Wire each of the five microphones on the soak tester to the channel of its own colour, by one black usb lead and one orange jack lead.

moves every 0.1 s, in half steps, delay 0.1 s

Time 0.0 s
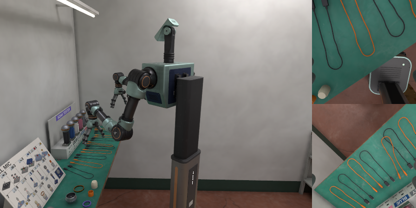C515 R422616690500600500435500424126t500425646i512574647m488574647e488583652 L394651591500600500565500576126t500575645i512426647m488426647e451616540

R504498500 L502498499
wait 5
R502498499
hold
hold
Rt500501500i500499500m500499500 L503496501
Rt500509500i500491500m500491500 L497486511504504500500
Rt500512500i500488500m500488500 L489472525512510500500
Rt500511499i500489499m500489499 L477454538520516498500
Rt500508499i500490499m500490499 L472438548524520498500
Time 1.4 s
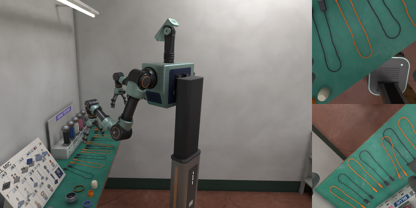C515 R422616690500600500435500424115t500433646i512565647m488565647e488583652 L393648594500600504567497574126t500575645i512426647m488426647e449615541

Rt500506500i500489500m500489500 L468422554528524501500
Rt500506500i500488500m500488500 L467410555530528501500
Rt500506500i500488499m500488499 L470400553533530502500
Rt500507500i500488495m500488495 L476396548532528500500
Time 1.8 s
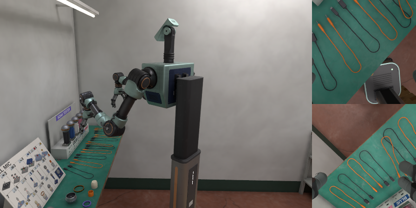C515 R422616690500600500435500424092t500442646i512552647m488552647e488583652 L386633606503597523579484559126t500575645i512426647m488426647e437610543

Rt500508500i500487489m500487489 L480390543533530502500
Rt500509500i500487486m500487486 L485388538531530503500
R504498500t500509496i500489489m500489489 L491392530530528504500
Rt500509492i500490494m500490494 L496398523527526503500
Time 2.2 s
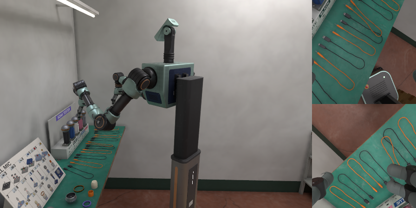C515 R422616690500600500435500424066t500452646i512534636m488534636e488583652 L381611615509590543590474536126t500575645i512426647m488426647e424602544

Rt500509489i500491498m500491498 L501390518528528505500
Rt500512488i500495500m500495500 L504382516529528507500
Rt500510491i500496500m500496500 L508386510527528508500
Rt500508495 L511394503524526507500
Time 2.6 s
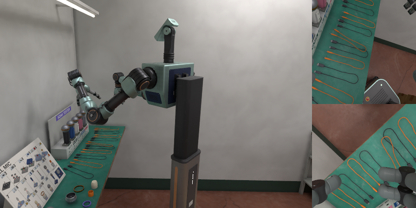C515 R422616690500600500435500424042t500465634i512524631m488524631e488584652 L381587620516580558596473511126t500575645i512426647m488426647e415593544

Rt500506499 L513396499523526505500
Rt500505500 L518400495523526505500
Rt500505500 L521398488524526507500
Rt500505499i500498499m500498499 L524398485524524507500
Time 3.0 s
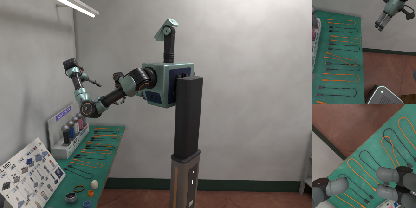C515 R422616690500600500435500424031t500474630i512522631m488522631e488584652 L383565620525570567597477488126t500575645i512426647m488426647e407583544

Rt500500499i500499500m500499500 L531386478527528508500
Rt500501500i500500501m500500501 L536382471528530510500
Ri500501500m500501500 L539388467526528511500
Rt500500501 L540396464525528511500
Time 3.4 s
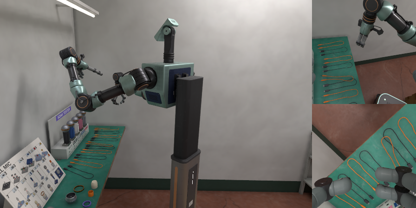C515 R422616690500600500435500424027t500477629i512521631m488521631e488584652 L389542616535558574593488465126t500575645i512426647m488426647e401573541

L542404461524526510500
L543408458524526510500
L541418459521524509500
L538430461518520508500
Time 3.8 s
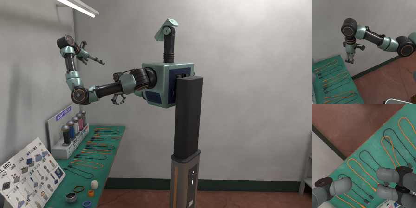C515 R422616690500600500435500424027t500477630i512522630m488522630e488584652 L397521607545548575585503447126t500575645i512426647m488426647e398562538

L528452473512514505500
L520470482506510503500
L511486491
hold
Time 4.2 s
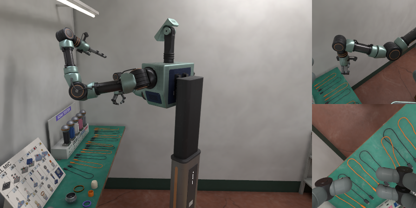C515 R422616690500600500435500424027t500477630i512522630m488522630e488584652 L402510601552543574578512438126t500575645i512426647m488426647e396557536

hold
hold
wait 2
R506498499 L507496501
R506496499 L508496502
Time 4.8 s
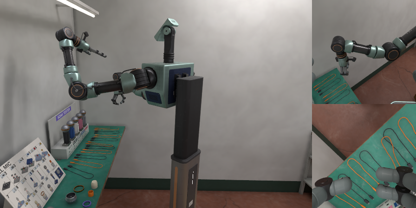C515 R422616690500600500435500424027t500477630i512522630m488522630e488584652 L403509601552543574578512438126t500575645i512426647m488426647e396556536

R506496499 L508496502
hold
hold
hold
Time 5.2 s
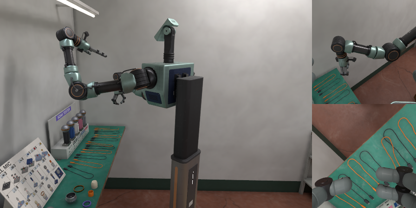C515 R423616690500600500435500424027t500477630i512522630m488522630e488584651 L403509601552543574578512438126t500575645i512426647m488426647e396556536

R504492500e499490503 L504490500e501494502
R504476500e499476503 L504476500e501480502
R504460500e497460504 L504460500e499464503
R504452500e498452505 L506454499e500458504
R504456500e498454505 L506456499e501460502
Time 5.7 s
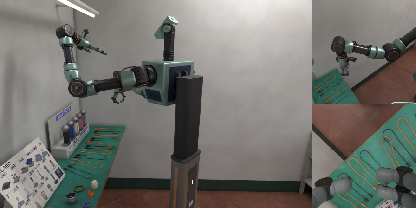C515 R423611690500600500435500424027t500477630i512522630m488522630e488580651 L403504601552543574578512438126t500575645i512426647m488426647e396552536

R503468501e500464504 L504468500e501470502
R503486501
hold
hold
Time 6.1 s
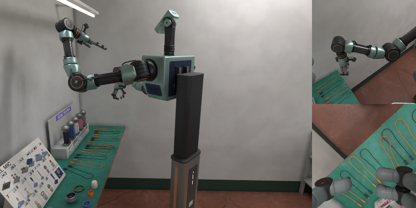C515 R423605690500600500435500424027t500477630i512522630m488522630e488573651 L403498601552543574578512438126t500575645i512426647m488426647e396545536

hold
hold
R529520502501502502500t500495499i500505500m500505500
R538530502t500494499i500506500m500506500
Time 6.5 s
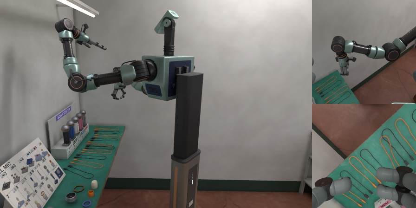C515 R423605690500600500435500424027t500477630i512522630m488522630e488573651 L403498601552543574578512438126t500575645i512426647m488426647e396546536

R526518502500502500500t500495500
hold
hold
L503498501
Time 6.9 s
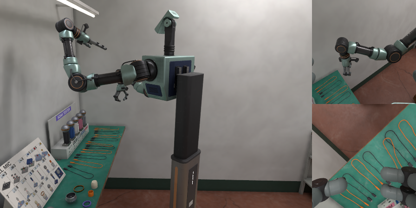C515 R428609690500600500434500425039t500471629i512527630m488527630e491578650 L403498601552543574578512438126t500575645i512426647m488426647e396545536

hold
hold
R509500500501500502500
R509502500
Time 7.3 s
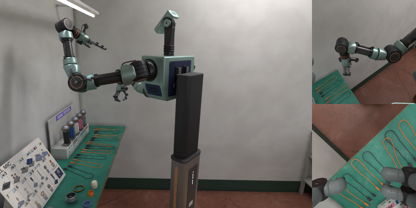C515 R427609690500600500434500425039t500471630i512528630m488528630e491578650 L403498601552543574578512438126t500575645i512426647m488426647e396545536

hold
hold
hold
hold
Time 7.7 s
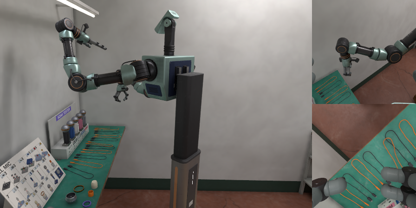C515 R428609690499600501434500425039t500471630i512528630m488528630e491579649 L403498601552543574578512438126t500575645i512426647m488426647e396545536

R520510528504504503500
R538524557506510503500
R556538581510514506500
R565544592513514507500
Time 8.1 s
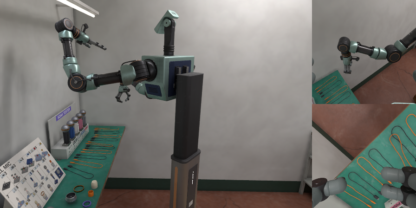C515 R432613698498600504431501428039t500471630i512528630m488528630e494581652 L403498601552543574578512438126t500575645i512426647m488426647e396545536

R572554588512514505500
R575562573509514504500
R583576550506512503500
R590584530505510504500
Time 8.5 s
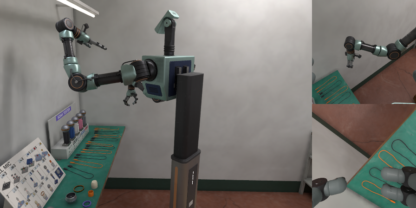C515 R447625715495599512424504436039t500471630i512528630m488528630e507589659 L403498601552543574578512438126t500575645i512426647m488426647e396545536

R594586512501508502500
R594584501498508501500
R596584488497506499500
R596582479496504500500
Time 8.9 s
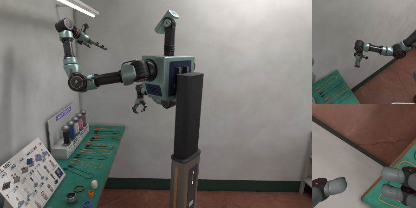C515 R466644717495599512420503440039t500471630i512528630m488528630e526599659 L403498601552543574578512438126t500575645i512426647m488426647e396545536

R596578467495504498500
R597574460494502497500
R599570452491502496500
R596562447491502496500
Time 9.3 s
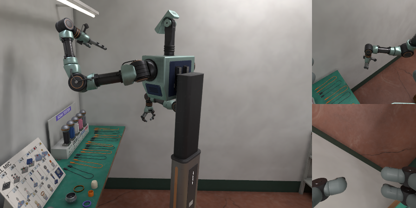C515 R486661710497600508419502442039t500471630i512528630m488528630e546606654 L403498601552543574578512438126t500575645i512426647m488426647e396545536

R596556442491502496500
R586546445492500498500
R569536455492500498500
R544522471495500498500
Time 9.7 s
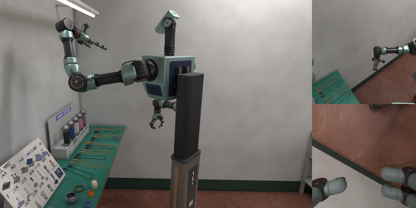C515 R505672698499600502418500443039t500471630i512528630m488528630e565606647 L403498601552543574578512438126t500575645i512426647m488426647e396545536

R522512486
hold
hold
hold
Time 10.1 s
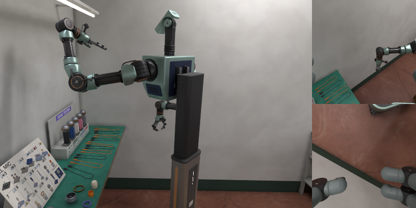C515 R509675696500600500418500443039t500471630i512528630m488528630e570606645 L403498601552543574578512438126t500575645i512426647m488426647e396545537

hold
hold
hold
R500498500
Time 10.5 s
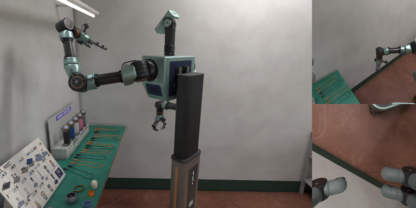C515 R509675696500600500418500443039t500471630i512528630m488528630e570606645 L403498601552543574578512438126t500575645i512426647m488426647e396545536

hold
hold
hold
hold
B501500502
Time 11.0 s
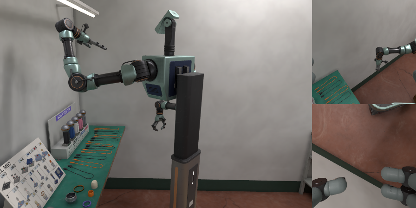C515 R509674696500600500418500443039t500471630i512528630m488528630e570606645 L403498601552543574578512438126t500575645i512426647m488426647e396545536

B504502509
B508504519
R499500498499500498500 B512506530
B516507539
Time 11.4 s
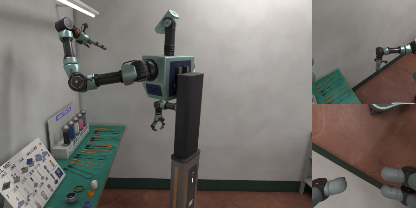C515 R505675696499600500420499441039t500471630i512528630m488528630e566606647 L402498598550543575579512440126t500575645i512426647m488426647e395545534

R496498497 B520509547
B524511557
B527512564
B529514570
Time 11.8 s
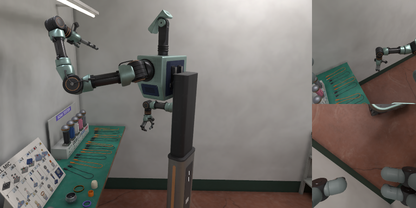C515 R479675694500600500428500430039t500471630i512528630m488528630e547606654 L390498584540543581587512451126t500575645i512426647m488426647e394545519

B530515573
B532516579
B533517581
B533517583
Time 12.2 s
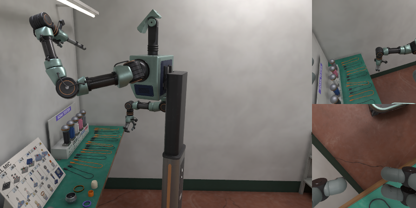C515 R441675684500600500445500416039t500471630i512528630m488528630e516606659 L378498557521543588595512471126t500575645i512426647m488426647e395545494

B533517582
B533517583
B532516579
B530515575
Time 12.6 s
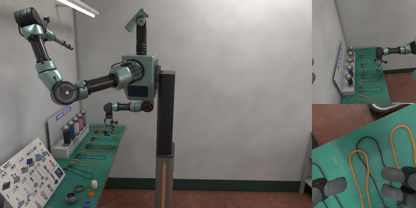C515 R401675663501600500467500406039t500471630i512528630m488528630e480606657 L371498524499543590599512495126t500575645i512426647m488426647e403545468

B528514568
B526513564
B523511557
B519508547
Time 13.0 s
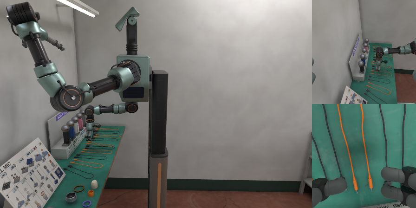C515 R372675637501600500487500401039t500471630i512528630m488528630e451606648 L372498496481543588598512516126t500575645i512426647m488426647e415545447

B516507539
B512505529
B508504519
B504501509
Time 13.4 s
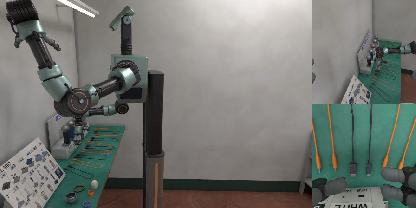C515 R359674620501600500499500400039t500471630i512528630m488528630e435606641 L375498479470543585595512527126t500575645i512426647m488426647e423545436

hold
hold
hold
hold
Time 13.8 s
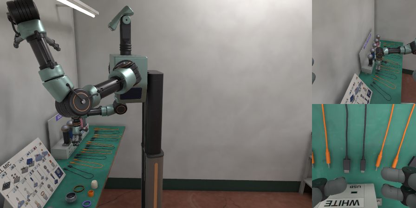C515 R357674618500600500501500400039t500471630i512528630m488528630e433606640 L375498478469543585595512529126t500575645i512426647m488426647e424545435

hold
R496526500504504503500t500504500i500498500m500498500
R492554502508508507500t500507500i500495500m500495500
R490572503509510509500
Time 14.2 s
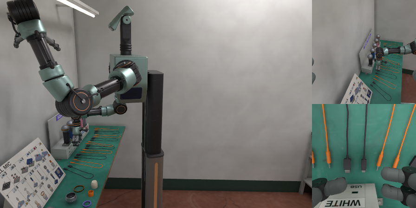C515 R356677619500600501500501400038t500472630i512527630m488527630e433606639 L375498478469543585595512529126t500575645i512426647m488426647e424545436

R489574501509510509500t500503500i500495500m500495500
R492570502507508508500t500501500i500495500m500495500
R497560502505506504500t500501500i500496500m500496500
R499548503t500502500
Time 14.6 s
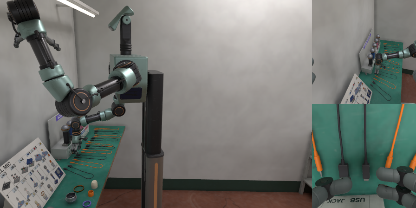C515 R354692619495600507493507401027t500478630i512521630m488521630e431608631 L375498478469543585595512529126t500575645i512426647m488426647e424545436

R501536502t500500499
R501528502499500503500t500505497i500495498m500495498
R503520501t500501499i500499500m500499500
R503514501t500505499i500496499m500496499
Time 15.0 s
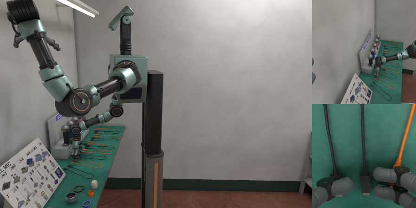C515 R354701619494599509491508401022t500480629i512518630m488518630e427608628 L375498478469543585595512529126t500575645i512426647m488426647e424545435

R502512503t500499502i500502502m500502501
Ri500504502
Rt500498501i500505503
R502510503i500505504
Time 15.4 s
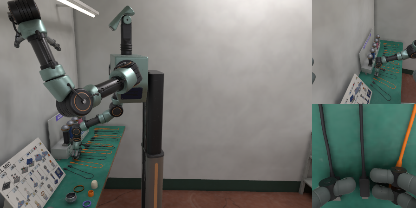C515 R354702619493600507491507401018t500481629i512515628m488517630e427608628 L376498478469543585595512529126t500575645i512426647m488426647e424545435

Ri500505504m500501501
Ri500505504m500501501
Rt500506500i500499502m500496500
Ri500497501m500495500
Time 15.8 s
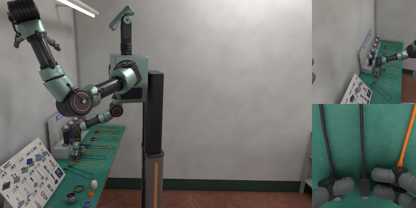C515 R354702619493600507492506401020t500480629i512517629m488518630e427608629 L376498478469543585595512529126t500575645i512426647m488426647e424546436

Rm500495500
Rt500503500i500497501m500495500
Rt500503500m500495500
Rt500503500i500498502m500495500
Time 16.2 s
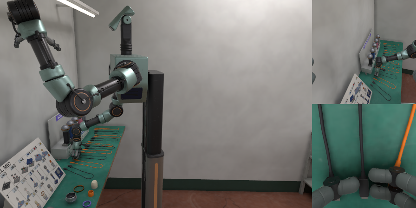C515 R354702619493600507492506401009t500486629i512512629m488513630e427608629 L376498477469543585595512529126t500575645i512426647m488426647e424546436

Rt500504500i500498502m500496500
Rt500499500i500497502m500501500
Ri500497501
Ri500496501
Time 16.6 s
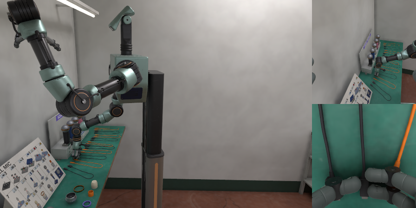C515 R354702619493600507492506401005t500488630i512509630m488512631e427608628 L376498478469543585595512529126t500575645i512426647m488426647e424546436

Rt500504499i500499500m500498500
Rt500504498
hold
Ri500499499
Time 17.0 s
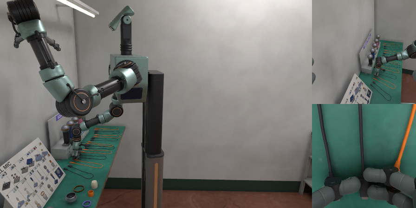C515 R353702619493599507491507401005t500487629i512508630m488511630e427608628 L376498478469543585595512529126t500575645i512426647m488426647e424545436

hold
hold
hold
R503504505
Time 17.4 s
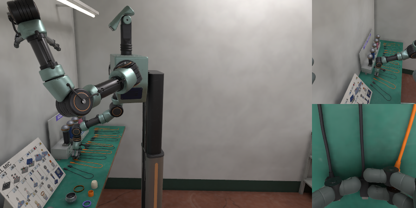C515 R353702619493599507491507401005t500488629i512508629m488512630e427608628 L376498478469543585595512529126t500575645i512426647m488426647e424545436

R503496505
R503486505t500504498m500497499
R502474503t500504498i500498500m500495498
R503466501t500504498m500494497
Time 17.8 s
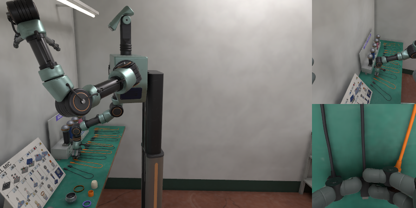C515 R354701619493599508491507401004t500489629i512507629m488512631e428608629 L375498478469543585595512529126t500575645i512426647m488426647e424546436

R504464503t500505498i500498499
R503470501i500498499m500493496
R501480502t500506497i500498499m500492496
R501490502i500497499m500491495
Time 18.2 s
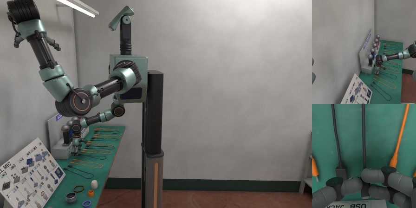C515 R354694619493599508491508401002t500489629i512505628m488513631e430608630 L375498478469543585595512529126t500575645i512426647m488426647e424545435

Rt500507496m500490495
hold
Rt500508495i500498499m500489494
R505502502
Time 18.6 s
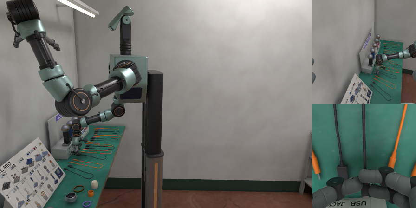C515 R354693619494599508491508401001t500490629i512502627m488513632e431608631 L375498478469543585595512529126t500575645i512426647m488426647e424545436

R514508501496500500500t500509495i500498499m500487493
R524514503491500500500
R527518503489498501500t500510494i500498499m500486492
R527522503489498501500
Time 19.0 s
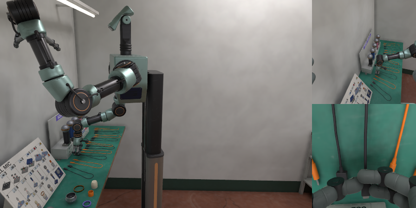C515 R356695619494600505491505401000t500490629i512501627m488513632e433608632 L375498478469543585595512529126t500575645i512426647m488426647e424545435

R517524502t500511494i500497499m500484491
R508524502
R502518499t500511493i500496498m500483489
R502514499
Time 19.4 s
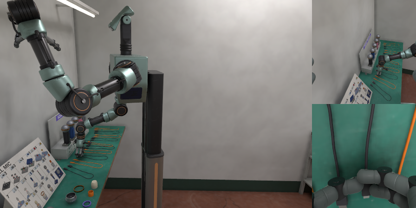C515 R360700620493600501492500400000t500491630i512501627m488514633e434607633 L375498478469543585595512529126t500575645i512426647m488426647e424545436

hold
hold
R501502502
hold
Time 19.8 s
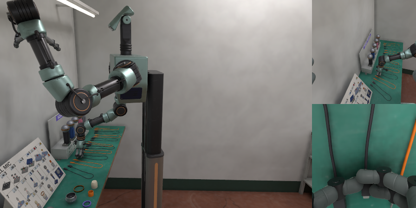C515 R360702619493600501492500400000t500491630i512500627m488514632e434607633 L375498478469543585595512529126t500575645i512426647m488426647e424545436

Rt500508495i500498498m500488494
Rt500502499i500499500m500497499
Rt500499500i500501500m500501500
Rt500497500i500503500m500503500
Rt500496500i500504500m500504500
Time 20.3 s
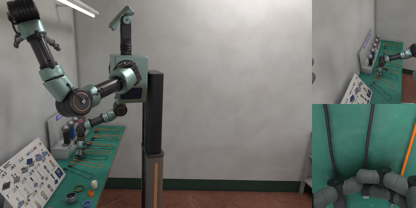C515 R360702619493600501492500400000t500490630i512500628m488513632e434607633 L375498478469543585595512529126t500575645i512426647m488426647e424545436

Rt500494500i500508500m500506500
Rt500493500i500513502m500506500
Ri500512502m500502499
Ri500509502m500499499
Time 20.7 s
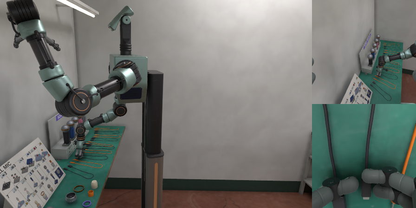C515 R360702619493600501492500400013t500484630i512508628m488519632e433607633 L375498478469543585595512529126t500575645i512426647m488426647e424545436

hold
R503500501499502498500i500503501m500498500
R503504498500504491500
R503506498499506487500m500499500
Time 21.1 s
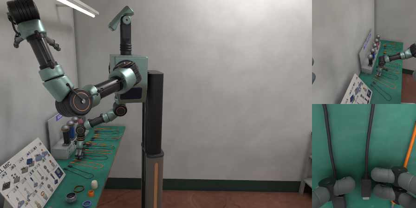C515 R360702619494600501492500400020t500481630i512517630m488518631e433607633 L375498478469543585595512529126t500575645i512426647m488426647e424545436

R503504498499504489500
hold
hold
Rt500502499i500499500m500499500
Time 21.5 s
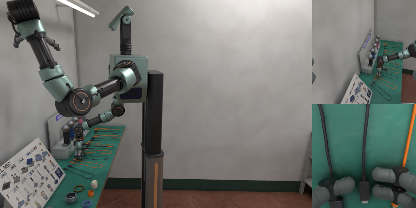C515 R360703619500600500489500401019t500481630i512517630m488517630e430607632 L375498478469543585595512529126t500575645i512426647m488426647e424545436

Rt500506499i500495500m500495500
hold
Rt500504500i500495500m500496500
Rt500503500i500495500m500496500
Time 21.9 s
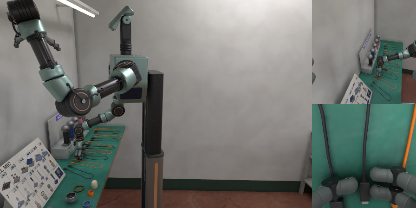C515 R360703619500600500489500401012t500485629i512514630m488513630e430607632 L375498478469543585595512529126t500575645i512426647m488426647e424545436

Rt500498500i500495500m500501500
Ri500495500
Ri500495500
Rt500501500i500498500
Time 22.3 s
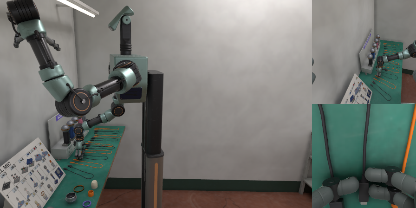C515 R360703619500600500489500401009t500485629i512509630m488513630e430608632 L375498478469543585595512529126t500575645i512426647m488426647e424545436

Rt500505498i500498499m500496499
Rt500506498i500498498
Rm500495499
Rt500505498i500497498m500495498
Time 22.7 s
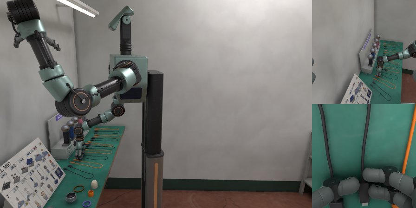C515 R360703619500600500489500401006t500486629i512507630m488512630e430608632 L375498478469543585595512529126t500575645i512426647m488426647e424545436

Rt500506497i500496498
Ri500495498m500495498
R501496502t500507496m500494497
R501492502i500494497
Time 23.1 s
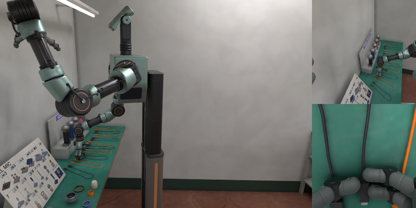C515 R360703619500600500489500401005t500487629i512507630m488512630e430608632 L375498478469543585595512529126t500575645i512426647m488426647e424545436

R501484502t500508496m500493497
R501476502i500493496
R501468502
R503464501t500509495i500492496m500492496
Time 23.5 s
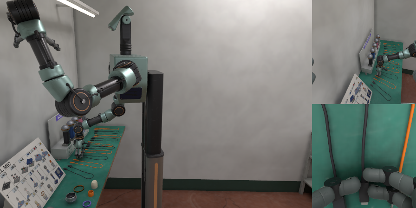C515 R360700619500600500489500401005t500487629i512507631m488511631e431607633 L375498478469543585595512529126t500575645i512426647m488426647e424545436

R503468501
R501476502t500510494i500492495m500491495
R501486502t500511494i500491495
R501494502
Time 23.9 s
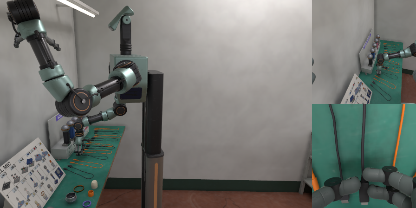C515 R360694619500600500489500401005t500487629i512507631m488511631e433607635 L375498478469543585595512529126t500575645i512426647m488426647e424545435

Rm500490495
Rt500511493i500490494
hold
hold
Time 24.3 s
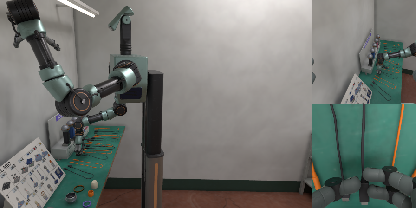C515 R360693619500600500489500401004t500487629i512507631m488511631e433607635 L375498478469543585595512529126t500575645i512426647m488426647e424545436

R512494493500494500500
R527490483500486500500t500512493
R543488474500478500500
R550488470499474498500m500489495
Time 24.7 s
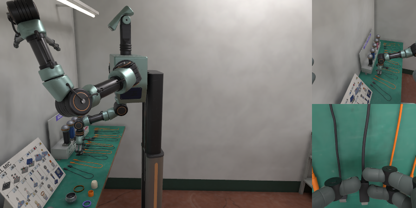C515 R363692617501600500494500400004t500488629i512507631m488511631e436607634 L375498478469543585595512529126t500575645i512426647m488426647e424545436

R546500472499476498500t500513492
R533516482500484500500i500489493m500489494
R517530490500490500500m500488494
R508540498
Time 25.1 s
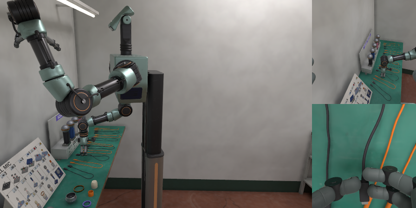C515 R372693612501600500510500400004t500488630i512507631m488511631e444607630 L375498478469543585595512529126t500575645i512426647m488426647e424545436

R501540502
R499536503
R501524502
R503514501
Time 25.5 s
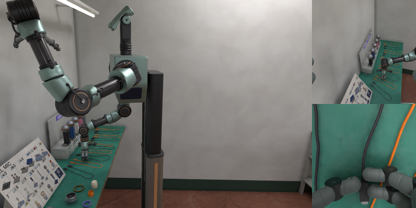C515 R372701611501600500512500401004t500488630i512507631m488511631e441608628 L375498478469543585595512529126t500575645i512426647m488426647e424545436

hold
R501500502
hold
hold
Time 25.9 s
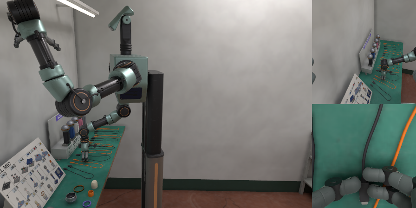C515 R372703611501600500512500401004t500488630i512507631m488511631e441608627 L375498478469543585595512529126t500575645i512426647m488426647e424545436

hold
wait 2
Rt500511493i500491494m500490494
Rt500503496i500500497m500498497
Rt500495499i500509499m500505499
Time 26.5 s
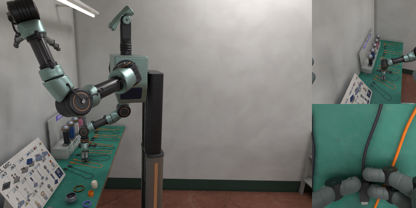C515 R372703611501600500512500401004t500488630i512507631m488511631e441608628 L375498478469543585595512529126t500575645i512426647m488426647e424545436

Rt500493500i500511500m500507500
Rt500492502i500511501m500507501
Rt500496501i500506500
Ri500502500m500502500
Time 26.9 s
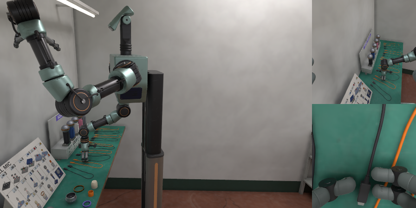C515 R372703611501600500512500401020t500481630i512518631m488518631e441608628 L375498478469543585595512529126t500575645i512426647m488426647e424545436

hold
hold
hold
hold
R501486502t500496500i500505500m500505500
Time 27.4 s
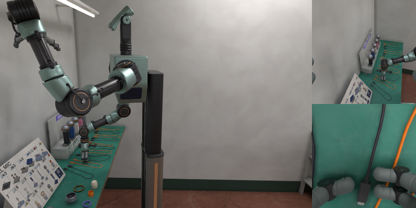C515 R372703611501600500512500401022t500480629i512519631m488519631e441608628 L375498478469543585595512529126t500575645i512426647m488426647e424545436

R501470502t500491501i500509500m500509500
R499456507500502500500
R493448516t500494500
R475434532500506500500t500498499
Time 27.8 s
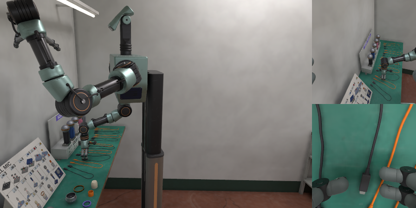C515 R372696612501600500511500401037t500472630i512526631m488527631e443608629 L375498478469543585595512529126t500575645i512426647m488426647e424545436

R459428550500510500500i500501500
R448426563498512501500
R446428567498512501500
R456442556501510502500
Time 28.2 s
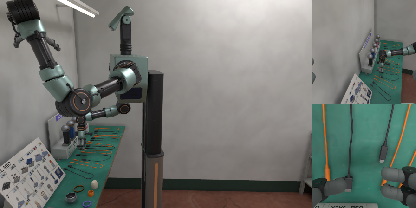C515 R363681622500600500504500400040t500471629i512528631m488528631e439605641 L375498478469543585595512529126t500575645i512426647m488426647e424545436

R473462538500506500500
R487480518500504500500
hold
hold
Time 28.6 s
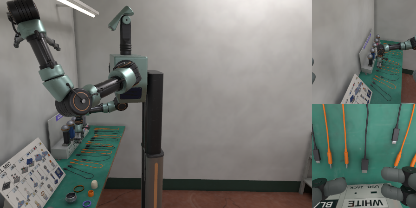C515 R357674629500600500499500400040t500471629i512528631m488528631e433602651 L375498478469543585595512529126t500575645i512426647m488426647e424545436

hold
hold
hold
R501500502
hold
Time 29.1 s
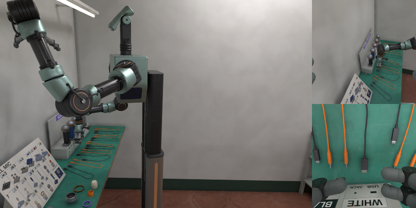C515 R357674629500600500499500400040t500471629i512528631m488528631e433602650 L375498478469543585595512529126t500575645i512426647m488426647e424545435

R503500501
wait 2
R497530499500504504500t500506500i500495500m500495500
R492560498499508507500
R489576497500510509500i500495500m500495500
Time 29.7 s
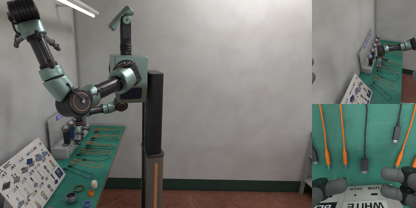C515 R357679629499600500498500400035t500474629i512526631m488526631e433602649 L375498478469543585595512529126t500575645i512426647m488426647e424545436

R489578497500510509500i500496500m500496500
R494572497501506506500t500501500
R499560498500504504500t500499500i500499500m500499500
R500546500t500501499i500497499m500497499
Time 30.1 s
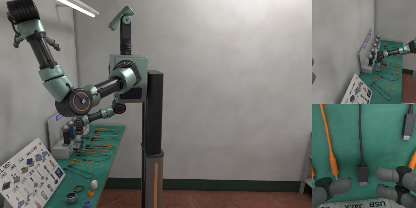C515 R354695628494600501492500400027t500477629i512521631m488521631e431605641 L375498478469543585595512529126t500575645i512426647m488426647e424545436

R502534503t500501500i500499500m500499500
R501522502t500503499i500497499m500498499
R503516501t500501500i500501500m500501500
R502510499
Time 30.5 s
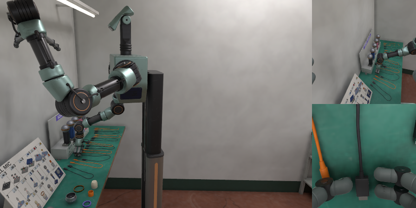C515 R354702628493600500491500400024t500479629i512519630m488520630e428606638 L375498478469543585595512529126t500575645i512426647m488426647e424545435

R501502497t500500501
R501500493500498500500
R501500490500496500500
R502506495
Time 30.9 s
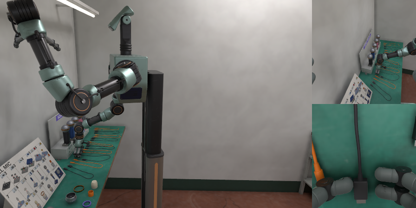C515 R354703627493600501492500400025t500479629i512520630m488520630e428606637 L375498478469543585595512529126t500575645i512426647m488426647e424545435

R501510502
hold
Ri500500502
hold
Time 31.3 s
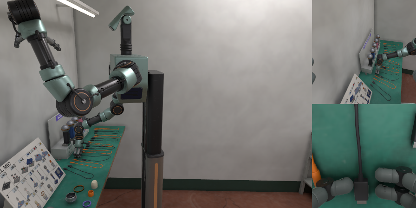C515 R354703627493600501493500400025t500479629i512520629m488521630e427606636 L376498478469543585595512529126t500575645i512426647m488426647e424545436

Ri500500503
Rt500499502m500500501
Rt500504501i500497502m500496501
R502508503i500496502
Ri500496501m500495500
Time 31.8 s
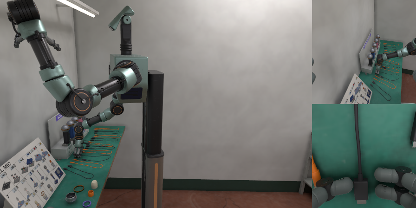C515 R354703626493600501493500400024t500479629i512520629m488520631e427606636 L376498478469543585595512529126t500575645i512426647m488426647e424546436

Rt500503500i500496501m500495500
Rt500503500i500496501m500495500
Rm500495500
Rt500498500i500496501m500499500
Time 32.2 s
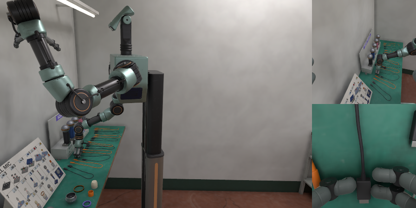C515 R354703626493600500493500400016t500483629i512517629m488515631e427606636 L375498477469543585595512529126t500575645i512426647m488426647e424546436

Rm500501500
Ri500496502m500501500
Rt500499501i500497501
Ri500497501
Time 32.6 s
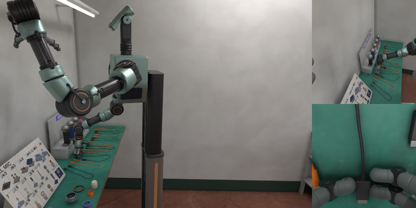C515 R354703626493600500493500400016t500482628i512515629m488514630e427606636 L375498477469543585595512529126t500575645i512426647m488426647e424545436

Ri500496501
Rt500501501i500501501
Rt500505499i500498500m500496499
Rt500510496i500494498m500492496
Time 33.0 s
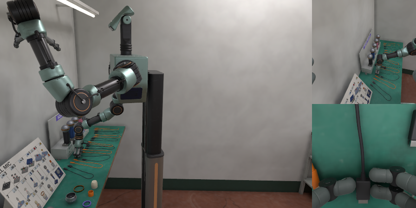C515 R354703626493600500493500400015t500482629i512514629m488515631e427606636 L375498478469543585595512529126t500575645i512426647m488426647e424545436

Rt500512494i500491497m500489495
Ri500492497
Rt500510495i500494498
Rt500511495i500494498m500488496
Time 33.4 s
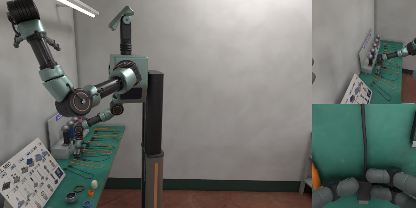C515 R354704626493600500493500400010t500485628i512510628m488514630e427606636 L375498478469543585595512529126t500575645i512426647m488426647e424545436

Rm500488495
R503504505t500511494
R505500504
R505494504
R502488503t500511494i500493497m500487495
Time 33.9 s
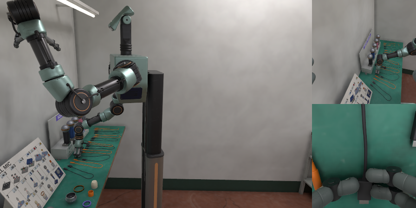C515 R354703626493600501493500400009t500486628i512510629m488514630e427606636 L375498478469543585595512529126t500575645i512426647m488426647e424545436

R501480502
R503474501
R503470501
R501466502t500513493i500492496m500487493
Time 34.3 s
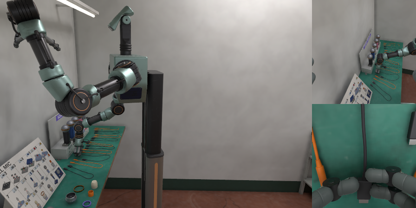C515 R354700627493600501493500400009t500486629i512510629m488514631e429606638 L375498478469543585595512529126t500575645i512426647m488426647e424545436

R501468502
R501476502
R501488502
hold
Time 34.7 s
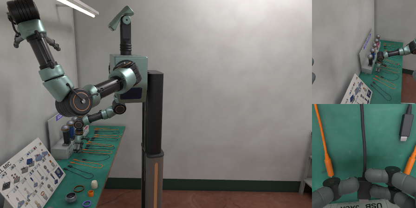C515 R354694627493600501493500400009t500486629i512509629m488514631e431606640 L375498478469543585595512529126t500575645i512426647m488426647e424545436

hold
hold
R505474497499494503500
R510450494499488503500
R512438493500482504500
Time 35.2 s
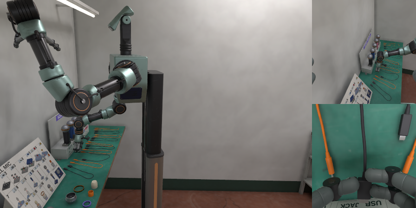C515 R354692626493600500494500400009t500486629i512509629m488514631e432605641 L375498478469543585595512529126t500575645i512426647m488426647e424545436

R510446492500482504500
R499478494499488503500
R487514498498492501500
R478540498
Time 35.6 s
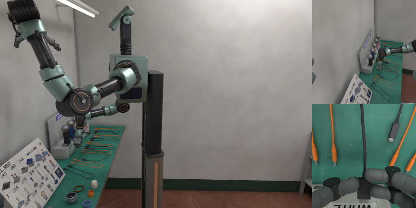C515 R356682625490599499506500400009t500486629i512509629m488514631e436604645 L375498478469543585595512529126t500575645i512426647m488426647e424545435

R475550500
R478546501
R482538501
R489524501
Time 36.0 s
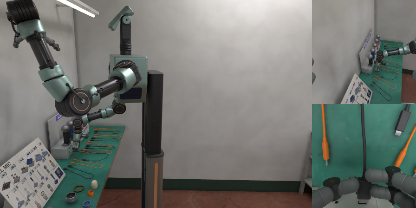C515 R351691625490599499508499400009t500486629i512509629m488514631e430606640 L375498478469543585595512529126t500575645i512426647m488426647e424545436

R494514501
hold
hold
hold
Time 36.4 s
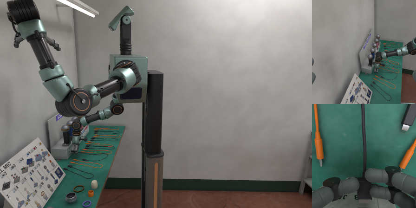C515 R349695625490599499508499400009t500486629i512509629m488514631e427606638 L375498478469543585595512529126t500575645i512426647m488426647e424545435

hold
hold
R494498501
R488498502
R483498503
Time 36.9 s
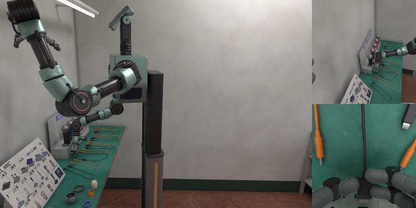C515 R348695625490599499508499400009t500486629i512509629m488514631e427606638 L375498478469543585595512529126t500575645i512426647m488426647e424545435

R486500503
R488498502
R491498500502500499500
R494498501
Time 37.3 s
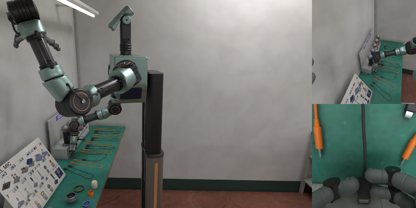C515 R345695625490600499507499400009t500486629i512509629m488514631e423606637 L375498478469543585595512529126t500575645i512426647m488426647e424545435

hold
hold
hold
R494494501t500517488i500488493m500482490
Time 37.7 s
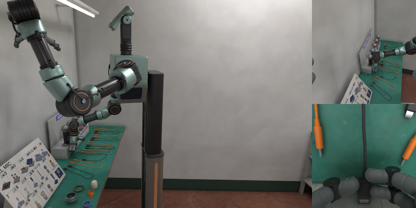C515 R345696625491600499507500400009t500486629i512509629m488514631e423606636 L375498478469543585595512529126t500575645i512426647m488426647e424545436

R491492500t500518487m500481489
R487492501t500519487i500487493
R481494499
R475494500499500503500
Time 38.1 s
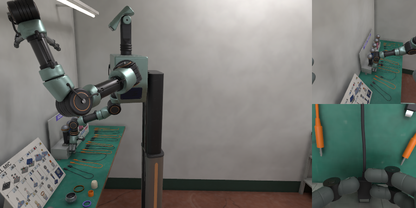C515 R345695625491600500507500400008t500486629i512509629m488514631e422606636 L375498478469543585595512529126t500575645i512426647m488426647e424545436

R472492499
R470492499
R466492501
hold
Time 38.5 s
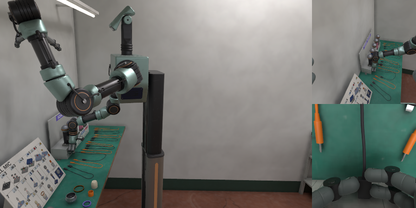C515 R343695625491600499507500400008t500486630i512509629m488514632e420605636 L376498478469543585595512529126t500575645i512426647m488426647e424545436

hold
R475494500
R474496498
R481496499
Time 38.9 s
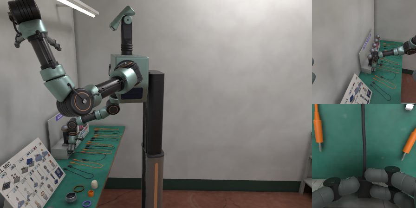C515 R343695625492600499507500400008t500486630i512509629m488514632e419605635 L376498478469543585595512529126t500575645i512426647m488426647e424546436

R488496500
R494496501
R498498501
R500498500
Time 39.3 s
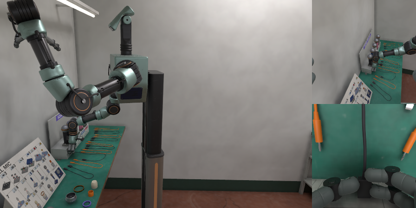C515 R343695625491600499507500400008t500486630i512509629m488514632e420606636 L375498478469543585595512529126t500575645i512426647m488426647e424546436

hold
hold
Rt500517488i500489493m500482490
Rt500508494i500497497m500492494
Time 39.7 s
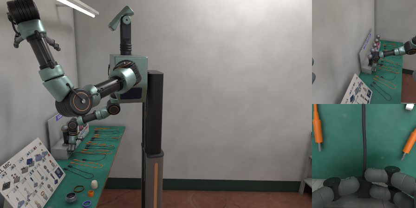C515 R343695625490600499507500400008t500486630i512509629m488514632e421606636 L375498478469543585595512529126t500575645i512426647m488426647e424545436

Rt500497498i500507500m500502498
Rt500493500i500511502m500506499
Rt500492500i500512502m500507499
Rt500494501i500507501
Rt500498500i500502500m500502500
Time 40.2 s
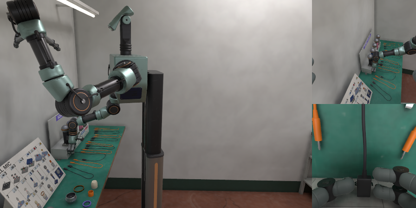C515 R342695625490599499507500400023t500479629i512520630m488519630e421606636 L375498478469543585595512529126t500575645i512426647m488426647e424545435

hold
Rt500501500
hold
R505492502
R513480502
R515472503
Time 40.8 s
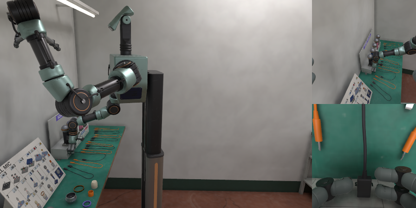C515 R343695625490600499507500400025t500479629i512520630m488520630e421606636 L375498478469543585595512529126t500575645i512426647m488426647e424545435

R515472503
R512478500
hold
R503498501
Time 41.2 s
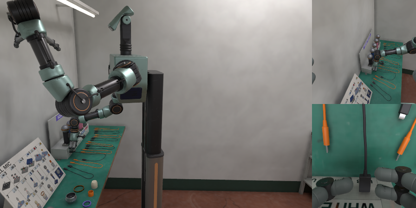C515 R346689625490599499507500400025t500479629i512520630m488520630e426605639 L375498478469543585595512529126t500575645i512426647m488426647e424545435

hold
hold
R508478502t500492500i500508500m500508500
R518458504
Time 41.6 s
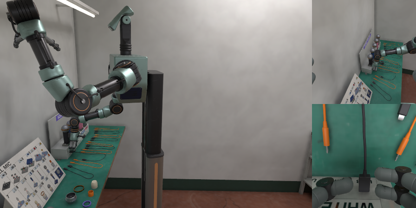C515 R346689625490600499507500400025t500479629i512520630m488520630e426605639 L375498478469543585595512529126t500575645i512426647m488426647e424545436

R531448515501502497500m500506500
R543448529499504494500
R553456551500508491500
R559468566500510488500
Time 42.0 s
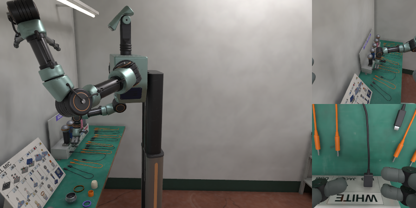C515 R351680628492600499506500400040t500471629i512528630m488528630e432603647 L375498478469543585595512529126t500575645i512426647m488426647e424545435

R550480561500508488500
R535488542500506491500
R519494522
R506498506
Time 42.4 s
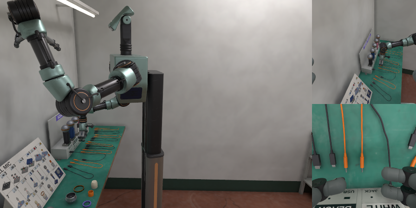C515 R362675639499600500500500400040t500471629i512528630m488528630e436596661 L375498478469543585595512529126t500575645i512426647m488426647e424545436

hold
hold
R497530499500502500500t500506500i500496500m500496500
R494562497500504500500t500507500i500489500m500490500
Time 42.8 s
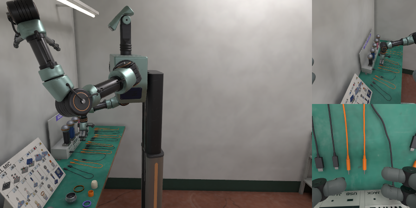C515 R362675640500600500500500400040t500471629i512528630m488528630e436595662 L375498478469543585595512529126t500575645i512426647m488426647e424545436

R490578494500506500500i500490500m500495500
R490578494500506500500i500495500m500495500
R493570495i500497500m500496500
R498560497t500501500
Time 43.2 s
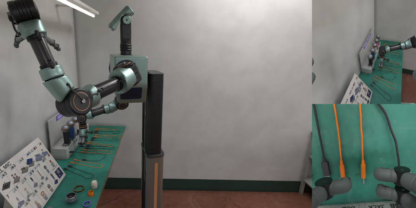C515 R360690639500600500496500400026t500477629i512519630m488521631e433601652 L375498478469543585595512529126t500575645i512426647m488426647e424545436

R502544499t500503500m500498500
R503534501t500501500
R502524503t500504498i500496498m500496498
R501516502t500501500i500499500m500499500
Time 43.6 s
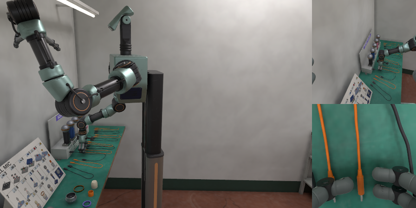C515 R360700639500600500495500400021t500479629i512517631m488518631e429603646 L375498478469543585595512529126t500575645i512426647m488426647e424545435

R502508499t500504499i500497499m500497499
R501502497t500500501i500502501m500502501
R502500495t500500501
R501500493500498500500
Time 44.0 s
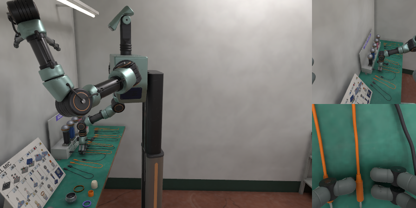C515 R360703638500600500495500400016t500482629i512515630m488516630e428604645 L375498478469543585595512529126t500575645i512426647m488426647e424545436

R501500490500496500500
R501500490
R502504495t500500501
R502510499
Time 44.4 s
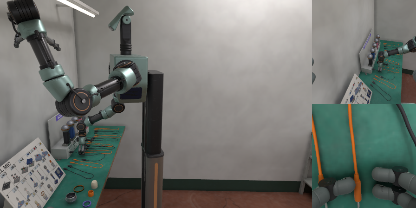C515 R360703637500600500497500400019t500481629i512517630m488517630e428604643 L375498478469543585595512529126t500575645i512426647m488426647e424545436

R503510501
Rt500501501
hold
hold
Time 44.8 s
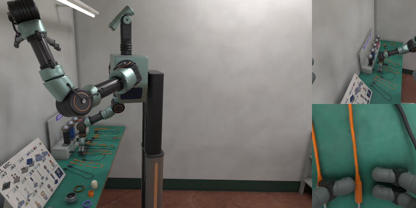C515 R360703637500600500497500400019t500481629i512517630m488517630e428604643 L375498478469543585595512529126t500575645i512426647m488426647e424545436

Rt500500501i500497501m500497501
Ri500496501m500496501
Rm500495500
Ri500495500m500495500
Ri500495500m500495500
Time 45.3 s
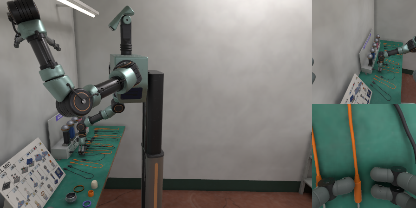C515 R359703637500600500497500400018t500480629i512515631m488515630e428604643 L375498478469543585595512529126t500575645i512426647m488426647e424546436

Ri500495500m500495500
Ri500495500m500495500
Ri500495500m500495500
Rm500496500
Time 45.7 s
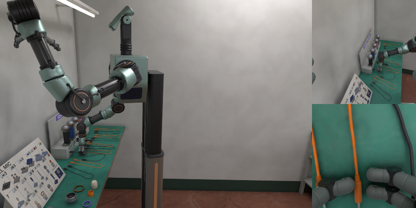C515 R359703637500600500497500400012t500481629i512511630m488509630e428604643 L375498478469543585595512529126t500575645i512426647m488426647e424546436

Ri500496501m500496501
Ri500496501m500496501
Ri500496501m500496501
Ri500495500m500495500
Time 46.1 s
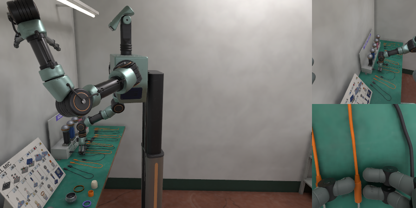C515 R359703637500600500497500400008t500481629i512506630m488505630e428604643 L375498478469543585595512529126t500575645i512426647m488426647e424545436

Ri500495500
Rt500507498i500498498m500498498
Rt500514494i500493495m500492495
Rt500520490i500489492m500487492
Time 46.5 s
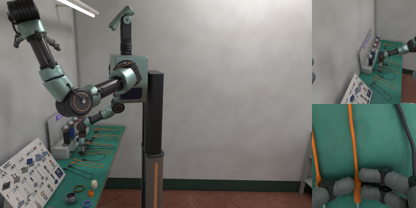C515 R359703637500600500497500400004t500481629i512502630m488502630e428604643 L375498478469543585595512529126t500575645i512426647m488426647e424545436

Rt500519489i500487492m500486491
Rt500517491i500488493m500487492
Rt500517490i500488492m500486491
Rt500518490i500487492m500485491
hold
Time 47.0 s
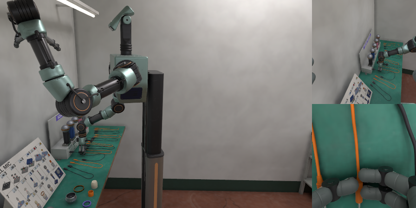C515 R359703637500600500497500400000t500485628i512502629m488503630e428604643 L375498478469543585595512529126t500575645i512426647m488426647e424545436

R503504501
R503500501t500519489i500486491
R503494501
R503484501t500519488m500484489
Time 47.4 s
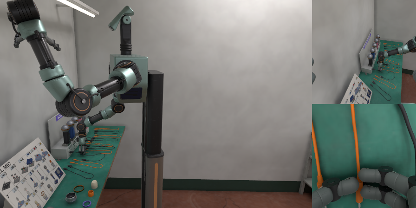C515 R360703637500600500497500400000t500486629i512502630m488503631e428604643 L375498478469543585595512529126t500575645i512426647m488426647e424545436

R501474502
R503464501t500519487i500484490m500482489
R503460501
R501466502
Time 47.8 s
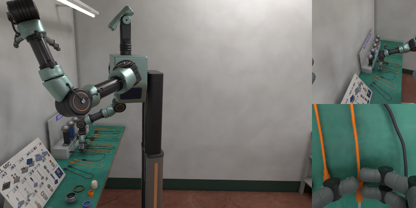C515 R360698637500600500497500400000t500486630i512502631m488503631e430604646 L375498478469543585595512529126t500575645i512426647m488426647e424545436

R501476502
Rt500521485i500484488
R500496500
hold
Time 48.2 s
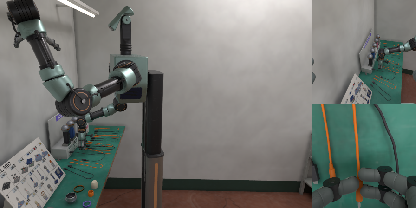C515 R360693637500600500497500400000t500486630i512502631m488502632e432603648 L375498478469543585595512529126t500575645i512426647m488426647e424545436

hold
R520492487500482500500
R538486470500466500500
R555482456500452500500
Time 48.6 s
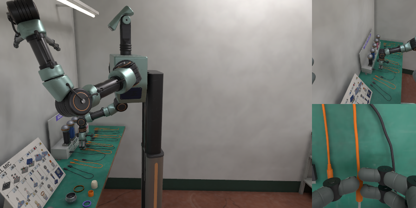C515 R362693635500600500506500400000t500486630i512502631m488502632e433603648 L375498478469543585595512529126t500575645i512426647m488426647e424545436

R562478447500444500500
R568478446500440500500
R572482449500440500500
R576488456500442500500
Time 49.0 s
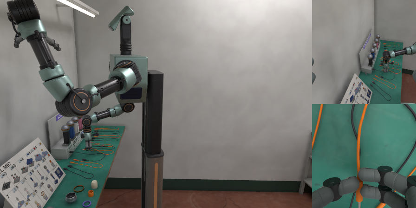C515 R375688624500600500545500411000t500486630i512502631m488502632e445603644 L375498478469543585595512529126t500575645i512426647m488426647e424545436

R579492461499446498500
R583496463501448497500
R585500467502448499500
R583504468502450499500
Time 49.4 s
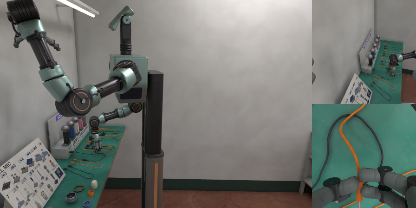C515 R392687615501600501576500435000t500486630i512502631m488502632e461602637 L375498478469543585595512529126t500575645i512426647m488426647e424545436

R581506469502452499500
R573516471500456500500
R560530476499464498500
R538544486499476498500
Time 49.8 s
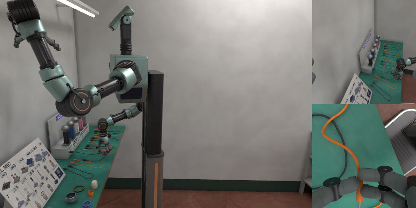C515 R408690609500600502593500464000t500486630i512502631m488502632e476597627 L375498478469543585595512529126t500575645i512426647m488426647e424545436

R519550497500488500500
R505548502
R501540502
R501528502
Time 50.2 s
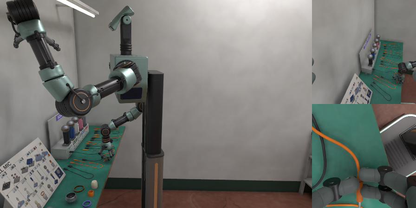C515 R411700607501600502596500472000t500486630i512502631m488502632e476597623 L375498478469543585595512529126t500575645i512426647m488426647e424545436

R503516501
R501506502
hold
hold
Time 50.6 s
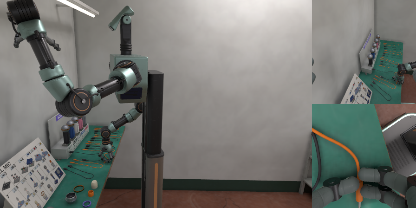C515 R411703607501600502596500472000t500486630i512502631m488502632e474598623 L375498478469543585595512529126t500575645i512426647m488426647e424545436

hold
Rt500520486
Rt500515490i500491492m500490491
Rt500504497i500505497m500504497
Rt500496500i500514499m500514498
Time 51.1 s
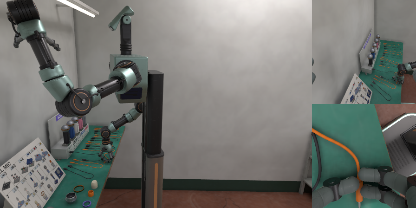C515 R411703607501600502596500472000t500486630i512502631m488503632e474598623 L375498478469543585595512529126t500575645i512426647m488426647e424545436

Rt500495501i500515500m500514500
Rt500493501i500513501m500513500
Rt500497500i500505501m500505501
Rt500500499i500501500m500501500
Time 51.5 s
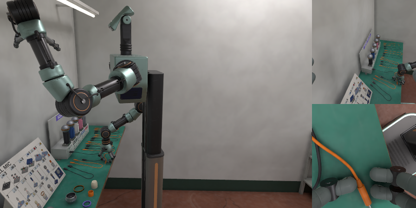C515 R411703607501600502596500472018t500482630i512517631m488517631e473598623 L375498478469543585595512529126t500575645i512426647m488426647e424545436

hold
hold
hold
hold
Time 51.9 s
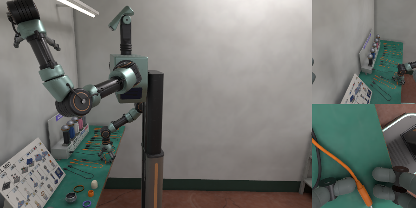C515 R411703607501600502596500472019t500482629i512518631m488518631e473598623 L375498478469543585595512529126t500575645i512426647m488426647e424545436

R501486502t500491501i500508500m500508500
R501472502t500489501i500510500m500510500
R498462505500504500500t500491500
R491456512500510500500
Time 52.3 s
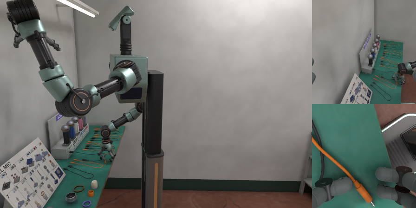C515 R411700607501600502596500472031t500475630i512523631m488523631e475598623 L375498478469543585595512529126t500575645i512426647m488426647e424545436

R468456529500524500500
R447460548498540501500
R426462568498554501500
R414464580498564501500
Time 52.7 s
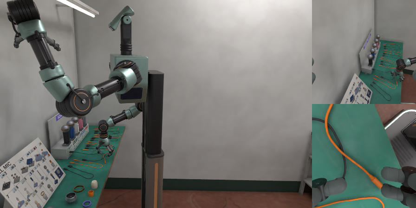C515 R405691613501600502590500456040t500471629i512528631m488528631e473598631 L375498477469543585595512529126t500575645i512426647m488426647e424545436

R410466582500568500500
R410464582500570500500
R412464581498570501500
R412464581499570503500
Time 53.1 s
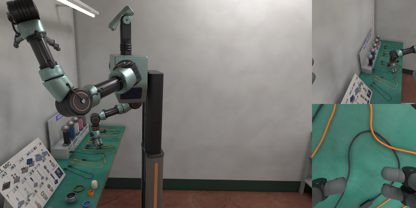C515 R386684629501600501559500419040t500471629i512528631m488528631e456597652 L375498478469543585595512529126t500575645i512426647m488426647e424545436

R416466576501566502500
R421466571501562502500
R443474554498546501500
R463484536498530501500
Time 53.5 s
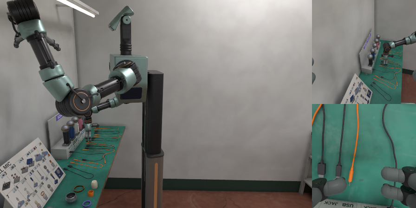C515 R368677645501600500514500401040t500471629i512528631m488528631e439591667 L375498478469543585595512529126t500575645i512426647m488426647e424545436

R484492516501516502500
R496496505
hold
hold
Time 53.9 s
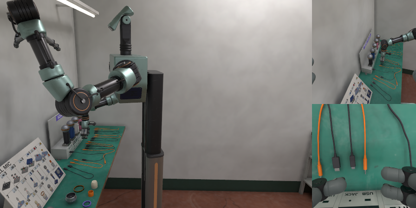C515 R362675650500600500499500400040t500471629i512528631m488528631e435589670 L375498478469543585595512529126t500575645i512426647m488426647e424545436

hold
hold
R499528498500502500500t500506500i500491500m500491500
R495558496i500490500m500490500
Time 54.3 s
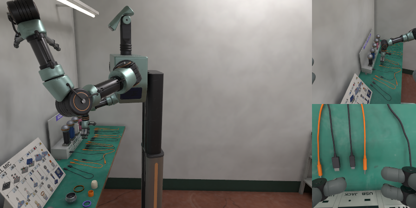C515 R362675650500600500499500400040t500471629i512528631m488528631e435589670 L375498478469543585595512529126t500575645i512426647m488426647e424545436

R492574493500504500500t500505500i500495500m500495500
R491576491500504500500i500496500m500496500
R494568494t500502500
R498558497500502500500t500502500
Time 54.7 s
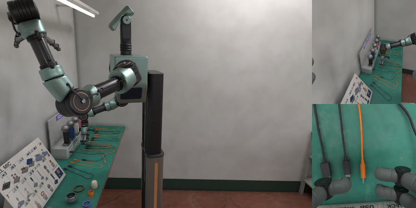C515 R361689649500600500497500400026t500477629i512520631m488520631e432597659 L375498478469543585595512529126t500575645i512426647m488426647e424545436

R502546499t500504500
R503536501t500501499i500498499m500498499
R503524501t500504498i500495498m500495498
R503516501t500501500i500499500m500499500
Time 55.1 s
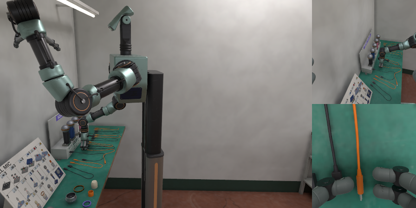C515 R360700648501600500496500400021t500480629i512518631m488518631e429601652 L375498478469543585595512529126t500575645i512426647m488426647e424545436

R502508499t500503499i500498499m500498499
R501502497t500500501i500502501m500502501
R501500493501498502500
R500500488501496502500m500502501
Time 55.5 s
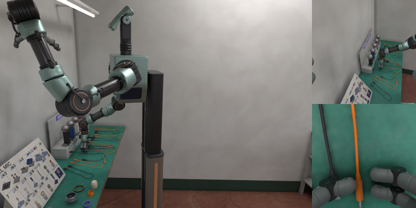C515 R360702648500600500496500400016t500482628i512515630m488515630e428601651 L375498478469543585595512529126t500575645i512426647m488426647e424545435

R501500486500496500500
R500498484500496500500
R500500484500496500500
R501502486500496500500
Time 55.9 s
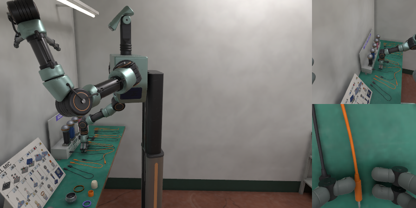C515 R360702645500600500499500400019t500481629i512517631m488517631e428602649 L375498478469543585595512529126t500575645i512426647m488426647e424545436

R503506496
R503510505
R501510506t500501501
hold
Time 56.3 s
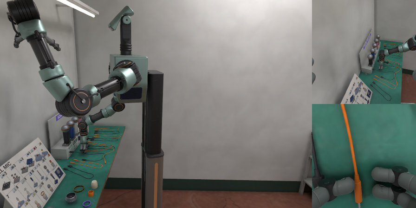C515 R360703644500600500500500400019t500481629i512517630m488517630e428603647 L375498478469543585595512529126t500575645i512426647m488426647e424545436

hold
R502506503i500501501
Ri500497501m500496501
Ri500496501
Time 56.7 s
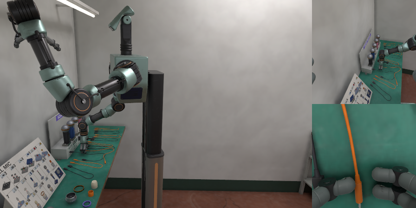C515 R360703644500600500501500400019t500481629i512517630m488517630e427603647 L375498478469543585595512529126t500575645i512426647m488426647e424546436

Ri500495500m500495500
Ri500495500m500495500
Ri500495500m500495500
Ri500495500m500495500
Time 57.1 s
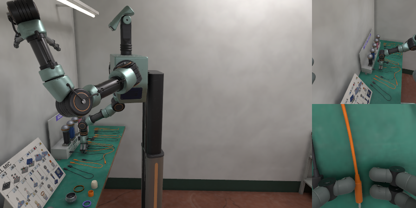C515 R360703644500600500501500400015t500481629i512513630m488513630e427603647 L375498478469543585595512529126t500575645i512426647m488426647e424546436

R503506505m500495500
Rt500499500i500496500m500496500
Ri500496501m500496501
Ri500496501m500496501
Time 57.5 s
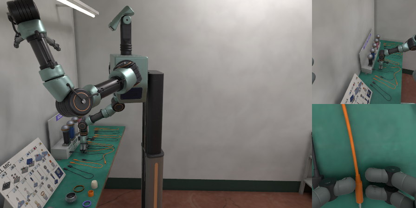C515 R360703644500600500500500400010t500482629i512509630m488508630e427603647 L375498478469543585595512529126t500575645i512426647m488426647e424545436

Rt500500501i500496501
Rt500509497i500496497m500496497
Rt500516492i500492494m500492494
Rt500519489i500489492m500489492
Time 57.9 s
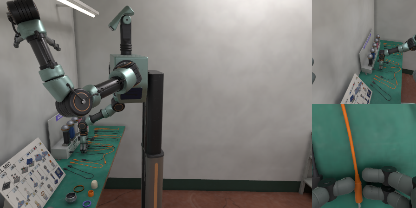C515 R360703644500600500500500400006t500482629i512505630m488505630e427603647 L375498478469543585595512529126t500575645i512426647m488426647e424545436

Rt500517491i500488493m500487493
hold
hold
Rt500516490i500487493m500486492
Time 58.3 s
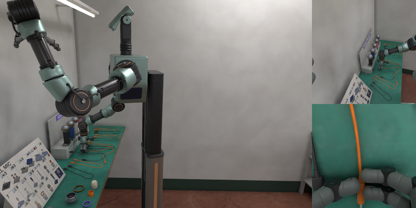C515 R360704644500600500501500400000t500487628i512505629m488505629e427603647 L375498478469543585595512529126t500575645i512426647m488426647e424545436

Rm500485492
R504498503
R504492503
R502482503t500518489i500486492m500485491
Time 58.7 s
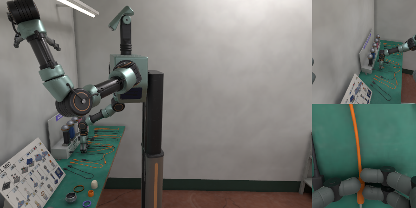C515 R360703644500600500500500400000t500487628i512504629m488505630e428603648 L375498478469543585595512529126t500575645i512426647m488426647e424545436

R502472503
R503464501
R503462501t500519487i500485490m500484489
R501468502
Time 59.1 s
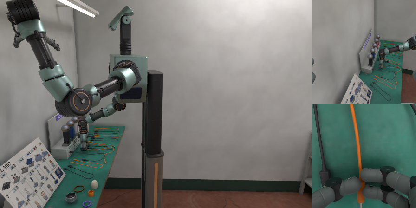C515 R360698644500600500500500400000t500488629i512504631m488505631e430602651 L375498478469543585595512529126t500575645i512426647m488426647e424545436

R500476500
hold
R501496502
hold
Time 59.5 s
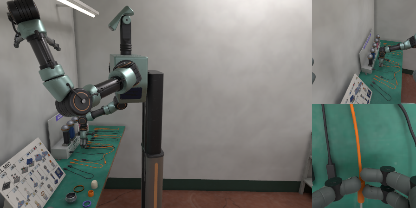C515 R360694644500600501500501400000t500488629i512504631m488505631e431600653 L375498478469543585595512529126t500575645i512426647m488426647e424545436

hold
R501480490496498500500
R502462478490496499500
R500444468486494499500
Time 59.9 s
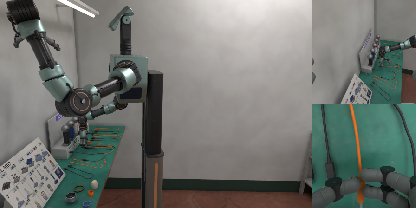C515 R360691643500600498501498400000t500488630i512504631m488505631e432600654 L375498478469543585595512529126t500575645i512426647m488426647e424545436

R498440463483492498500
R493456467484494500500
R490480474488496500500
R485512485493498499500
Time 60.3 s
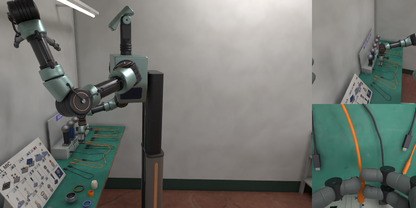C515 R359681635501599488506488401000t500488630i512504631m488505631e432598659 L375498478469543585595512529126t500575645i512426647m488426647e424545436

R481536495
R479548500
R479548500
R482540501
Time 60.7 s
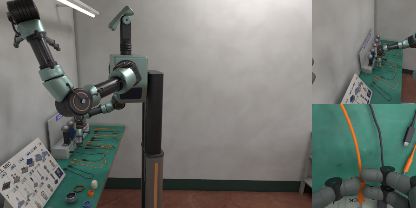C515 R355689634502599485506485401000t500488630i512504631m488505631e428600653 L375498478469543585595512529126t500575645i512426647m488426647e424545436

R484530500
R489518501
R494512501
hold
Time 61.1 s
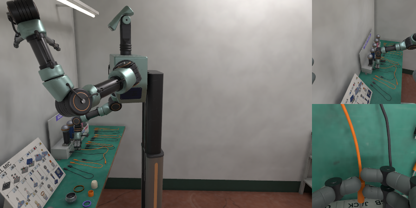C515 R351695634502599485506485401000t500488630i512504631m488505631e422602648 L375498478469543585595512529126t500575645i512426647m488426647e424545435

hold
hold
hold
hold
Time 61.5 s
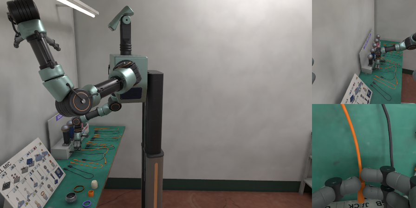C515 R351695634502599485506485401000t500488630i512504631m488505631e422602647 L375498478469543585595512529126t500575645i512426647m488426647e424545435

hold
hold
R494494501500498500500
R488492502
R485496502
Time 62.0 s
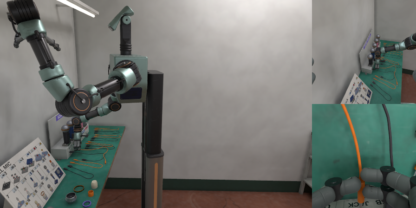C515 R350695634502599485507485401000t500488630i512504631m488505631e421602647 L375498478469543585595512529126t500575645i512426647m488426647e424545435

R489500501
R491502500
R493504499
R491502500
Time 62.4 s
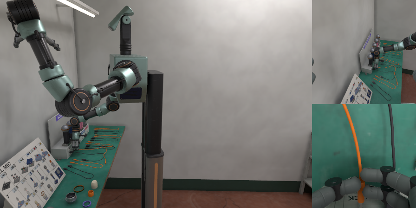C515 R347695634502599486507485401000t500488630i512504631m488505631e418602646 L375498478469543585595512529126t500575645i512426647m488426647e424545435

R491498500
R491496500
hold
hold
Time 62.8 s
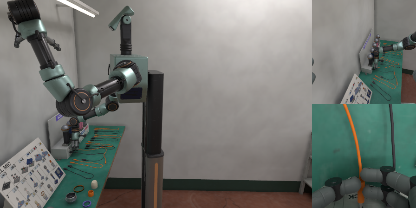C515 R347695634502599486507485401000t500488630i512504631m488505631e417602645 L375498478469543585595512529126t500575645i512426647m488426647e424545436

R489496501t500521485i500483488m500481488
R484496500t500521484i500482487m500481487
R479496500
R479494500m500480487
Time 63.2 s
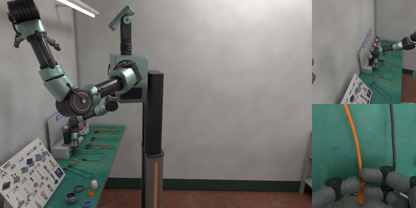C515 R346695634502599486507485401000t500488630i512504631m488505631e415602645 L375498478469543585595512529126t500575645i512426647m488426647e424545436

R475492500
R468492500
R466492501
R470494500
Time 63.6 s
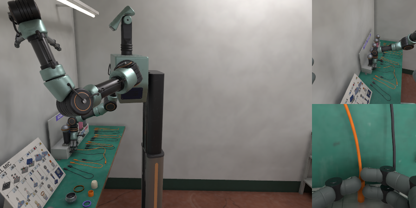C515 R344695634503599486507485401000t500488630i512504631m488505632e413601644 L376498478469543585595512529126t500575645i512426647m488426647e424545436

R469492501
hold
R469494501
R471496498
R477496499
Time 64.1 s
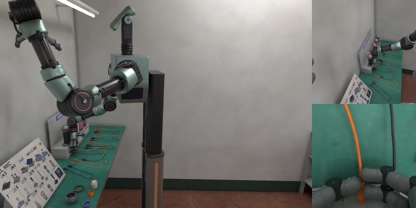C515 R344695634504599486507485401000t500488630i512504631m488505632e412601644 L376498478469543585595512529126t500575645i512426647m488426647e424546436

R487494501
R493496499
R498496501t500522483i500481487m500480486
hold
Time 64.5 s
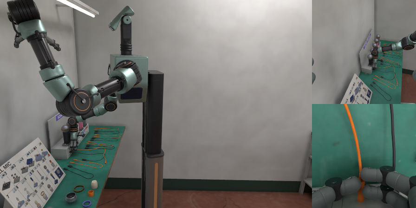C515 R344695634502599486507486401000t500488630i512504631m488505632e414601644 L375498478469543585595512529126t500575645i512426647m488426647e424546436

R497496499
hold
hold
hold
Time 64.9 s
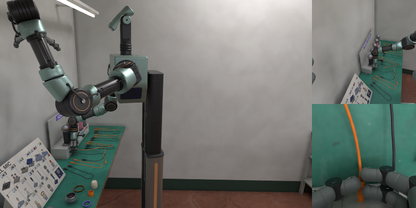C515 R344695634502599486507486401000t500488630i512504632m488504632e414602645 L375498478469543585595512529126t500575645i512426647m488426647e424545436

Rt500517488i500488491m500487490
Rt500505495i500502496m500501496
Rt500496499i500512499m500511499
Rt500494499i500513499m500513499
Rt500493501i500511501m500512500
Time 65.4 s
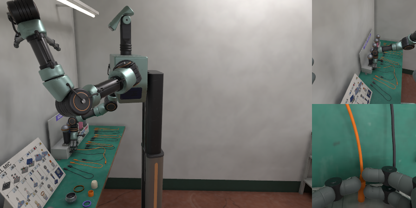C515 R344695634502599486507486401003t500487629i512507630m488508630e414601645 L375498478469543585595512529126t500575645i512426647m488426647e424545436

R503498501t500496500i500505500m500505500
Rt500499500i500501500
Rm500499500
hold
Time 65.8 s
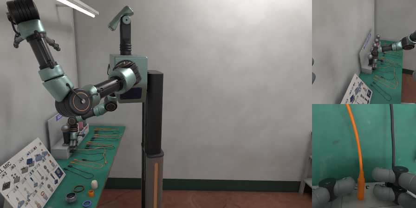C515 R344694634502599486507485401019t500481629i512517630m488518630e414601645 L375498478469543585595512529126t500575645i512426647m488426647e424545435

R503496501
R506486503
R512474505
R513470507
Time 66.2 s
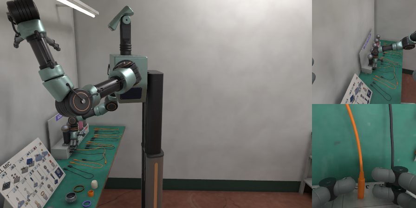C515 R344693634502599486507486401018t500482629i512517630m488517630e415601646 L375498478469543585595512529126t500575645i512426647m488426647e424545435

R513474507
hold
R503494501
hold
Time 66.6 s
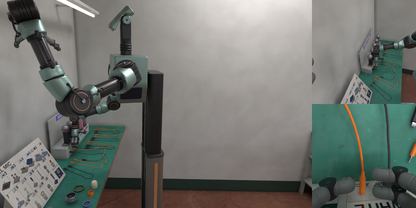C515 R346689635502599486507486401018t500482629i512517630m488517630e419601649 L375498478469543585595512529126t500575645i512426647m488426647e424545435

hold
R509482500t500496500i500505500m500505500
R517464502t500489501i500511500m500511500
R526452511
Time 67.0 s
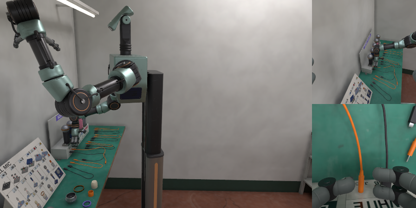C515 R347686635502599486507486401023t500479629i512519630m488519630e420600650 L375498478469543585595512529126t500575645i512426647m488426647e424545436

R534450520503500501500
R544458542507504501500
R551472563512506500500t500499499
R554482577514508501500
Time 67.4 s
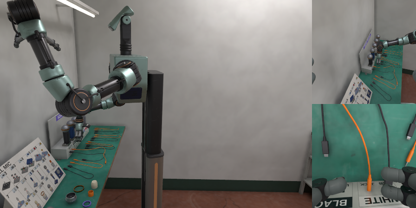C515 R355677641501599489505489401040t500471630i512528630m488528630e428596661 L375498478469543585595512529126t500575645i512426647m488426647e424545435

R554486580514508501500
R542492564512506500500
R528494542507504501500
R516496521504504500500
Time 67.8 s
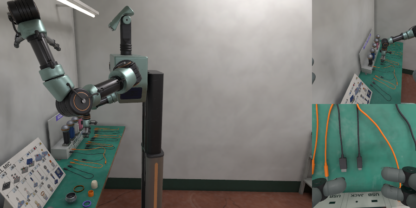C515 R364675656500600499501499400040t500471629i512528630m488528630e435585674 L375498478469543585595512529126t500575645i512426647m488426647e424545436

hold
hold
hold
R497528499499500503500t500505500i500496500m500496500
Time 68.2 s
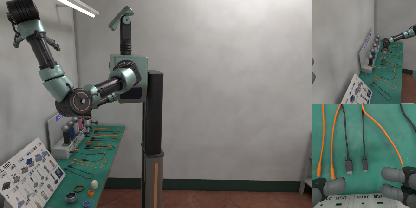C515 R365674658500600500499500400040t500471629i512528630m488528630e435583677 L375498478469543585595512529126t500575645i512426647m488426647e424545436

R492560498499500507500t500506500i500495500m500495500
R488576495500500509500
R488574495500500509500t500503500i500495500m500495500
R494570497501500506500i500495500m500495500
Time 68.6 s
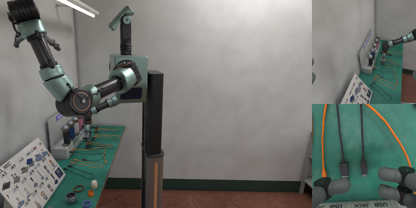C515 R363687657496600500499500400030t500476629i512523630m488523630e436590669 L375498478469543585595512529126t500575645i512426647m488426647e424545436

R499558498500500504500t500502500
R502546499t500503500
R502536499501500502500t500499500i500500501m500500501
R500524500t500502498i500497499m500497499
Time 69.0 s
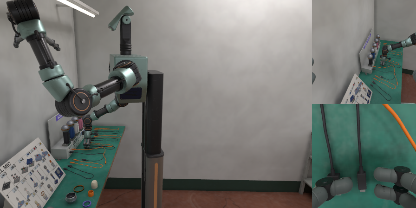C515 R362699657493600500499500400024t500478629i512519630m488519630e433597660 L375498478469543585595512529126t500575645i512426647m488426647e424545436

R503518501t500502500i500499500m500499500
R501508502t500504499i500497499m500497499
R503502496t500501501i500501501m500501501
R503500489500498500500
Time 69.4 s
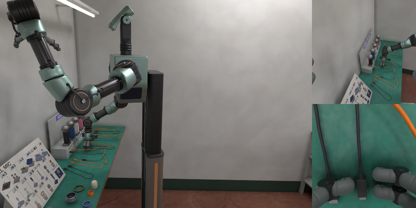C515 R362702657493600500499500400020t500481628i512517630m488517630e432598657 L375498478469543585595512529126t500575645i512426647m488426647e424545436

R503500485500496500500
R502502483500496500500t500500501
R501502486498496501500
R501508490
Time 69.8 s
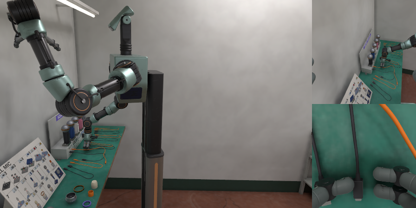C515 R362702654493600501502501400022t500480629i512519631m488519631e432599655 L375498478469543585595512529126t500575645i512426647m488426647e424545436

R502514499
hold
Rt500501501
hold
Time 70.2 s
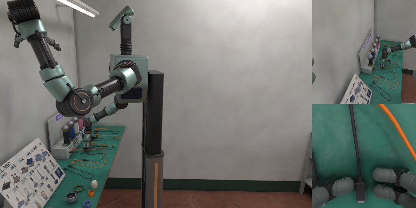C515 R362703653493600500503500400022t500480629i512518629m488519631e432600655 L375498478469543585595512529126t500575645i512426647m488426647e424545436

hold
R501508502500500500500
Rt500501501m500499500
Rt500505501i500496502m500495500
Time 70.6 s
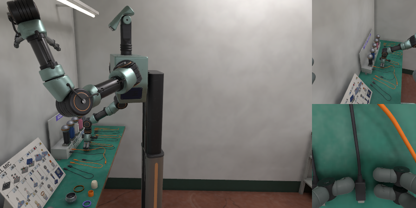C515 R362703653493600500503500400021t500480629i512518629m488519631e432600654 L375498478469543585595512529126t500575645i512426647m488426647e424546436

Rt500505500i500496501
Rm500495500
Rt500503500i500496501m500495500
Rm500495500
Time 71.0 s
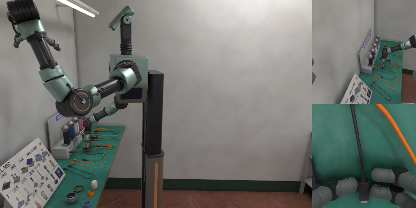C515 R362703653493600500503500400014t500484629i512516629m488514631e431600654 L375498477469543585595512529126t500575645i512426647m488426647e424546436

Rt500503500i500496501m500495500
Rt500498501m500500499
Ri500496502m500501500
hold
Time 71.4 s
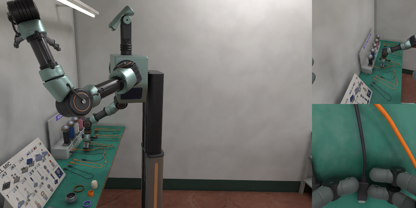C515 R362703653493600500503500400011t500485629i512514629m488512631e431600654 L375498478469543585595512529126t500575645i512426647m488426647e424545436

Rt500502499i500500501m500497499
Rt500507497i500496499m500493497
Rt500512494i500493497m500490495
Rt500511494i500491497m500490495
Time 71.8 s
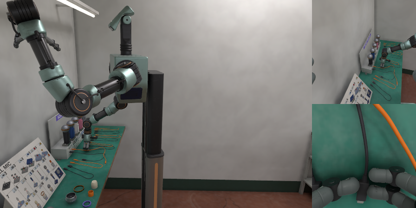C515 R362704653493600500503500400008t500487628i512513628m488511630e431600654 L375498477469543585595512529126t500575645i512426647m488426647e424545436

R503504505
Rt500510494m500488495
Rt500511494
R503502505i500494498
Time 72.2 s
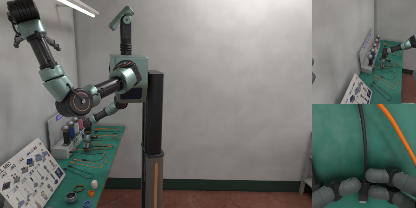C515 R362704653493600500503500400006t500488628i512510628m488512630e432600654 L375498478469543585595512529126t500575645i512426647m488426647e424545436

R503498505
R502492503
R502486503t500511493i500493497m500487494
R501480502t500508495i500496498m500490495
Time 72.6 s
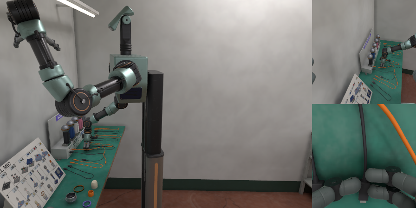C515 R362703653493600500503500400006t500488629i512510629m488511631e432600655 L375498478469543585595512529126t500575645i512426647m488426647e424545436

R503474501
R502468499
R500466500m500490495
R501470502
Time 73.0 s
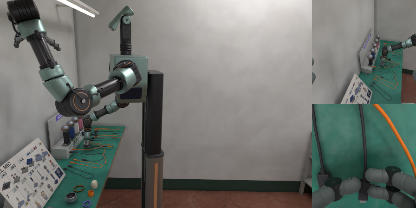C515 R362697653493600500503500400006t500488629i512510629m488511631e434598658 L375498478469543585595512529126t500575645i512426647m488426647e424545436

R501478502
R503488501
hold
hold
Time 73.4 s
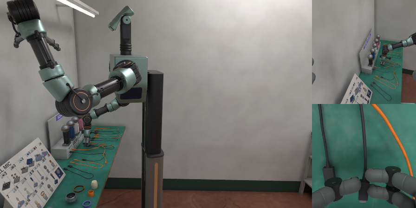C515 R362693653493600500503500400006t500488629i512510629m488511631e435596661 L375498478469543585595512529126t500575645i512426647m488426647e424545436

R502494499
R499478494
R497460486500498500500
R495442475498496501500
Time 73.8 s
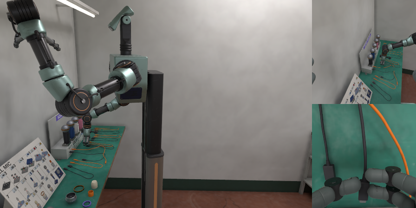C515 R362690652493600500503500400006t500488629i512510629m488511631e436596662 L375498478469543585595512529126t500575645i512426647m488426647e424545436

R496430468498496501500
R492422456499496503500
R491420446499494503500t500510494i500495497m500489494
R488418441499494503500t500511494i500494497m500488494
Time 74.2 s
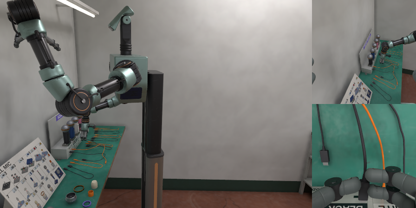C515 R360676644491600499506500400006t500488629i512510629m488511631e437592666 L375498478469543585595512529126t500575645i512426647m488426647e424545436

R488418441499494503500t500509495i500496498m500490495
R487432448499494503500t500510494i500495497m500489494
R487454459t500511493i500493497m500487494
R484488475498498501500t500510494i500494497m500488494
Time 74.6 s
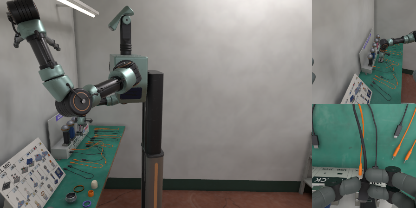C515 R357660633489599499510500401006t500488629i512510629m488511631e436593666 L375498478469543585595512529126t500575645i512426647m488426647e424545436

R479520487498498501500t500509495i500495498m500489495
R477542496
R477550499
R479546500
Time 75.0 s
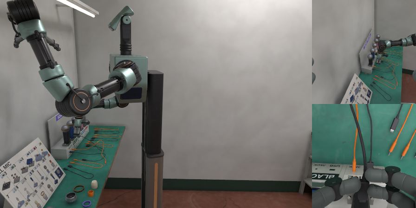C515 R352665630489599498511499401006t500488629i512509629m488511632e434598658 L375498478469543585595512529126t500575645i512426647m488426647e424545436

R484538500t500510494m500489494
R488526500
R492514502
hold
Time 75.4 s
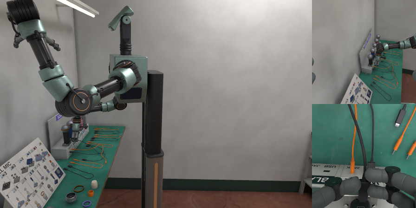C515 R349673630489599498511499401006t500488629i512509629m488511632e431601652 L375498478469543585595512529126t500575645i512426647m488426647e424545436

R501500502
hold
hold
R496498500
R489498501501498502500
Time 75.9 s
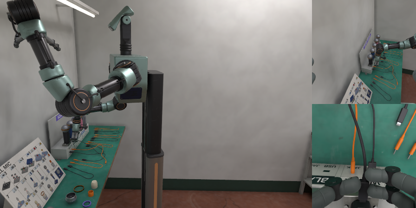C515 R348673630489599498511499401006t500488629i512509629m488511632e430601652 L375498478469543585595512529126t500575645i512426647m488426647e424545435

R485498502
R485498502
R488498502
R492498502
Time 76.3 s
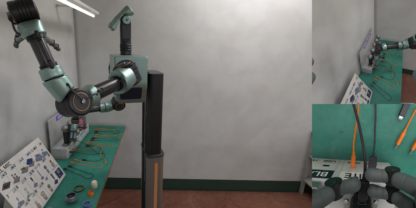C515 R345673630489599498512500401005t500488629i512509629m488511632e428602650 L375498478469543585595512529126t500575645i512426647m488426647e424545436

R494498501i500495497
Rt500511493i500494496m500488493
Rt500512492i500493496m500487493
Rt500513492i500492496m500486493
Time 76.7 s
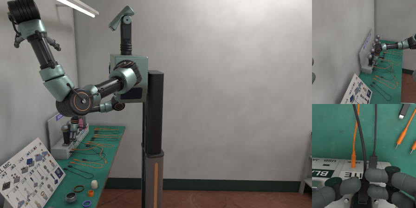C515 R345674630489599498512500401005t500488629i512509629m488511632e427602650 L376498478469543585595512529126t500575645i512426647m488426647e424545436

Rt500515490i500490494m500484491
R496494500t500519486i500487492m500481488
R493492499t500520485i500486491m500480487
R488492500
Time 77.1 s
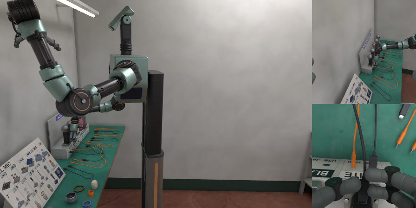C515 R345673630489599498512500401005t500488630i512509630m488511632e427602650 L375498478469543585595512529126t500575645i512426647m488426647e424545436

R481494499
R476494497
R471492498
R467492498
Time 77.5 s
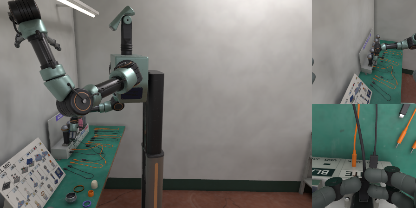C515 R344673630490599499512500401005t500488630i512509630m488511632e426602649 L376498478469543585595512529126t500575645i512426647m488426647e424545436

R467494498
R469492497
R474494498
hold
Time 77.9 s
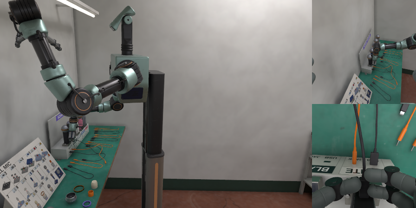C515 R343673630490599499512500401005t500488630i512509629m488511632e424602649 L376498478469543585595512529126t500575645i512426647m488426647e424545436

R475496496
R482498496
R489496497
R494498497
R500498496
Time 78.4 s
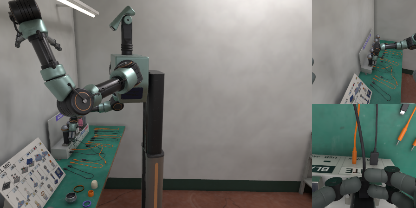C515 R343673630489599499512500401005t500488630i512509629m488511632e425602649 L376498478469543585595512529126t500575645i512426647m488426647e424546436

R500498496
hold
hold
hold
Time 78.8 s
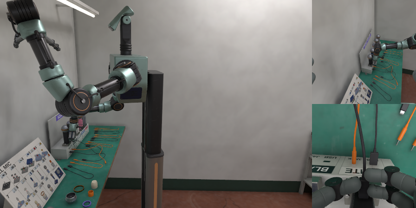C515 R343673630489599499512500401005t500488630i512509630m488511632e426602649 L375498478469543585595512529126t500575645i512426647m488426647e424545436

hold
Rt500514489i500492494m500486491
Rt500503496i500501498m500498496
Rt500494501i500508501m500506499
Rt500493501i500510502m500508499
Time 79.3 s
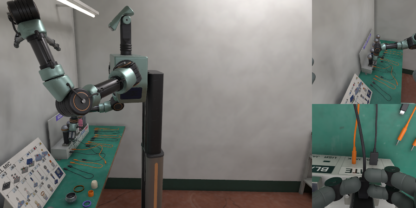C515 R343673630489599498512500401006t500487629i512509629m488511631e426602649 L375498478469543585595512529126t500575645i512426647m488426647e424545436

Rt500492501i500509502m500508500
Rt500496500i500504501m500504500
Rt500499499i500501500m500501500
Rt500501500m500499500
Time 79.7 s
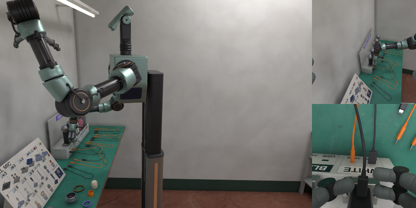C515 R342673630488599498512500401022t500480630i512519631m488519630e426602649 L375498478469543585595512529126t500575645i512426647m488426647e424545435

Rt500501500
R504496503
R508486502
R515476503
R518472504
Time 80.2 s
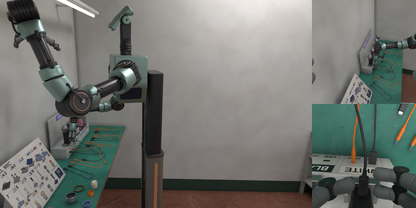C515 R343671630488599498512500401021t500481629i512519631m488518630e426602650 L375498478469543585595512529126t500575645i512426647m488426647e424545435

R517476502
R510484501
hold
hold
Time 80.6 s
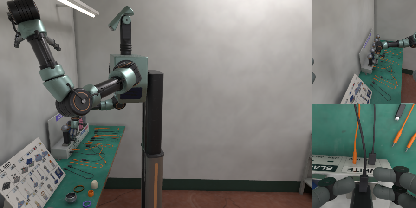C515 R346667630488599498512500401021t500481629i512519631m488518630e429600654 L375498478469543585595512529126t500575645i512426647m488426647e424545435

hold
R507480501t500495500i500504500m500505500
R518462504t500490500i500509500m500510500
R527456515i500509500
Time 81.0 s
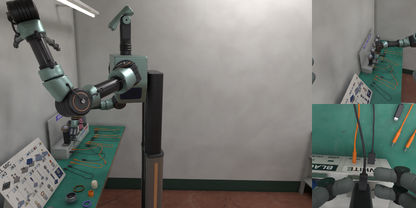C515 R346665630488599498512500401025t500478630i512520631m488520630e429600654 L375498478469543585595512529126t500575645i512426647m488426647e424545436

R532466528501502497500
R535492554500506496500
R536518578501508493500
R539538595500510491500
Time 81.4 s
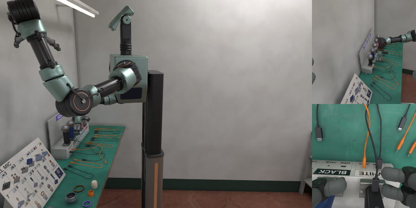C515 R353661638490600499510500400040t500471629i512528631m488528630e432592666 L375498478469543585595512529126t500575645i512426647m488426647e424545435

R540546601500510491500
R541548603501510490500
R539544595501508490500
R529532573502506495500
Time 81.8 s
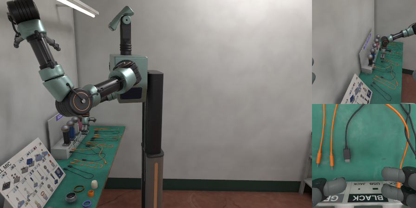C515 R361671659498600500502500400040t500471629i512528631m488528630e433581678 L375498478469543585595512529126t500575645i512426647m488426647e424545436

R520520548501504497500
R510510522
R506502506
hold
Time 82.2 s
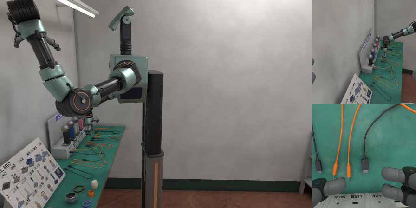C515 R365675668500600500500500400040t500471629i512528631m488528630e433577681 L375498478469543585595512529126t500575645i512426647m488426647e424545436

hold
hold
hold
R496528500499500503500t500507500i500495500m500495500
R490558499499500507500
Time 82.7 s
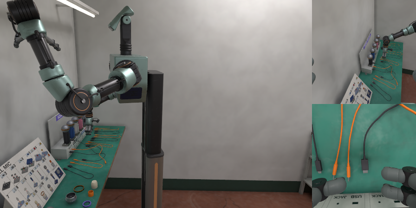C515 R365675668500600500500500400040t500471629i512528631m488528630e433577681 L375498478469543585595512529126t500575645i512426647m488426647e424545436

R488576495500498509500i500495500m500495500
R489580497500498509500i500496500m500496500
R494574497501498506500i500497500
R499562498t500497500i500499500m500499500
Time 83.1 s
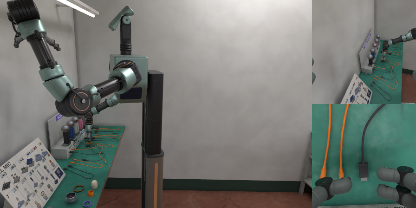C515 R362691668494600500501500400027t500477630i512522631m488522630e433589670 L375498478469543585595512529126t500575645i512426647m488426647e424545436

R502546499t500501499i500496499m500497499
R502534499501500502500t500501500i500499500m500499500
R502524499t500504499i500497499m500497499
R501520497t500501500i500501500m500500501
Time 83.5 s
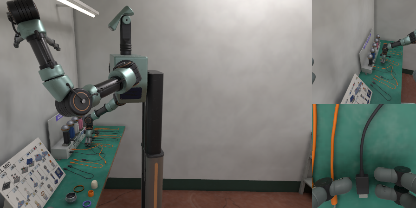C515 R362701667493600500501500400025t500478629i512520630m488520630e430595662 L375498478469543585595512529126t500575645i512426647m488426647e424545436

R502514499
R502512499
Rm500501500
Rt500500501i500502502
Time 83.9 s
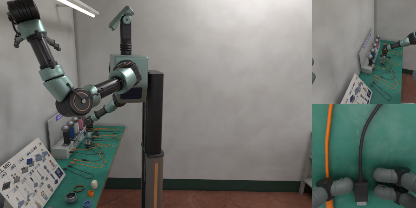C515 R362703667493600500501500400024t500478629i512519629m488519630e428596660 L375498478469543585595512529126t500575645i512426647m488426647e424545436

hold
Ri500503503
Rt500504501i500499503m500497501
Ri500497502m500496501
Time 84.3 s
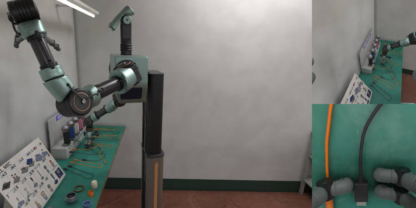C515 R362704667493600500501501400024t500479629i512519629m488520630e428597660 L375498478469543585595512529126t500575645i512426647m488426647e424546436

Rt500504501
Rt500504500i500496501m500495500
Rm500495500
Ri500496501m500495500
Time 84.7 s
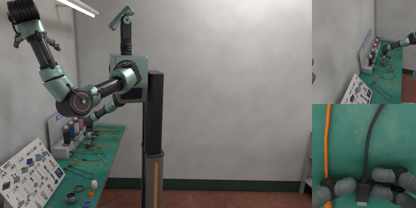C515 R362703666493600500501500400016t500483629i512516629m488515631e428597660 L375498478469543585595512529126t500575645i512426647m488426647e424546436

Rt500498500m500500501
Rt500498501i500496502m500501500
Ri500496501
hold
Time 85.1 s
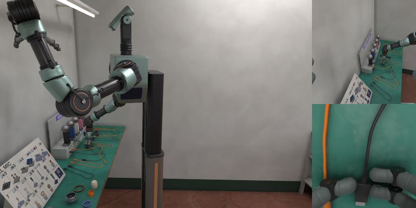C515 R362703666493600500501500400015t500482629i512514629m488514631e428597659 L375498478469543585595512529126t500575645i512426647m488426647e424546436

Ri500496501
hold
hold
Ri500496501
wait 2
Rt500503499i500499500m500498499
Rt500508497i500496498m500494497
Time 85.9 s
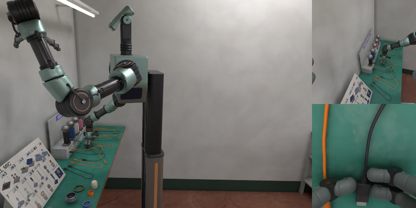C515 R361703666493600500501500400014t500482629i512511629m488515631e428597659 L375498477469543585595512529126t500575645i512426647m488426647e424545436

Rt500512494i500492496m500490495
Rt500511494m500490495
Ri500492497
Rt500511494
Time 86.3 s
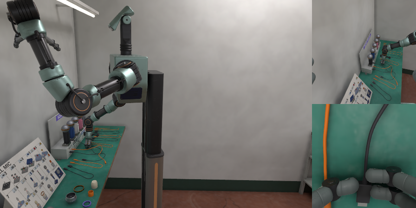C515 R361704666493600500501500400009t500485628i512510628m488514630e428597659 L375498478469543585595512529126t500575645i512426647m488426647e424545436

Rm500489495
Ri500492497
hold
R503500505
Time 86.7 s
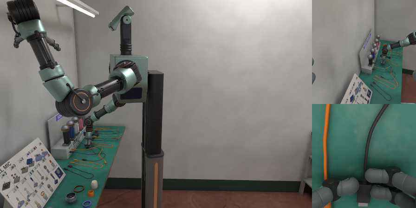C515 R361704666493600500501500400009t500486628i512509628m488514630e428597659 L375498478469543585595512529126t500575645i512426647m488426647e424545436

R503496505
R502490503
R503482501t500509496i500495498m500491497
R503476501t500508496
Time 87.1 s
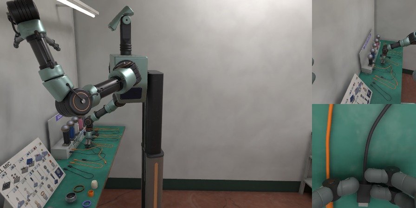C515 R361703667493600500501500400009t500486628i512509629m488514630e429596660 L375498478469543585595512529126t500575645i512426647m488426647e424545436

R503472501
R503468501t500509496
R502466499
R502472499
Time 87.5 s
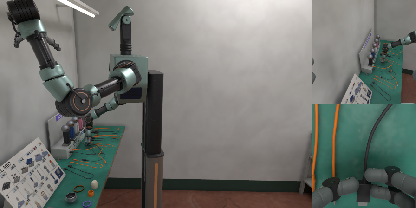C515 R362697667493600500501501400009t500485629i512509629m488514631e431594664 L375498478469543585595512529126t500575645i512426647m488426647e424545436

R500482500
R501490502
hold
hold
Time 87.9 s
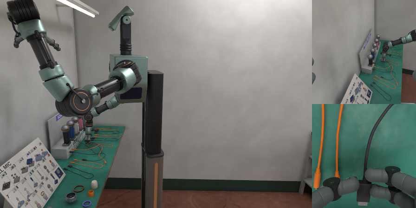C515 R362693667493600500501500400009t500486629i512509630m488514631e433592667 L375498478469543585595512529126t500575645i512426647m488426647e424545436

hold
hold
R498484485498496501500
R496466468499494503500
R492450449500492504500
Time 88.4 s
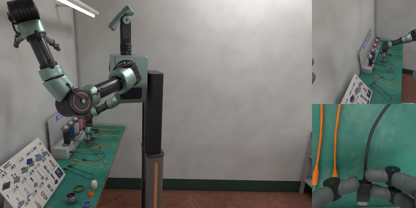C515 R361691665493600500503500400009t500486630i512509630m488514631e433591667 L375498478469543585595512529126t500575645i512426647m488426647e424545436

R491444439500490504500
R488452441499488503500
R486470450499490503500
R480502468
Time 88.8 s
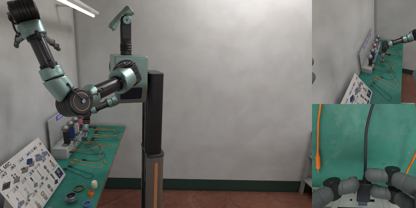C515 R359681653490600499510500401009t500486630i512509630m488514631e436590669 L375498478469543585595512529126t500575645i512426647m488426647e424545436

R478530485500498500500
R477546495
R478550498
R481544499
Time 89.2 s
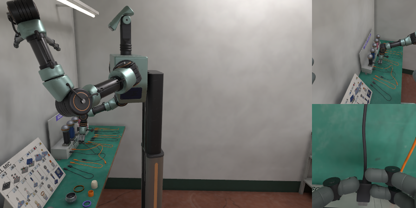C515 R353688650490600499512500401009t500486630i512509630m488514631e432596661 L375498478469543585595512529126t500575645i512426647m488426647e424545436

R484534500i500494497m500490495
R488522502
R494512501
R498504501
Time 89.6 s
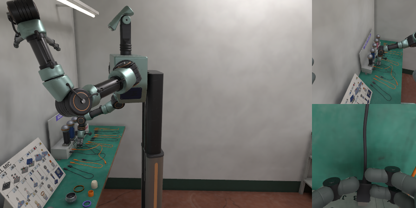C515 R350695650490600499512500401009t500486630i512509630m488514631e427599654 L375498478469543585595512529126t500575645i512426647m488426647e424545436

hold
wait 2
R494498501
R488498502499498498500
R485498502
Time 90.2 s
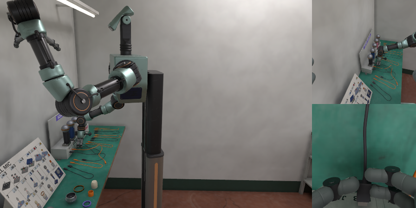C515 R349695650490599499512500401009t500486630i512509630m488514631e426600654 L375498478469543585595512529126t500575645i512426647m488426647e424545435

R485498502
R489500501
R491498500500500500500
Rt500510494i500493497
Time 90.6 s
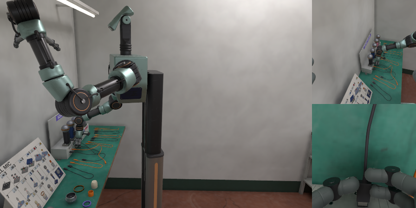C515 R346696650491600499513500401009t500486630i512509630m488514631e422600652 L375498478469543585595512529126t500575645i512426647m488426647e424545436

Rt500511493i500492496m500489494
R496498500t500512493i500491496m500488494
Rt500513492i500491495m500487493
Rt500515490i500489494m500485492
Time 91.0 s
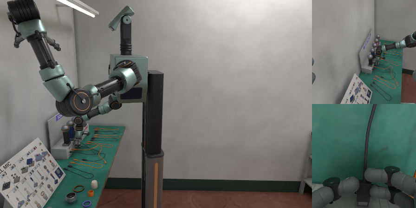C515 R346696650491600499513500401008t500486630i512509630m488514631e421600652 L375498478469543585595512529126t500575645i512426647m488426647e424545436

R495494498t500518487i500486492m500482490
R493492499t500519487
R488492500
R483492498t500520486m500482489
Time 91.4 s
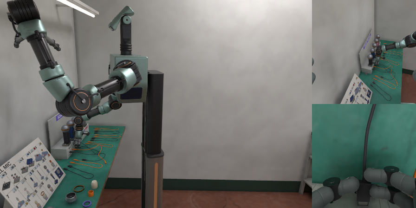C515 R346695650491600499513500401008t500486630i512508630m488513631e421600652 L375498478469543585595512529126t500575645i512426647m488426647e424545436

R476494497
R471494498
R470492499
R470492499
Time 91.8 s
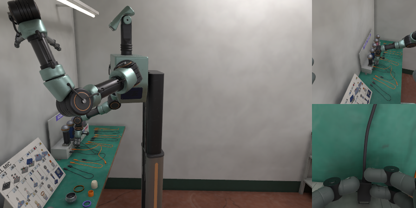C515 R345695650492600499512500401008t500486630i512508630m488514632e419600651 L376498478469543585595512529126t500575645i512426647m488426647e424545436

R472492499
hold
R474494498
R473496497
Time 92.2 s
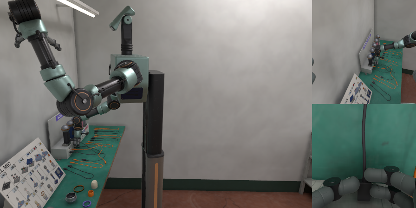C515 R344695650493600499512500401008t500486630i512508630m488514632e418600651 L376498478469543585595512529126t500575645i512426647m488426647e424546436

R480496497
R487494498
R493496499
R497496499
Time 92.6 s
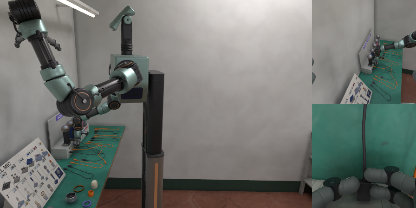C515 R344695650492600499512500401008t500486630i512509630m488514632e419600651 L376498478469543585595512529126t500575645i512426647m488426647e424546436

R499496498
hold
hold
Rt500518487i500488492m500483490
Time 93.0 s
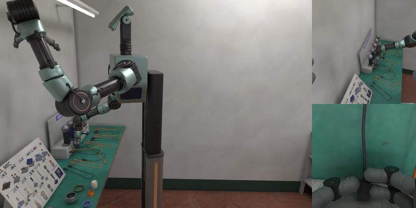C515 R344695650491600499512500401008t500486630i512508630m488513632e420600652 L375498478469543585595512529126t500575645i512426647m488426647e424545436

Rt500508494i500497497m500492495
Rt500497499i500508500m500503498
Rt500493501i500511501m500506499
Rt500492501i500512502m500507499
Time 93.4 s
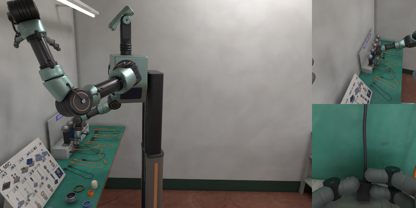C515 R344695650491600499513500401010t500486629i512510629m488514631e420600652 L375498478469543585595512529126t500575645i512426647m488426647e424545436

Rt500494500i500507501m500505500
Rt500498499i500502500m500502500
R503500501
hold
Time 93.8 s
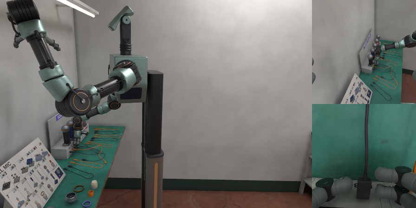C515 R344695650491600499513500401025t500478629i512520631m488521630e420600652 L375498478469543585595512529126t500575645i512426647m488426647e424545435

hold
R505492502
R512480500
R515472503
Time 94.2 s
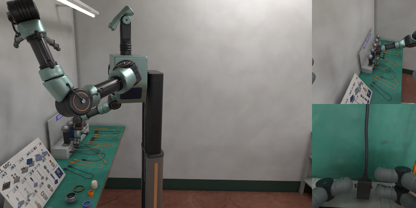C515 R344694650491600499513500401025t500478629i512520630m488521630e420600652 L375498478469543585595512529126t500575645i512426647m488426647e424545435

R516472505
R513480502
R507490501
hold
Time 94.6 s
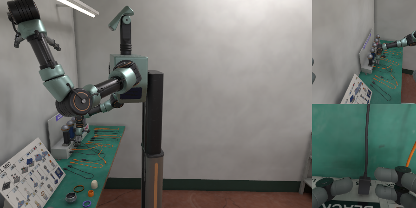C515 R347689650491600499513500401025t500478629i512520630m488521630e425598656 L375498478469543585595512529126t500575645i512426647m488426647e424545435

hold
R507480501t500492500i500508500m500507500
R517462502
R526450513499502498500t500494500m500506500
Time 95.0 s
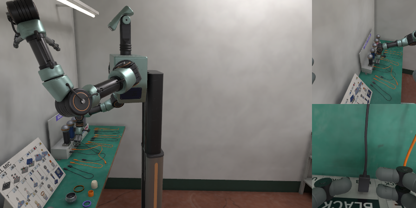C515 R347687650491600499513500401032t500475629i512524630m488523631e425598657 L375498478469543585595512529126t500575645i512426647m488426647e424545436

R530448529501506497500
R531458556502510495500
R531472581501514493500
R532480599500518491500
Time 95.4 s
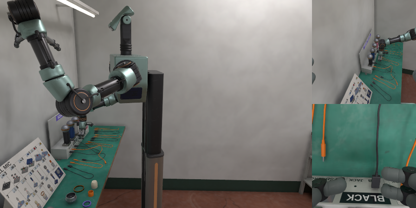C515 R354677659494600500507501400040t500471629i512528630m488528631e430590669 L375498478469543585595512529126t500575645i512426647m488426647e424545435

R532486599500518491500
R525488578499514494500
R517490555500510496500
R509496525
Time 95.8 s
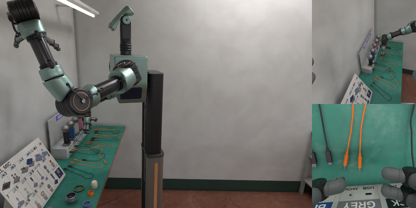C515 R359675677499600500496500400040t500471629i512528630m488528631e429578681 L375498478469543585595512529126t500575645i512426647m488426647e424545436

R504498507
hold
hold
hold
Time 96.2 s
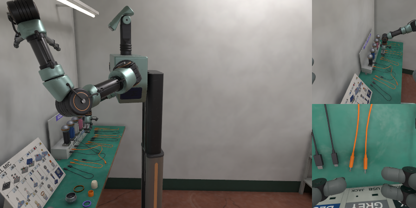C515 R360675679500600500495500400040t500471629i512528630m488528631e429576682 L375498478469543585595512529126t500575645i512426647m488426647e424545436

hold
R499528498500504500500t500507500i500492500m500492500
R494558494500506500500i500489500m500490500
R492574490500506500500i500495500m500495500
R492574490500506500500i500495500m500495500
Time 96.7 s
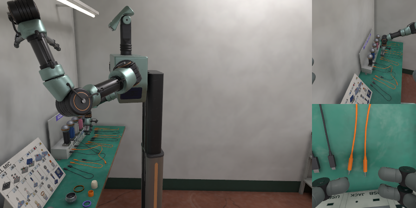C515 R359681678500600500492500400030t500476629i512522631m488522631e428582677 L375498478469543585595512529126t500575645i512426647m488426647e424545436

R495570491
R500556496501502502500t500502500
R502544499t500503500m500499500
R503534501t500500499i500499500m500499500
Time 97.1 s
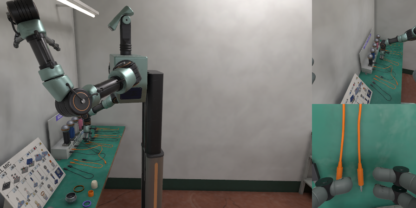C515 R357696677500600500489500401023t500478629i512518631m488518631e422592665 L375498478469543585595512529126t500575645i512426647m488426647e424545436

R503526501t500503498i500496498m500496498
R502518499t500501500i500499500m500499500
Rt500502501i500501500m500501500
R501502497i500502501
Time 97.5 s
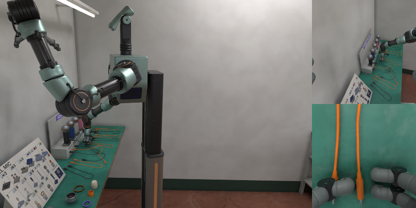C515 R358702677500600500489500401018t500481628i512516630m488515630e419595660 L375498478469543585595512529126t500575645i512426647m488426647e424545435

R501500490500498500500
R500500484500496500500
R500500479500494500500
R501502481
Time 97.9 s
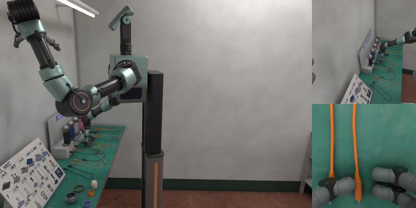C515 R357702675500600500491500400019t500481629i512517630m488517630e419595659 L375498478469543585595512529126t500575645i512426647m488426647e424545436

R502506492500498500500
R503510501
R502508503
hold
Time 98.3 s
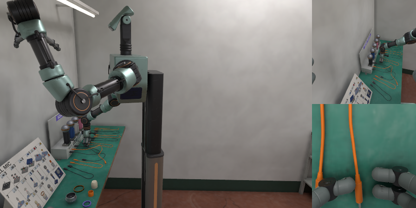C515 R357703673500600500493500400019t500481629i512517630m488517630e418596658 L375498478469543585595512529126t500575645i512426647m488426647e424545436

Rm500500501
Rt500500501
Ri500497501m500497501
Ri500496501m500496501
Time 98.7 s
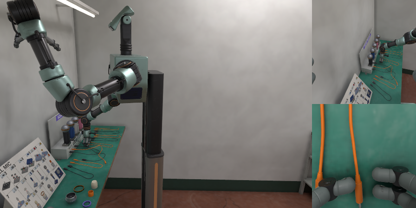C515 R357703673500600500493500400019t500481629i512517630m488517630e418596658 L375498478469543585595512529126t500575645i512426647m488426647e424545436

Rm500495500
Ri500495500m500495500
Ri500495500m500495500
Ri500495500m500495500
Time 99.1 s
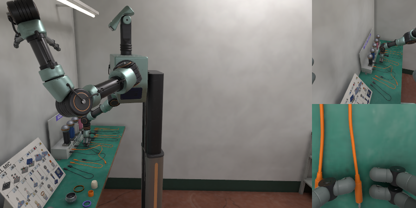C515 R357703673500600500493500400015t500481629i512514630m488513630e418596658 L375498478469543585595512529126t500575645i512426647m488426647e424546436

Ri500495500
Ri500496500m500496500
Ri500496501m500496501
Ri500496501m500496501
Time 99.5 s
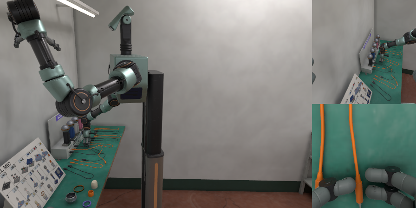C515 R357703673500600500493500400010t500482629i512509630m488509630e418596658 L375498478469543585595512529126t500575645i512426647m488426647e424545436

Ri500496501m500496501
Rt500505499i500498499m500498499
Rt500512494i500494495m500494495
Rt500518490i500489492m500489492
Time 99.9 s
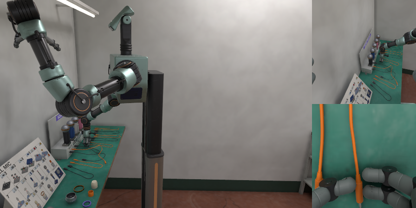C515 R357703673500600500493500400005t500484629i512506630m488505630e418596658 L375498478469543585595512529126t500575645i512426647m488426647e424545436

Rt500518489i500487492m500487492
Rt500516491i500488493
Ri500488493
Rt500516490i500487493m500486492
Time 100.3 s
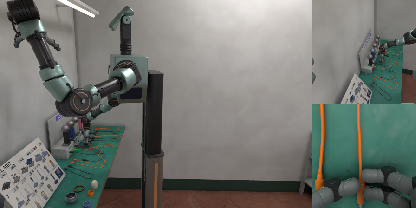C515 R357704673500600500493500400000t500487628i512505629m488505629e418596658 L375498478469543585595512529126t500575645i512426647m488426647e424545436

R503502501
R503498501
R503490501
R501480502
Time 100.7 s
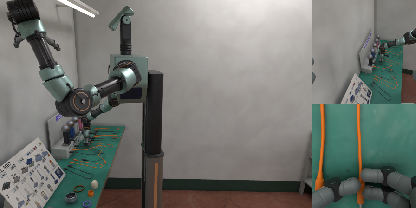C515 R357703673500600500493500400000t500487628i512504629m488505630e418596658 L375498478469543585595512529126t500575645i512426647m488426647e424545436

R501472502t500517489i500486491m500485491
R504464503
R503460501
R500466500
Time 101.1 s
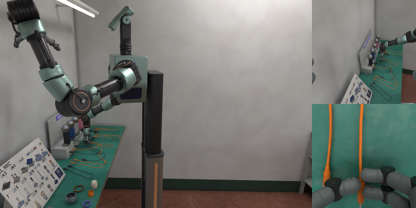C515 R357697673500600500493500400000t500488629i512504630m488505630e422594662 L375498478469543585595512529126t500575645i512426647m488426647e424545436

R502478499
R502488499
hold
R500498500
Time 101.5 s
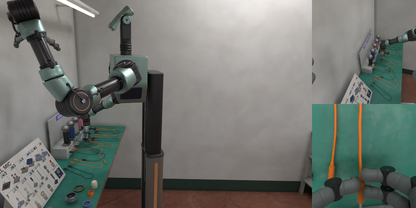C515 R357693673500600500493500400000t500488629i512504630m488505630e424592665 L375498478469543585595512529126t500575645i512426647m488426647e424545436

hold
R502494499498498501500
R505482488496496500500
R506466474493492499500
R509450458487488498500
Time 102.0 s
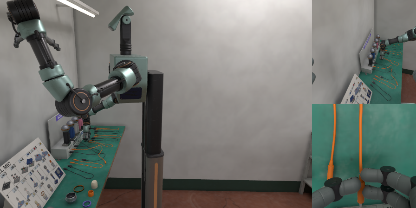C515 R357692672500600499494499400000t500488629i512504630m488505630e425591667 L375498478469543585595512529126t500575645i512426647m488426647e424545436

R511442450483484498500
R508452452485484497500
R502474462487488498500
R491506475
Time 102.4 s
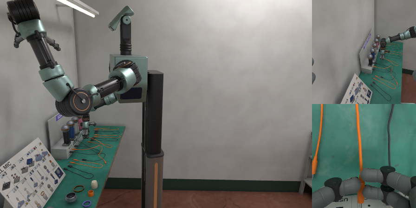C515 R359682662502599489504489401000t500488629i512504630m488505630e429587672 L375498478469543585595512529126t500575645i512426647m488426647e424545436

R483532489496498500500
R477546496
R478550501
R482542501
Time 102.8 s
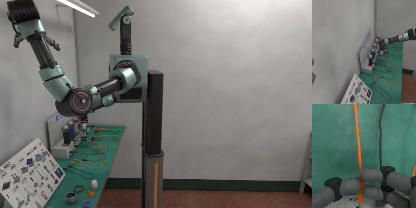C515 R355687659503599485507485401000t500488629i512504630m488505630e425592666 L375498478469543585595512529126t500575645i512426647m488426647e424545436

R484532500
R488520500t500518488i500485491m500484490
R496512500
hold
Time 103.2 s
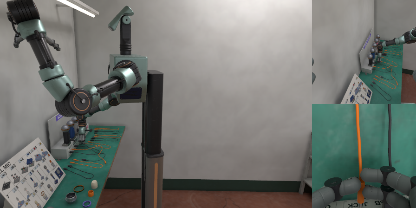C515 R352694659503599485507485401000t500488629i512504630m488505630e418595659 L375498478469543585595512529126t500575645i512426647m488426647e424545435

R501500502
hold
hold
R494496501
R485494502
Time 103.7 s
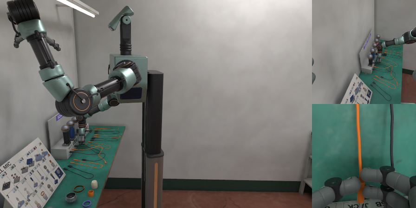C515 R351695659502599485507485401000t500488629i512504631m488505631e417595659 L375498478469543585595512529126t500575645i512426647m488426647e424545435

R485496502
R488500500
R493504499
R491502500
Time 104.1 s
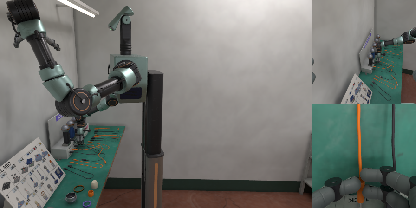C515 R348695659503599485507485401000t500488629i512504631m488505631e414595657 L375498478469543585595512529126t500575645i512426647m488426647e424545435

R491500500
R488498500
R491498500
hold
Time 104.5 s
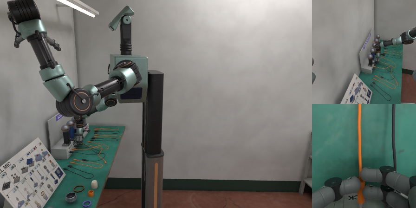C515 R347695659503599485507485401000t500488629i512504631m488505631e412595656 L376498478469543585595512529126t500575645i512426647m488426647e424545435

R493498499500500500500
hold
hold
R488498500t500520485i500484488m500482488
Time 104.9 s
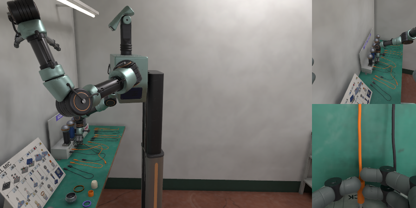C515 R347695659503599485507485401000t500488629i512504631m488505631e411595656 L375498478469543585595512529126t500575645i512426647m488426647e424545436

R484496500t500521484i500483487m500481487
R479494500
R477494499
R472494499
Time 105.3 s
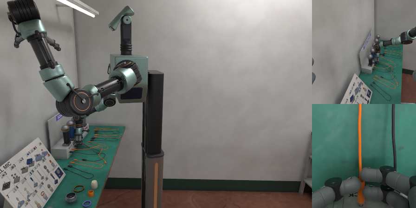C515 R346695659503599485507485401000t500488630i512504631m488505631e410595655 L375498478469543585595512529126t500575645i512426647m488426647e424545436

R470492499
R465492499
R469494501
R469492501
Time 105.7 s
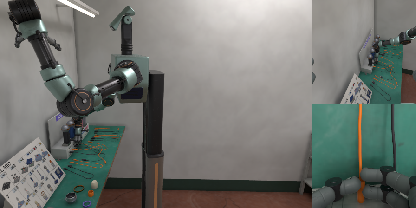C515 R344695659504599485507485401000t500488630i512504631m488505631e407595654 L376498478469543585595512529126t500575645i512426647m488426647e424545436

hold
R468494500
R470496499
R477496499
R484496500
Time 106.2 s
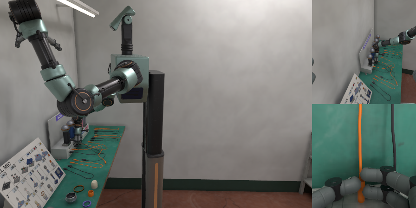C515 R344695659504599485507485401000t500488630i512504631m488505631e406595653 L376498478469543585595512529126t500575645i512426647m488426647e424545436

R491496500
R497496499
R497496499
hold
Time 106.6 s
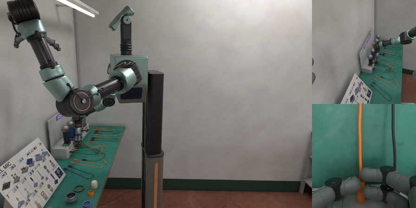C515 R344695659503599486507485401000t500488630i512504631m488505631e409595655 L375498478469543585595512529126t500575645i512426647m488426647e424546436

hold
hold
R497496499t500522484i500482487
Rt500516489i500489491m500488491
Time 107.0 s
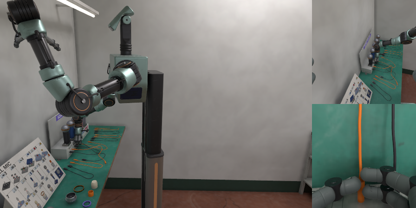C515 R344695659503599485507485401000t500488630i512504631m488505631e409595655 L375498478469543585595512529126t500575645i512426647m488426647e424545436

Rt500504496i500502497m500501497
Rt500495499i500512499m500511499
Rt500494500i500513500m500512499
Rt500493501i500511501m500511500
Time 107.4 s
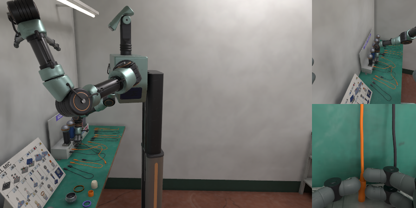C515 R344695659503599485507485401007t500486629i512510630m488510630e409595655 L375498478469543585595512529126t500575645i512426647m488426647e424545436

Rt500497501i500505501m500505501
Ri500501500
hold
Rm500499500
R503496501
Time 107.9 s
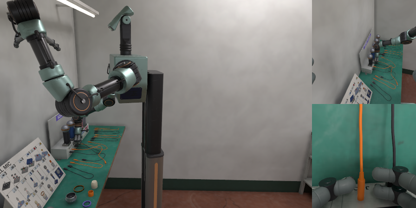C515 R344694659503599485507485401019t500481630i512517631m488518631e409595655 L375498478469543585595512529126t500575645i512426647m488426647e424545435

R506486503
R512474505
R515470506
R512474505
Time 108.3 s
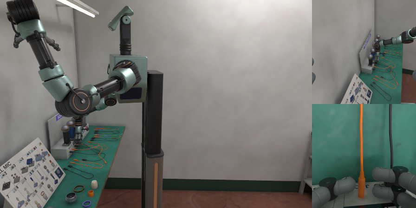C515 R345691660503599486507485401019t500481630i512517631m488517631e412595657 L375498478469543585595512529126t500575645i512426647m488426647e424545435

R508484502
hold
hold
R500498500
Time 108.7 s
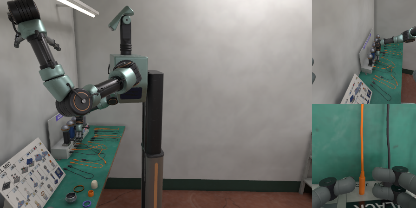C515 R346689660503599485507485401019t500481630i512517631m488517631e415594660 L375498478469543585595512529126t500575645i512426647m488426647e424545435

R503494501t500496500i500504500m500504500
R510480501t500489501i500511500m500511500
R517466502i500510500
R524452510503504501500t500493500
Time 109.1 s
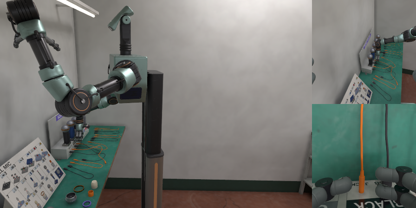C515 R347686660503599485507485401031t500475630i512524631m488523631e416593662 L375498478469543585595512529126t500575645i512426647m488426647e424545435

R530448522503508501500
R537458546507520501500t500499499
R541470571512532500500
R543482586513538499500
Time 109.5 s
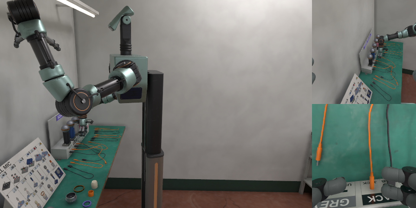C515 R354677667501599490497490401040t500470630i512528631m488528631e424586673 L375498478469543585595512529126t500575645i512426647m488426647e424545435

R540488590513538499500
R530490570512530500500
R521492546509520500500
R512496521
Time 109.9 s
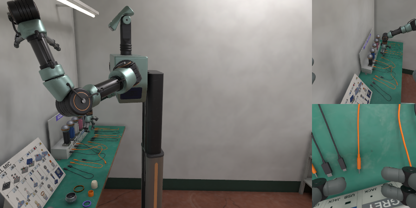C515 R361675684500600499473499404040t500470629i512528631m488528631e428574683 L375498478469543585595512529126t500575645i512426647m488426647e424545436

hold
R503498501500500500500
hold
hold
R497526499t500505500i500496500m500495500
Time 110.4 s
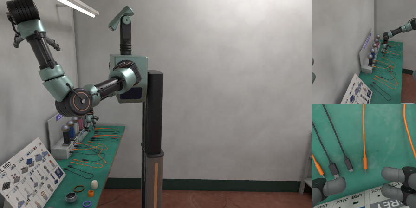C515 R361675686500600500470500405040t500470629i512528631m488528631e428573684 L375498478469543585595512529126t500575645i512426647m488426647e424545436

R495556498t500506500i500490500m500490500
R494576497i500495500m500495500
R492576498t500503500i500495500m500495500
R495572496i500496500m500496500
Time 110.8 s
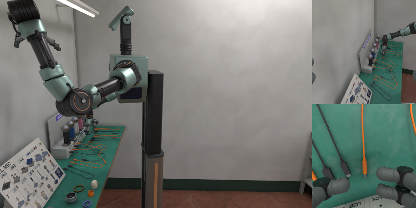C515 R360685686500600500470500405029t500476629i512521631m488521631e426583676 L375498478469543585595512529126t500575645i512426647m488426647e424545436

R499560498t500502500
R502546499t500503500
R502532499t500502500
R502524499t500503499i500497499m500497499
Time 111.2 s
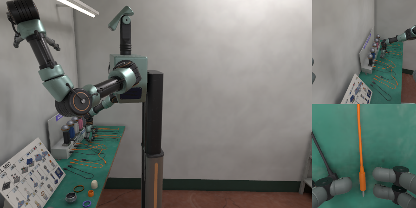C515 R359698685500600500470500404023t500478630i512518631m488518631e419591665 L375498478469543585595512529126t500575645i512426647m488426647e424545436

R501520497t500503500i500499500m500500499
R501514497500502500500t500502500i500501500m500501500
R502510499i500501500
hold
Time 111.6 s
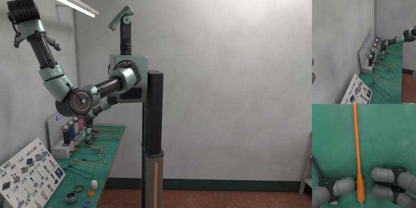C515 R359703685500600500470500405018t500481629i512517630m488517630e415593662 L375498478469543585595512529126t500575645i512426647m488426647e424545435

R503506501
hold
Rt500499501
Ri500497501m500497501
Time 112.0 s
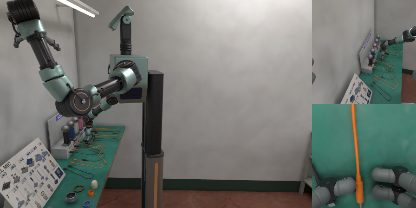C515 R359703684500600500470500405018t500482629i512517630m488517630e414593661 L375498478469543585595512529126t500575645i512426647m488426647e424545435

R503502501500500500500i500496501m500496501
hold
Ri500495500m500495500
R505504504i500495500m500495500
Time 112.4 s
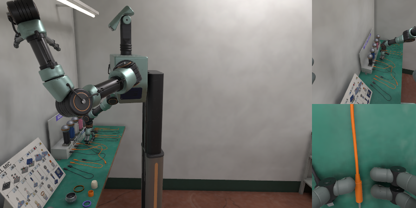C515 R359703684500600500470500405017t500481629i512515631m488515631e415593661 L375498478469543585595512529126t500575645i512426647m488426647e424546436

Ri500495500m500495500
Ri500495500m500495500
Ri500495500m500495500
Ri500495500m500495500
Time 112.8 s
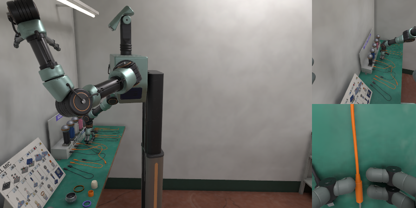C515 R359703684500600500470500405011t500482629i512510630m488510630e415593661 L375498478469543585595512529126t500575645i512426647m488426647e424545436

Ri500496500m500495500
Rt500504499i500499499m500499499
hold
Rt500505499i500499499m500499499
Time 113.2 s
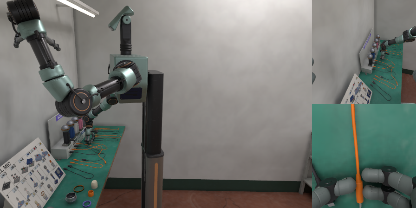C515 R359703684500600500470500405006t500483629i512506630m488505630e415593661 L375498478469543585595512529126t500575645i512426647m488426647e424545436

hold
hold
R503496498
R503490498
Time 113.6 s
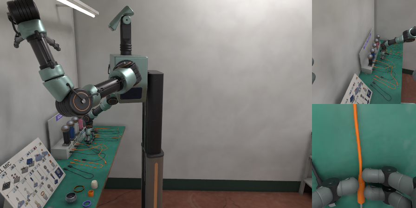C515 R359704685500600500470500405004t500485628i512506629m488506629e415593661 L375498478469543585595512529126t500575645i512426647m488426647e424545436

R501480502t500504499i500497499m500497499
R501470502t500503499i500498500
R504464503m500497499
R503462501t500503499i500498500
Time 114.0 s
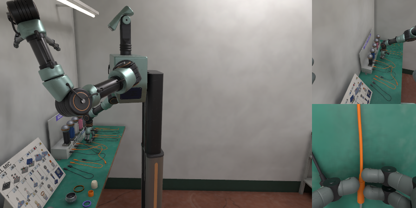C515 R359700685500600500470500405002t500486629i512505630m488506630e418592664 L375498478469543585595512529126t500575645i512426647m488426647e424545436

R502466499i500497499m500497499
R502476499t500504499
R502488499t500505498i500496498m500496498
hold
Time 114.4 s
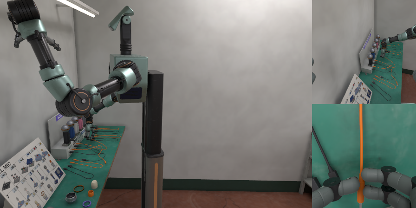C515 R359694685500600500470500405002t500486629i512505630m488506630e422589669 L375498478469543585595512529126t500575645i512426647m488426647e424545436

R502498499t500506497i500495498m500494498
hold
R502496499t500507496i500494497m500493497
R502484487500498500500
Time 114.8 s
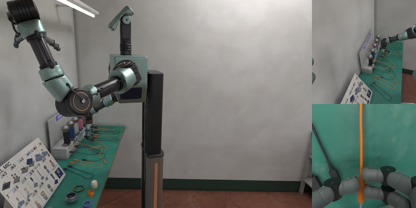C515 R359693685500600500470500405002t500487630i512505631m488505631e423589669 L375498478469543585595512529126t500575645i512426647m488426647e424545436

R502468474500494500500t500508495i500494496m500493496
R503454460499492498500
R502444451499490498500t500509494i500493495m500492495
R502440442499490498500
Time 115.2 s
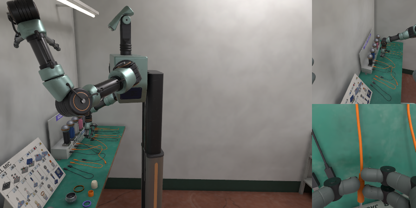C515 R359688680501600500473500404001t500487630i512505631m488505631e426587672 L375498478469543585595512529126t500575645i512426647m488426647e424545436

R501438436499488498500t500510494i500492495
R500438427498486497500
R500434422498484497500t500511493m500491494
R501434419500484496500
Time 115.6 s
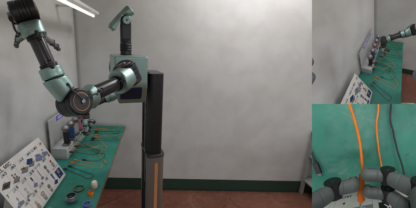C515 R359675666502600500482500402001t500487630i512505631m488505631e430583676 L375498478469543585595512529126t500575645i512426647m488426647e424545436

R503436418500484496500t500512492i500491494m500490493
R502436417498484497500
R501436419498486497500
R500438427500486496500t500513492i500490494m500489493
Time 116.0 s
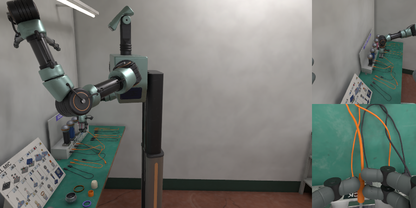C515 R359661648505600500494500400001t500487629i512505631m488505631e429585675 L375498478469543585595512529126t500575645i512426647m488426647e424545436

R501442431500486496500t500514491i500489493
R498454439499488498500m500488492
R495470450499490498500
R489500467t500515489i500488492m500487491
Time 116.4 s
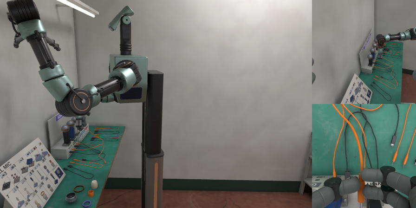C515 R359650634507600501503500400001t500487630i512505631m488505631e427591667 L375498478469543585595512529126t500575645i512426647m488426647e424545436

R481528483
R478548494499498498500
R478552498t500516489m500486491
R479546500t500517488i500487491m500486490
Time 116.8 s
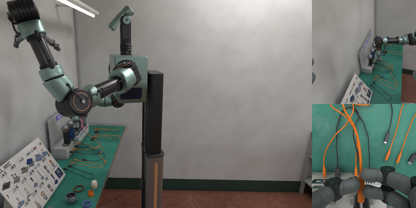C515 R355654629508600500506500400001t500487630i512505631m488505631e425598657 L375498478469543585595512529126t500575645i512426647m488426647e424545436

R483536503501500502500
R488522502t500518488i500485490m500484490
R494514501
Rt500519486i500484489
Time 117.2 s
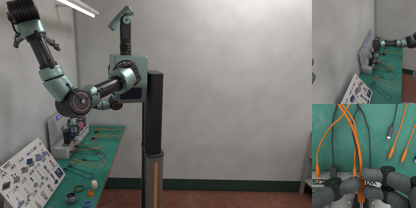C515 R351662629508600501507500400001t500487630i512505631m488505631e423601651 L375498478469543585595512529126t500575645i512426647m488426647e424545435

hold
hold
R493496504499504498500
R486494503501508497500m500483489
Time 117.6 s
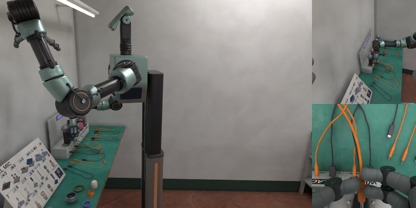C515 R351663629508600501507500400000t500487630i512505631m488505631e423601650 L375498478469543585595512529126t500575645i512426647m488426647e424545435

R486496503
R489500501
R492504502
R491504500
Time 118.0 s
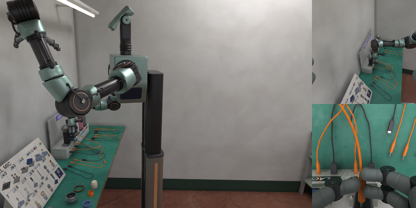C515 R348663629509600501503501400000t500487630i512504631m488505632e419601649 L375498478469543585595512529126t500575645i512426647m488426647e424545435

R491500500498500501500
R487496501
hold
R487498501
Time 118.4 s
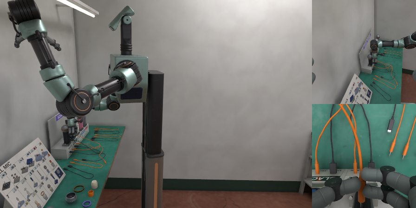C515 R347663629510600500503500400000t500487630i512505632m488505632e418601648 L376498478469543585595512529126t500575645i512426647m488426647e424545436

hold
hold
hold
R492496502
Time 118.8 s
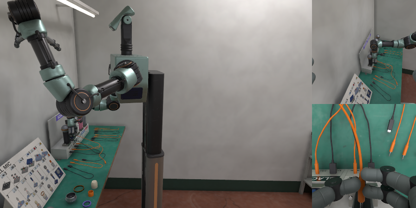C515 R347663629510600500503500400000t500487630i512505632m488505632e418601648 L376498478469543585595512529126t500575645i512426647m488426647e424546436

R497496502
R501498502
R507498501
R512496500
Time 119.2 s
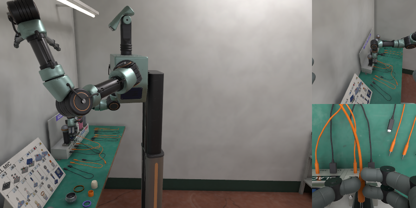C515 R347663629509600500503500400000t500487630i512505632m488505632e419601649 L375498478469543585595512529126t500575645i512426647m488426647e424546436

R516496500
R514498501
R511498503
R505498502
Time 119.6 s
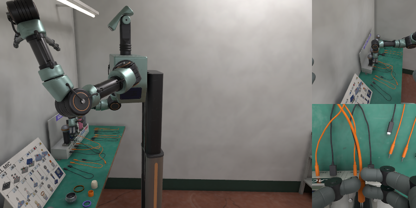C515 R349663629509600500503500400000t500487630i512504632m488505632e421601650 L375498478469543585595512529126t500575645i512426647m488426647e424545435

hold
hold
hold
hold
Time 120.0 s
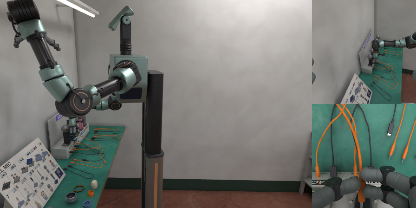C515 R350663629509600500503500400000t500487630i512504632m488505632e421601650 L375498478469543585595512529126t500575645i512426647m488426647e424545435

R497498499
R493498499501500497500
R488498500
R488498500
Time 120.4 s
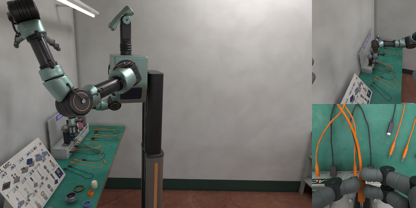C515 R349663629510600500503500400000t500487630i512504632m488505632e420601649 L375498478469543585595512529126t500575645i512426647m488426647e424545435

R488498500
R491498500
R492498502
R494498501
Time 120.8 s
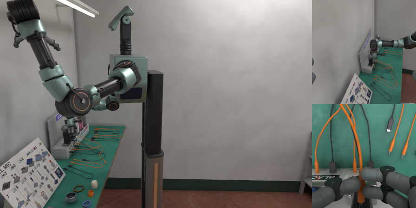C515 R346663629510599500503500400000t500487630i512504632m488505632e418601648 L375498478469543585595512529126t500575645i512426647m488426647e424545435

hold
R497500502
hold
hold
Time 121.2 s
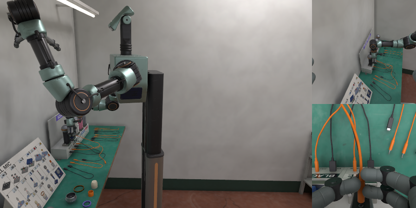C515 R345663629510599500503500400000t500487630i512504632m488505632e417601647 L375498478469543585595512529126t500575645i512426647m488426647e424545436

hold
R497498502t500521484i500482487m500482487
R489498501t500522483i500481486m500481486
R485498502
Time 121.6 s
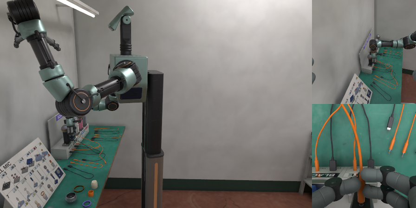C515 R345663629510599500503500400000t500488630i512504632m488505632e417601647 L375498478469543585595512529126t500575645i512426647m488426647e424545435

R480496502
R476496502
R475496500
R473494501
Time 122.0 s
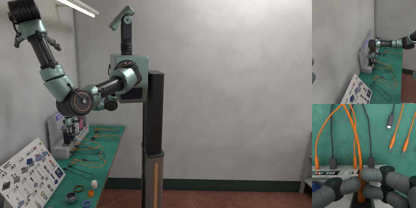C515 R344663629512599501503500400000t500488630i512504632m488505632e414601646 L376498478469543585595512529126t500575645i512426647m488426647e424545436

R470494500
R469494501
R469492501
R470494500
R471498498
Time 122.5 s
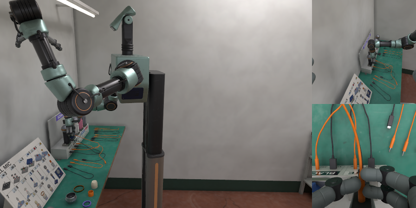C515 R343663629512599501503500400000t500488630i512504632m488505632e413601645 L377498478469543585595513529126t500575645i512426647m488426647e424545436

R478496498
R486496499
R493496499499498503500
R497496499
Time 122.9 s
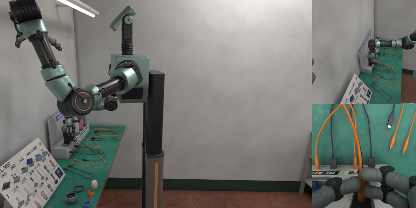C515 R343663629511599501503500400000t500488630i512504632m488505632e414601646 L376498478469543585595512529126t500575645i512426647m488426647e424546436

R499496498
hold
hold
Rt500523483m500480486
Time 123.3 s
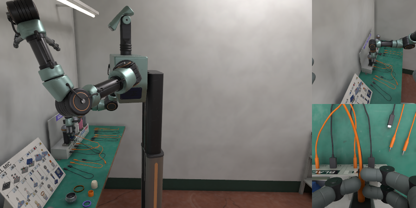C515 R343663629510599501504500400000t500488630i512504632m488505632e415601646 L375498478469543585595512529126t500575645i512426647m488426647e424545436

Rt500517488i500488490m500487490
Rt500504496i500502496m500501496
Rt500495500i500512498m500511498
Rt500493500i500513499m500512499
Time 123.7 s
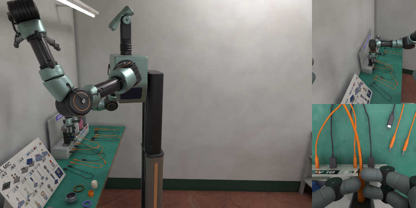C515 R344663629510599501504500400001t500488630i512505631m488506631e415601646 L375498478469543585595512529126t500575645i512426647m488426647e424545436

Rm500511501
Rt500497500i500505501m500505501
Ri500501500m500501500
hold
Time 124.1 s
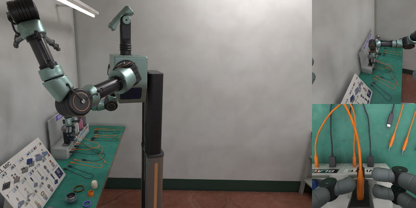C515 R343662629510599501504500400019t500481630i512517630m488517630e415601646 L375498478469543585595512529126t500575645i512426647m488426647e424545435

Rt500501500
R504496503
R505486502
R508474502
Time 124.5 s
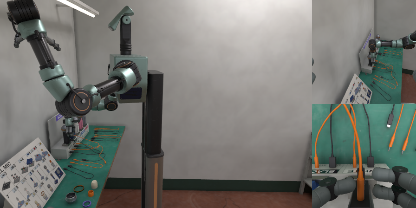C515 R343662629510599501504500400018t500482630i512517630m488517630e415601647 L375498478469543585595512529126t500575645i512426647m488426647e424545435

R510470501
R512474500
R507484501
R504492503
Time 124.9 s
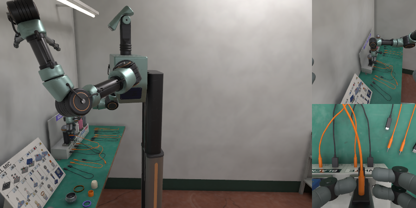C515 R345657629510599501504500400018t500482630i512517630m488517630e416600649 L375498478469543585595512529126t500575645i512426647m488426647e424545435

hold
hold
R509480500t500495500i500504500m500504500
R518460504t500488501i500511500m500511500
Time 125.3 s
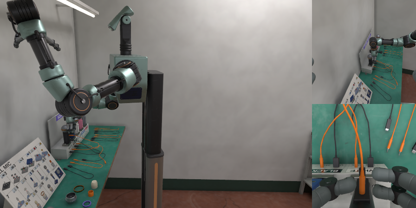C515 R345656629510599501504500400018t500482630i512517630m488517630e416600650 L375498478469543585595512529126t500575645i512426647m488426647e424545435

R526456518
R529468536t500493500
R529494564499502503500
R530520591t500500499
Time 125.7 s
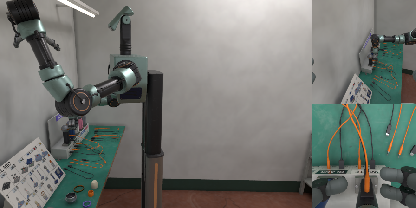C515 R349649632510600501504500400039t500471630i512527630m488527630e419596659 L375498478469543585595512529126t500575645i512426647m488426647e424545435

R529540610498502505500
R529548619498502505500
R529550619498502505500
R528548617501502506500
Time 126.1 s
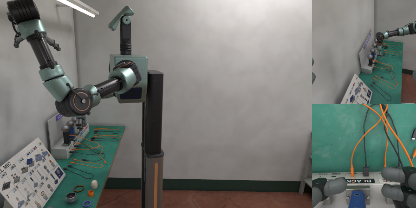C515 R355656654507600500502500400040t500471629i512528630m488528630e425579679 L375498478469543585595512529126t500575645i512426647m488426647e424545435

R528548617501502506500
R529548614500502504500
R527546611500502504500
R526542605501502506500
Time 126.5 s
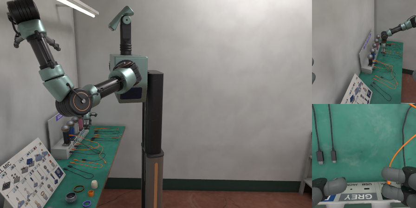C515 R361667679503600500501500400040t500471629i512528630m488528630e427568687 L375498478469543585595512529126t500575645i512426647m488426647e424545436

R520532578
R516520553
R509510525501500502500
hold
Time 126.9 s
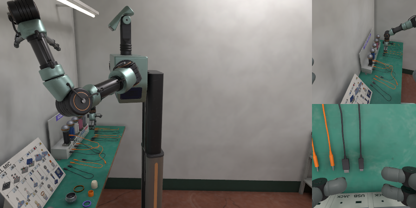C515 R365674696501600500500500400040t500471629i512528630m488528630e428568687 L375498479469543585595512529126t500575645i512426647m488426647e424545436

hold
hold
hold
hold
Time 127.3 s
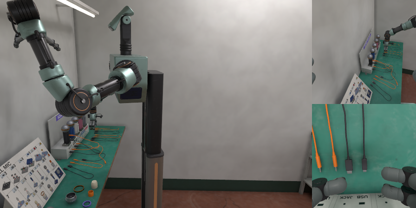C515 R365675697500600500500500400040t500471629i512528630m488528630e428569687 L375498478469543585595512529126t500575645i512426647m488426647e424545436

R497528499500500504500t500505500i500495500m500495500
R493558499499502507500
R493574495500502509500t500505500i500495500m500495500
R490576494500502509500i500495500m500495500
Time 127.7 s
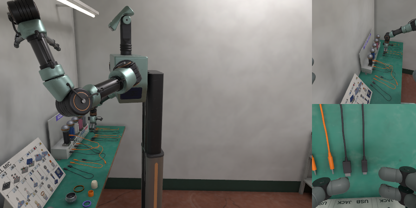C515 R364683697497600500499500400032t500475629i512524630m488524630e428575683 L375498478469543585595512529126t500575645i512426647m488426647e424545436

R493568495501500506500i500495500m500495500
R498558497500500504500t500502500
R502548499t500503500
R503536501t500500499
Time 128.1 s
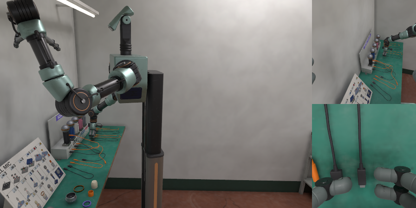C515 R362697696493600500499500400024t500478630i512519630m488519630e423587671 L375498478469543585595512529126t500575645i512426647m488426647e424545436

R503524501t500504497i500495498m500495498
R502516499t500501500i500499500m500499500
R502508499t500505499i500496499m500496499
R501502497t500500501i500502501m500502501
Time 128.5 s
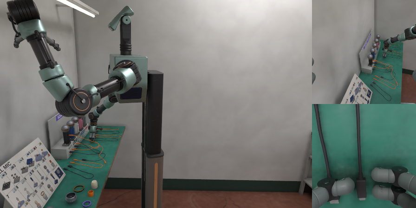C515 R362702696493600500499500400019t500481628i512517630m488517630e418590666 L375498478469543585595512529126t500575645i512426647m488426647e424545436

R504500491500498500500t500499502
R503500485500496500500
R503500480500494500500
R503504480t500500501
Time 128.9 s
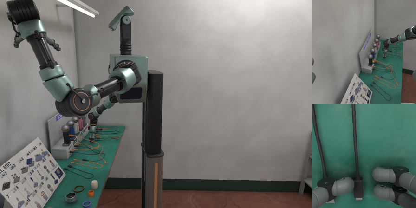C515 R362702695493600501501501400022t500479629i512518630m488518630e418591666 L375498478469543585595512529126t500575645i512426647m488426647e424545436

R502510487
R502516495
hold
Rt500502502
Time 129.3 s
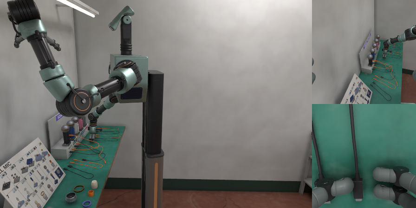C515 R362703694493600502502502400022t500479628i512518630m488518630e418591665 L376498478469543585595512529126t500575645i512426647m488426647e424545436

hold
Rt500502503
R503512494t500500502i500496500m500496500
Ri500495500m500495500
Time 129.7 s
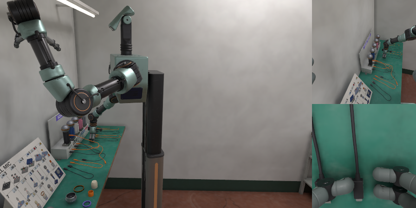C515 R362703694493600502502502400021t500480628i512518630m488518630e418591665 L376498478469543585595512529126t500575645i512426647m488426647e424546436

Rt500499501i500495500
Ri500495500m500495500
Ri500495500m500495500
Ri500495500m500495500
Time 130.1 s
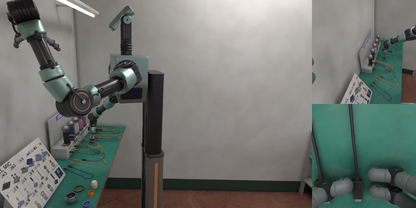C515 R362703694493600502502503400017t500479628i512512630m488512630e418591665 L375498477469543585595512529126t500575645i512426647m488426647e424546436

Ri500495500m500495500
Ri500495500m500495500
Ri500495500m500495500
Rt500505500i500499499m500499499
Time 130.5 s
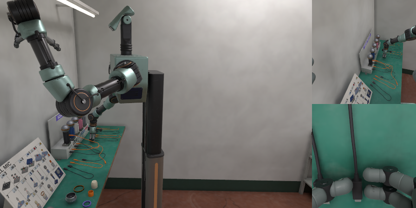C515 R362703693493600502502502400011t500478628i512506630m488507630e418591665 L376498478469543585595512529126t500575645i512426647m488426647e424546436

hold
hold
Rm500500499
Rm500499499
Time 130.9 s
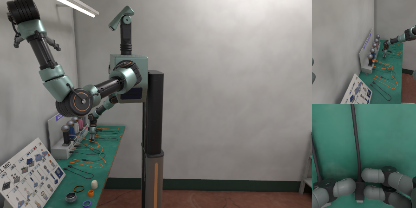C515 R362703693493600502502502400007t500482627i512506629m488507630e418591665 L375498478469543585595512529126t500575645i512426647m488426647e424546436

hold
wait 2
R504504495
R504498495
R503492498
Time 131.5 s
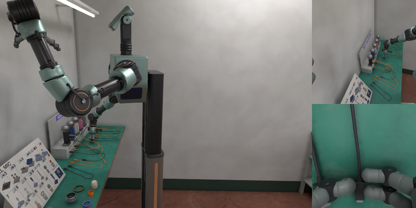C515 R362703693493600501502502400008t500482627i512506629m488507629e418591665 L375498478469543585595512529126t500575645i512426647m488426647e424545436

R502486499
R502478499t500503501i500498500m500497500
R502470499t500503500m500496499
R504466500t500504499i500497500m500495499
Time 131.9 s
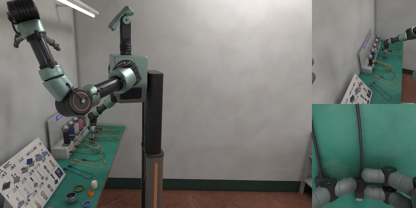C515 R362700693493600500502500400006t500483629i512505629m488507630e421590667 L375498478469543585595512529126t500575645i512426647m488426647e424545436

R503466501t500505498i500497499m500494498
R502472499t500506498i500497499m500493497
R500480500t500507497i500497499m500492496
R502490499t500507497i500497499m500491495
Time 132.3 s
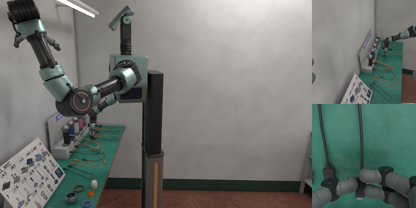C515 R363694693493600500502500400003t500484629i512502629m488507632e426586672 L375498478469543585595512529126t500575645i512426647m488426647e424545436

Rt500508496i500497499m500490494
R502498499i500497499m500489494
R502498499500498500500
Rt500509495i500498499m500487492
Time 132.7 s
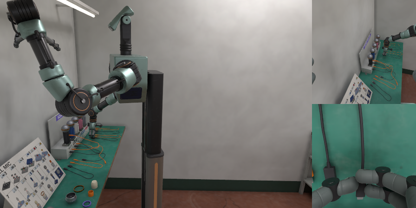C515 R362693693493600500502500400001t500485630i512498627m488508633e426586673 L375498478469543585595512529126t500575645i512426647m488426647e424545436

hold
R504500503t500510494i500498499m500485491
R511506508
R519512514
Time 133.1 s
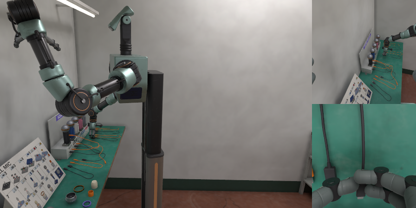C515 R363694693493600500503500400000t500486629i512497627m488508633e426586673 L375498478469543585595512529126t500575645i512426647m488426647e424545436

R528516517t500511494i500498499m500483489
R529518518
R521520513t500511494i500496498m500481487
R511522508
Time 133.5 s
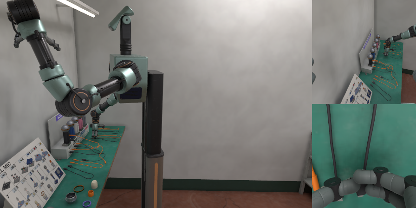C515 R368697697493600500503500400000t500487629i512497627m488509634e427586673 L375498478469543585595512529126t500575645i512426647m488426647e424545436

R505520502t500512494i500496498m500479485
R502516499
R502508499
Rm500480486
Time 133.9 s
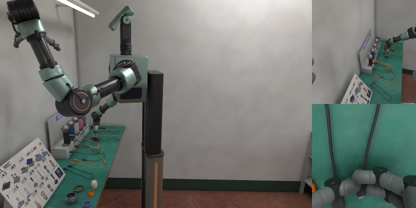C515 R368701697493600500503500400000t500488628i512496627m488509635e424589670 L375498478469543585595512529126t500575645i512426647m488426647e424545436

hold
hold
Rt500508496i500497498m500484489
Rt500503499i500499499m500494497
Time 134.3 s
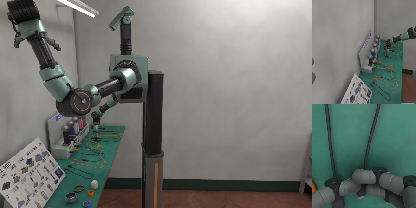C515 R368701697493600500503500400000t500488628i512496627m488509635e424589670 L375498478469543585595512529126t500575645i512426647m488426647e424545436

Rt500499500i500501500m500501500
Rt500498500i500502500m500502500
Rt500496500i500504500m500504500
Rt500495500i500505500m500505500
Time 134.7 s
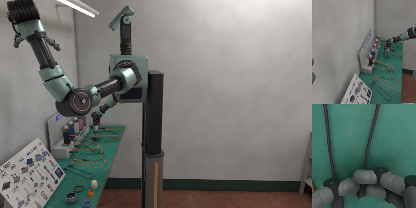C515 R368701697493600500503500400000t500486628i512497627m488510634e424589669 L375498478469543585595512529126t500575645i512426647m488426647e424546436

Rt500492501i500517503m500512498
Rt500495501i500518503m500508497
Rt500500501i500516503m500504497
Ri500511502m500499498
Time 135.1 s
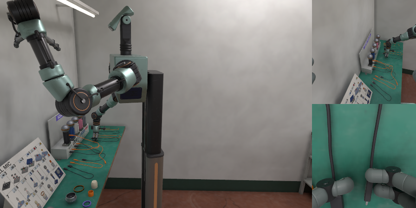C515 R368702697493600500503500400020t500479629i512512629m488520632e424589669 L375498478469543585595512529126t500575645i512426647m488426647e424545436

R501500502500502500500i500508502
R502504503500512500500i500502501
R502508503500520500500i500499501m500499500
R504510503500516500500i500497500
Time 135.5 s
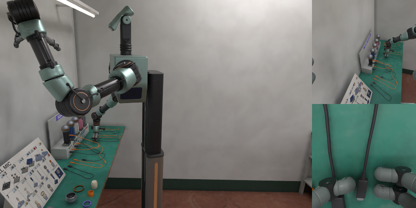C515 R369703697493600500497500400021t500481629i512520631m488518631e423589669 L375498478469543585595512529126t500575645i512426647m488426647e424545436

R503510501
R504508503500502500500
hold
Rt500501500i500500501m500499500
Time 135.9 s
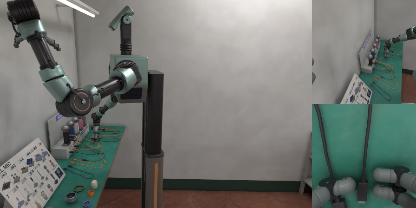C515 R369703697493600500492500400020t500481629i512518630m488518631e421590667 L375498477469543585595512529126t500575645i512426647m488426647e424545436

Rt500503499i500498500m500497499
Rt500505498i500496499m500495498
Rt500508496i500493498m500492497
R504506503501500502500t500510495i500491497m500491496
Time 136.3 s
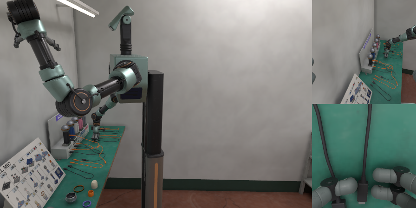C515 R369704697494600500491500400014t500485628i512517628m488514629e421590667 L375498478469543585595512529126t500575645i512426647m488426647e424546436

Rt500509496i500492498m500493497
Ri500494499m500493497
R503502501t500508496i500495499m500492497
R503502501t500509496i500494499m500491497
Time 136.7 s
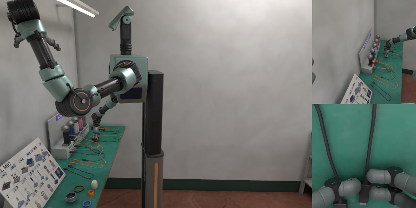C515 R369704698493600501491500400007t500488627i512511627m488513629e421590667 L375498478469543585595512529126t500575645i512426647m488426647e424545436

R503498501m500490497
R503494501t500509495m500490496
R504488503t500510495i500493498m500489496
R502482503t500509495i500494498m500490496
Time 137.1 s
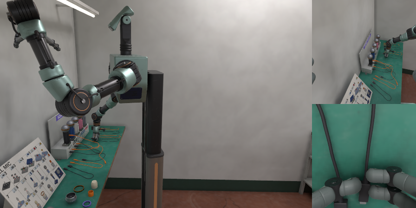C515 R369703697493600501491500400006t500488628i512510628m488512630e422590668 L375498478469543585595512529126t500575645i512426647m488426647e424545436

R501476502t500507497i500496499m500491497
R502472499t500508496i500495498m500491496
R502466499
R502466499
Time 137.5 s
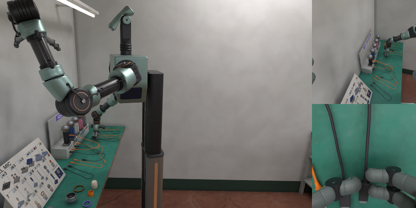C515 R369698698493600501491500400006t500488629i512510629m488512631e426587672 L375498478469543585595512529126t500575645i512426647m488426647e424545436

R502472499
R502480499
hold
hold
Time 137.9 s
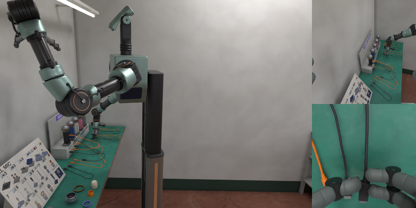C515 R369693698493600501492500400006t500488629i512510629m488512631e429583676 L375498478469543585595512529126t500575645i512426647m488426647e424545436

hold
R499482489500498500500
R496466477
R494450469501496502500
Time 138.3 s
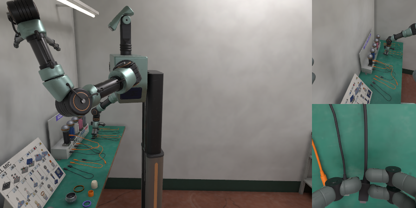C515 R368691696493600501492500400006t500488629i512510629m488512631e430582677 L375498478469543585595512529126t500575645i512426647m488426647e424545436

R491444459501494502500
R487440448499492503500
R485442440498490501500t500509495
R484440429498490501500
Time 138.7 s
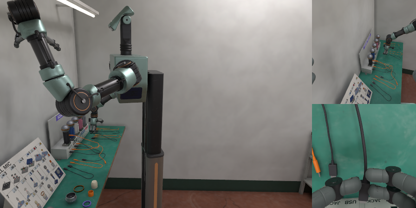C515 R366680687491600501497501400006t500488629i512510629m488512631e433574684 L375498478469543585595512529126t500575645i512426647m488426647e424545436

R483444425501490502500
R480444422501488502500
R480442422499488503500
R482444426499490503500
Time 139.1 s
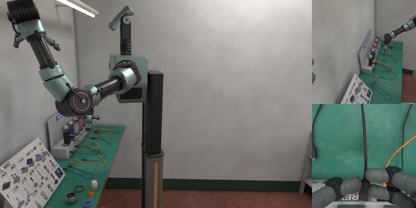C515 R361668671490600501505501400005t500488629i512510629m488512631e432567688 L375498478469543585595512529126t500575645i512426647m488426647e424545436

R484448434499490503500
R483462445499492503500
R482482460499494503500
R481510474
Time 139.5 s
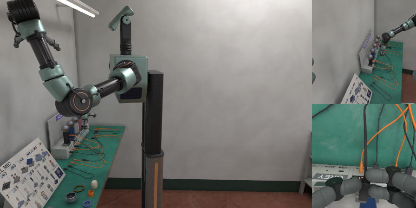C515 R357659657488599500512501401005t500488629i512510629m488512631e430566688 L375498478469543585595512529126t500575645i512426647m488426647e424545436

R478534489500498500500
R477548496
R478548498
R481544499
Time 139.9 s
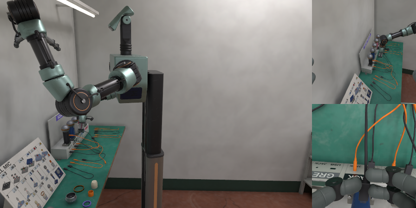C515 R352666655488599500513501401005t500488629i512510629m488512631e431580679 L375498478469543585595512529126t500575645i512426647m488426647e424545436

R486532499
R491522500
R494512501
hold
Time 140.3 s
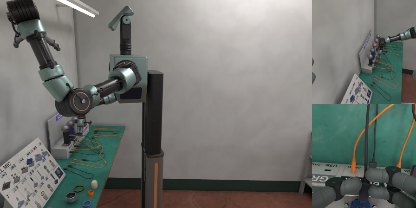C515 R349673655488599500513501401005t500488629i512510629m488512631e430588671 L375498478469543585595512529126t500575645i512426647m488426647e424545436

R501500502
hold
hold
R496498500
R489498501
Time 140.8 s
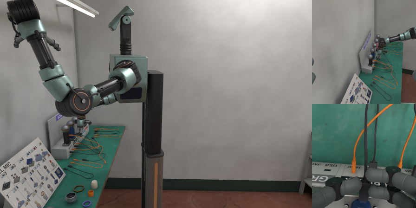C515 R348673655488599500513501401005t500488629i512510629m488512631e429589670 L375498478469543585595512529126t500575645i512426647m488426647e424545436

R485498502
R486498503
R489498501
R494498501
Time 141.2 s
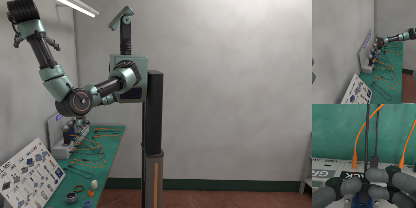C515 R345673655488599500513501401005t500489629i512510629m488512631e427590669 L375498478469543585595512529126t500575645i512426647m488426647e424545436

R496498500t500510494i500494497m500489495
R496498500t500511493i500493496m500488494
Rt500512492i500492495m500487493
hold
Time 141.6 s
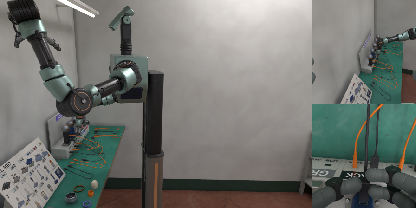C515 R345673655488599500513501401005t500489629i512510629m488512631e426590668 L375498478469543585595512529126t500575645i512426647m488426647e424545436

Rt500514491i500490495m500485492
R495494498t500518487i500486492m500482489
R493492499t500519486m500481489
R487492498i500486491m500481488
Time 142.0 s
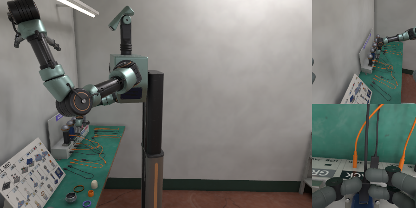C515 R345673656489599500513501401005t500489629i512509630m488512631e426590668 L375498478469543585595512529126t500575645i512426647m488426647e424545436

R483494498i500486491
R476494497
R470494496
R469494497
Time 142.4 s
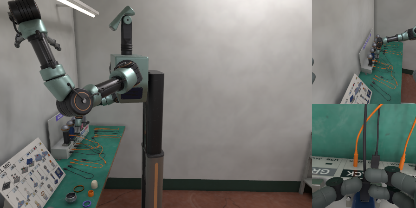C515 R344673656489599500512501401005t500489629i512509629m488512631e425591667 L376498478469543585595512529126t500575645i512426647m488426647e424545436

R469494497
R473494497
R474494498499498503500
R473496497
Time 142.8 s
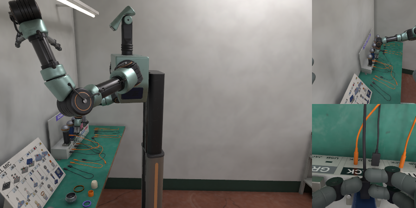C515 R343673656490599500512501401005t500489629i512509629m488512631e423591666 L376498478469543585595513529126t500575645i512426647m488426647e424545436

R474498494
R481498495
R488496495
R494498497
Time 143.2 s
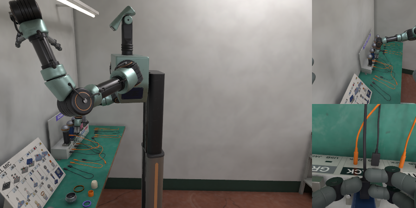C515 R343673656489599500513501401005t500489629i512509629m488512631e424591666 L376498478469543585595513529126t500575645i512426647m488426647e424545436

R498498497
R500498496
hold
hold
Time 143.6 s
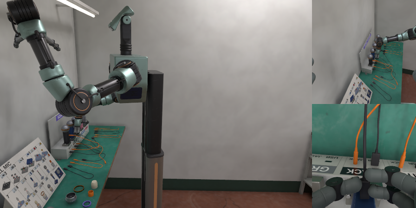C515 R343673656489599500513501401005t500489629i512509629m488512631e425591668 L375498478469543585595512529126t500575645i512426647m488426647e424546436

hold
Rt500514490i500491495m500486492
Rt500502497i500501499m500497497
Rt500493500i500508501m500505499
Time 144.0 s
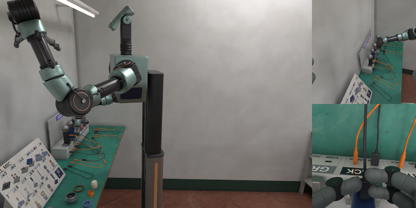C515 R343673656489599500513501401005t500489629i512509630m488512631e425591668 L375498478469543585595512529126t500575645i512426647m488426647e424545436

Rt500492500i500509501m500507499
Rt500492501i500509501
Rt500496500i500504500
Rt500499500i500501500m500501500
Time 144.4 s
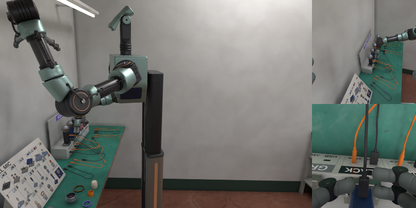C515 R343673655488599500513501401020t500481629i512518630m488518630e425591667 L375498478469543585595512529126t500575645i512426647m488426647e424545436

hold
hold
R503496501t500501500
R507486501
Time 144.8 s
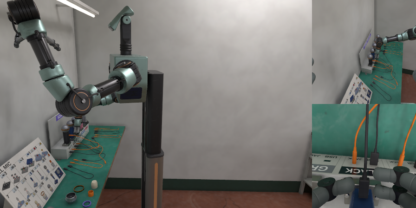C515 R343673655488599499513501401021t500480629i512518630m488519630e425591668 L375498478469543585595512529126t500575645i512426647m488426647e424545435

R514476501
R517472502
R515474503
R510484501
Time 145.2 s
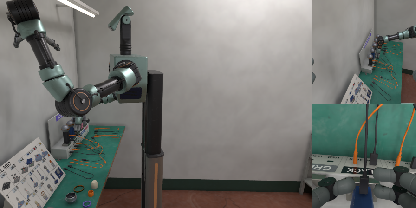C515 R345668655488599500513501401020t500481629i512518630m488519630e427588671 L375498478469543585595512529126t500575645i512426647m488426647e424545436

hold
hold
hold
R508480502t500491500i500509500m500508500
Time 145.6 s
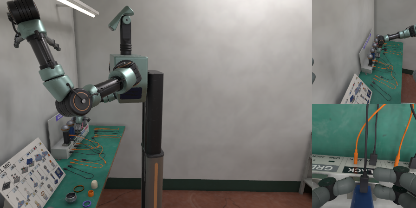C515 R346667655489599500513501401020t500481629i512518630m488519630e427586673 L375498478469543585595512529126t500575645i512426647m488426647e424545436

R518460499500502500500t500490501i500510500m500509500
R523448487501506502500i500508500m500508500
R525450470499514503500t500496500
R523460439498526505500
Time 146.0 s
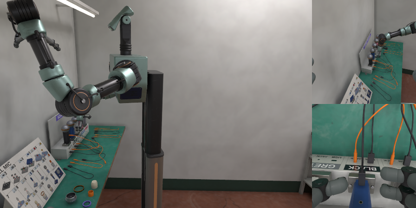C515 R349659654488599500510502401038t500472630i512527630m488527631e428580679 L375498478469543585595512529126t500575645i512426647m488426647e424545435

R519472410498538508500
R515482396499544510500
R513486392501548511500
R513488395503548510500
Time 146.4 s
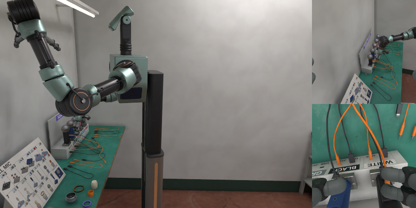C515 R353654635482598504482500402040t500471629i512528630m488528631e433588672 L375498478469543585595512529126t500575645i512426647m488426647e424545436

R513490399503544510500
R511492412502538508500
R510492435503528505500
R506494462502518503500
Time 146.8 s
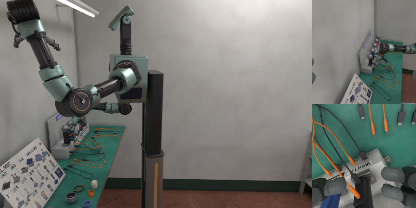C515 R354652615478597511453500412040t500471629i512528630m488528631e441606638 L375498478469543585595512529126t500575645i512426647m488426647e424545436

R505498484
hold
hold
hold
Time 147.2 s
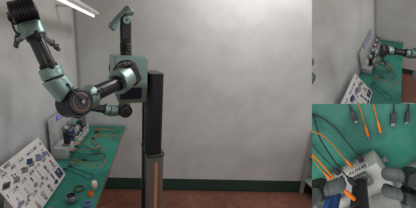C515 R355652612478597513448500414040t500471629i512528630m488528631e443608627 L375498478469543585595512529126t500575645i512426647m488426647e424545436

R501500502
hold
B497497501
B492490504
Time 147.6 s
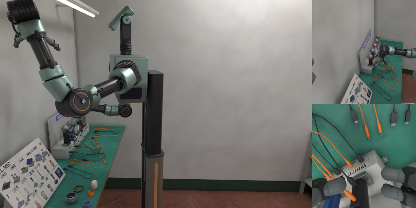C515 R355652612478597513449500414040t500471629i512528630m488528631e443608627 L375498478469543585595512529126t500575645i512426647m488426647e424545436

B486482508
B480474511
B475468514
B470461517
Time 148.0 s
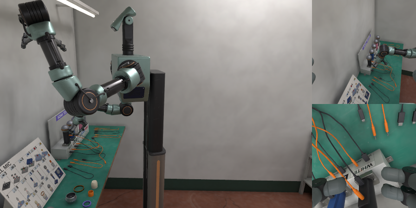C515 R358652618478597513451501413040t500471629i512528630m488528631e445608635 L381498484467543584594512531126t500575645i512426647m488426647e430545442

B467456519
B464452520
B460448523
B459447524
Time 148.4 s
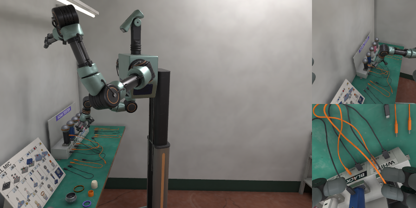C515 R364652635477597512456500410040t500471629i512528630m488528631e450608655 L395498503462543582592512537126t500575645i512426647m488426647e445545462

B458445524
B458445523
B458444524
B459446524
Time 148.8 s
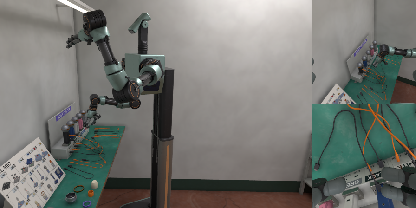C515 R370652655476597510462500407040t500471629i512528630m488528631e454608680 L411498526456543579589512543126t500575645i512426647m488426647e463545488

B462449522
B465454520
B468459518
B473465515
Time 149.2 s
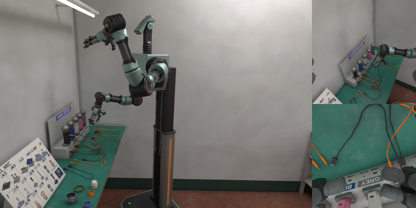C515 R374652674476597508468500405040t500471629i512528630m488528631e456608705 L423498548451543576586512549126t500575645i512426647m488426647e478546513

B478471513
B483478510
B489486506
B495494503
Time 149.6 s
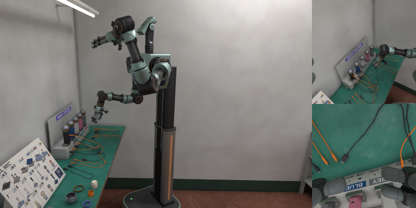C515 R376652684475597507472500404040t500471629i512528630m488528631e457608719 L429498560448543574585512552126t500575645i512426647m488426647e486546529

hold
hold
hold
hold
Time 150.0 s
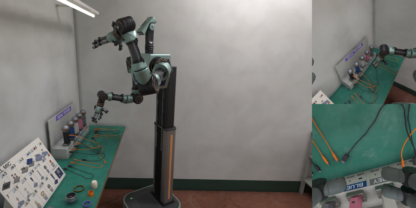C515 R376652683475597507472500404040t500471629i512528630m488528631e457608721 L429498559448543574585512552126t500575645i512426647m488426647e487545531

hold
hold
hold
hold
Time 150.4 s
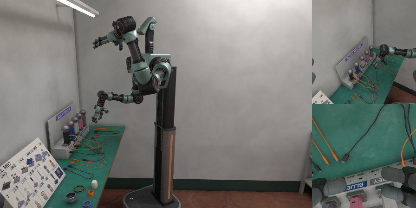C515 R376652684475597507472500404040t500471629i512528630m488528631e457608721 L430498560448543574585512552126t500575645i512426647m488426647e488545531

hold
hold
R493520513497518495500
R482542526493536488500
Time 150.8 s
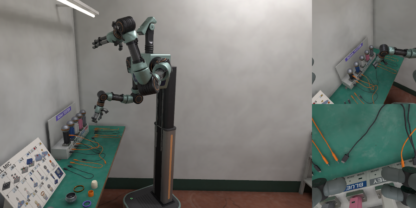C515 R376652683476597507471500404040t500471629i512528630m488528631e457608721 L429498559448543574585512552126t500575645i512426647m488426647e488545531

R468558541490550483500
R457566551488558479500
R453566556485558481500
R456562556484556484500
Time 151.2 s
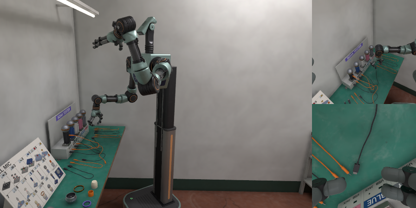C515 R369666692492599507438500422040t500471629i512528630m488528631e444606728 L429498559448543574585512552126t500575645i512426647m488426647e488545531

R470544544488542491500
R482528529493528495500
R492512514496512497500
hold
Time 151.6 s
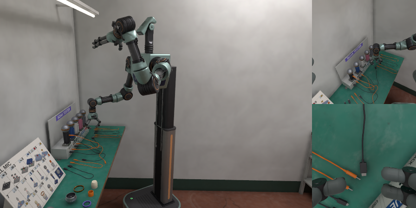C515 R363675700500600500419500442040t500471629i512528630m488528631e433602735 L429498560448543574585512552126t500575645i512426647m488426647e488545531

hold
hold
R499528507502498503500t500506500i500496500m500496500
R495558516505498504500i500495500m500495500
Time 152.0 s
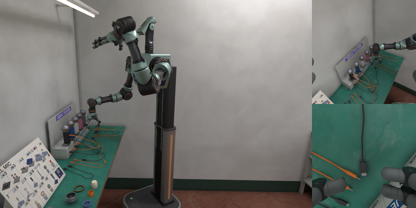C515 R362675700500600500419500442040t500471629i512528630m488528631e432602736 L429498559448543574585512552126t500575645i512426647m488426647e488545531

R493576520507496505500t500505500i500495500m500495500
R490580519507494505500i500495500m500495500
R496574514505496504500t500502500
R499562507t500502500
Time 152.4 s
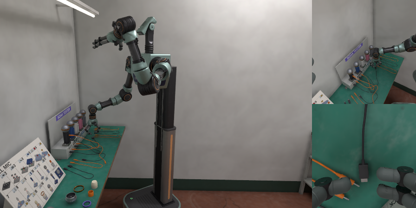C515 R360691704497600505420501439028t500477630i512522630m488522631e432604730 L429498559448543574585512552126t500575645i512426647m488426647e488545531

R500546504t500501498i500497499m500497499
R501532502t500501500i500500501m500499500
R503524501t500502499i500498499m500498499
R503520501t500500501i500501501m500501501
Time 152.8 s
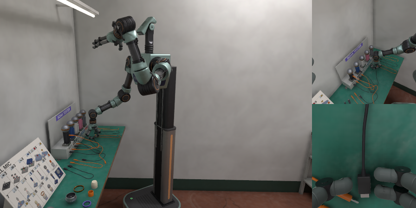C515 R360701704496600505421500439024t500478629i512520630m488519630e429604725 L429498559448543574585512552126t500575645i512426647m488426647e488545531

R501516502i500501500
R501512502
R501508502m500501500
Ri500502502
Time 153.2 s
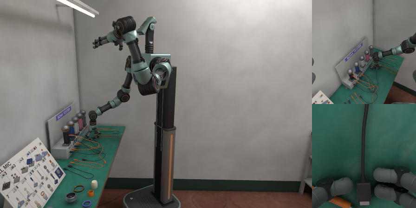C515 R360703704496600505421500439024t500479629i512519629m488520630e428604723 L430498559448543574585512552126t500575645i512426647m488426647e488545531

hold
Ri500503503
Rt500504501i500498502m500497500
Ri500497502m500496501
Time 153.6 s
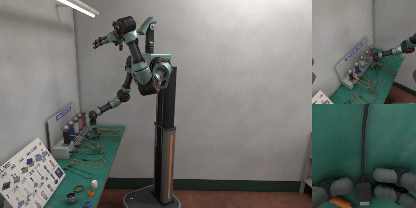C515 R360703704496600505421500439024t500478629i512519629m488520630e427604722 L430498559448543574585512552126t500575645i512426647m488426647e488546531

hold
Rt500503500i500496501m500495500
Rt500503501i500496501m500495500
Rm500495500
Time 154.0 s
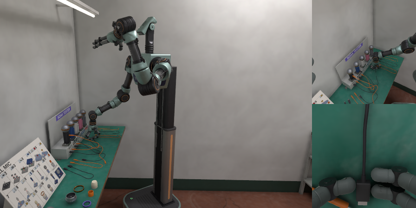C515 R360703704495600505421499439016t500482629i512516629m488515631e427604722 L430498559448543574585512552126t500575645i512426647m488426647e488546531

Rt500503501i500496501m500495500
Rt500498501i500496501m500501500
Ri500496501m500501500
Ri500496501
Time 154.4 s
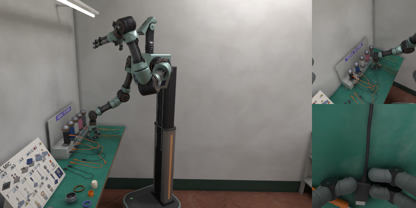C515 R360703704495600505421499439013t500483629i512513630m488513631e427604722 L430498559448543574585512552126t500575645i512426647m488426647e488545531

Ri500496501
Ri500496501
Ri500496501
Ri500496501
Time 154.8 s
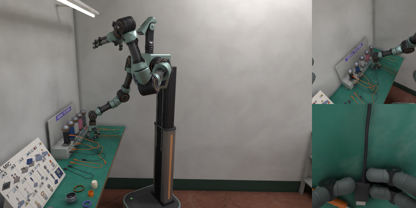C515 R359703704495600505420499439014t500481629i512510630m488514631e427604722 L430498559448543574585512552126t500575645i512426647m488426647e488545531

Ri500496501
Rt500503500i500499500m500498499
Rt500508497i500496498m500494497
Rt500512494i500492496m500490495
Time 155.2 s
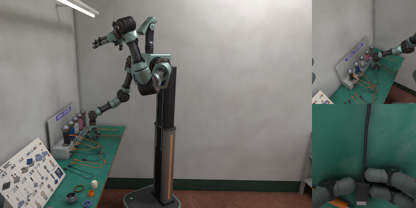C515 R360703704495600505420499439012t500482629i512509629m488513631e427604722 L430498559448543574585512552126t500575645i512426647m488426647e488545531

Rt500512494i500491496m500490495
Rt500512494m500490495
hold
Ri500491496m500489495
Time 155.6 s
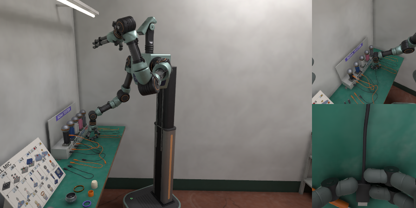C515 R360704704495600505420499439009t500484628i512508629m488513630e427604722 L430498559448543574585512552126t500575645i512426647m488426647e488545531

hold
R506502506
R506498506
R505492504
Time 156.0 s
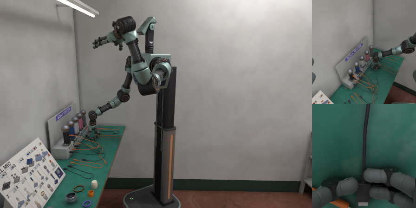C515 R360703704496600505421500439009t500485628i512508629m488513630e427604722 L429498559448543574585512552126t500575645i512426647m488426647e488545531

R504484503
R501476502t500509495i500493497m500491496
R502472503t500509496
R501466502
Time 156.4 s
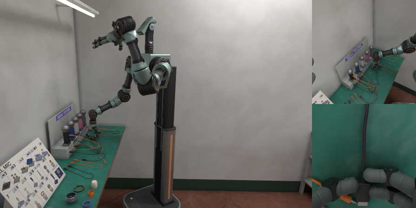C515 R360700704496600505420500439009t500484629i512508630m488513631e429604724 L429498559448543574585512552126t500575645i512426647m488426647e488545531

R501464502
R503474501
R501482502
R501490502
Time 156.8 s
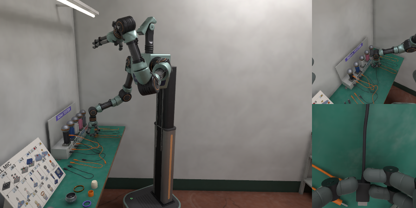C515 R360694704496600505421500439009t500484629i512508630m488513631e431604728 L429498559448543574585512552126t500575645i512426647m488426647e488545531

hold
hold
R501488497500480500500
R499474494500458500500
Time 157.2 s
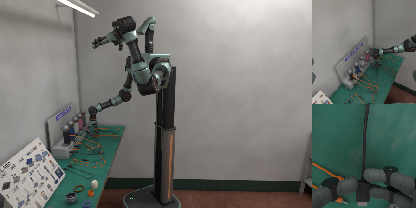C515 R360693704496600505421500438009t500484629i512508630m488513631e431604728 L429498559448543574585512552126t500575645i512426647m488426647e488545531

R499464489500442500500
R498460488498432501500
R498458488498426501500
R498462488498428501500t500511494i500492496m500490495
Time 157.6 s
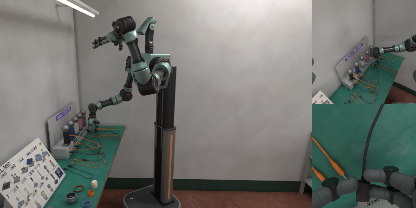C515 R360686702494600502456499410009t500484629i512508630m488513631e433604731 L429498559448543574585512552126t500575645i512426647m488426647e488545531

R494468490498432501500t500512493i500491495m500489494
R492480490498440501500t500510495i500493497m500491496
R487504493500458500500
R480528497500476500500
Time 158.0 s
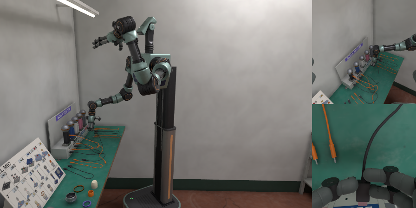C515 R358681699493600498501498400009t500485629i512508630m488513631e433603734 L429498559448543574585512552126t500575645i512426647m488426647e488545531

R477546499
R477554499500496500500
R479546500t500511494i500492496m500489495
R482536501t500512493i500491495m500488494
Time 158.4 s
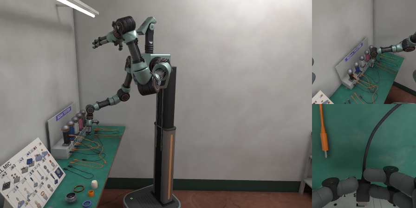C515 R353690699494600498509498400008t500485630i512508630m488513631e427603727 L429498559448543574585512552126t500575645i512426647m488426647e488545531

R488524502t500514492i500490494m500487493
R492512502t500512493i500491495m500488494
R497504502t500510494i500493496m500490495
R501500502
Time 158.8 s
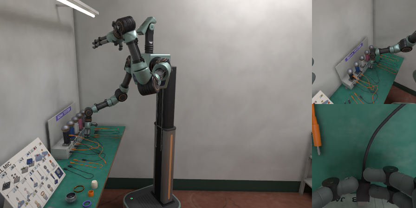C515 R350695699493600498509498400008t500485630i512507630m488512631e423603723 L429498559448543574585512552126t500575645i512426647m488426647e488545531

hold
hold
R495498503
R487498505
R482498505
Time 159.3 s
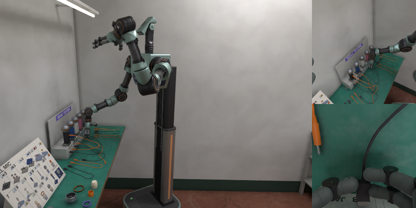C515 R349695699493600498509499400008t500485630i512507630m488512631e422602722 L429498559448543574585512552126t500575645i512426647m488426647e488545531

R484498504
R488498502
R492498502
R494496501t500511494i500492496
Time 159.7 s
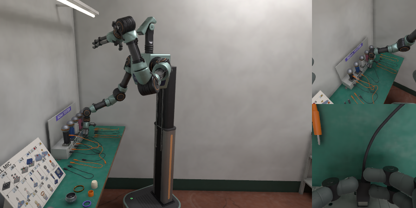C515 R346696700494600498508498400008t500485630i512507630m488513631e419601721 L429498559448543574585512552126t500575645i512426647m488426647e488545531

Rt500512493i500491495m500489494
Rt500513492i500490494m500488493
Rt500514492m500487493
Rt500516490i500488493m500485492
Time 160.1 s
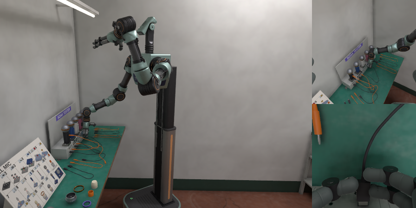C515 R346695700494600498508499400008t500485630i512507630m488513631e418601720 L430498559448543574585512552126t500575645i512426647m488426647e488545531

R494494501t500519488i500485491m500482490
R491492500498500501500t500520486i500485490m500482489
R487492501
R481492499i500485490
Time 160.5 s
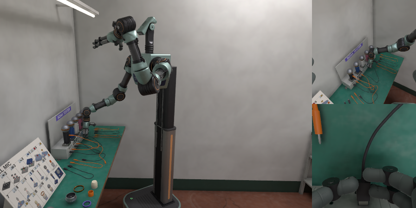C515 R346695700494600498508498400008t500485630i512507630m488513632e418601721 L430498559448543574585512552126t500575645i512426647m488426647e488545531

R477492499
R472492499
R468492500
R465492499499500503500
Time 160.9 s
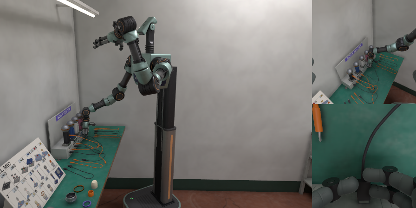C515 R345695700495600498508498400008t500485630i512507630m488513632e416600720 L430498559448543574585512552126t500575645i512426647m488426647e488545531

hold
R468490500
R474494498
R477494496
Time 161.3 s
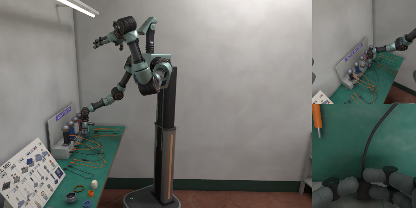C515 R344695700495600498508498400008t500485630i512507630m488513632e414599718 L430498559448543574585512552126t500575645i512426647m488426647e487545531

R483494498
R490494499
R495496498
R500496500
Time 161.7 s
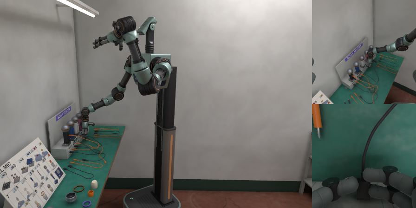C515 R344695700494600498508498400008t500485630i512507630m488512632e415600719 L430498559448543574585512552126t500575645i512426647m488426647e487546531

R502496499
hold
hold
Rt500520486i500485491m500482489
Rt500515490i500491494m500488492
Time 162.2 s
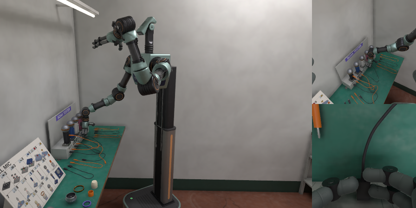C515 R344695700494600497508498400008t500485630i512507630m488512632e416600720 L429498559448543574585512552126t500575645i512426647m488426647e488545531

Rt500503496i500504499m500499497
Rt500495499i500512500m500507499
Rt500494500i500513501m500508499
Rt500493501i500511502m500507500
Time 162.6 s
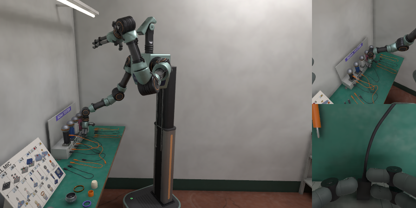C515 R344695699494600497508498400015t500483629i512513630m488516631e416600720 L429498559448543574585512552126t500575645i512426647m488426647e488545531

Rt500497501i500505501m500503500
Rt500499500i500501500
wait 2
R503496501
R508486502
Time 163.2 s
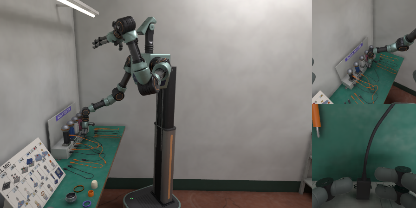C515 R344695699494600497508498400025t500478629i512520631m488521631e417600720 L429498559448543574585512552126t500575645i512426647m488426647e488545531

R514474504
R516472505
R514474504
R508484502
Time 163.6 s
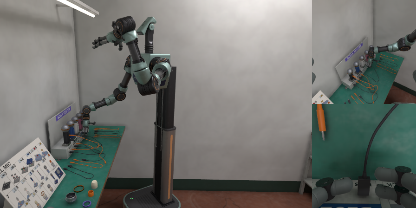C515 R346691700493600497508498400025t500478629i512520631m488521631e420601724 L429498559448543574585512552126t500575645i512426647m488426647e488545531

hold
hold
hold
hold
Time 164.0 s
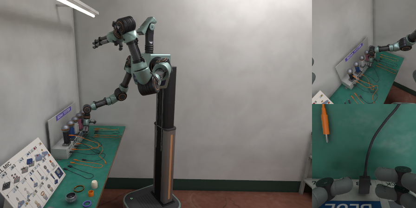C515 R347689700494600497508498400025t500478629i512520631m488521631e421601725 L429498559448543574585512552126t500575645i512426647m488426647e488545531

R509482500t500492500i500508500m500507500
R516466500
R523454505t500494500m500506500
R530450513502502499500
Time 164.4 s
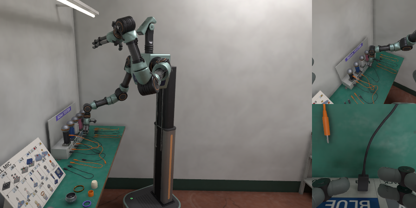C515 R348686700494600497508498400035t500473629i512525631m488525631e423602727 L429498559448543574585512552126t500575645i512426647m488426647e488545531

R543456529503504496500
R554468543502506495500
R562478555501508493500
R565484560501510493500
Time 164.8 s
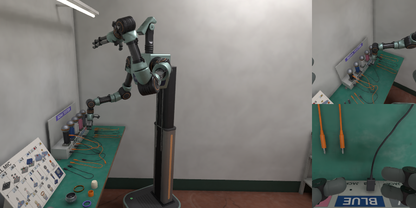C515 R357677705495600499506499400040t500471629i512528631m488528631e430601738 L429498559448543574585512552126t500575645i512426647m488426647e488545531

R550490550502508495500
R534494532502506495500
R518496515
hold
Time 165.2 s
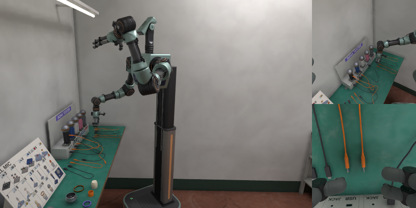C515 R367675715499600500500500400040t500471629i512528631m488528631e436595751 L430498560448543574585512552126t500575645i512426647m488426647e488545531

hold
hold
R497528499t500506500i500496500m500496500
R494560497500498500500t500507500i500489500m500490500
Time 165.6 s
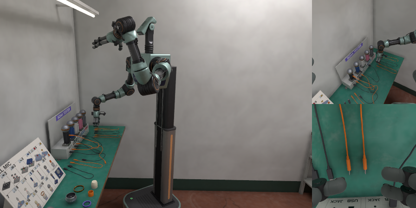C515 R368675715500600500499500400040t500471629i512528631m488528631e436595752 L429498559448543574585512552126t500575645i512426647m488426647e488545531

R493580495m500495500
R492580493i500495500m500495500
R495572496i500497500m500496500
R499558498t500501500
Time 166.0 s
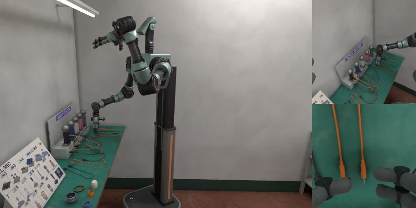C515 R366690714501600500500500400025t500477629i512519631m488521631e434600741 L429498559448543574585512552126t500575645i512426647m488426647e488545531

R500544500499498503500t500503500
R501534502t500500499i500498499m500499499
R504524503t500504498i500496498m500496498
R503516501t500501500i500499500m500499500
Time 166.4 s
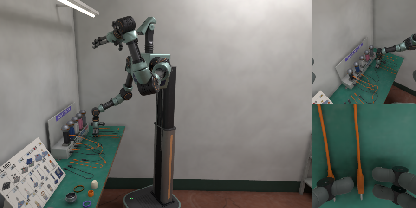C515 R366700714500600500501500400021t500479629i512517631m488517631e432602734 L429498559448543574585512552126t500575645i512426647m488426647e488545531

R499508498t500504499i500498499m500498499
R499502498t500501501i500502501m500502501
R502500495t500500501
R502500492500498500500
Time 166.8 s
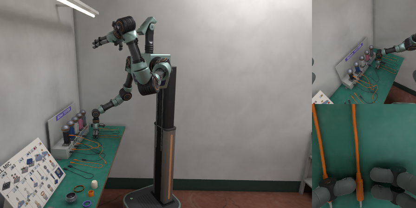C515 R366703713500600500501500400016t500482628i512515630m488516630e431603733 L429498559448543574585512552126t500575645i512426647m488426647e488545531

R501498490500496500500
R501500490
R503506496
R502510503
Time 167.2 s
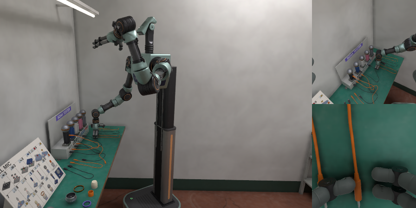C515 R366703712500600500503500400019t500481629i512517630m488517630e431603731 L430498560448543574585512552126t500575645i512426647m488426647e488545531

hold
Rt500501501
Ri500501501
hold
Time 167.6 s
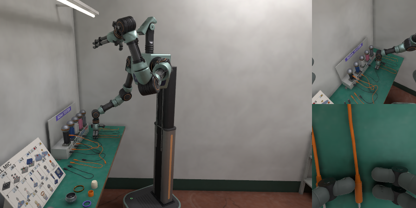C515 R366703712500600500503500400019t500481629i512517630m488517630e431603731 L430498559448543574585512552126t500575645i512426647m488426647e488545531

Rt500500501i500497501m500497501
Ri500496501m500496501
Ri500495500m500495500
Ri500495500m500495500
Ri500495500m500495500
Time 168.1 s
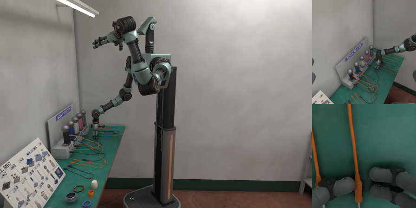C515 R366703712500600500503500400016t500481629i512514630m488514630e431603731 L430498559448543574585512552126t500575645i512426647m488426647e488546531

Ri500495500m500495500
Ri500495500m500495500
Ri500495500m500495500
Ri500496500m500495500
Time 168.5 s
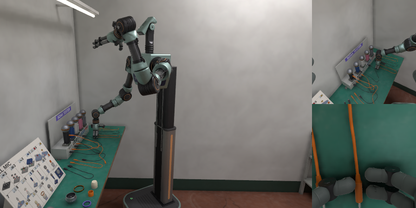C515 R366703712500600500503500400010t500481629i512509630m488509630e431603731 L430498559448543574585512552126t500575645i512426647m488426647e488545531

Rt500501500i500501500m500501500
Rt500508497i500496498m500497498
Rt500514492i500491494m500492494
Rt500518490i500487492m500487492
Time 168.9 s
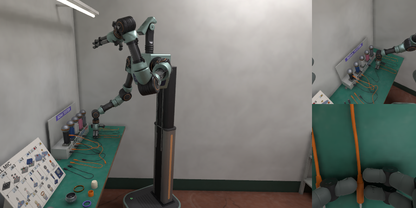C515 R366704712500600500503500400004t500485628i512506629m488506629e431603731 L430498559448543574585512552126t500575645i512426647m488426647e488545531

Rt500516491i500487493m500487493
hold
R502502503i500487493m500486493
R502502503t500516490
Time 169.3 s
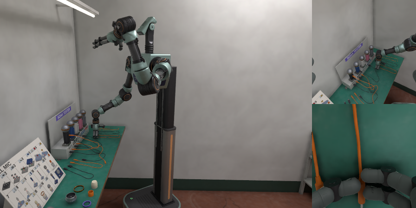C515 R366704712500600500503500400001t500488627i512505629m488506629e431603731 L430498559448543574585512552126t500575645i512426647m488426647e488545531

R502498503i500486492
R502492503
R502482503t500517489m500485491
R501472502
R501464502
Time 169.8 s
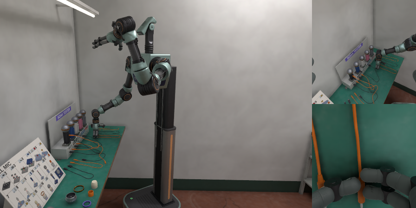C515 R366702712500600500503500400000t500487628i512504630m488505630e432603732 L429498559448543574585512552126t500575645i512426647m488426647e488545531

R501460502
R501466502t500518488i500485491m500484490
R503478501
R501486502
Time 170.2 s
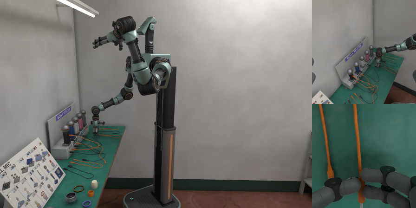C515 R366695712500600500503500400000t500488629i512504630m488505630e434602736 L430498559448543574585512552126t500575645i512426647m488426647e488545531

hold
hold
hold
R494476497495498498500
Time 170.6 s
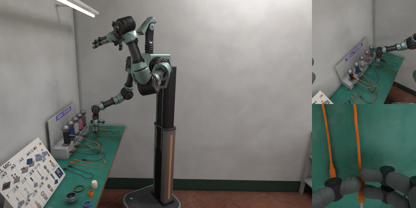C515 R366693712500600500503500400000t500488629i512504631m488505631e434602738 L429498559448543574585512552126t500575645i512426647m488426647e488545531

R484452493487498498500
R476438490483498498500
R472444490482500496500
R470472491486500496500
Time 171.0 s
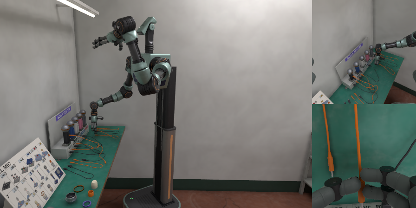C515 R362684710501600491504491400000t500488629i512504631m488505631e432599742 L429498559448543574585512552126t500575645i512426647m488426647e488545531

R471506493490500499500
R473538497
R475552500
R478548501
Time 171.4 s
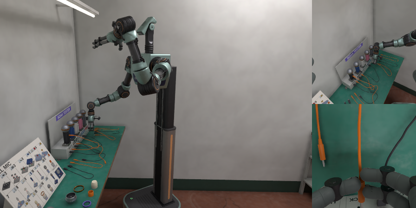C515 R356687709503599485504485401000t500488629i512504631m488505631e426598740 L429498559448543574585512552126t500575645i512426647m488426647e488545531

R480540502
R488524502
R494514501
hold
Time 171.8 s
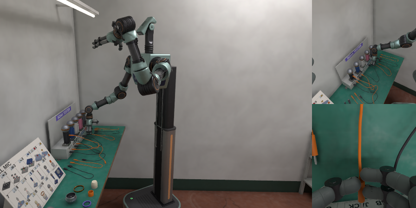C515 R352695709503599485504485401000t500488629i512504631m488505631e420599732 L429498559448543574585512552126t500575645i512426647m488426647e488545531

hold
hold
R494496501
R486494503
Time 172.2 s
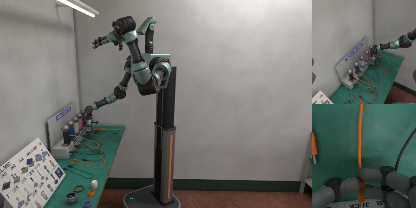C515 R352695709502599485504485401000t500488629i512504631m488505631e419599731 L429498559448543574585512552126t500575645i512426647m488426647e488545531

R485496502
R489500501
R492502502
R492502502
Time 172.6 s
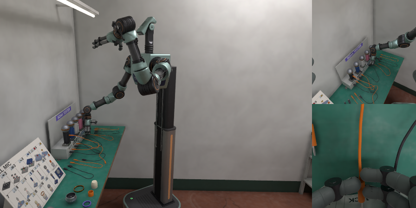C515 R348695709503599485504485401000t500488629i512504631m488505631e416598729 L429498559448543574585512552126t500575645i512426647m488426647e488545531

R491500500
R491498500
R491498500
hold
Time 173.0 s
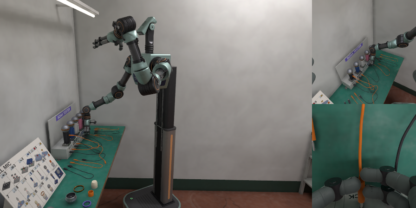C515 R347695709502599485504485401000t500488629i512504631m488505631e414597728 L430498559448543574585512552126t500575645i512426647m488426647e488545531

R498498501
hold
hold
R497496502t500520485i500483488m500482488
R489496501t500521484i500482487
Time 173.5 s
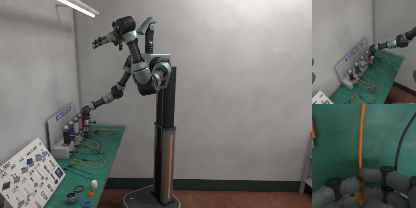C515 R346695709502599485504485401000t500487629i512504631m488505631e413597727 L429498559448543574585512552126t500575645i512426647m488426647e488545531

R485496502m500481487
R482494501
R478494501
R475494500
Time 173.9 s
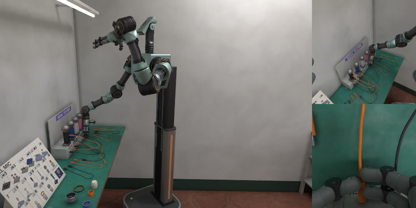C515 R345695709503599485504485401000t500488630i512504631m488505631e411596726 L430498559448543574585512552126t500575645i512426647m488426647e488545531

R473494501
R470492500
R469492501
R470492503
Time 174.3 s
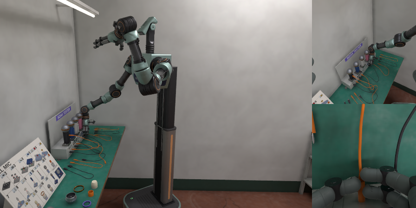C515 R344695709504599485503485401000t500488630i512504631m488505631e408595724 L431498559448543574585512552126t500575645i512426647m488426647e487546531

R470494500
R472496499
R478496501
R487494501
R494494501
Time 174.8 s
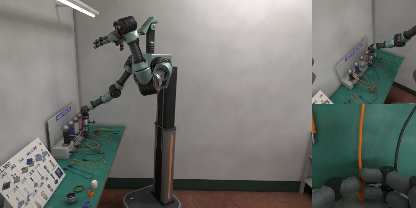C515 R344695709504599486503485401000t500488630i512504631m488505631e408595724 L431498559448543574585512552126t500575645i512426647m488426647e487546531

R498496501
R500496500
hold
hold
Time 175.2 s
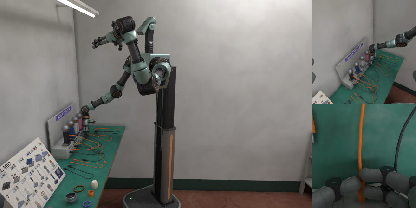C515 R344695709503599485504485401000t500488630i512504631m488505631e411596726 L429498559448543574585512552126t500575645i512426647m488426647e487545531

hold
Rt500522484
Rt500516489i500489491m500488491
Rt500504497i500502497m500501497
Rt500495500i500512499m500511499
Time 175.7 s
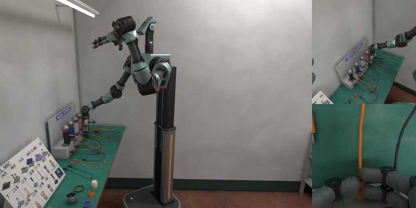C515 R344695709503599485504485401000t500488630i512504631m488505631e411596726 L429498559448543574585512552126t500575645i512426647m488426647e488545531

Rt500494501i500513500m500512500
Rt500493501i500511501m500511500
R503498501t500497500i500505501m500505500
Ri500501500m500501500
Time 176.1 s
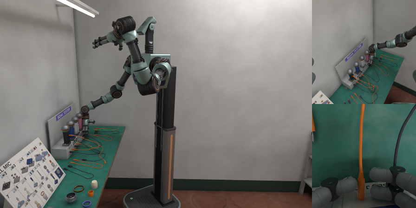C515 R344694709502599485504485401017t500482630i512516630m488516631e411596726 L429498559448543574585512552126t500575645i512426647m488426647e488545531

hold
hold
R504496503
R506486503
R510474506
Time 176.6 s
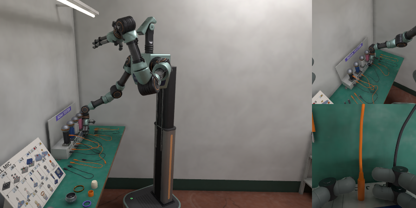C515 R344694709502599485504485401019t500481630i512517631m488517630e411596727 L429498559448543574585512552126t500575645i512426647m488426647e488545531

R513470507
R512472505
R508484502
hold
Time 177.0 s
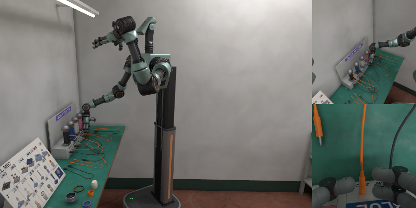C515 R346689710502599485504485401019t500481630i512517631m488517630e416597732 L429498560448543574585512552126t500575645i512426647m488426647e488545531

hold
hold
R507482501t500496500i500504500m500504500
R517466502t500489501i500511500m500511500
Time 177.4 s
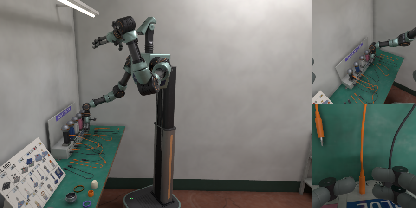C515 R346689710502599485504485401019t500481630i512517631m488517630e416597733 L429498559448543574585512552126t500575645i512426647m488426647e488545531

R526454506
R534450511503500501500
R542458527507502501500t500498499
R555470541512504500500
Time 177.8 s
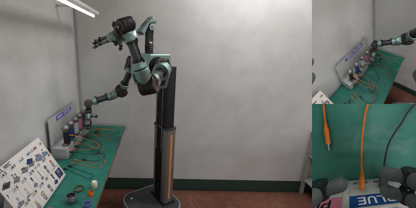C515 R351680711502599486504486401039t500471630i512527631m488527631e422596741 L429498560448543574585512552126t500575645i512426647m488426647e488545531

R565480551514504501500
R565486555514504501500
R554492548513504502500
R535494531508504502500
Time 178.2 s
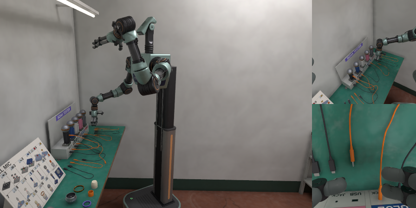C515 R363675721501600496501496400040t500471629i512528631m488528631e432592755 L429498559448543574585512552126t500575645i512426647m488426647e488545531

R518496515
hold
hold
hold
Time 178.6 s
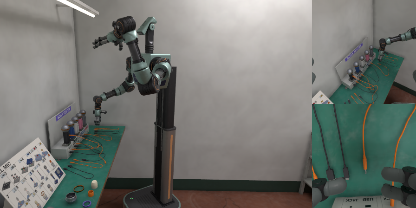C515 R368675725499600500499500400040t500471629i512528631m488528631e435589760 L429498560448543574585512552126t500575645i512426647m488426647e488545531

R499528503500498500500t500506500i500496500m500496500
R497558502t500507500i500489500m500489500
R495576498500496500500i500493500m500493500
R492580498500496500500i500495500m500495500
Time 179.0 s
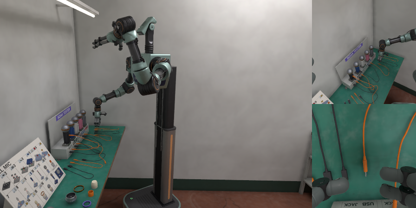C515 R367681726500600500500500400032t500475629i512524631m488524631e435592756 L429498560448543574585512552126t500575645i512426647m488426647e488545531

R495574498i500497500m500497500
R497560499t500501500
R501544502t500503500
R501532502t500501499i500498499m500498499
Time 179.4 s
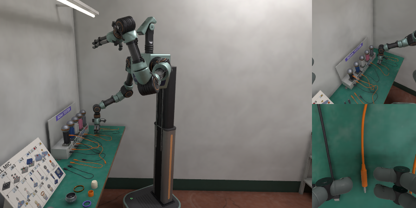C515 R366696725500600500502500400023t500478629i512519631m488518631e433599744 L429498559448543574585512552126t500575645i512426647m488426647e488545531

R503524501t500504498i500495498m500495498
R503520501t500501500i500499500m500499500
R501516502t500504499i500497499m500497499
R500512500500498500500t500500501i500502501m500502501
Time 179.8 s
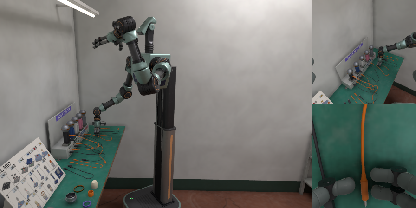C515 R366703725500600500502500400017t500481628i512515630m488515630e431600740 L429498560448543574585512552126t500575645i512426647m488426647e488545531

hold
Rt500499502i500503502m500503502
Rm500504502
Ri500504502
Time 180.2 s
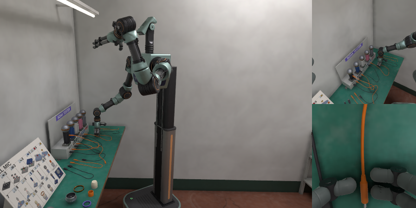C515 R366704725500600500503500400016t500483628i512515629m488515629e430600738 L430498559448543574585512552126t500575645i512426647m488426647e488545531

R503504501t500503502i500498502m500498502
Rt500504501i500497501m500497501
Rt500504501i500496501m500496501
Rt500504500i500495500m500495500
Rt500503500m500495500
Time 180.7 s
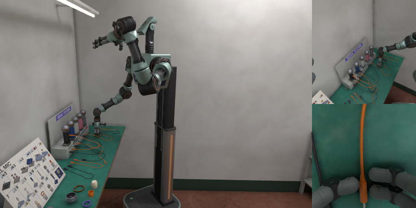C515 R366703725500600500503500400010t500486629i512513630m488513630e430600738 L430498559448543574585512552126t500575645i512426647m488426647e488546531

Rt500503500i500495500m500495500
Rt500501501i500496501m500496501
Rt500498501i500496501m500500501
Ri500495500
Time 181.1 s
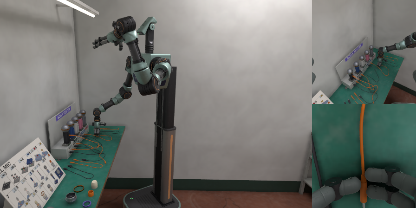C515 R366703725500600500503500400005t500488629i512509630m488510631e430600738 L430498559448543574585512552126t500575645i512426647m488426647e488545531

Rt500502499i500498499m500498499
Rt500510494i500494496m500493496
Rt500516490i500489493m500487493
Rt500517489i500487492m500486492
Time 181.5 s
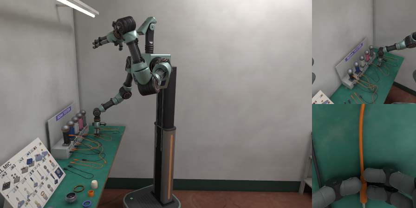C515 R366704725500600500503500400002t500489628i512507629m488509629e430600738 L430498559448543574585512552126t500575645i512426647m488426647e488545531

hold
hold
Rm500486492
hold
R503498505
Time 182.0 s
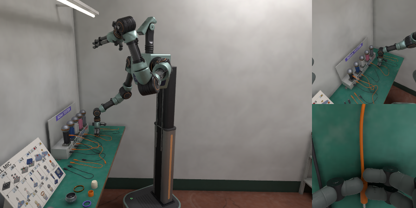C515 R366704725500600500503500400000t500490628i512507629m488508629e430600738 L430498559448543574585512552126t500575645i512426647m488426647e488545531

R503492505
R502482503
R503472501
R503462501
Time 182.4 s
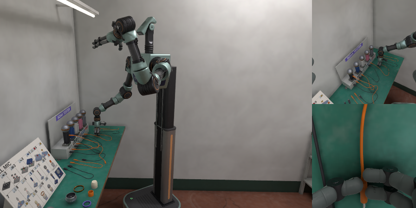C515 R366701725500600500503500400000t500490628i512507629m488508629e431600740 L429498560448543574585512552126t500575645i512426647m488426647e488545531

R503460501
R501466502
R501476502
hold
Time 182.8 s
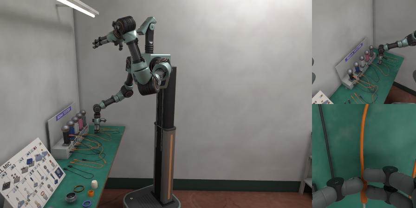C515 R366694725500600500503500400000t500490628i512507629m488508629e433598745 L430498559448543574585512552126t500575645i512426647m488426647e488545531

hold
R502498499
hold
hold
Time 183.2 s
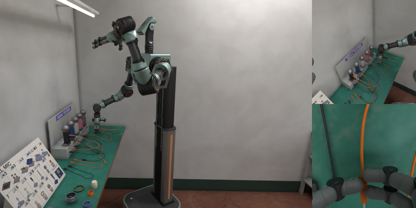C515 R366693725500600500503500400000t500490628i512507629m488508629e433598746 L429498559448543574585512552126t500575645i512426647m488426647e488545531

R501486486
R500470470
R496458456
R495452446
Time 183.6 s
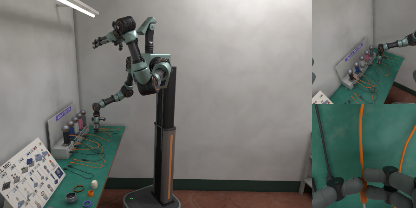C515 R365689721500600500503500400000t500490628i512507629m488508629e434598746 L429498560448543574585512552126t500575645i512426647m488426647e488545531

R496448438499500498500
R495444429
R494444423501500497500
R494446419
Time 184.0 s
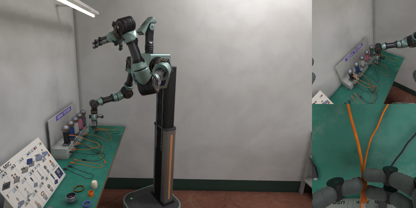C515 R364678707501600500503500400000t500490628i512507629m488508629e434600742 L429498559448543574585512552126t500575645i512426647m488426647e488545531

R493444413
R494444412499500498500
R494444412
R493444413
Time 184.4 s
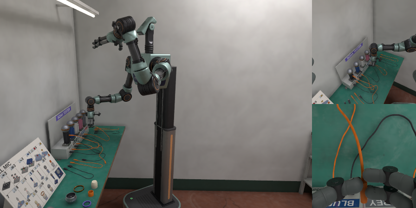C515 R363667688502600500503500400000t500490628i512507629m488508629e432604729 L429498559448543574585512552126t500575645i512426647m488426647e488545531

R493444413501500497500
R492444415
R494446419
R494450423499500498500
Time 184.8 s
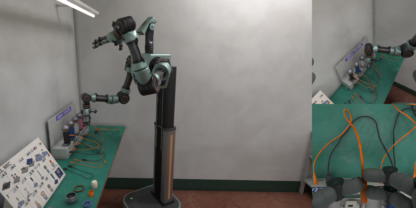C515 R361655670503600500502500400000t500490628i512507629m488508629e428606711 L429498559448543574585512552126t500575645i512426647m488426647e488545531

R493460433
R491474446
R486502467
R481528483
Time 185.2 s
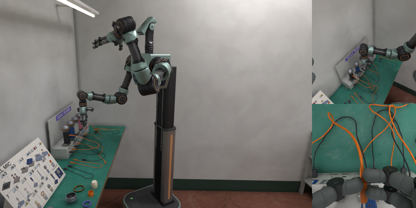C515 R359649656504600500502500400000t500490628i512507629m488508629e425603696 L430498559448543574585512552126t500575645i512426647m488426647e488545531

R477546496
R475550500
R477546504
R481536503
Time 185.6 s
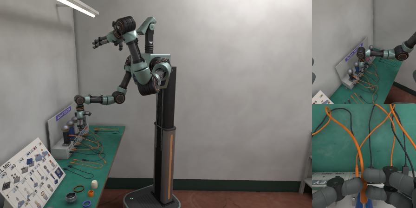C515 R354658654505600500503500400000t500490628i512507629m488508629e421601694 L429498559448543574585512552126t500575645i512426647m488426647e488545531

R488524502
R492514502
hold
hold
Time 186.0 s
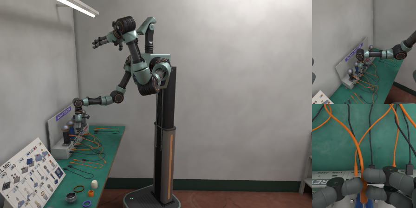C515 R351663655504600500502500400000t500490628i512507629m488508629e418600693 L429498559448543574585512552126t500575645i512426647m488426647e488545531

hold
R493496504501500497500
R486494503500500496500
R483494503
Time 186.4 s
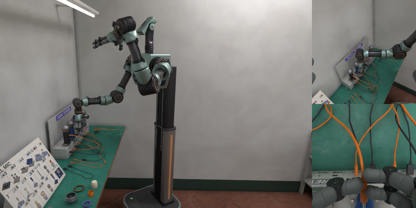C515 R350663655505600500502500400000t500490628i512507629m488508629e417600693 L430498559448543574585512552126t500575645i512426647m488426647e488545531

R488500502499500498500
R490504503
R492504502
R492500502
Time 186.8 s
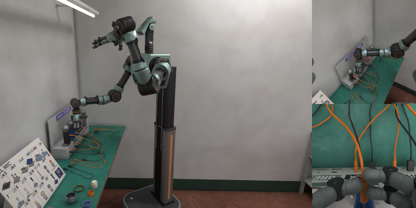C515 R347664655507600500502500400000t500490628i512507629m488508629e413598693 L429498559448543574585512552126t500575645i512426647m488426647e488545531

R490496503t500516489i500486492m500485492
hold
hold
hold
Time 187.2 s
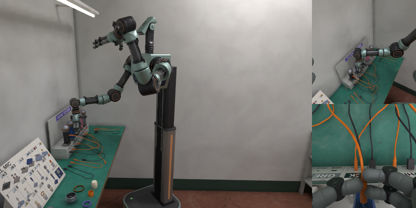C515 R346663655507600500503500400000t500490629i512506630m488508630e412597692 L430498559448543574585512552126t500575645i512426647m488426647e488545531

hold
hold
R492496502t500518486i500485490m500484490
R486496503t500519485i500484489m500483489
R481496503
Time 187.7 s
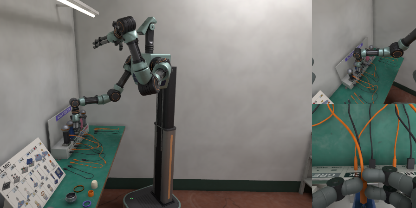C515 R345663655507600500503500400000t500490629i512506630m488508630e412597692 L430498559448543574585512552126t500575645i512426647m488426647e488545531

R480496502t500520485
R476494502
R472494504
R474494503
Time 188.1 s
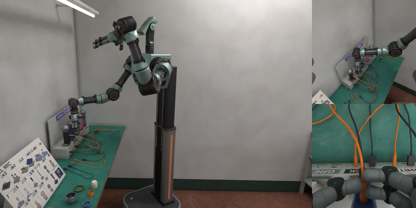C515 R344663655508600500503500400000t500490629i512506630m488508630e409595691 L430498559448543574584512552126t500575645i512426647m488426647e488545531

R471492502
R470492503
R471490505
R471494502
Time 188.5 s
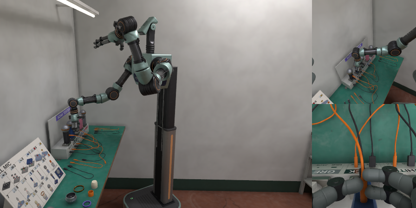C515 R343663655508600500503500400000t500490629i512507630m488508630e408593691 L431498559448543574584512552126t500575645i512426647m488426647e487545531

R473496501
R480496502
R488494502
R495494503
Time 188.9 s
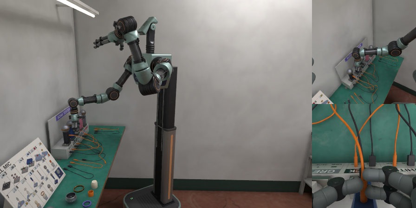C515 R343663655507600500503500400000t500490629i512507631m488508630e408594691 L431498559448543574585512552126t500575645i512426647m488426647e487545531

R501494502
hold
R501496502
hold
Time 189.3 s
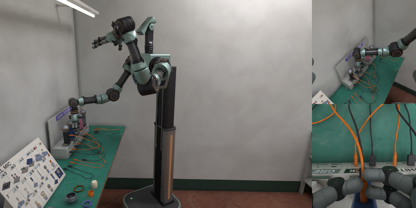C515 R344663655507600500503500400000t500490629i512507631m488508630e410595692 L429498559448543574585512552126t500575645i512426647m488426647e487545531

hold
Ri500483489m500482489
Rt500514489i500489492m500488492
Rt500502496i500501497m500500497
Rt500493500i500509500m500508500
Rt500491500i500511500m500509500
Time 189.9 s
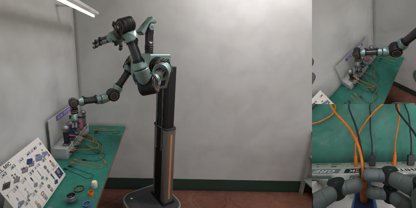C515 R344663655507600500503500400001t500490629i512507630m488509630e410595692 L429498559448543574585512552126t500575645i512426647m488426647e488545531

Rt500491502m500509501
Rt500496501i500504501m500504501
hold
Rt500501500m500499500
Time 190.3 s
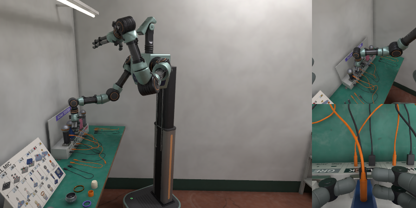C515 R343663655507600500502500400019t500481630i512517631m488518631e410595692 L429498559448543574585512552126t500575645i512426647m488426647e488545531

hold
R502496503
R506484503
R511472503
R513470502
R511474503
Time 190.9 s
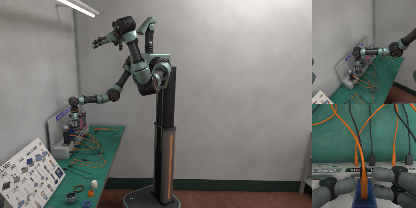C515 R344660655506600500502500400018t500482630i512517631m488517631e411596692 L429498559448543574585512552126t500575645i512426647m488426647e488545531

R507484501
R503492501
hold
hold
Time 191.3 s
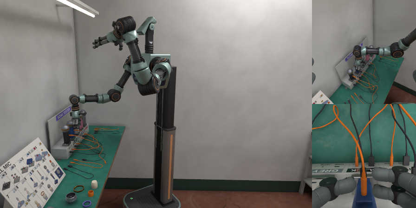C515 R346657655507600500502500400018t500482630i512517631m488517631e412597693 L430498559448543574585512552126t500575645i512426647m488426647e488545531

R508480502t500496500i500504500m500504500
R517460506t500489501i500511500m500511500
R526454518500502500500
R527464536500504500500
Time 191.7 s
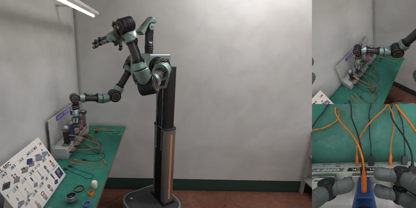C515 R347653655506600500502500400026t500478630i512521631m488521631e414598693 L429498559448543574585512552126t500575645i512426647m488426647e488545531

R523490567500508500500t500497500
R519516597501510502500t500499499
R519532613501510502500
R518540623499512503500
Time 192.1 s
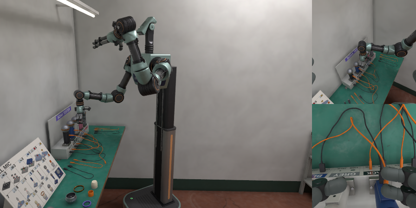C515 R352650667506600500497500400040t500471630i512528631m488528631e418602705 L430498559448543574585512552126t500575645i512426647m488426647e488545531

R518542623499512503500
R519540622499512503500
R520540624501512502500
R518540620501512502500
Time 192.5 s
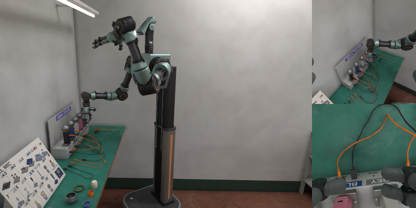C515 R356659693504600499489500401040t500471629i512528631m488528631e424601731 L429498560448543574585512552126t500575645i512426647m488426647e488545531

R519542622500512504500
R520542624500512504500
R518540620501512502500
R516536608501512502500
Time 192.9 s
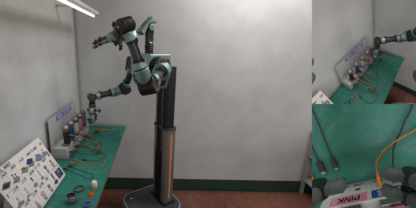C515 R360668719501600500480500402040t500471629i512528631m488528631e428591754 L429498559448543574585512552126t500575645i512426647m488426647e488545531

R513528582501508502500
R510516551501504502500
R505506525501502502500
hold
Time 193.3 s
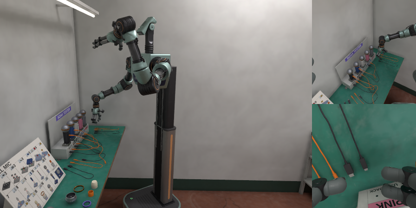C515 R362674737501600500474500403040t500471629i512528631m488528631e430584763 L429498560448543574585512552126t500575645i512426647m488426647e488545531

R503498501
hold
hold
hold
R498528501500498504500t500506500i500495500m500495500
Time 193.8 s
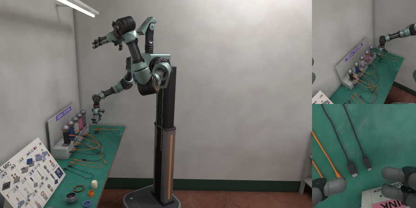C515 R362675738500600500474500404040t500471629i512528631m488528631e430583764 L429498560448543574585512552126t500575645i512426647m488426647e488545531

R494560501501498506500
R493578499502498508500i500495500m500495500
R492580498503496510500i500495500m500495500
R495572498t500501500
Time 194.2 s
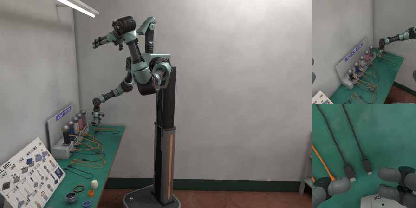C515 R361685738497600501475500403030t500476629i512524631m488523631e431590757 L429498560448543574585512552126t500575645i512426647m488426647e488545531

R497562499500498504500t500502500
R500546500t500498500
R503534501t500502499i500496499m500497499
R503524501t500502500i500499500m500499500
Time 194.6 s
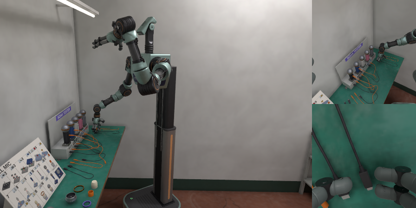C515 R360699737493600501476500403026t500477630i512520631m488520631e429596747 L429498559448543574585512552126t500575645i512426647m488426647e488545531

R503520501t500503499i500498499m500498499
R503514501t500501500i500501500m500501500
R501510502
R501510502t500500501i500502501
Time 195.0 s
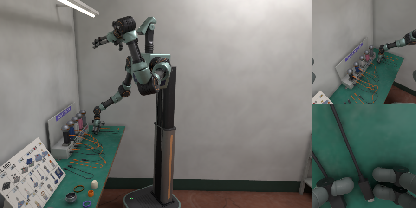C515 R360703737493600502476500403022t500479629i512518630m488518630e428598743 L429498559448543574585512552126t500575645i512426647m488426647e488545531

hold
hold
Ri500503503
Rt500504501i500498502m500496500
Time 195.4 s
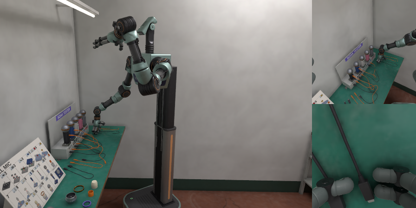C515 R360703737493600502476500403022t500479629i512518629m488519630e427598742 L430498559448543574585512552126t500575645i512426647m488426647e488546531

Rt500505501i500497502
Rm500496501
Rt500504500i500496501m500496500
R502508503m500495500
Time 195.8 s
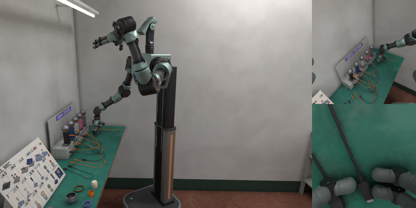C515 R360703737493600502476500403016t500483629i512517629m488516630e427598742 L430498559448543574585512552126t500575645i512426647m488426647e488546531

Rt500498500i500497501m500498500
Ri500497502m500501500
Rt500498501i500497502
Ri500497502
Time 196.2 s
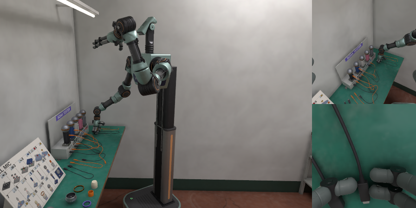C515 R360704737493600501476499403014t500483628i512514629m488513630e427598742 L430498559448543574585512552126t500575645i512426647m488426647e488546531

Ri500500502
Rt500504499i500498500m500496499
Rt500509496i500495498m500492496
Rt500512494i500491497m500490495
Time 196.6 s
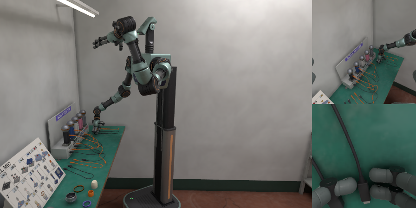C515 R360704737493600501476499403012t500484628i512514629m488513630e427598742 L430498559448543574585512552126t500575645i512426647m488426647e488545531

hold
Rt500509496m500491496
Ri500494498
Rm500490496
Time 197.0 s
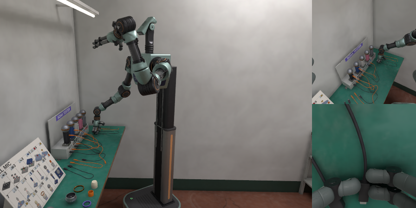C515 R359704737493600501476499403006t500488627i512510627m488512629e427598742 L430498559448543574585512552126t500575645i512426647m488426647e488545531

R503500505t500510495i500493498
R503496505
R503490505
R504482503t500509495
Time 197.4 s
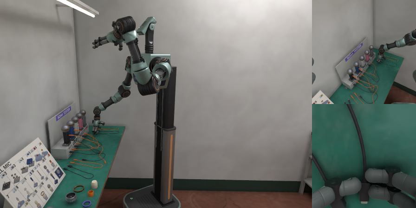C515 R360703737493600502476500403006t500488628i512509628m488512630e427598743 L429498559448543574585512552126t500575645i512426647m488426647e488545531

R503476501t500507496i500495498m500491496
R503472501
R503466501
R503466501i500495498m500491496
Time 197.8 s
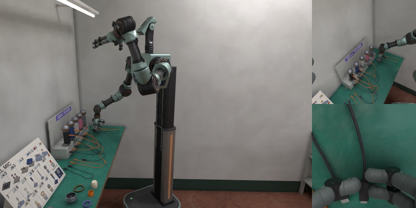C515 R360699738493600502476500403006t500488628i512509629m488512630e429596746 L429498560448543574585512552126t500575645i512426647m488426647e488545531

R501472502
R500482500
R501490502
hold
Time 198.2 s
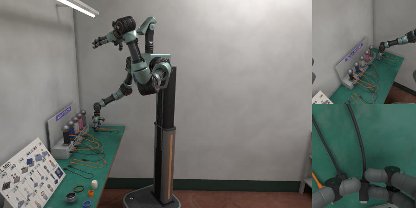C515 R360694737493600501476500403006t500488628i512509629m488512631e431594750 L429498560448543574585512552126t500575645i512426647m488426647e488545531

hold
R502498499
R502496499
R501482490500498500500
R499464482500494500500
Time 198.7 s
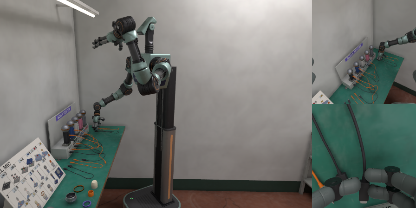C515 R360693737493600501476500403006t500488628i512509629m488512631e431594751 L429498559448543574585512552126t500575645i512426647m488426647e488545531

R499446473500492500500
R500438463500490500500
R499434453500486500500
R498432442500484500500
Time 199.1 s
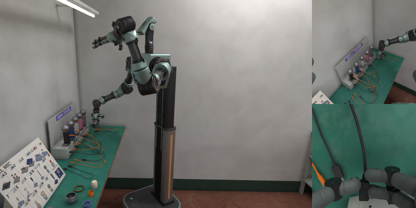C515 R359684732493600501482500402006t500488628i512509629m488511631e432592755 L429498560448543574585512552126t500575645i512426647m488426647e488545531

R496430436500482500500
R495430429500480500500
R498432430500480500500
R495436434500482500500t500508496m500491496
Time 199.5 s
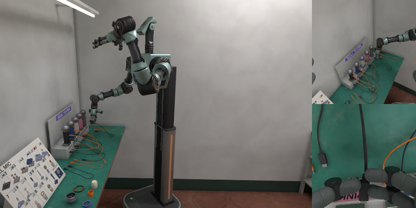C515 R358669718493600501495500400006t500488628i512509629m488511631e431592754 L429498560448543574585512552126t500575645i512426647m488426647e488545531

R493450447500486500500
R491472459500488500500
R486504476500492500500
R481530490
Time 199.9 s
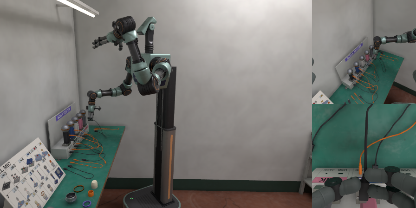C515 R357659706492600500506501400005t500488629i512509629m488511631e429595748 L429498559448543574585512552126t500575645i512426647m488426647e488545531

R478546498
R478550501
R480544502t500509495i500494497m500490495
R484532500t500510494i500493497m500489495
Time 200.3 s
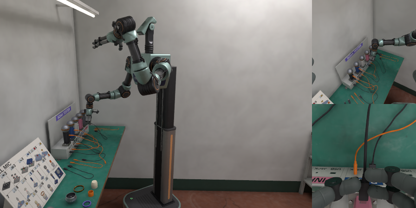C515 R352668705493600500507501400005t500488629i512509629m488511631e427599740 L429498559448543574585512552126t500575645i512426647m488426647e488545531

R489522501i500494497m500490495
R492514502t500509495
hold
hold
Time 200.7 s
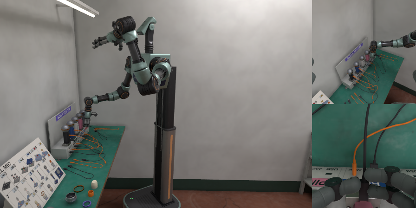C515 R349673705492600500507501400005t500488629i512509630m488511631e425600736 L429498559448543574585512552126t500575645i512426647m488426647e488545531

hold
R497498502501498502500
R489498501
R485498502
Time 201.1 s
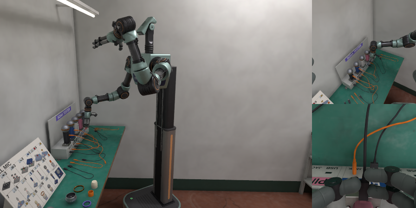C515 R348673705492600501508501400005t500488629i512509630m488511631e425600736 L429498559448543574585512552126t500575645i512426647m488426647e488545531

R485498502499500503500
R488498502
R492496502
R494496501
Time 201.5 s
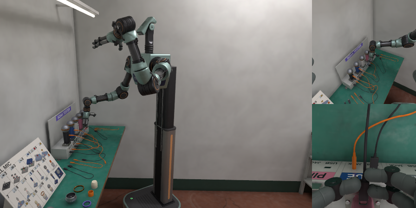C515 R345673705491600500508501400005t500488629i512509630m488511631e423599735 L429498559448543574585512552126t500575645i512426647m488426647e488545531

Rt500511493i500493496m500489494
Rt500512493i500492496m500488494
Rt500513492i500491495m500487493
Rt500515490i500490494m500485492
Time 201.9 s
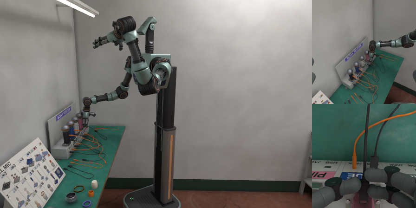C515 R345673705491600500508501400005t500488629i512509630m488511631e423599734 L430498559448543574585512552126t500575645i512426647m488426647e488545531

R496494500t500519486i500486491m500482489
R494492501i500485491m500481489
R487492501t500520485m500481488
R482494501
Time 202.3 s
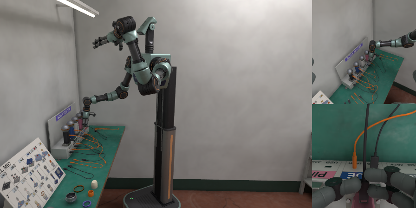C515 R345673705491600500508501400005t500488630i512508630m488511632e423599735 L430498559448543574585512552126t500575645i512426647m488426647e488545531

R477494499i500485490
R472494499
R470494499
R467494498
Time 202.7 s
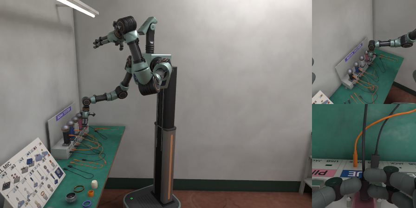C515 R344673705492600500508501400005t500488629i512508630m488511632e421599733 L431498559448543574585512552126t500575645i512426647m488426647e487545531

R472494499
hold
R472496499
R474498498
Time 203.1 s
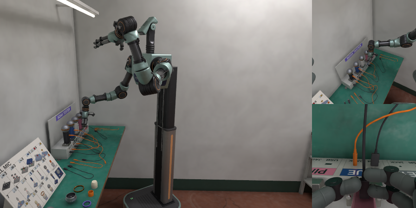C515 R343673705492600501508501400005t500488629i512508630m488511632e420599733 L431498559448543574585512552126t500575645i512426647m488426647e487546531

R480496497
R487496498
R493498499
R499498498
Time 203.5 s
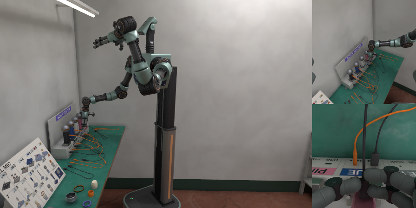C515 R343673705491600501508501400005t500488630i512508630m488511632e420599733 L430498559448543574585512552126t500575645i512426647m488426647e487546531

R499498498
hold
hold
hold
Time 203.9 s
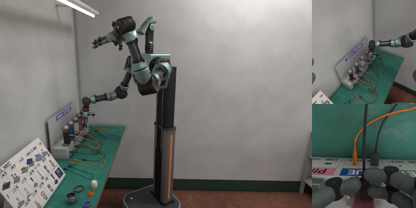C515 R343673705491600500508501400005t500488630i512508630m488511632e421599734 L429498559448543574585512552126t500575645i512426647m488426647e487545531

Rt500520485
Rt500514489i500491493m500486491
Rt500503497i500501498m500498496
Rt500494500i500509500m500506498
Rt500492501i500510501m500507499
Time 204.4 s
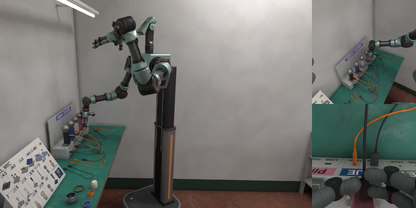C515 R343673705491600500508501400005t500488629i512509630m488511631e421599734 L429498559448543574585512552126t500575645i512426647m488426647e488545531

Rt500492501i500510502m500507500
Rt500496500i500504501m500503501
Rt500500499
R504498503t500501500
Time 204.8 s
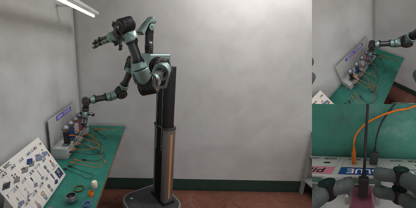C515 R343673705491600500508501400022t500480630i512519631m488518630e421599734 L429498559448543574585512552126t500575645i512426647m488426647e488545531

Ri500499500
R503496501
R508486502
R514476501
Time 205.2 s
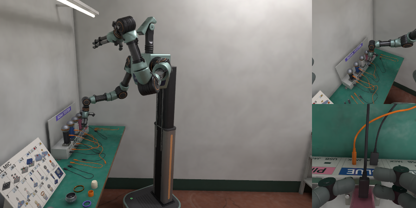C515 R343673705491600500508501400020t500481630i512518631m488518631e421599734 L429498559448543574585512552126t500575645i512426647m488426647e488545531

R517472502
R515474503
R508484502
hold
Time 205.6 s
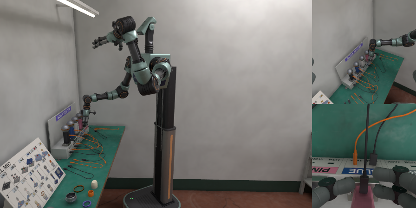C515 R346668705490600500508501400020t500481630i512518631m488518631e423598738 L429498559448543574585512552126t500575645i512426647m488426647e488545531

hold
hold
R510480501t500496500i500504500m500504500
R518462504t500490501i500510500m500510500
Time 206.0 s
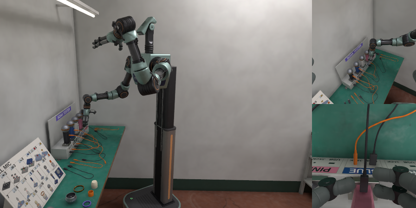C515 R346667705491600500508501400020t500481630i512518631m488518631e423598738 L429498559448543574585512552126t500575645i512426647m488426647e488545531

R523456517500508500500
R526464531501518497500t500494500
R528490558500534496500
R526520584499548494500t500499499
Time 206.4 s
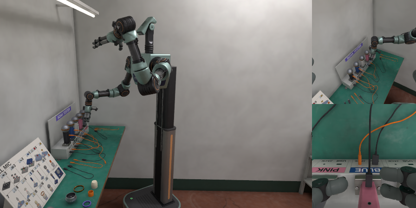C515 R350660708491600501502501400038t500472630i512527631m488527631e425595746 L430498559448543574585512552126t500575645i512426647m488426647e488545531

R524540601496558493500
R523546608496564493500
R524548610496564493500
R522544598495558496500
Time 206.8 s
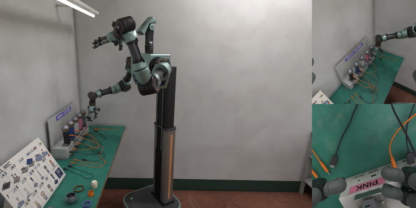C515 R356667728497600502462501407040t500471629i512528631m488528631e427586760 L429498560448543574585512552126t500575645i512426647m488426647e488545531

R517532575496544497500
R512522551499530498500
R506510524500514500500
R504502507500504500500
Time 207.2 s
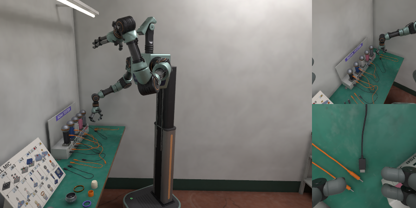C515 R359674744500600500434500425040t500471629i512528631m488528631e428581765 L429498560448543574585512552126t500575645i512426647m488426647e488545531

hold
hold
hold
hold
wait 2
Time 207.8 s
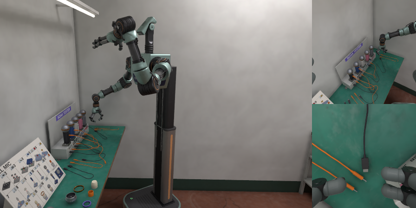C515 R359675745500600500432500426040t500471629i512528631m488528631e428581766 L429498560448543574585512552126t500575645i512426647m488426647e488545531

R503498498
hold
R503498501
hold
R499514503501500502500t500506500i500495500m500495500
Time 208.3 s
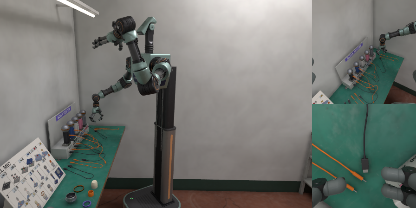C515 R359675745500600500433500426040t500471629i512528631m488528631e428581766 L429498560448543574585512552126t500575645i512426647m488426647e488545531

R496542505504500503500
R494566506506500506500i500495500m500495500
R491580505507500508500i500496500m500496500
R495578503506500506500t500501500m500497500
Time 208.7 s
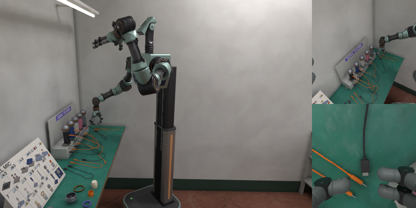C515 R358685746497600503432500426030t500476629i512523631m488523631e428587759 L429498560448543574585512552126t500575645i512426647m488426647e488545531

R498568501t500502500
R501552502t500501499i500497499m500497499
R501538502501500502500t500501500i500499500m500499500
R501528502t500502499i500497499m500497499
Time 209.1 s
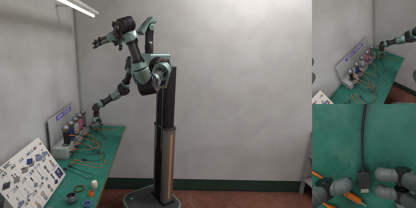C515 R357699746496600504432500426025t500478629i512520630m488520630e425594748 L429498559448543574585512552126t500575645i512426647m488426647e488545531

R501522502t500500501i500501500m500501500
R503518501
R502512499
R503508501i500501501
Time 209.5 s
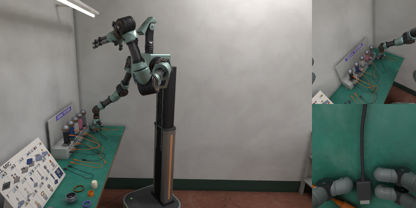C515 R357703746495600505432500426024t500478629i512520629m488520630e422596743 L429498559448543574585512552126t500575645i512426647m488426647e488545531

hold
Rt500500501i500501502
Ri500502502
Ri500502503
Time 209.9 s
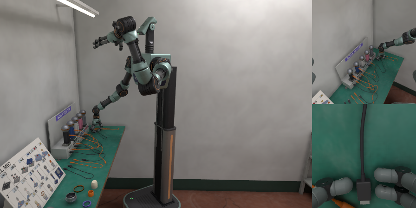C515 R357703746495600505433500426025t500478629i512520629m488520630e422596742 L430498559448543574585512552126t500575645i512426647m488426647e488545531

Rt500505501i500497502m500495501
hold
Ri500496501m500495500
Rt500503500i500496501m500495500
Rt500503500m500495500
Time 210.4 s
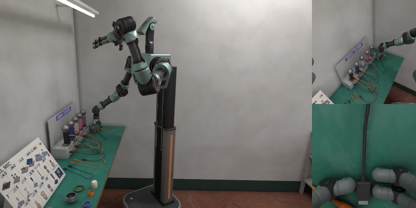C515 R356703746495600505433500426018t500482629i512517629m488516631e422596742 L430498559448543574585512552126t500575645i512426647m488426647e488546531

Ri500496501m500495500
Rt500498500i500496501m500500499
Ri500496501
Ri500496501m500501500
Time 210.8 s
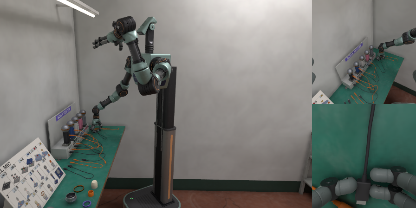C515 R356703746495600504433500426014t500483629i512515629m488513631e422596742 L430498559448543574585512552126t500575645i512426647m488426647e488545531

Rt500499501
Ri500496501
hold
hold
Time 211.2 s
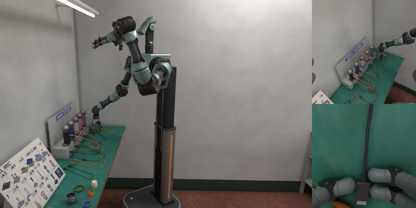C515 R356703746495600504432499426015t500482629i512512629m488514631e422596742 L430498559448543574585512552126t500575645i512426647m488426647e488545531

Ri500496501
hold
hold
Ri500496501
hold
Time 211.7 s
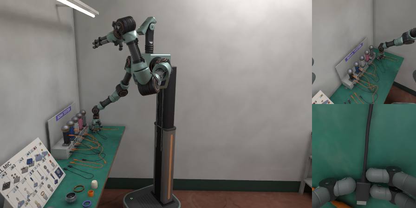C515 R356703746495600504432499426013t500482629i512510629m488514631e422596742 L430498559448543574585512552126t500575645i512426647m488426647e488545531

Ri500496501
Rt500505498i500498499m500496498
Rt500510496i500495497m500492496
Rt500513494i500492496m500490495
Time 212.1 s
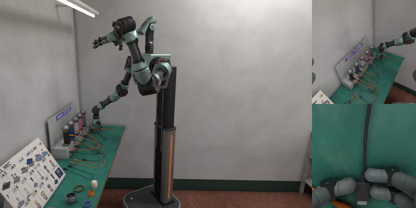C515 R356704746495600504432500426011t500483628i512509629m488513630e422596742 L430498559448543574585512552126t500575645i512426647m488426647e488545531

Rm500490495
Rt500511494
Rt500511494i500491497
hold
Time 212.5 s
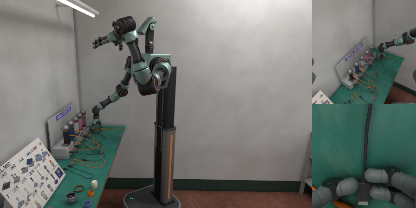C515 R356704746495600504432500426009t500485628i512509629m488513630e422596742 L430498559448543574585512552126t500575645i512426647m488426647e488545531

R506504503
R506500503
R506494503
R506488503
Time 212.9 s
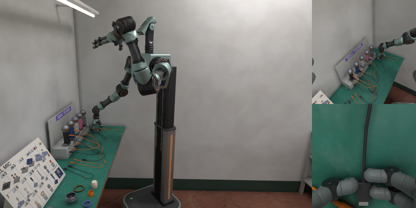C515 R357703746495600505432500426009t500485628i512508629m488513630e422596742 L429498559448543574585512552126t500575645i512426647m488426647e488545531

R502480503t500512494m500489495
R501474502
R500468500
R504464500t500513493i500490495m500488494
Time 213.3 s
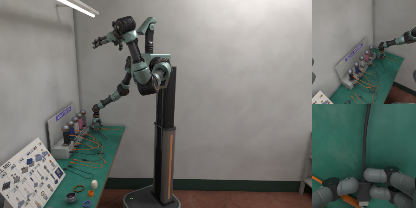C515 R357699746495600505432500426008t500485629i512508630m488513631e424595746 L429498560448543574585512552126t500575645i512426647m488426647e488545531

R503468501
R501478502
R501486502
hold
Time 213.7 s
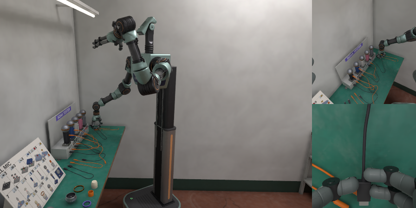C515 R357694746495600505432500426008t500485629i512508630m488513631e427593751 L429498560448543574585512552126t500575645i512426647m488426647e488545531

R502496499
hold
hold
hold
R504488486500484500500
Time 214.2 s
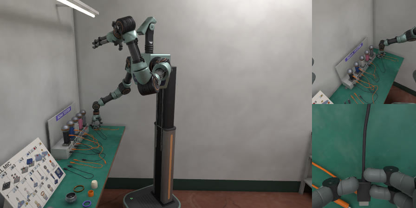C515 R357693746495600505432500426008t500485629i512508630m488513631e427592751 L429498559448543574585512552126t500575645i512426647m488426647e488545531

R504474470498468501500
R504462454498452501500
R506456444498442501500
R507454439498436501500
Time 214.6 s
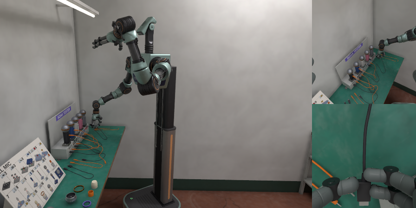C515 R357689741494600503449499414008t500485629i512508630m488513631e429592754 L429498560448543574585512552126t500575645i512426647m488426647e488545531

R506458440500436500500
R500472447500444500500
R495490457497456499500
R488516475497472499500
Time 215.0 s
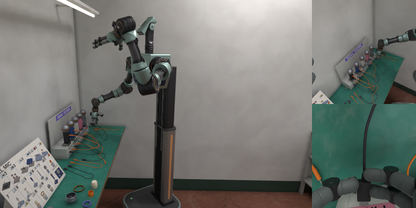C515 R358681728493600500492499400008t500485629i512508630m488513631e431592754 L429498559448543574585512552126t500575645i512426647m488426647e488545531

R482536492500488500500
R480546497
R479548500
R482540501
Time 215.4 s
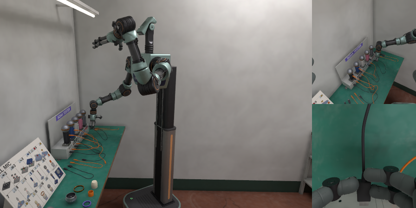C515 R354687724494600498505498400008t500485629i512508630m488513631e428596746 L429498559448543574585512552126t500575645i512426647m488426647e488545531

R486532499
R489520501
R494510501
R497504502
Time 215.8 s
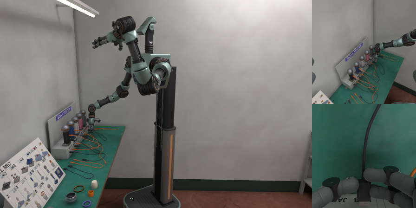C515 R351695724494600498505498400008t500485629i512508630m488513631e423598739 L429498559448543574585512552126t500575645i512426647m488426647e488545531

hold
hold
hold
R496498500
R488498502
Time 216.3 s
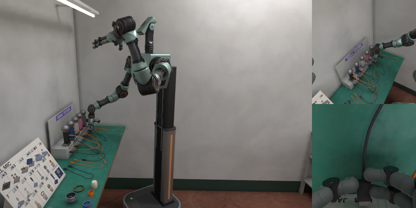C515 R350695724494600498505499400008t500485629i512508630m488513631e422598738 L429498560448543574585512552126t500575645i512426647m488426647e488545531

R483498503
R485498502
R488498500
R492498502
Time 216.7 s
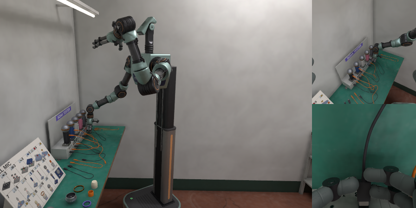C515 R347695725494600498505498400008t500485629i512508630m488513631e419597736 L429498559448543574585512552126t500575645i512426647m488426647e488545531

hold
hold
hold
hold
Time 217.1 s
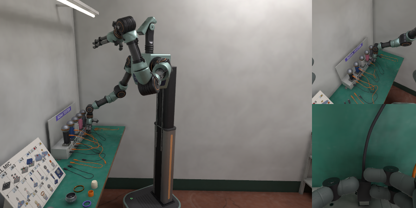C515 R346696725494600498505499400008t500485629i512508630m488513631e418597735 L430498559448543574585512552126t500575645i512426647m488426647e488545531

R496494500t500518488i500486491m500483491
R493492499t500519487m500482490
R488492500i500485491
R482492501
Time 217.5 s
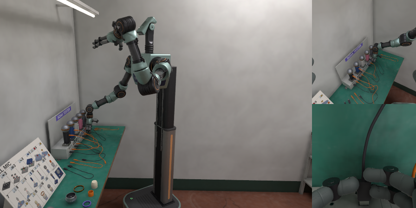C515 R346695725494600498505499400008t500485630i512507630m488513631e418597735 L429498559448543574585512552126t500575645i512426647m488426647e488545531

R478492501
R472492499
R470494499
R468492500
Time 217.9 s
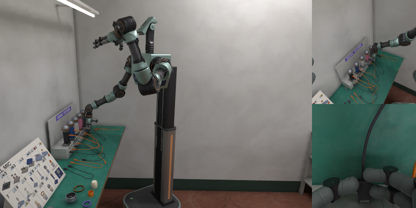C515 R345695725495600498505499400008t500485630i512507630m488513631e416596733 L430498559448543574585512552126t500575645i512426647m488426647e488545531

hold
R473492501
R477494499
R478496498
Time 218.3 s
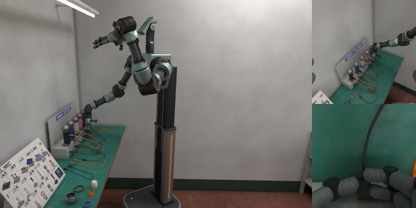C515 R344695725495600499504499400008t500485630i512507630m488513631e414596732 L430498559448543574585512552126t500575645i512426647m488426647e487545531

R483496498
R491496500
R496496500
R502498499
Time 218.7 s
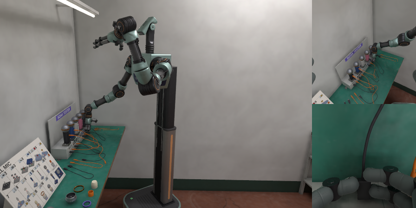C515 R344695725494600499505499400008t500485630i512507630m488513631e415596733 L430498559448543574585512552126t500575645i512426647m488426647e487546531

hold
hold
R500496500
hold
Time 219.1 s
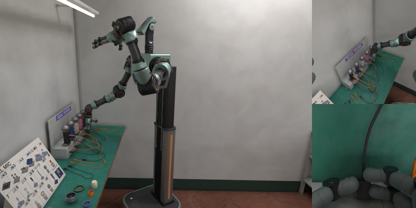C515 R344695725494600498505499400008t500485630i512507630m488513631e416597734 L429498559448543574585512552126t500575645i512426647m488426647e488545531

hold
Rt500514490i500491494m500488492
Rt500503497i500503498m500498497
Rt500494500i500512500m500506499
Rt500493501i500513501m500507499
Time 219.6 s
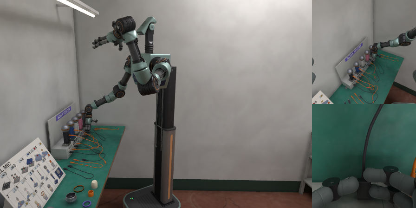C515 R344695725494600498505499400009t500485630i512508630m488513631e416597734 L429498560448543574585512552126t500575645i512426647m488426647e488545531

Rt500493501m500507500
Rt500497500i500504501m500503500
hold
hold
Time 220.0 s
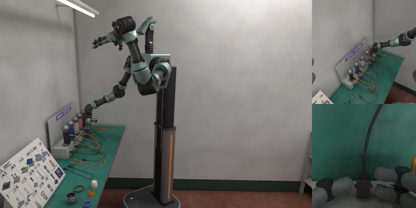C515 R344695724493600498505499400025t500478630i512520631m488521630e416597734 L429498559448543574585512552126t500575645i512426647m488426647e488545531

Rt500501500
R504496503
R508486502
R514476501
R515472503498500501500
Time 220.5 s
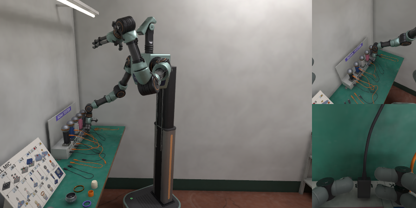C515 R345693725493600498505499400024t500479630i512520631m488520630e417597735 L429498559448543574585512552126t500575645i512426647m488426647e488545531

R514474504
R510484501
R504494500
hold
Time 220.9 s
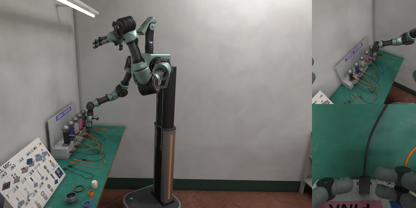C515 R347689725493600498505498400024t500479630i512520631m488520630e421596741 L430498560448543574585512552126t500575645i512426647m488426647e488545531

hold
R510478501t500495500i500504500m500504500
R519456501t500492500i500508500m500508500
R531438499500498504500m500507500
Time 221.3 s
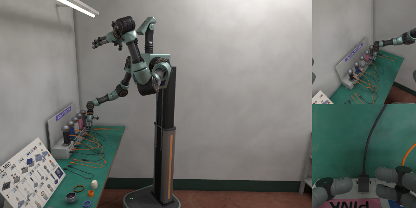C515 R348686725493600498505498400029t500477630i512522631m488522630e422596742 L429498559448543574585512552126t500575645i512426647m488426647e488545531

R544426494500498509500
R558418481500498512500
R566416466499498514500
R570422445499500514500
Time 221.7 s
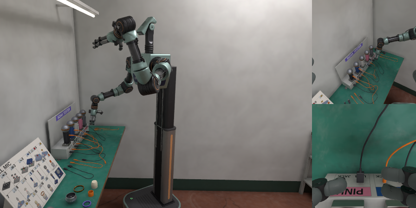C515 R358671722486599498506499400040t500471630i512528631m488528631e432590757 L429498560448543574585512552126t500575645i512426647m488426647e488545531

R571428426500502512500
R564438410500504509500
R553448398501504506500
R541462393500504504500
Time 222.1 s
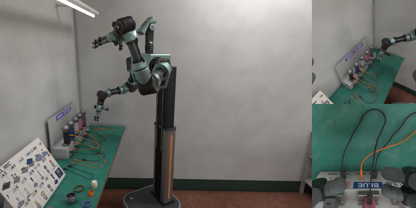C515 R371657706478597499505500400040t500471630i512528631m488528631e442589761 L429498560448543574585512552126t500575645i512426647m488426647e488545531

R529476392500500504500
R519488414500500504500
R512492439499500503500
R507496471
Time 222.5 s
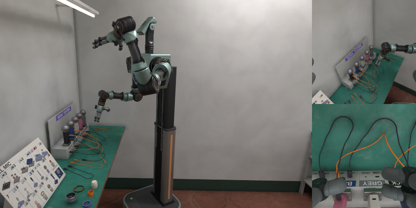C515 R377652685475597499503500400040t500471630i512528631m488528631e455605734 L430498559448543574585512552126t500575645i512426647m488426647e487545531

hold
hold
R500500504
hold
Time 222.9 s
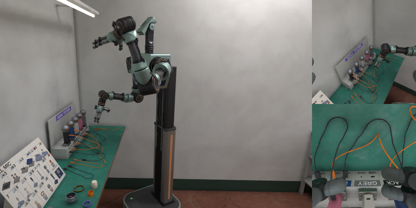C515 R377652683475597499504500400040t500471630i512528631m488528631e458607727 L429498559448543574585512552126t500575645i512426647m488426647e488545531

hold
hold
R501500502
hold
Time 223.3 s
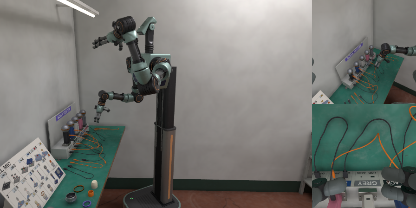C515 R377652683475597499504500400040t500471630i512528631m488528631e457607727 L429498559448543574585512552126t500575645i512426647m488426647e488545531

R500500504
hold
R501500502
B502500498
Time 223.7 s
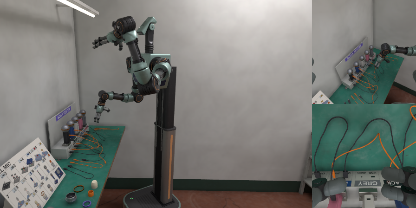C515 R377652683475597499504500400040t500471630i512528631m488528631e457606728 L429498559448543574585512552126t500575645i512426647m488426647e488545531

B511502489
B525504476
B539505463
B548506455
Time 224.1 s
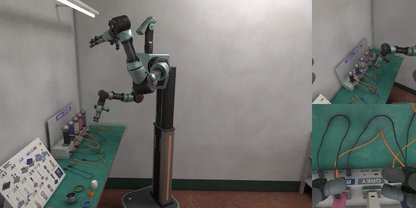C515 R374652685474597500499499400040t500471630i512528631m488528631e456607726 L422497560451543576587513548126t500575645i512426647m488426647e479546528

B555506448
B557506447
B552506450
B542505459
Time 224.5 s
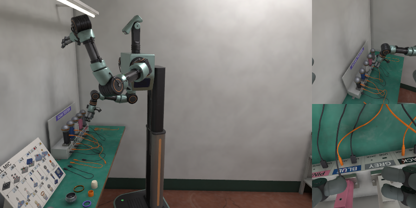C515 R357653689475597504484500401040t500471630i512528631m488528631e446607718 L384499557464543583593512535126t500575645i512426647m488426647e441546520

B530504470
B516502484
hold
R508496502501500502500
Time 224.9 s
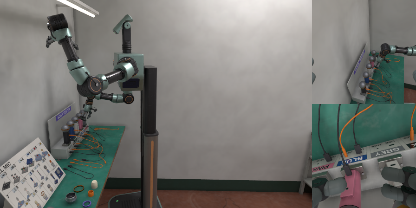C515 R350653693476597506477500403040t500471630i512528631m488528631e441606715 L367498560470543585595512527126t500575645i512426647m488426647e418545516

hold
hold
hold
hold
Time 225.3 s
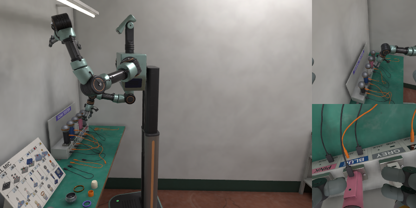C515 R352652693475597506477500403040t500471630i512528631m488528631e441607714 L370498560470543585595513528126t500575645i512426647m488426647e418545517

hold
hold
hold
hold
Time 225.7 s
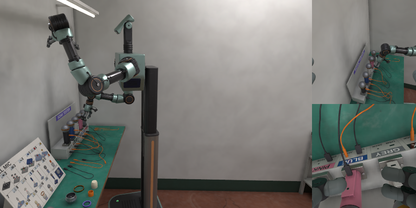C515 R351652693475597506477500403040t500471630i512528631m488528631e441607714 L368498560470543585595512528126t500575645i512426647m488426647e417545517

R506510536498500497500
R507522571498500492500
R512532603497500490500
R514538620496500489500
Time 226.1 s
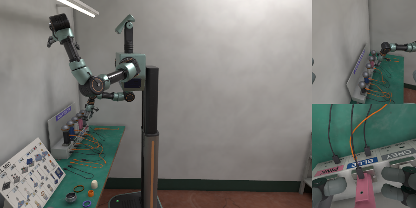C515 R352655702478597505477500403040t500471630i512528631m488528631e439604725 L369498559470543585595512528126t500575645i512426647m488426647e417545517

R515540626497500486500
R516540628497500486500
R514540625497500486500
R513540623497500486500
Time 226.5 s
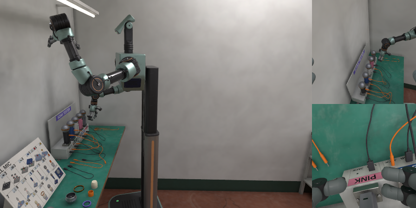C515 R355665729488599503477500403040t500471630i512528631m488528631e434586754 L369498561470543585595512528126t500575645i512426647m488426647e417545517

R513540619497500486500
R512536612496500489500
R511528585498500492500
R508518555499500494500
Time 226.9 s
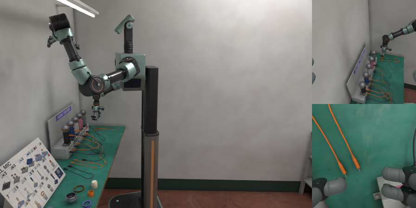C515 R358673753498600500477500403040t500471630i512528631m488528631e428576764 L368498560470543585595512528126t500575645i512426647m488426647e417545517

R505506525
R504500507
hold
hold
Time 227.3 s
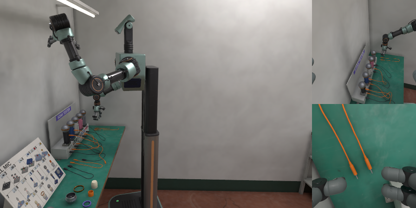C515 R358675758500600500477500403040t500471630i512528631m488528631e427575764 L369498560470543585595512528126t500575645i512426647m488426647e417545517

R502498499
hold
R498514501t500506500i500495500m500495500
R495542498500496500500
R492566498500494500500t500505500i500495500m500495500
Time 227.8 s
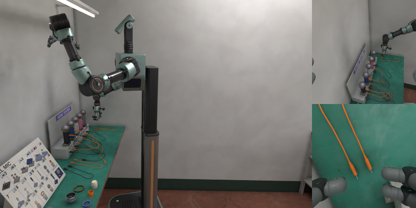C515 R358676758500600500477500403038t500472630i512527631m488527631e427577763 L369498560470543585595512528126t500575645i512426647m488426647e417545517

R489578497501494502500i500495500m500495500
R491574496501494502500t500501500i500495500m500495500
R495568496t500502500
R499552498t500503500
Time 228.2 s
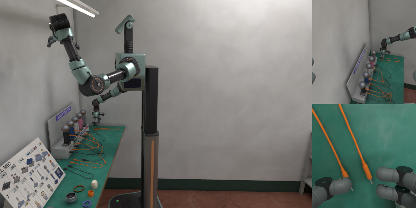C515 R356691758500600499481499402027t500477630i512521631m488521630e423590750 L369498560470543585595512528126t500575645i512426647m488426647e417545517

R503538501t500500499
R503530501t500504497i500495498m500495498
R501522502t500501500i500499500m500499500
R500516500t500504499i500496499m500497499
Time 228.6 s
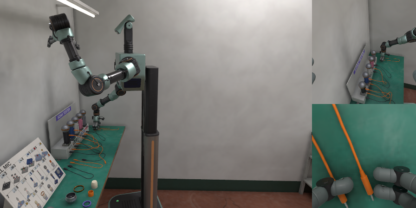C515 R356701758500600500482500402022t500479629i512518630m488518630e418594743 L369498560470543585595512528126t500575645i512426647m488426647e417545517

R500512500t500500501i500502501m500502501
R502510499
Rt500498502
Ri500503501m500502501
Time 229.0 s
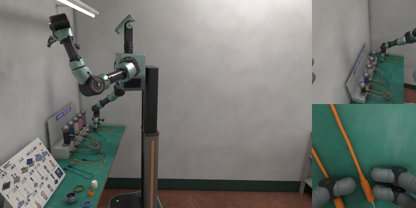C515 R356703758499600500482500402018t500481628i512516630m488517630e416595741 L369498560470543585595512528126t500575645i512426647m488426647e417545517

hold
Ri500503502m500503502
Rt500505501i500497501m500496501
Ri500496501
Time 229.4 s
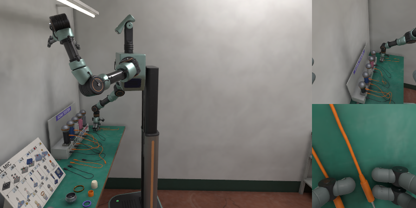C515 R355703758499600500482500402019t500481629i512517630m488517630e415595741 L369498560470543585595512528126t500575645i512426647m488426647e417546517

hold
Rt500504500i500495500m500495500
Rm500495500
Rt500503500i500496500
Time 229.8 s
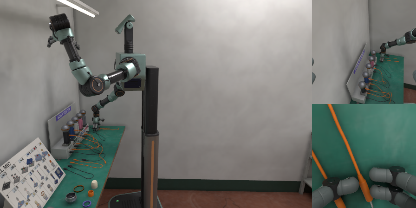C515 R355703757499600500482500402011t500486629i512514630m488514630e415595741 L369498559470543585595512528126t500575645i512426647m488426647e417546517

Rt500498500i500496500m500501500
Ri500496501
Ri500496501
Ri500496501m500501501
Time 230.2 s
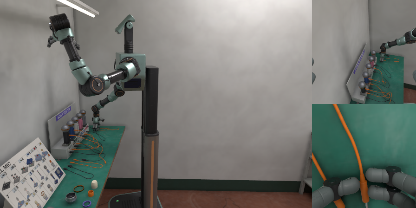C515 R355704757499600500482500402007t500486628i512510630m488512630e415595741 L369498560470543585595512528126t500575645i512426647m488426647e417545517

R505504504t500499501i500496501
Ri500496501m500501501
Rt500504499i500498499m500498499
Rt500511495i500493496m500492496
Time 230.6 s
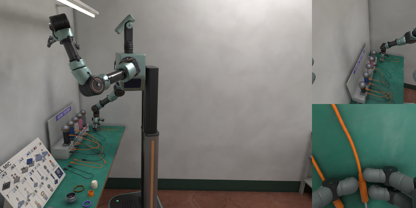C515 R355703757499600500482500402007t500485629i512507630m488512630e415595741 L369498560470543585595512528126t500575645i512426647m488426647e417545517

Rt500517490i500489493m500487493
Rt500516490i500487493m500487493
Rt500514492i500488494m500488495
Rm500488494
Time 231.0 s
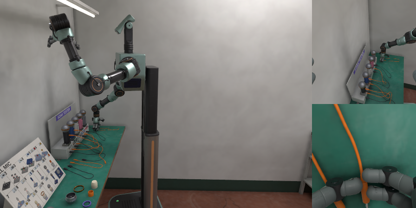C515 R355704757499600500482500402001t500490627i512506629m488510629e415595741 L369498560470543585595512528126t500575645i512426647m488426647e417545517

Rt500514491i500487493m500487494
Rt500515490i500486492m500487493
R504500503
R504496503
R504486503
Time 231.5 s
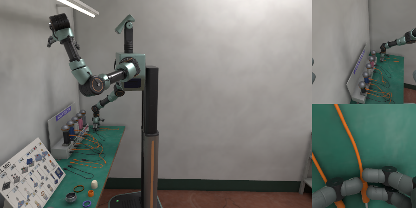C515 R355704757499600500482500402001t500490628i512506629m488509629e416595741 L369498560470543585595512528126t500575645i512426647m488426647e417545517

R503476501t500516489i500486491m500486492
R503466501
R503462501
R502462499
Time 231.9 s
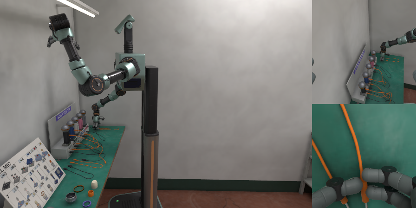C515 R356700758499600500482500402001t500490628i512506630m488509630e419594744 L369498560470543585595512528126t500575645i512426647m488426647e417545517

R500470500
R502482499
hold
hold
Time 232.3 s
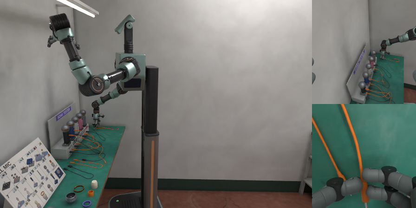C515 R356694758500600500482500402001t500490628i512506630m488509630e422591749 L369498560470543585595512528126t500575645i512426647m488426647e417545517

R500498500500498500500
hold
hold
hold
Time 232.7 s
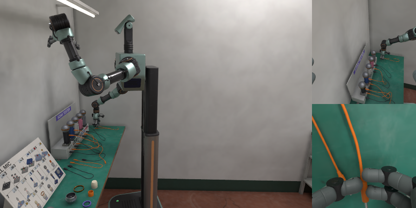C515 R355693757500600500482500402001t500490628i512506630m488509630e422591749 L369498560470543585595512528126t500575645i512426647m488426647e417545517

R506484483497498499500
R510468465493496499500
R516454443488492500500
R520448429486490499500
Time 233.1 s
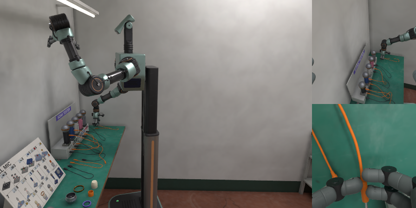C515 R357689752500600497484497401001t500490628i512506630m488509630e424590750 L368498560470543585595512528126t500575645i512426647m488426647e417545517

R518450429485488497500
R513464436485490497500
R500492454490494499500
R489522472495496498500
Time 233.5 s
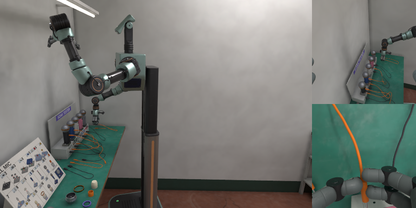C515 R360681738502599487492487401001t500490628i512506630m488509630e429586755 L369498560470543585595512528126t500575645i512426647m488426647e417545517

R478544489
R476554497
R478548501
R482538501
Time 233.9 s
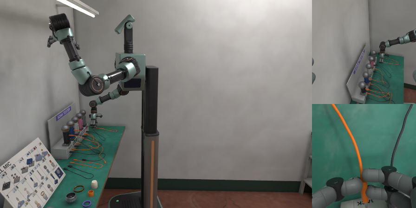C515 R355690735503599485493485401001t500490628i512506630m488509630e424593746 L368498560470543585595512528126t500575645i512426647m488426647e417545517

R487526501
R495514498
hold
hold
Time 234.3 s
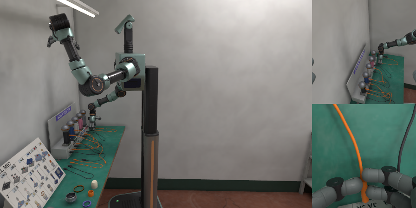C515 R352695735503599485493485401000t500490628i512506630m488509630e419597740 L369498560470543585595512528126t500575645i512426647m488426647e417545517

R501498502
hold
R498498501
R490496499
R482494496497498499500
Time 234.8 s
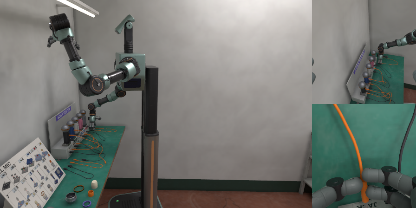C515 R352695735503599485493486401000t500490628i512506630m488509630e419597740 L369498560470543585595512528126t500575645i512426647m488426647e417545517

R482496496
R488500500
R491504500
R494504501
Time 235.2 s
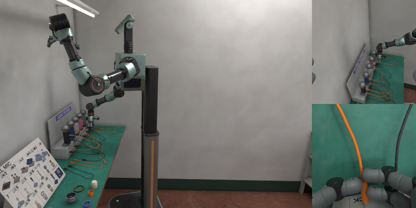C515 R348695735503599484494484401000t500490628i512506630m488509630e415597738 L368498560470543585595512528126t500575645i512426647m488426647e417545517

R491500500
R489498501
R489498501
R494498501
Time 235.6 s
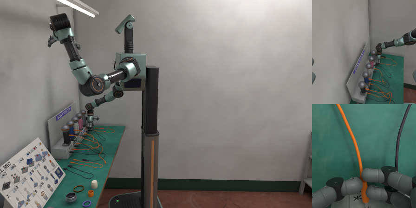C515 R347695735503599484494484401000t500490628i512505630m488509629e413597737 L369498560470543585595512528126t500575645i512426647m488426647e417545517

hold
hold
R489498501t500518487i500484490m500485491
R485496502t500519486i500483489m500484490
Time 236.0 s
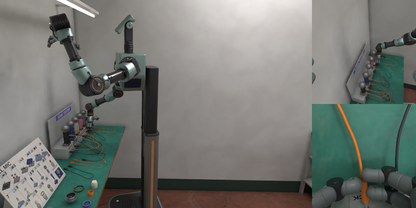C515 R347695735503599484494485401000t500490628i512505630m488509629e413597737 L369498560470543585595512528126t500575645i512426647m488426647e417545517

R478496501
R478496501t500520485m500483490
R475494500
R470494500
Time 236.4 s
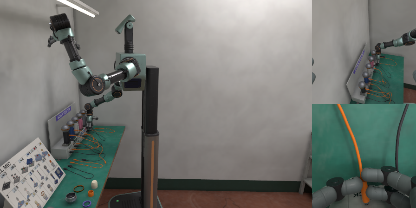C515 R345695735504599484494485401000t500490629i512505631m488509630e411597736 L369498560470543585595512528126t500575645i512426647m488426647e417545517

R466492501
R464492502
hold
R470492503
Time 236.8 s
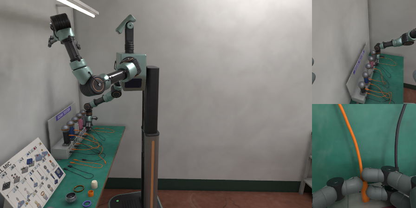C515 R344695735504599484494485401000t500490629i512505631m488509630e409597735 L370498560470543585595512528126t500575645i512426647m488426647e417545517

R469494501
R470498500
R478496501
R487496501
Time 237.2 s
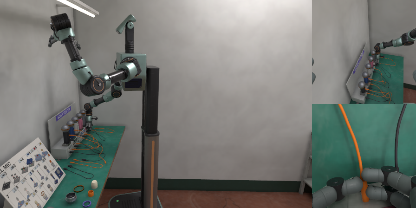C515 R344695735504599484494485401000t500490629i512505631m488509630e409597735 L370498560470543585595513528126t500575645i512426647m488426647e417545517

R494496501
R498496501
R498496501
hold
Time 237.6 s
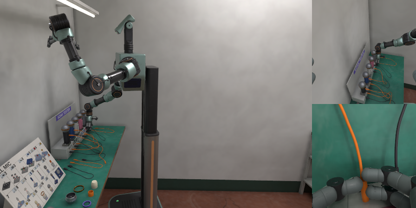C515 R344695735503599484494485401000t500490629i512505631m488509630e411597736 L368498560470543585595512528126t500575645i512426647m488426647e417546517

hold
Rt500518486i500484489m500485490
Rt500509493i500495494m500494495
Rt500497499i500507499m500504499
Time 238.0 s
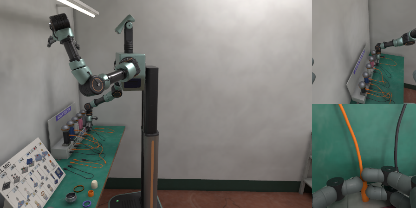C515 R344695735503599484494484401000t500490629i512505631m488509630e411597736 L369498560470543585595512528126t500575645i512426647m488426647e417545517

Rt500492500i500511500m500508500
Rt500491502i500512501m500508501
Rt500494501i500507501
hold
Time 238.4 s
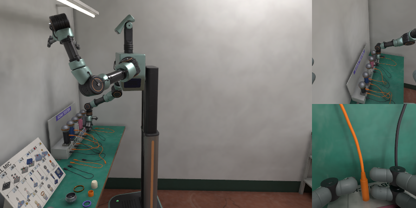C515 R344695735503599484494485401017t500482630i512516631m488516630e411597736 L369498560470543585595512528126t500575645i512426647m488426647e417545517

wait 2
Rt500501500
R504490500
R510478501m500499500
R512472505
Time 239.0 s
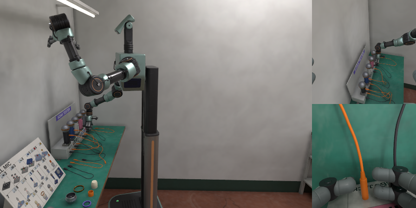C515 R344694735503599484494485401019t500482629i512517631m488518631e412597737 L369498560470543585595512528126t500575645i512426647m488426647e417545517

R513472507
R511480503
R507488501
hold
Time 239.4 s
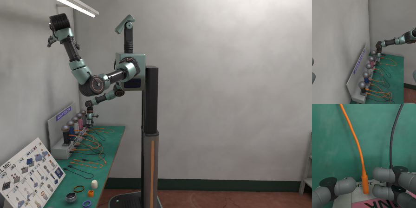C515 R346689736503599484494485401018t500482629i512517631m488517631e415595741 L369498560470543585595512528126t500575645i512426647m488426647e417545517

hold
hold
R510480501t500491500i500508500m500509500
R518460504t500489500i500511500m500511500
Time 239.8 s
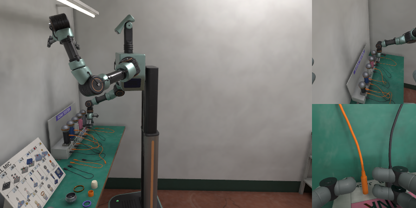C515 R346688736503599484494484401018t500482629i512518631m488517631e416595741 L369498560470543585595512528126t500575645i512426647m488426647e417545517

R526448518503498501500i500509500
R529448536505496502500
R529460569510494501500t500498500
R527474595513490502500
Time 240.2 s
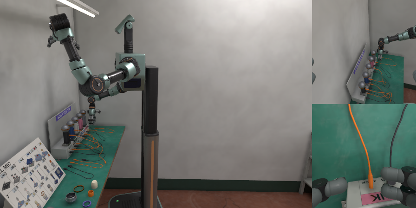C515 R352678741503599488496488401039t500472629i512527631m488528631e422589751 L369498560470543585595512528126t500575645i512426647m488426647e417545517

R527482611514488504500
R525488612514488504500
R520492585511490503500
R515492556508494502500
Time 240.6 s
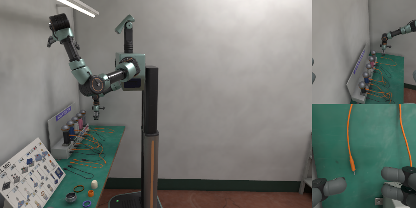C515 R357675764501600497504497400040t500471629i512528631m488528631e424577763 L369498560470543585595512528126t500575645i512426647m488426647e417545517

R508494527504496503500
hold
hold
hold
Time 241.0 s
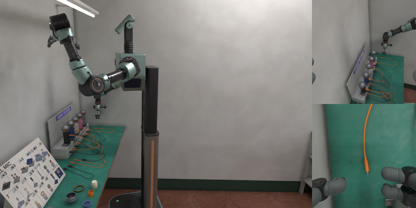C515 R358675769500600500507500400040t500471629i512528631m488528631e424572766 L369498560470543585595512528126t500575645i512426647m488426647e417545517

hold
hold
R497528499500496500500t500507500i500495500m500491500
R492558498500492500500m500490500
R488574495501488502500t500505500i500495500m500495500
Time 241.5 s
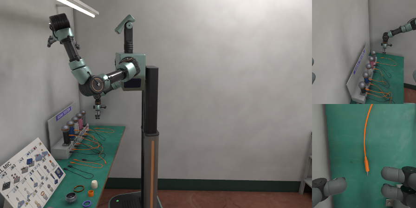C515 R357677769500600500508500400037t500472629i512527631m488526631e424575764 L369498560470543585595512528126t500575645i512426647m488426647e417545517

R487576493503488501500t500502500i500495500m500495500
R490574494502490499500t500501500i500495500m500497500
R496562497t500502500i500495500
R502546499t500503500i500497500
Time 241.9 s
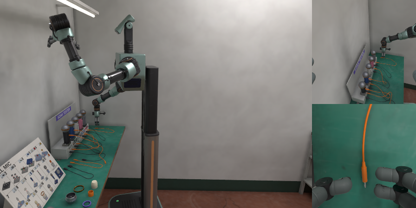C515 R354693768500600500516500401025t500478629i512520631m488518631e417589750 L369498560470543585595512528126t500575645i512426647m488426647e417545517

R503534501501500502500t500500499i500499499m500499499
R503526501t500504498i500496498m500496498
R502520499t500501500i500499500m500499500
R500514500t500504499i500497499m500497499
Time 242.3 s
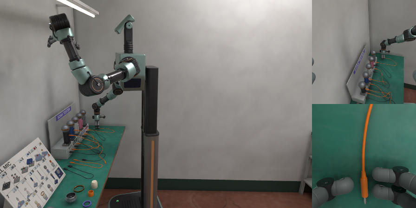C515 R354702768500600500516500401020t500480629i512517630m488516630e411592744 L369498560470543585595512528126t500575645i512426647m488426647e417545517

R501510502t500500501i500502501m500502501
Rt500500501
Rm500503502
hold
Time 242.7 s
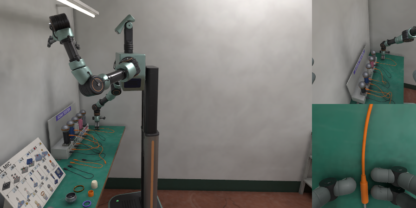C515 R354704768500600500516500401016t500482628i512516629m488515629e408593742 L369498560470543585595512528126t500575645i512426647m488426647e417545517

R503504498i500502502m500503502
Rt500498502i500503502m500504502
Rt500503502i500498502m500498502
Rt500504501i500497501m500497501
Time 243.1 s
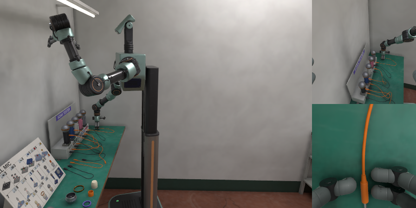C515 R354704768500600500516500401016t500482628i512516629m488516630e409593742 L369498560470543585595512528126t500575645i512426647m488426647e417545517

Rt500504501i500496501m500496501
Rt500504500i500495500m500495500
Rt500504500i500495500m500495500
Ri500495500m500495500
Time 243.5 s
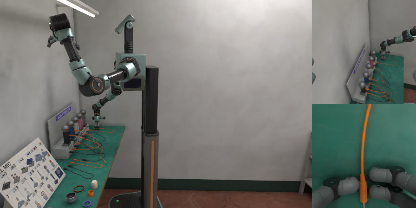C515 R354703767500600500516500401010t500486629i512513630m488513630e409593742 L369498560470543585595512528126t500575645i512426647m488426647e417546517

Rt500503500i500496500m500495500
Rt500498501i500496501m500500501
Ri500496500
Rt500502499i500498499m500498499
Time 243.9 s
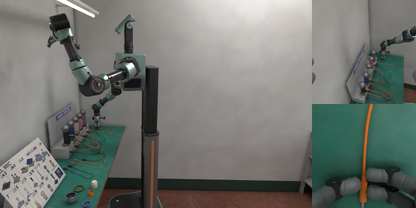C515 R354703767500600500516500401004t500488629i512509630m488510630e409593742 L369498560470543585595512528126t500575645i512426647m488426647e417545517

Rt500510494i500493496m500492496
Rt500516490i500488493m500487493
Rt500517489i500487492m500486492
hold
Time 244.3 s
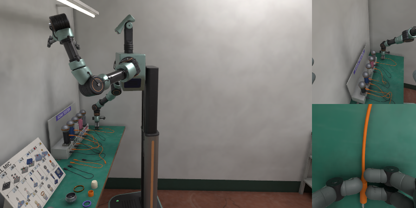C515 R354704767500600500516500401001t500490628i512508629m488508629e409593742 L369498560470543585595512528126t500575645i512426647m488426647e417545517

hold
hold
R504502503m500486492
R504498503
R504490503
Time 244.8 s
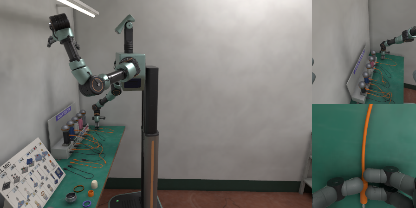C515 R354704767500600500516500401000t500490628i512507629m488508629e409593742 L369498560470543585595512528126t500575645i512426647m488426647e417545517

R502480503
R501472502
R503464501
R503460498
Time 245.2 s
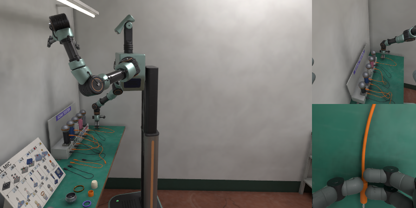C515 R354700768500600500516500401000t500491628i512507629m488508629e412592745 L368498560470543585595512528126t500575645i512426647m488426647e417545517

R502466499
R502476499
R502486499
R503494501
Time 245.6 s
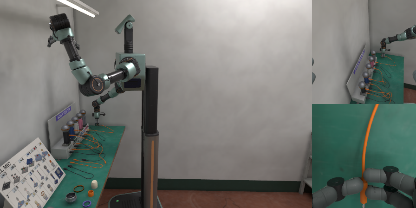C515 R354694768500600500516500401000t500491628i512507629m488508629e417589749 L369498560470543585595512528126t500575645i512426647m488426647e417545517

hold
hold
R503482489
R504464477
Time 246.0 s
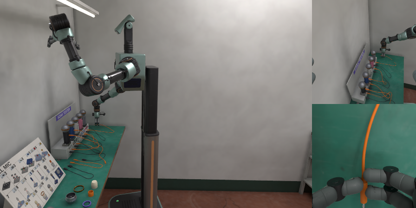C515 R354693768500600500516500401000t500491628i512507629m488508629e417589750 L369498560470543585595512528126t500575645i512426647m488426647e417545517

R505448468
R505440460500502500500
R507438455
R507438450499504498500
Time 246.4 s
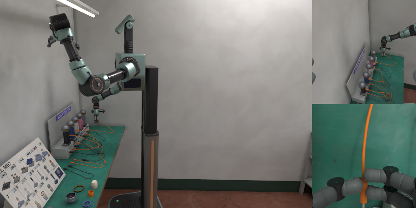C515 R355682760500600500515501401000t500490628i512507629m488508629e423584756 L369498560470543585595512528126t500575645i512426647m488426647e417545517

R506442442
R507446430500504500500
R509448417500504500500
R511450412497504499500
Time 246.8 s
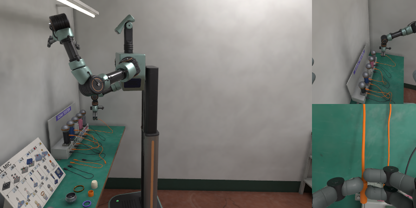C515 R356670747500600501513501401000t500490628i512507629m488508629e427579761 L369498560470543585595512528126t500575645i512426647m488426647e417545517

R512452411497506499500
R510452410
R508452411500504500500
R509450413499504498500
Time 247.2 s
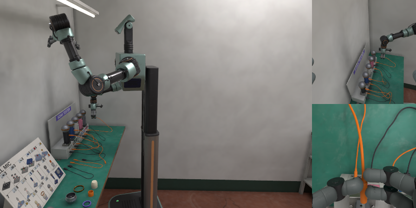C515 R358660728500600500510500400000t500490628i512507629m488508629e429581759 L369498560470543585595512528126t500575645i512426647m488426647e417545517

R509448417499504498500
R508452427500504500500
R504464441500504500500
R499478453
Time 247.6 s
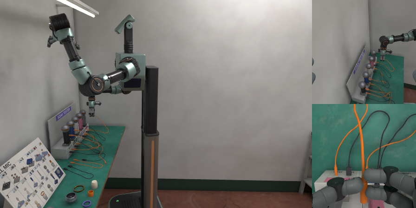C515 R359650711500600500506500400000t500491628i512507629m488508629e430591749 L369498560470543585595512528126t500575645i512426647m488426647e417545517

R491506468499502498500
R484532484
R479548496
R478550501
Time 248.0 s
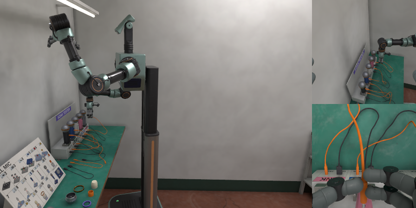C515 R357653705502600500505500400000t500491628i512507629m488508629e429599737 L369498560470543585595512528126t500575645i512426647m488426647e417545517

R479546500
R482536501
R488522502
R494512501
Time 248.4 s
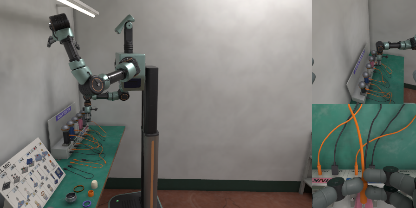C515 R352662705502600500505500400000t500490628i512507629m488508629e427602730 L369498560470543585595512528126t500575645i512426647m488426647e417545517

R498506501
hold
hold
hold
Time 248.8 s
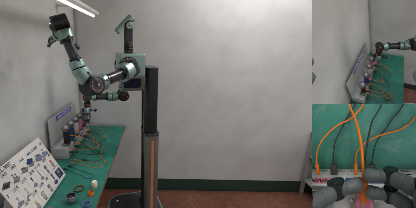C515 R351664705501600500505500400000t500490628i512507629m488508629e427603729 L369498560470543585595512528126t500575645i512426647m488426647e417545517

hold
R494496501
R486494503
R485496502
R489500501
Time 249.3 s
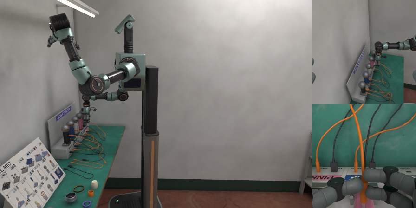C515 R349663705501600500505500400000t500490628i512507629m488508629e425603729 L369498560470543585595512528126t500575645i512426647m488426647e417545517

R491502500
R492504502
R492502502
R491498500
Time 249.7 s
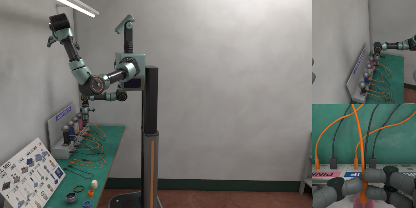C515 R347664705501600500505500400000t500491628i512507629m488508629e423603728 L369498560470543585595512528126t500575645i512426647m488426647e417545517

R494496501
hold
hold
hold
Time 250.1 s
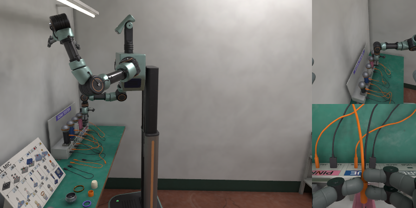C515 R346664705501600500505500400000t500491628i512507629m488508630e422603727 L369498560470543585595512528126t500575645i512426647m488426647e417545517

R491496500501500502500t500517487i500485491m500484491
R487496501t500518486m500483490
R482496501t500519486i500484490
R482496501
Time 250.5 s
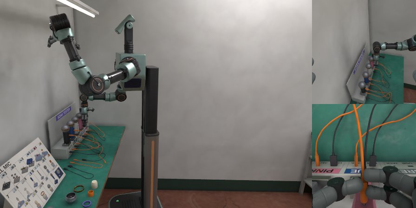C515 R345664705501600500505500400000t500490628i512507630m488508630e421603727 L369498560470543585595512528126t500575645i512426647m488426647e417545517

R478494501
R473494501
R469494501
R473494501i500483489m500482488
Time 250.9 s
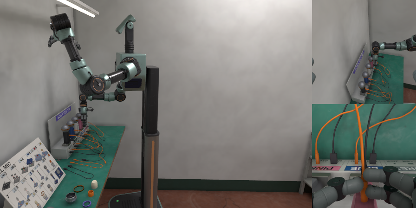C515 R344663705502600500505500400000t500491629i512507630m488508630e419603726 L370498560470543585595512528126t500575645i512426647m488426647e417545517

R474492503
hold
R473496501
R475498500
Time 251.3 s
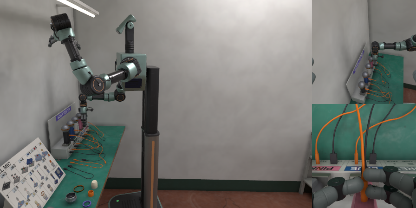C515 R344663705502600500505500400000t500491629i512507630m488508630e418603725 L370498560470543585595512528126t500575645i512426647m488426647e417546517

R482496501
R489496501
R497496502
R503496501
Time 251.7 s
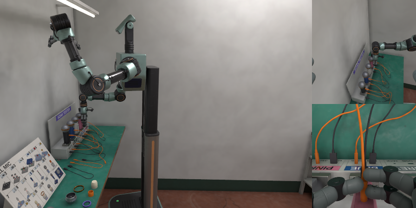C515 R344663705501600500505500400000t500491629i512507630m488508630e419603726 L369498560470543585595512528126t500575645i512426647m488426647e417545517

hold
Rt500520484
hold
hold
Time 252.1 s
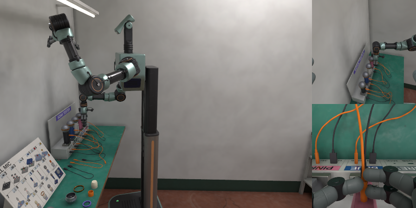C515 R344663705501600500505500400000t500491629i512507630m488508631e420603726 L369498560470543585595512528126t500575645i512426647m488426647e417545517

Rm500482488
Rt500514489i500489493m500488492
Rt500501496i500500498m500499497
Rt500492500i500509500m500508500
Rt500491500i500510500m500509500
Rt500491501i500509501m500509501
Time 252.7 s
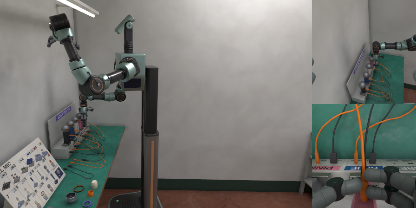C515 R344663705501600500505500400004t500489628i512509629m488510630e420603727 L369498560470543585595512528126t500575645i512426647m488426647e417545517

Rt500496501i500504501m500504501
Rt500500501m500501500
hold
Rt500501500
R504496503
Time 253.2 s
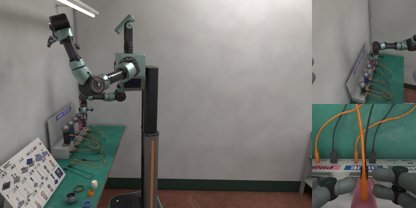C515 R344663705501600500505500400018t500482630i512517631m488518631e420603727 L369498560470543585595512528126t500575645i512426647m488426647e417545517

R508486502
R513474502
R514470501
R513474502
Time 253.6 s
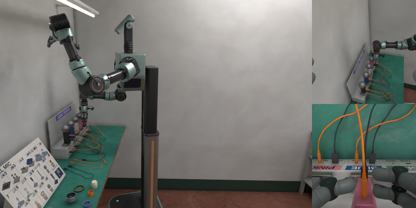C515 R345659705501600500505500400018t500482630i512517631m488518630e421603728 L369498560470543585595512528126t500575645i512426647m488426647e417545517

hold
R503494501
hold
hold
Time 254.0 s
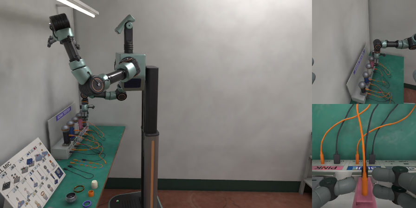C515 R346657705501600500505500400018t500482630i512517631m488518630e422602730 L369498560470543585595512528126t500575645i512426647m488426647e417545517

R508482502t500495500i500504500m500504500
R517466502t500489501i500511500m500510500
R528458501500504500500m500510500
R537464496499510498500
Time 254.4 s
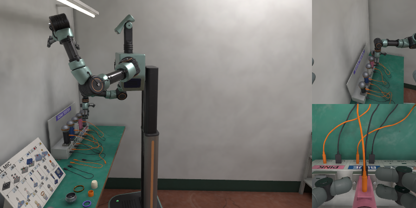C515 R348652705501600500505500400031t500475630i512523631m488523631e422601732 L369498560470543585595512528126t500575645i512426647m488426647e417545517

R552486492500522500500t500497500
R569514485500536500500t500499499
R584536479500548500500
R589548476500554500500
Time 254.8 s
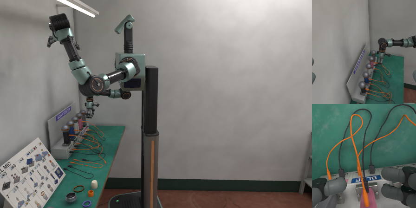C515 R360652703501600500485500401040t500471630i512528631m488528631e430600735 L369498560470543585595512528126t500575645i512426647m488426647e417545517

R589552476501554502500
R583548477499550503500
R564536483498538501500
R541524491500524500500
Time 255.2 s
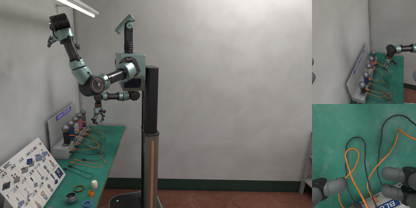C515 R378662697500600500450500414040t500471629i512528631m488528631e451601727 L369498560470543585595512528126t500575645i512426647m488426647e417545517

R519512497500512500500
hold
R501500502
hold
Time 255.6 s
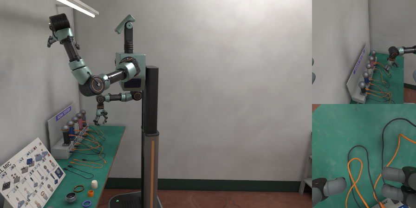C515 R381665696500600500443500418040t500471629i512528631m488528631e456600723 L369498560470543585595512528126t500575645i512426647m488426647e417545517

hold
B499500506
B498500516
B496499527
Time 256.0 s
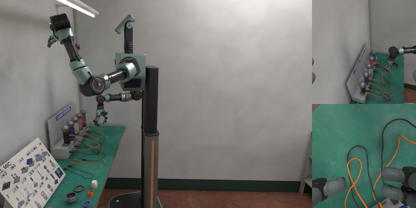C515 R381665696500600500444500417040t500471629i512528631m488528631e456600724 L370498559469543585595512529126t500575645i512426647m488426647e418545517

B494498538
B492498549
B491498558
B489498566
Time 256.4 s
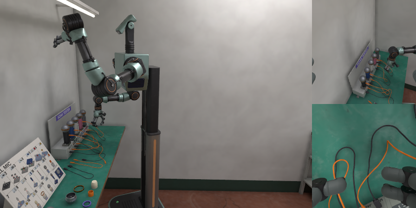C515 R378665687500600500454500411040t500471629i512528631m488528631e450600724 L383498550459543580591512540126t500575645i512426647m488426647e434545514

B489498571
B488498575
B488497580
B487497581
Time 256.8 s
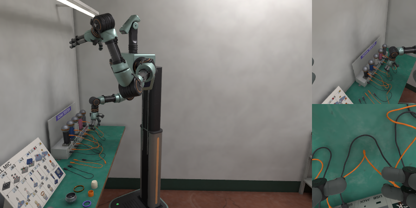C515 R376665670500600500474500403040t500471629i512528631m488528631e438600722 L410498538443543570580512558126t500575645i512426647m488426647e466545513

B488497581
B488497579
B488497572
B489497568
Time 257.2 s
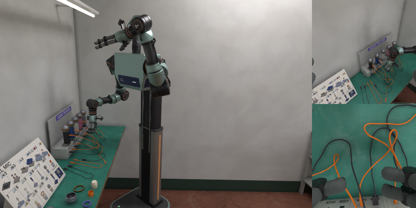C515 R377665653500600500498500400040t500471629i512528631m488528631e425600717 L441498531428543554564512576126t500575645i512426647m488426647e501545521

B490498562
B492498553
B493499542
B495499534
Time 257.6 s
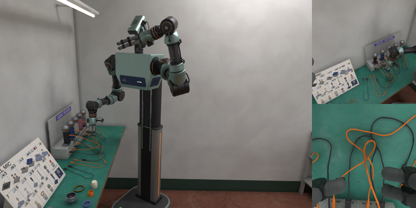C515 R380665640500600500515500401040t500471629i512528631m488528631e417600711 L465498532420543541550512586126t500575645i512426647m488426647e527546532

B497500522
B499500510
hold
hold
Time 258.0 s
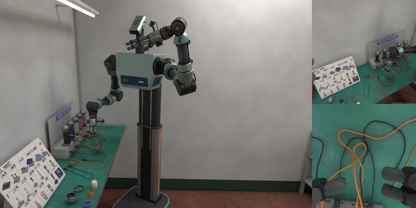C515 R382665636500600500520500402040t500471629i512528631m488528631e414600709 L472498532417543537546512588126t500575645i512426647m488426647e536546538

hold
hold
hold
hold
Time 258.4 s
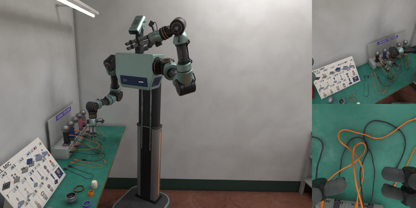C515 R382665636500600500520500402040t500471629i512528631m488528631e414600709 L472498532418543537546512588126t500575645i512426647m488426647e536545538

hold
hold
R486504476500510500500
R474510448500522500500
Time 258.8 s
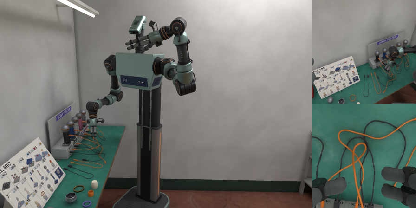C515 R382665636500600500520500402040t500471629i512528631m488528631e414600709 L472498532418543537546512588126t500575645i512426647m488426647e536545538

R462514423500530500500
R454518409500534500500
R453518403500536500500
R455518402500538500500
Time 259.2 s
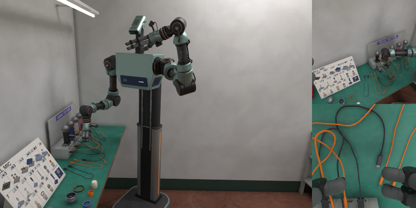C515 R373668618500600500497500400040t500471629i512528631m488528631e410606692 L472498532418543537546512588126t500575645i512426647m488426647e536545538

R454516404500538500500
R453516403498536501500
R456516408498534501500
R460514412498532501500
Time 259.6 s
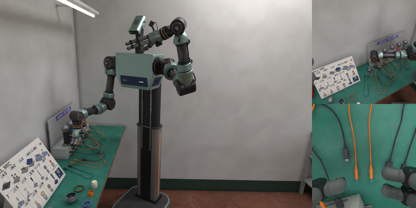C515 R363672597500600500471501404040t500471629i512528631m488528631e403608669 L472498532418543537546512588126t500575645i512426647m488426647e536545538

R469510435498526501500
R479506459498516501500
R490502483500508500500
R498498497
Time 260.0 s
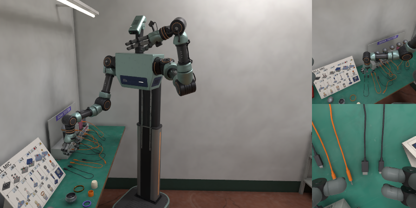C515 R357675584500600500455500410040t500471629i512528631m488528631e397605653 L472498532418543537546512588126t500575645i512426647m488426647e537545538

hold
R500498504498500501500
hold
R499500503
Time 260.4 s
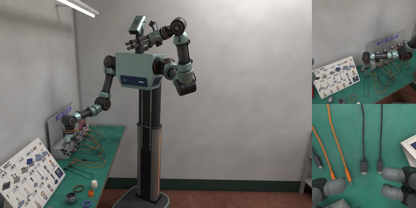C515 R357675584500600500455500411040t500471629i512528631m488528631e397605652 L472498533418543537546512588126t500575645i512426647m488426647e537545538

R499504503t500505500i500496500m500496500
R494528506502500503500t500506500i500495500m500495500
R490556510503502505500i500495500m500495500
R489576513504504507500i500495500m500495500
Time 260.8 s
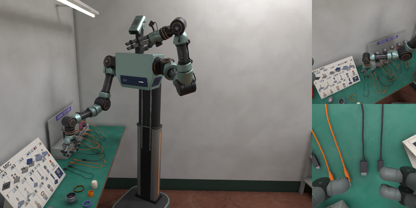C515 R357679585499600501455500411032t500475629i512525631m488525631e397605652 L472498532418543537546512588126t500575645i512426647m488426647e537545538

R486580512502504508500
R490574510501502506500t500502500
R494560506t500500499i500498499
R499544503501500502500t500504498i500495498m500495498
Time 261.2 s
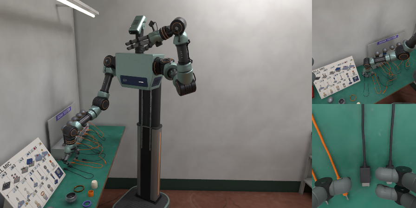C515 R354695587495600503453500412026t500477629i512521631m488521630e395603647 L472498532418543537546512588126t500575645i512426647m488426647e537545538

R500532504t500500499i500499500m500499500
R502524503t500500501i500501501m500501501
R501518506m500502501
R502514503t500500501
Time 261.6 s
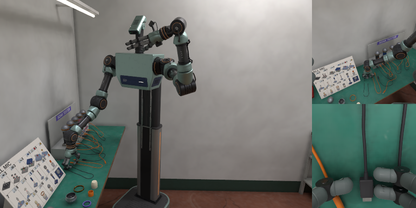C515 R354702587494600504453501412024t500478629i512519630m488519631e393600642 L472498532418543537546512588126t500575645i512426647m488426647e537545538

R500512504
hold
R502510508m500503502
Ri500502501m500503503
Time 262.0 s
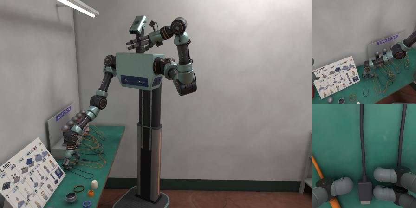C515 R354703587493600502453499412023t500478629i512519630m488518629e392599641 L473498533417543537546512588126t500575645i512426647m488426647e537545538

Rm500504503
Rt500505500i500497501m500499503
Ri500496501m500498502
Rt500505500m500497502
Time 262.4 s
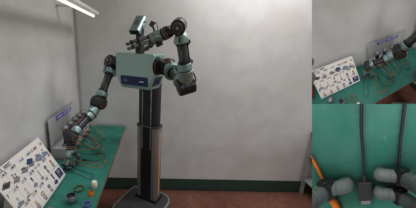C515 R354703586493600502453498412020t500481629i512518630m488517629e392599641 L472498533418543537546512588126t500575645i512426647m488426647e536546538

Rt500504500i500495500m500497501
hold
Rt500498500i500495500m500502502
hold
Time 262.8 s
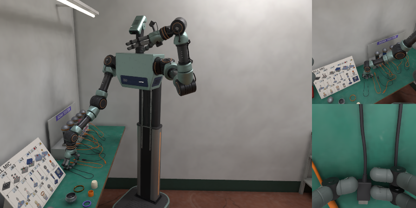C515 R354703586493600502453498412013t500485630i512514630m488515629e392599641 L472498532418543537546512588126t500575645i512426647m488426647e536545538

Ri500496501
Ri500496500
Ri500495500
hold
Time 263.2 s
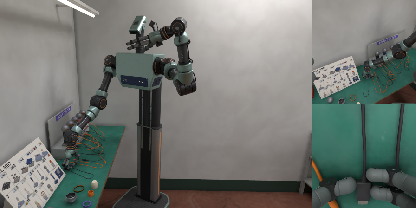C515 R354703586493600502453498412013t500482629i512510630m488515629e392599641 L472498532418543537546512588126t500575645i512426647m488426647e536545538

Ri500496500
Rt500503499i500499499m500501501
Rt500508496i500496497m500497499
Rt500513494i500492496m500493498
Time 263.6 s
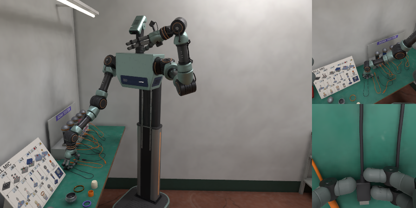C515 R354703586493600502453498412011t500483629i512508630m488515628e392599641 L472498533418543537546512588126t500575645i512426647m488426647e536545538

Rt500512493i500491495m500492497
Rt500511494
Rt500511494m500491498
hold
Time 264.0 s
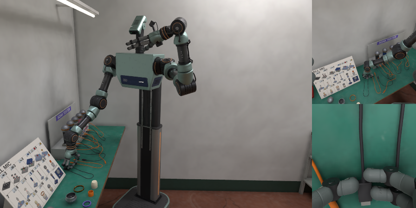C515 R354703586493600502453498412009t500485628i512508630m488515628e392599641 L472498532418543537546512588126t500575645i512426647m488426647e536545538

Ri500490495
hold
R504506511
R504500511
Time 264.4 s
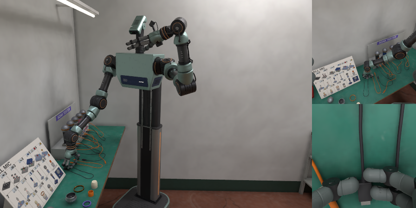C515 R354703586493600502453498412008t500486629i512507630m488514628e392599641 L472498532418543537546512588126t500575645i512426647m488426647e536545538

R504494511t500512493
R503488510
R501478506
R501470502t500513492i500489494m500490496
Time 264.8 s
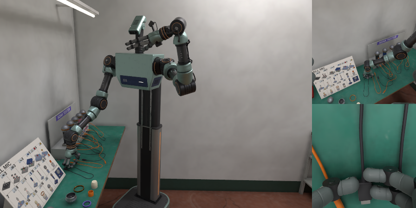C515 R354702587494600503453500412008t500486629i512507630m488514629e393601643 L472498532418543537546512588126t500575645i512426647m488426647e536545538

R501466502
R499466503
R499472503
R499482503
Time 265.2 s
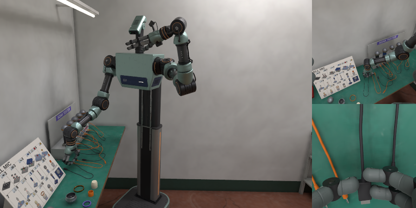C515 R354695587494600504453500412008t500485629i512507630m488514630e395603647 L472498532418543537546512588126t500575645i512426647m488426647e537545538

R501490502
hold
hold
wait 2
R507482508498498501500
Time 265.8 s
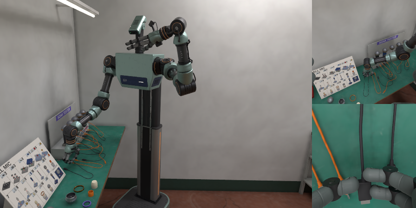C515 R354693587494600504453501412008t500485629i512507630m488514630e396603648 L472498532418543537546512588126t500575645i512426647m488426647e537545538

R516462512498494501500
R523446517498492501500
R527436519498492501500
R529434520499492498500
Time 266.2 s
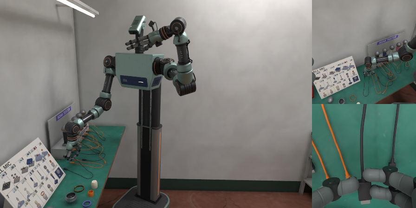C515 R357687589493600502456499410008t500485629i512507630m488514630e400606654 L472498532418543537546512588126t500575645i512426647m488426647e537545538

R529432520499490498500
R529434520498490501500
R527436524498490501500
R525438532501490502500
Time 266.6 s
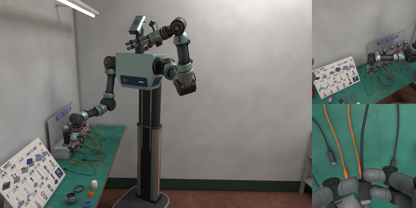C515 R364672593493600500462498407008t500485629i512507630m488514630e406608662 L472498532418543537546512588126t500575645i512426647m488426647e537545538

R522442540502490503500
R517448548502490503500
R512452555501490506500
R511454560502490508500
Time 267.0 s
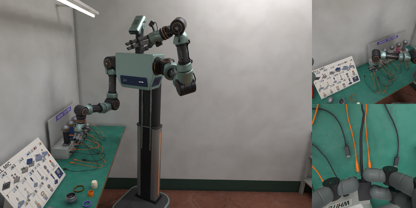C515 R368660600491600500469497405008t500485629i512507630m488514630e412609670 L472498532418543537546512588126t500575645i512426647m488426647e536545538

R512454562502490508500
R513454561501488506500
R512454562501488506500
R511458560504490507500
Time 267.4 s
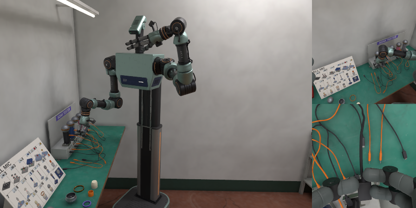C515 R371650613485599500477496403008t500485629i512507630m488514630e417608682 L472498532418543537546512588126t500575645i512426647m488426647e536545538

R511464560503490505500
R506484561501490502500
R502504561502492499500
R498524563501492497500
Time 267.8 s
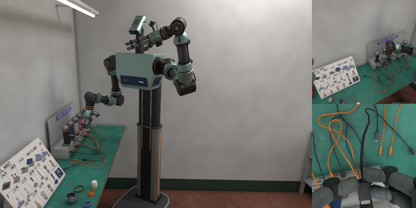C515 R373644625482598500485497401008t500485629i512507630m488514630e417605695 L472498532418543537546512588126t500575645i512426647m488426647e536545538

R496538564501492493500
R496546564501492490500
R495546562501492493500
R497544561501492493500
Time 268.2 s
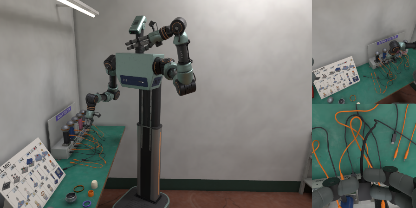C515 R372651638486599500491499400008t500485629i512507630m488514630e405596714 L472498533418543537546512588126t500575645i512426647m488426647e536545538

R499542560501492493500
R504534557501496493500
R512526555500502496500
R525508553499512503500
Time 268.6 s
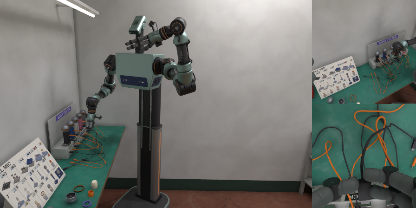C515 R372660651490600500495499400008t500485629i512507630m488514630e395585727 L472498533418543537546512588126t500575645i512426647m488426647e536545538

R534492552497522511500
R526484559498528517500
R508490564499526519500
R479512553498512513500
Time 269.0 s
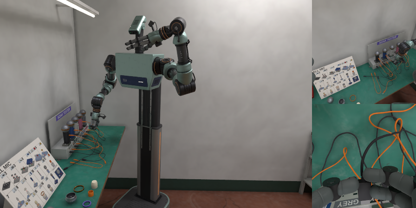C515 R377660662484599500482498402008t500485629i512507630m488514630e398575736 L472498533418543537546512588126t500575645i512426647m488426647e536545538

R455536539497494502500
R441552526497482495500
R434560521497476490500
R437560514497476490500
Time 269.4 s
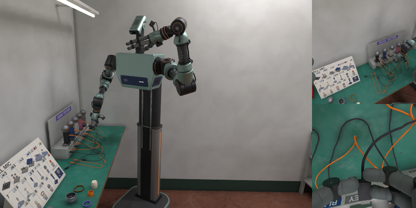C515 R370666671481598499483495402008t500485630i512507630m488514630e387566738 L472498533418543537546512588126t500575645i512426647m488426647e536546538

R443560513498478492500
R456558511499484494500
R463560507500490496500
R470560503
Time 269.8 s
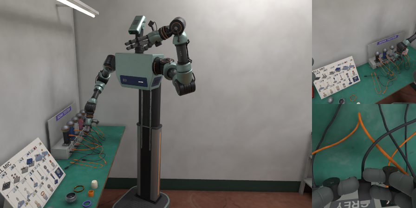C515 R358679673488599495497494400008t500485630i512507630m488514630e382569734 L471498533418543537546512588126t500575645i512426647m488426647e536545538

R475558500
R478548501
R480538502
R488524502
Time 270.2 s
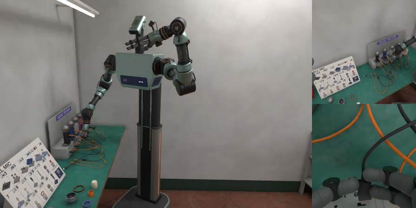C515 R352692673489599495499494400008t500485630i512507630m488514630e387580728 L472498533418543537546512588126t500575645i512426647m488426647e536545538

R494514501
R497506502
hold
hold
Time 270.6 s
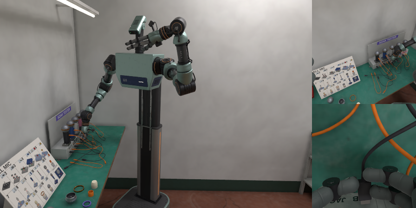C515 R350695673489599495499495400008t500485630i512507630m488514630e388584725 L472498533418543537546512588126t500575645i512426647m488426647e536545538

hold
R495496507
R488496511
R483498510
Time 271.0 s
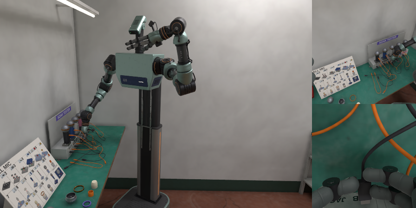C515 R349695673489599495499494400008t500485630i512507630m488514630e388583725 L472498532418543537546512588126t500575645i512426647m488426647e536545538

R482498505
R488498502
R492498502
R492498502
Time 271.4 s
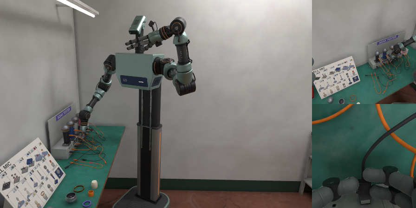C515 R346695675489599495499494400008t500485630i512507630m488514630e386582725 L472498533418543537546512588126t500575645i512426647m488426647e536545538

hold
R494500501
hold
hold
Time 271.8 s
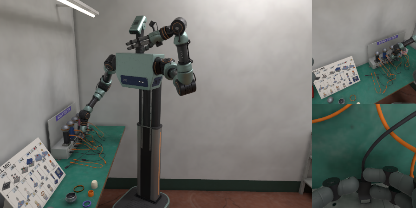C515 R346695675489599495499494400008t500485630i512507630m488514630e386582725 L472498532418543537546512588126t500575645i512426647m488426647e536545538

R494496501t500516490i500487492m500488494
R491494500t500519487i500484490m500485492
R487494501
R479496500t500520486
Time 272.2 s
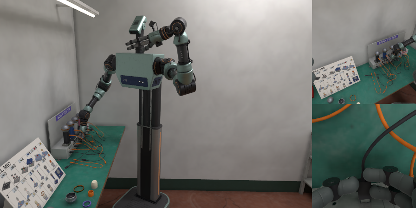C515 R346695675489599495499495400008t500486630i512507630m488514630e385582725 L472498532418543537546512588126t500575645i512426647m488426647e536546538

R475498500499498503500m500484491
R471498502
R469500501
R469500501
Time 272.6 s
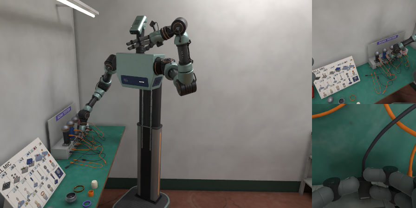C515 R344694675489599494499494400008t500486630i512507631m488514630e384582725 L473498532417543537546512588126t500575645i512426647m488426647e536545538

R471502502
hold
R478502501
R479504500
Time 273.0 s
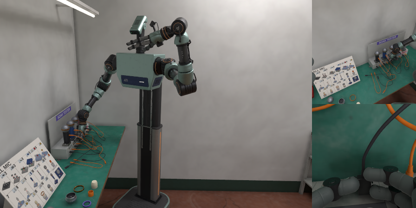C515 R343694675488599494499494400008t500486630i512508631m488514630e383582724 L473498532417543537546512588126t500575645i512426647m488426647e536546538

R486504499
R493504499
R498504501
R504504500
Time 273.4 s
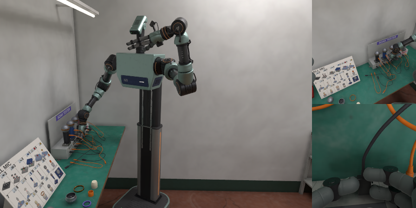C515 R343694675488599494499494400008t500486630i512508631m488514630e384582725 L473498533417543537546512588126t500575645i512426647m488426647e536546538

hold
hold
R503502501i500483488m500484492
hold
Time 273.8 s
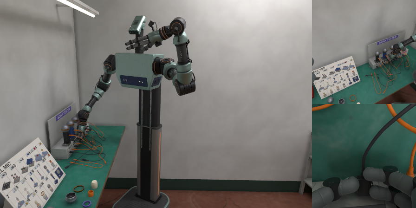C515 R343694675488599494500494400008t500486630i512507632m488514630e384582725 L471498533418543537546512588126t500575645i512426647m488426647e536546538

hold
Rm500485492
Rt500512492i500492493m500491496
Rt500500498i500505497m500501499
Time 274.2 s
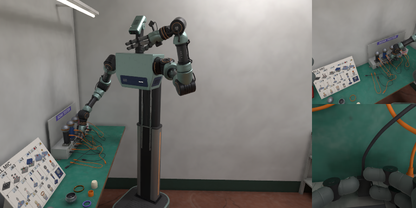C515 R343694675488599494500494400008t500486630i512507632m488514630e384582725 L472498533418543537546512588126t500575645i512426647m488426647e536545538

Rt500493501i500512499m500506501
Rt500492501i500513500m500507502
Rt500493501
Rt500498499i500504500
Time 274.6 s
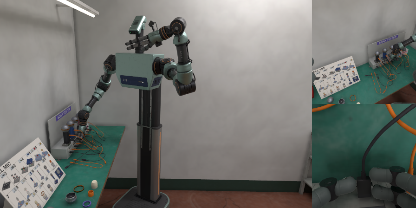C515 R343695674488599494500494400020t500481630i512517630m488518630e385582725 L472498533418543537546512588126t500575645i512426647m488426647e536546538

Rm500501500
hold
hold
R504494503
R511484503
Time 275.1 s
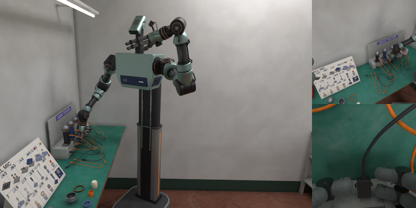C515 R344695674488599494499494400025t500478629i512520630m488520631e385582725 L472498533418543537546512588126t500575645i512426647m488426647e536545538

R515474503
R515472503
R511478503
R505488502
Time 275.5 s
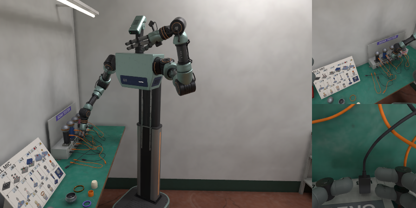C515 R346690675488599494499494400025t500478629i512520630m488520631e383578728 L472498533418543537546512588126t500575645i512426647m488426647e536545538

hold
hold
R510480501t500499500i500501500m500501500
R519458501t500492500i500508500m500508500
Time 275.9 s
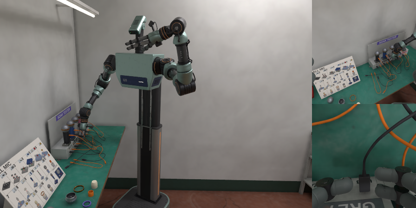C515 R347689675488599494499494400025t500478629i512520630m488520631e383577729 L472498533418543537546512588126t500575645i512426647m488426647e536545538

R533444502501496497500
R544440501503492494500
R560444497507484487500t500498500i500502500
R570450486507478484500
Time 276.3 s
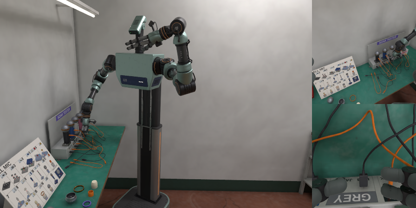C515 R354677675491600496504496400040t500471629i512528631m488528631e376566733 L472498533418543537546512588126t500575645i512426647m488426647e536545538

R571452463507470487500
R563454440507464492500
R547456412504460495500
R530460394502458499500
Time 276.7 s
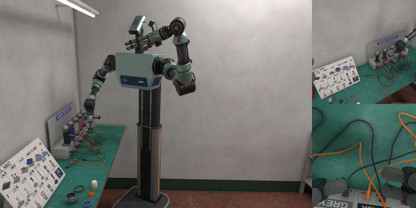C515 R368667665500600500526500404040t500471629i512528631m488528631e375565733 L471498533418543537546512588126t500575645i512426647m488426647e536545538

R511468384500458500500
R497476378500458500500
R488482374500458500500
R481486375500458500500
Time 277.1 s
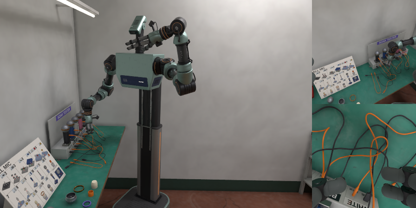C515 R370661640500600500555500416040t500471629i512528631m488528631e392590719 L472498533418543537546512588126t500575645i512426647m488426647e536545538

R471500381500460500500
R462516386500462500500
R454534393500464500500
R448544398500466500500
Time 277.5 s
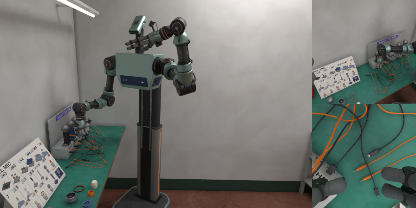C515 R363663614500600500576500435040t500471629i512528631m488528631e399606689 L472498532418543537546512588126t500575645i512426647m488426647e536545538

R447546404498470501500
R451542411498472501500
R462534432498478501500
R475522459499486503500
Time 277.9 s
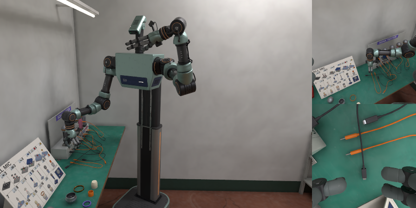C515 R353673594501600501588499453040t500471629i512528631m488528631e394606664 L472498532418543537546512588126t500575645i512426647m488426647e537545538

R489510483
R496500497498498501500
hold
hold
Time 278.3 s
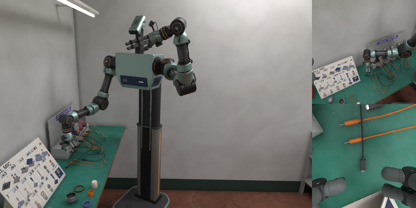C515 R350675590500600500591500457040t500471629i512528631m488528631e392604657 L472498532418543537546512588126t500575645i512426647m488426647e537545538

hold
hold
R499500503
R497500504
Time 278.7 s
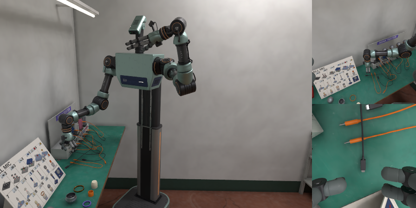C515 R350675590500600500590500457040t500471629i512528631m488528631e392604657 L472498532418543537546512588126t500575645i512426647m488426647e537545538

hold
hold
hold
hold
R498528497497502502500t500507500i500495500m500495499
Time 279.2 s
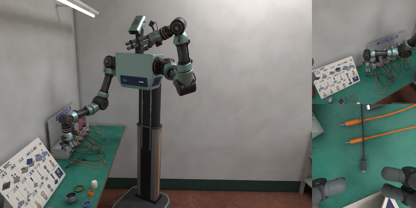C515 R350675590500600500590500457040t500471629i512528631m488528631e392604657 L472498533418543537546512588126t500575645i512426647m488426647e537545538

R496558493495504503500
R496578493493506504500i500495500m500495500
R493580492491506505500i500495500m500495500
R494572494493504504500i500495500m500495500
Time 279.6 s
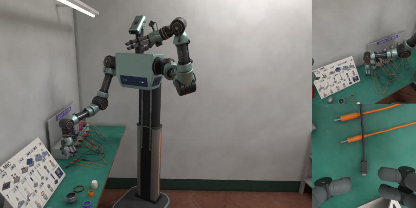C515 R349685588498600497589500455030t500477629i512523631m488524630e392604654 L472498532418543537546512588126t500575645i512426647m488426647e537545538

R499562498t500501500m500496500
R501544502t500502500
R502534503t500500499
R499524503t500505497i500495498m500495498
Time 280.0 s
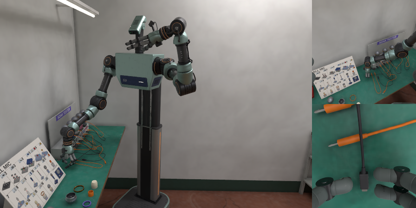C515 R349699587497600494588500453024t500478629i512519630m488519630e390602648 L472498532418543537546512588126t500575645i512426647m488426647e537545538

R498518501t500501500i500499500m500499500
R499514503t500504499i500497499m500497499
R501510502t500499502i500502501m500502501
Ri500503502
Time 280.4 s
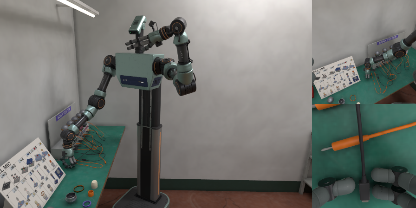C515 R348704587497600494588500453018t500481628i512516629m488517630e388599644 L472498532418543537546512588126t500575645i512426647m488426647e537545538

R500506504i500504503
Rt500498502m500502501
Ri500505504m500503502
Rt500503502i500500503m500498501
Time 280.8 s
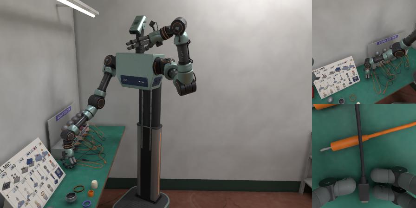C515 R348704587496600494588500453017t500482628i512516628m488517630e388599643 L472498533418543537546512588126t500575645i512426647m488426647e537545538

Rt500504502i500498503m500496501
Rt500504501i500497502
Rm500495500
Rt500503500i500496501m500495500
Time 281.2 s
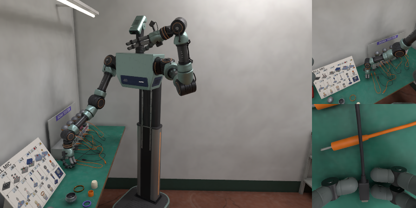C515 R348703587497600494588500453013t500485629i512515629m488515631e388599643 L472498533418543537546512588126t500575645i512426647m488426647e536546538

Rm500495500
Rt500498501m500501500
Ri500497502m500501500
Ri500497502
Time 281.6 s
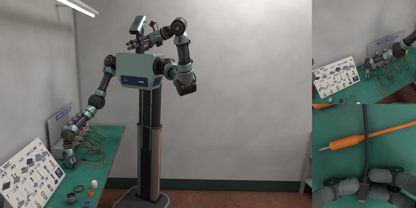C515 R349703587497600494588500453009t500486629i512513629m488511630e388599643 L472498532417543537546512588126t500575645i512426647m488426647e536545538

Ri500497502
hold
Ri500497501
hold
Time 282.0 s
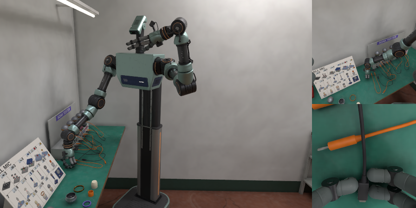C515 R349703587497600494588500453010t500485629i512512629m488512630e388599643 L473498532417543537546512588126t500575645i512426647m488426647e536545538

Rt500502499i500499500m500498499
Rt500507497i500496499m500494497
Rt500511494i500492497m500491495
Rt500511494i500491497m500491495
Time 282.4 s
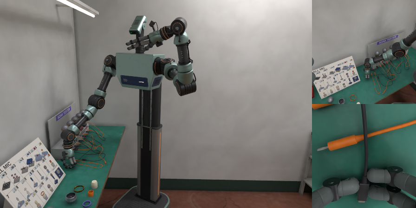C515 R349704587497600494588500453007t500487627i512511628m488511629e388599643 L472498532418543537546512588126t500575645i512426647m488426647e536545538

Rt500509495m500491496
hold
hold
hold
R496502509500500500500
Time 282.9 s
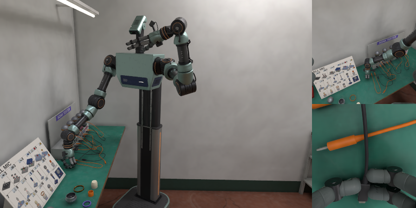C515 R349704587497600494588500453005t500488627i512511628m488511629e388599643 L472498532418543537546512588126t500575645i512426647m488426647e536545538

R496496509
R497490506
R498484505t500510495i500491497m500490495
R500476504t500507497i500494498m500492497
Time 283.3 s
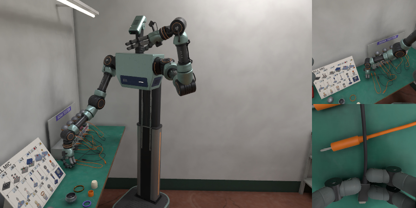C515 R348703587497600494588500453005t500488627i512510629m488511630e388600645 L472498532418543537546512588126t500575645i512426647m488426647e536545538

R502470503
R501468502
R501466502i500493497
R501472502
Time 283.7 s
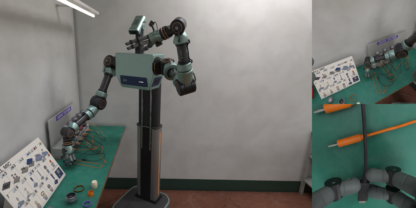C515 R348698587497600494588500453006t500488628i512510630m488511631e390602649 L472498533418543537546512588126t500575645i512426647m488426647e537545538

R498480501
R499490503
hold
hold
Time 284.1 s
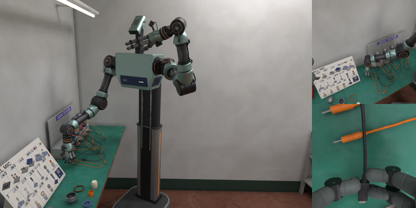C515 R348693587497600494588500453005t500488628i512510630m488511631e391603652 L472498532418543537546512588126t500575645i512426647m488426647e537545538

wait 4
R501498502
hold
R501498502
hold
R501496502
R504480507498504501500
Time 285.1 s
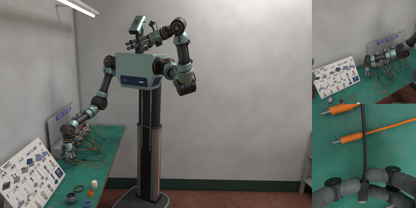C515 R349693587497600494588500453005t500488628i512510630m488511631e391603652 L472498532418543537546512588126t500575645i512426647m488426647e537545538

R507462512497506502500
R511446519495508503500
R512434521495510503500
R513430523495512503500t500509496m500491496
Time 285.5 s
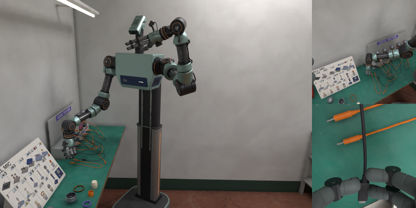C515 R350685590495600492586500449005t500488628i512510630m488511631e394605658 L472498532418543537546512588126t500575645i512426647m488426647e537545538

R513430523495512503500t500510495i500492496m500490495
R513430523495512503500t500511494i500491495m500489494
R510432522497512502500t500512493
R513430527497514502500i500490495
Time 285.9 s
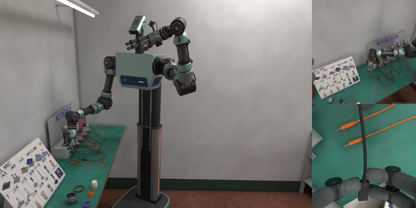C515 R353670594492599488581500442005t500488628i512510630m488511631e397607669 L472498532418543537546512588126t500575645i512426647m488426647e537545538

R517430534496516505500
R520430544496518505500
R522430552496520505500
R522430556496520505500
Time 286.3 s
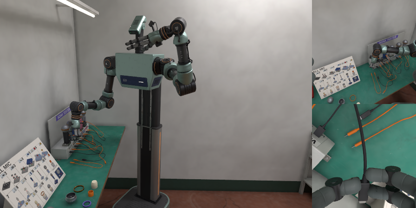C515 R356655601487598487573500432005t500488628i512510630m488511631e399607679 L472498532418543537546512588126t500575645i512426647m488426647e536545538

R521430559494520506500
R521430559496522505500
R520438553495520503500
R515452540497514502500
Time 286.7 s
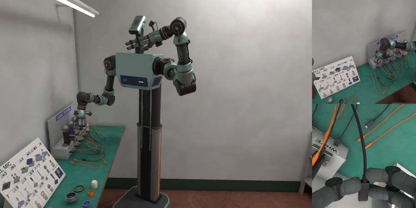C515 R361640613481597485562500422005t500488628i512510630m488511631e399605693 L472498533418543537546512588126t500575645i512426647m488426647e536545538

R510468526499510503500t500510494i500491495
R505484513t500509495i500492496m500491495
R503494505500502500500t500508496i500493497
hold
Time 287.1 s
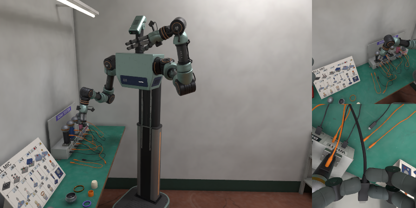C515 R363634618479597485557500418005t500488628i512510630m488511631e397602699 L472498533418543537546512588126t500575645i512426647m488426647e536545538

Ri500493496
hold
hold
hold
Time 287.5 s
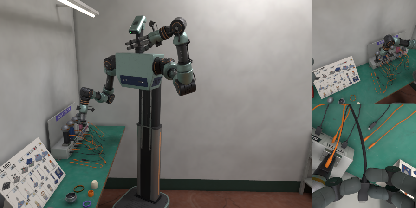C515 R363635618479597485557500418005t500488629i512510631m488511631e397602699 L472498532418543537546512588126t500575645i512426647m488426647e536545538

R499500503
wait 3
B499501497
B496504487
B492508473
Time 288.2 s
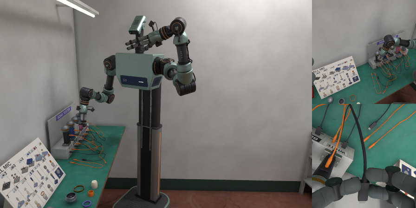C515 R363635618479597485557500418005t500488629i512510631m488511631e397602700 L472498532418543537546512588126t500575645i512426647m488426647e536545538

B488512459
B484515448
B481518437
B479521429
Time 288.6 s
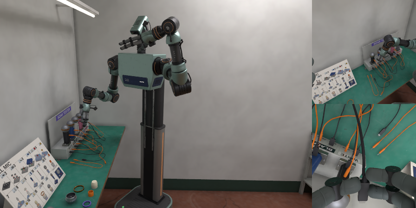C515 R365635632477597488548500412005t500488629i512510631m488511631e408602710 L464498535422543546555512582126t500575645i512426647m488426647e529545533

B478523424
B477523424
B478522426
B480521429
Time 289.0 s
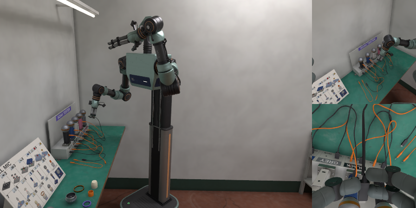C515 R375635659475597493528500404005t500488629i512510631m488511631e433602726 L451498543434543561572512569126t500575645i512426647m488426647e513545527

B482519436
B484516446
B488512458
B492508470
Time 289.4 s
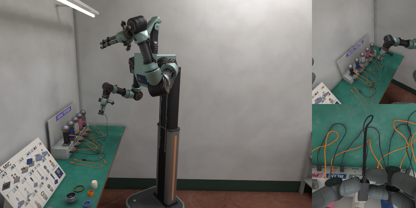C515 R388635680474597498509500400005t500488629i512510631m488511631e457602734 L441498552447543573583512554126t500575645i512426647m488426647e499545525

B496504486
hold
hold
R502498503
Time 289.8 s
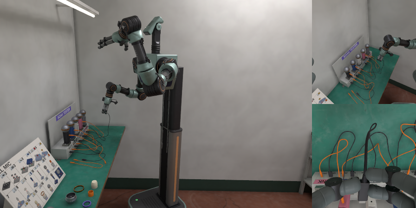C515 R392635686474597499503500400005t500488629i512510631m488511631e465602736 L438498555451543576586512549126t500575645i512426647m488426647e494545525

hold
hold
hold
hold
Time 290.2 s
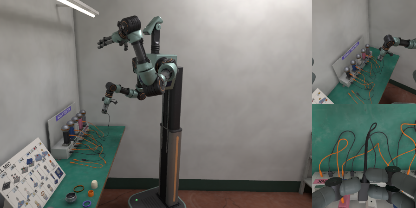C515 R392635686474597499503500400005t500488629i512510631m488511631e465602736 L437498555451543576586512549126t500575645i512426647m488426647e495545525

hold
R487506521499500498500
R473514542498498497500
R461522562497496495500
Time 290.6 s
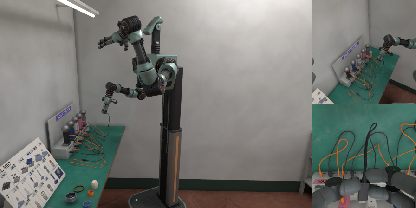C515 R391635687474597499504500400005t500488629i512510631m488511631e463601740 L438498555451543576586512549126t500575645i512426647m488426647e495545525

R456526573495496496500
R452526575495496496500t500510495i500492496m500490495
R450528575497496495500t500509495m500491495
R450528571497496495500
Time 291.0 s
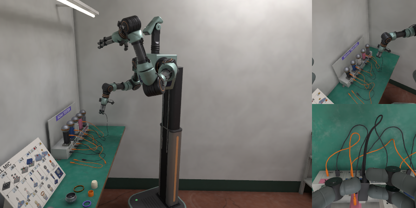C515 R382641701478597496506498400005t500488629i512510631m488511631e448581763 L437498556451543576586512549126t500575645i512426647m488426647e495545525

R451526568497496495500i500493496
R451528564497496495500
R450530562498496497500
R451530559498496497500
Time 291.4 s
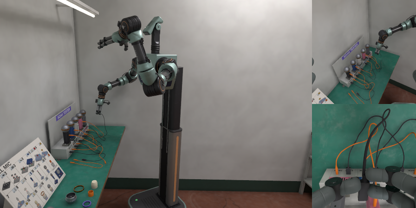C515 R371647716483598494509495401005t500488629i512510631m488511631e440568770 L437498555451543576586512549126t500575645i512426647m488426647e495545525

R451530557
R455532548499498498500
R460536538499498498500i500492496
R464544527499498498500
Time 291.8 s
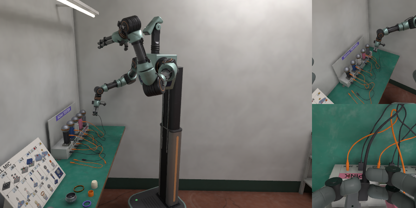C515 R360654727485599492511494401005t500488629i512510631m488511631e437573766 L437498555451543576586512549126t500575645i512426647m488426647e495545525

R471550514t500510494i500491495m500490494
R475554505t500509495i500492496m500491495
R478550501t500510494i500491495m500490494
R482542501t500511493i500490494m500489493
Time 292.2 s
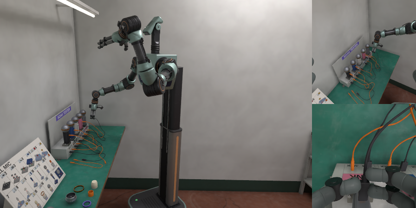C515 R353665731487599491512493401005t500488629i512510631m488511631e435583755 L437498555451543576586512549126t500575645i512426647m488426647e495545525

R485532502t500512493m500488493
R489522501t500509495i500492496m500491495
R493514499t500508496
Ri500493496
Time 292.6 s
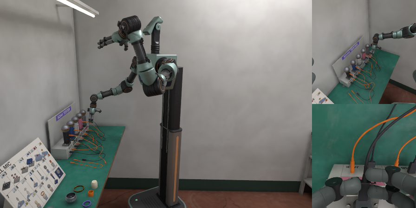C515 R349673731486599491512493401005t500488629i512510630m488511631e432588747 L437498555451543576586512549126t500575645i512426647m488426647e495545525

hold
hold
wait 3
R502496499
hold
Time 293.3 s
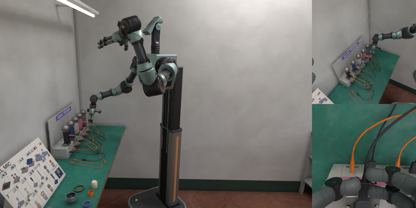C515 R349674731486599491512493401005t500488629i512510631m488511631e431588746 L437498555451543576586512549126t500575645i512426647m488426647e495545525

hold
hold
R496498497
R489498497502500499500
R486498496
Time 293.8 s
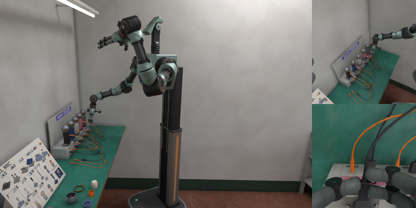C515 R349674731486599491512493401005t500488629i512510631m488511631e431589746 L437498555451543576586512549126t500575645i512426647m488426647e495545525

R486498496
R490500499
R491498500
hold
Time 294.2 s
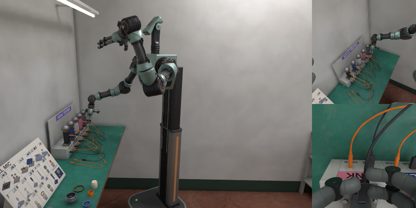C515 R345674730487599492512494401005t500488629i512510630m488511631e428589743 L437498555451543576586512549126t500575645i512426647m488426647e495545525

Rt500509495i500492496
Rt500510494i500491495m500490494
hold
Rt500513492i500489494m500487493
R498494501t500518487i500485490m500483489
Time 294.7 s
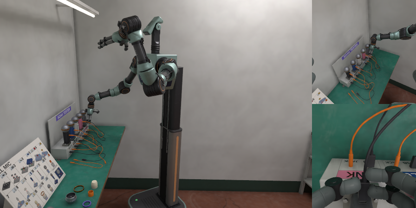C515 R345674730487599492512494401005t500488629i512510630m488511631e427589742 L438498555451543576586512549126t500575645i512426647m488426647e495545525

R497492499t500519487i500484490m500482489
R491492500
R486494499
R481494499
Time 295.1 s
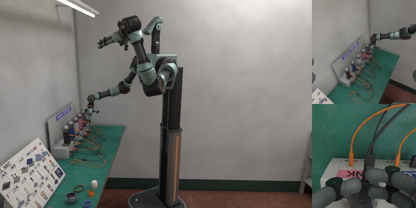C515 R345673730487599492512494401004t500489628i512509630m488511631e427589742 L438498555451543576586512549126t500575645i512426647m488426647e495545525

R478494498
R474494498
R472494499
R476492502
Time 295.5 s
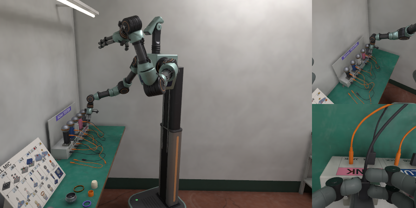C515 R343673730488599492511494401004t500489628i512509630m488511631e425589740 L438498555451543576586512549126t500575645i512426647m488426647e495545525

hold
R478492501
R478494498
R485494497
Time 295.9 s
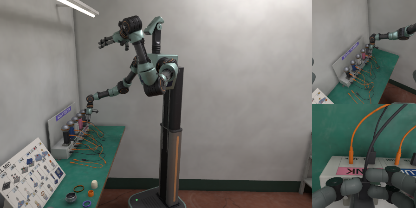C515 R343674730488599492511494401004t500489628i512510630m488511631e424589739 L439498555451543576586512549126t500575645i512426647m488426647e495546525

R492494498
R497494499
R502496499
R502496499
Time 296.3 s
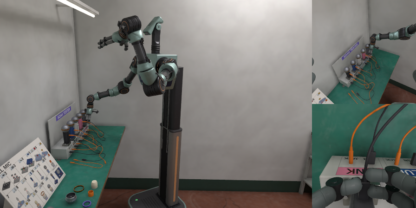C515 R343674730487599492512494401004t500489628i512509630m488511631e425589740 L437498555451543576586512549126t500575645i512426647m488426647e495545525

hold
hold
Rt500516489i500486492m500484490
Rt500507495i500495496m500493495
Rt500496500i500505500m500503498
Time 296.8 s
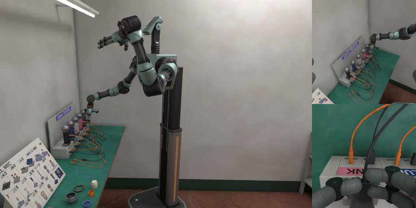C515 R343674730487599492512494401004t500489628i512509630m488511631e426589741 L437498555451543576586512549126t500575645i512426647m488426647e495545525

Rt500492501i500508500m500507499
Rt500492501i500509501m500507499
Rt500494501i500506501
Rt500498500i500502500
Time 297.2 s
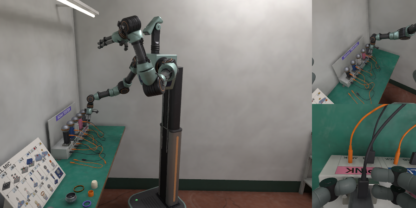C515 R343673730486599492512494401019t500481629i512517630m488517630e426589741 L437498555451543576586512549126t500575645i512426647m488426647e495545525

hold
Rt500501500m500500501
hold
R507492501m500499500
R514480504
R516472505
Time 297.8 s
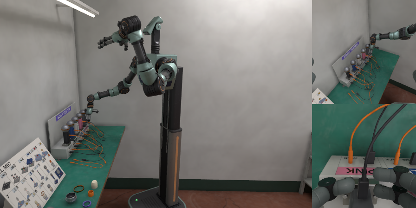C515 R343673730487599492512494401021t500481629i512518630m488518631e427589742 L437498555451543576586512549126t500575645i512426647m488426647e495545525

R516472505
R514480504
R508490502
hold
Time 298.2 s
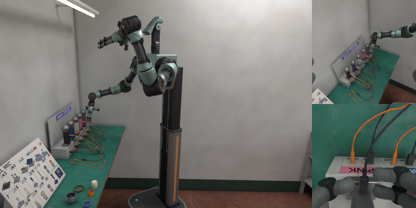C515 R346668731486599492512494401020t500481629i512518630m488518630e430587747 L438498555451543576586512549126t500575645i512426647m488426647e495545525

hold
hold
hold
R510480501t500495500i500504500m500505500
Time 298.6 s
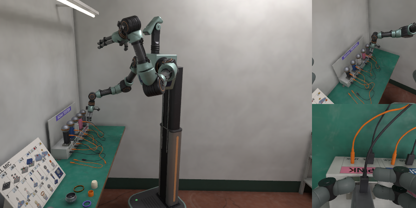C515 R346668731487599492512494401020t500481629i512518630m488518630e430587748 L437498555451543576586512549126t500575645i512426647m488426647e495545525

R518460499t500490500i500510500m500510500
R526446490502502499500
R532442475502506499500
R537450447501512497500
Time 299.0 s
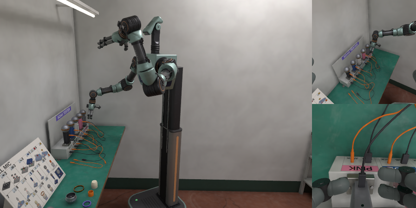C515 R349661730487599493511494401036t500473629i512526630m488526631e432583753 L437498555451543576586512549126t500575645i512426647m488426647e495545525

R543460421502518495500
R546474401502524492500
R546486392502526492500
R549494386502528492500
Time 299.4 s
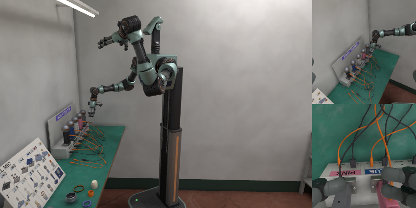C515 R358653715489599496499496400040t500471629i512528630m488528631e435586752 L437498555451543576586512549126t500575645i512426647m488426647e495545525

R548496389502528492500
R549496386501528493500
R546498390501526493500
R545500395501524493500
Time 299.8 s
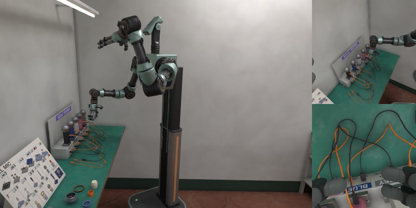C515 R368652690494600499478498403040t500471629i512528630m488528631e440600731 L437498555451543576586512549126t500575645i512426647m488426647e495545525

R542498403501522493500
R533498427499518494500
R523500451500512496500
R511500478499506498500
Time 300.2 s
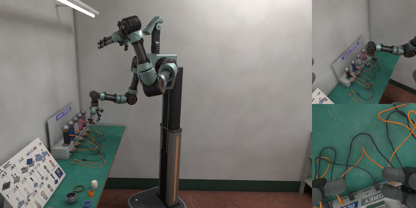C515 R376652670499600500462500407040t500471629i512528630m488528631e446607708 L438498555451543576586512549126t500575645i512426647m488426647e495545525

hold
R501500506500500500500
hold
hold
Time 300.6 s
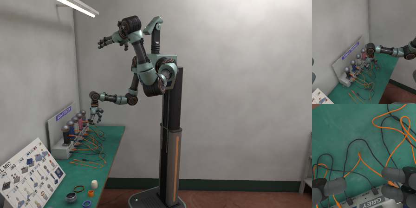C515 R378652667500600500460500409040t500471629i512528630m488528631e447607705 L438498555451543576586512549126t500575645i512426647m488426647e495545525

R501498502
hold
B503502502
B512507508
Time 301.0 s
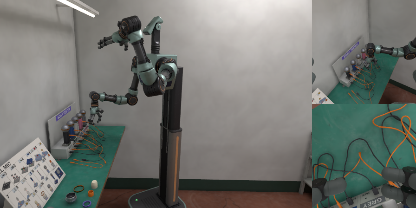C515 R378652667500600500460500408040t500471629i512528630m488528631e447607705 L438498555451543576586512549126t500575645i512426647m488426647e495545525

B525516516
B537524523
B545529528
B550532532
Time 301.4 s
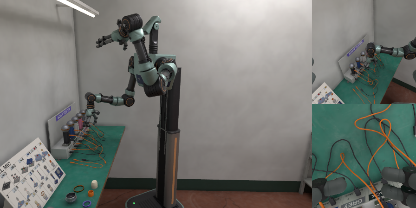C515 R371652650500600499464499407040t500471629i512528630m488528631e439607693 L437497542447543573584513554126t500575645i512426647m488426647e495545515

B550532532
B543528528
B534521522
B522513514
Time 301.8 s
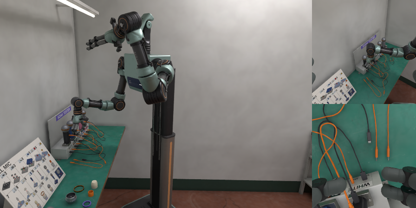C515 R360652614500600501473501404040t500471629i512528630m488528631e425607665 L435499510441543568579511561126t500575645i512426647m488426647e497545493

B508505506
hold
hold
hold
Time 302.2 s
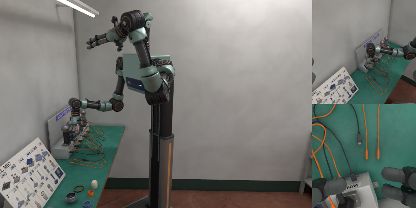C515 R360652610500600500475500403040t500471629i512528630m488528631e422607658 L437498509439543567577512562126t500575645i512426647m488426647e498545487

hold
hold
hold
hold
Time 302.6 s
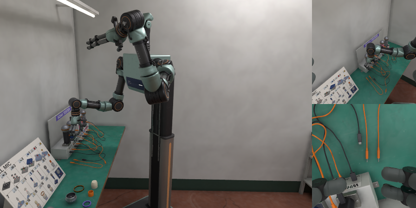C515 R359652609500600500475500403040t500471629i512528630m488528631e422607658 L436498508440543567577512562126t500575645i512426647m488426647e498546487

hold
hold
hold
R501526497
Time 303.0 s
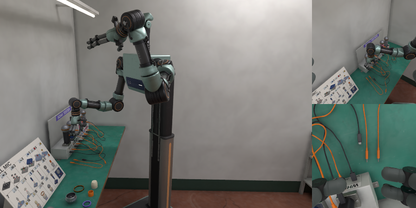C515 R360652610500600500475500403040t500471629i512528630m488528631e422607658 L437498509439543567577512562126t500575645i512426647m488426647e498545487

R500556491500498500500
R502582492
R503592498
R504574503
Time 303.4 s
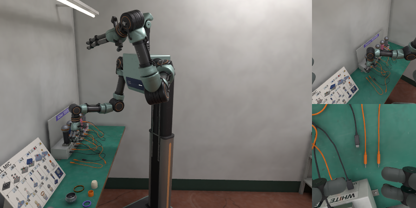C515 R360665608500600500475500403040t500471629i512528630m488528631e423607656 L436498508440543567577512562126t500575645i512426647m488426647e498545487

R502550503
R499524503
hold
R501498502
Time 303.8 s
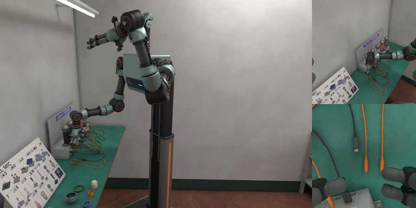C515 R360675608500600500475500403040t500471629i512528630m488528631e424607655 L437498508439543567577512562126t500575645i512426647m488426647e498545487

hold
R501502502t500506500i500496500m500496500
R497528502500502500500t500507500i500489500m500490500
R489556501500504500500m500493500
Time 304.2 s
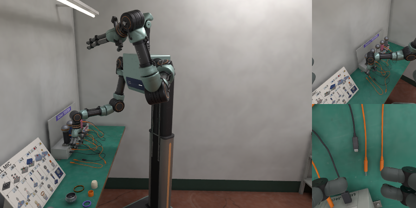C515 R360676608500600500475500403035t500474629i512526630m488526631e424607655 L436498508439543567577512562126t500575645i512426647m488426647e498545487

R486572503500506500500i500495500m500495500
R485576502498506501500i500497500m500496500
R489572501498506501500t500501500m500497500
R495562503t500503500
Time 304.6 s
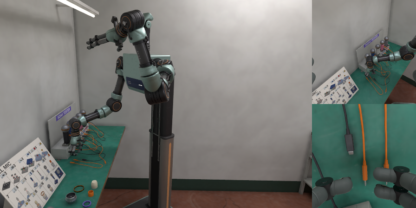C515 R357691608500600500471500404024t500478630i512518630m488519631e419606652 L436498508439543567577512562126t500575645i512426647m488426647e498545487

R499544503t500501500i500499500
R501534502t500504498i500496499m500496499
R501524502t500501500i500499500m500499500
R501518502t500501500i500501500m500501500
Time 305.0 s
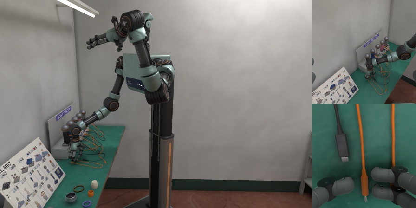C515 R356701608500600500470500404018t500481629i512516630m488516630e415604648 L437498508439543567577512562126t500575645i512426647m488426647e498545487

R502516503
R501512502
hold
Rm500502502
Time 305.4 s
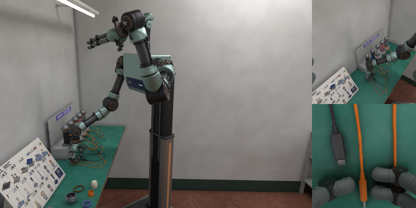C515 R356703608499600499471498404019t500481629i512517630m488516629e413603647 L437498508439543567577512562126t500575645i512426647m488426647e498545487

Rm500503503
hold
Rt500504500i500496500m500499503
Rt500505500i500495500m500498502
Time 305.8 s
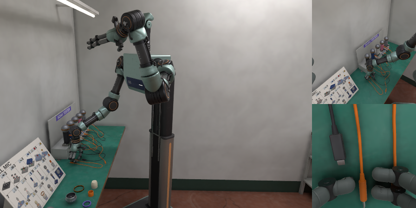C515 R356703608498600498471498404018t500481629i512517630m488516629e413603647 L437498508439543567577512562126t500575645i512426647m488426647e498546487

Rt500505500m500497501
Rt500504500i500495500m500497501
Rt500503500i500495500m500497501
Rt500503500i500495500m500498502
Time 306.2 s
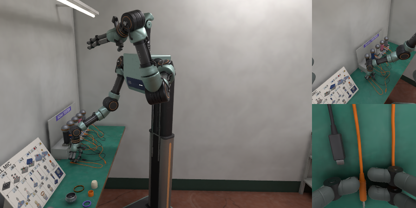C515 R356703608498600498471498404008t500487629i512512630m488512629e413603647 L437498508439543567577512562126t500575645i512426647m488426647e498546487

Rt500498500i500495500m500498502
Ri500495500m500498502
Rt500499500i500500499m500503502
Rt500504499i500499499m500501501
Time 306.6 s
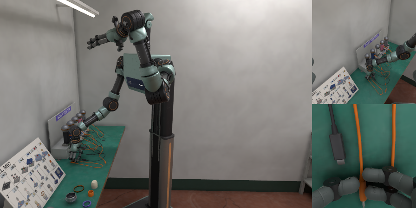C515 R356703608498600498471498404004t500486629i512506630m488507628e413603647 L437498508439543567577512562126t500575645i512426647m488426647e498545487

Rt500506498
hold
Ri500498499m500500501
Rt500504498
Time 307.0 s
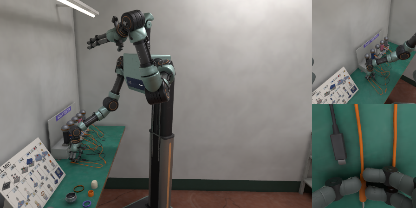C515 R356703608499600498470498404002t500488629i512507630m488508628e413603647 L437498508439543567577512562126t500575645i512426647m488426647e498545487

Rt500505498i500497499
R503502505
R503496505t500506497i500496498m500498500
R502486503
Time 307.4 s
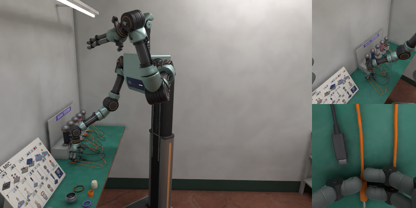C515 R356703608499600499470498404002t500489629i512507630m488509629e413604647 L437498508439543567577512562126t500575645i512426647m488426647e498545487

R503474501t500506496i500494497m500496498
R503464501
R504460503t500507496i500493497m500495498
R502466503
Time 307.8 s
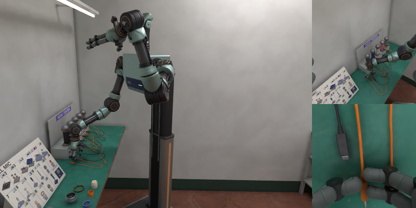C515 R356698608500600500471499404002t500489629i512507631m488509630e416605649 L436498508439543567577512562126t500575645i512426647m488426647e498545487

R500476504t500509495i500493496m500494497
R499488503
Rt500510494i500491495m500493496
hold
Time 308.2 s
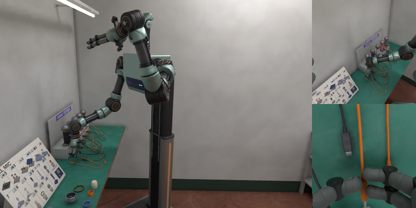C515 R356693608500600500470500404002t500489629i512507631m488509630e418605651 L436498508439543567577512562126t500575645i512426647m488426647e498545487

R501498502
R503494501t500511493i500490494m500491496
R508480502500498500500
R515464503501496502500t500512492i500489494m500491495
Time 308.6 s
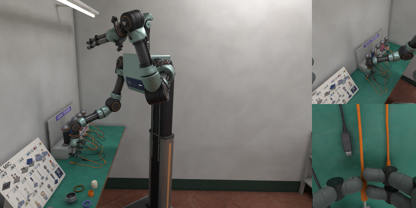C515 R357693608500600500471500404001t500489630i512507631m488509630e418605651 L436498508439543567577512562126t500575645i512426647m488426647e498545487

R520446503500496504500
R523436501500496504500t500514491i500488493m500490494
R526430502500494504500
R526434502500494504500t500515490i500487492m500489493
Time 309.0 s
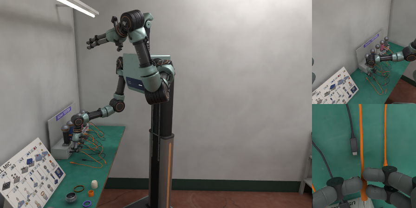C515 R361681608497600500474499404001t500490630i512507631m488509630e425607654 L436498508440543567577512562126t500575645i512426647m488426647e498545487

R527432503500494504500
R524432507500494504500t500516489i500486491m500488493
R521440518500492504500
R519446531500492504500t500517488m500487492
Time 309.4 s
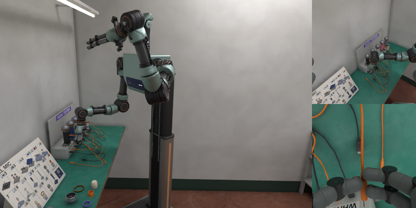C515 R366667609493600500478498402001t500490630i512507632m488509631e433609657 L437498508439543567577512562126t500575645i512426647m488426647e498545487

R518452545501494506500t500517487i500485490m500486492
R517456555501494506500
R515456560501492506500
R513456561501492506500t500518486i500484489m500485491
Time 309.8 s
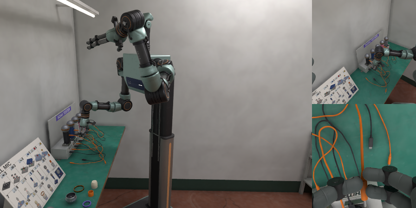C515 R369657618489599500484498401001t500490630i512507632m488509631e438609666 L437498508440543567577512562126t500575645i512426647m488426647e498545487

R512458559501492506500
R513460561501492506500
R511472560500494504500
R508488560501494502500
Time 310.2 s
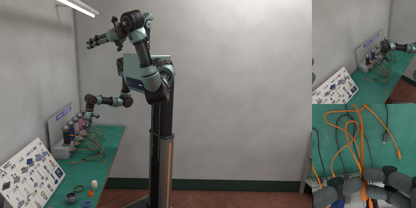C515 R372648631484599500490498401001t500490630i512507632m488509631e438605684 L436498508439543567577512562126t500575645i512426647m488426647e498545487

R504508562501494497500
R501524564500494496500
R497534565501496493500
R497536565501496493500
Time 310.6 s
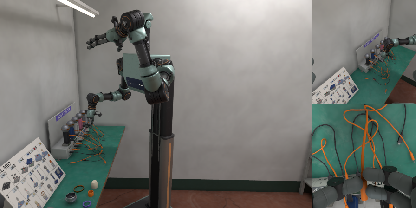C515 R373651644485599500494499400001t500490630i512507632m488509631e432595704 L436498508439543567577512562126t500575645i512426647m488426647e498545487

R496536564502494495500
R497536565500494496500
R498534563499496494500
R495536565499496494500
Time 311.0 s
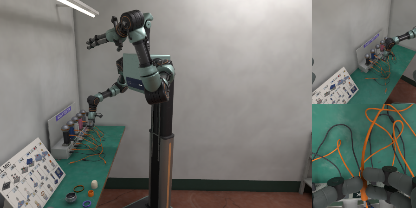C515 R372659657490599500497499400001t500490630i512507632m488509631e425582718 L436498508439543567577512562126t500575645i512426647m488426647e498545487

R487538562496496493500
R477540565492496493500
R466544571489498492500
R459546575486500492500
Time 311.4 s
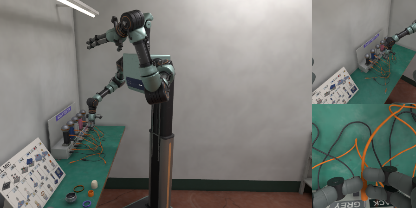C515 R368668671495600495500495400001t500490630i512507632m488509631e418571724 L436498508439543567577512562126t500575645i512426647m488426647e498545487

R457546567485500494500
R459548557488500495500
R468552536493500495500
R472556520
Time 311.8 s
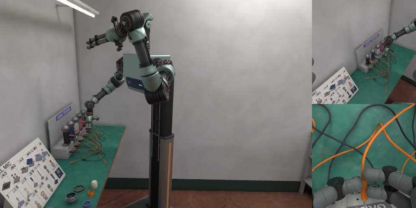C515 R359678684500599486499486401001t500490630i512507632m488509631e415571723 L436498509439543567577512562126t500575645i512426647m488426647e498545487

R476556506
R478552501
R479546500
R482536501
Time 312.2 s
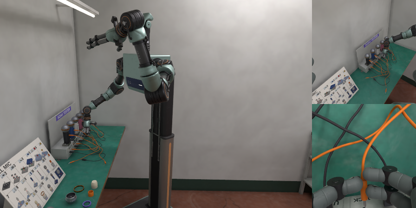C515 R353690685501599485499485401001t500490630i512507632m488509631e415584712 L436498508439543567577512562126t500575645i512426647m488426647e498545487

R489522501
R494512501
R498506501498500501500
hold
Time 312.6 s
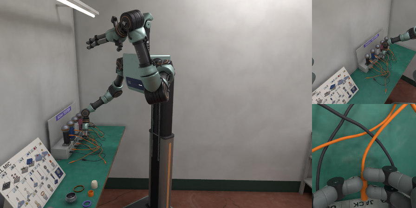C515 R351695685501599485499485401001t500490630i512507632m488509631e413589705 L436498509440543567577512562126t500575645i512426647m488426647e498545487

hold
hold
R496494500501498502500
R488490500502498503500
R485492502
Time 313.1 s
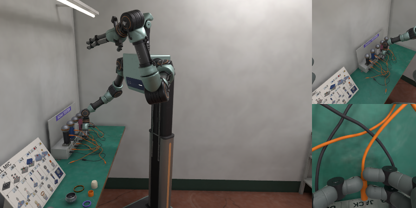C515 R350695685501599485500485401001t500490630i512507632m488509631e413589705 L436498508439543567577512562126t500575645i512426647m488426647e498545487

R489498501
R491504500
R493506499
R491500500
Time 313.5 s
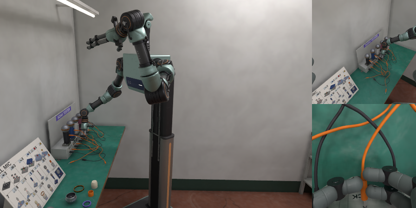C515 R347695685500599485500485401001t500490630i512507632m488509631e411590704 L436498508439543567577512562126t500575645i512426647m488426647e498545487

R492496502t500519485i500483488m500485490
R494496501
hold
R498498501
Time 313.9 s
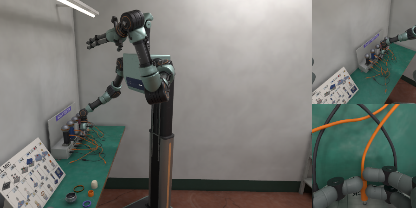C515 R346695685500599485500485401001t500490630i512507631m488509631e410590702 L436498508439543567577512562126t500575645i512426647m488426647e498545487

hold
hold
R496498500t500520484i500482488m500483489
R489496501t500521483i500481487
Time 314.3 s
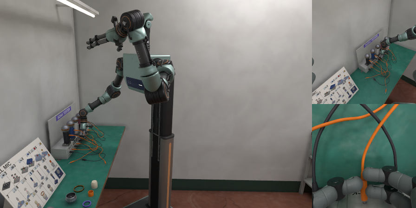C515 R346695685500599485500485401001t500490630i512507631m488509631e410590702 L436498508439543567577512562126t500575645i512426647m488426647e498545487

R485496502
R479494500m500482488
R478494501
R475494500
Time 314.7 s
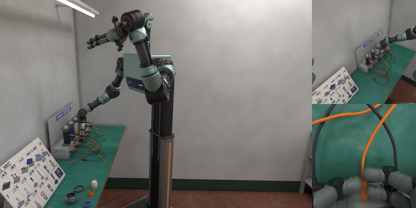C515 R344695685500599485500485401001t500490630i512507632m488509631e408590700 L437498508439543567577512562126t500575645i512426647m488426647e498545487

R473494501
R469494501
R467492502
hold
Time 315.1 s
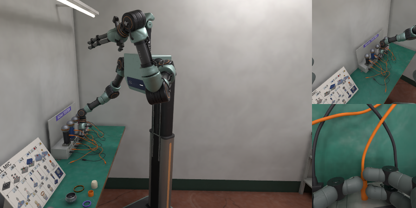C515 R344694685501599486500486401001t500490630i512507632m488509631e407591699 L438498508439543567577512562126t500575645i512426647m488426647e497546487

R469494501
R470496500
R477496499
R485496502
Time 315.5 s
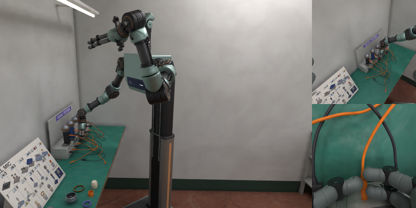C515 R344694685501599486500486401001t500490630i512507632m488509631e407591699 L438498508439543567577512562126t500575645i512426647m488426647e497545487

R491496500
R498496501
hold
hold
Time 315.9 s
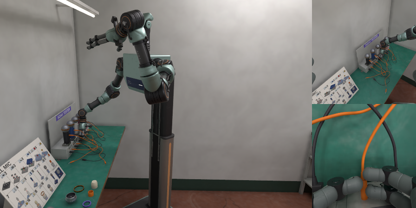C515 R344694685500599486500486401001t500490630i512507632m488509631e408590701 L436498508439543567577512562126t500575645i512426647m488426647e497546487

hold
hold
hold
Rt500515487i500487490m500488491
Rt500503495i500500496m500499497
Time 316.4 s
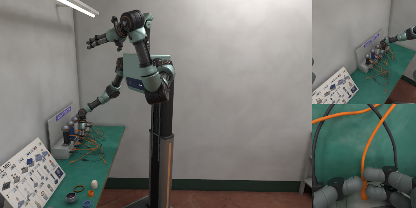C515 R344694685500599485500485401001t500490630i512507632m488509631e408590701 L436498508439543567577512562126t500575645i512426647m488426647e498545487

R498496501t500493499i500509499m500507499
Rt500492500i500510500m500509500
Rt500491501i500510501
Rt500496500i500505500m500504500
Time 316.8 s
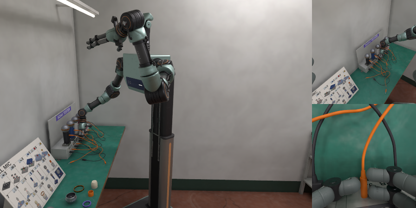C515 R343694685499599485500485401011t500485629i512513630m488514630e408590701 L436498508439543567577512562126t500575645i512426647m488426647e498545487

Rt500499500i500501500m500501500
hold
hold
R503496501
R506486503
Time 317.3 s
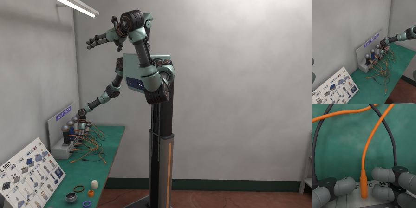C515 R344694685500599485500485401018t500482629i512517631m488517630e408590701 L436498508439543567577512562126t500575645i512426647m488426647e498545487

R512474505
R515470506
R514474504
R508484502
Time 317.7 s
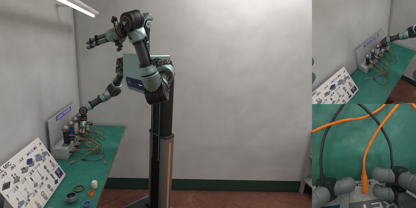C515 R346689686499599486500486401018t500482629i512517631m488517630e410587706 L436498509440543567577512562126t500575645i512426647m488426647e498545487

hold
hold
R500498500
hold
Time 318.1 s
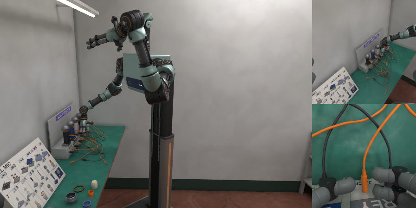C515 R346688686500599486500486401018t500482629i512517631m488517630e411586708 L436498508439543567577512562126t500575645i512426647m488426647e498545487

hold
R515486498503500501500t500492500i500508500m500508500
R529472495504500500500t500489500i500511500m500511500
R544460492507496501500
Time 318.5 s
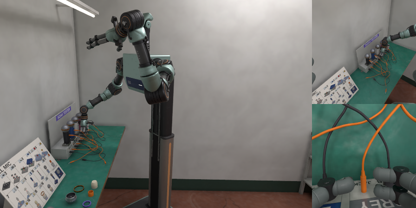C515 R348687686499599487500487401026t500478629i512521631m488521631e412585709 L436498509440543567577512562126t500575645i512426647m488426647e498545487

R551452490509494500500m500505500
R559446483509492500500
R562442475509488500500
R560442455509484500500
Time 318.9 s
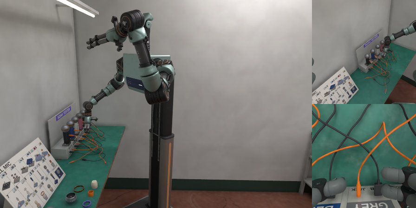C515 R359677683500600493505493400040t500471629i512528631m488528631e415576720 L436498509439543567577512562126t500575645i512426647m488426647e498545487

R555446438506480499500
R545452416504478500500
R538456399504474500500
R522462387503472501500
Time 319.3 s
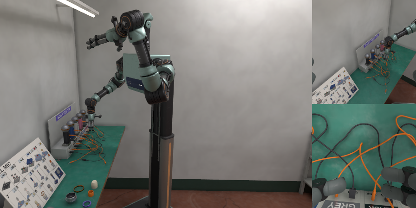C515 R369666668500600498520498402040t500471629i512528631m488528631e417572724 L436498509440543567577512562126t500575645i512426647m488426647e498545487

R509468383503470501500
R497472378502470499500
R489476378500468500500
R482486382500468500500
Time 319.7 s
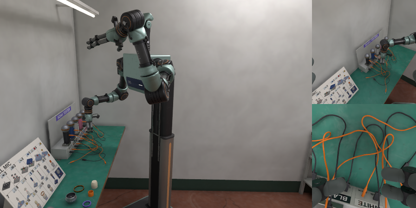C515 R370659643500600500541500409040t500471629i512528631m488528631e426595703 L436498508439543567577512562126t500575645i512426647m488426647e498545487

R475498386500468500500
R468518397500472500500
R460538408500474500500
R457554423500476500500
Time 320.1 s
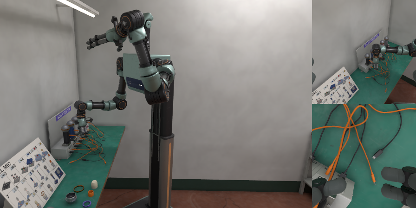C515 R364661619500600500560500420040t500471629i512528631m488528631e427607671 L436498508439543567577512562126t500575645i512426647m488426647e498545487

R456562437498480501500
R465554458498486501500
R477538479499492503500
R490520494
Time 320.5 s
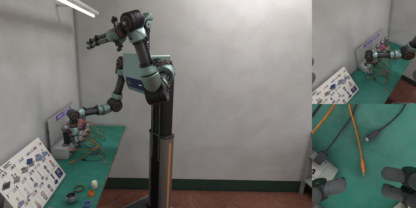C515 R355673606501600500570500429040t500471629i512528631m488528631e420606654 L436498508439543567577512562126t500575645i512426647m488426647e498545487

hold
hold
hold
hold
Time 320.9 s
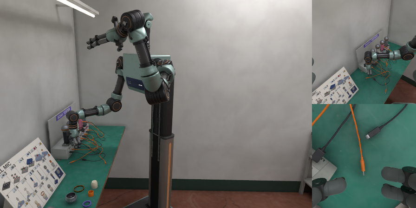C515 R355675606500600500571500429040t500471629i512528631m488528631e419606652 L437498508439543567577512562126t500575645i512426647m488426647e498545487

hold
R499500503
R499500503
hold
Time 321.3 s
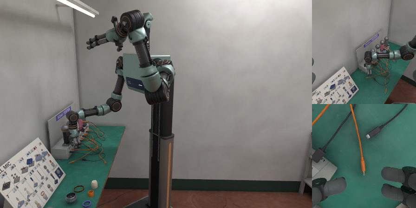C515 R354675606500600500571500429040t500471629i512528631m488528631e419606652 L436498508439543567577512562126t500575645i512426647m488426647e498545487

hold
R497528499500498500500t500507500i500492500m500492500
R491558496500496500500i500490500m500490500
R490576494500494500500i500495500m500495500
R490578494500494500500i500495500m500495500
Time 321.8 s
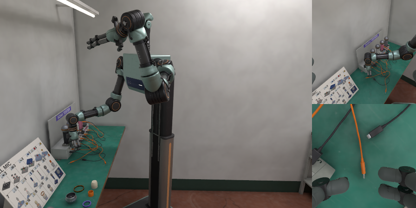C515 R354681605500600500572500430030t500475629i512522631m488522631e417605650 L437498508439543567577512562126t500575645i512426647m488426647e498545487

R494574497
R496558497498498501500t500502500
R502544499t500503500
R503534501t500500499i500499500m500499500
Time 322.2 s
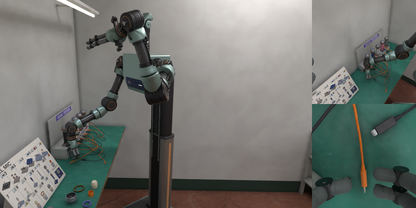C515 R352696604500600500574500432023t500478630i512518631m488518631e411602644 L436498508439543567577512562126t500575645i512426647m488426647e498545487

R503526501t500503498i500496498m500496498
R503520501t500501500i500499500m500499500
R503514501t500504499i500497499m500497499
R503510501t500501501i500502501m500502501
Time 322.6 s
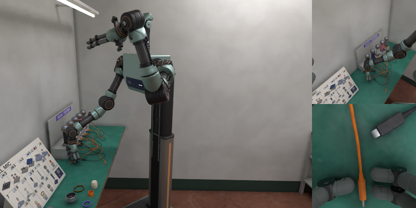C515 R352703604500600500574500433018t500480628i512516630m488516630e407600641 L437498508439543567577512562126t500575645i512426647m488426647e498545487

hold
Ri500503502m500503502
R502506503t500500502i500503502m500503502
Ri500504502m500504502
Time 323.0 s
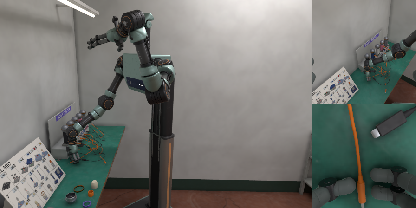C515 R352704604500600500574500433017t500482628i512516629m488516629e406599640 L437498508439543567577512562126t500575645i512426647m488426647e498545487

Rt500503502i500498502m500498502
Rt500504501i500497501m500497501
Ri500496501m500496501
Rt500504500i500496500m500495500
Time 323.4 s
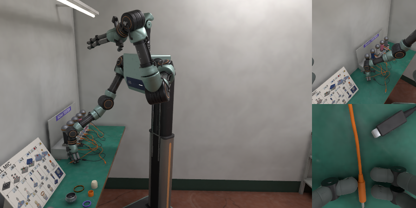C515 R352703604500600500574500433013t500485629i512515630m488515630e406599640 L437498508439543567577512562126t500575645i512426647m488426647e498545487

Ri500496501
Rt500503501i500496501m500496501
Rt500503501i500496501m500496501
Rt500503501i500496501m500496501
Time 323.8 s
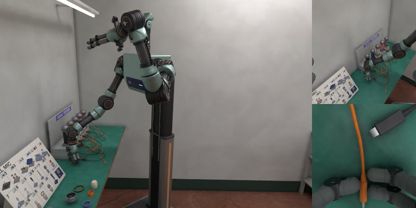C515 R352703603500600500574500433007t500487629i512512630m488511630e406599640 L437498508439543567577512562126t500575645i512426647m488426647e498545487

Rt500499500i500495500m500495500
Ri500495500m500500501
Ri500495500m500501500
Ri500500501m500500501
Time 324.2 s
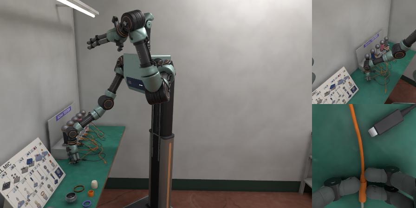C515 R352703603500600499574500433005t500487629i512508630m488509630e406599640 L437498508439543567577512562126t500575645i512426647m488426647e498545487

Rt500507497i500496498m500495498
Rt500513493i500490495m500490495
Rt500517489i500486492m500486492
hold
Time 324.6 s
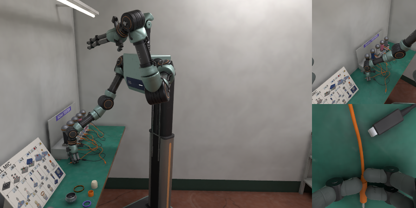C515 R352704603500600499574500433001t500490628i512507629m488508629e406599640 L437498508439543567577512562126t500575645i512426647m488426647e498545487

Ri500487493
Rt500515490m500486493
hold
R500498509
R500492509
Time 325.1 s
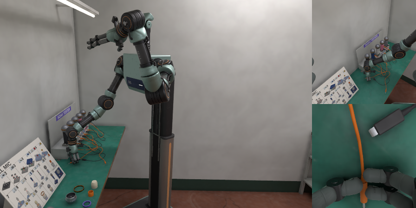C515 R352704603500600499574500433001t500490628i512507629m488508629e406599640 L437498508439543567577512562126t500575645i512426647m488426647e498545487

R499482507
R501472502t500517489i500486492m500485492
R504464503
R504460503
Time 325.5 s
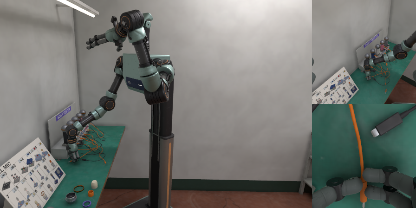C515 R352700604500600500574500433000t500490629i512507630m488508630e409601642 L436498508440543567577512562126t500575645i512426647m488426647e498545487

R502466503t500517487m500484490
R501476502
R500488500
hold
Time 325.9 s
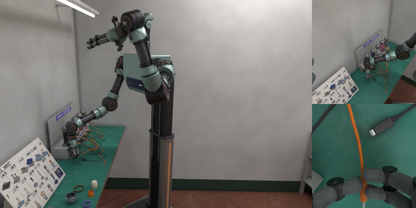C515 R352694604500600500574500433000t500490629i512507630m488508631e412603646 L437498508439543567577512562126t500575645i512426647m488426647e498545487

R501498502
hold
hold
hold
R515486506499502498500
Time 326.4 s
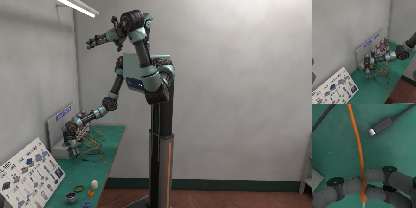C515 R352694604500600500574500433000t500490629i512507630m488508631e412603646 L436498508439543567577512562126t500575645i512426647m488426647e498545487

R530472509496506497500
R544460510495508496500
R550454511494510494500
R556452515494514494500
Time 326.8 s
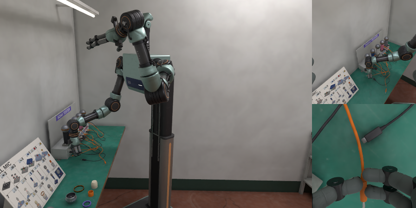C515 R357689605502600498571497430000t500490629i512507630m488508631e419606650 L436498508440543567577512562126t500575645i512426647m488426647e498545487

R561452519494516494500
R564454524495518496500
R569454530495520496500
R571456534495522496500
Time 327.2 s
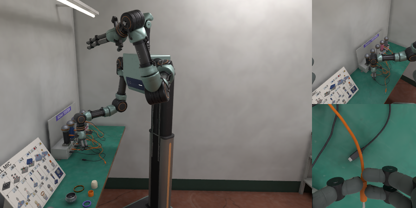C515 R370679608505600494563492423000t500490629i512507630m488508631e431608659 L436498508439543567577512562126t500575645i512426647m488426647e498545487

R571456534495522496500
R570458532495522496500
R566462532496520497500
R550472525496516497500
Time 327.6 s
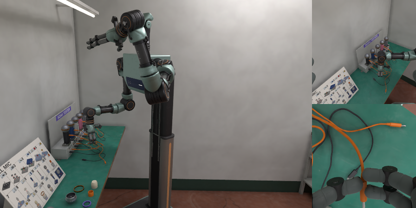C515 R385669615506599489549488414000t500490629i512507630m488508631e445608670 L437498508439543567577512562126t500575645i512426647m488426647e498545487

R534480516498510497500
R514490508499506498500
hold
R501500502500500500500
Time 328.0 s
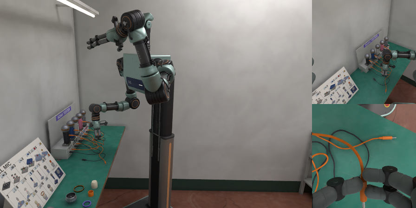C515 R393665618506599487542486410000t500490629i512507630m488508631e452606675 L437498508439543567577512562126t500575645i512426647m488426647e498545487

hold
hold
hold
hold
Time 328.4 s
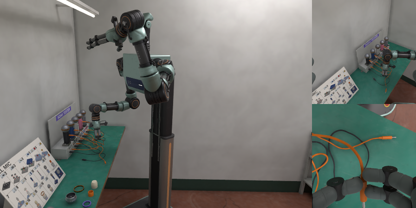C515 R393665618506599487542486410000t500490629i512507630m488508631e452606675 L436498508439543567577512562126t500575645i512426647m488426647e498545487

B498499496
R499498503 B491496483
B481492465
B472489449
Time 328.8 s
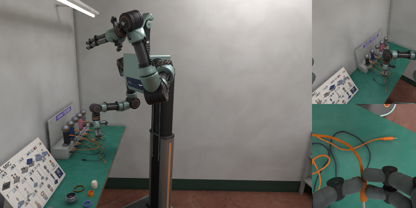C515 R393665621506599488540486409000t500490629i512507630m488508631e454606677 L435498509441543568579512561126t500575645i512426647m488426647e496545488

B467487440
B464486435
B466487438
B472489447
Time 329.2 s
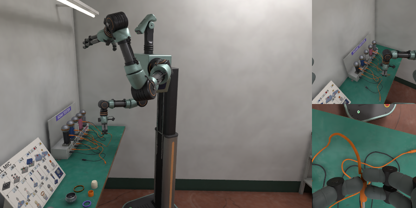C515 R402665649503599486524486404000t500490629i512507630m488508631e471606694 L425498534453543577588512547126t500575645i512426647m488426647e481545501

B481493463
R497500490 B491497481
hold
hold
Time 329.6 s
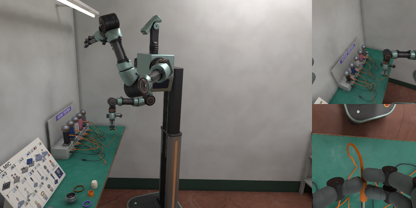C515 R412665668502599486513485402000t500490629i512507630m488508631e484606703 L421497551462543582592513536126t500575645i512426647m488426647e472546511

hold
hold
hold
hold
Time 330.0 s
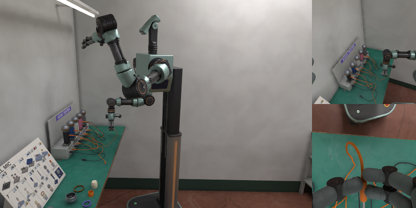C515 R410665666502599486513486402000t500490629i512507630m488508631e484607703 L419498548462543582592512536126t500575645i512426647m488426647e472545510

hold
hold
hold
hold
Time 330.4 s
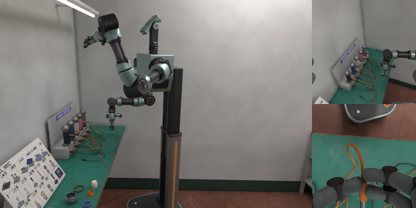C515 R411665667502599486513486402000t500490629i512507630m488508631e484606703 L420498549462543582592512536126t500575645i512426647m488426647e472545510

hold
R496480523
R489460543503502501500
R483444560504502500500
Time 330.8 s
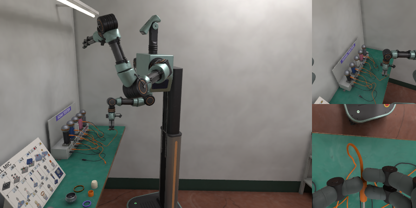C515 R410663668502599486513486402000t500490629i512507630m488508631e483606705 L420498548462543582592512536126t500575645i512426647m488426647e472545510

R478436567504502500500
R474432574504504500500
R473432575504504500500
R466440576504502500500
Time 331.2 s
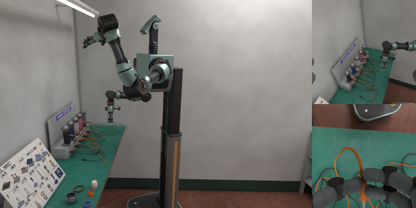C515 R406651681501599490511490401000t500490629i512507630m488508631e474601727 L420498549462543582592512536126t500575645i512426647m488426647e472545510

R458454576504502500500
R444470577504504500500
R433482578504504500500
R426490577507504501500
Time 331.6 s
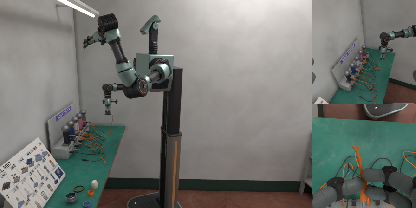C515 R396641697501600493509493401000t500490629i512507630m488508631e458583751 L420498549462543582592512536126t500575645i512426647m488426647e472545510

R426492577507504501500
R427494575505504502500
R427494575505504502500
R429504567
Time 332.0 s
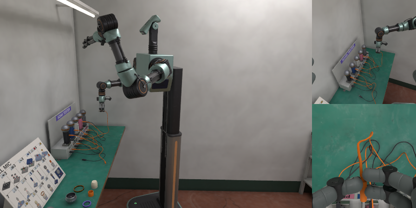C515 R380639714501600497505497400000t500490629i512507630m488508631e448574756 L420498549462543582592512536126t500575645i512426647m488426647e472545510

R430514559504502500500
R433528548503502501500
R440538536
R450548521
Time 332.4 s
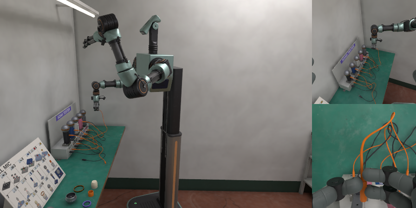C515 R365642727502600499503499400000t500490629i512507630m488508631e440579749 L420498549462543582592512536126t500575645i512426647m488426647e472545510

R460554511
R471556505
R478556501
R481548499
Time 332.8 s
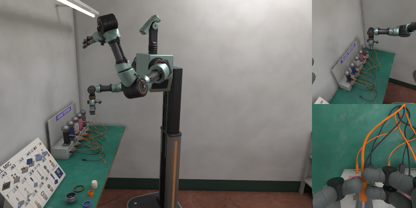C515 R355654730502600499503499400000t500490629i512507630m488508631e433585738 L420498549462543582592512536126t500575645i512426647m488426647e472545510

R481538499
R486524499
R493514499
hold
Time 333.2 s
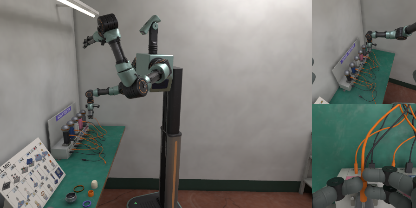C515 R351663730501600499504499400000t500490629i512507630m488508631e429588730 L420498549462543582592512536126t500575645i512426647m488426647e472545510

hold
hold
hold
hold
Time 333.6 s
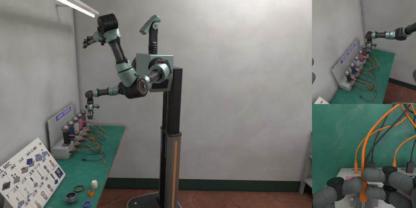C515 R351663730501600500503500400000t500490629i512507630m488508631e428588729 L420498549462543582592512536126t500575645i512426647m488426647e472545510

R500498500
R497496499
R493494499501500502500
R488494500
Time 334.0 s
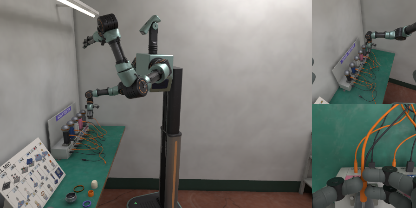C515 R350663730501600500503500400000t500490629i512507630m488508631e428588729 L420498549462543582592512536126t500575645i512426647m488426647e472545510

R488498500
R491500500
R493504499
R493502499
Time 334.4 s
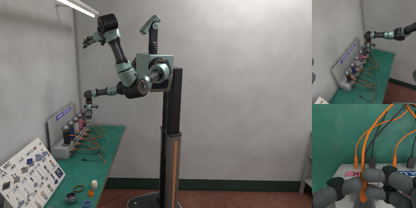C515 R347663730500600500503500400000t500490629i512507630m488508631e425587727 L420498549462543582592512536126t500575645i512426647m488426647e472545510

R493498499
R492496502i500485490
R494496501
hold
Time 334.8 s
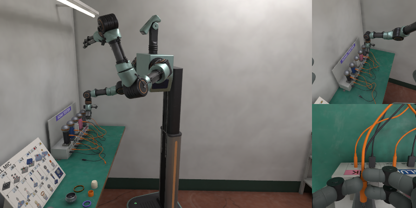C515 R346664730501600500503500400000t500490629i512506630m488508630e423587726 L420498549462543582592512536126t500575645i512426647m488426647e472545510

hold
R491496500t500519485i500484489m500483489
R485494502t500520485i500483489m500482489
R482494501t500520484m500482488
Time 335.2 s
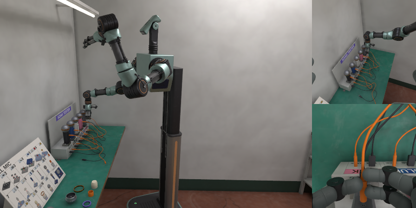C515 R345663730501600500504500400000t500490629i512507630m488508631e423587725 L420498549462543582592512536126t500575645i512426647m488426647e472545510

R479492500i500483488
R475492500
R470492500
R472494499
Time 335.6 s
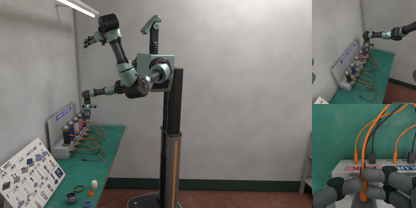C515 R344663730501600500503500400000t500490629i512507631m488508631e420585723 L421498549462543582592512536126t500575645i512426647m488426647e472545510

R470492500
hold
R470492503
R470494500
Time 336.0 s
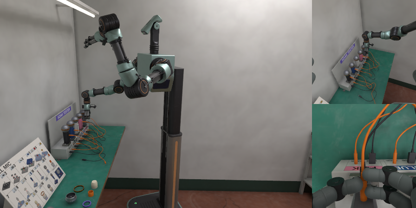C515 R344663730502600500503500400000t500490629i512507631m488508631e417584721 L421498549462543582592513536126t500575645i512426647m488426647e472546511

R472496499
R479496500
R487494501
R494494501
R499496498
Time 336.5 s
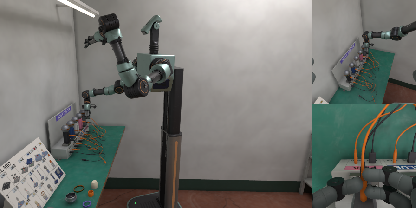C515 R344663730501600500503500400000t500490629i512507631m488508631e419585722 L421498549462543582592512536126t500575645i512426647m488426647e472546510

R499496498
hold
hold
hold
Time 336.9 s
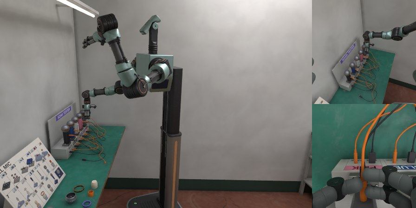C515 R344663730501600500503500400000t500490629i512506631m488508631e421586724 L420498549462543582592512536126t500575645i512426647m488426647e472545510

hold
Rt500514489i500489492m500488492
Rt500502496i500501497m500500497
Rt500493500i500509500m500508500
Rt500492500i500511500m500510500
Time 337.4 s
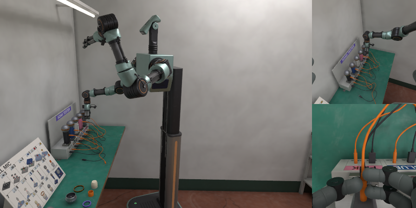C515 R344663730501600500503500400001t500490629i512507630m488508631e421586724 L420498549462543582592512536126t500575645i512426647m488426647e472545510

Rt500491502m500509501
Rt500496501i500504501m500504500
Rt500499500
Rt500501500
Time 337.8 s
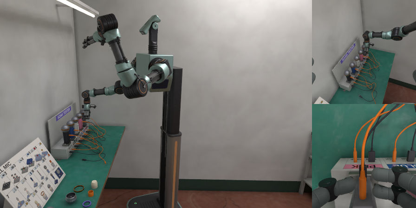C515 R343663729500600500503500400019t500481630i512517630m488518631e421586724 L420498549462543582592512536126t500575645i512426647m488426647e472545510

hold
R505494502
R508484502
R513474502
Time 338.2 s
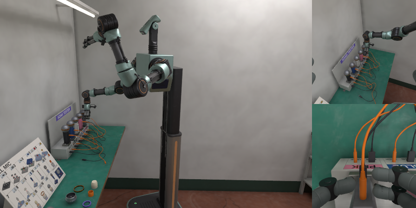C515 R343663730500600500503500400019t500482630i512517631m488517630e421586724 L420498549462543582592512536126t500575645i512426647m488426647e472545510

R514470501
R513472499
R509482500
hold
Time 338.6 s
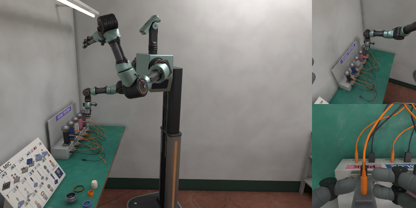C515 R346657730500600500503500400018t500482630i512517631m488517630e424586728 L420498549462543582592512536126t500575645i512426647m488426647e472545510

hold
hold
hold
hold
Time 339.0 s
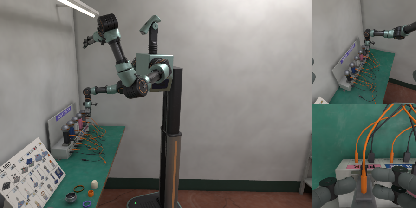C515 R346657730500600500503500400018t500482630i512517631m488517630e425586729 L420498549462543582592512536126t500575645i512426647m488426647e472545510

R504498500
hold
R504496500
hold
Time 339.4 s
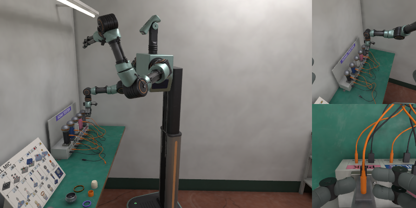C515 R346657730500600500503500400018t500482630i512517631m488517630e425586729 L420498549462543582592512536126t500575645i512426647m488426647e472545510

R503498501
R503496501t500496500i500504500m500504500
R511488499t500489501i500511500m500511500
R521476497m500510500
R533468498t500493500
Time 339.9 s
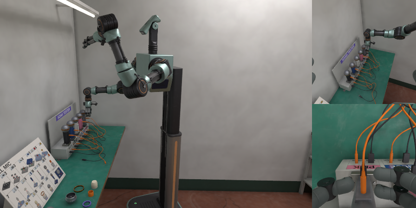C515 R347656729500600500504500400026t500478630i512521631m488521630e426586730 L420498549462543582592512536126t500575645i512426647m488426647e472545510

R541462496
R546464493t500499499
R545466491
R535474492
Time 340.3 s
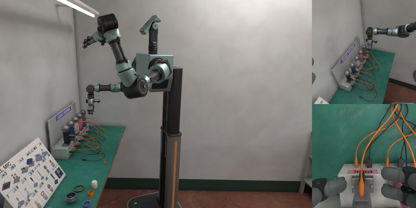C515 R354649728500600500504500400040t500471630i512528631m488528630e433585738 L420498549462543582592512536126t500575645i512426647m488426647e472545510

R522484495
R512492498
hold
hold
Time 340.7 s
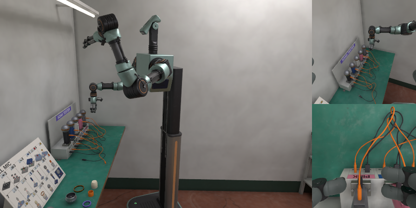C515 R359645727500600500503500400040t500471629i512528631m488528630e437582744 L420498549462543582592512536126t500575645i512426647m488426647e472545510

hold
hold
B502504498
B507511494
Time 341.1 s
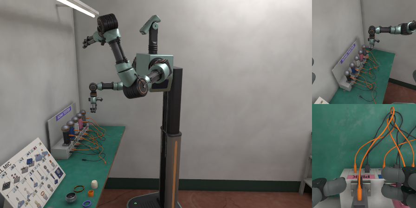C515 R360645727500600500503500400040t500471629i512528631m488528630e437582744 L420498549462543582592512536126t500575645i512426647m488426647e472545510

B513521488
B518529484
B523536480
R501494490 B527543476
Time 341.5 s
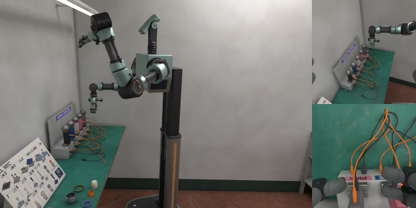C515 R361646722500600500500500400040t500471629i512528631m488528630e438583737 L414498543465543583594512533126t500575645i512426647m488426647e466545503

B531548472
B534553470
B536555469
B538559467
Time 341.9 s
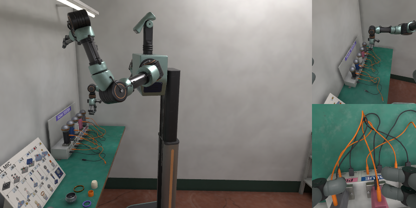C515 R361645709500600500492500400040t500471629i512528631m488528630e440583719 L400498525472543586596512525126t500575645i512426647m488426647e450545484

B539559466
B538558466
B538558467
B536555469
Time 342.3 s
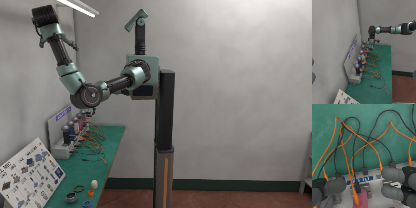C515 R361645694500600500482500402040t500471629i512528631m488528630e441582696 L381498507481543588598512515126t500575645i512426647m488426647e427545461

B533551471
B530546473
B526541476
B521534481
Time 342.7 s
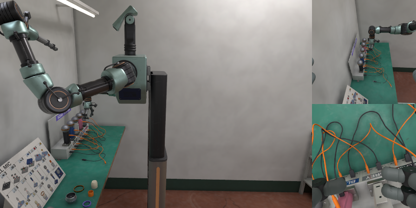C515 R360645681500600500473500404040t500471629i512528631m488528630e440582676 L364498493488543590599512507126t500575645i512426647m488426647e405545443

B516526485
B511517490
B506509494
hold
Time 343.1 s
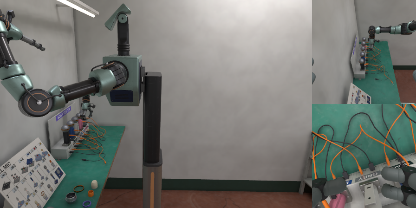C515 R359645675501600500470501405040t500471629i512528631m488528630e438582666 L355498487492543590599512503126t500575645i512426647m488426647e393545434

hold
hold
hold
hold
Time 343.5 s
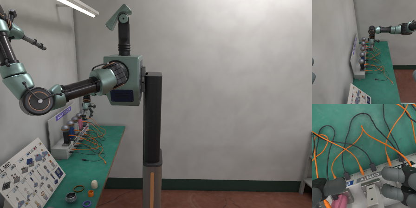C515 R360645676500600500469500405040t500471629i512528631m488528630e438582666 L356498489492543590599512503126t500575645i512426647m488426647e392545434

hold
hold
hold
hold
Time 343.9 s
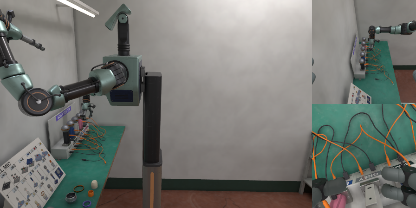C515 R359645675501600500469500405040t500471629i512528631m488528630e438582665 L355498488492543590599512503126t500575645i512426647m488426647e392545434

R511512471
R517524436500498500500
R525528404500496500500
R528522386501494502500
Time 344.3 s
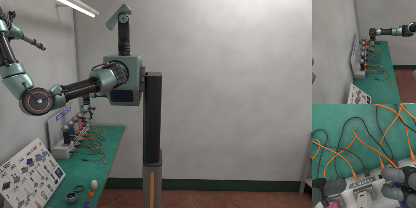C515 R361649667500600500470500404040t500471629i512528631m488528630e440585663 L356498488492543590599512503126t500575645i512426647m488426647e392545434

R532514377
R533508374500496500500
R532506380500494500500
R532512380497494499500
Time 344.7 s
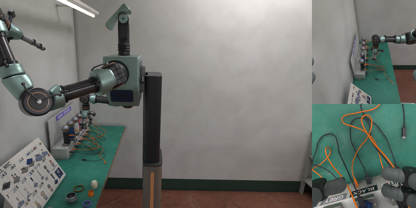C515 R367652641500600501474501404040t500471629i512528631m488528630e446596650 L356498488492543590599512503126t500575645i512426647m488426647e392545434

R529532392497494499500
R526556406
R519578423500496500500
R516586438
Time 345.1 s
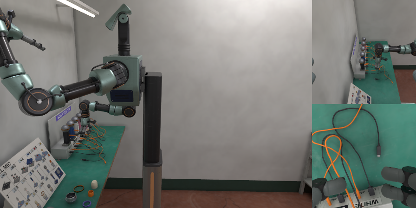C515 R373661619500600500477500403040t500471629i512528631m488528630e452607626 L356498488492543590599512503126t500575645i512426647m488426647e392545434

R513572458500498500500
R511548474
R507524487
hold
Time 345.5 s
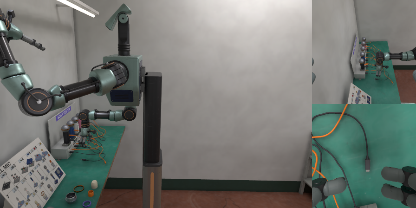C515 R375674611500600500478500402040t500471629i512528631m488528630e454609612 L355498487492543590599512503126t500575645i512426647m488426647e392545434

hold
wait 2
R501500502
R500500504
hold
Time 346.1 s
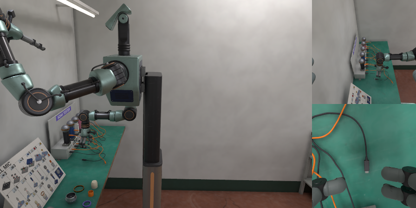C515 R375675611500600500478500402040t500471629i512528631m488528630e454609611 L356498488492543590599512503126t500575645i512426647m488426647e392545434

hold
hold
R496528500500500504500t500506500i500495500m500495500
R490558499502502508500
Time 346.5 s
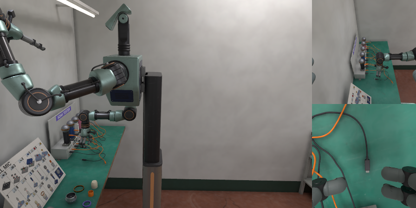C515 R374675611500600500478500402040t500471629i512528631m488528630e454609611 L356498488492543590599512503126t500575645i512426647m488426647e392545434

R489576497502502508500i500495500m500495500
R486580496502502508500i500495500m500495500
R490574499501502506500t500501500i500495500m500495500
R497560499500500504500t500502500
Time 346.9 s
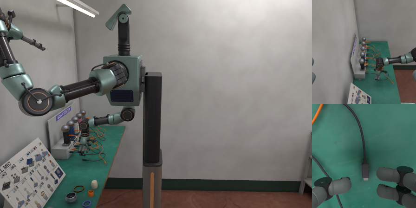C515 R371692610495600501477500403028t500477629i512522631m488522630e451609609 L356498487492543590599512503126t500575645i512426647m488426647e392545434

R500544500t500503500
R503532501t500500499
R501524502t500504498i500495498m500496499
R501520502t500501500i500498500m500499500
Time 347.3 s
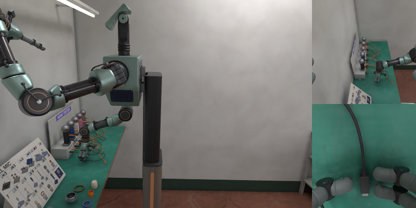C515 R371701610493600502477500403023t500478629i512519631m488519630e448609609 L356498488492543590599512503126t500575645i512426647m488426647e392545434

R501516502t500504499i500497499m500496499
R503512501t500500501i500502501m500502501
Ri500503502
Ri500504503
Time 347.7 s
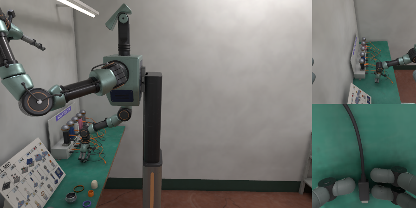C515 R371704610493600501477500403018t500481628i512516629m488516630e446609608 L356498487492543590599512503126t500575645i512426647m488426647e392545434

Rt500499502i500505503
hold
Rt500503502i500499503m500497501
Rt500504501i500497502m500496500
Rm500495500
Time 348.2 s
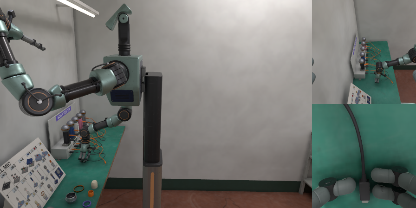C515 R371703610493600501477500403018t500482629i512516629m488517630e446609609 L356498487492543590599512503126t500575645i512426647m488426647e392546434

Rt500504500i500496501m500495500
Rm500495500
Ri500496501m500495500
Rt500498501m500501500
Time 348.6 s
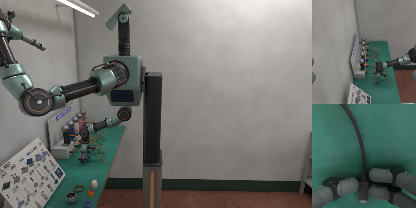C515 R371703610493600501477500403010t500486629i512514629m488512631e446609608 L356498487492543590599512503126t500575645i512426647m488426647e392546434

Ri500496501
hold
Ri500496501
R504508507
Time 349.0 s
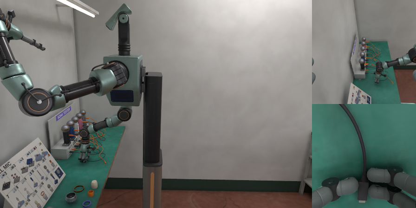C515 R371703609493600501477499403010t500485629i512512629m488512631e446609608 L356498487492543590599512503126t500575645i512426647m488426647e392545434

hold
Ri500496501
Rt500500501i500501501
Rt500505498i500498499m500496498
Rt500509496i500494498m500492496
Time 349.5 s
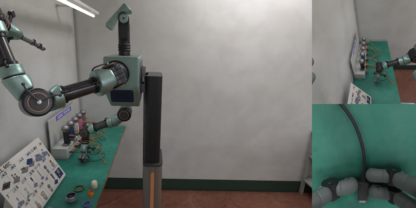C515 R371703609493600501477499403010t500485629i512511629m488513630e445609608 L356498487492543590599512503126t500575645i512426647m488426647e392545434

Rt500512494i500491497m500490495
Ri500491497
Rm500490495
Ri500492497
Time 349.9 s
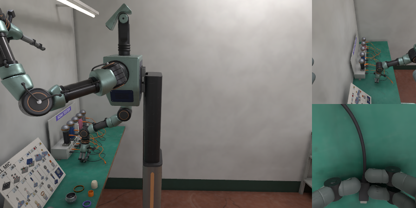C515 R371704610493600501477500403006t500487628i512509628m488512630e445609608 L356498487492543590599512503126t500575645i512426647m488426647e392545434

hold
R506502506
R506496506
R505490504
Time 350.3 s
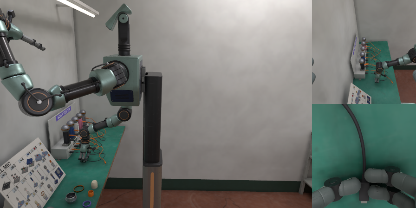C515 R371704610493600501477500403006t500488628i512509628m488512630e446609608 L356498487492543590599512503126t500575645i512426647m488426647e392545434

R504484503t500511494i500492497m500489495
R503478501
R503472501
R501466502t500512493i500491495m500488494
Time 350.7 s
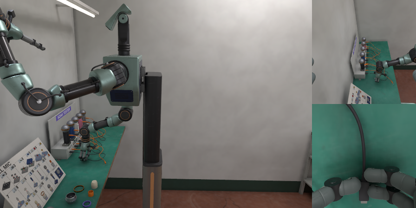C515 R371700610493600501477500403005t500488629i512508630m488511631e448609609 L356498488492543590599512503126t500575645i512426647m488426647e392545434

R501466502
R501474502
R501482502
hold
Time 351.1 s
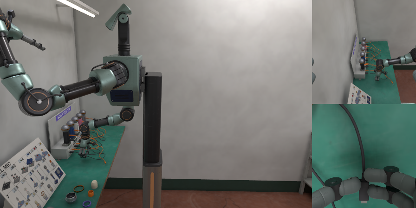C515 R371694610493600502477500403005t500488629i512508630m488511631e450609609 L356498488492543590599512503126t500575645i512426647m488426647e392545434

R503496501
hold
hold
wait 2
R497484499
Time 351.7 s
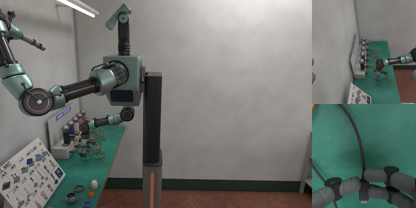C515 R371693610493600502477500403005t500488629i512508630m488511631e451609609 L356498488492543590599512503126t500575645i512426647m488426647e392545434

R492466498500498500500
R487452498499498498500
R486444496499496498500
R485440497501496497500
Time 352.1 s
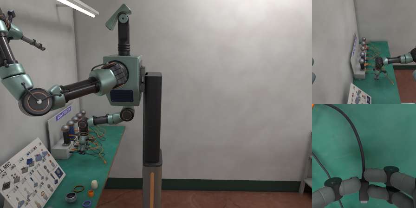C515 R369686610494600501478500402005t500488629i512508630m488511631e450609609 L356498488492543590599512503126t500575645i512426647m488426647e392545434

R485440497500496496500
R485440497499496498500
R486440499500496500500
R488436502501496502500
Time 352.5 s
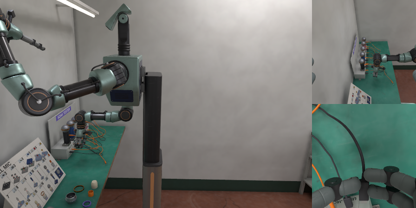C515 R366673609495600501482500402005t500488629i512508630m488511631e448609608 L355498488492543590599512503126t500575645i512426647m488426647e392545434

R490432508499494503500
R491432509500494504500
R492430511501494506500
R492432511501496506500
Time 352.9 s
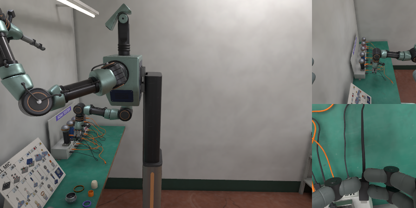C515 R363659610492600501485500401005t500488629i512508630m488511631e447609609 L356498488492543590599512503126t500575645i512426647m488426647e392545434

R495434516501496506500
R500440530499494507500
R509450545500492509500
R520462565500492509500
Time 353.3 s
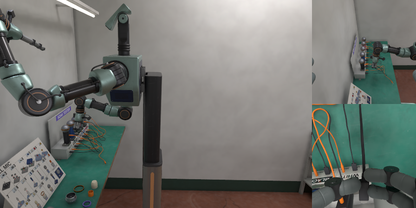C515 R362646614487599501489500401005t500488629i512508630m488511631e446608615 L355498487492543590599512503126t500575645i512426647m488426647e392545434

R527468581500492509500
R527478590500494509500
R523488590499494507500
R517502593499494503500
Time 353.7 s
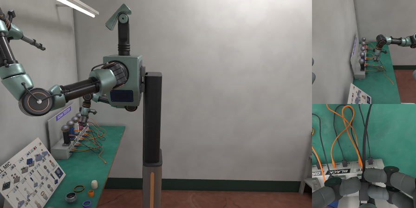C515 R367640631481598501495500400005t500488629i512508630m488511631e453600642 L356498488492543590599512503126t500575645i512426647m488426647e392545434

R511514594499494498500
R505524596501494497500
R501528600501494497500
R493530595500494496500
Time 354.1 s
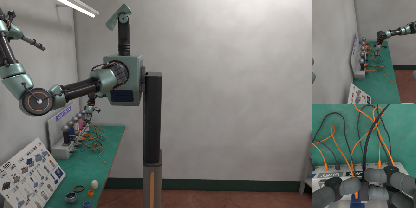C515 R368644651482598500499500400005t500488629i512508630m488511631e457581667 L355498488492543590599512503126t500575645i512426647m488426647e392545434

R485528588501494493500
R474528581500496491500
R464528575500496491500
R462530567501496490500
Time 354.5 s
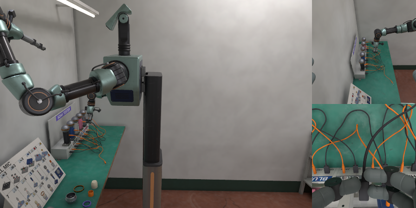C515 R364651670487599499503499400005t500488629i512508630m488511631e451578670 L356498488492543590599512503126t500575645i512426647m488426647e392545434

R462536560502496492500
R465544540502498495500
R470550521
R474554507502500499500
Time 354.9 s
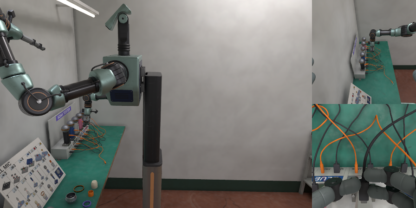C515 R356659681492600498505498400005t500488629i512508630m488511631e438585662 L355498488492543590599512503126t500575645i512426647m488426647e392545434

R476556502
R479546500
R481536499
R487524501
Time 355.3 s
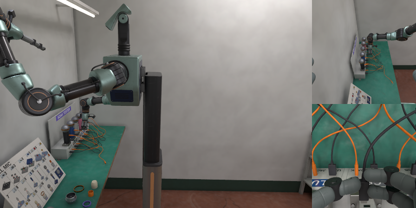C515 R351671681493600499505499400005t500488629i512508630m488511631e427589654 L356498488492543590599512503126t500575645i512426647m488426647e392545434

R493514499
hold
hold
hold
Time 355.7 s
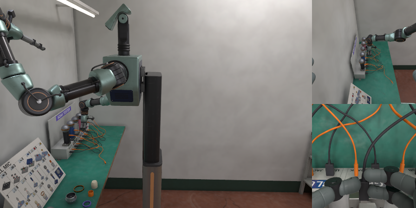C515 R349674681493600499505499400005t500488629i512508630m488511631e422590652 L355498488492543590599512503126t500575645i512426647m488426647e392545434

hold
R502498499
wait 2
R503498496
hold
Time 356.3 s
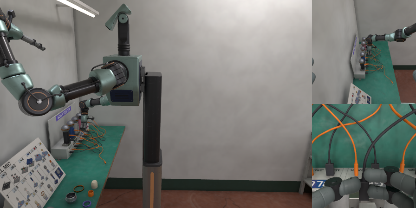C515 R349674681493600499505499400005t500488629i512508630m488511631e422590652 L355498488492543590599512503126t500575645i512426647m488426647e392545434

hold
hold
R495496498
R489496497500498500500
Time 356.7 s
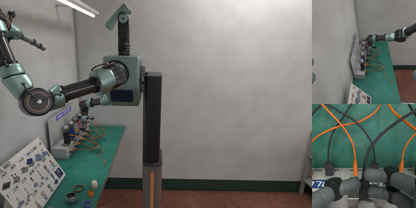C515 R349674681493600499505499400005t500488629i512508630m488511631e423590651 L356498488492543590599512503126t500575645i512426647m488426647e392545434

R484496495
R486498496
R487498498
R493498499
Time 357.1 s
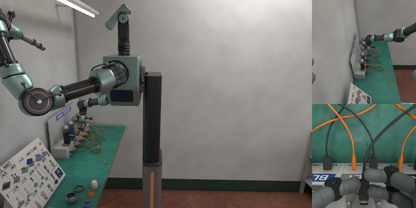C515 R345673680493600499506499400005t500488629i512508630m488511631e419589650 L355498488492543590599512503126t500575645i512426647m488426647e392545434

R496496500500500500500
hold
hold
hold
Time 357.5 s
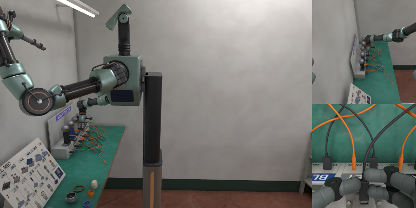C515 R345673680493600499506499400005t500488629i512508630m488511631e417589649 L356498488492543590599512503126t500575645i512426647m488426647e392545434

hold
R495494498t500517488i500487492m500484491
R493492499t500519487i500485491m500482490
R487492498t500519486m500482489
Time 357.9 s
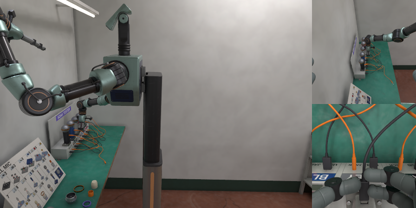C515 R345673680494600499506499400005t500488629i512508630m488511631e417588649 L356498488492543590599512503126t500575645i512426647m488426647e392545434

R483492498t500520486
R477492496i500484490m500481488
R471492498
R469492497
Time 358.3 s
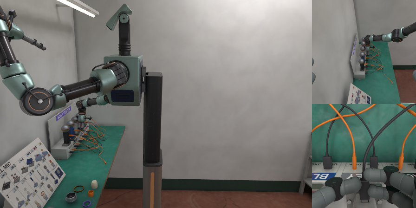C515 R344673680494600499505499400005t500488629i512508630m488511631e415588649 L356498488492543590599512503126t500575645i512426647m488426647e392545434

R467492498
R470490499
hold
R476494497
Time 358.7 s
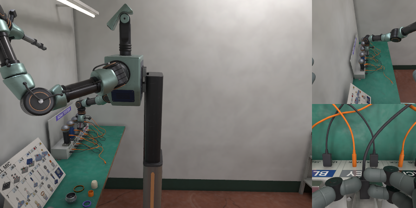C515 R343673680495600499506499400004t500488630i512508631m488512631e412586648 L357498488492543590599512503126t500575645i512426647m488426647e391546434

R475494496
R482494496
R489494497
R494496497
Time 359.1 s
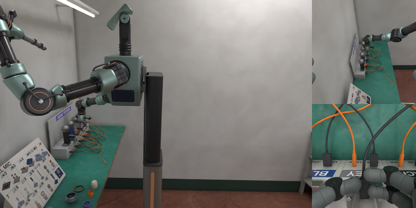C515 R343673680494600499506499400004t500488630i512508631m488511631e412587648 L357498488492543590599512503126t500575645i512426647m488426647e391545434

R498496497
R500496496
hold
hold
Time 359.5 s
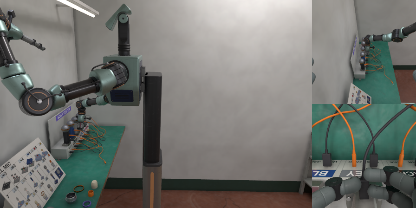C515 R343673680493600499506499400005t500488630i512508631m488511631e415588649 L355498488492543590599512503126t500575645i512426647m488426647e392545434

hold
Ri500485490m500482489
Rt500512491i500492494m500489493
Rt500500497i500503498m500500497
Rt500493500i500510500m500506499
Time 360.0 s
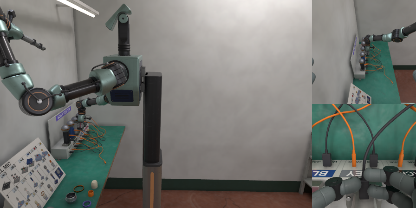C515 R343673680493600499506499400005t500488630i512508630m488511631e415588649 L356498488492543590599512503126t500575645i512426647m488426647e392545434

Rt500492501i500511501m500507500
Rt500493501m500507500
Rt500498500i500503500m500503500
hold
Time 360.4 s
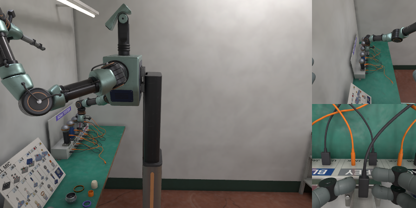C515 R343673680493600499506499400020t500481630i512518631m488517631e415588649 L355498488492543590599512503126t500575645i512426647m488426647e392545434

hold
R503498501
R504494500
R510482501
R516474500
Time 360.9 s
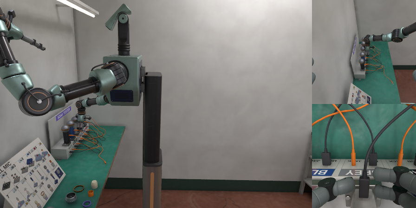C515 R343673680493600499506499400021t500481629i512518630m488519630e416588649 L356498488492543590599512503126t500575645i512426647m488426647e392545434

R516470500
R514476501
hold
hold
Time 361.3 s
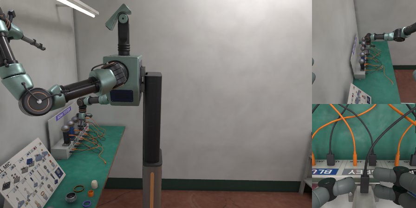C515 R346668680493600499506499400021t500481629i512518630m488519630e421589652 L356498488492543590599512503126t500575645i512426647m488426647e392545434

R502498499
hold
hold
hold
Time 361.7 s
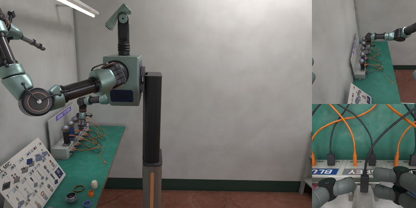C515 R346667680493600499506499400021t500481629i512518630m488519630e422589652 L355498488492543590599512503126t500575645i512426647m488426647e392545434

L504498500
R503496501
hold
hold
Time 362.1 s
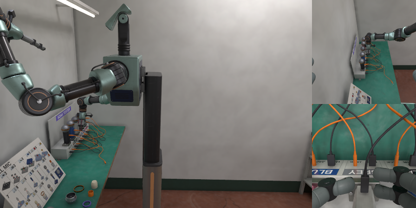C515 R346667680493600499506499400021t500481629i512518630m488519630e422589652 L356498488492543590599512503126t500575645i512426647m488426647e392545434

hold
hold
R512478500500502500500t500494500i500505500m500505500
R522458499500508500500t500490500i500510500m500509500
R537448496500518500500
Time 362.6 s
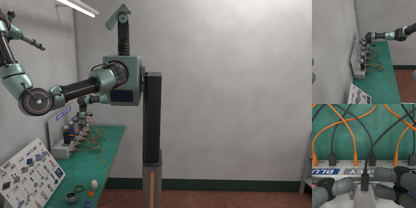C515 R347664680493600499505499400026t500478629i512521630m488521630e423589653 L355498488492543590599512503126t500575645i512426647m488426647e392545434

R554446491501532497500
R575456483499554494500
R591468475498572492500m500501500
R589482467496582493500
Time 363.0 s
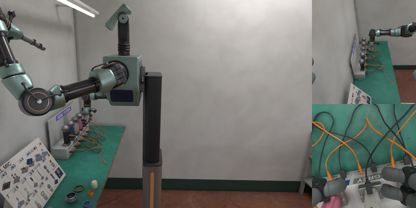C515 R360655678496600501475500403040t500471629i512528630m488527630e438586662 L356498488492543590599512503126t500575645i512426647m488426647e392545434

R583490461497588495500
R571498454496592497500
R560504446497596499500
R547508444497594499500
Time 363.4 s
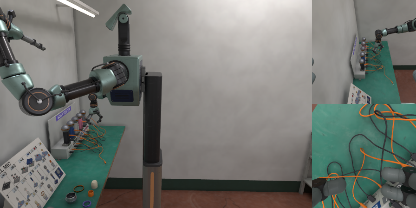C515 R376653669499600501422500438040t500471629i512528630m488528630e453577670 L356498488492543590599512503126t500575645i512426647m488426647e392545434

R544508444497596499500
R546508443498594501500
R548510442500596500500
R546512443500598500500
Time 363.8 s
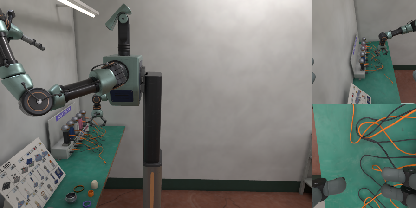C515 R385655657499600500400499502040t500471629i512528630m488528630e461576670 L355498488492543590599512503126t500575645i512426647m488426647e392545434

R541512443498594501500
R537512443497594499500
R533514443499596498500
R528516443500596500500
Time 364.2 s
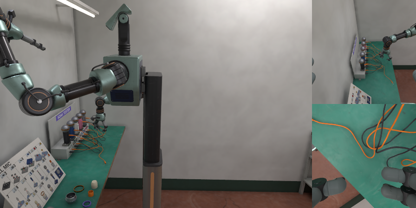C515 R393658644500600500425500566040t500471629i512528630m488528630e468581665 L356498488492543590599512503126t500575645i512426647m488426647e392545434

R527518442500596500500
R530518442500594500500
R529518441500596500500
R528520443500594500500
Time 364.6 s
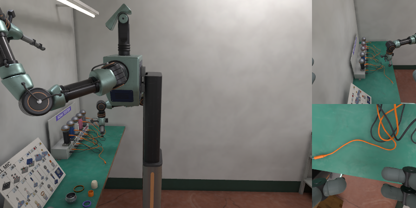C515 R399662632500600500485500599040t500471629i512528630m488528630e475591650 L355498488492543590599512503126t500575645i512426647m488426647e392545434

R525520443500594500500
R526526440500594500500
R525530438500594500500
R523534439500590500500
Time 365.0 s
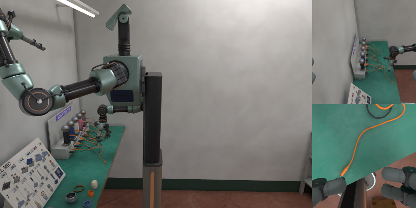C515 R404668619500600500551500586040t500471629i512528630m488528630e482598631 L355498488492543590599512503126t500575645i512426647m488426647e392545434

R521532443500586500500
R515526457500566500500
R511518471500544500500
R507508487501522502500
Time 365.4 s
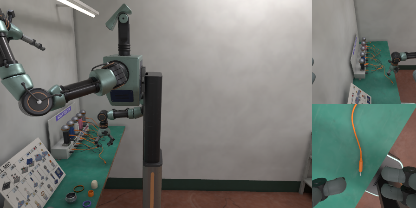C515 R408674608500600500589500546040t500471629i512528630m488528630e486600611 L356498487492543590599512503126t500575645i512426647m488426647e391545434

R503502498498508501500
R501500502498502501500
hold
R503502501t500504500i500497500m500497500
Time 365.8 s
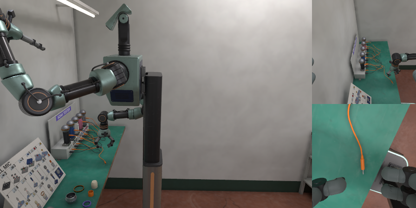C515 R408675607500600500592500540040t500471629i512528630m488528630e486600608 L355498488492543590599512503126t500575645i512426647m488426647e392545434

R502526499t500506500i500489500m500490500
R502554495m500495500
R500572491i500495500m500495500
R501580490t500502500i500497500m500496500
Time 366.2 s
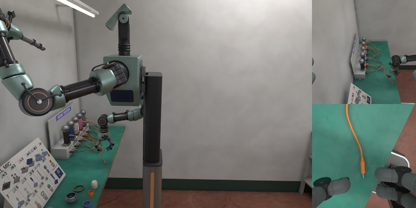C515 R408682606500600500591500540027t500476629i512519630m488521631e485601607 L356498487492543590599512503126t500575645i512426647m488426647e392545434

R501574493t500502500
R503562498t500503500
R503548501t500502500i500500501m500499500
R501534502t500502499i500497499m500497499
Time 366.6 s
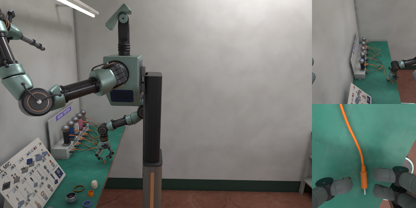C515 R408697605500600500591500540022t500479630i512518630m488518631e480603605 L355498487492543590599512503126t500575645i512426647m488426647e392545434

R501526502t500502500i500499500m500499500
R501520502t500502499i500498499m500498499
R501514502t500502500i500501500m500501500
R501512502
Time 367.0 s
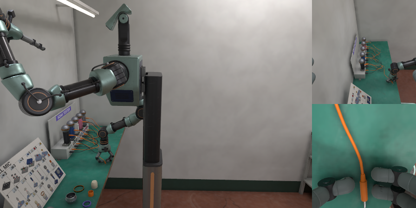C515 R408703605500600500591500540018t500481629i512516630m488516630e477604605 L355498488492543590599512503126t500575645i512426647m488426647e392545434

hold
Rt500500501i500501501m500501501
hold
Ri500501502m500501502
Rt500502501i500498501m500498501
Rt500504501i500496501m500496501
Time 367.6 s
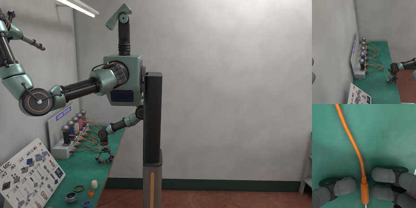C515 R408703605500600500591500540018t500482629i512517630m488517630e476604605 L356498487492543590599512503126t500575645i512426647m488426647e392546434

hold
Rt500504500i500495500m500496500
Rt500503500i500495500m500495500
Rt500503500
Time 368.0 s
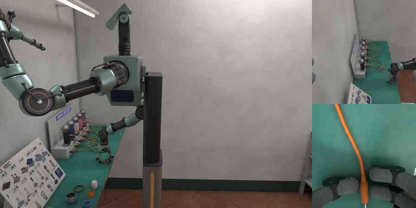C515 R408703605500600500591500540011t500486629i512514630m488514630e476604605 L356498487492543590599512503126t500575645i512426647m488426647e392546434

Rt500503501i500496501m500496501
Rt500503501i500496501m500496501
R505506502t500503501i500496501m500496501
Rt500499500i500495500m500495500
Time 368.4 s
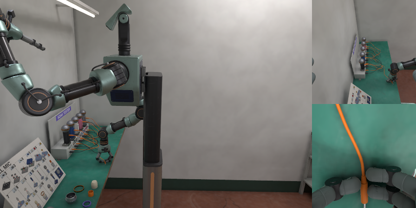C515 R408703605499600500591500540005t500488629i512510630m488511630e476604605 L356498487492543590599512503126t500575645i512426647m488426647e391545434

Ri500495500m500501500
Rt500503499i500498499m500498499
Rt500511494i500493496m500493496
Rt500516490i500489493m500488493
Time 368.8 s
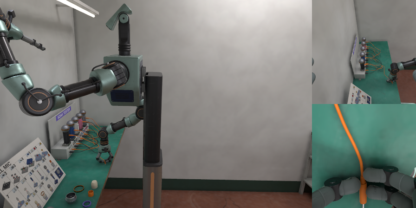C515 R408703605500600500591500540003t500488629i512507630m488509630e476604605 L356498487492543590599512503126t500575645i512426647m488426647e391546434

Rt500517489i500487492m500486492
hold
hold
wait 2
R503500501
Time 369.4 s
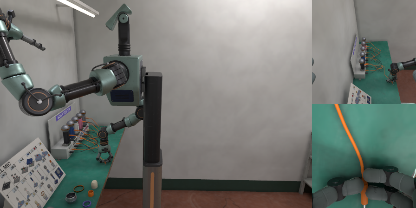C515 R408704605500600500591500540000t500491628i512507629m488509629e476604605 L356498487492543590599512503126t500575645i512426647m488426647e391545434

R503492501
R503482501
R503474501t500513491i500488494m500487494
R503466501t500511493i500490495m500489495
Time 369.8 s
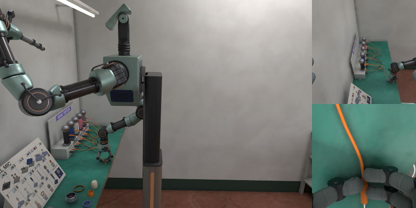C515 R408701605500600500591500540000t500491628i512507630m488509630e477604605 L355498488492543590599512503126t500575645i512426647m488426647e391545434

R503462501
R503466501t500512492m500489494
R501476502
R501488502
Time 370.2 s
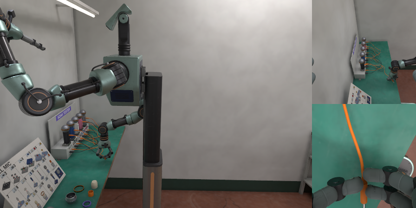C515 R408694605500600500591500540000t500491629i512507630m488508630e481603605 L356498487492543590599512503126t500575645i512426647m488426647e392545434

hold
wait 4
R501500502
hold
R501500502
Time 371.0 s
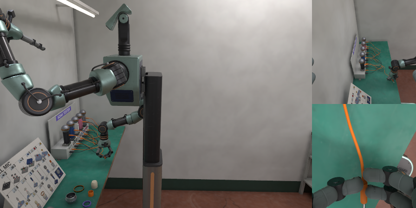C515 R408693605500600500591500540000t500491629i512507630m488508630e481602605 L356498488492543590599512503126t500575645i512426647m488426647e392545434

R501500502
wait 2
R501484506500478500500
R501468511500452500500
R504454516500432500500
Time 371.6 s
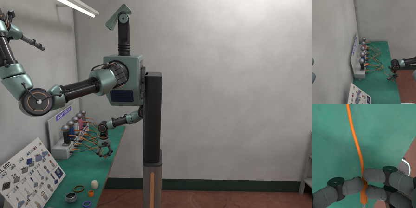C515 R408691606500600500587500550000t500491629i512507630m488508630e481602605 L355498487492543590599512503126t500575645i512426647m488426647e392545434

R503448519500420500500
R502448524500414500500
R500454530500412500500t500513491i500489493m500488493
R496460539500410500500t500515489i500487492m500487492
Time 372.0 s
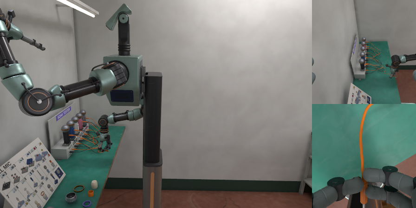C515 R408681610500600500545500590000t500491629i512507630m488508630e484601610 L356498487492543590599512503126t500575645i512426647m488426647e392545434

R495468544500410500500t500516488i500486491m500485491
R494472547500412500500t500517488
R495472549500412500500t500516489i500487492m500486492
R493472550500412500500t500517487i500486491m500485491
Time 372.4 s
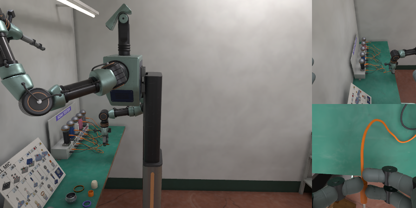C515 R407674619500600500481500598000t500491629i512506630m488508630e485599623 L355498488492543590599512503126t500575645i512426647m488426647e392545434

R492472552500410500500t500514490i500488493m500487493
R485472556500410500500t500513491i500489493m500488493
R481472561500412500500t500515489i500487492m500486492
R477472561500414500500t500517488i500486491m500485491
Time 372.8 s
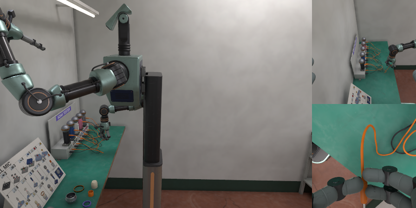C515 R404668630500600500425500566000t500491629i512507630m488508630e482594641 L356498488492543590599512503126t500575645i512426647m488426647e392545434

R474472565500412500500t500517487
R472470566500410500500t500516489i500487492m500486492
R472470566500414500500t500517487i500485491m500484491
R467470564500414500500
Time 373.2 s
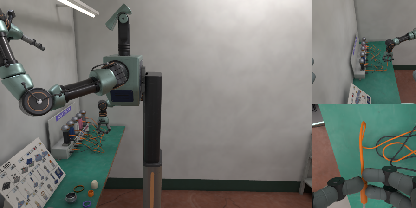C515 R398663644500600500400500508000t500491629i512506630m488508630e474584660 L355498488492543590599512503126t500575645i512426647m488426647e392545434

R461472562500416500500i500485490m500484490
R455472559500422500500t500518486
R446470560501422502500t500517488i500487491m500485491
R443470559501422502500t500518486i500485490m500484490
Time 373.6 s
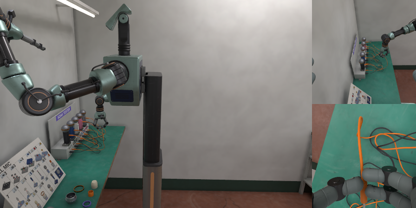C515 R389657657500600500413500451000t500491629i512506631m488508631e464574671 L355498488492543590599512503126t500575645i512426647m488426647e392545434

R442472557501424502500
R445476553501428502500
R442478553503430501500
R441482546503434501500
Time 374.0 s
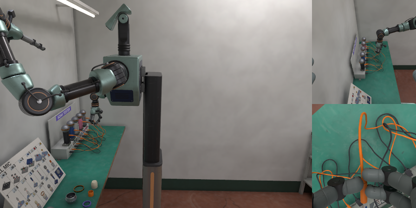C515 R376652669499600500451499413000t500491629i512506631m488508631e455573673 L355498488492543590599512503126t500575645i512426647m488426647e392545434

R441488542502438503500
R447496536502446503500t500517488i500486491m500485491
R448502531502454503500t500514491i500489493m500488493
R455514522502466503500t500513491
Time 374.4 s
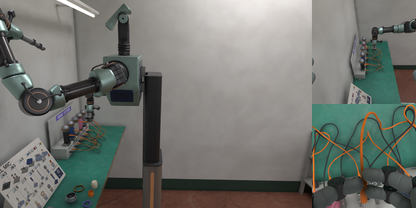C515 R364650678498600500491500400000t500491630i512506631m488508631e445580669 L355498488492543590599512503126t500575645i512426647m488426647e392545434

R462528514501480502500
R469540506501492502500t500514490
R473544501
R478540498t500516489i500487492m500486492
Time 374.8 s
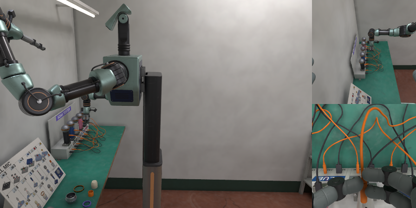C515 R355657681497600499504499400000t500490630i512506631m488508631e435585661 L355498488492543590599512503126t500575645i512426647m488426647e392545434

R483532498
R488522500t500514490i500489493m500488493
R494512501
hold
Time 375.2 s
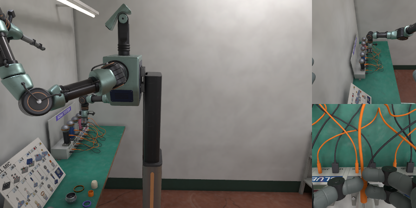C515 R351663681497600500504500400000t500490630i512506631m488508631e428588656 L355498488492543590599512503126t500575645i512426647m488426647e392545434

hold
R503498498500498500500
hold
R502498499
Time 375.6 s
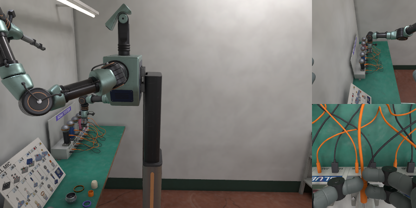C515 R351664680497600500505500400000t500490630i512506631m488508631e427589655 L356498488492543590599512503126t500575645i512426647m488426647e392545434

hold
hold
R495494498
R486492496
R485494497
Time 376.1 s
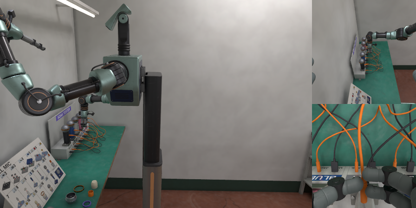C515 R350663680497600500505500400000t500490630i512506631m488508631e427589655 L355498488492543590599512503126t500575645i512426647m488426647e392545434

R488498500
R491502500
R493504499
R493500499
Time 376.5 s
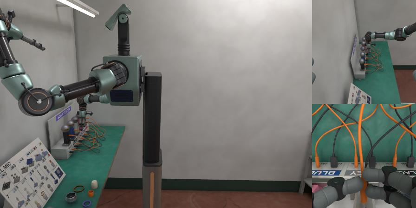C515 R347664680497600500505500400000t500490630i512506631m488508631e423588654 L355498488492543590599512503126t500575645i512426647m488426647e392545434

R491496500
R493496499i500488492m500487492
Rt500516488i500487491m500485491
Rt500518487i500485490m500484490
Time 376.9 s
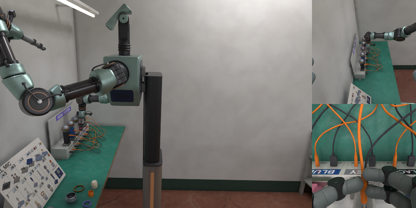C515 R347664680497600500505500400000t500490630i512506631m488508631e421588653 L356498488492543590599512503126t500575645i512426647m488426647e392545434

Rt500519486
Rt500520484i500483488m500482488
R491494500t500521483
R484494500i500482487m500481488
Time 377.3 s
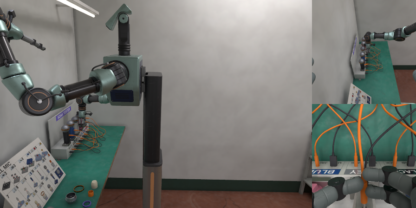C515 R347664680497600500505500400000t500491630i512506631m488508631e421588653 L356498488492543590599512503126t500575645i512426647m488426647e392545434

R479494500
R478494498
R474492498
R470492499
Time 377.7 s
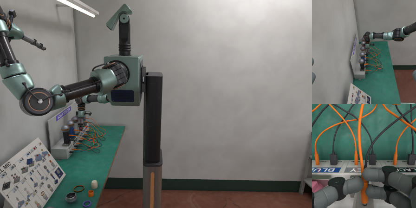C515 R345664680498600500505500400000t500491630i512506631m488509631e418588652 L356498488492543590599512503126t500575645i512426647m488426647e392545434

R465492499
R463492500
R463490500
R464490502
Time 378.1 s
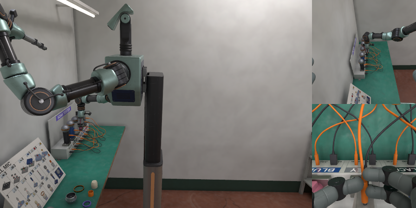C515 R345664680499600500504500400000t500491630i512507631m488509631e416587651 L357497488492543590599513503126t500575645i512426647m488426647e391546434

R463492500
R471498498
R477498499
R486496499500498504500
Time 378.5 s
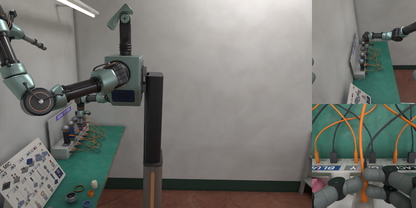C515 R344663680498600500504500400000t500491630i512507631m488508631e415587650 L357498487492543590599513503126t500575645i512426647m488426647e391545434

R493496499
R497496499
R497496499
hold
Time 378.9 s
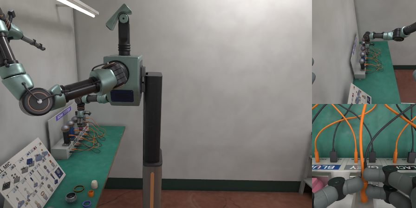C515 R344663680497600500505500400000t500491630i512507631m488508632e418588651 L355498488492543590599512503126t500575645i512426647m488426647e391546434

hold
hold
R497498499
Rt500515488i500488492m500487491
Rt500502495i500500497m500499496
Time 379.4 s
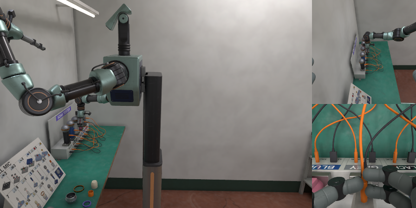C515 R344663680497600500505500400000t500491630i512507631m488508632e418588652 L356498488492543590599512503126t500575645i512426647m488426647e392545434

Rt500493499i500509499m500508499
Rt500491500i500511500m500509500
Rt500490502i500511501m500509501
Rt500496501i500505501m500504500
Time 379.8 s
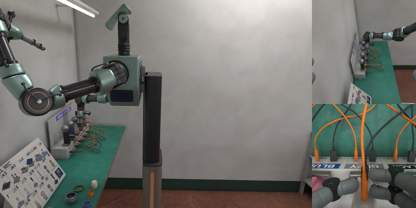C515 R343663680497600500505500400014t500484629i512515630m488515631e418588652 L355498488492543590599512503126t500575645i512426647m488426647e392545434

Ri500501500m500501500
hold
Ri500499500
R503496501
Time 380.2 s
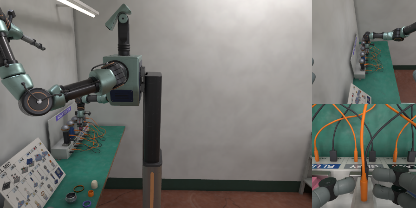C515 R344663680497600500505500400019t500481630i512518631m488518631e419588652 L356498488492543590599512503126t500575645i512426647m488426647e392545434

R507484501
R513472499
R516470500
R516474500
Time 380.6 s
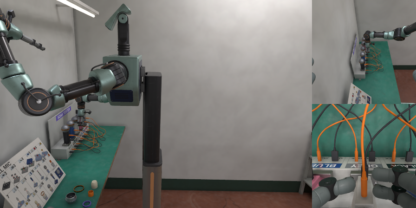C515 R345660680497600500505500400019t500481630i512517631m488517631e421588653 L355498488492543590599512503126t500575645i512426647m488426647e392545434

R510484501
hold
R502498499
hold
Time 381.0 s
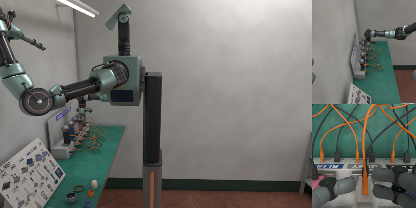C515 R347657680496600500505500400019t500481630i512517631m488517631e424587655 L356498488492543590599512503126t500575645i512426647m488426647e392545434

R503496498t500496500i500504500m500504500
R509480500t500488500i500513500m500512500
R518460499501502502500t500483504i500521508m500520508
R527442492499506503500t500481513i500521515m500521515
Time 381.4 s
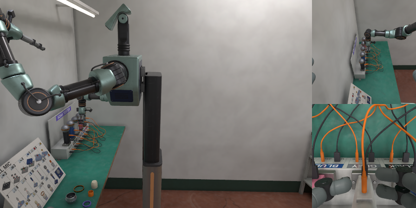C515 R347655680496600500505500400033t500474630i512524631m488524631e425587656 L355498488492543590599512503126t500575645i512426647m488426647e392545434

R532430480500512504500t500474515i500522513m500522513
R536420457499524507500t500472510i500525507m500526507
R538418436500534512500t500474504i500524503m500524503
R540416423501542513500i500518501m500518501
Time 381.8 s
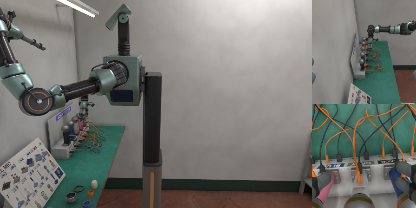C515 R354640674492600501492501400095t500443646i512555646m488555647e436582665 L356498488492543590599512503126t500575645i512426647m488426647e392545434

R540416416501546513500
R540416411502548512500
R540418411502546512500
R538418415505546513500
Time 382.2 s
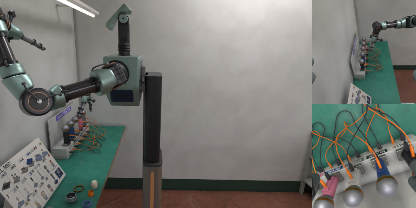C515 R362623656484598508460501408120t500431646i512568647m488568647e447571675 L356498488492543590599512503126t500575645i512426647m488426647e392545434

R534426426506542510500
R525440443505534509500
R519460460503522505500
R511480483501510502500
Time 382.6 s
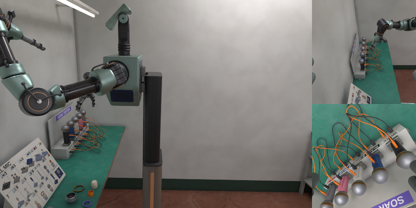C515 R368609642479596517437500422120t500431646i512568647m488568647e445576671 L355498488492543590599512503126t500575645i512426647m488426647e392545434

hold
hold
hold
hold
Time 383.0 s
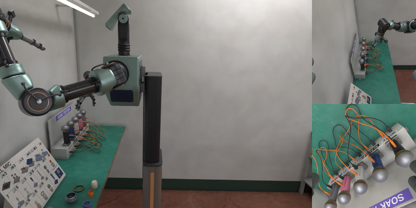C515 R368607641480596518435500424120t500431646i512568647m488568647e444580668 L355498488492543590599512503126t500575645i512426647m488426647e392545434

hold
hold
hold
hold
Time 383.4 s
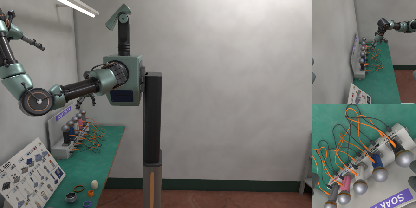C515 R368607641480596518435500424120t500431646i512568647m488568647e444580668 L355498488492543590599512503126t500575645i512426647m488426647e392545434

hold
hold
hold
hold
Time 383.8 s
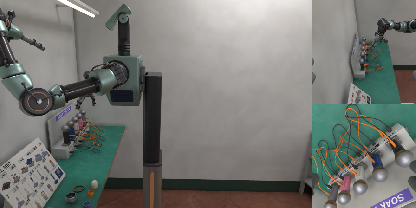C515 R368607641480596517435500424120t500431646i512568647m488568647e444580668 L355498488492543590599512503126t500575645i512426647m488426647e392545434

hold
hold
hold
hold
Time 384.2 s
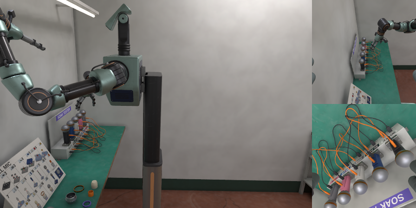C515 R368607641480596518435500424120t500431646i512568647m488568647e444580668 L355498488492543590599512503126t500575645i512426647m488426647e392545434

done
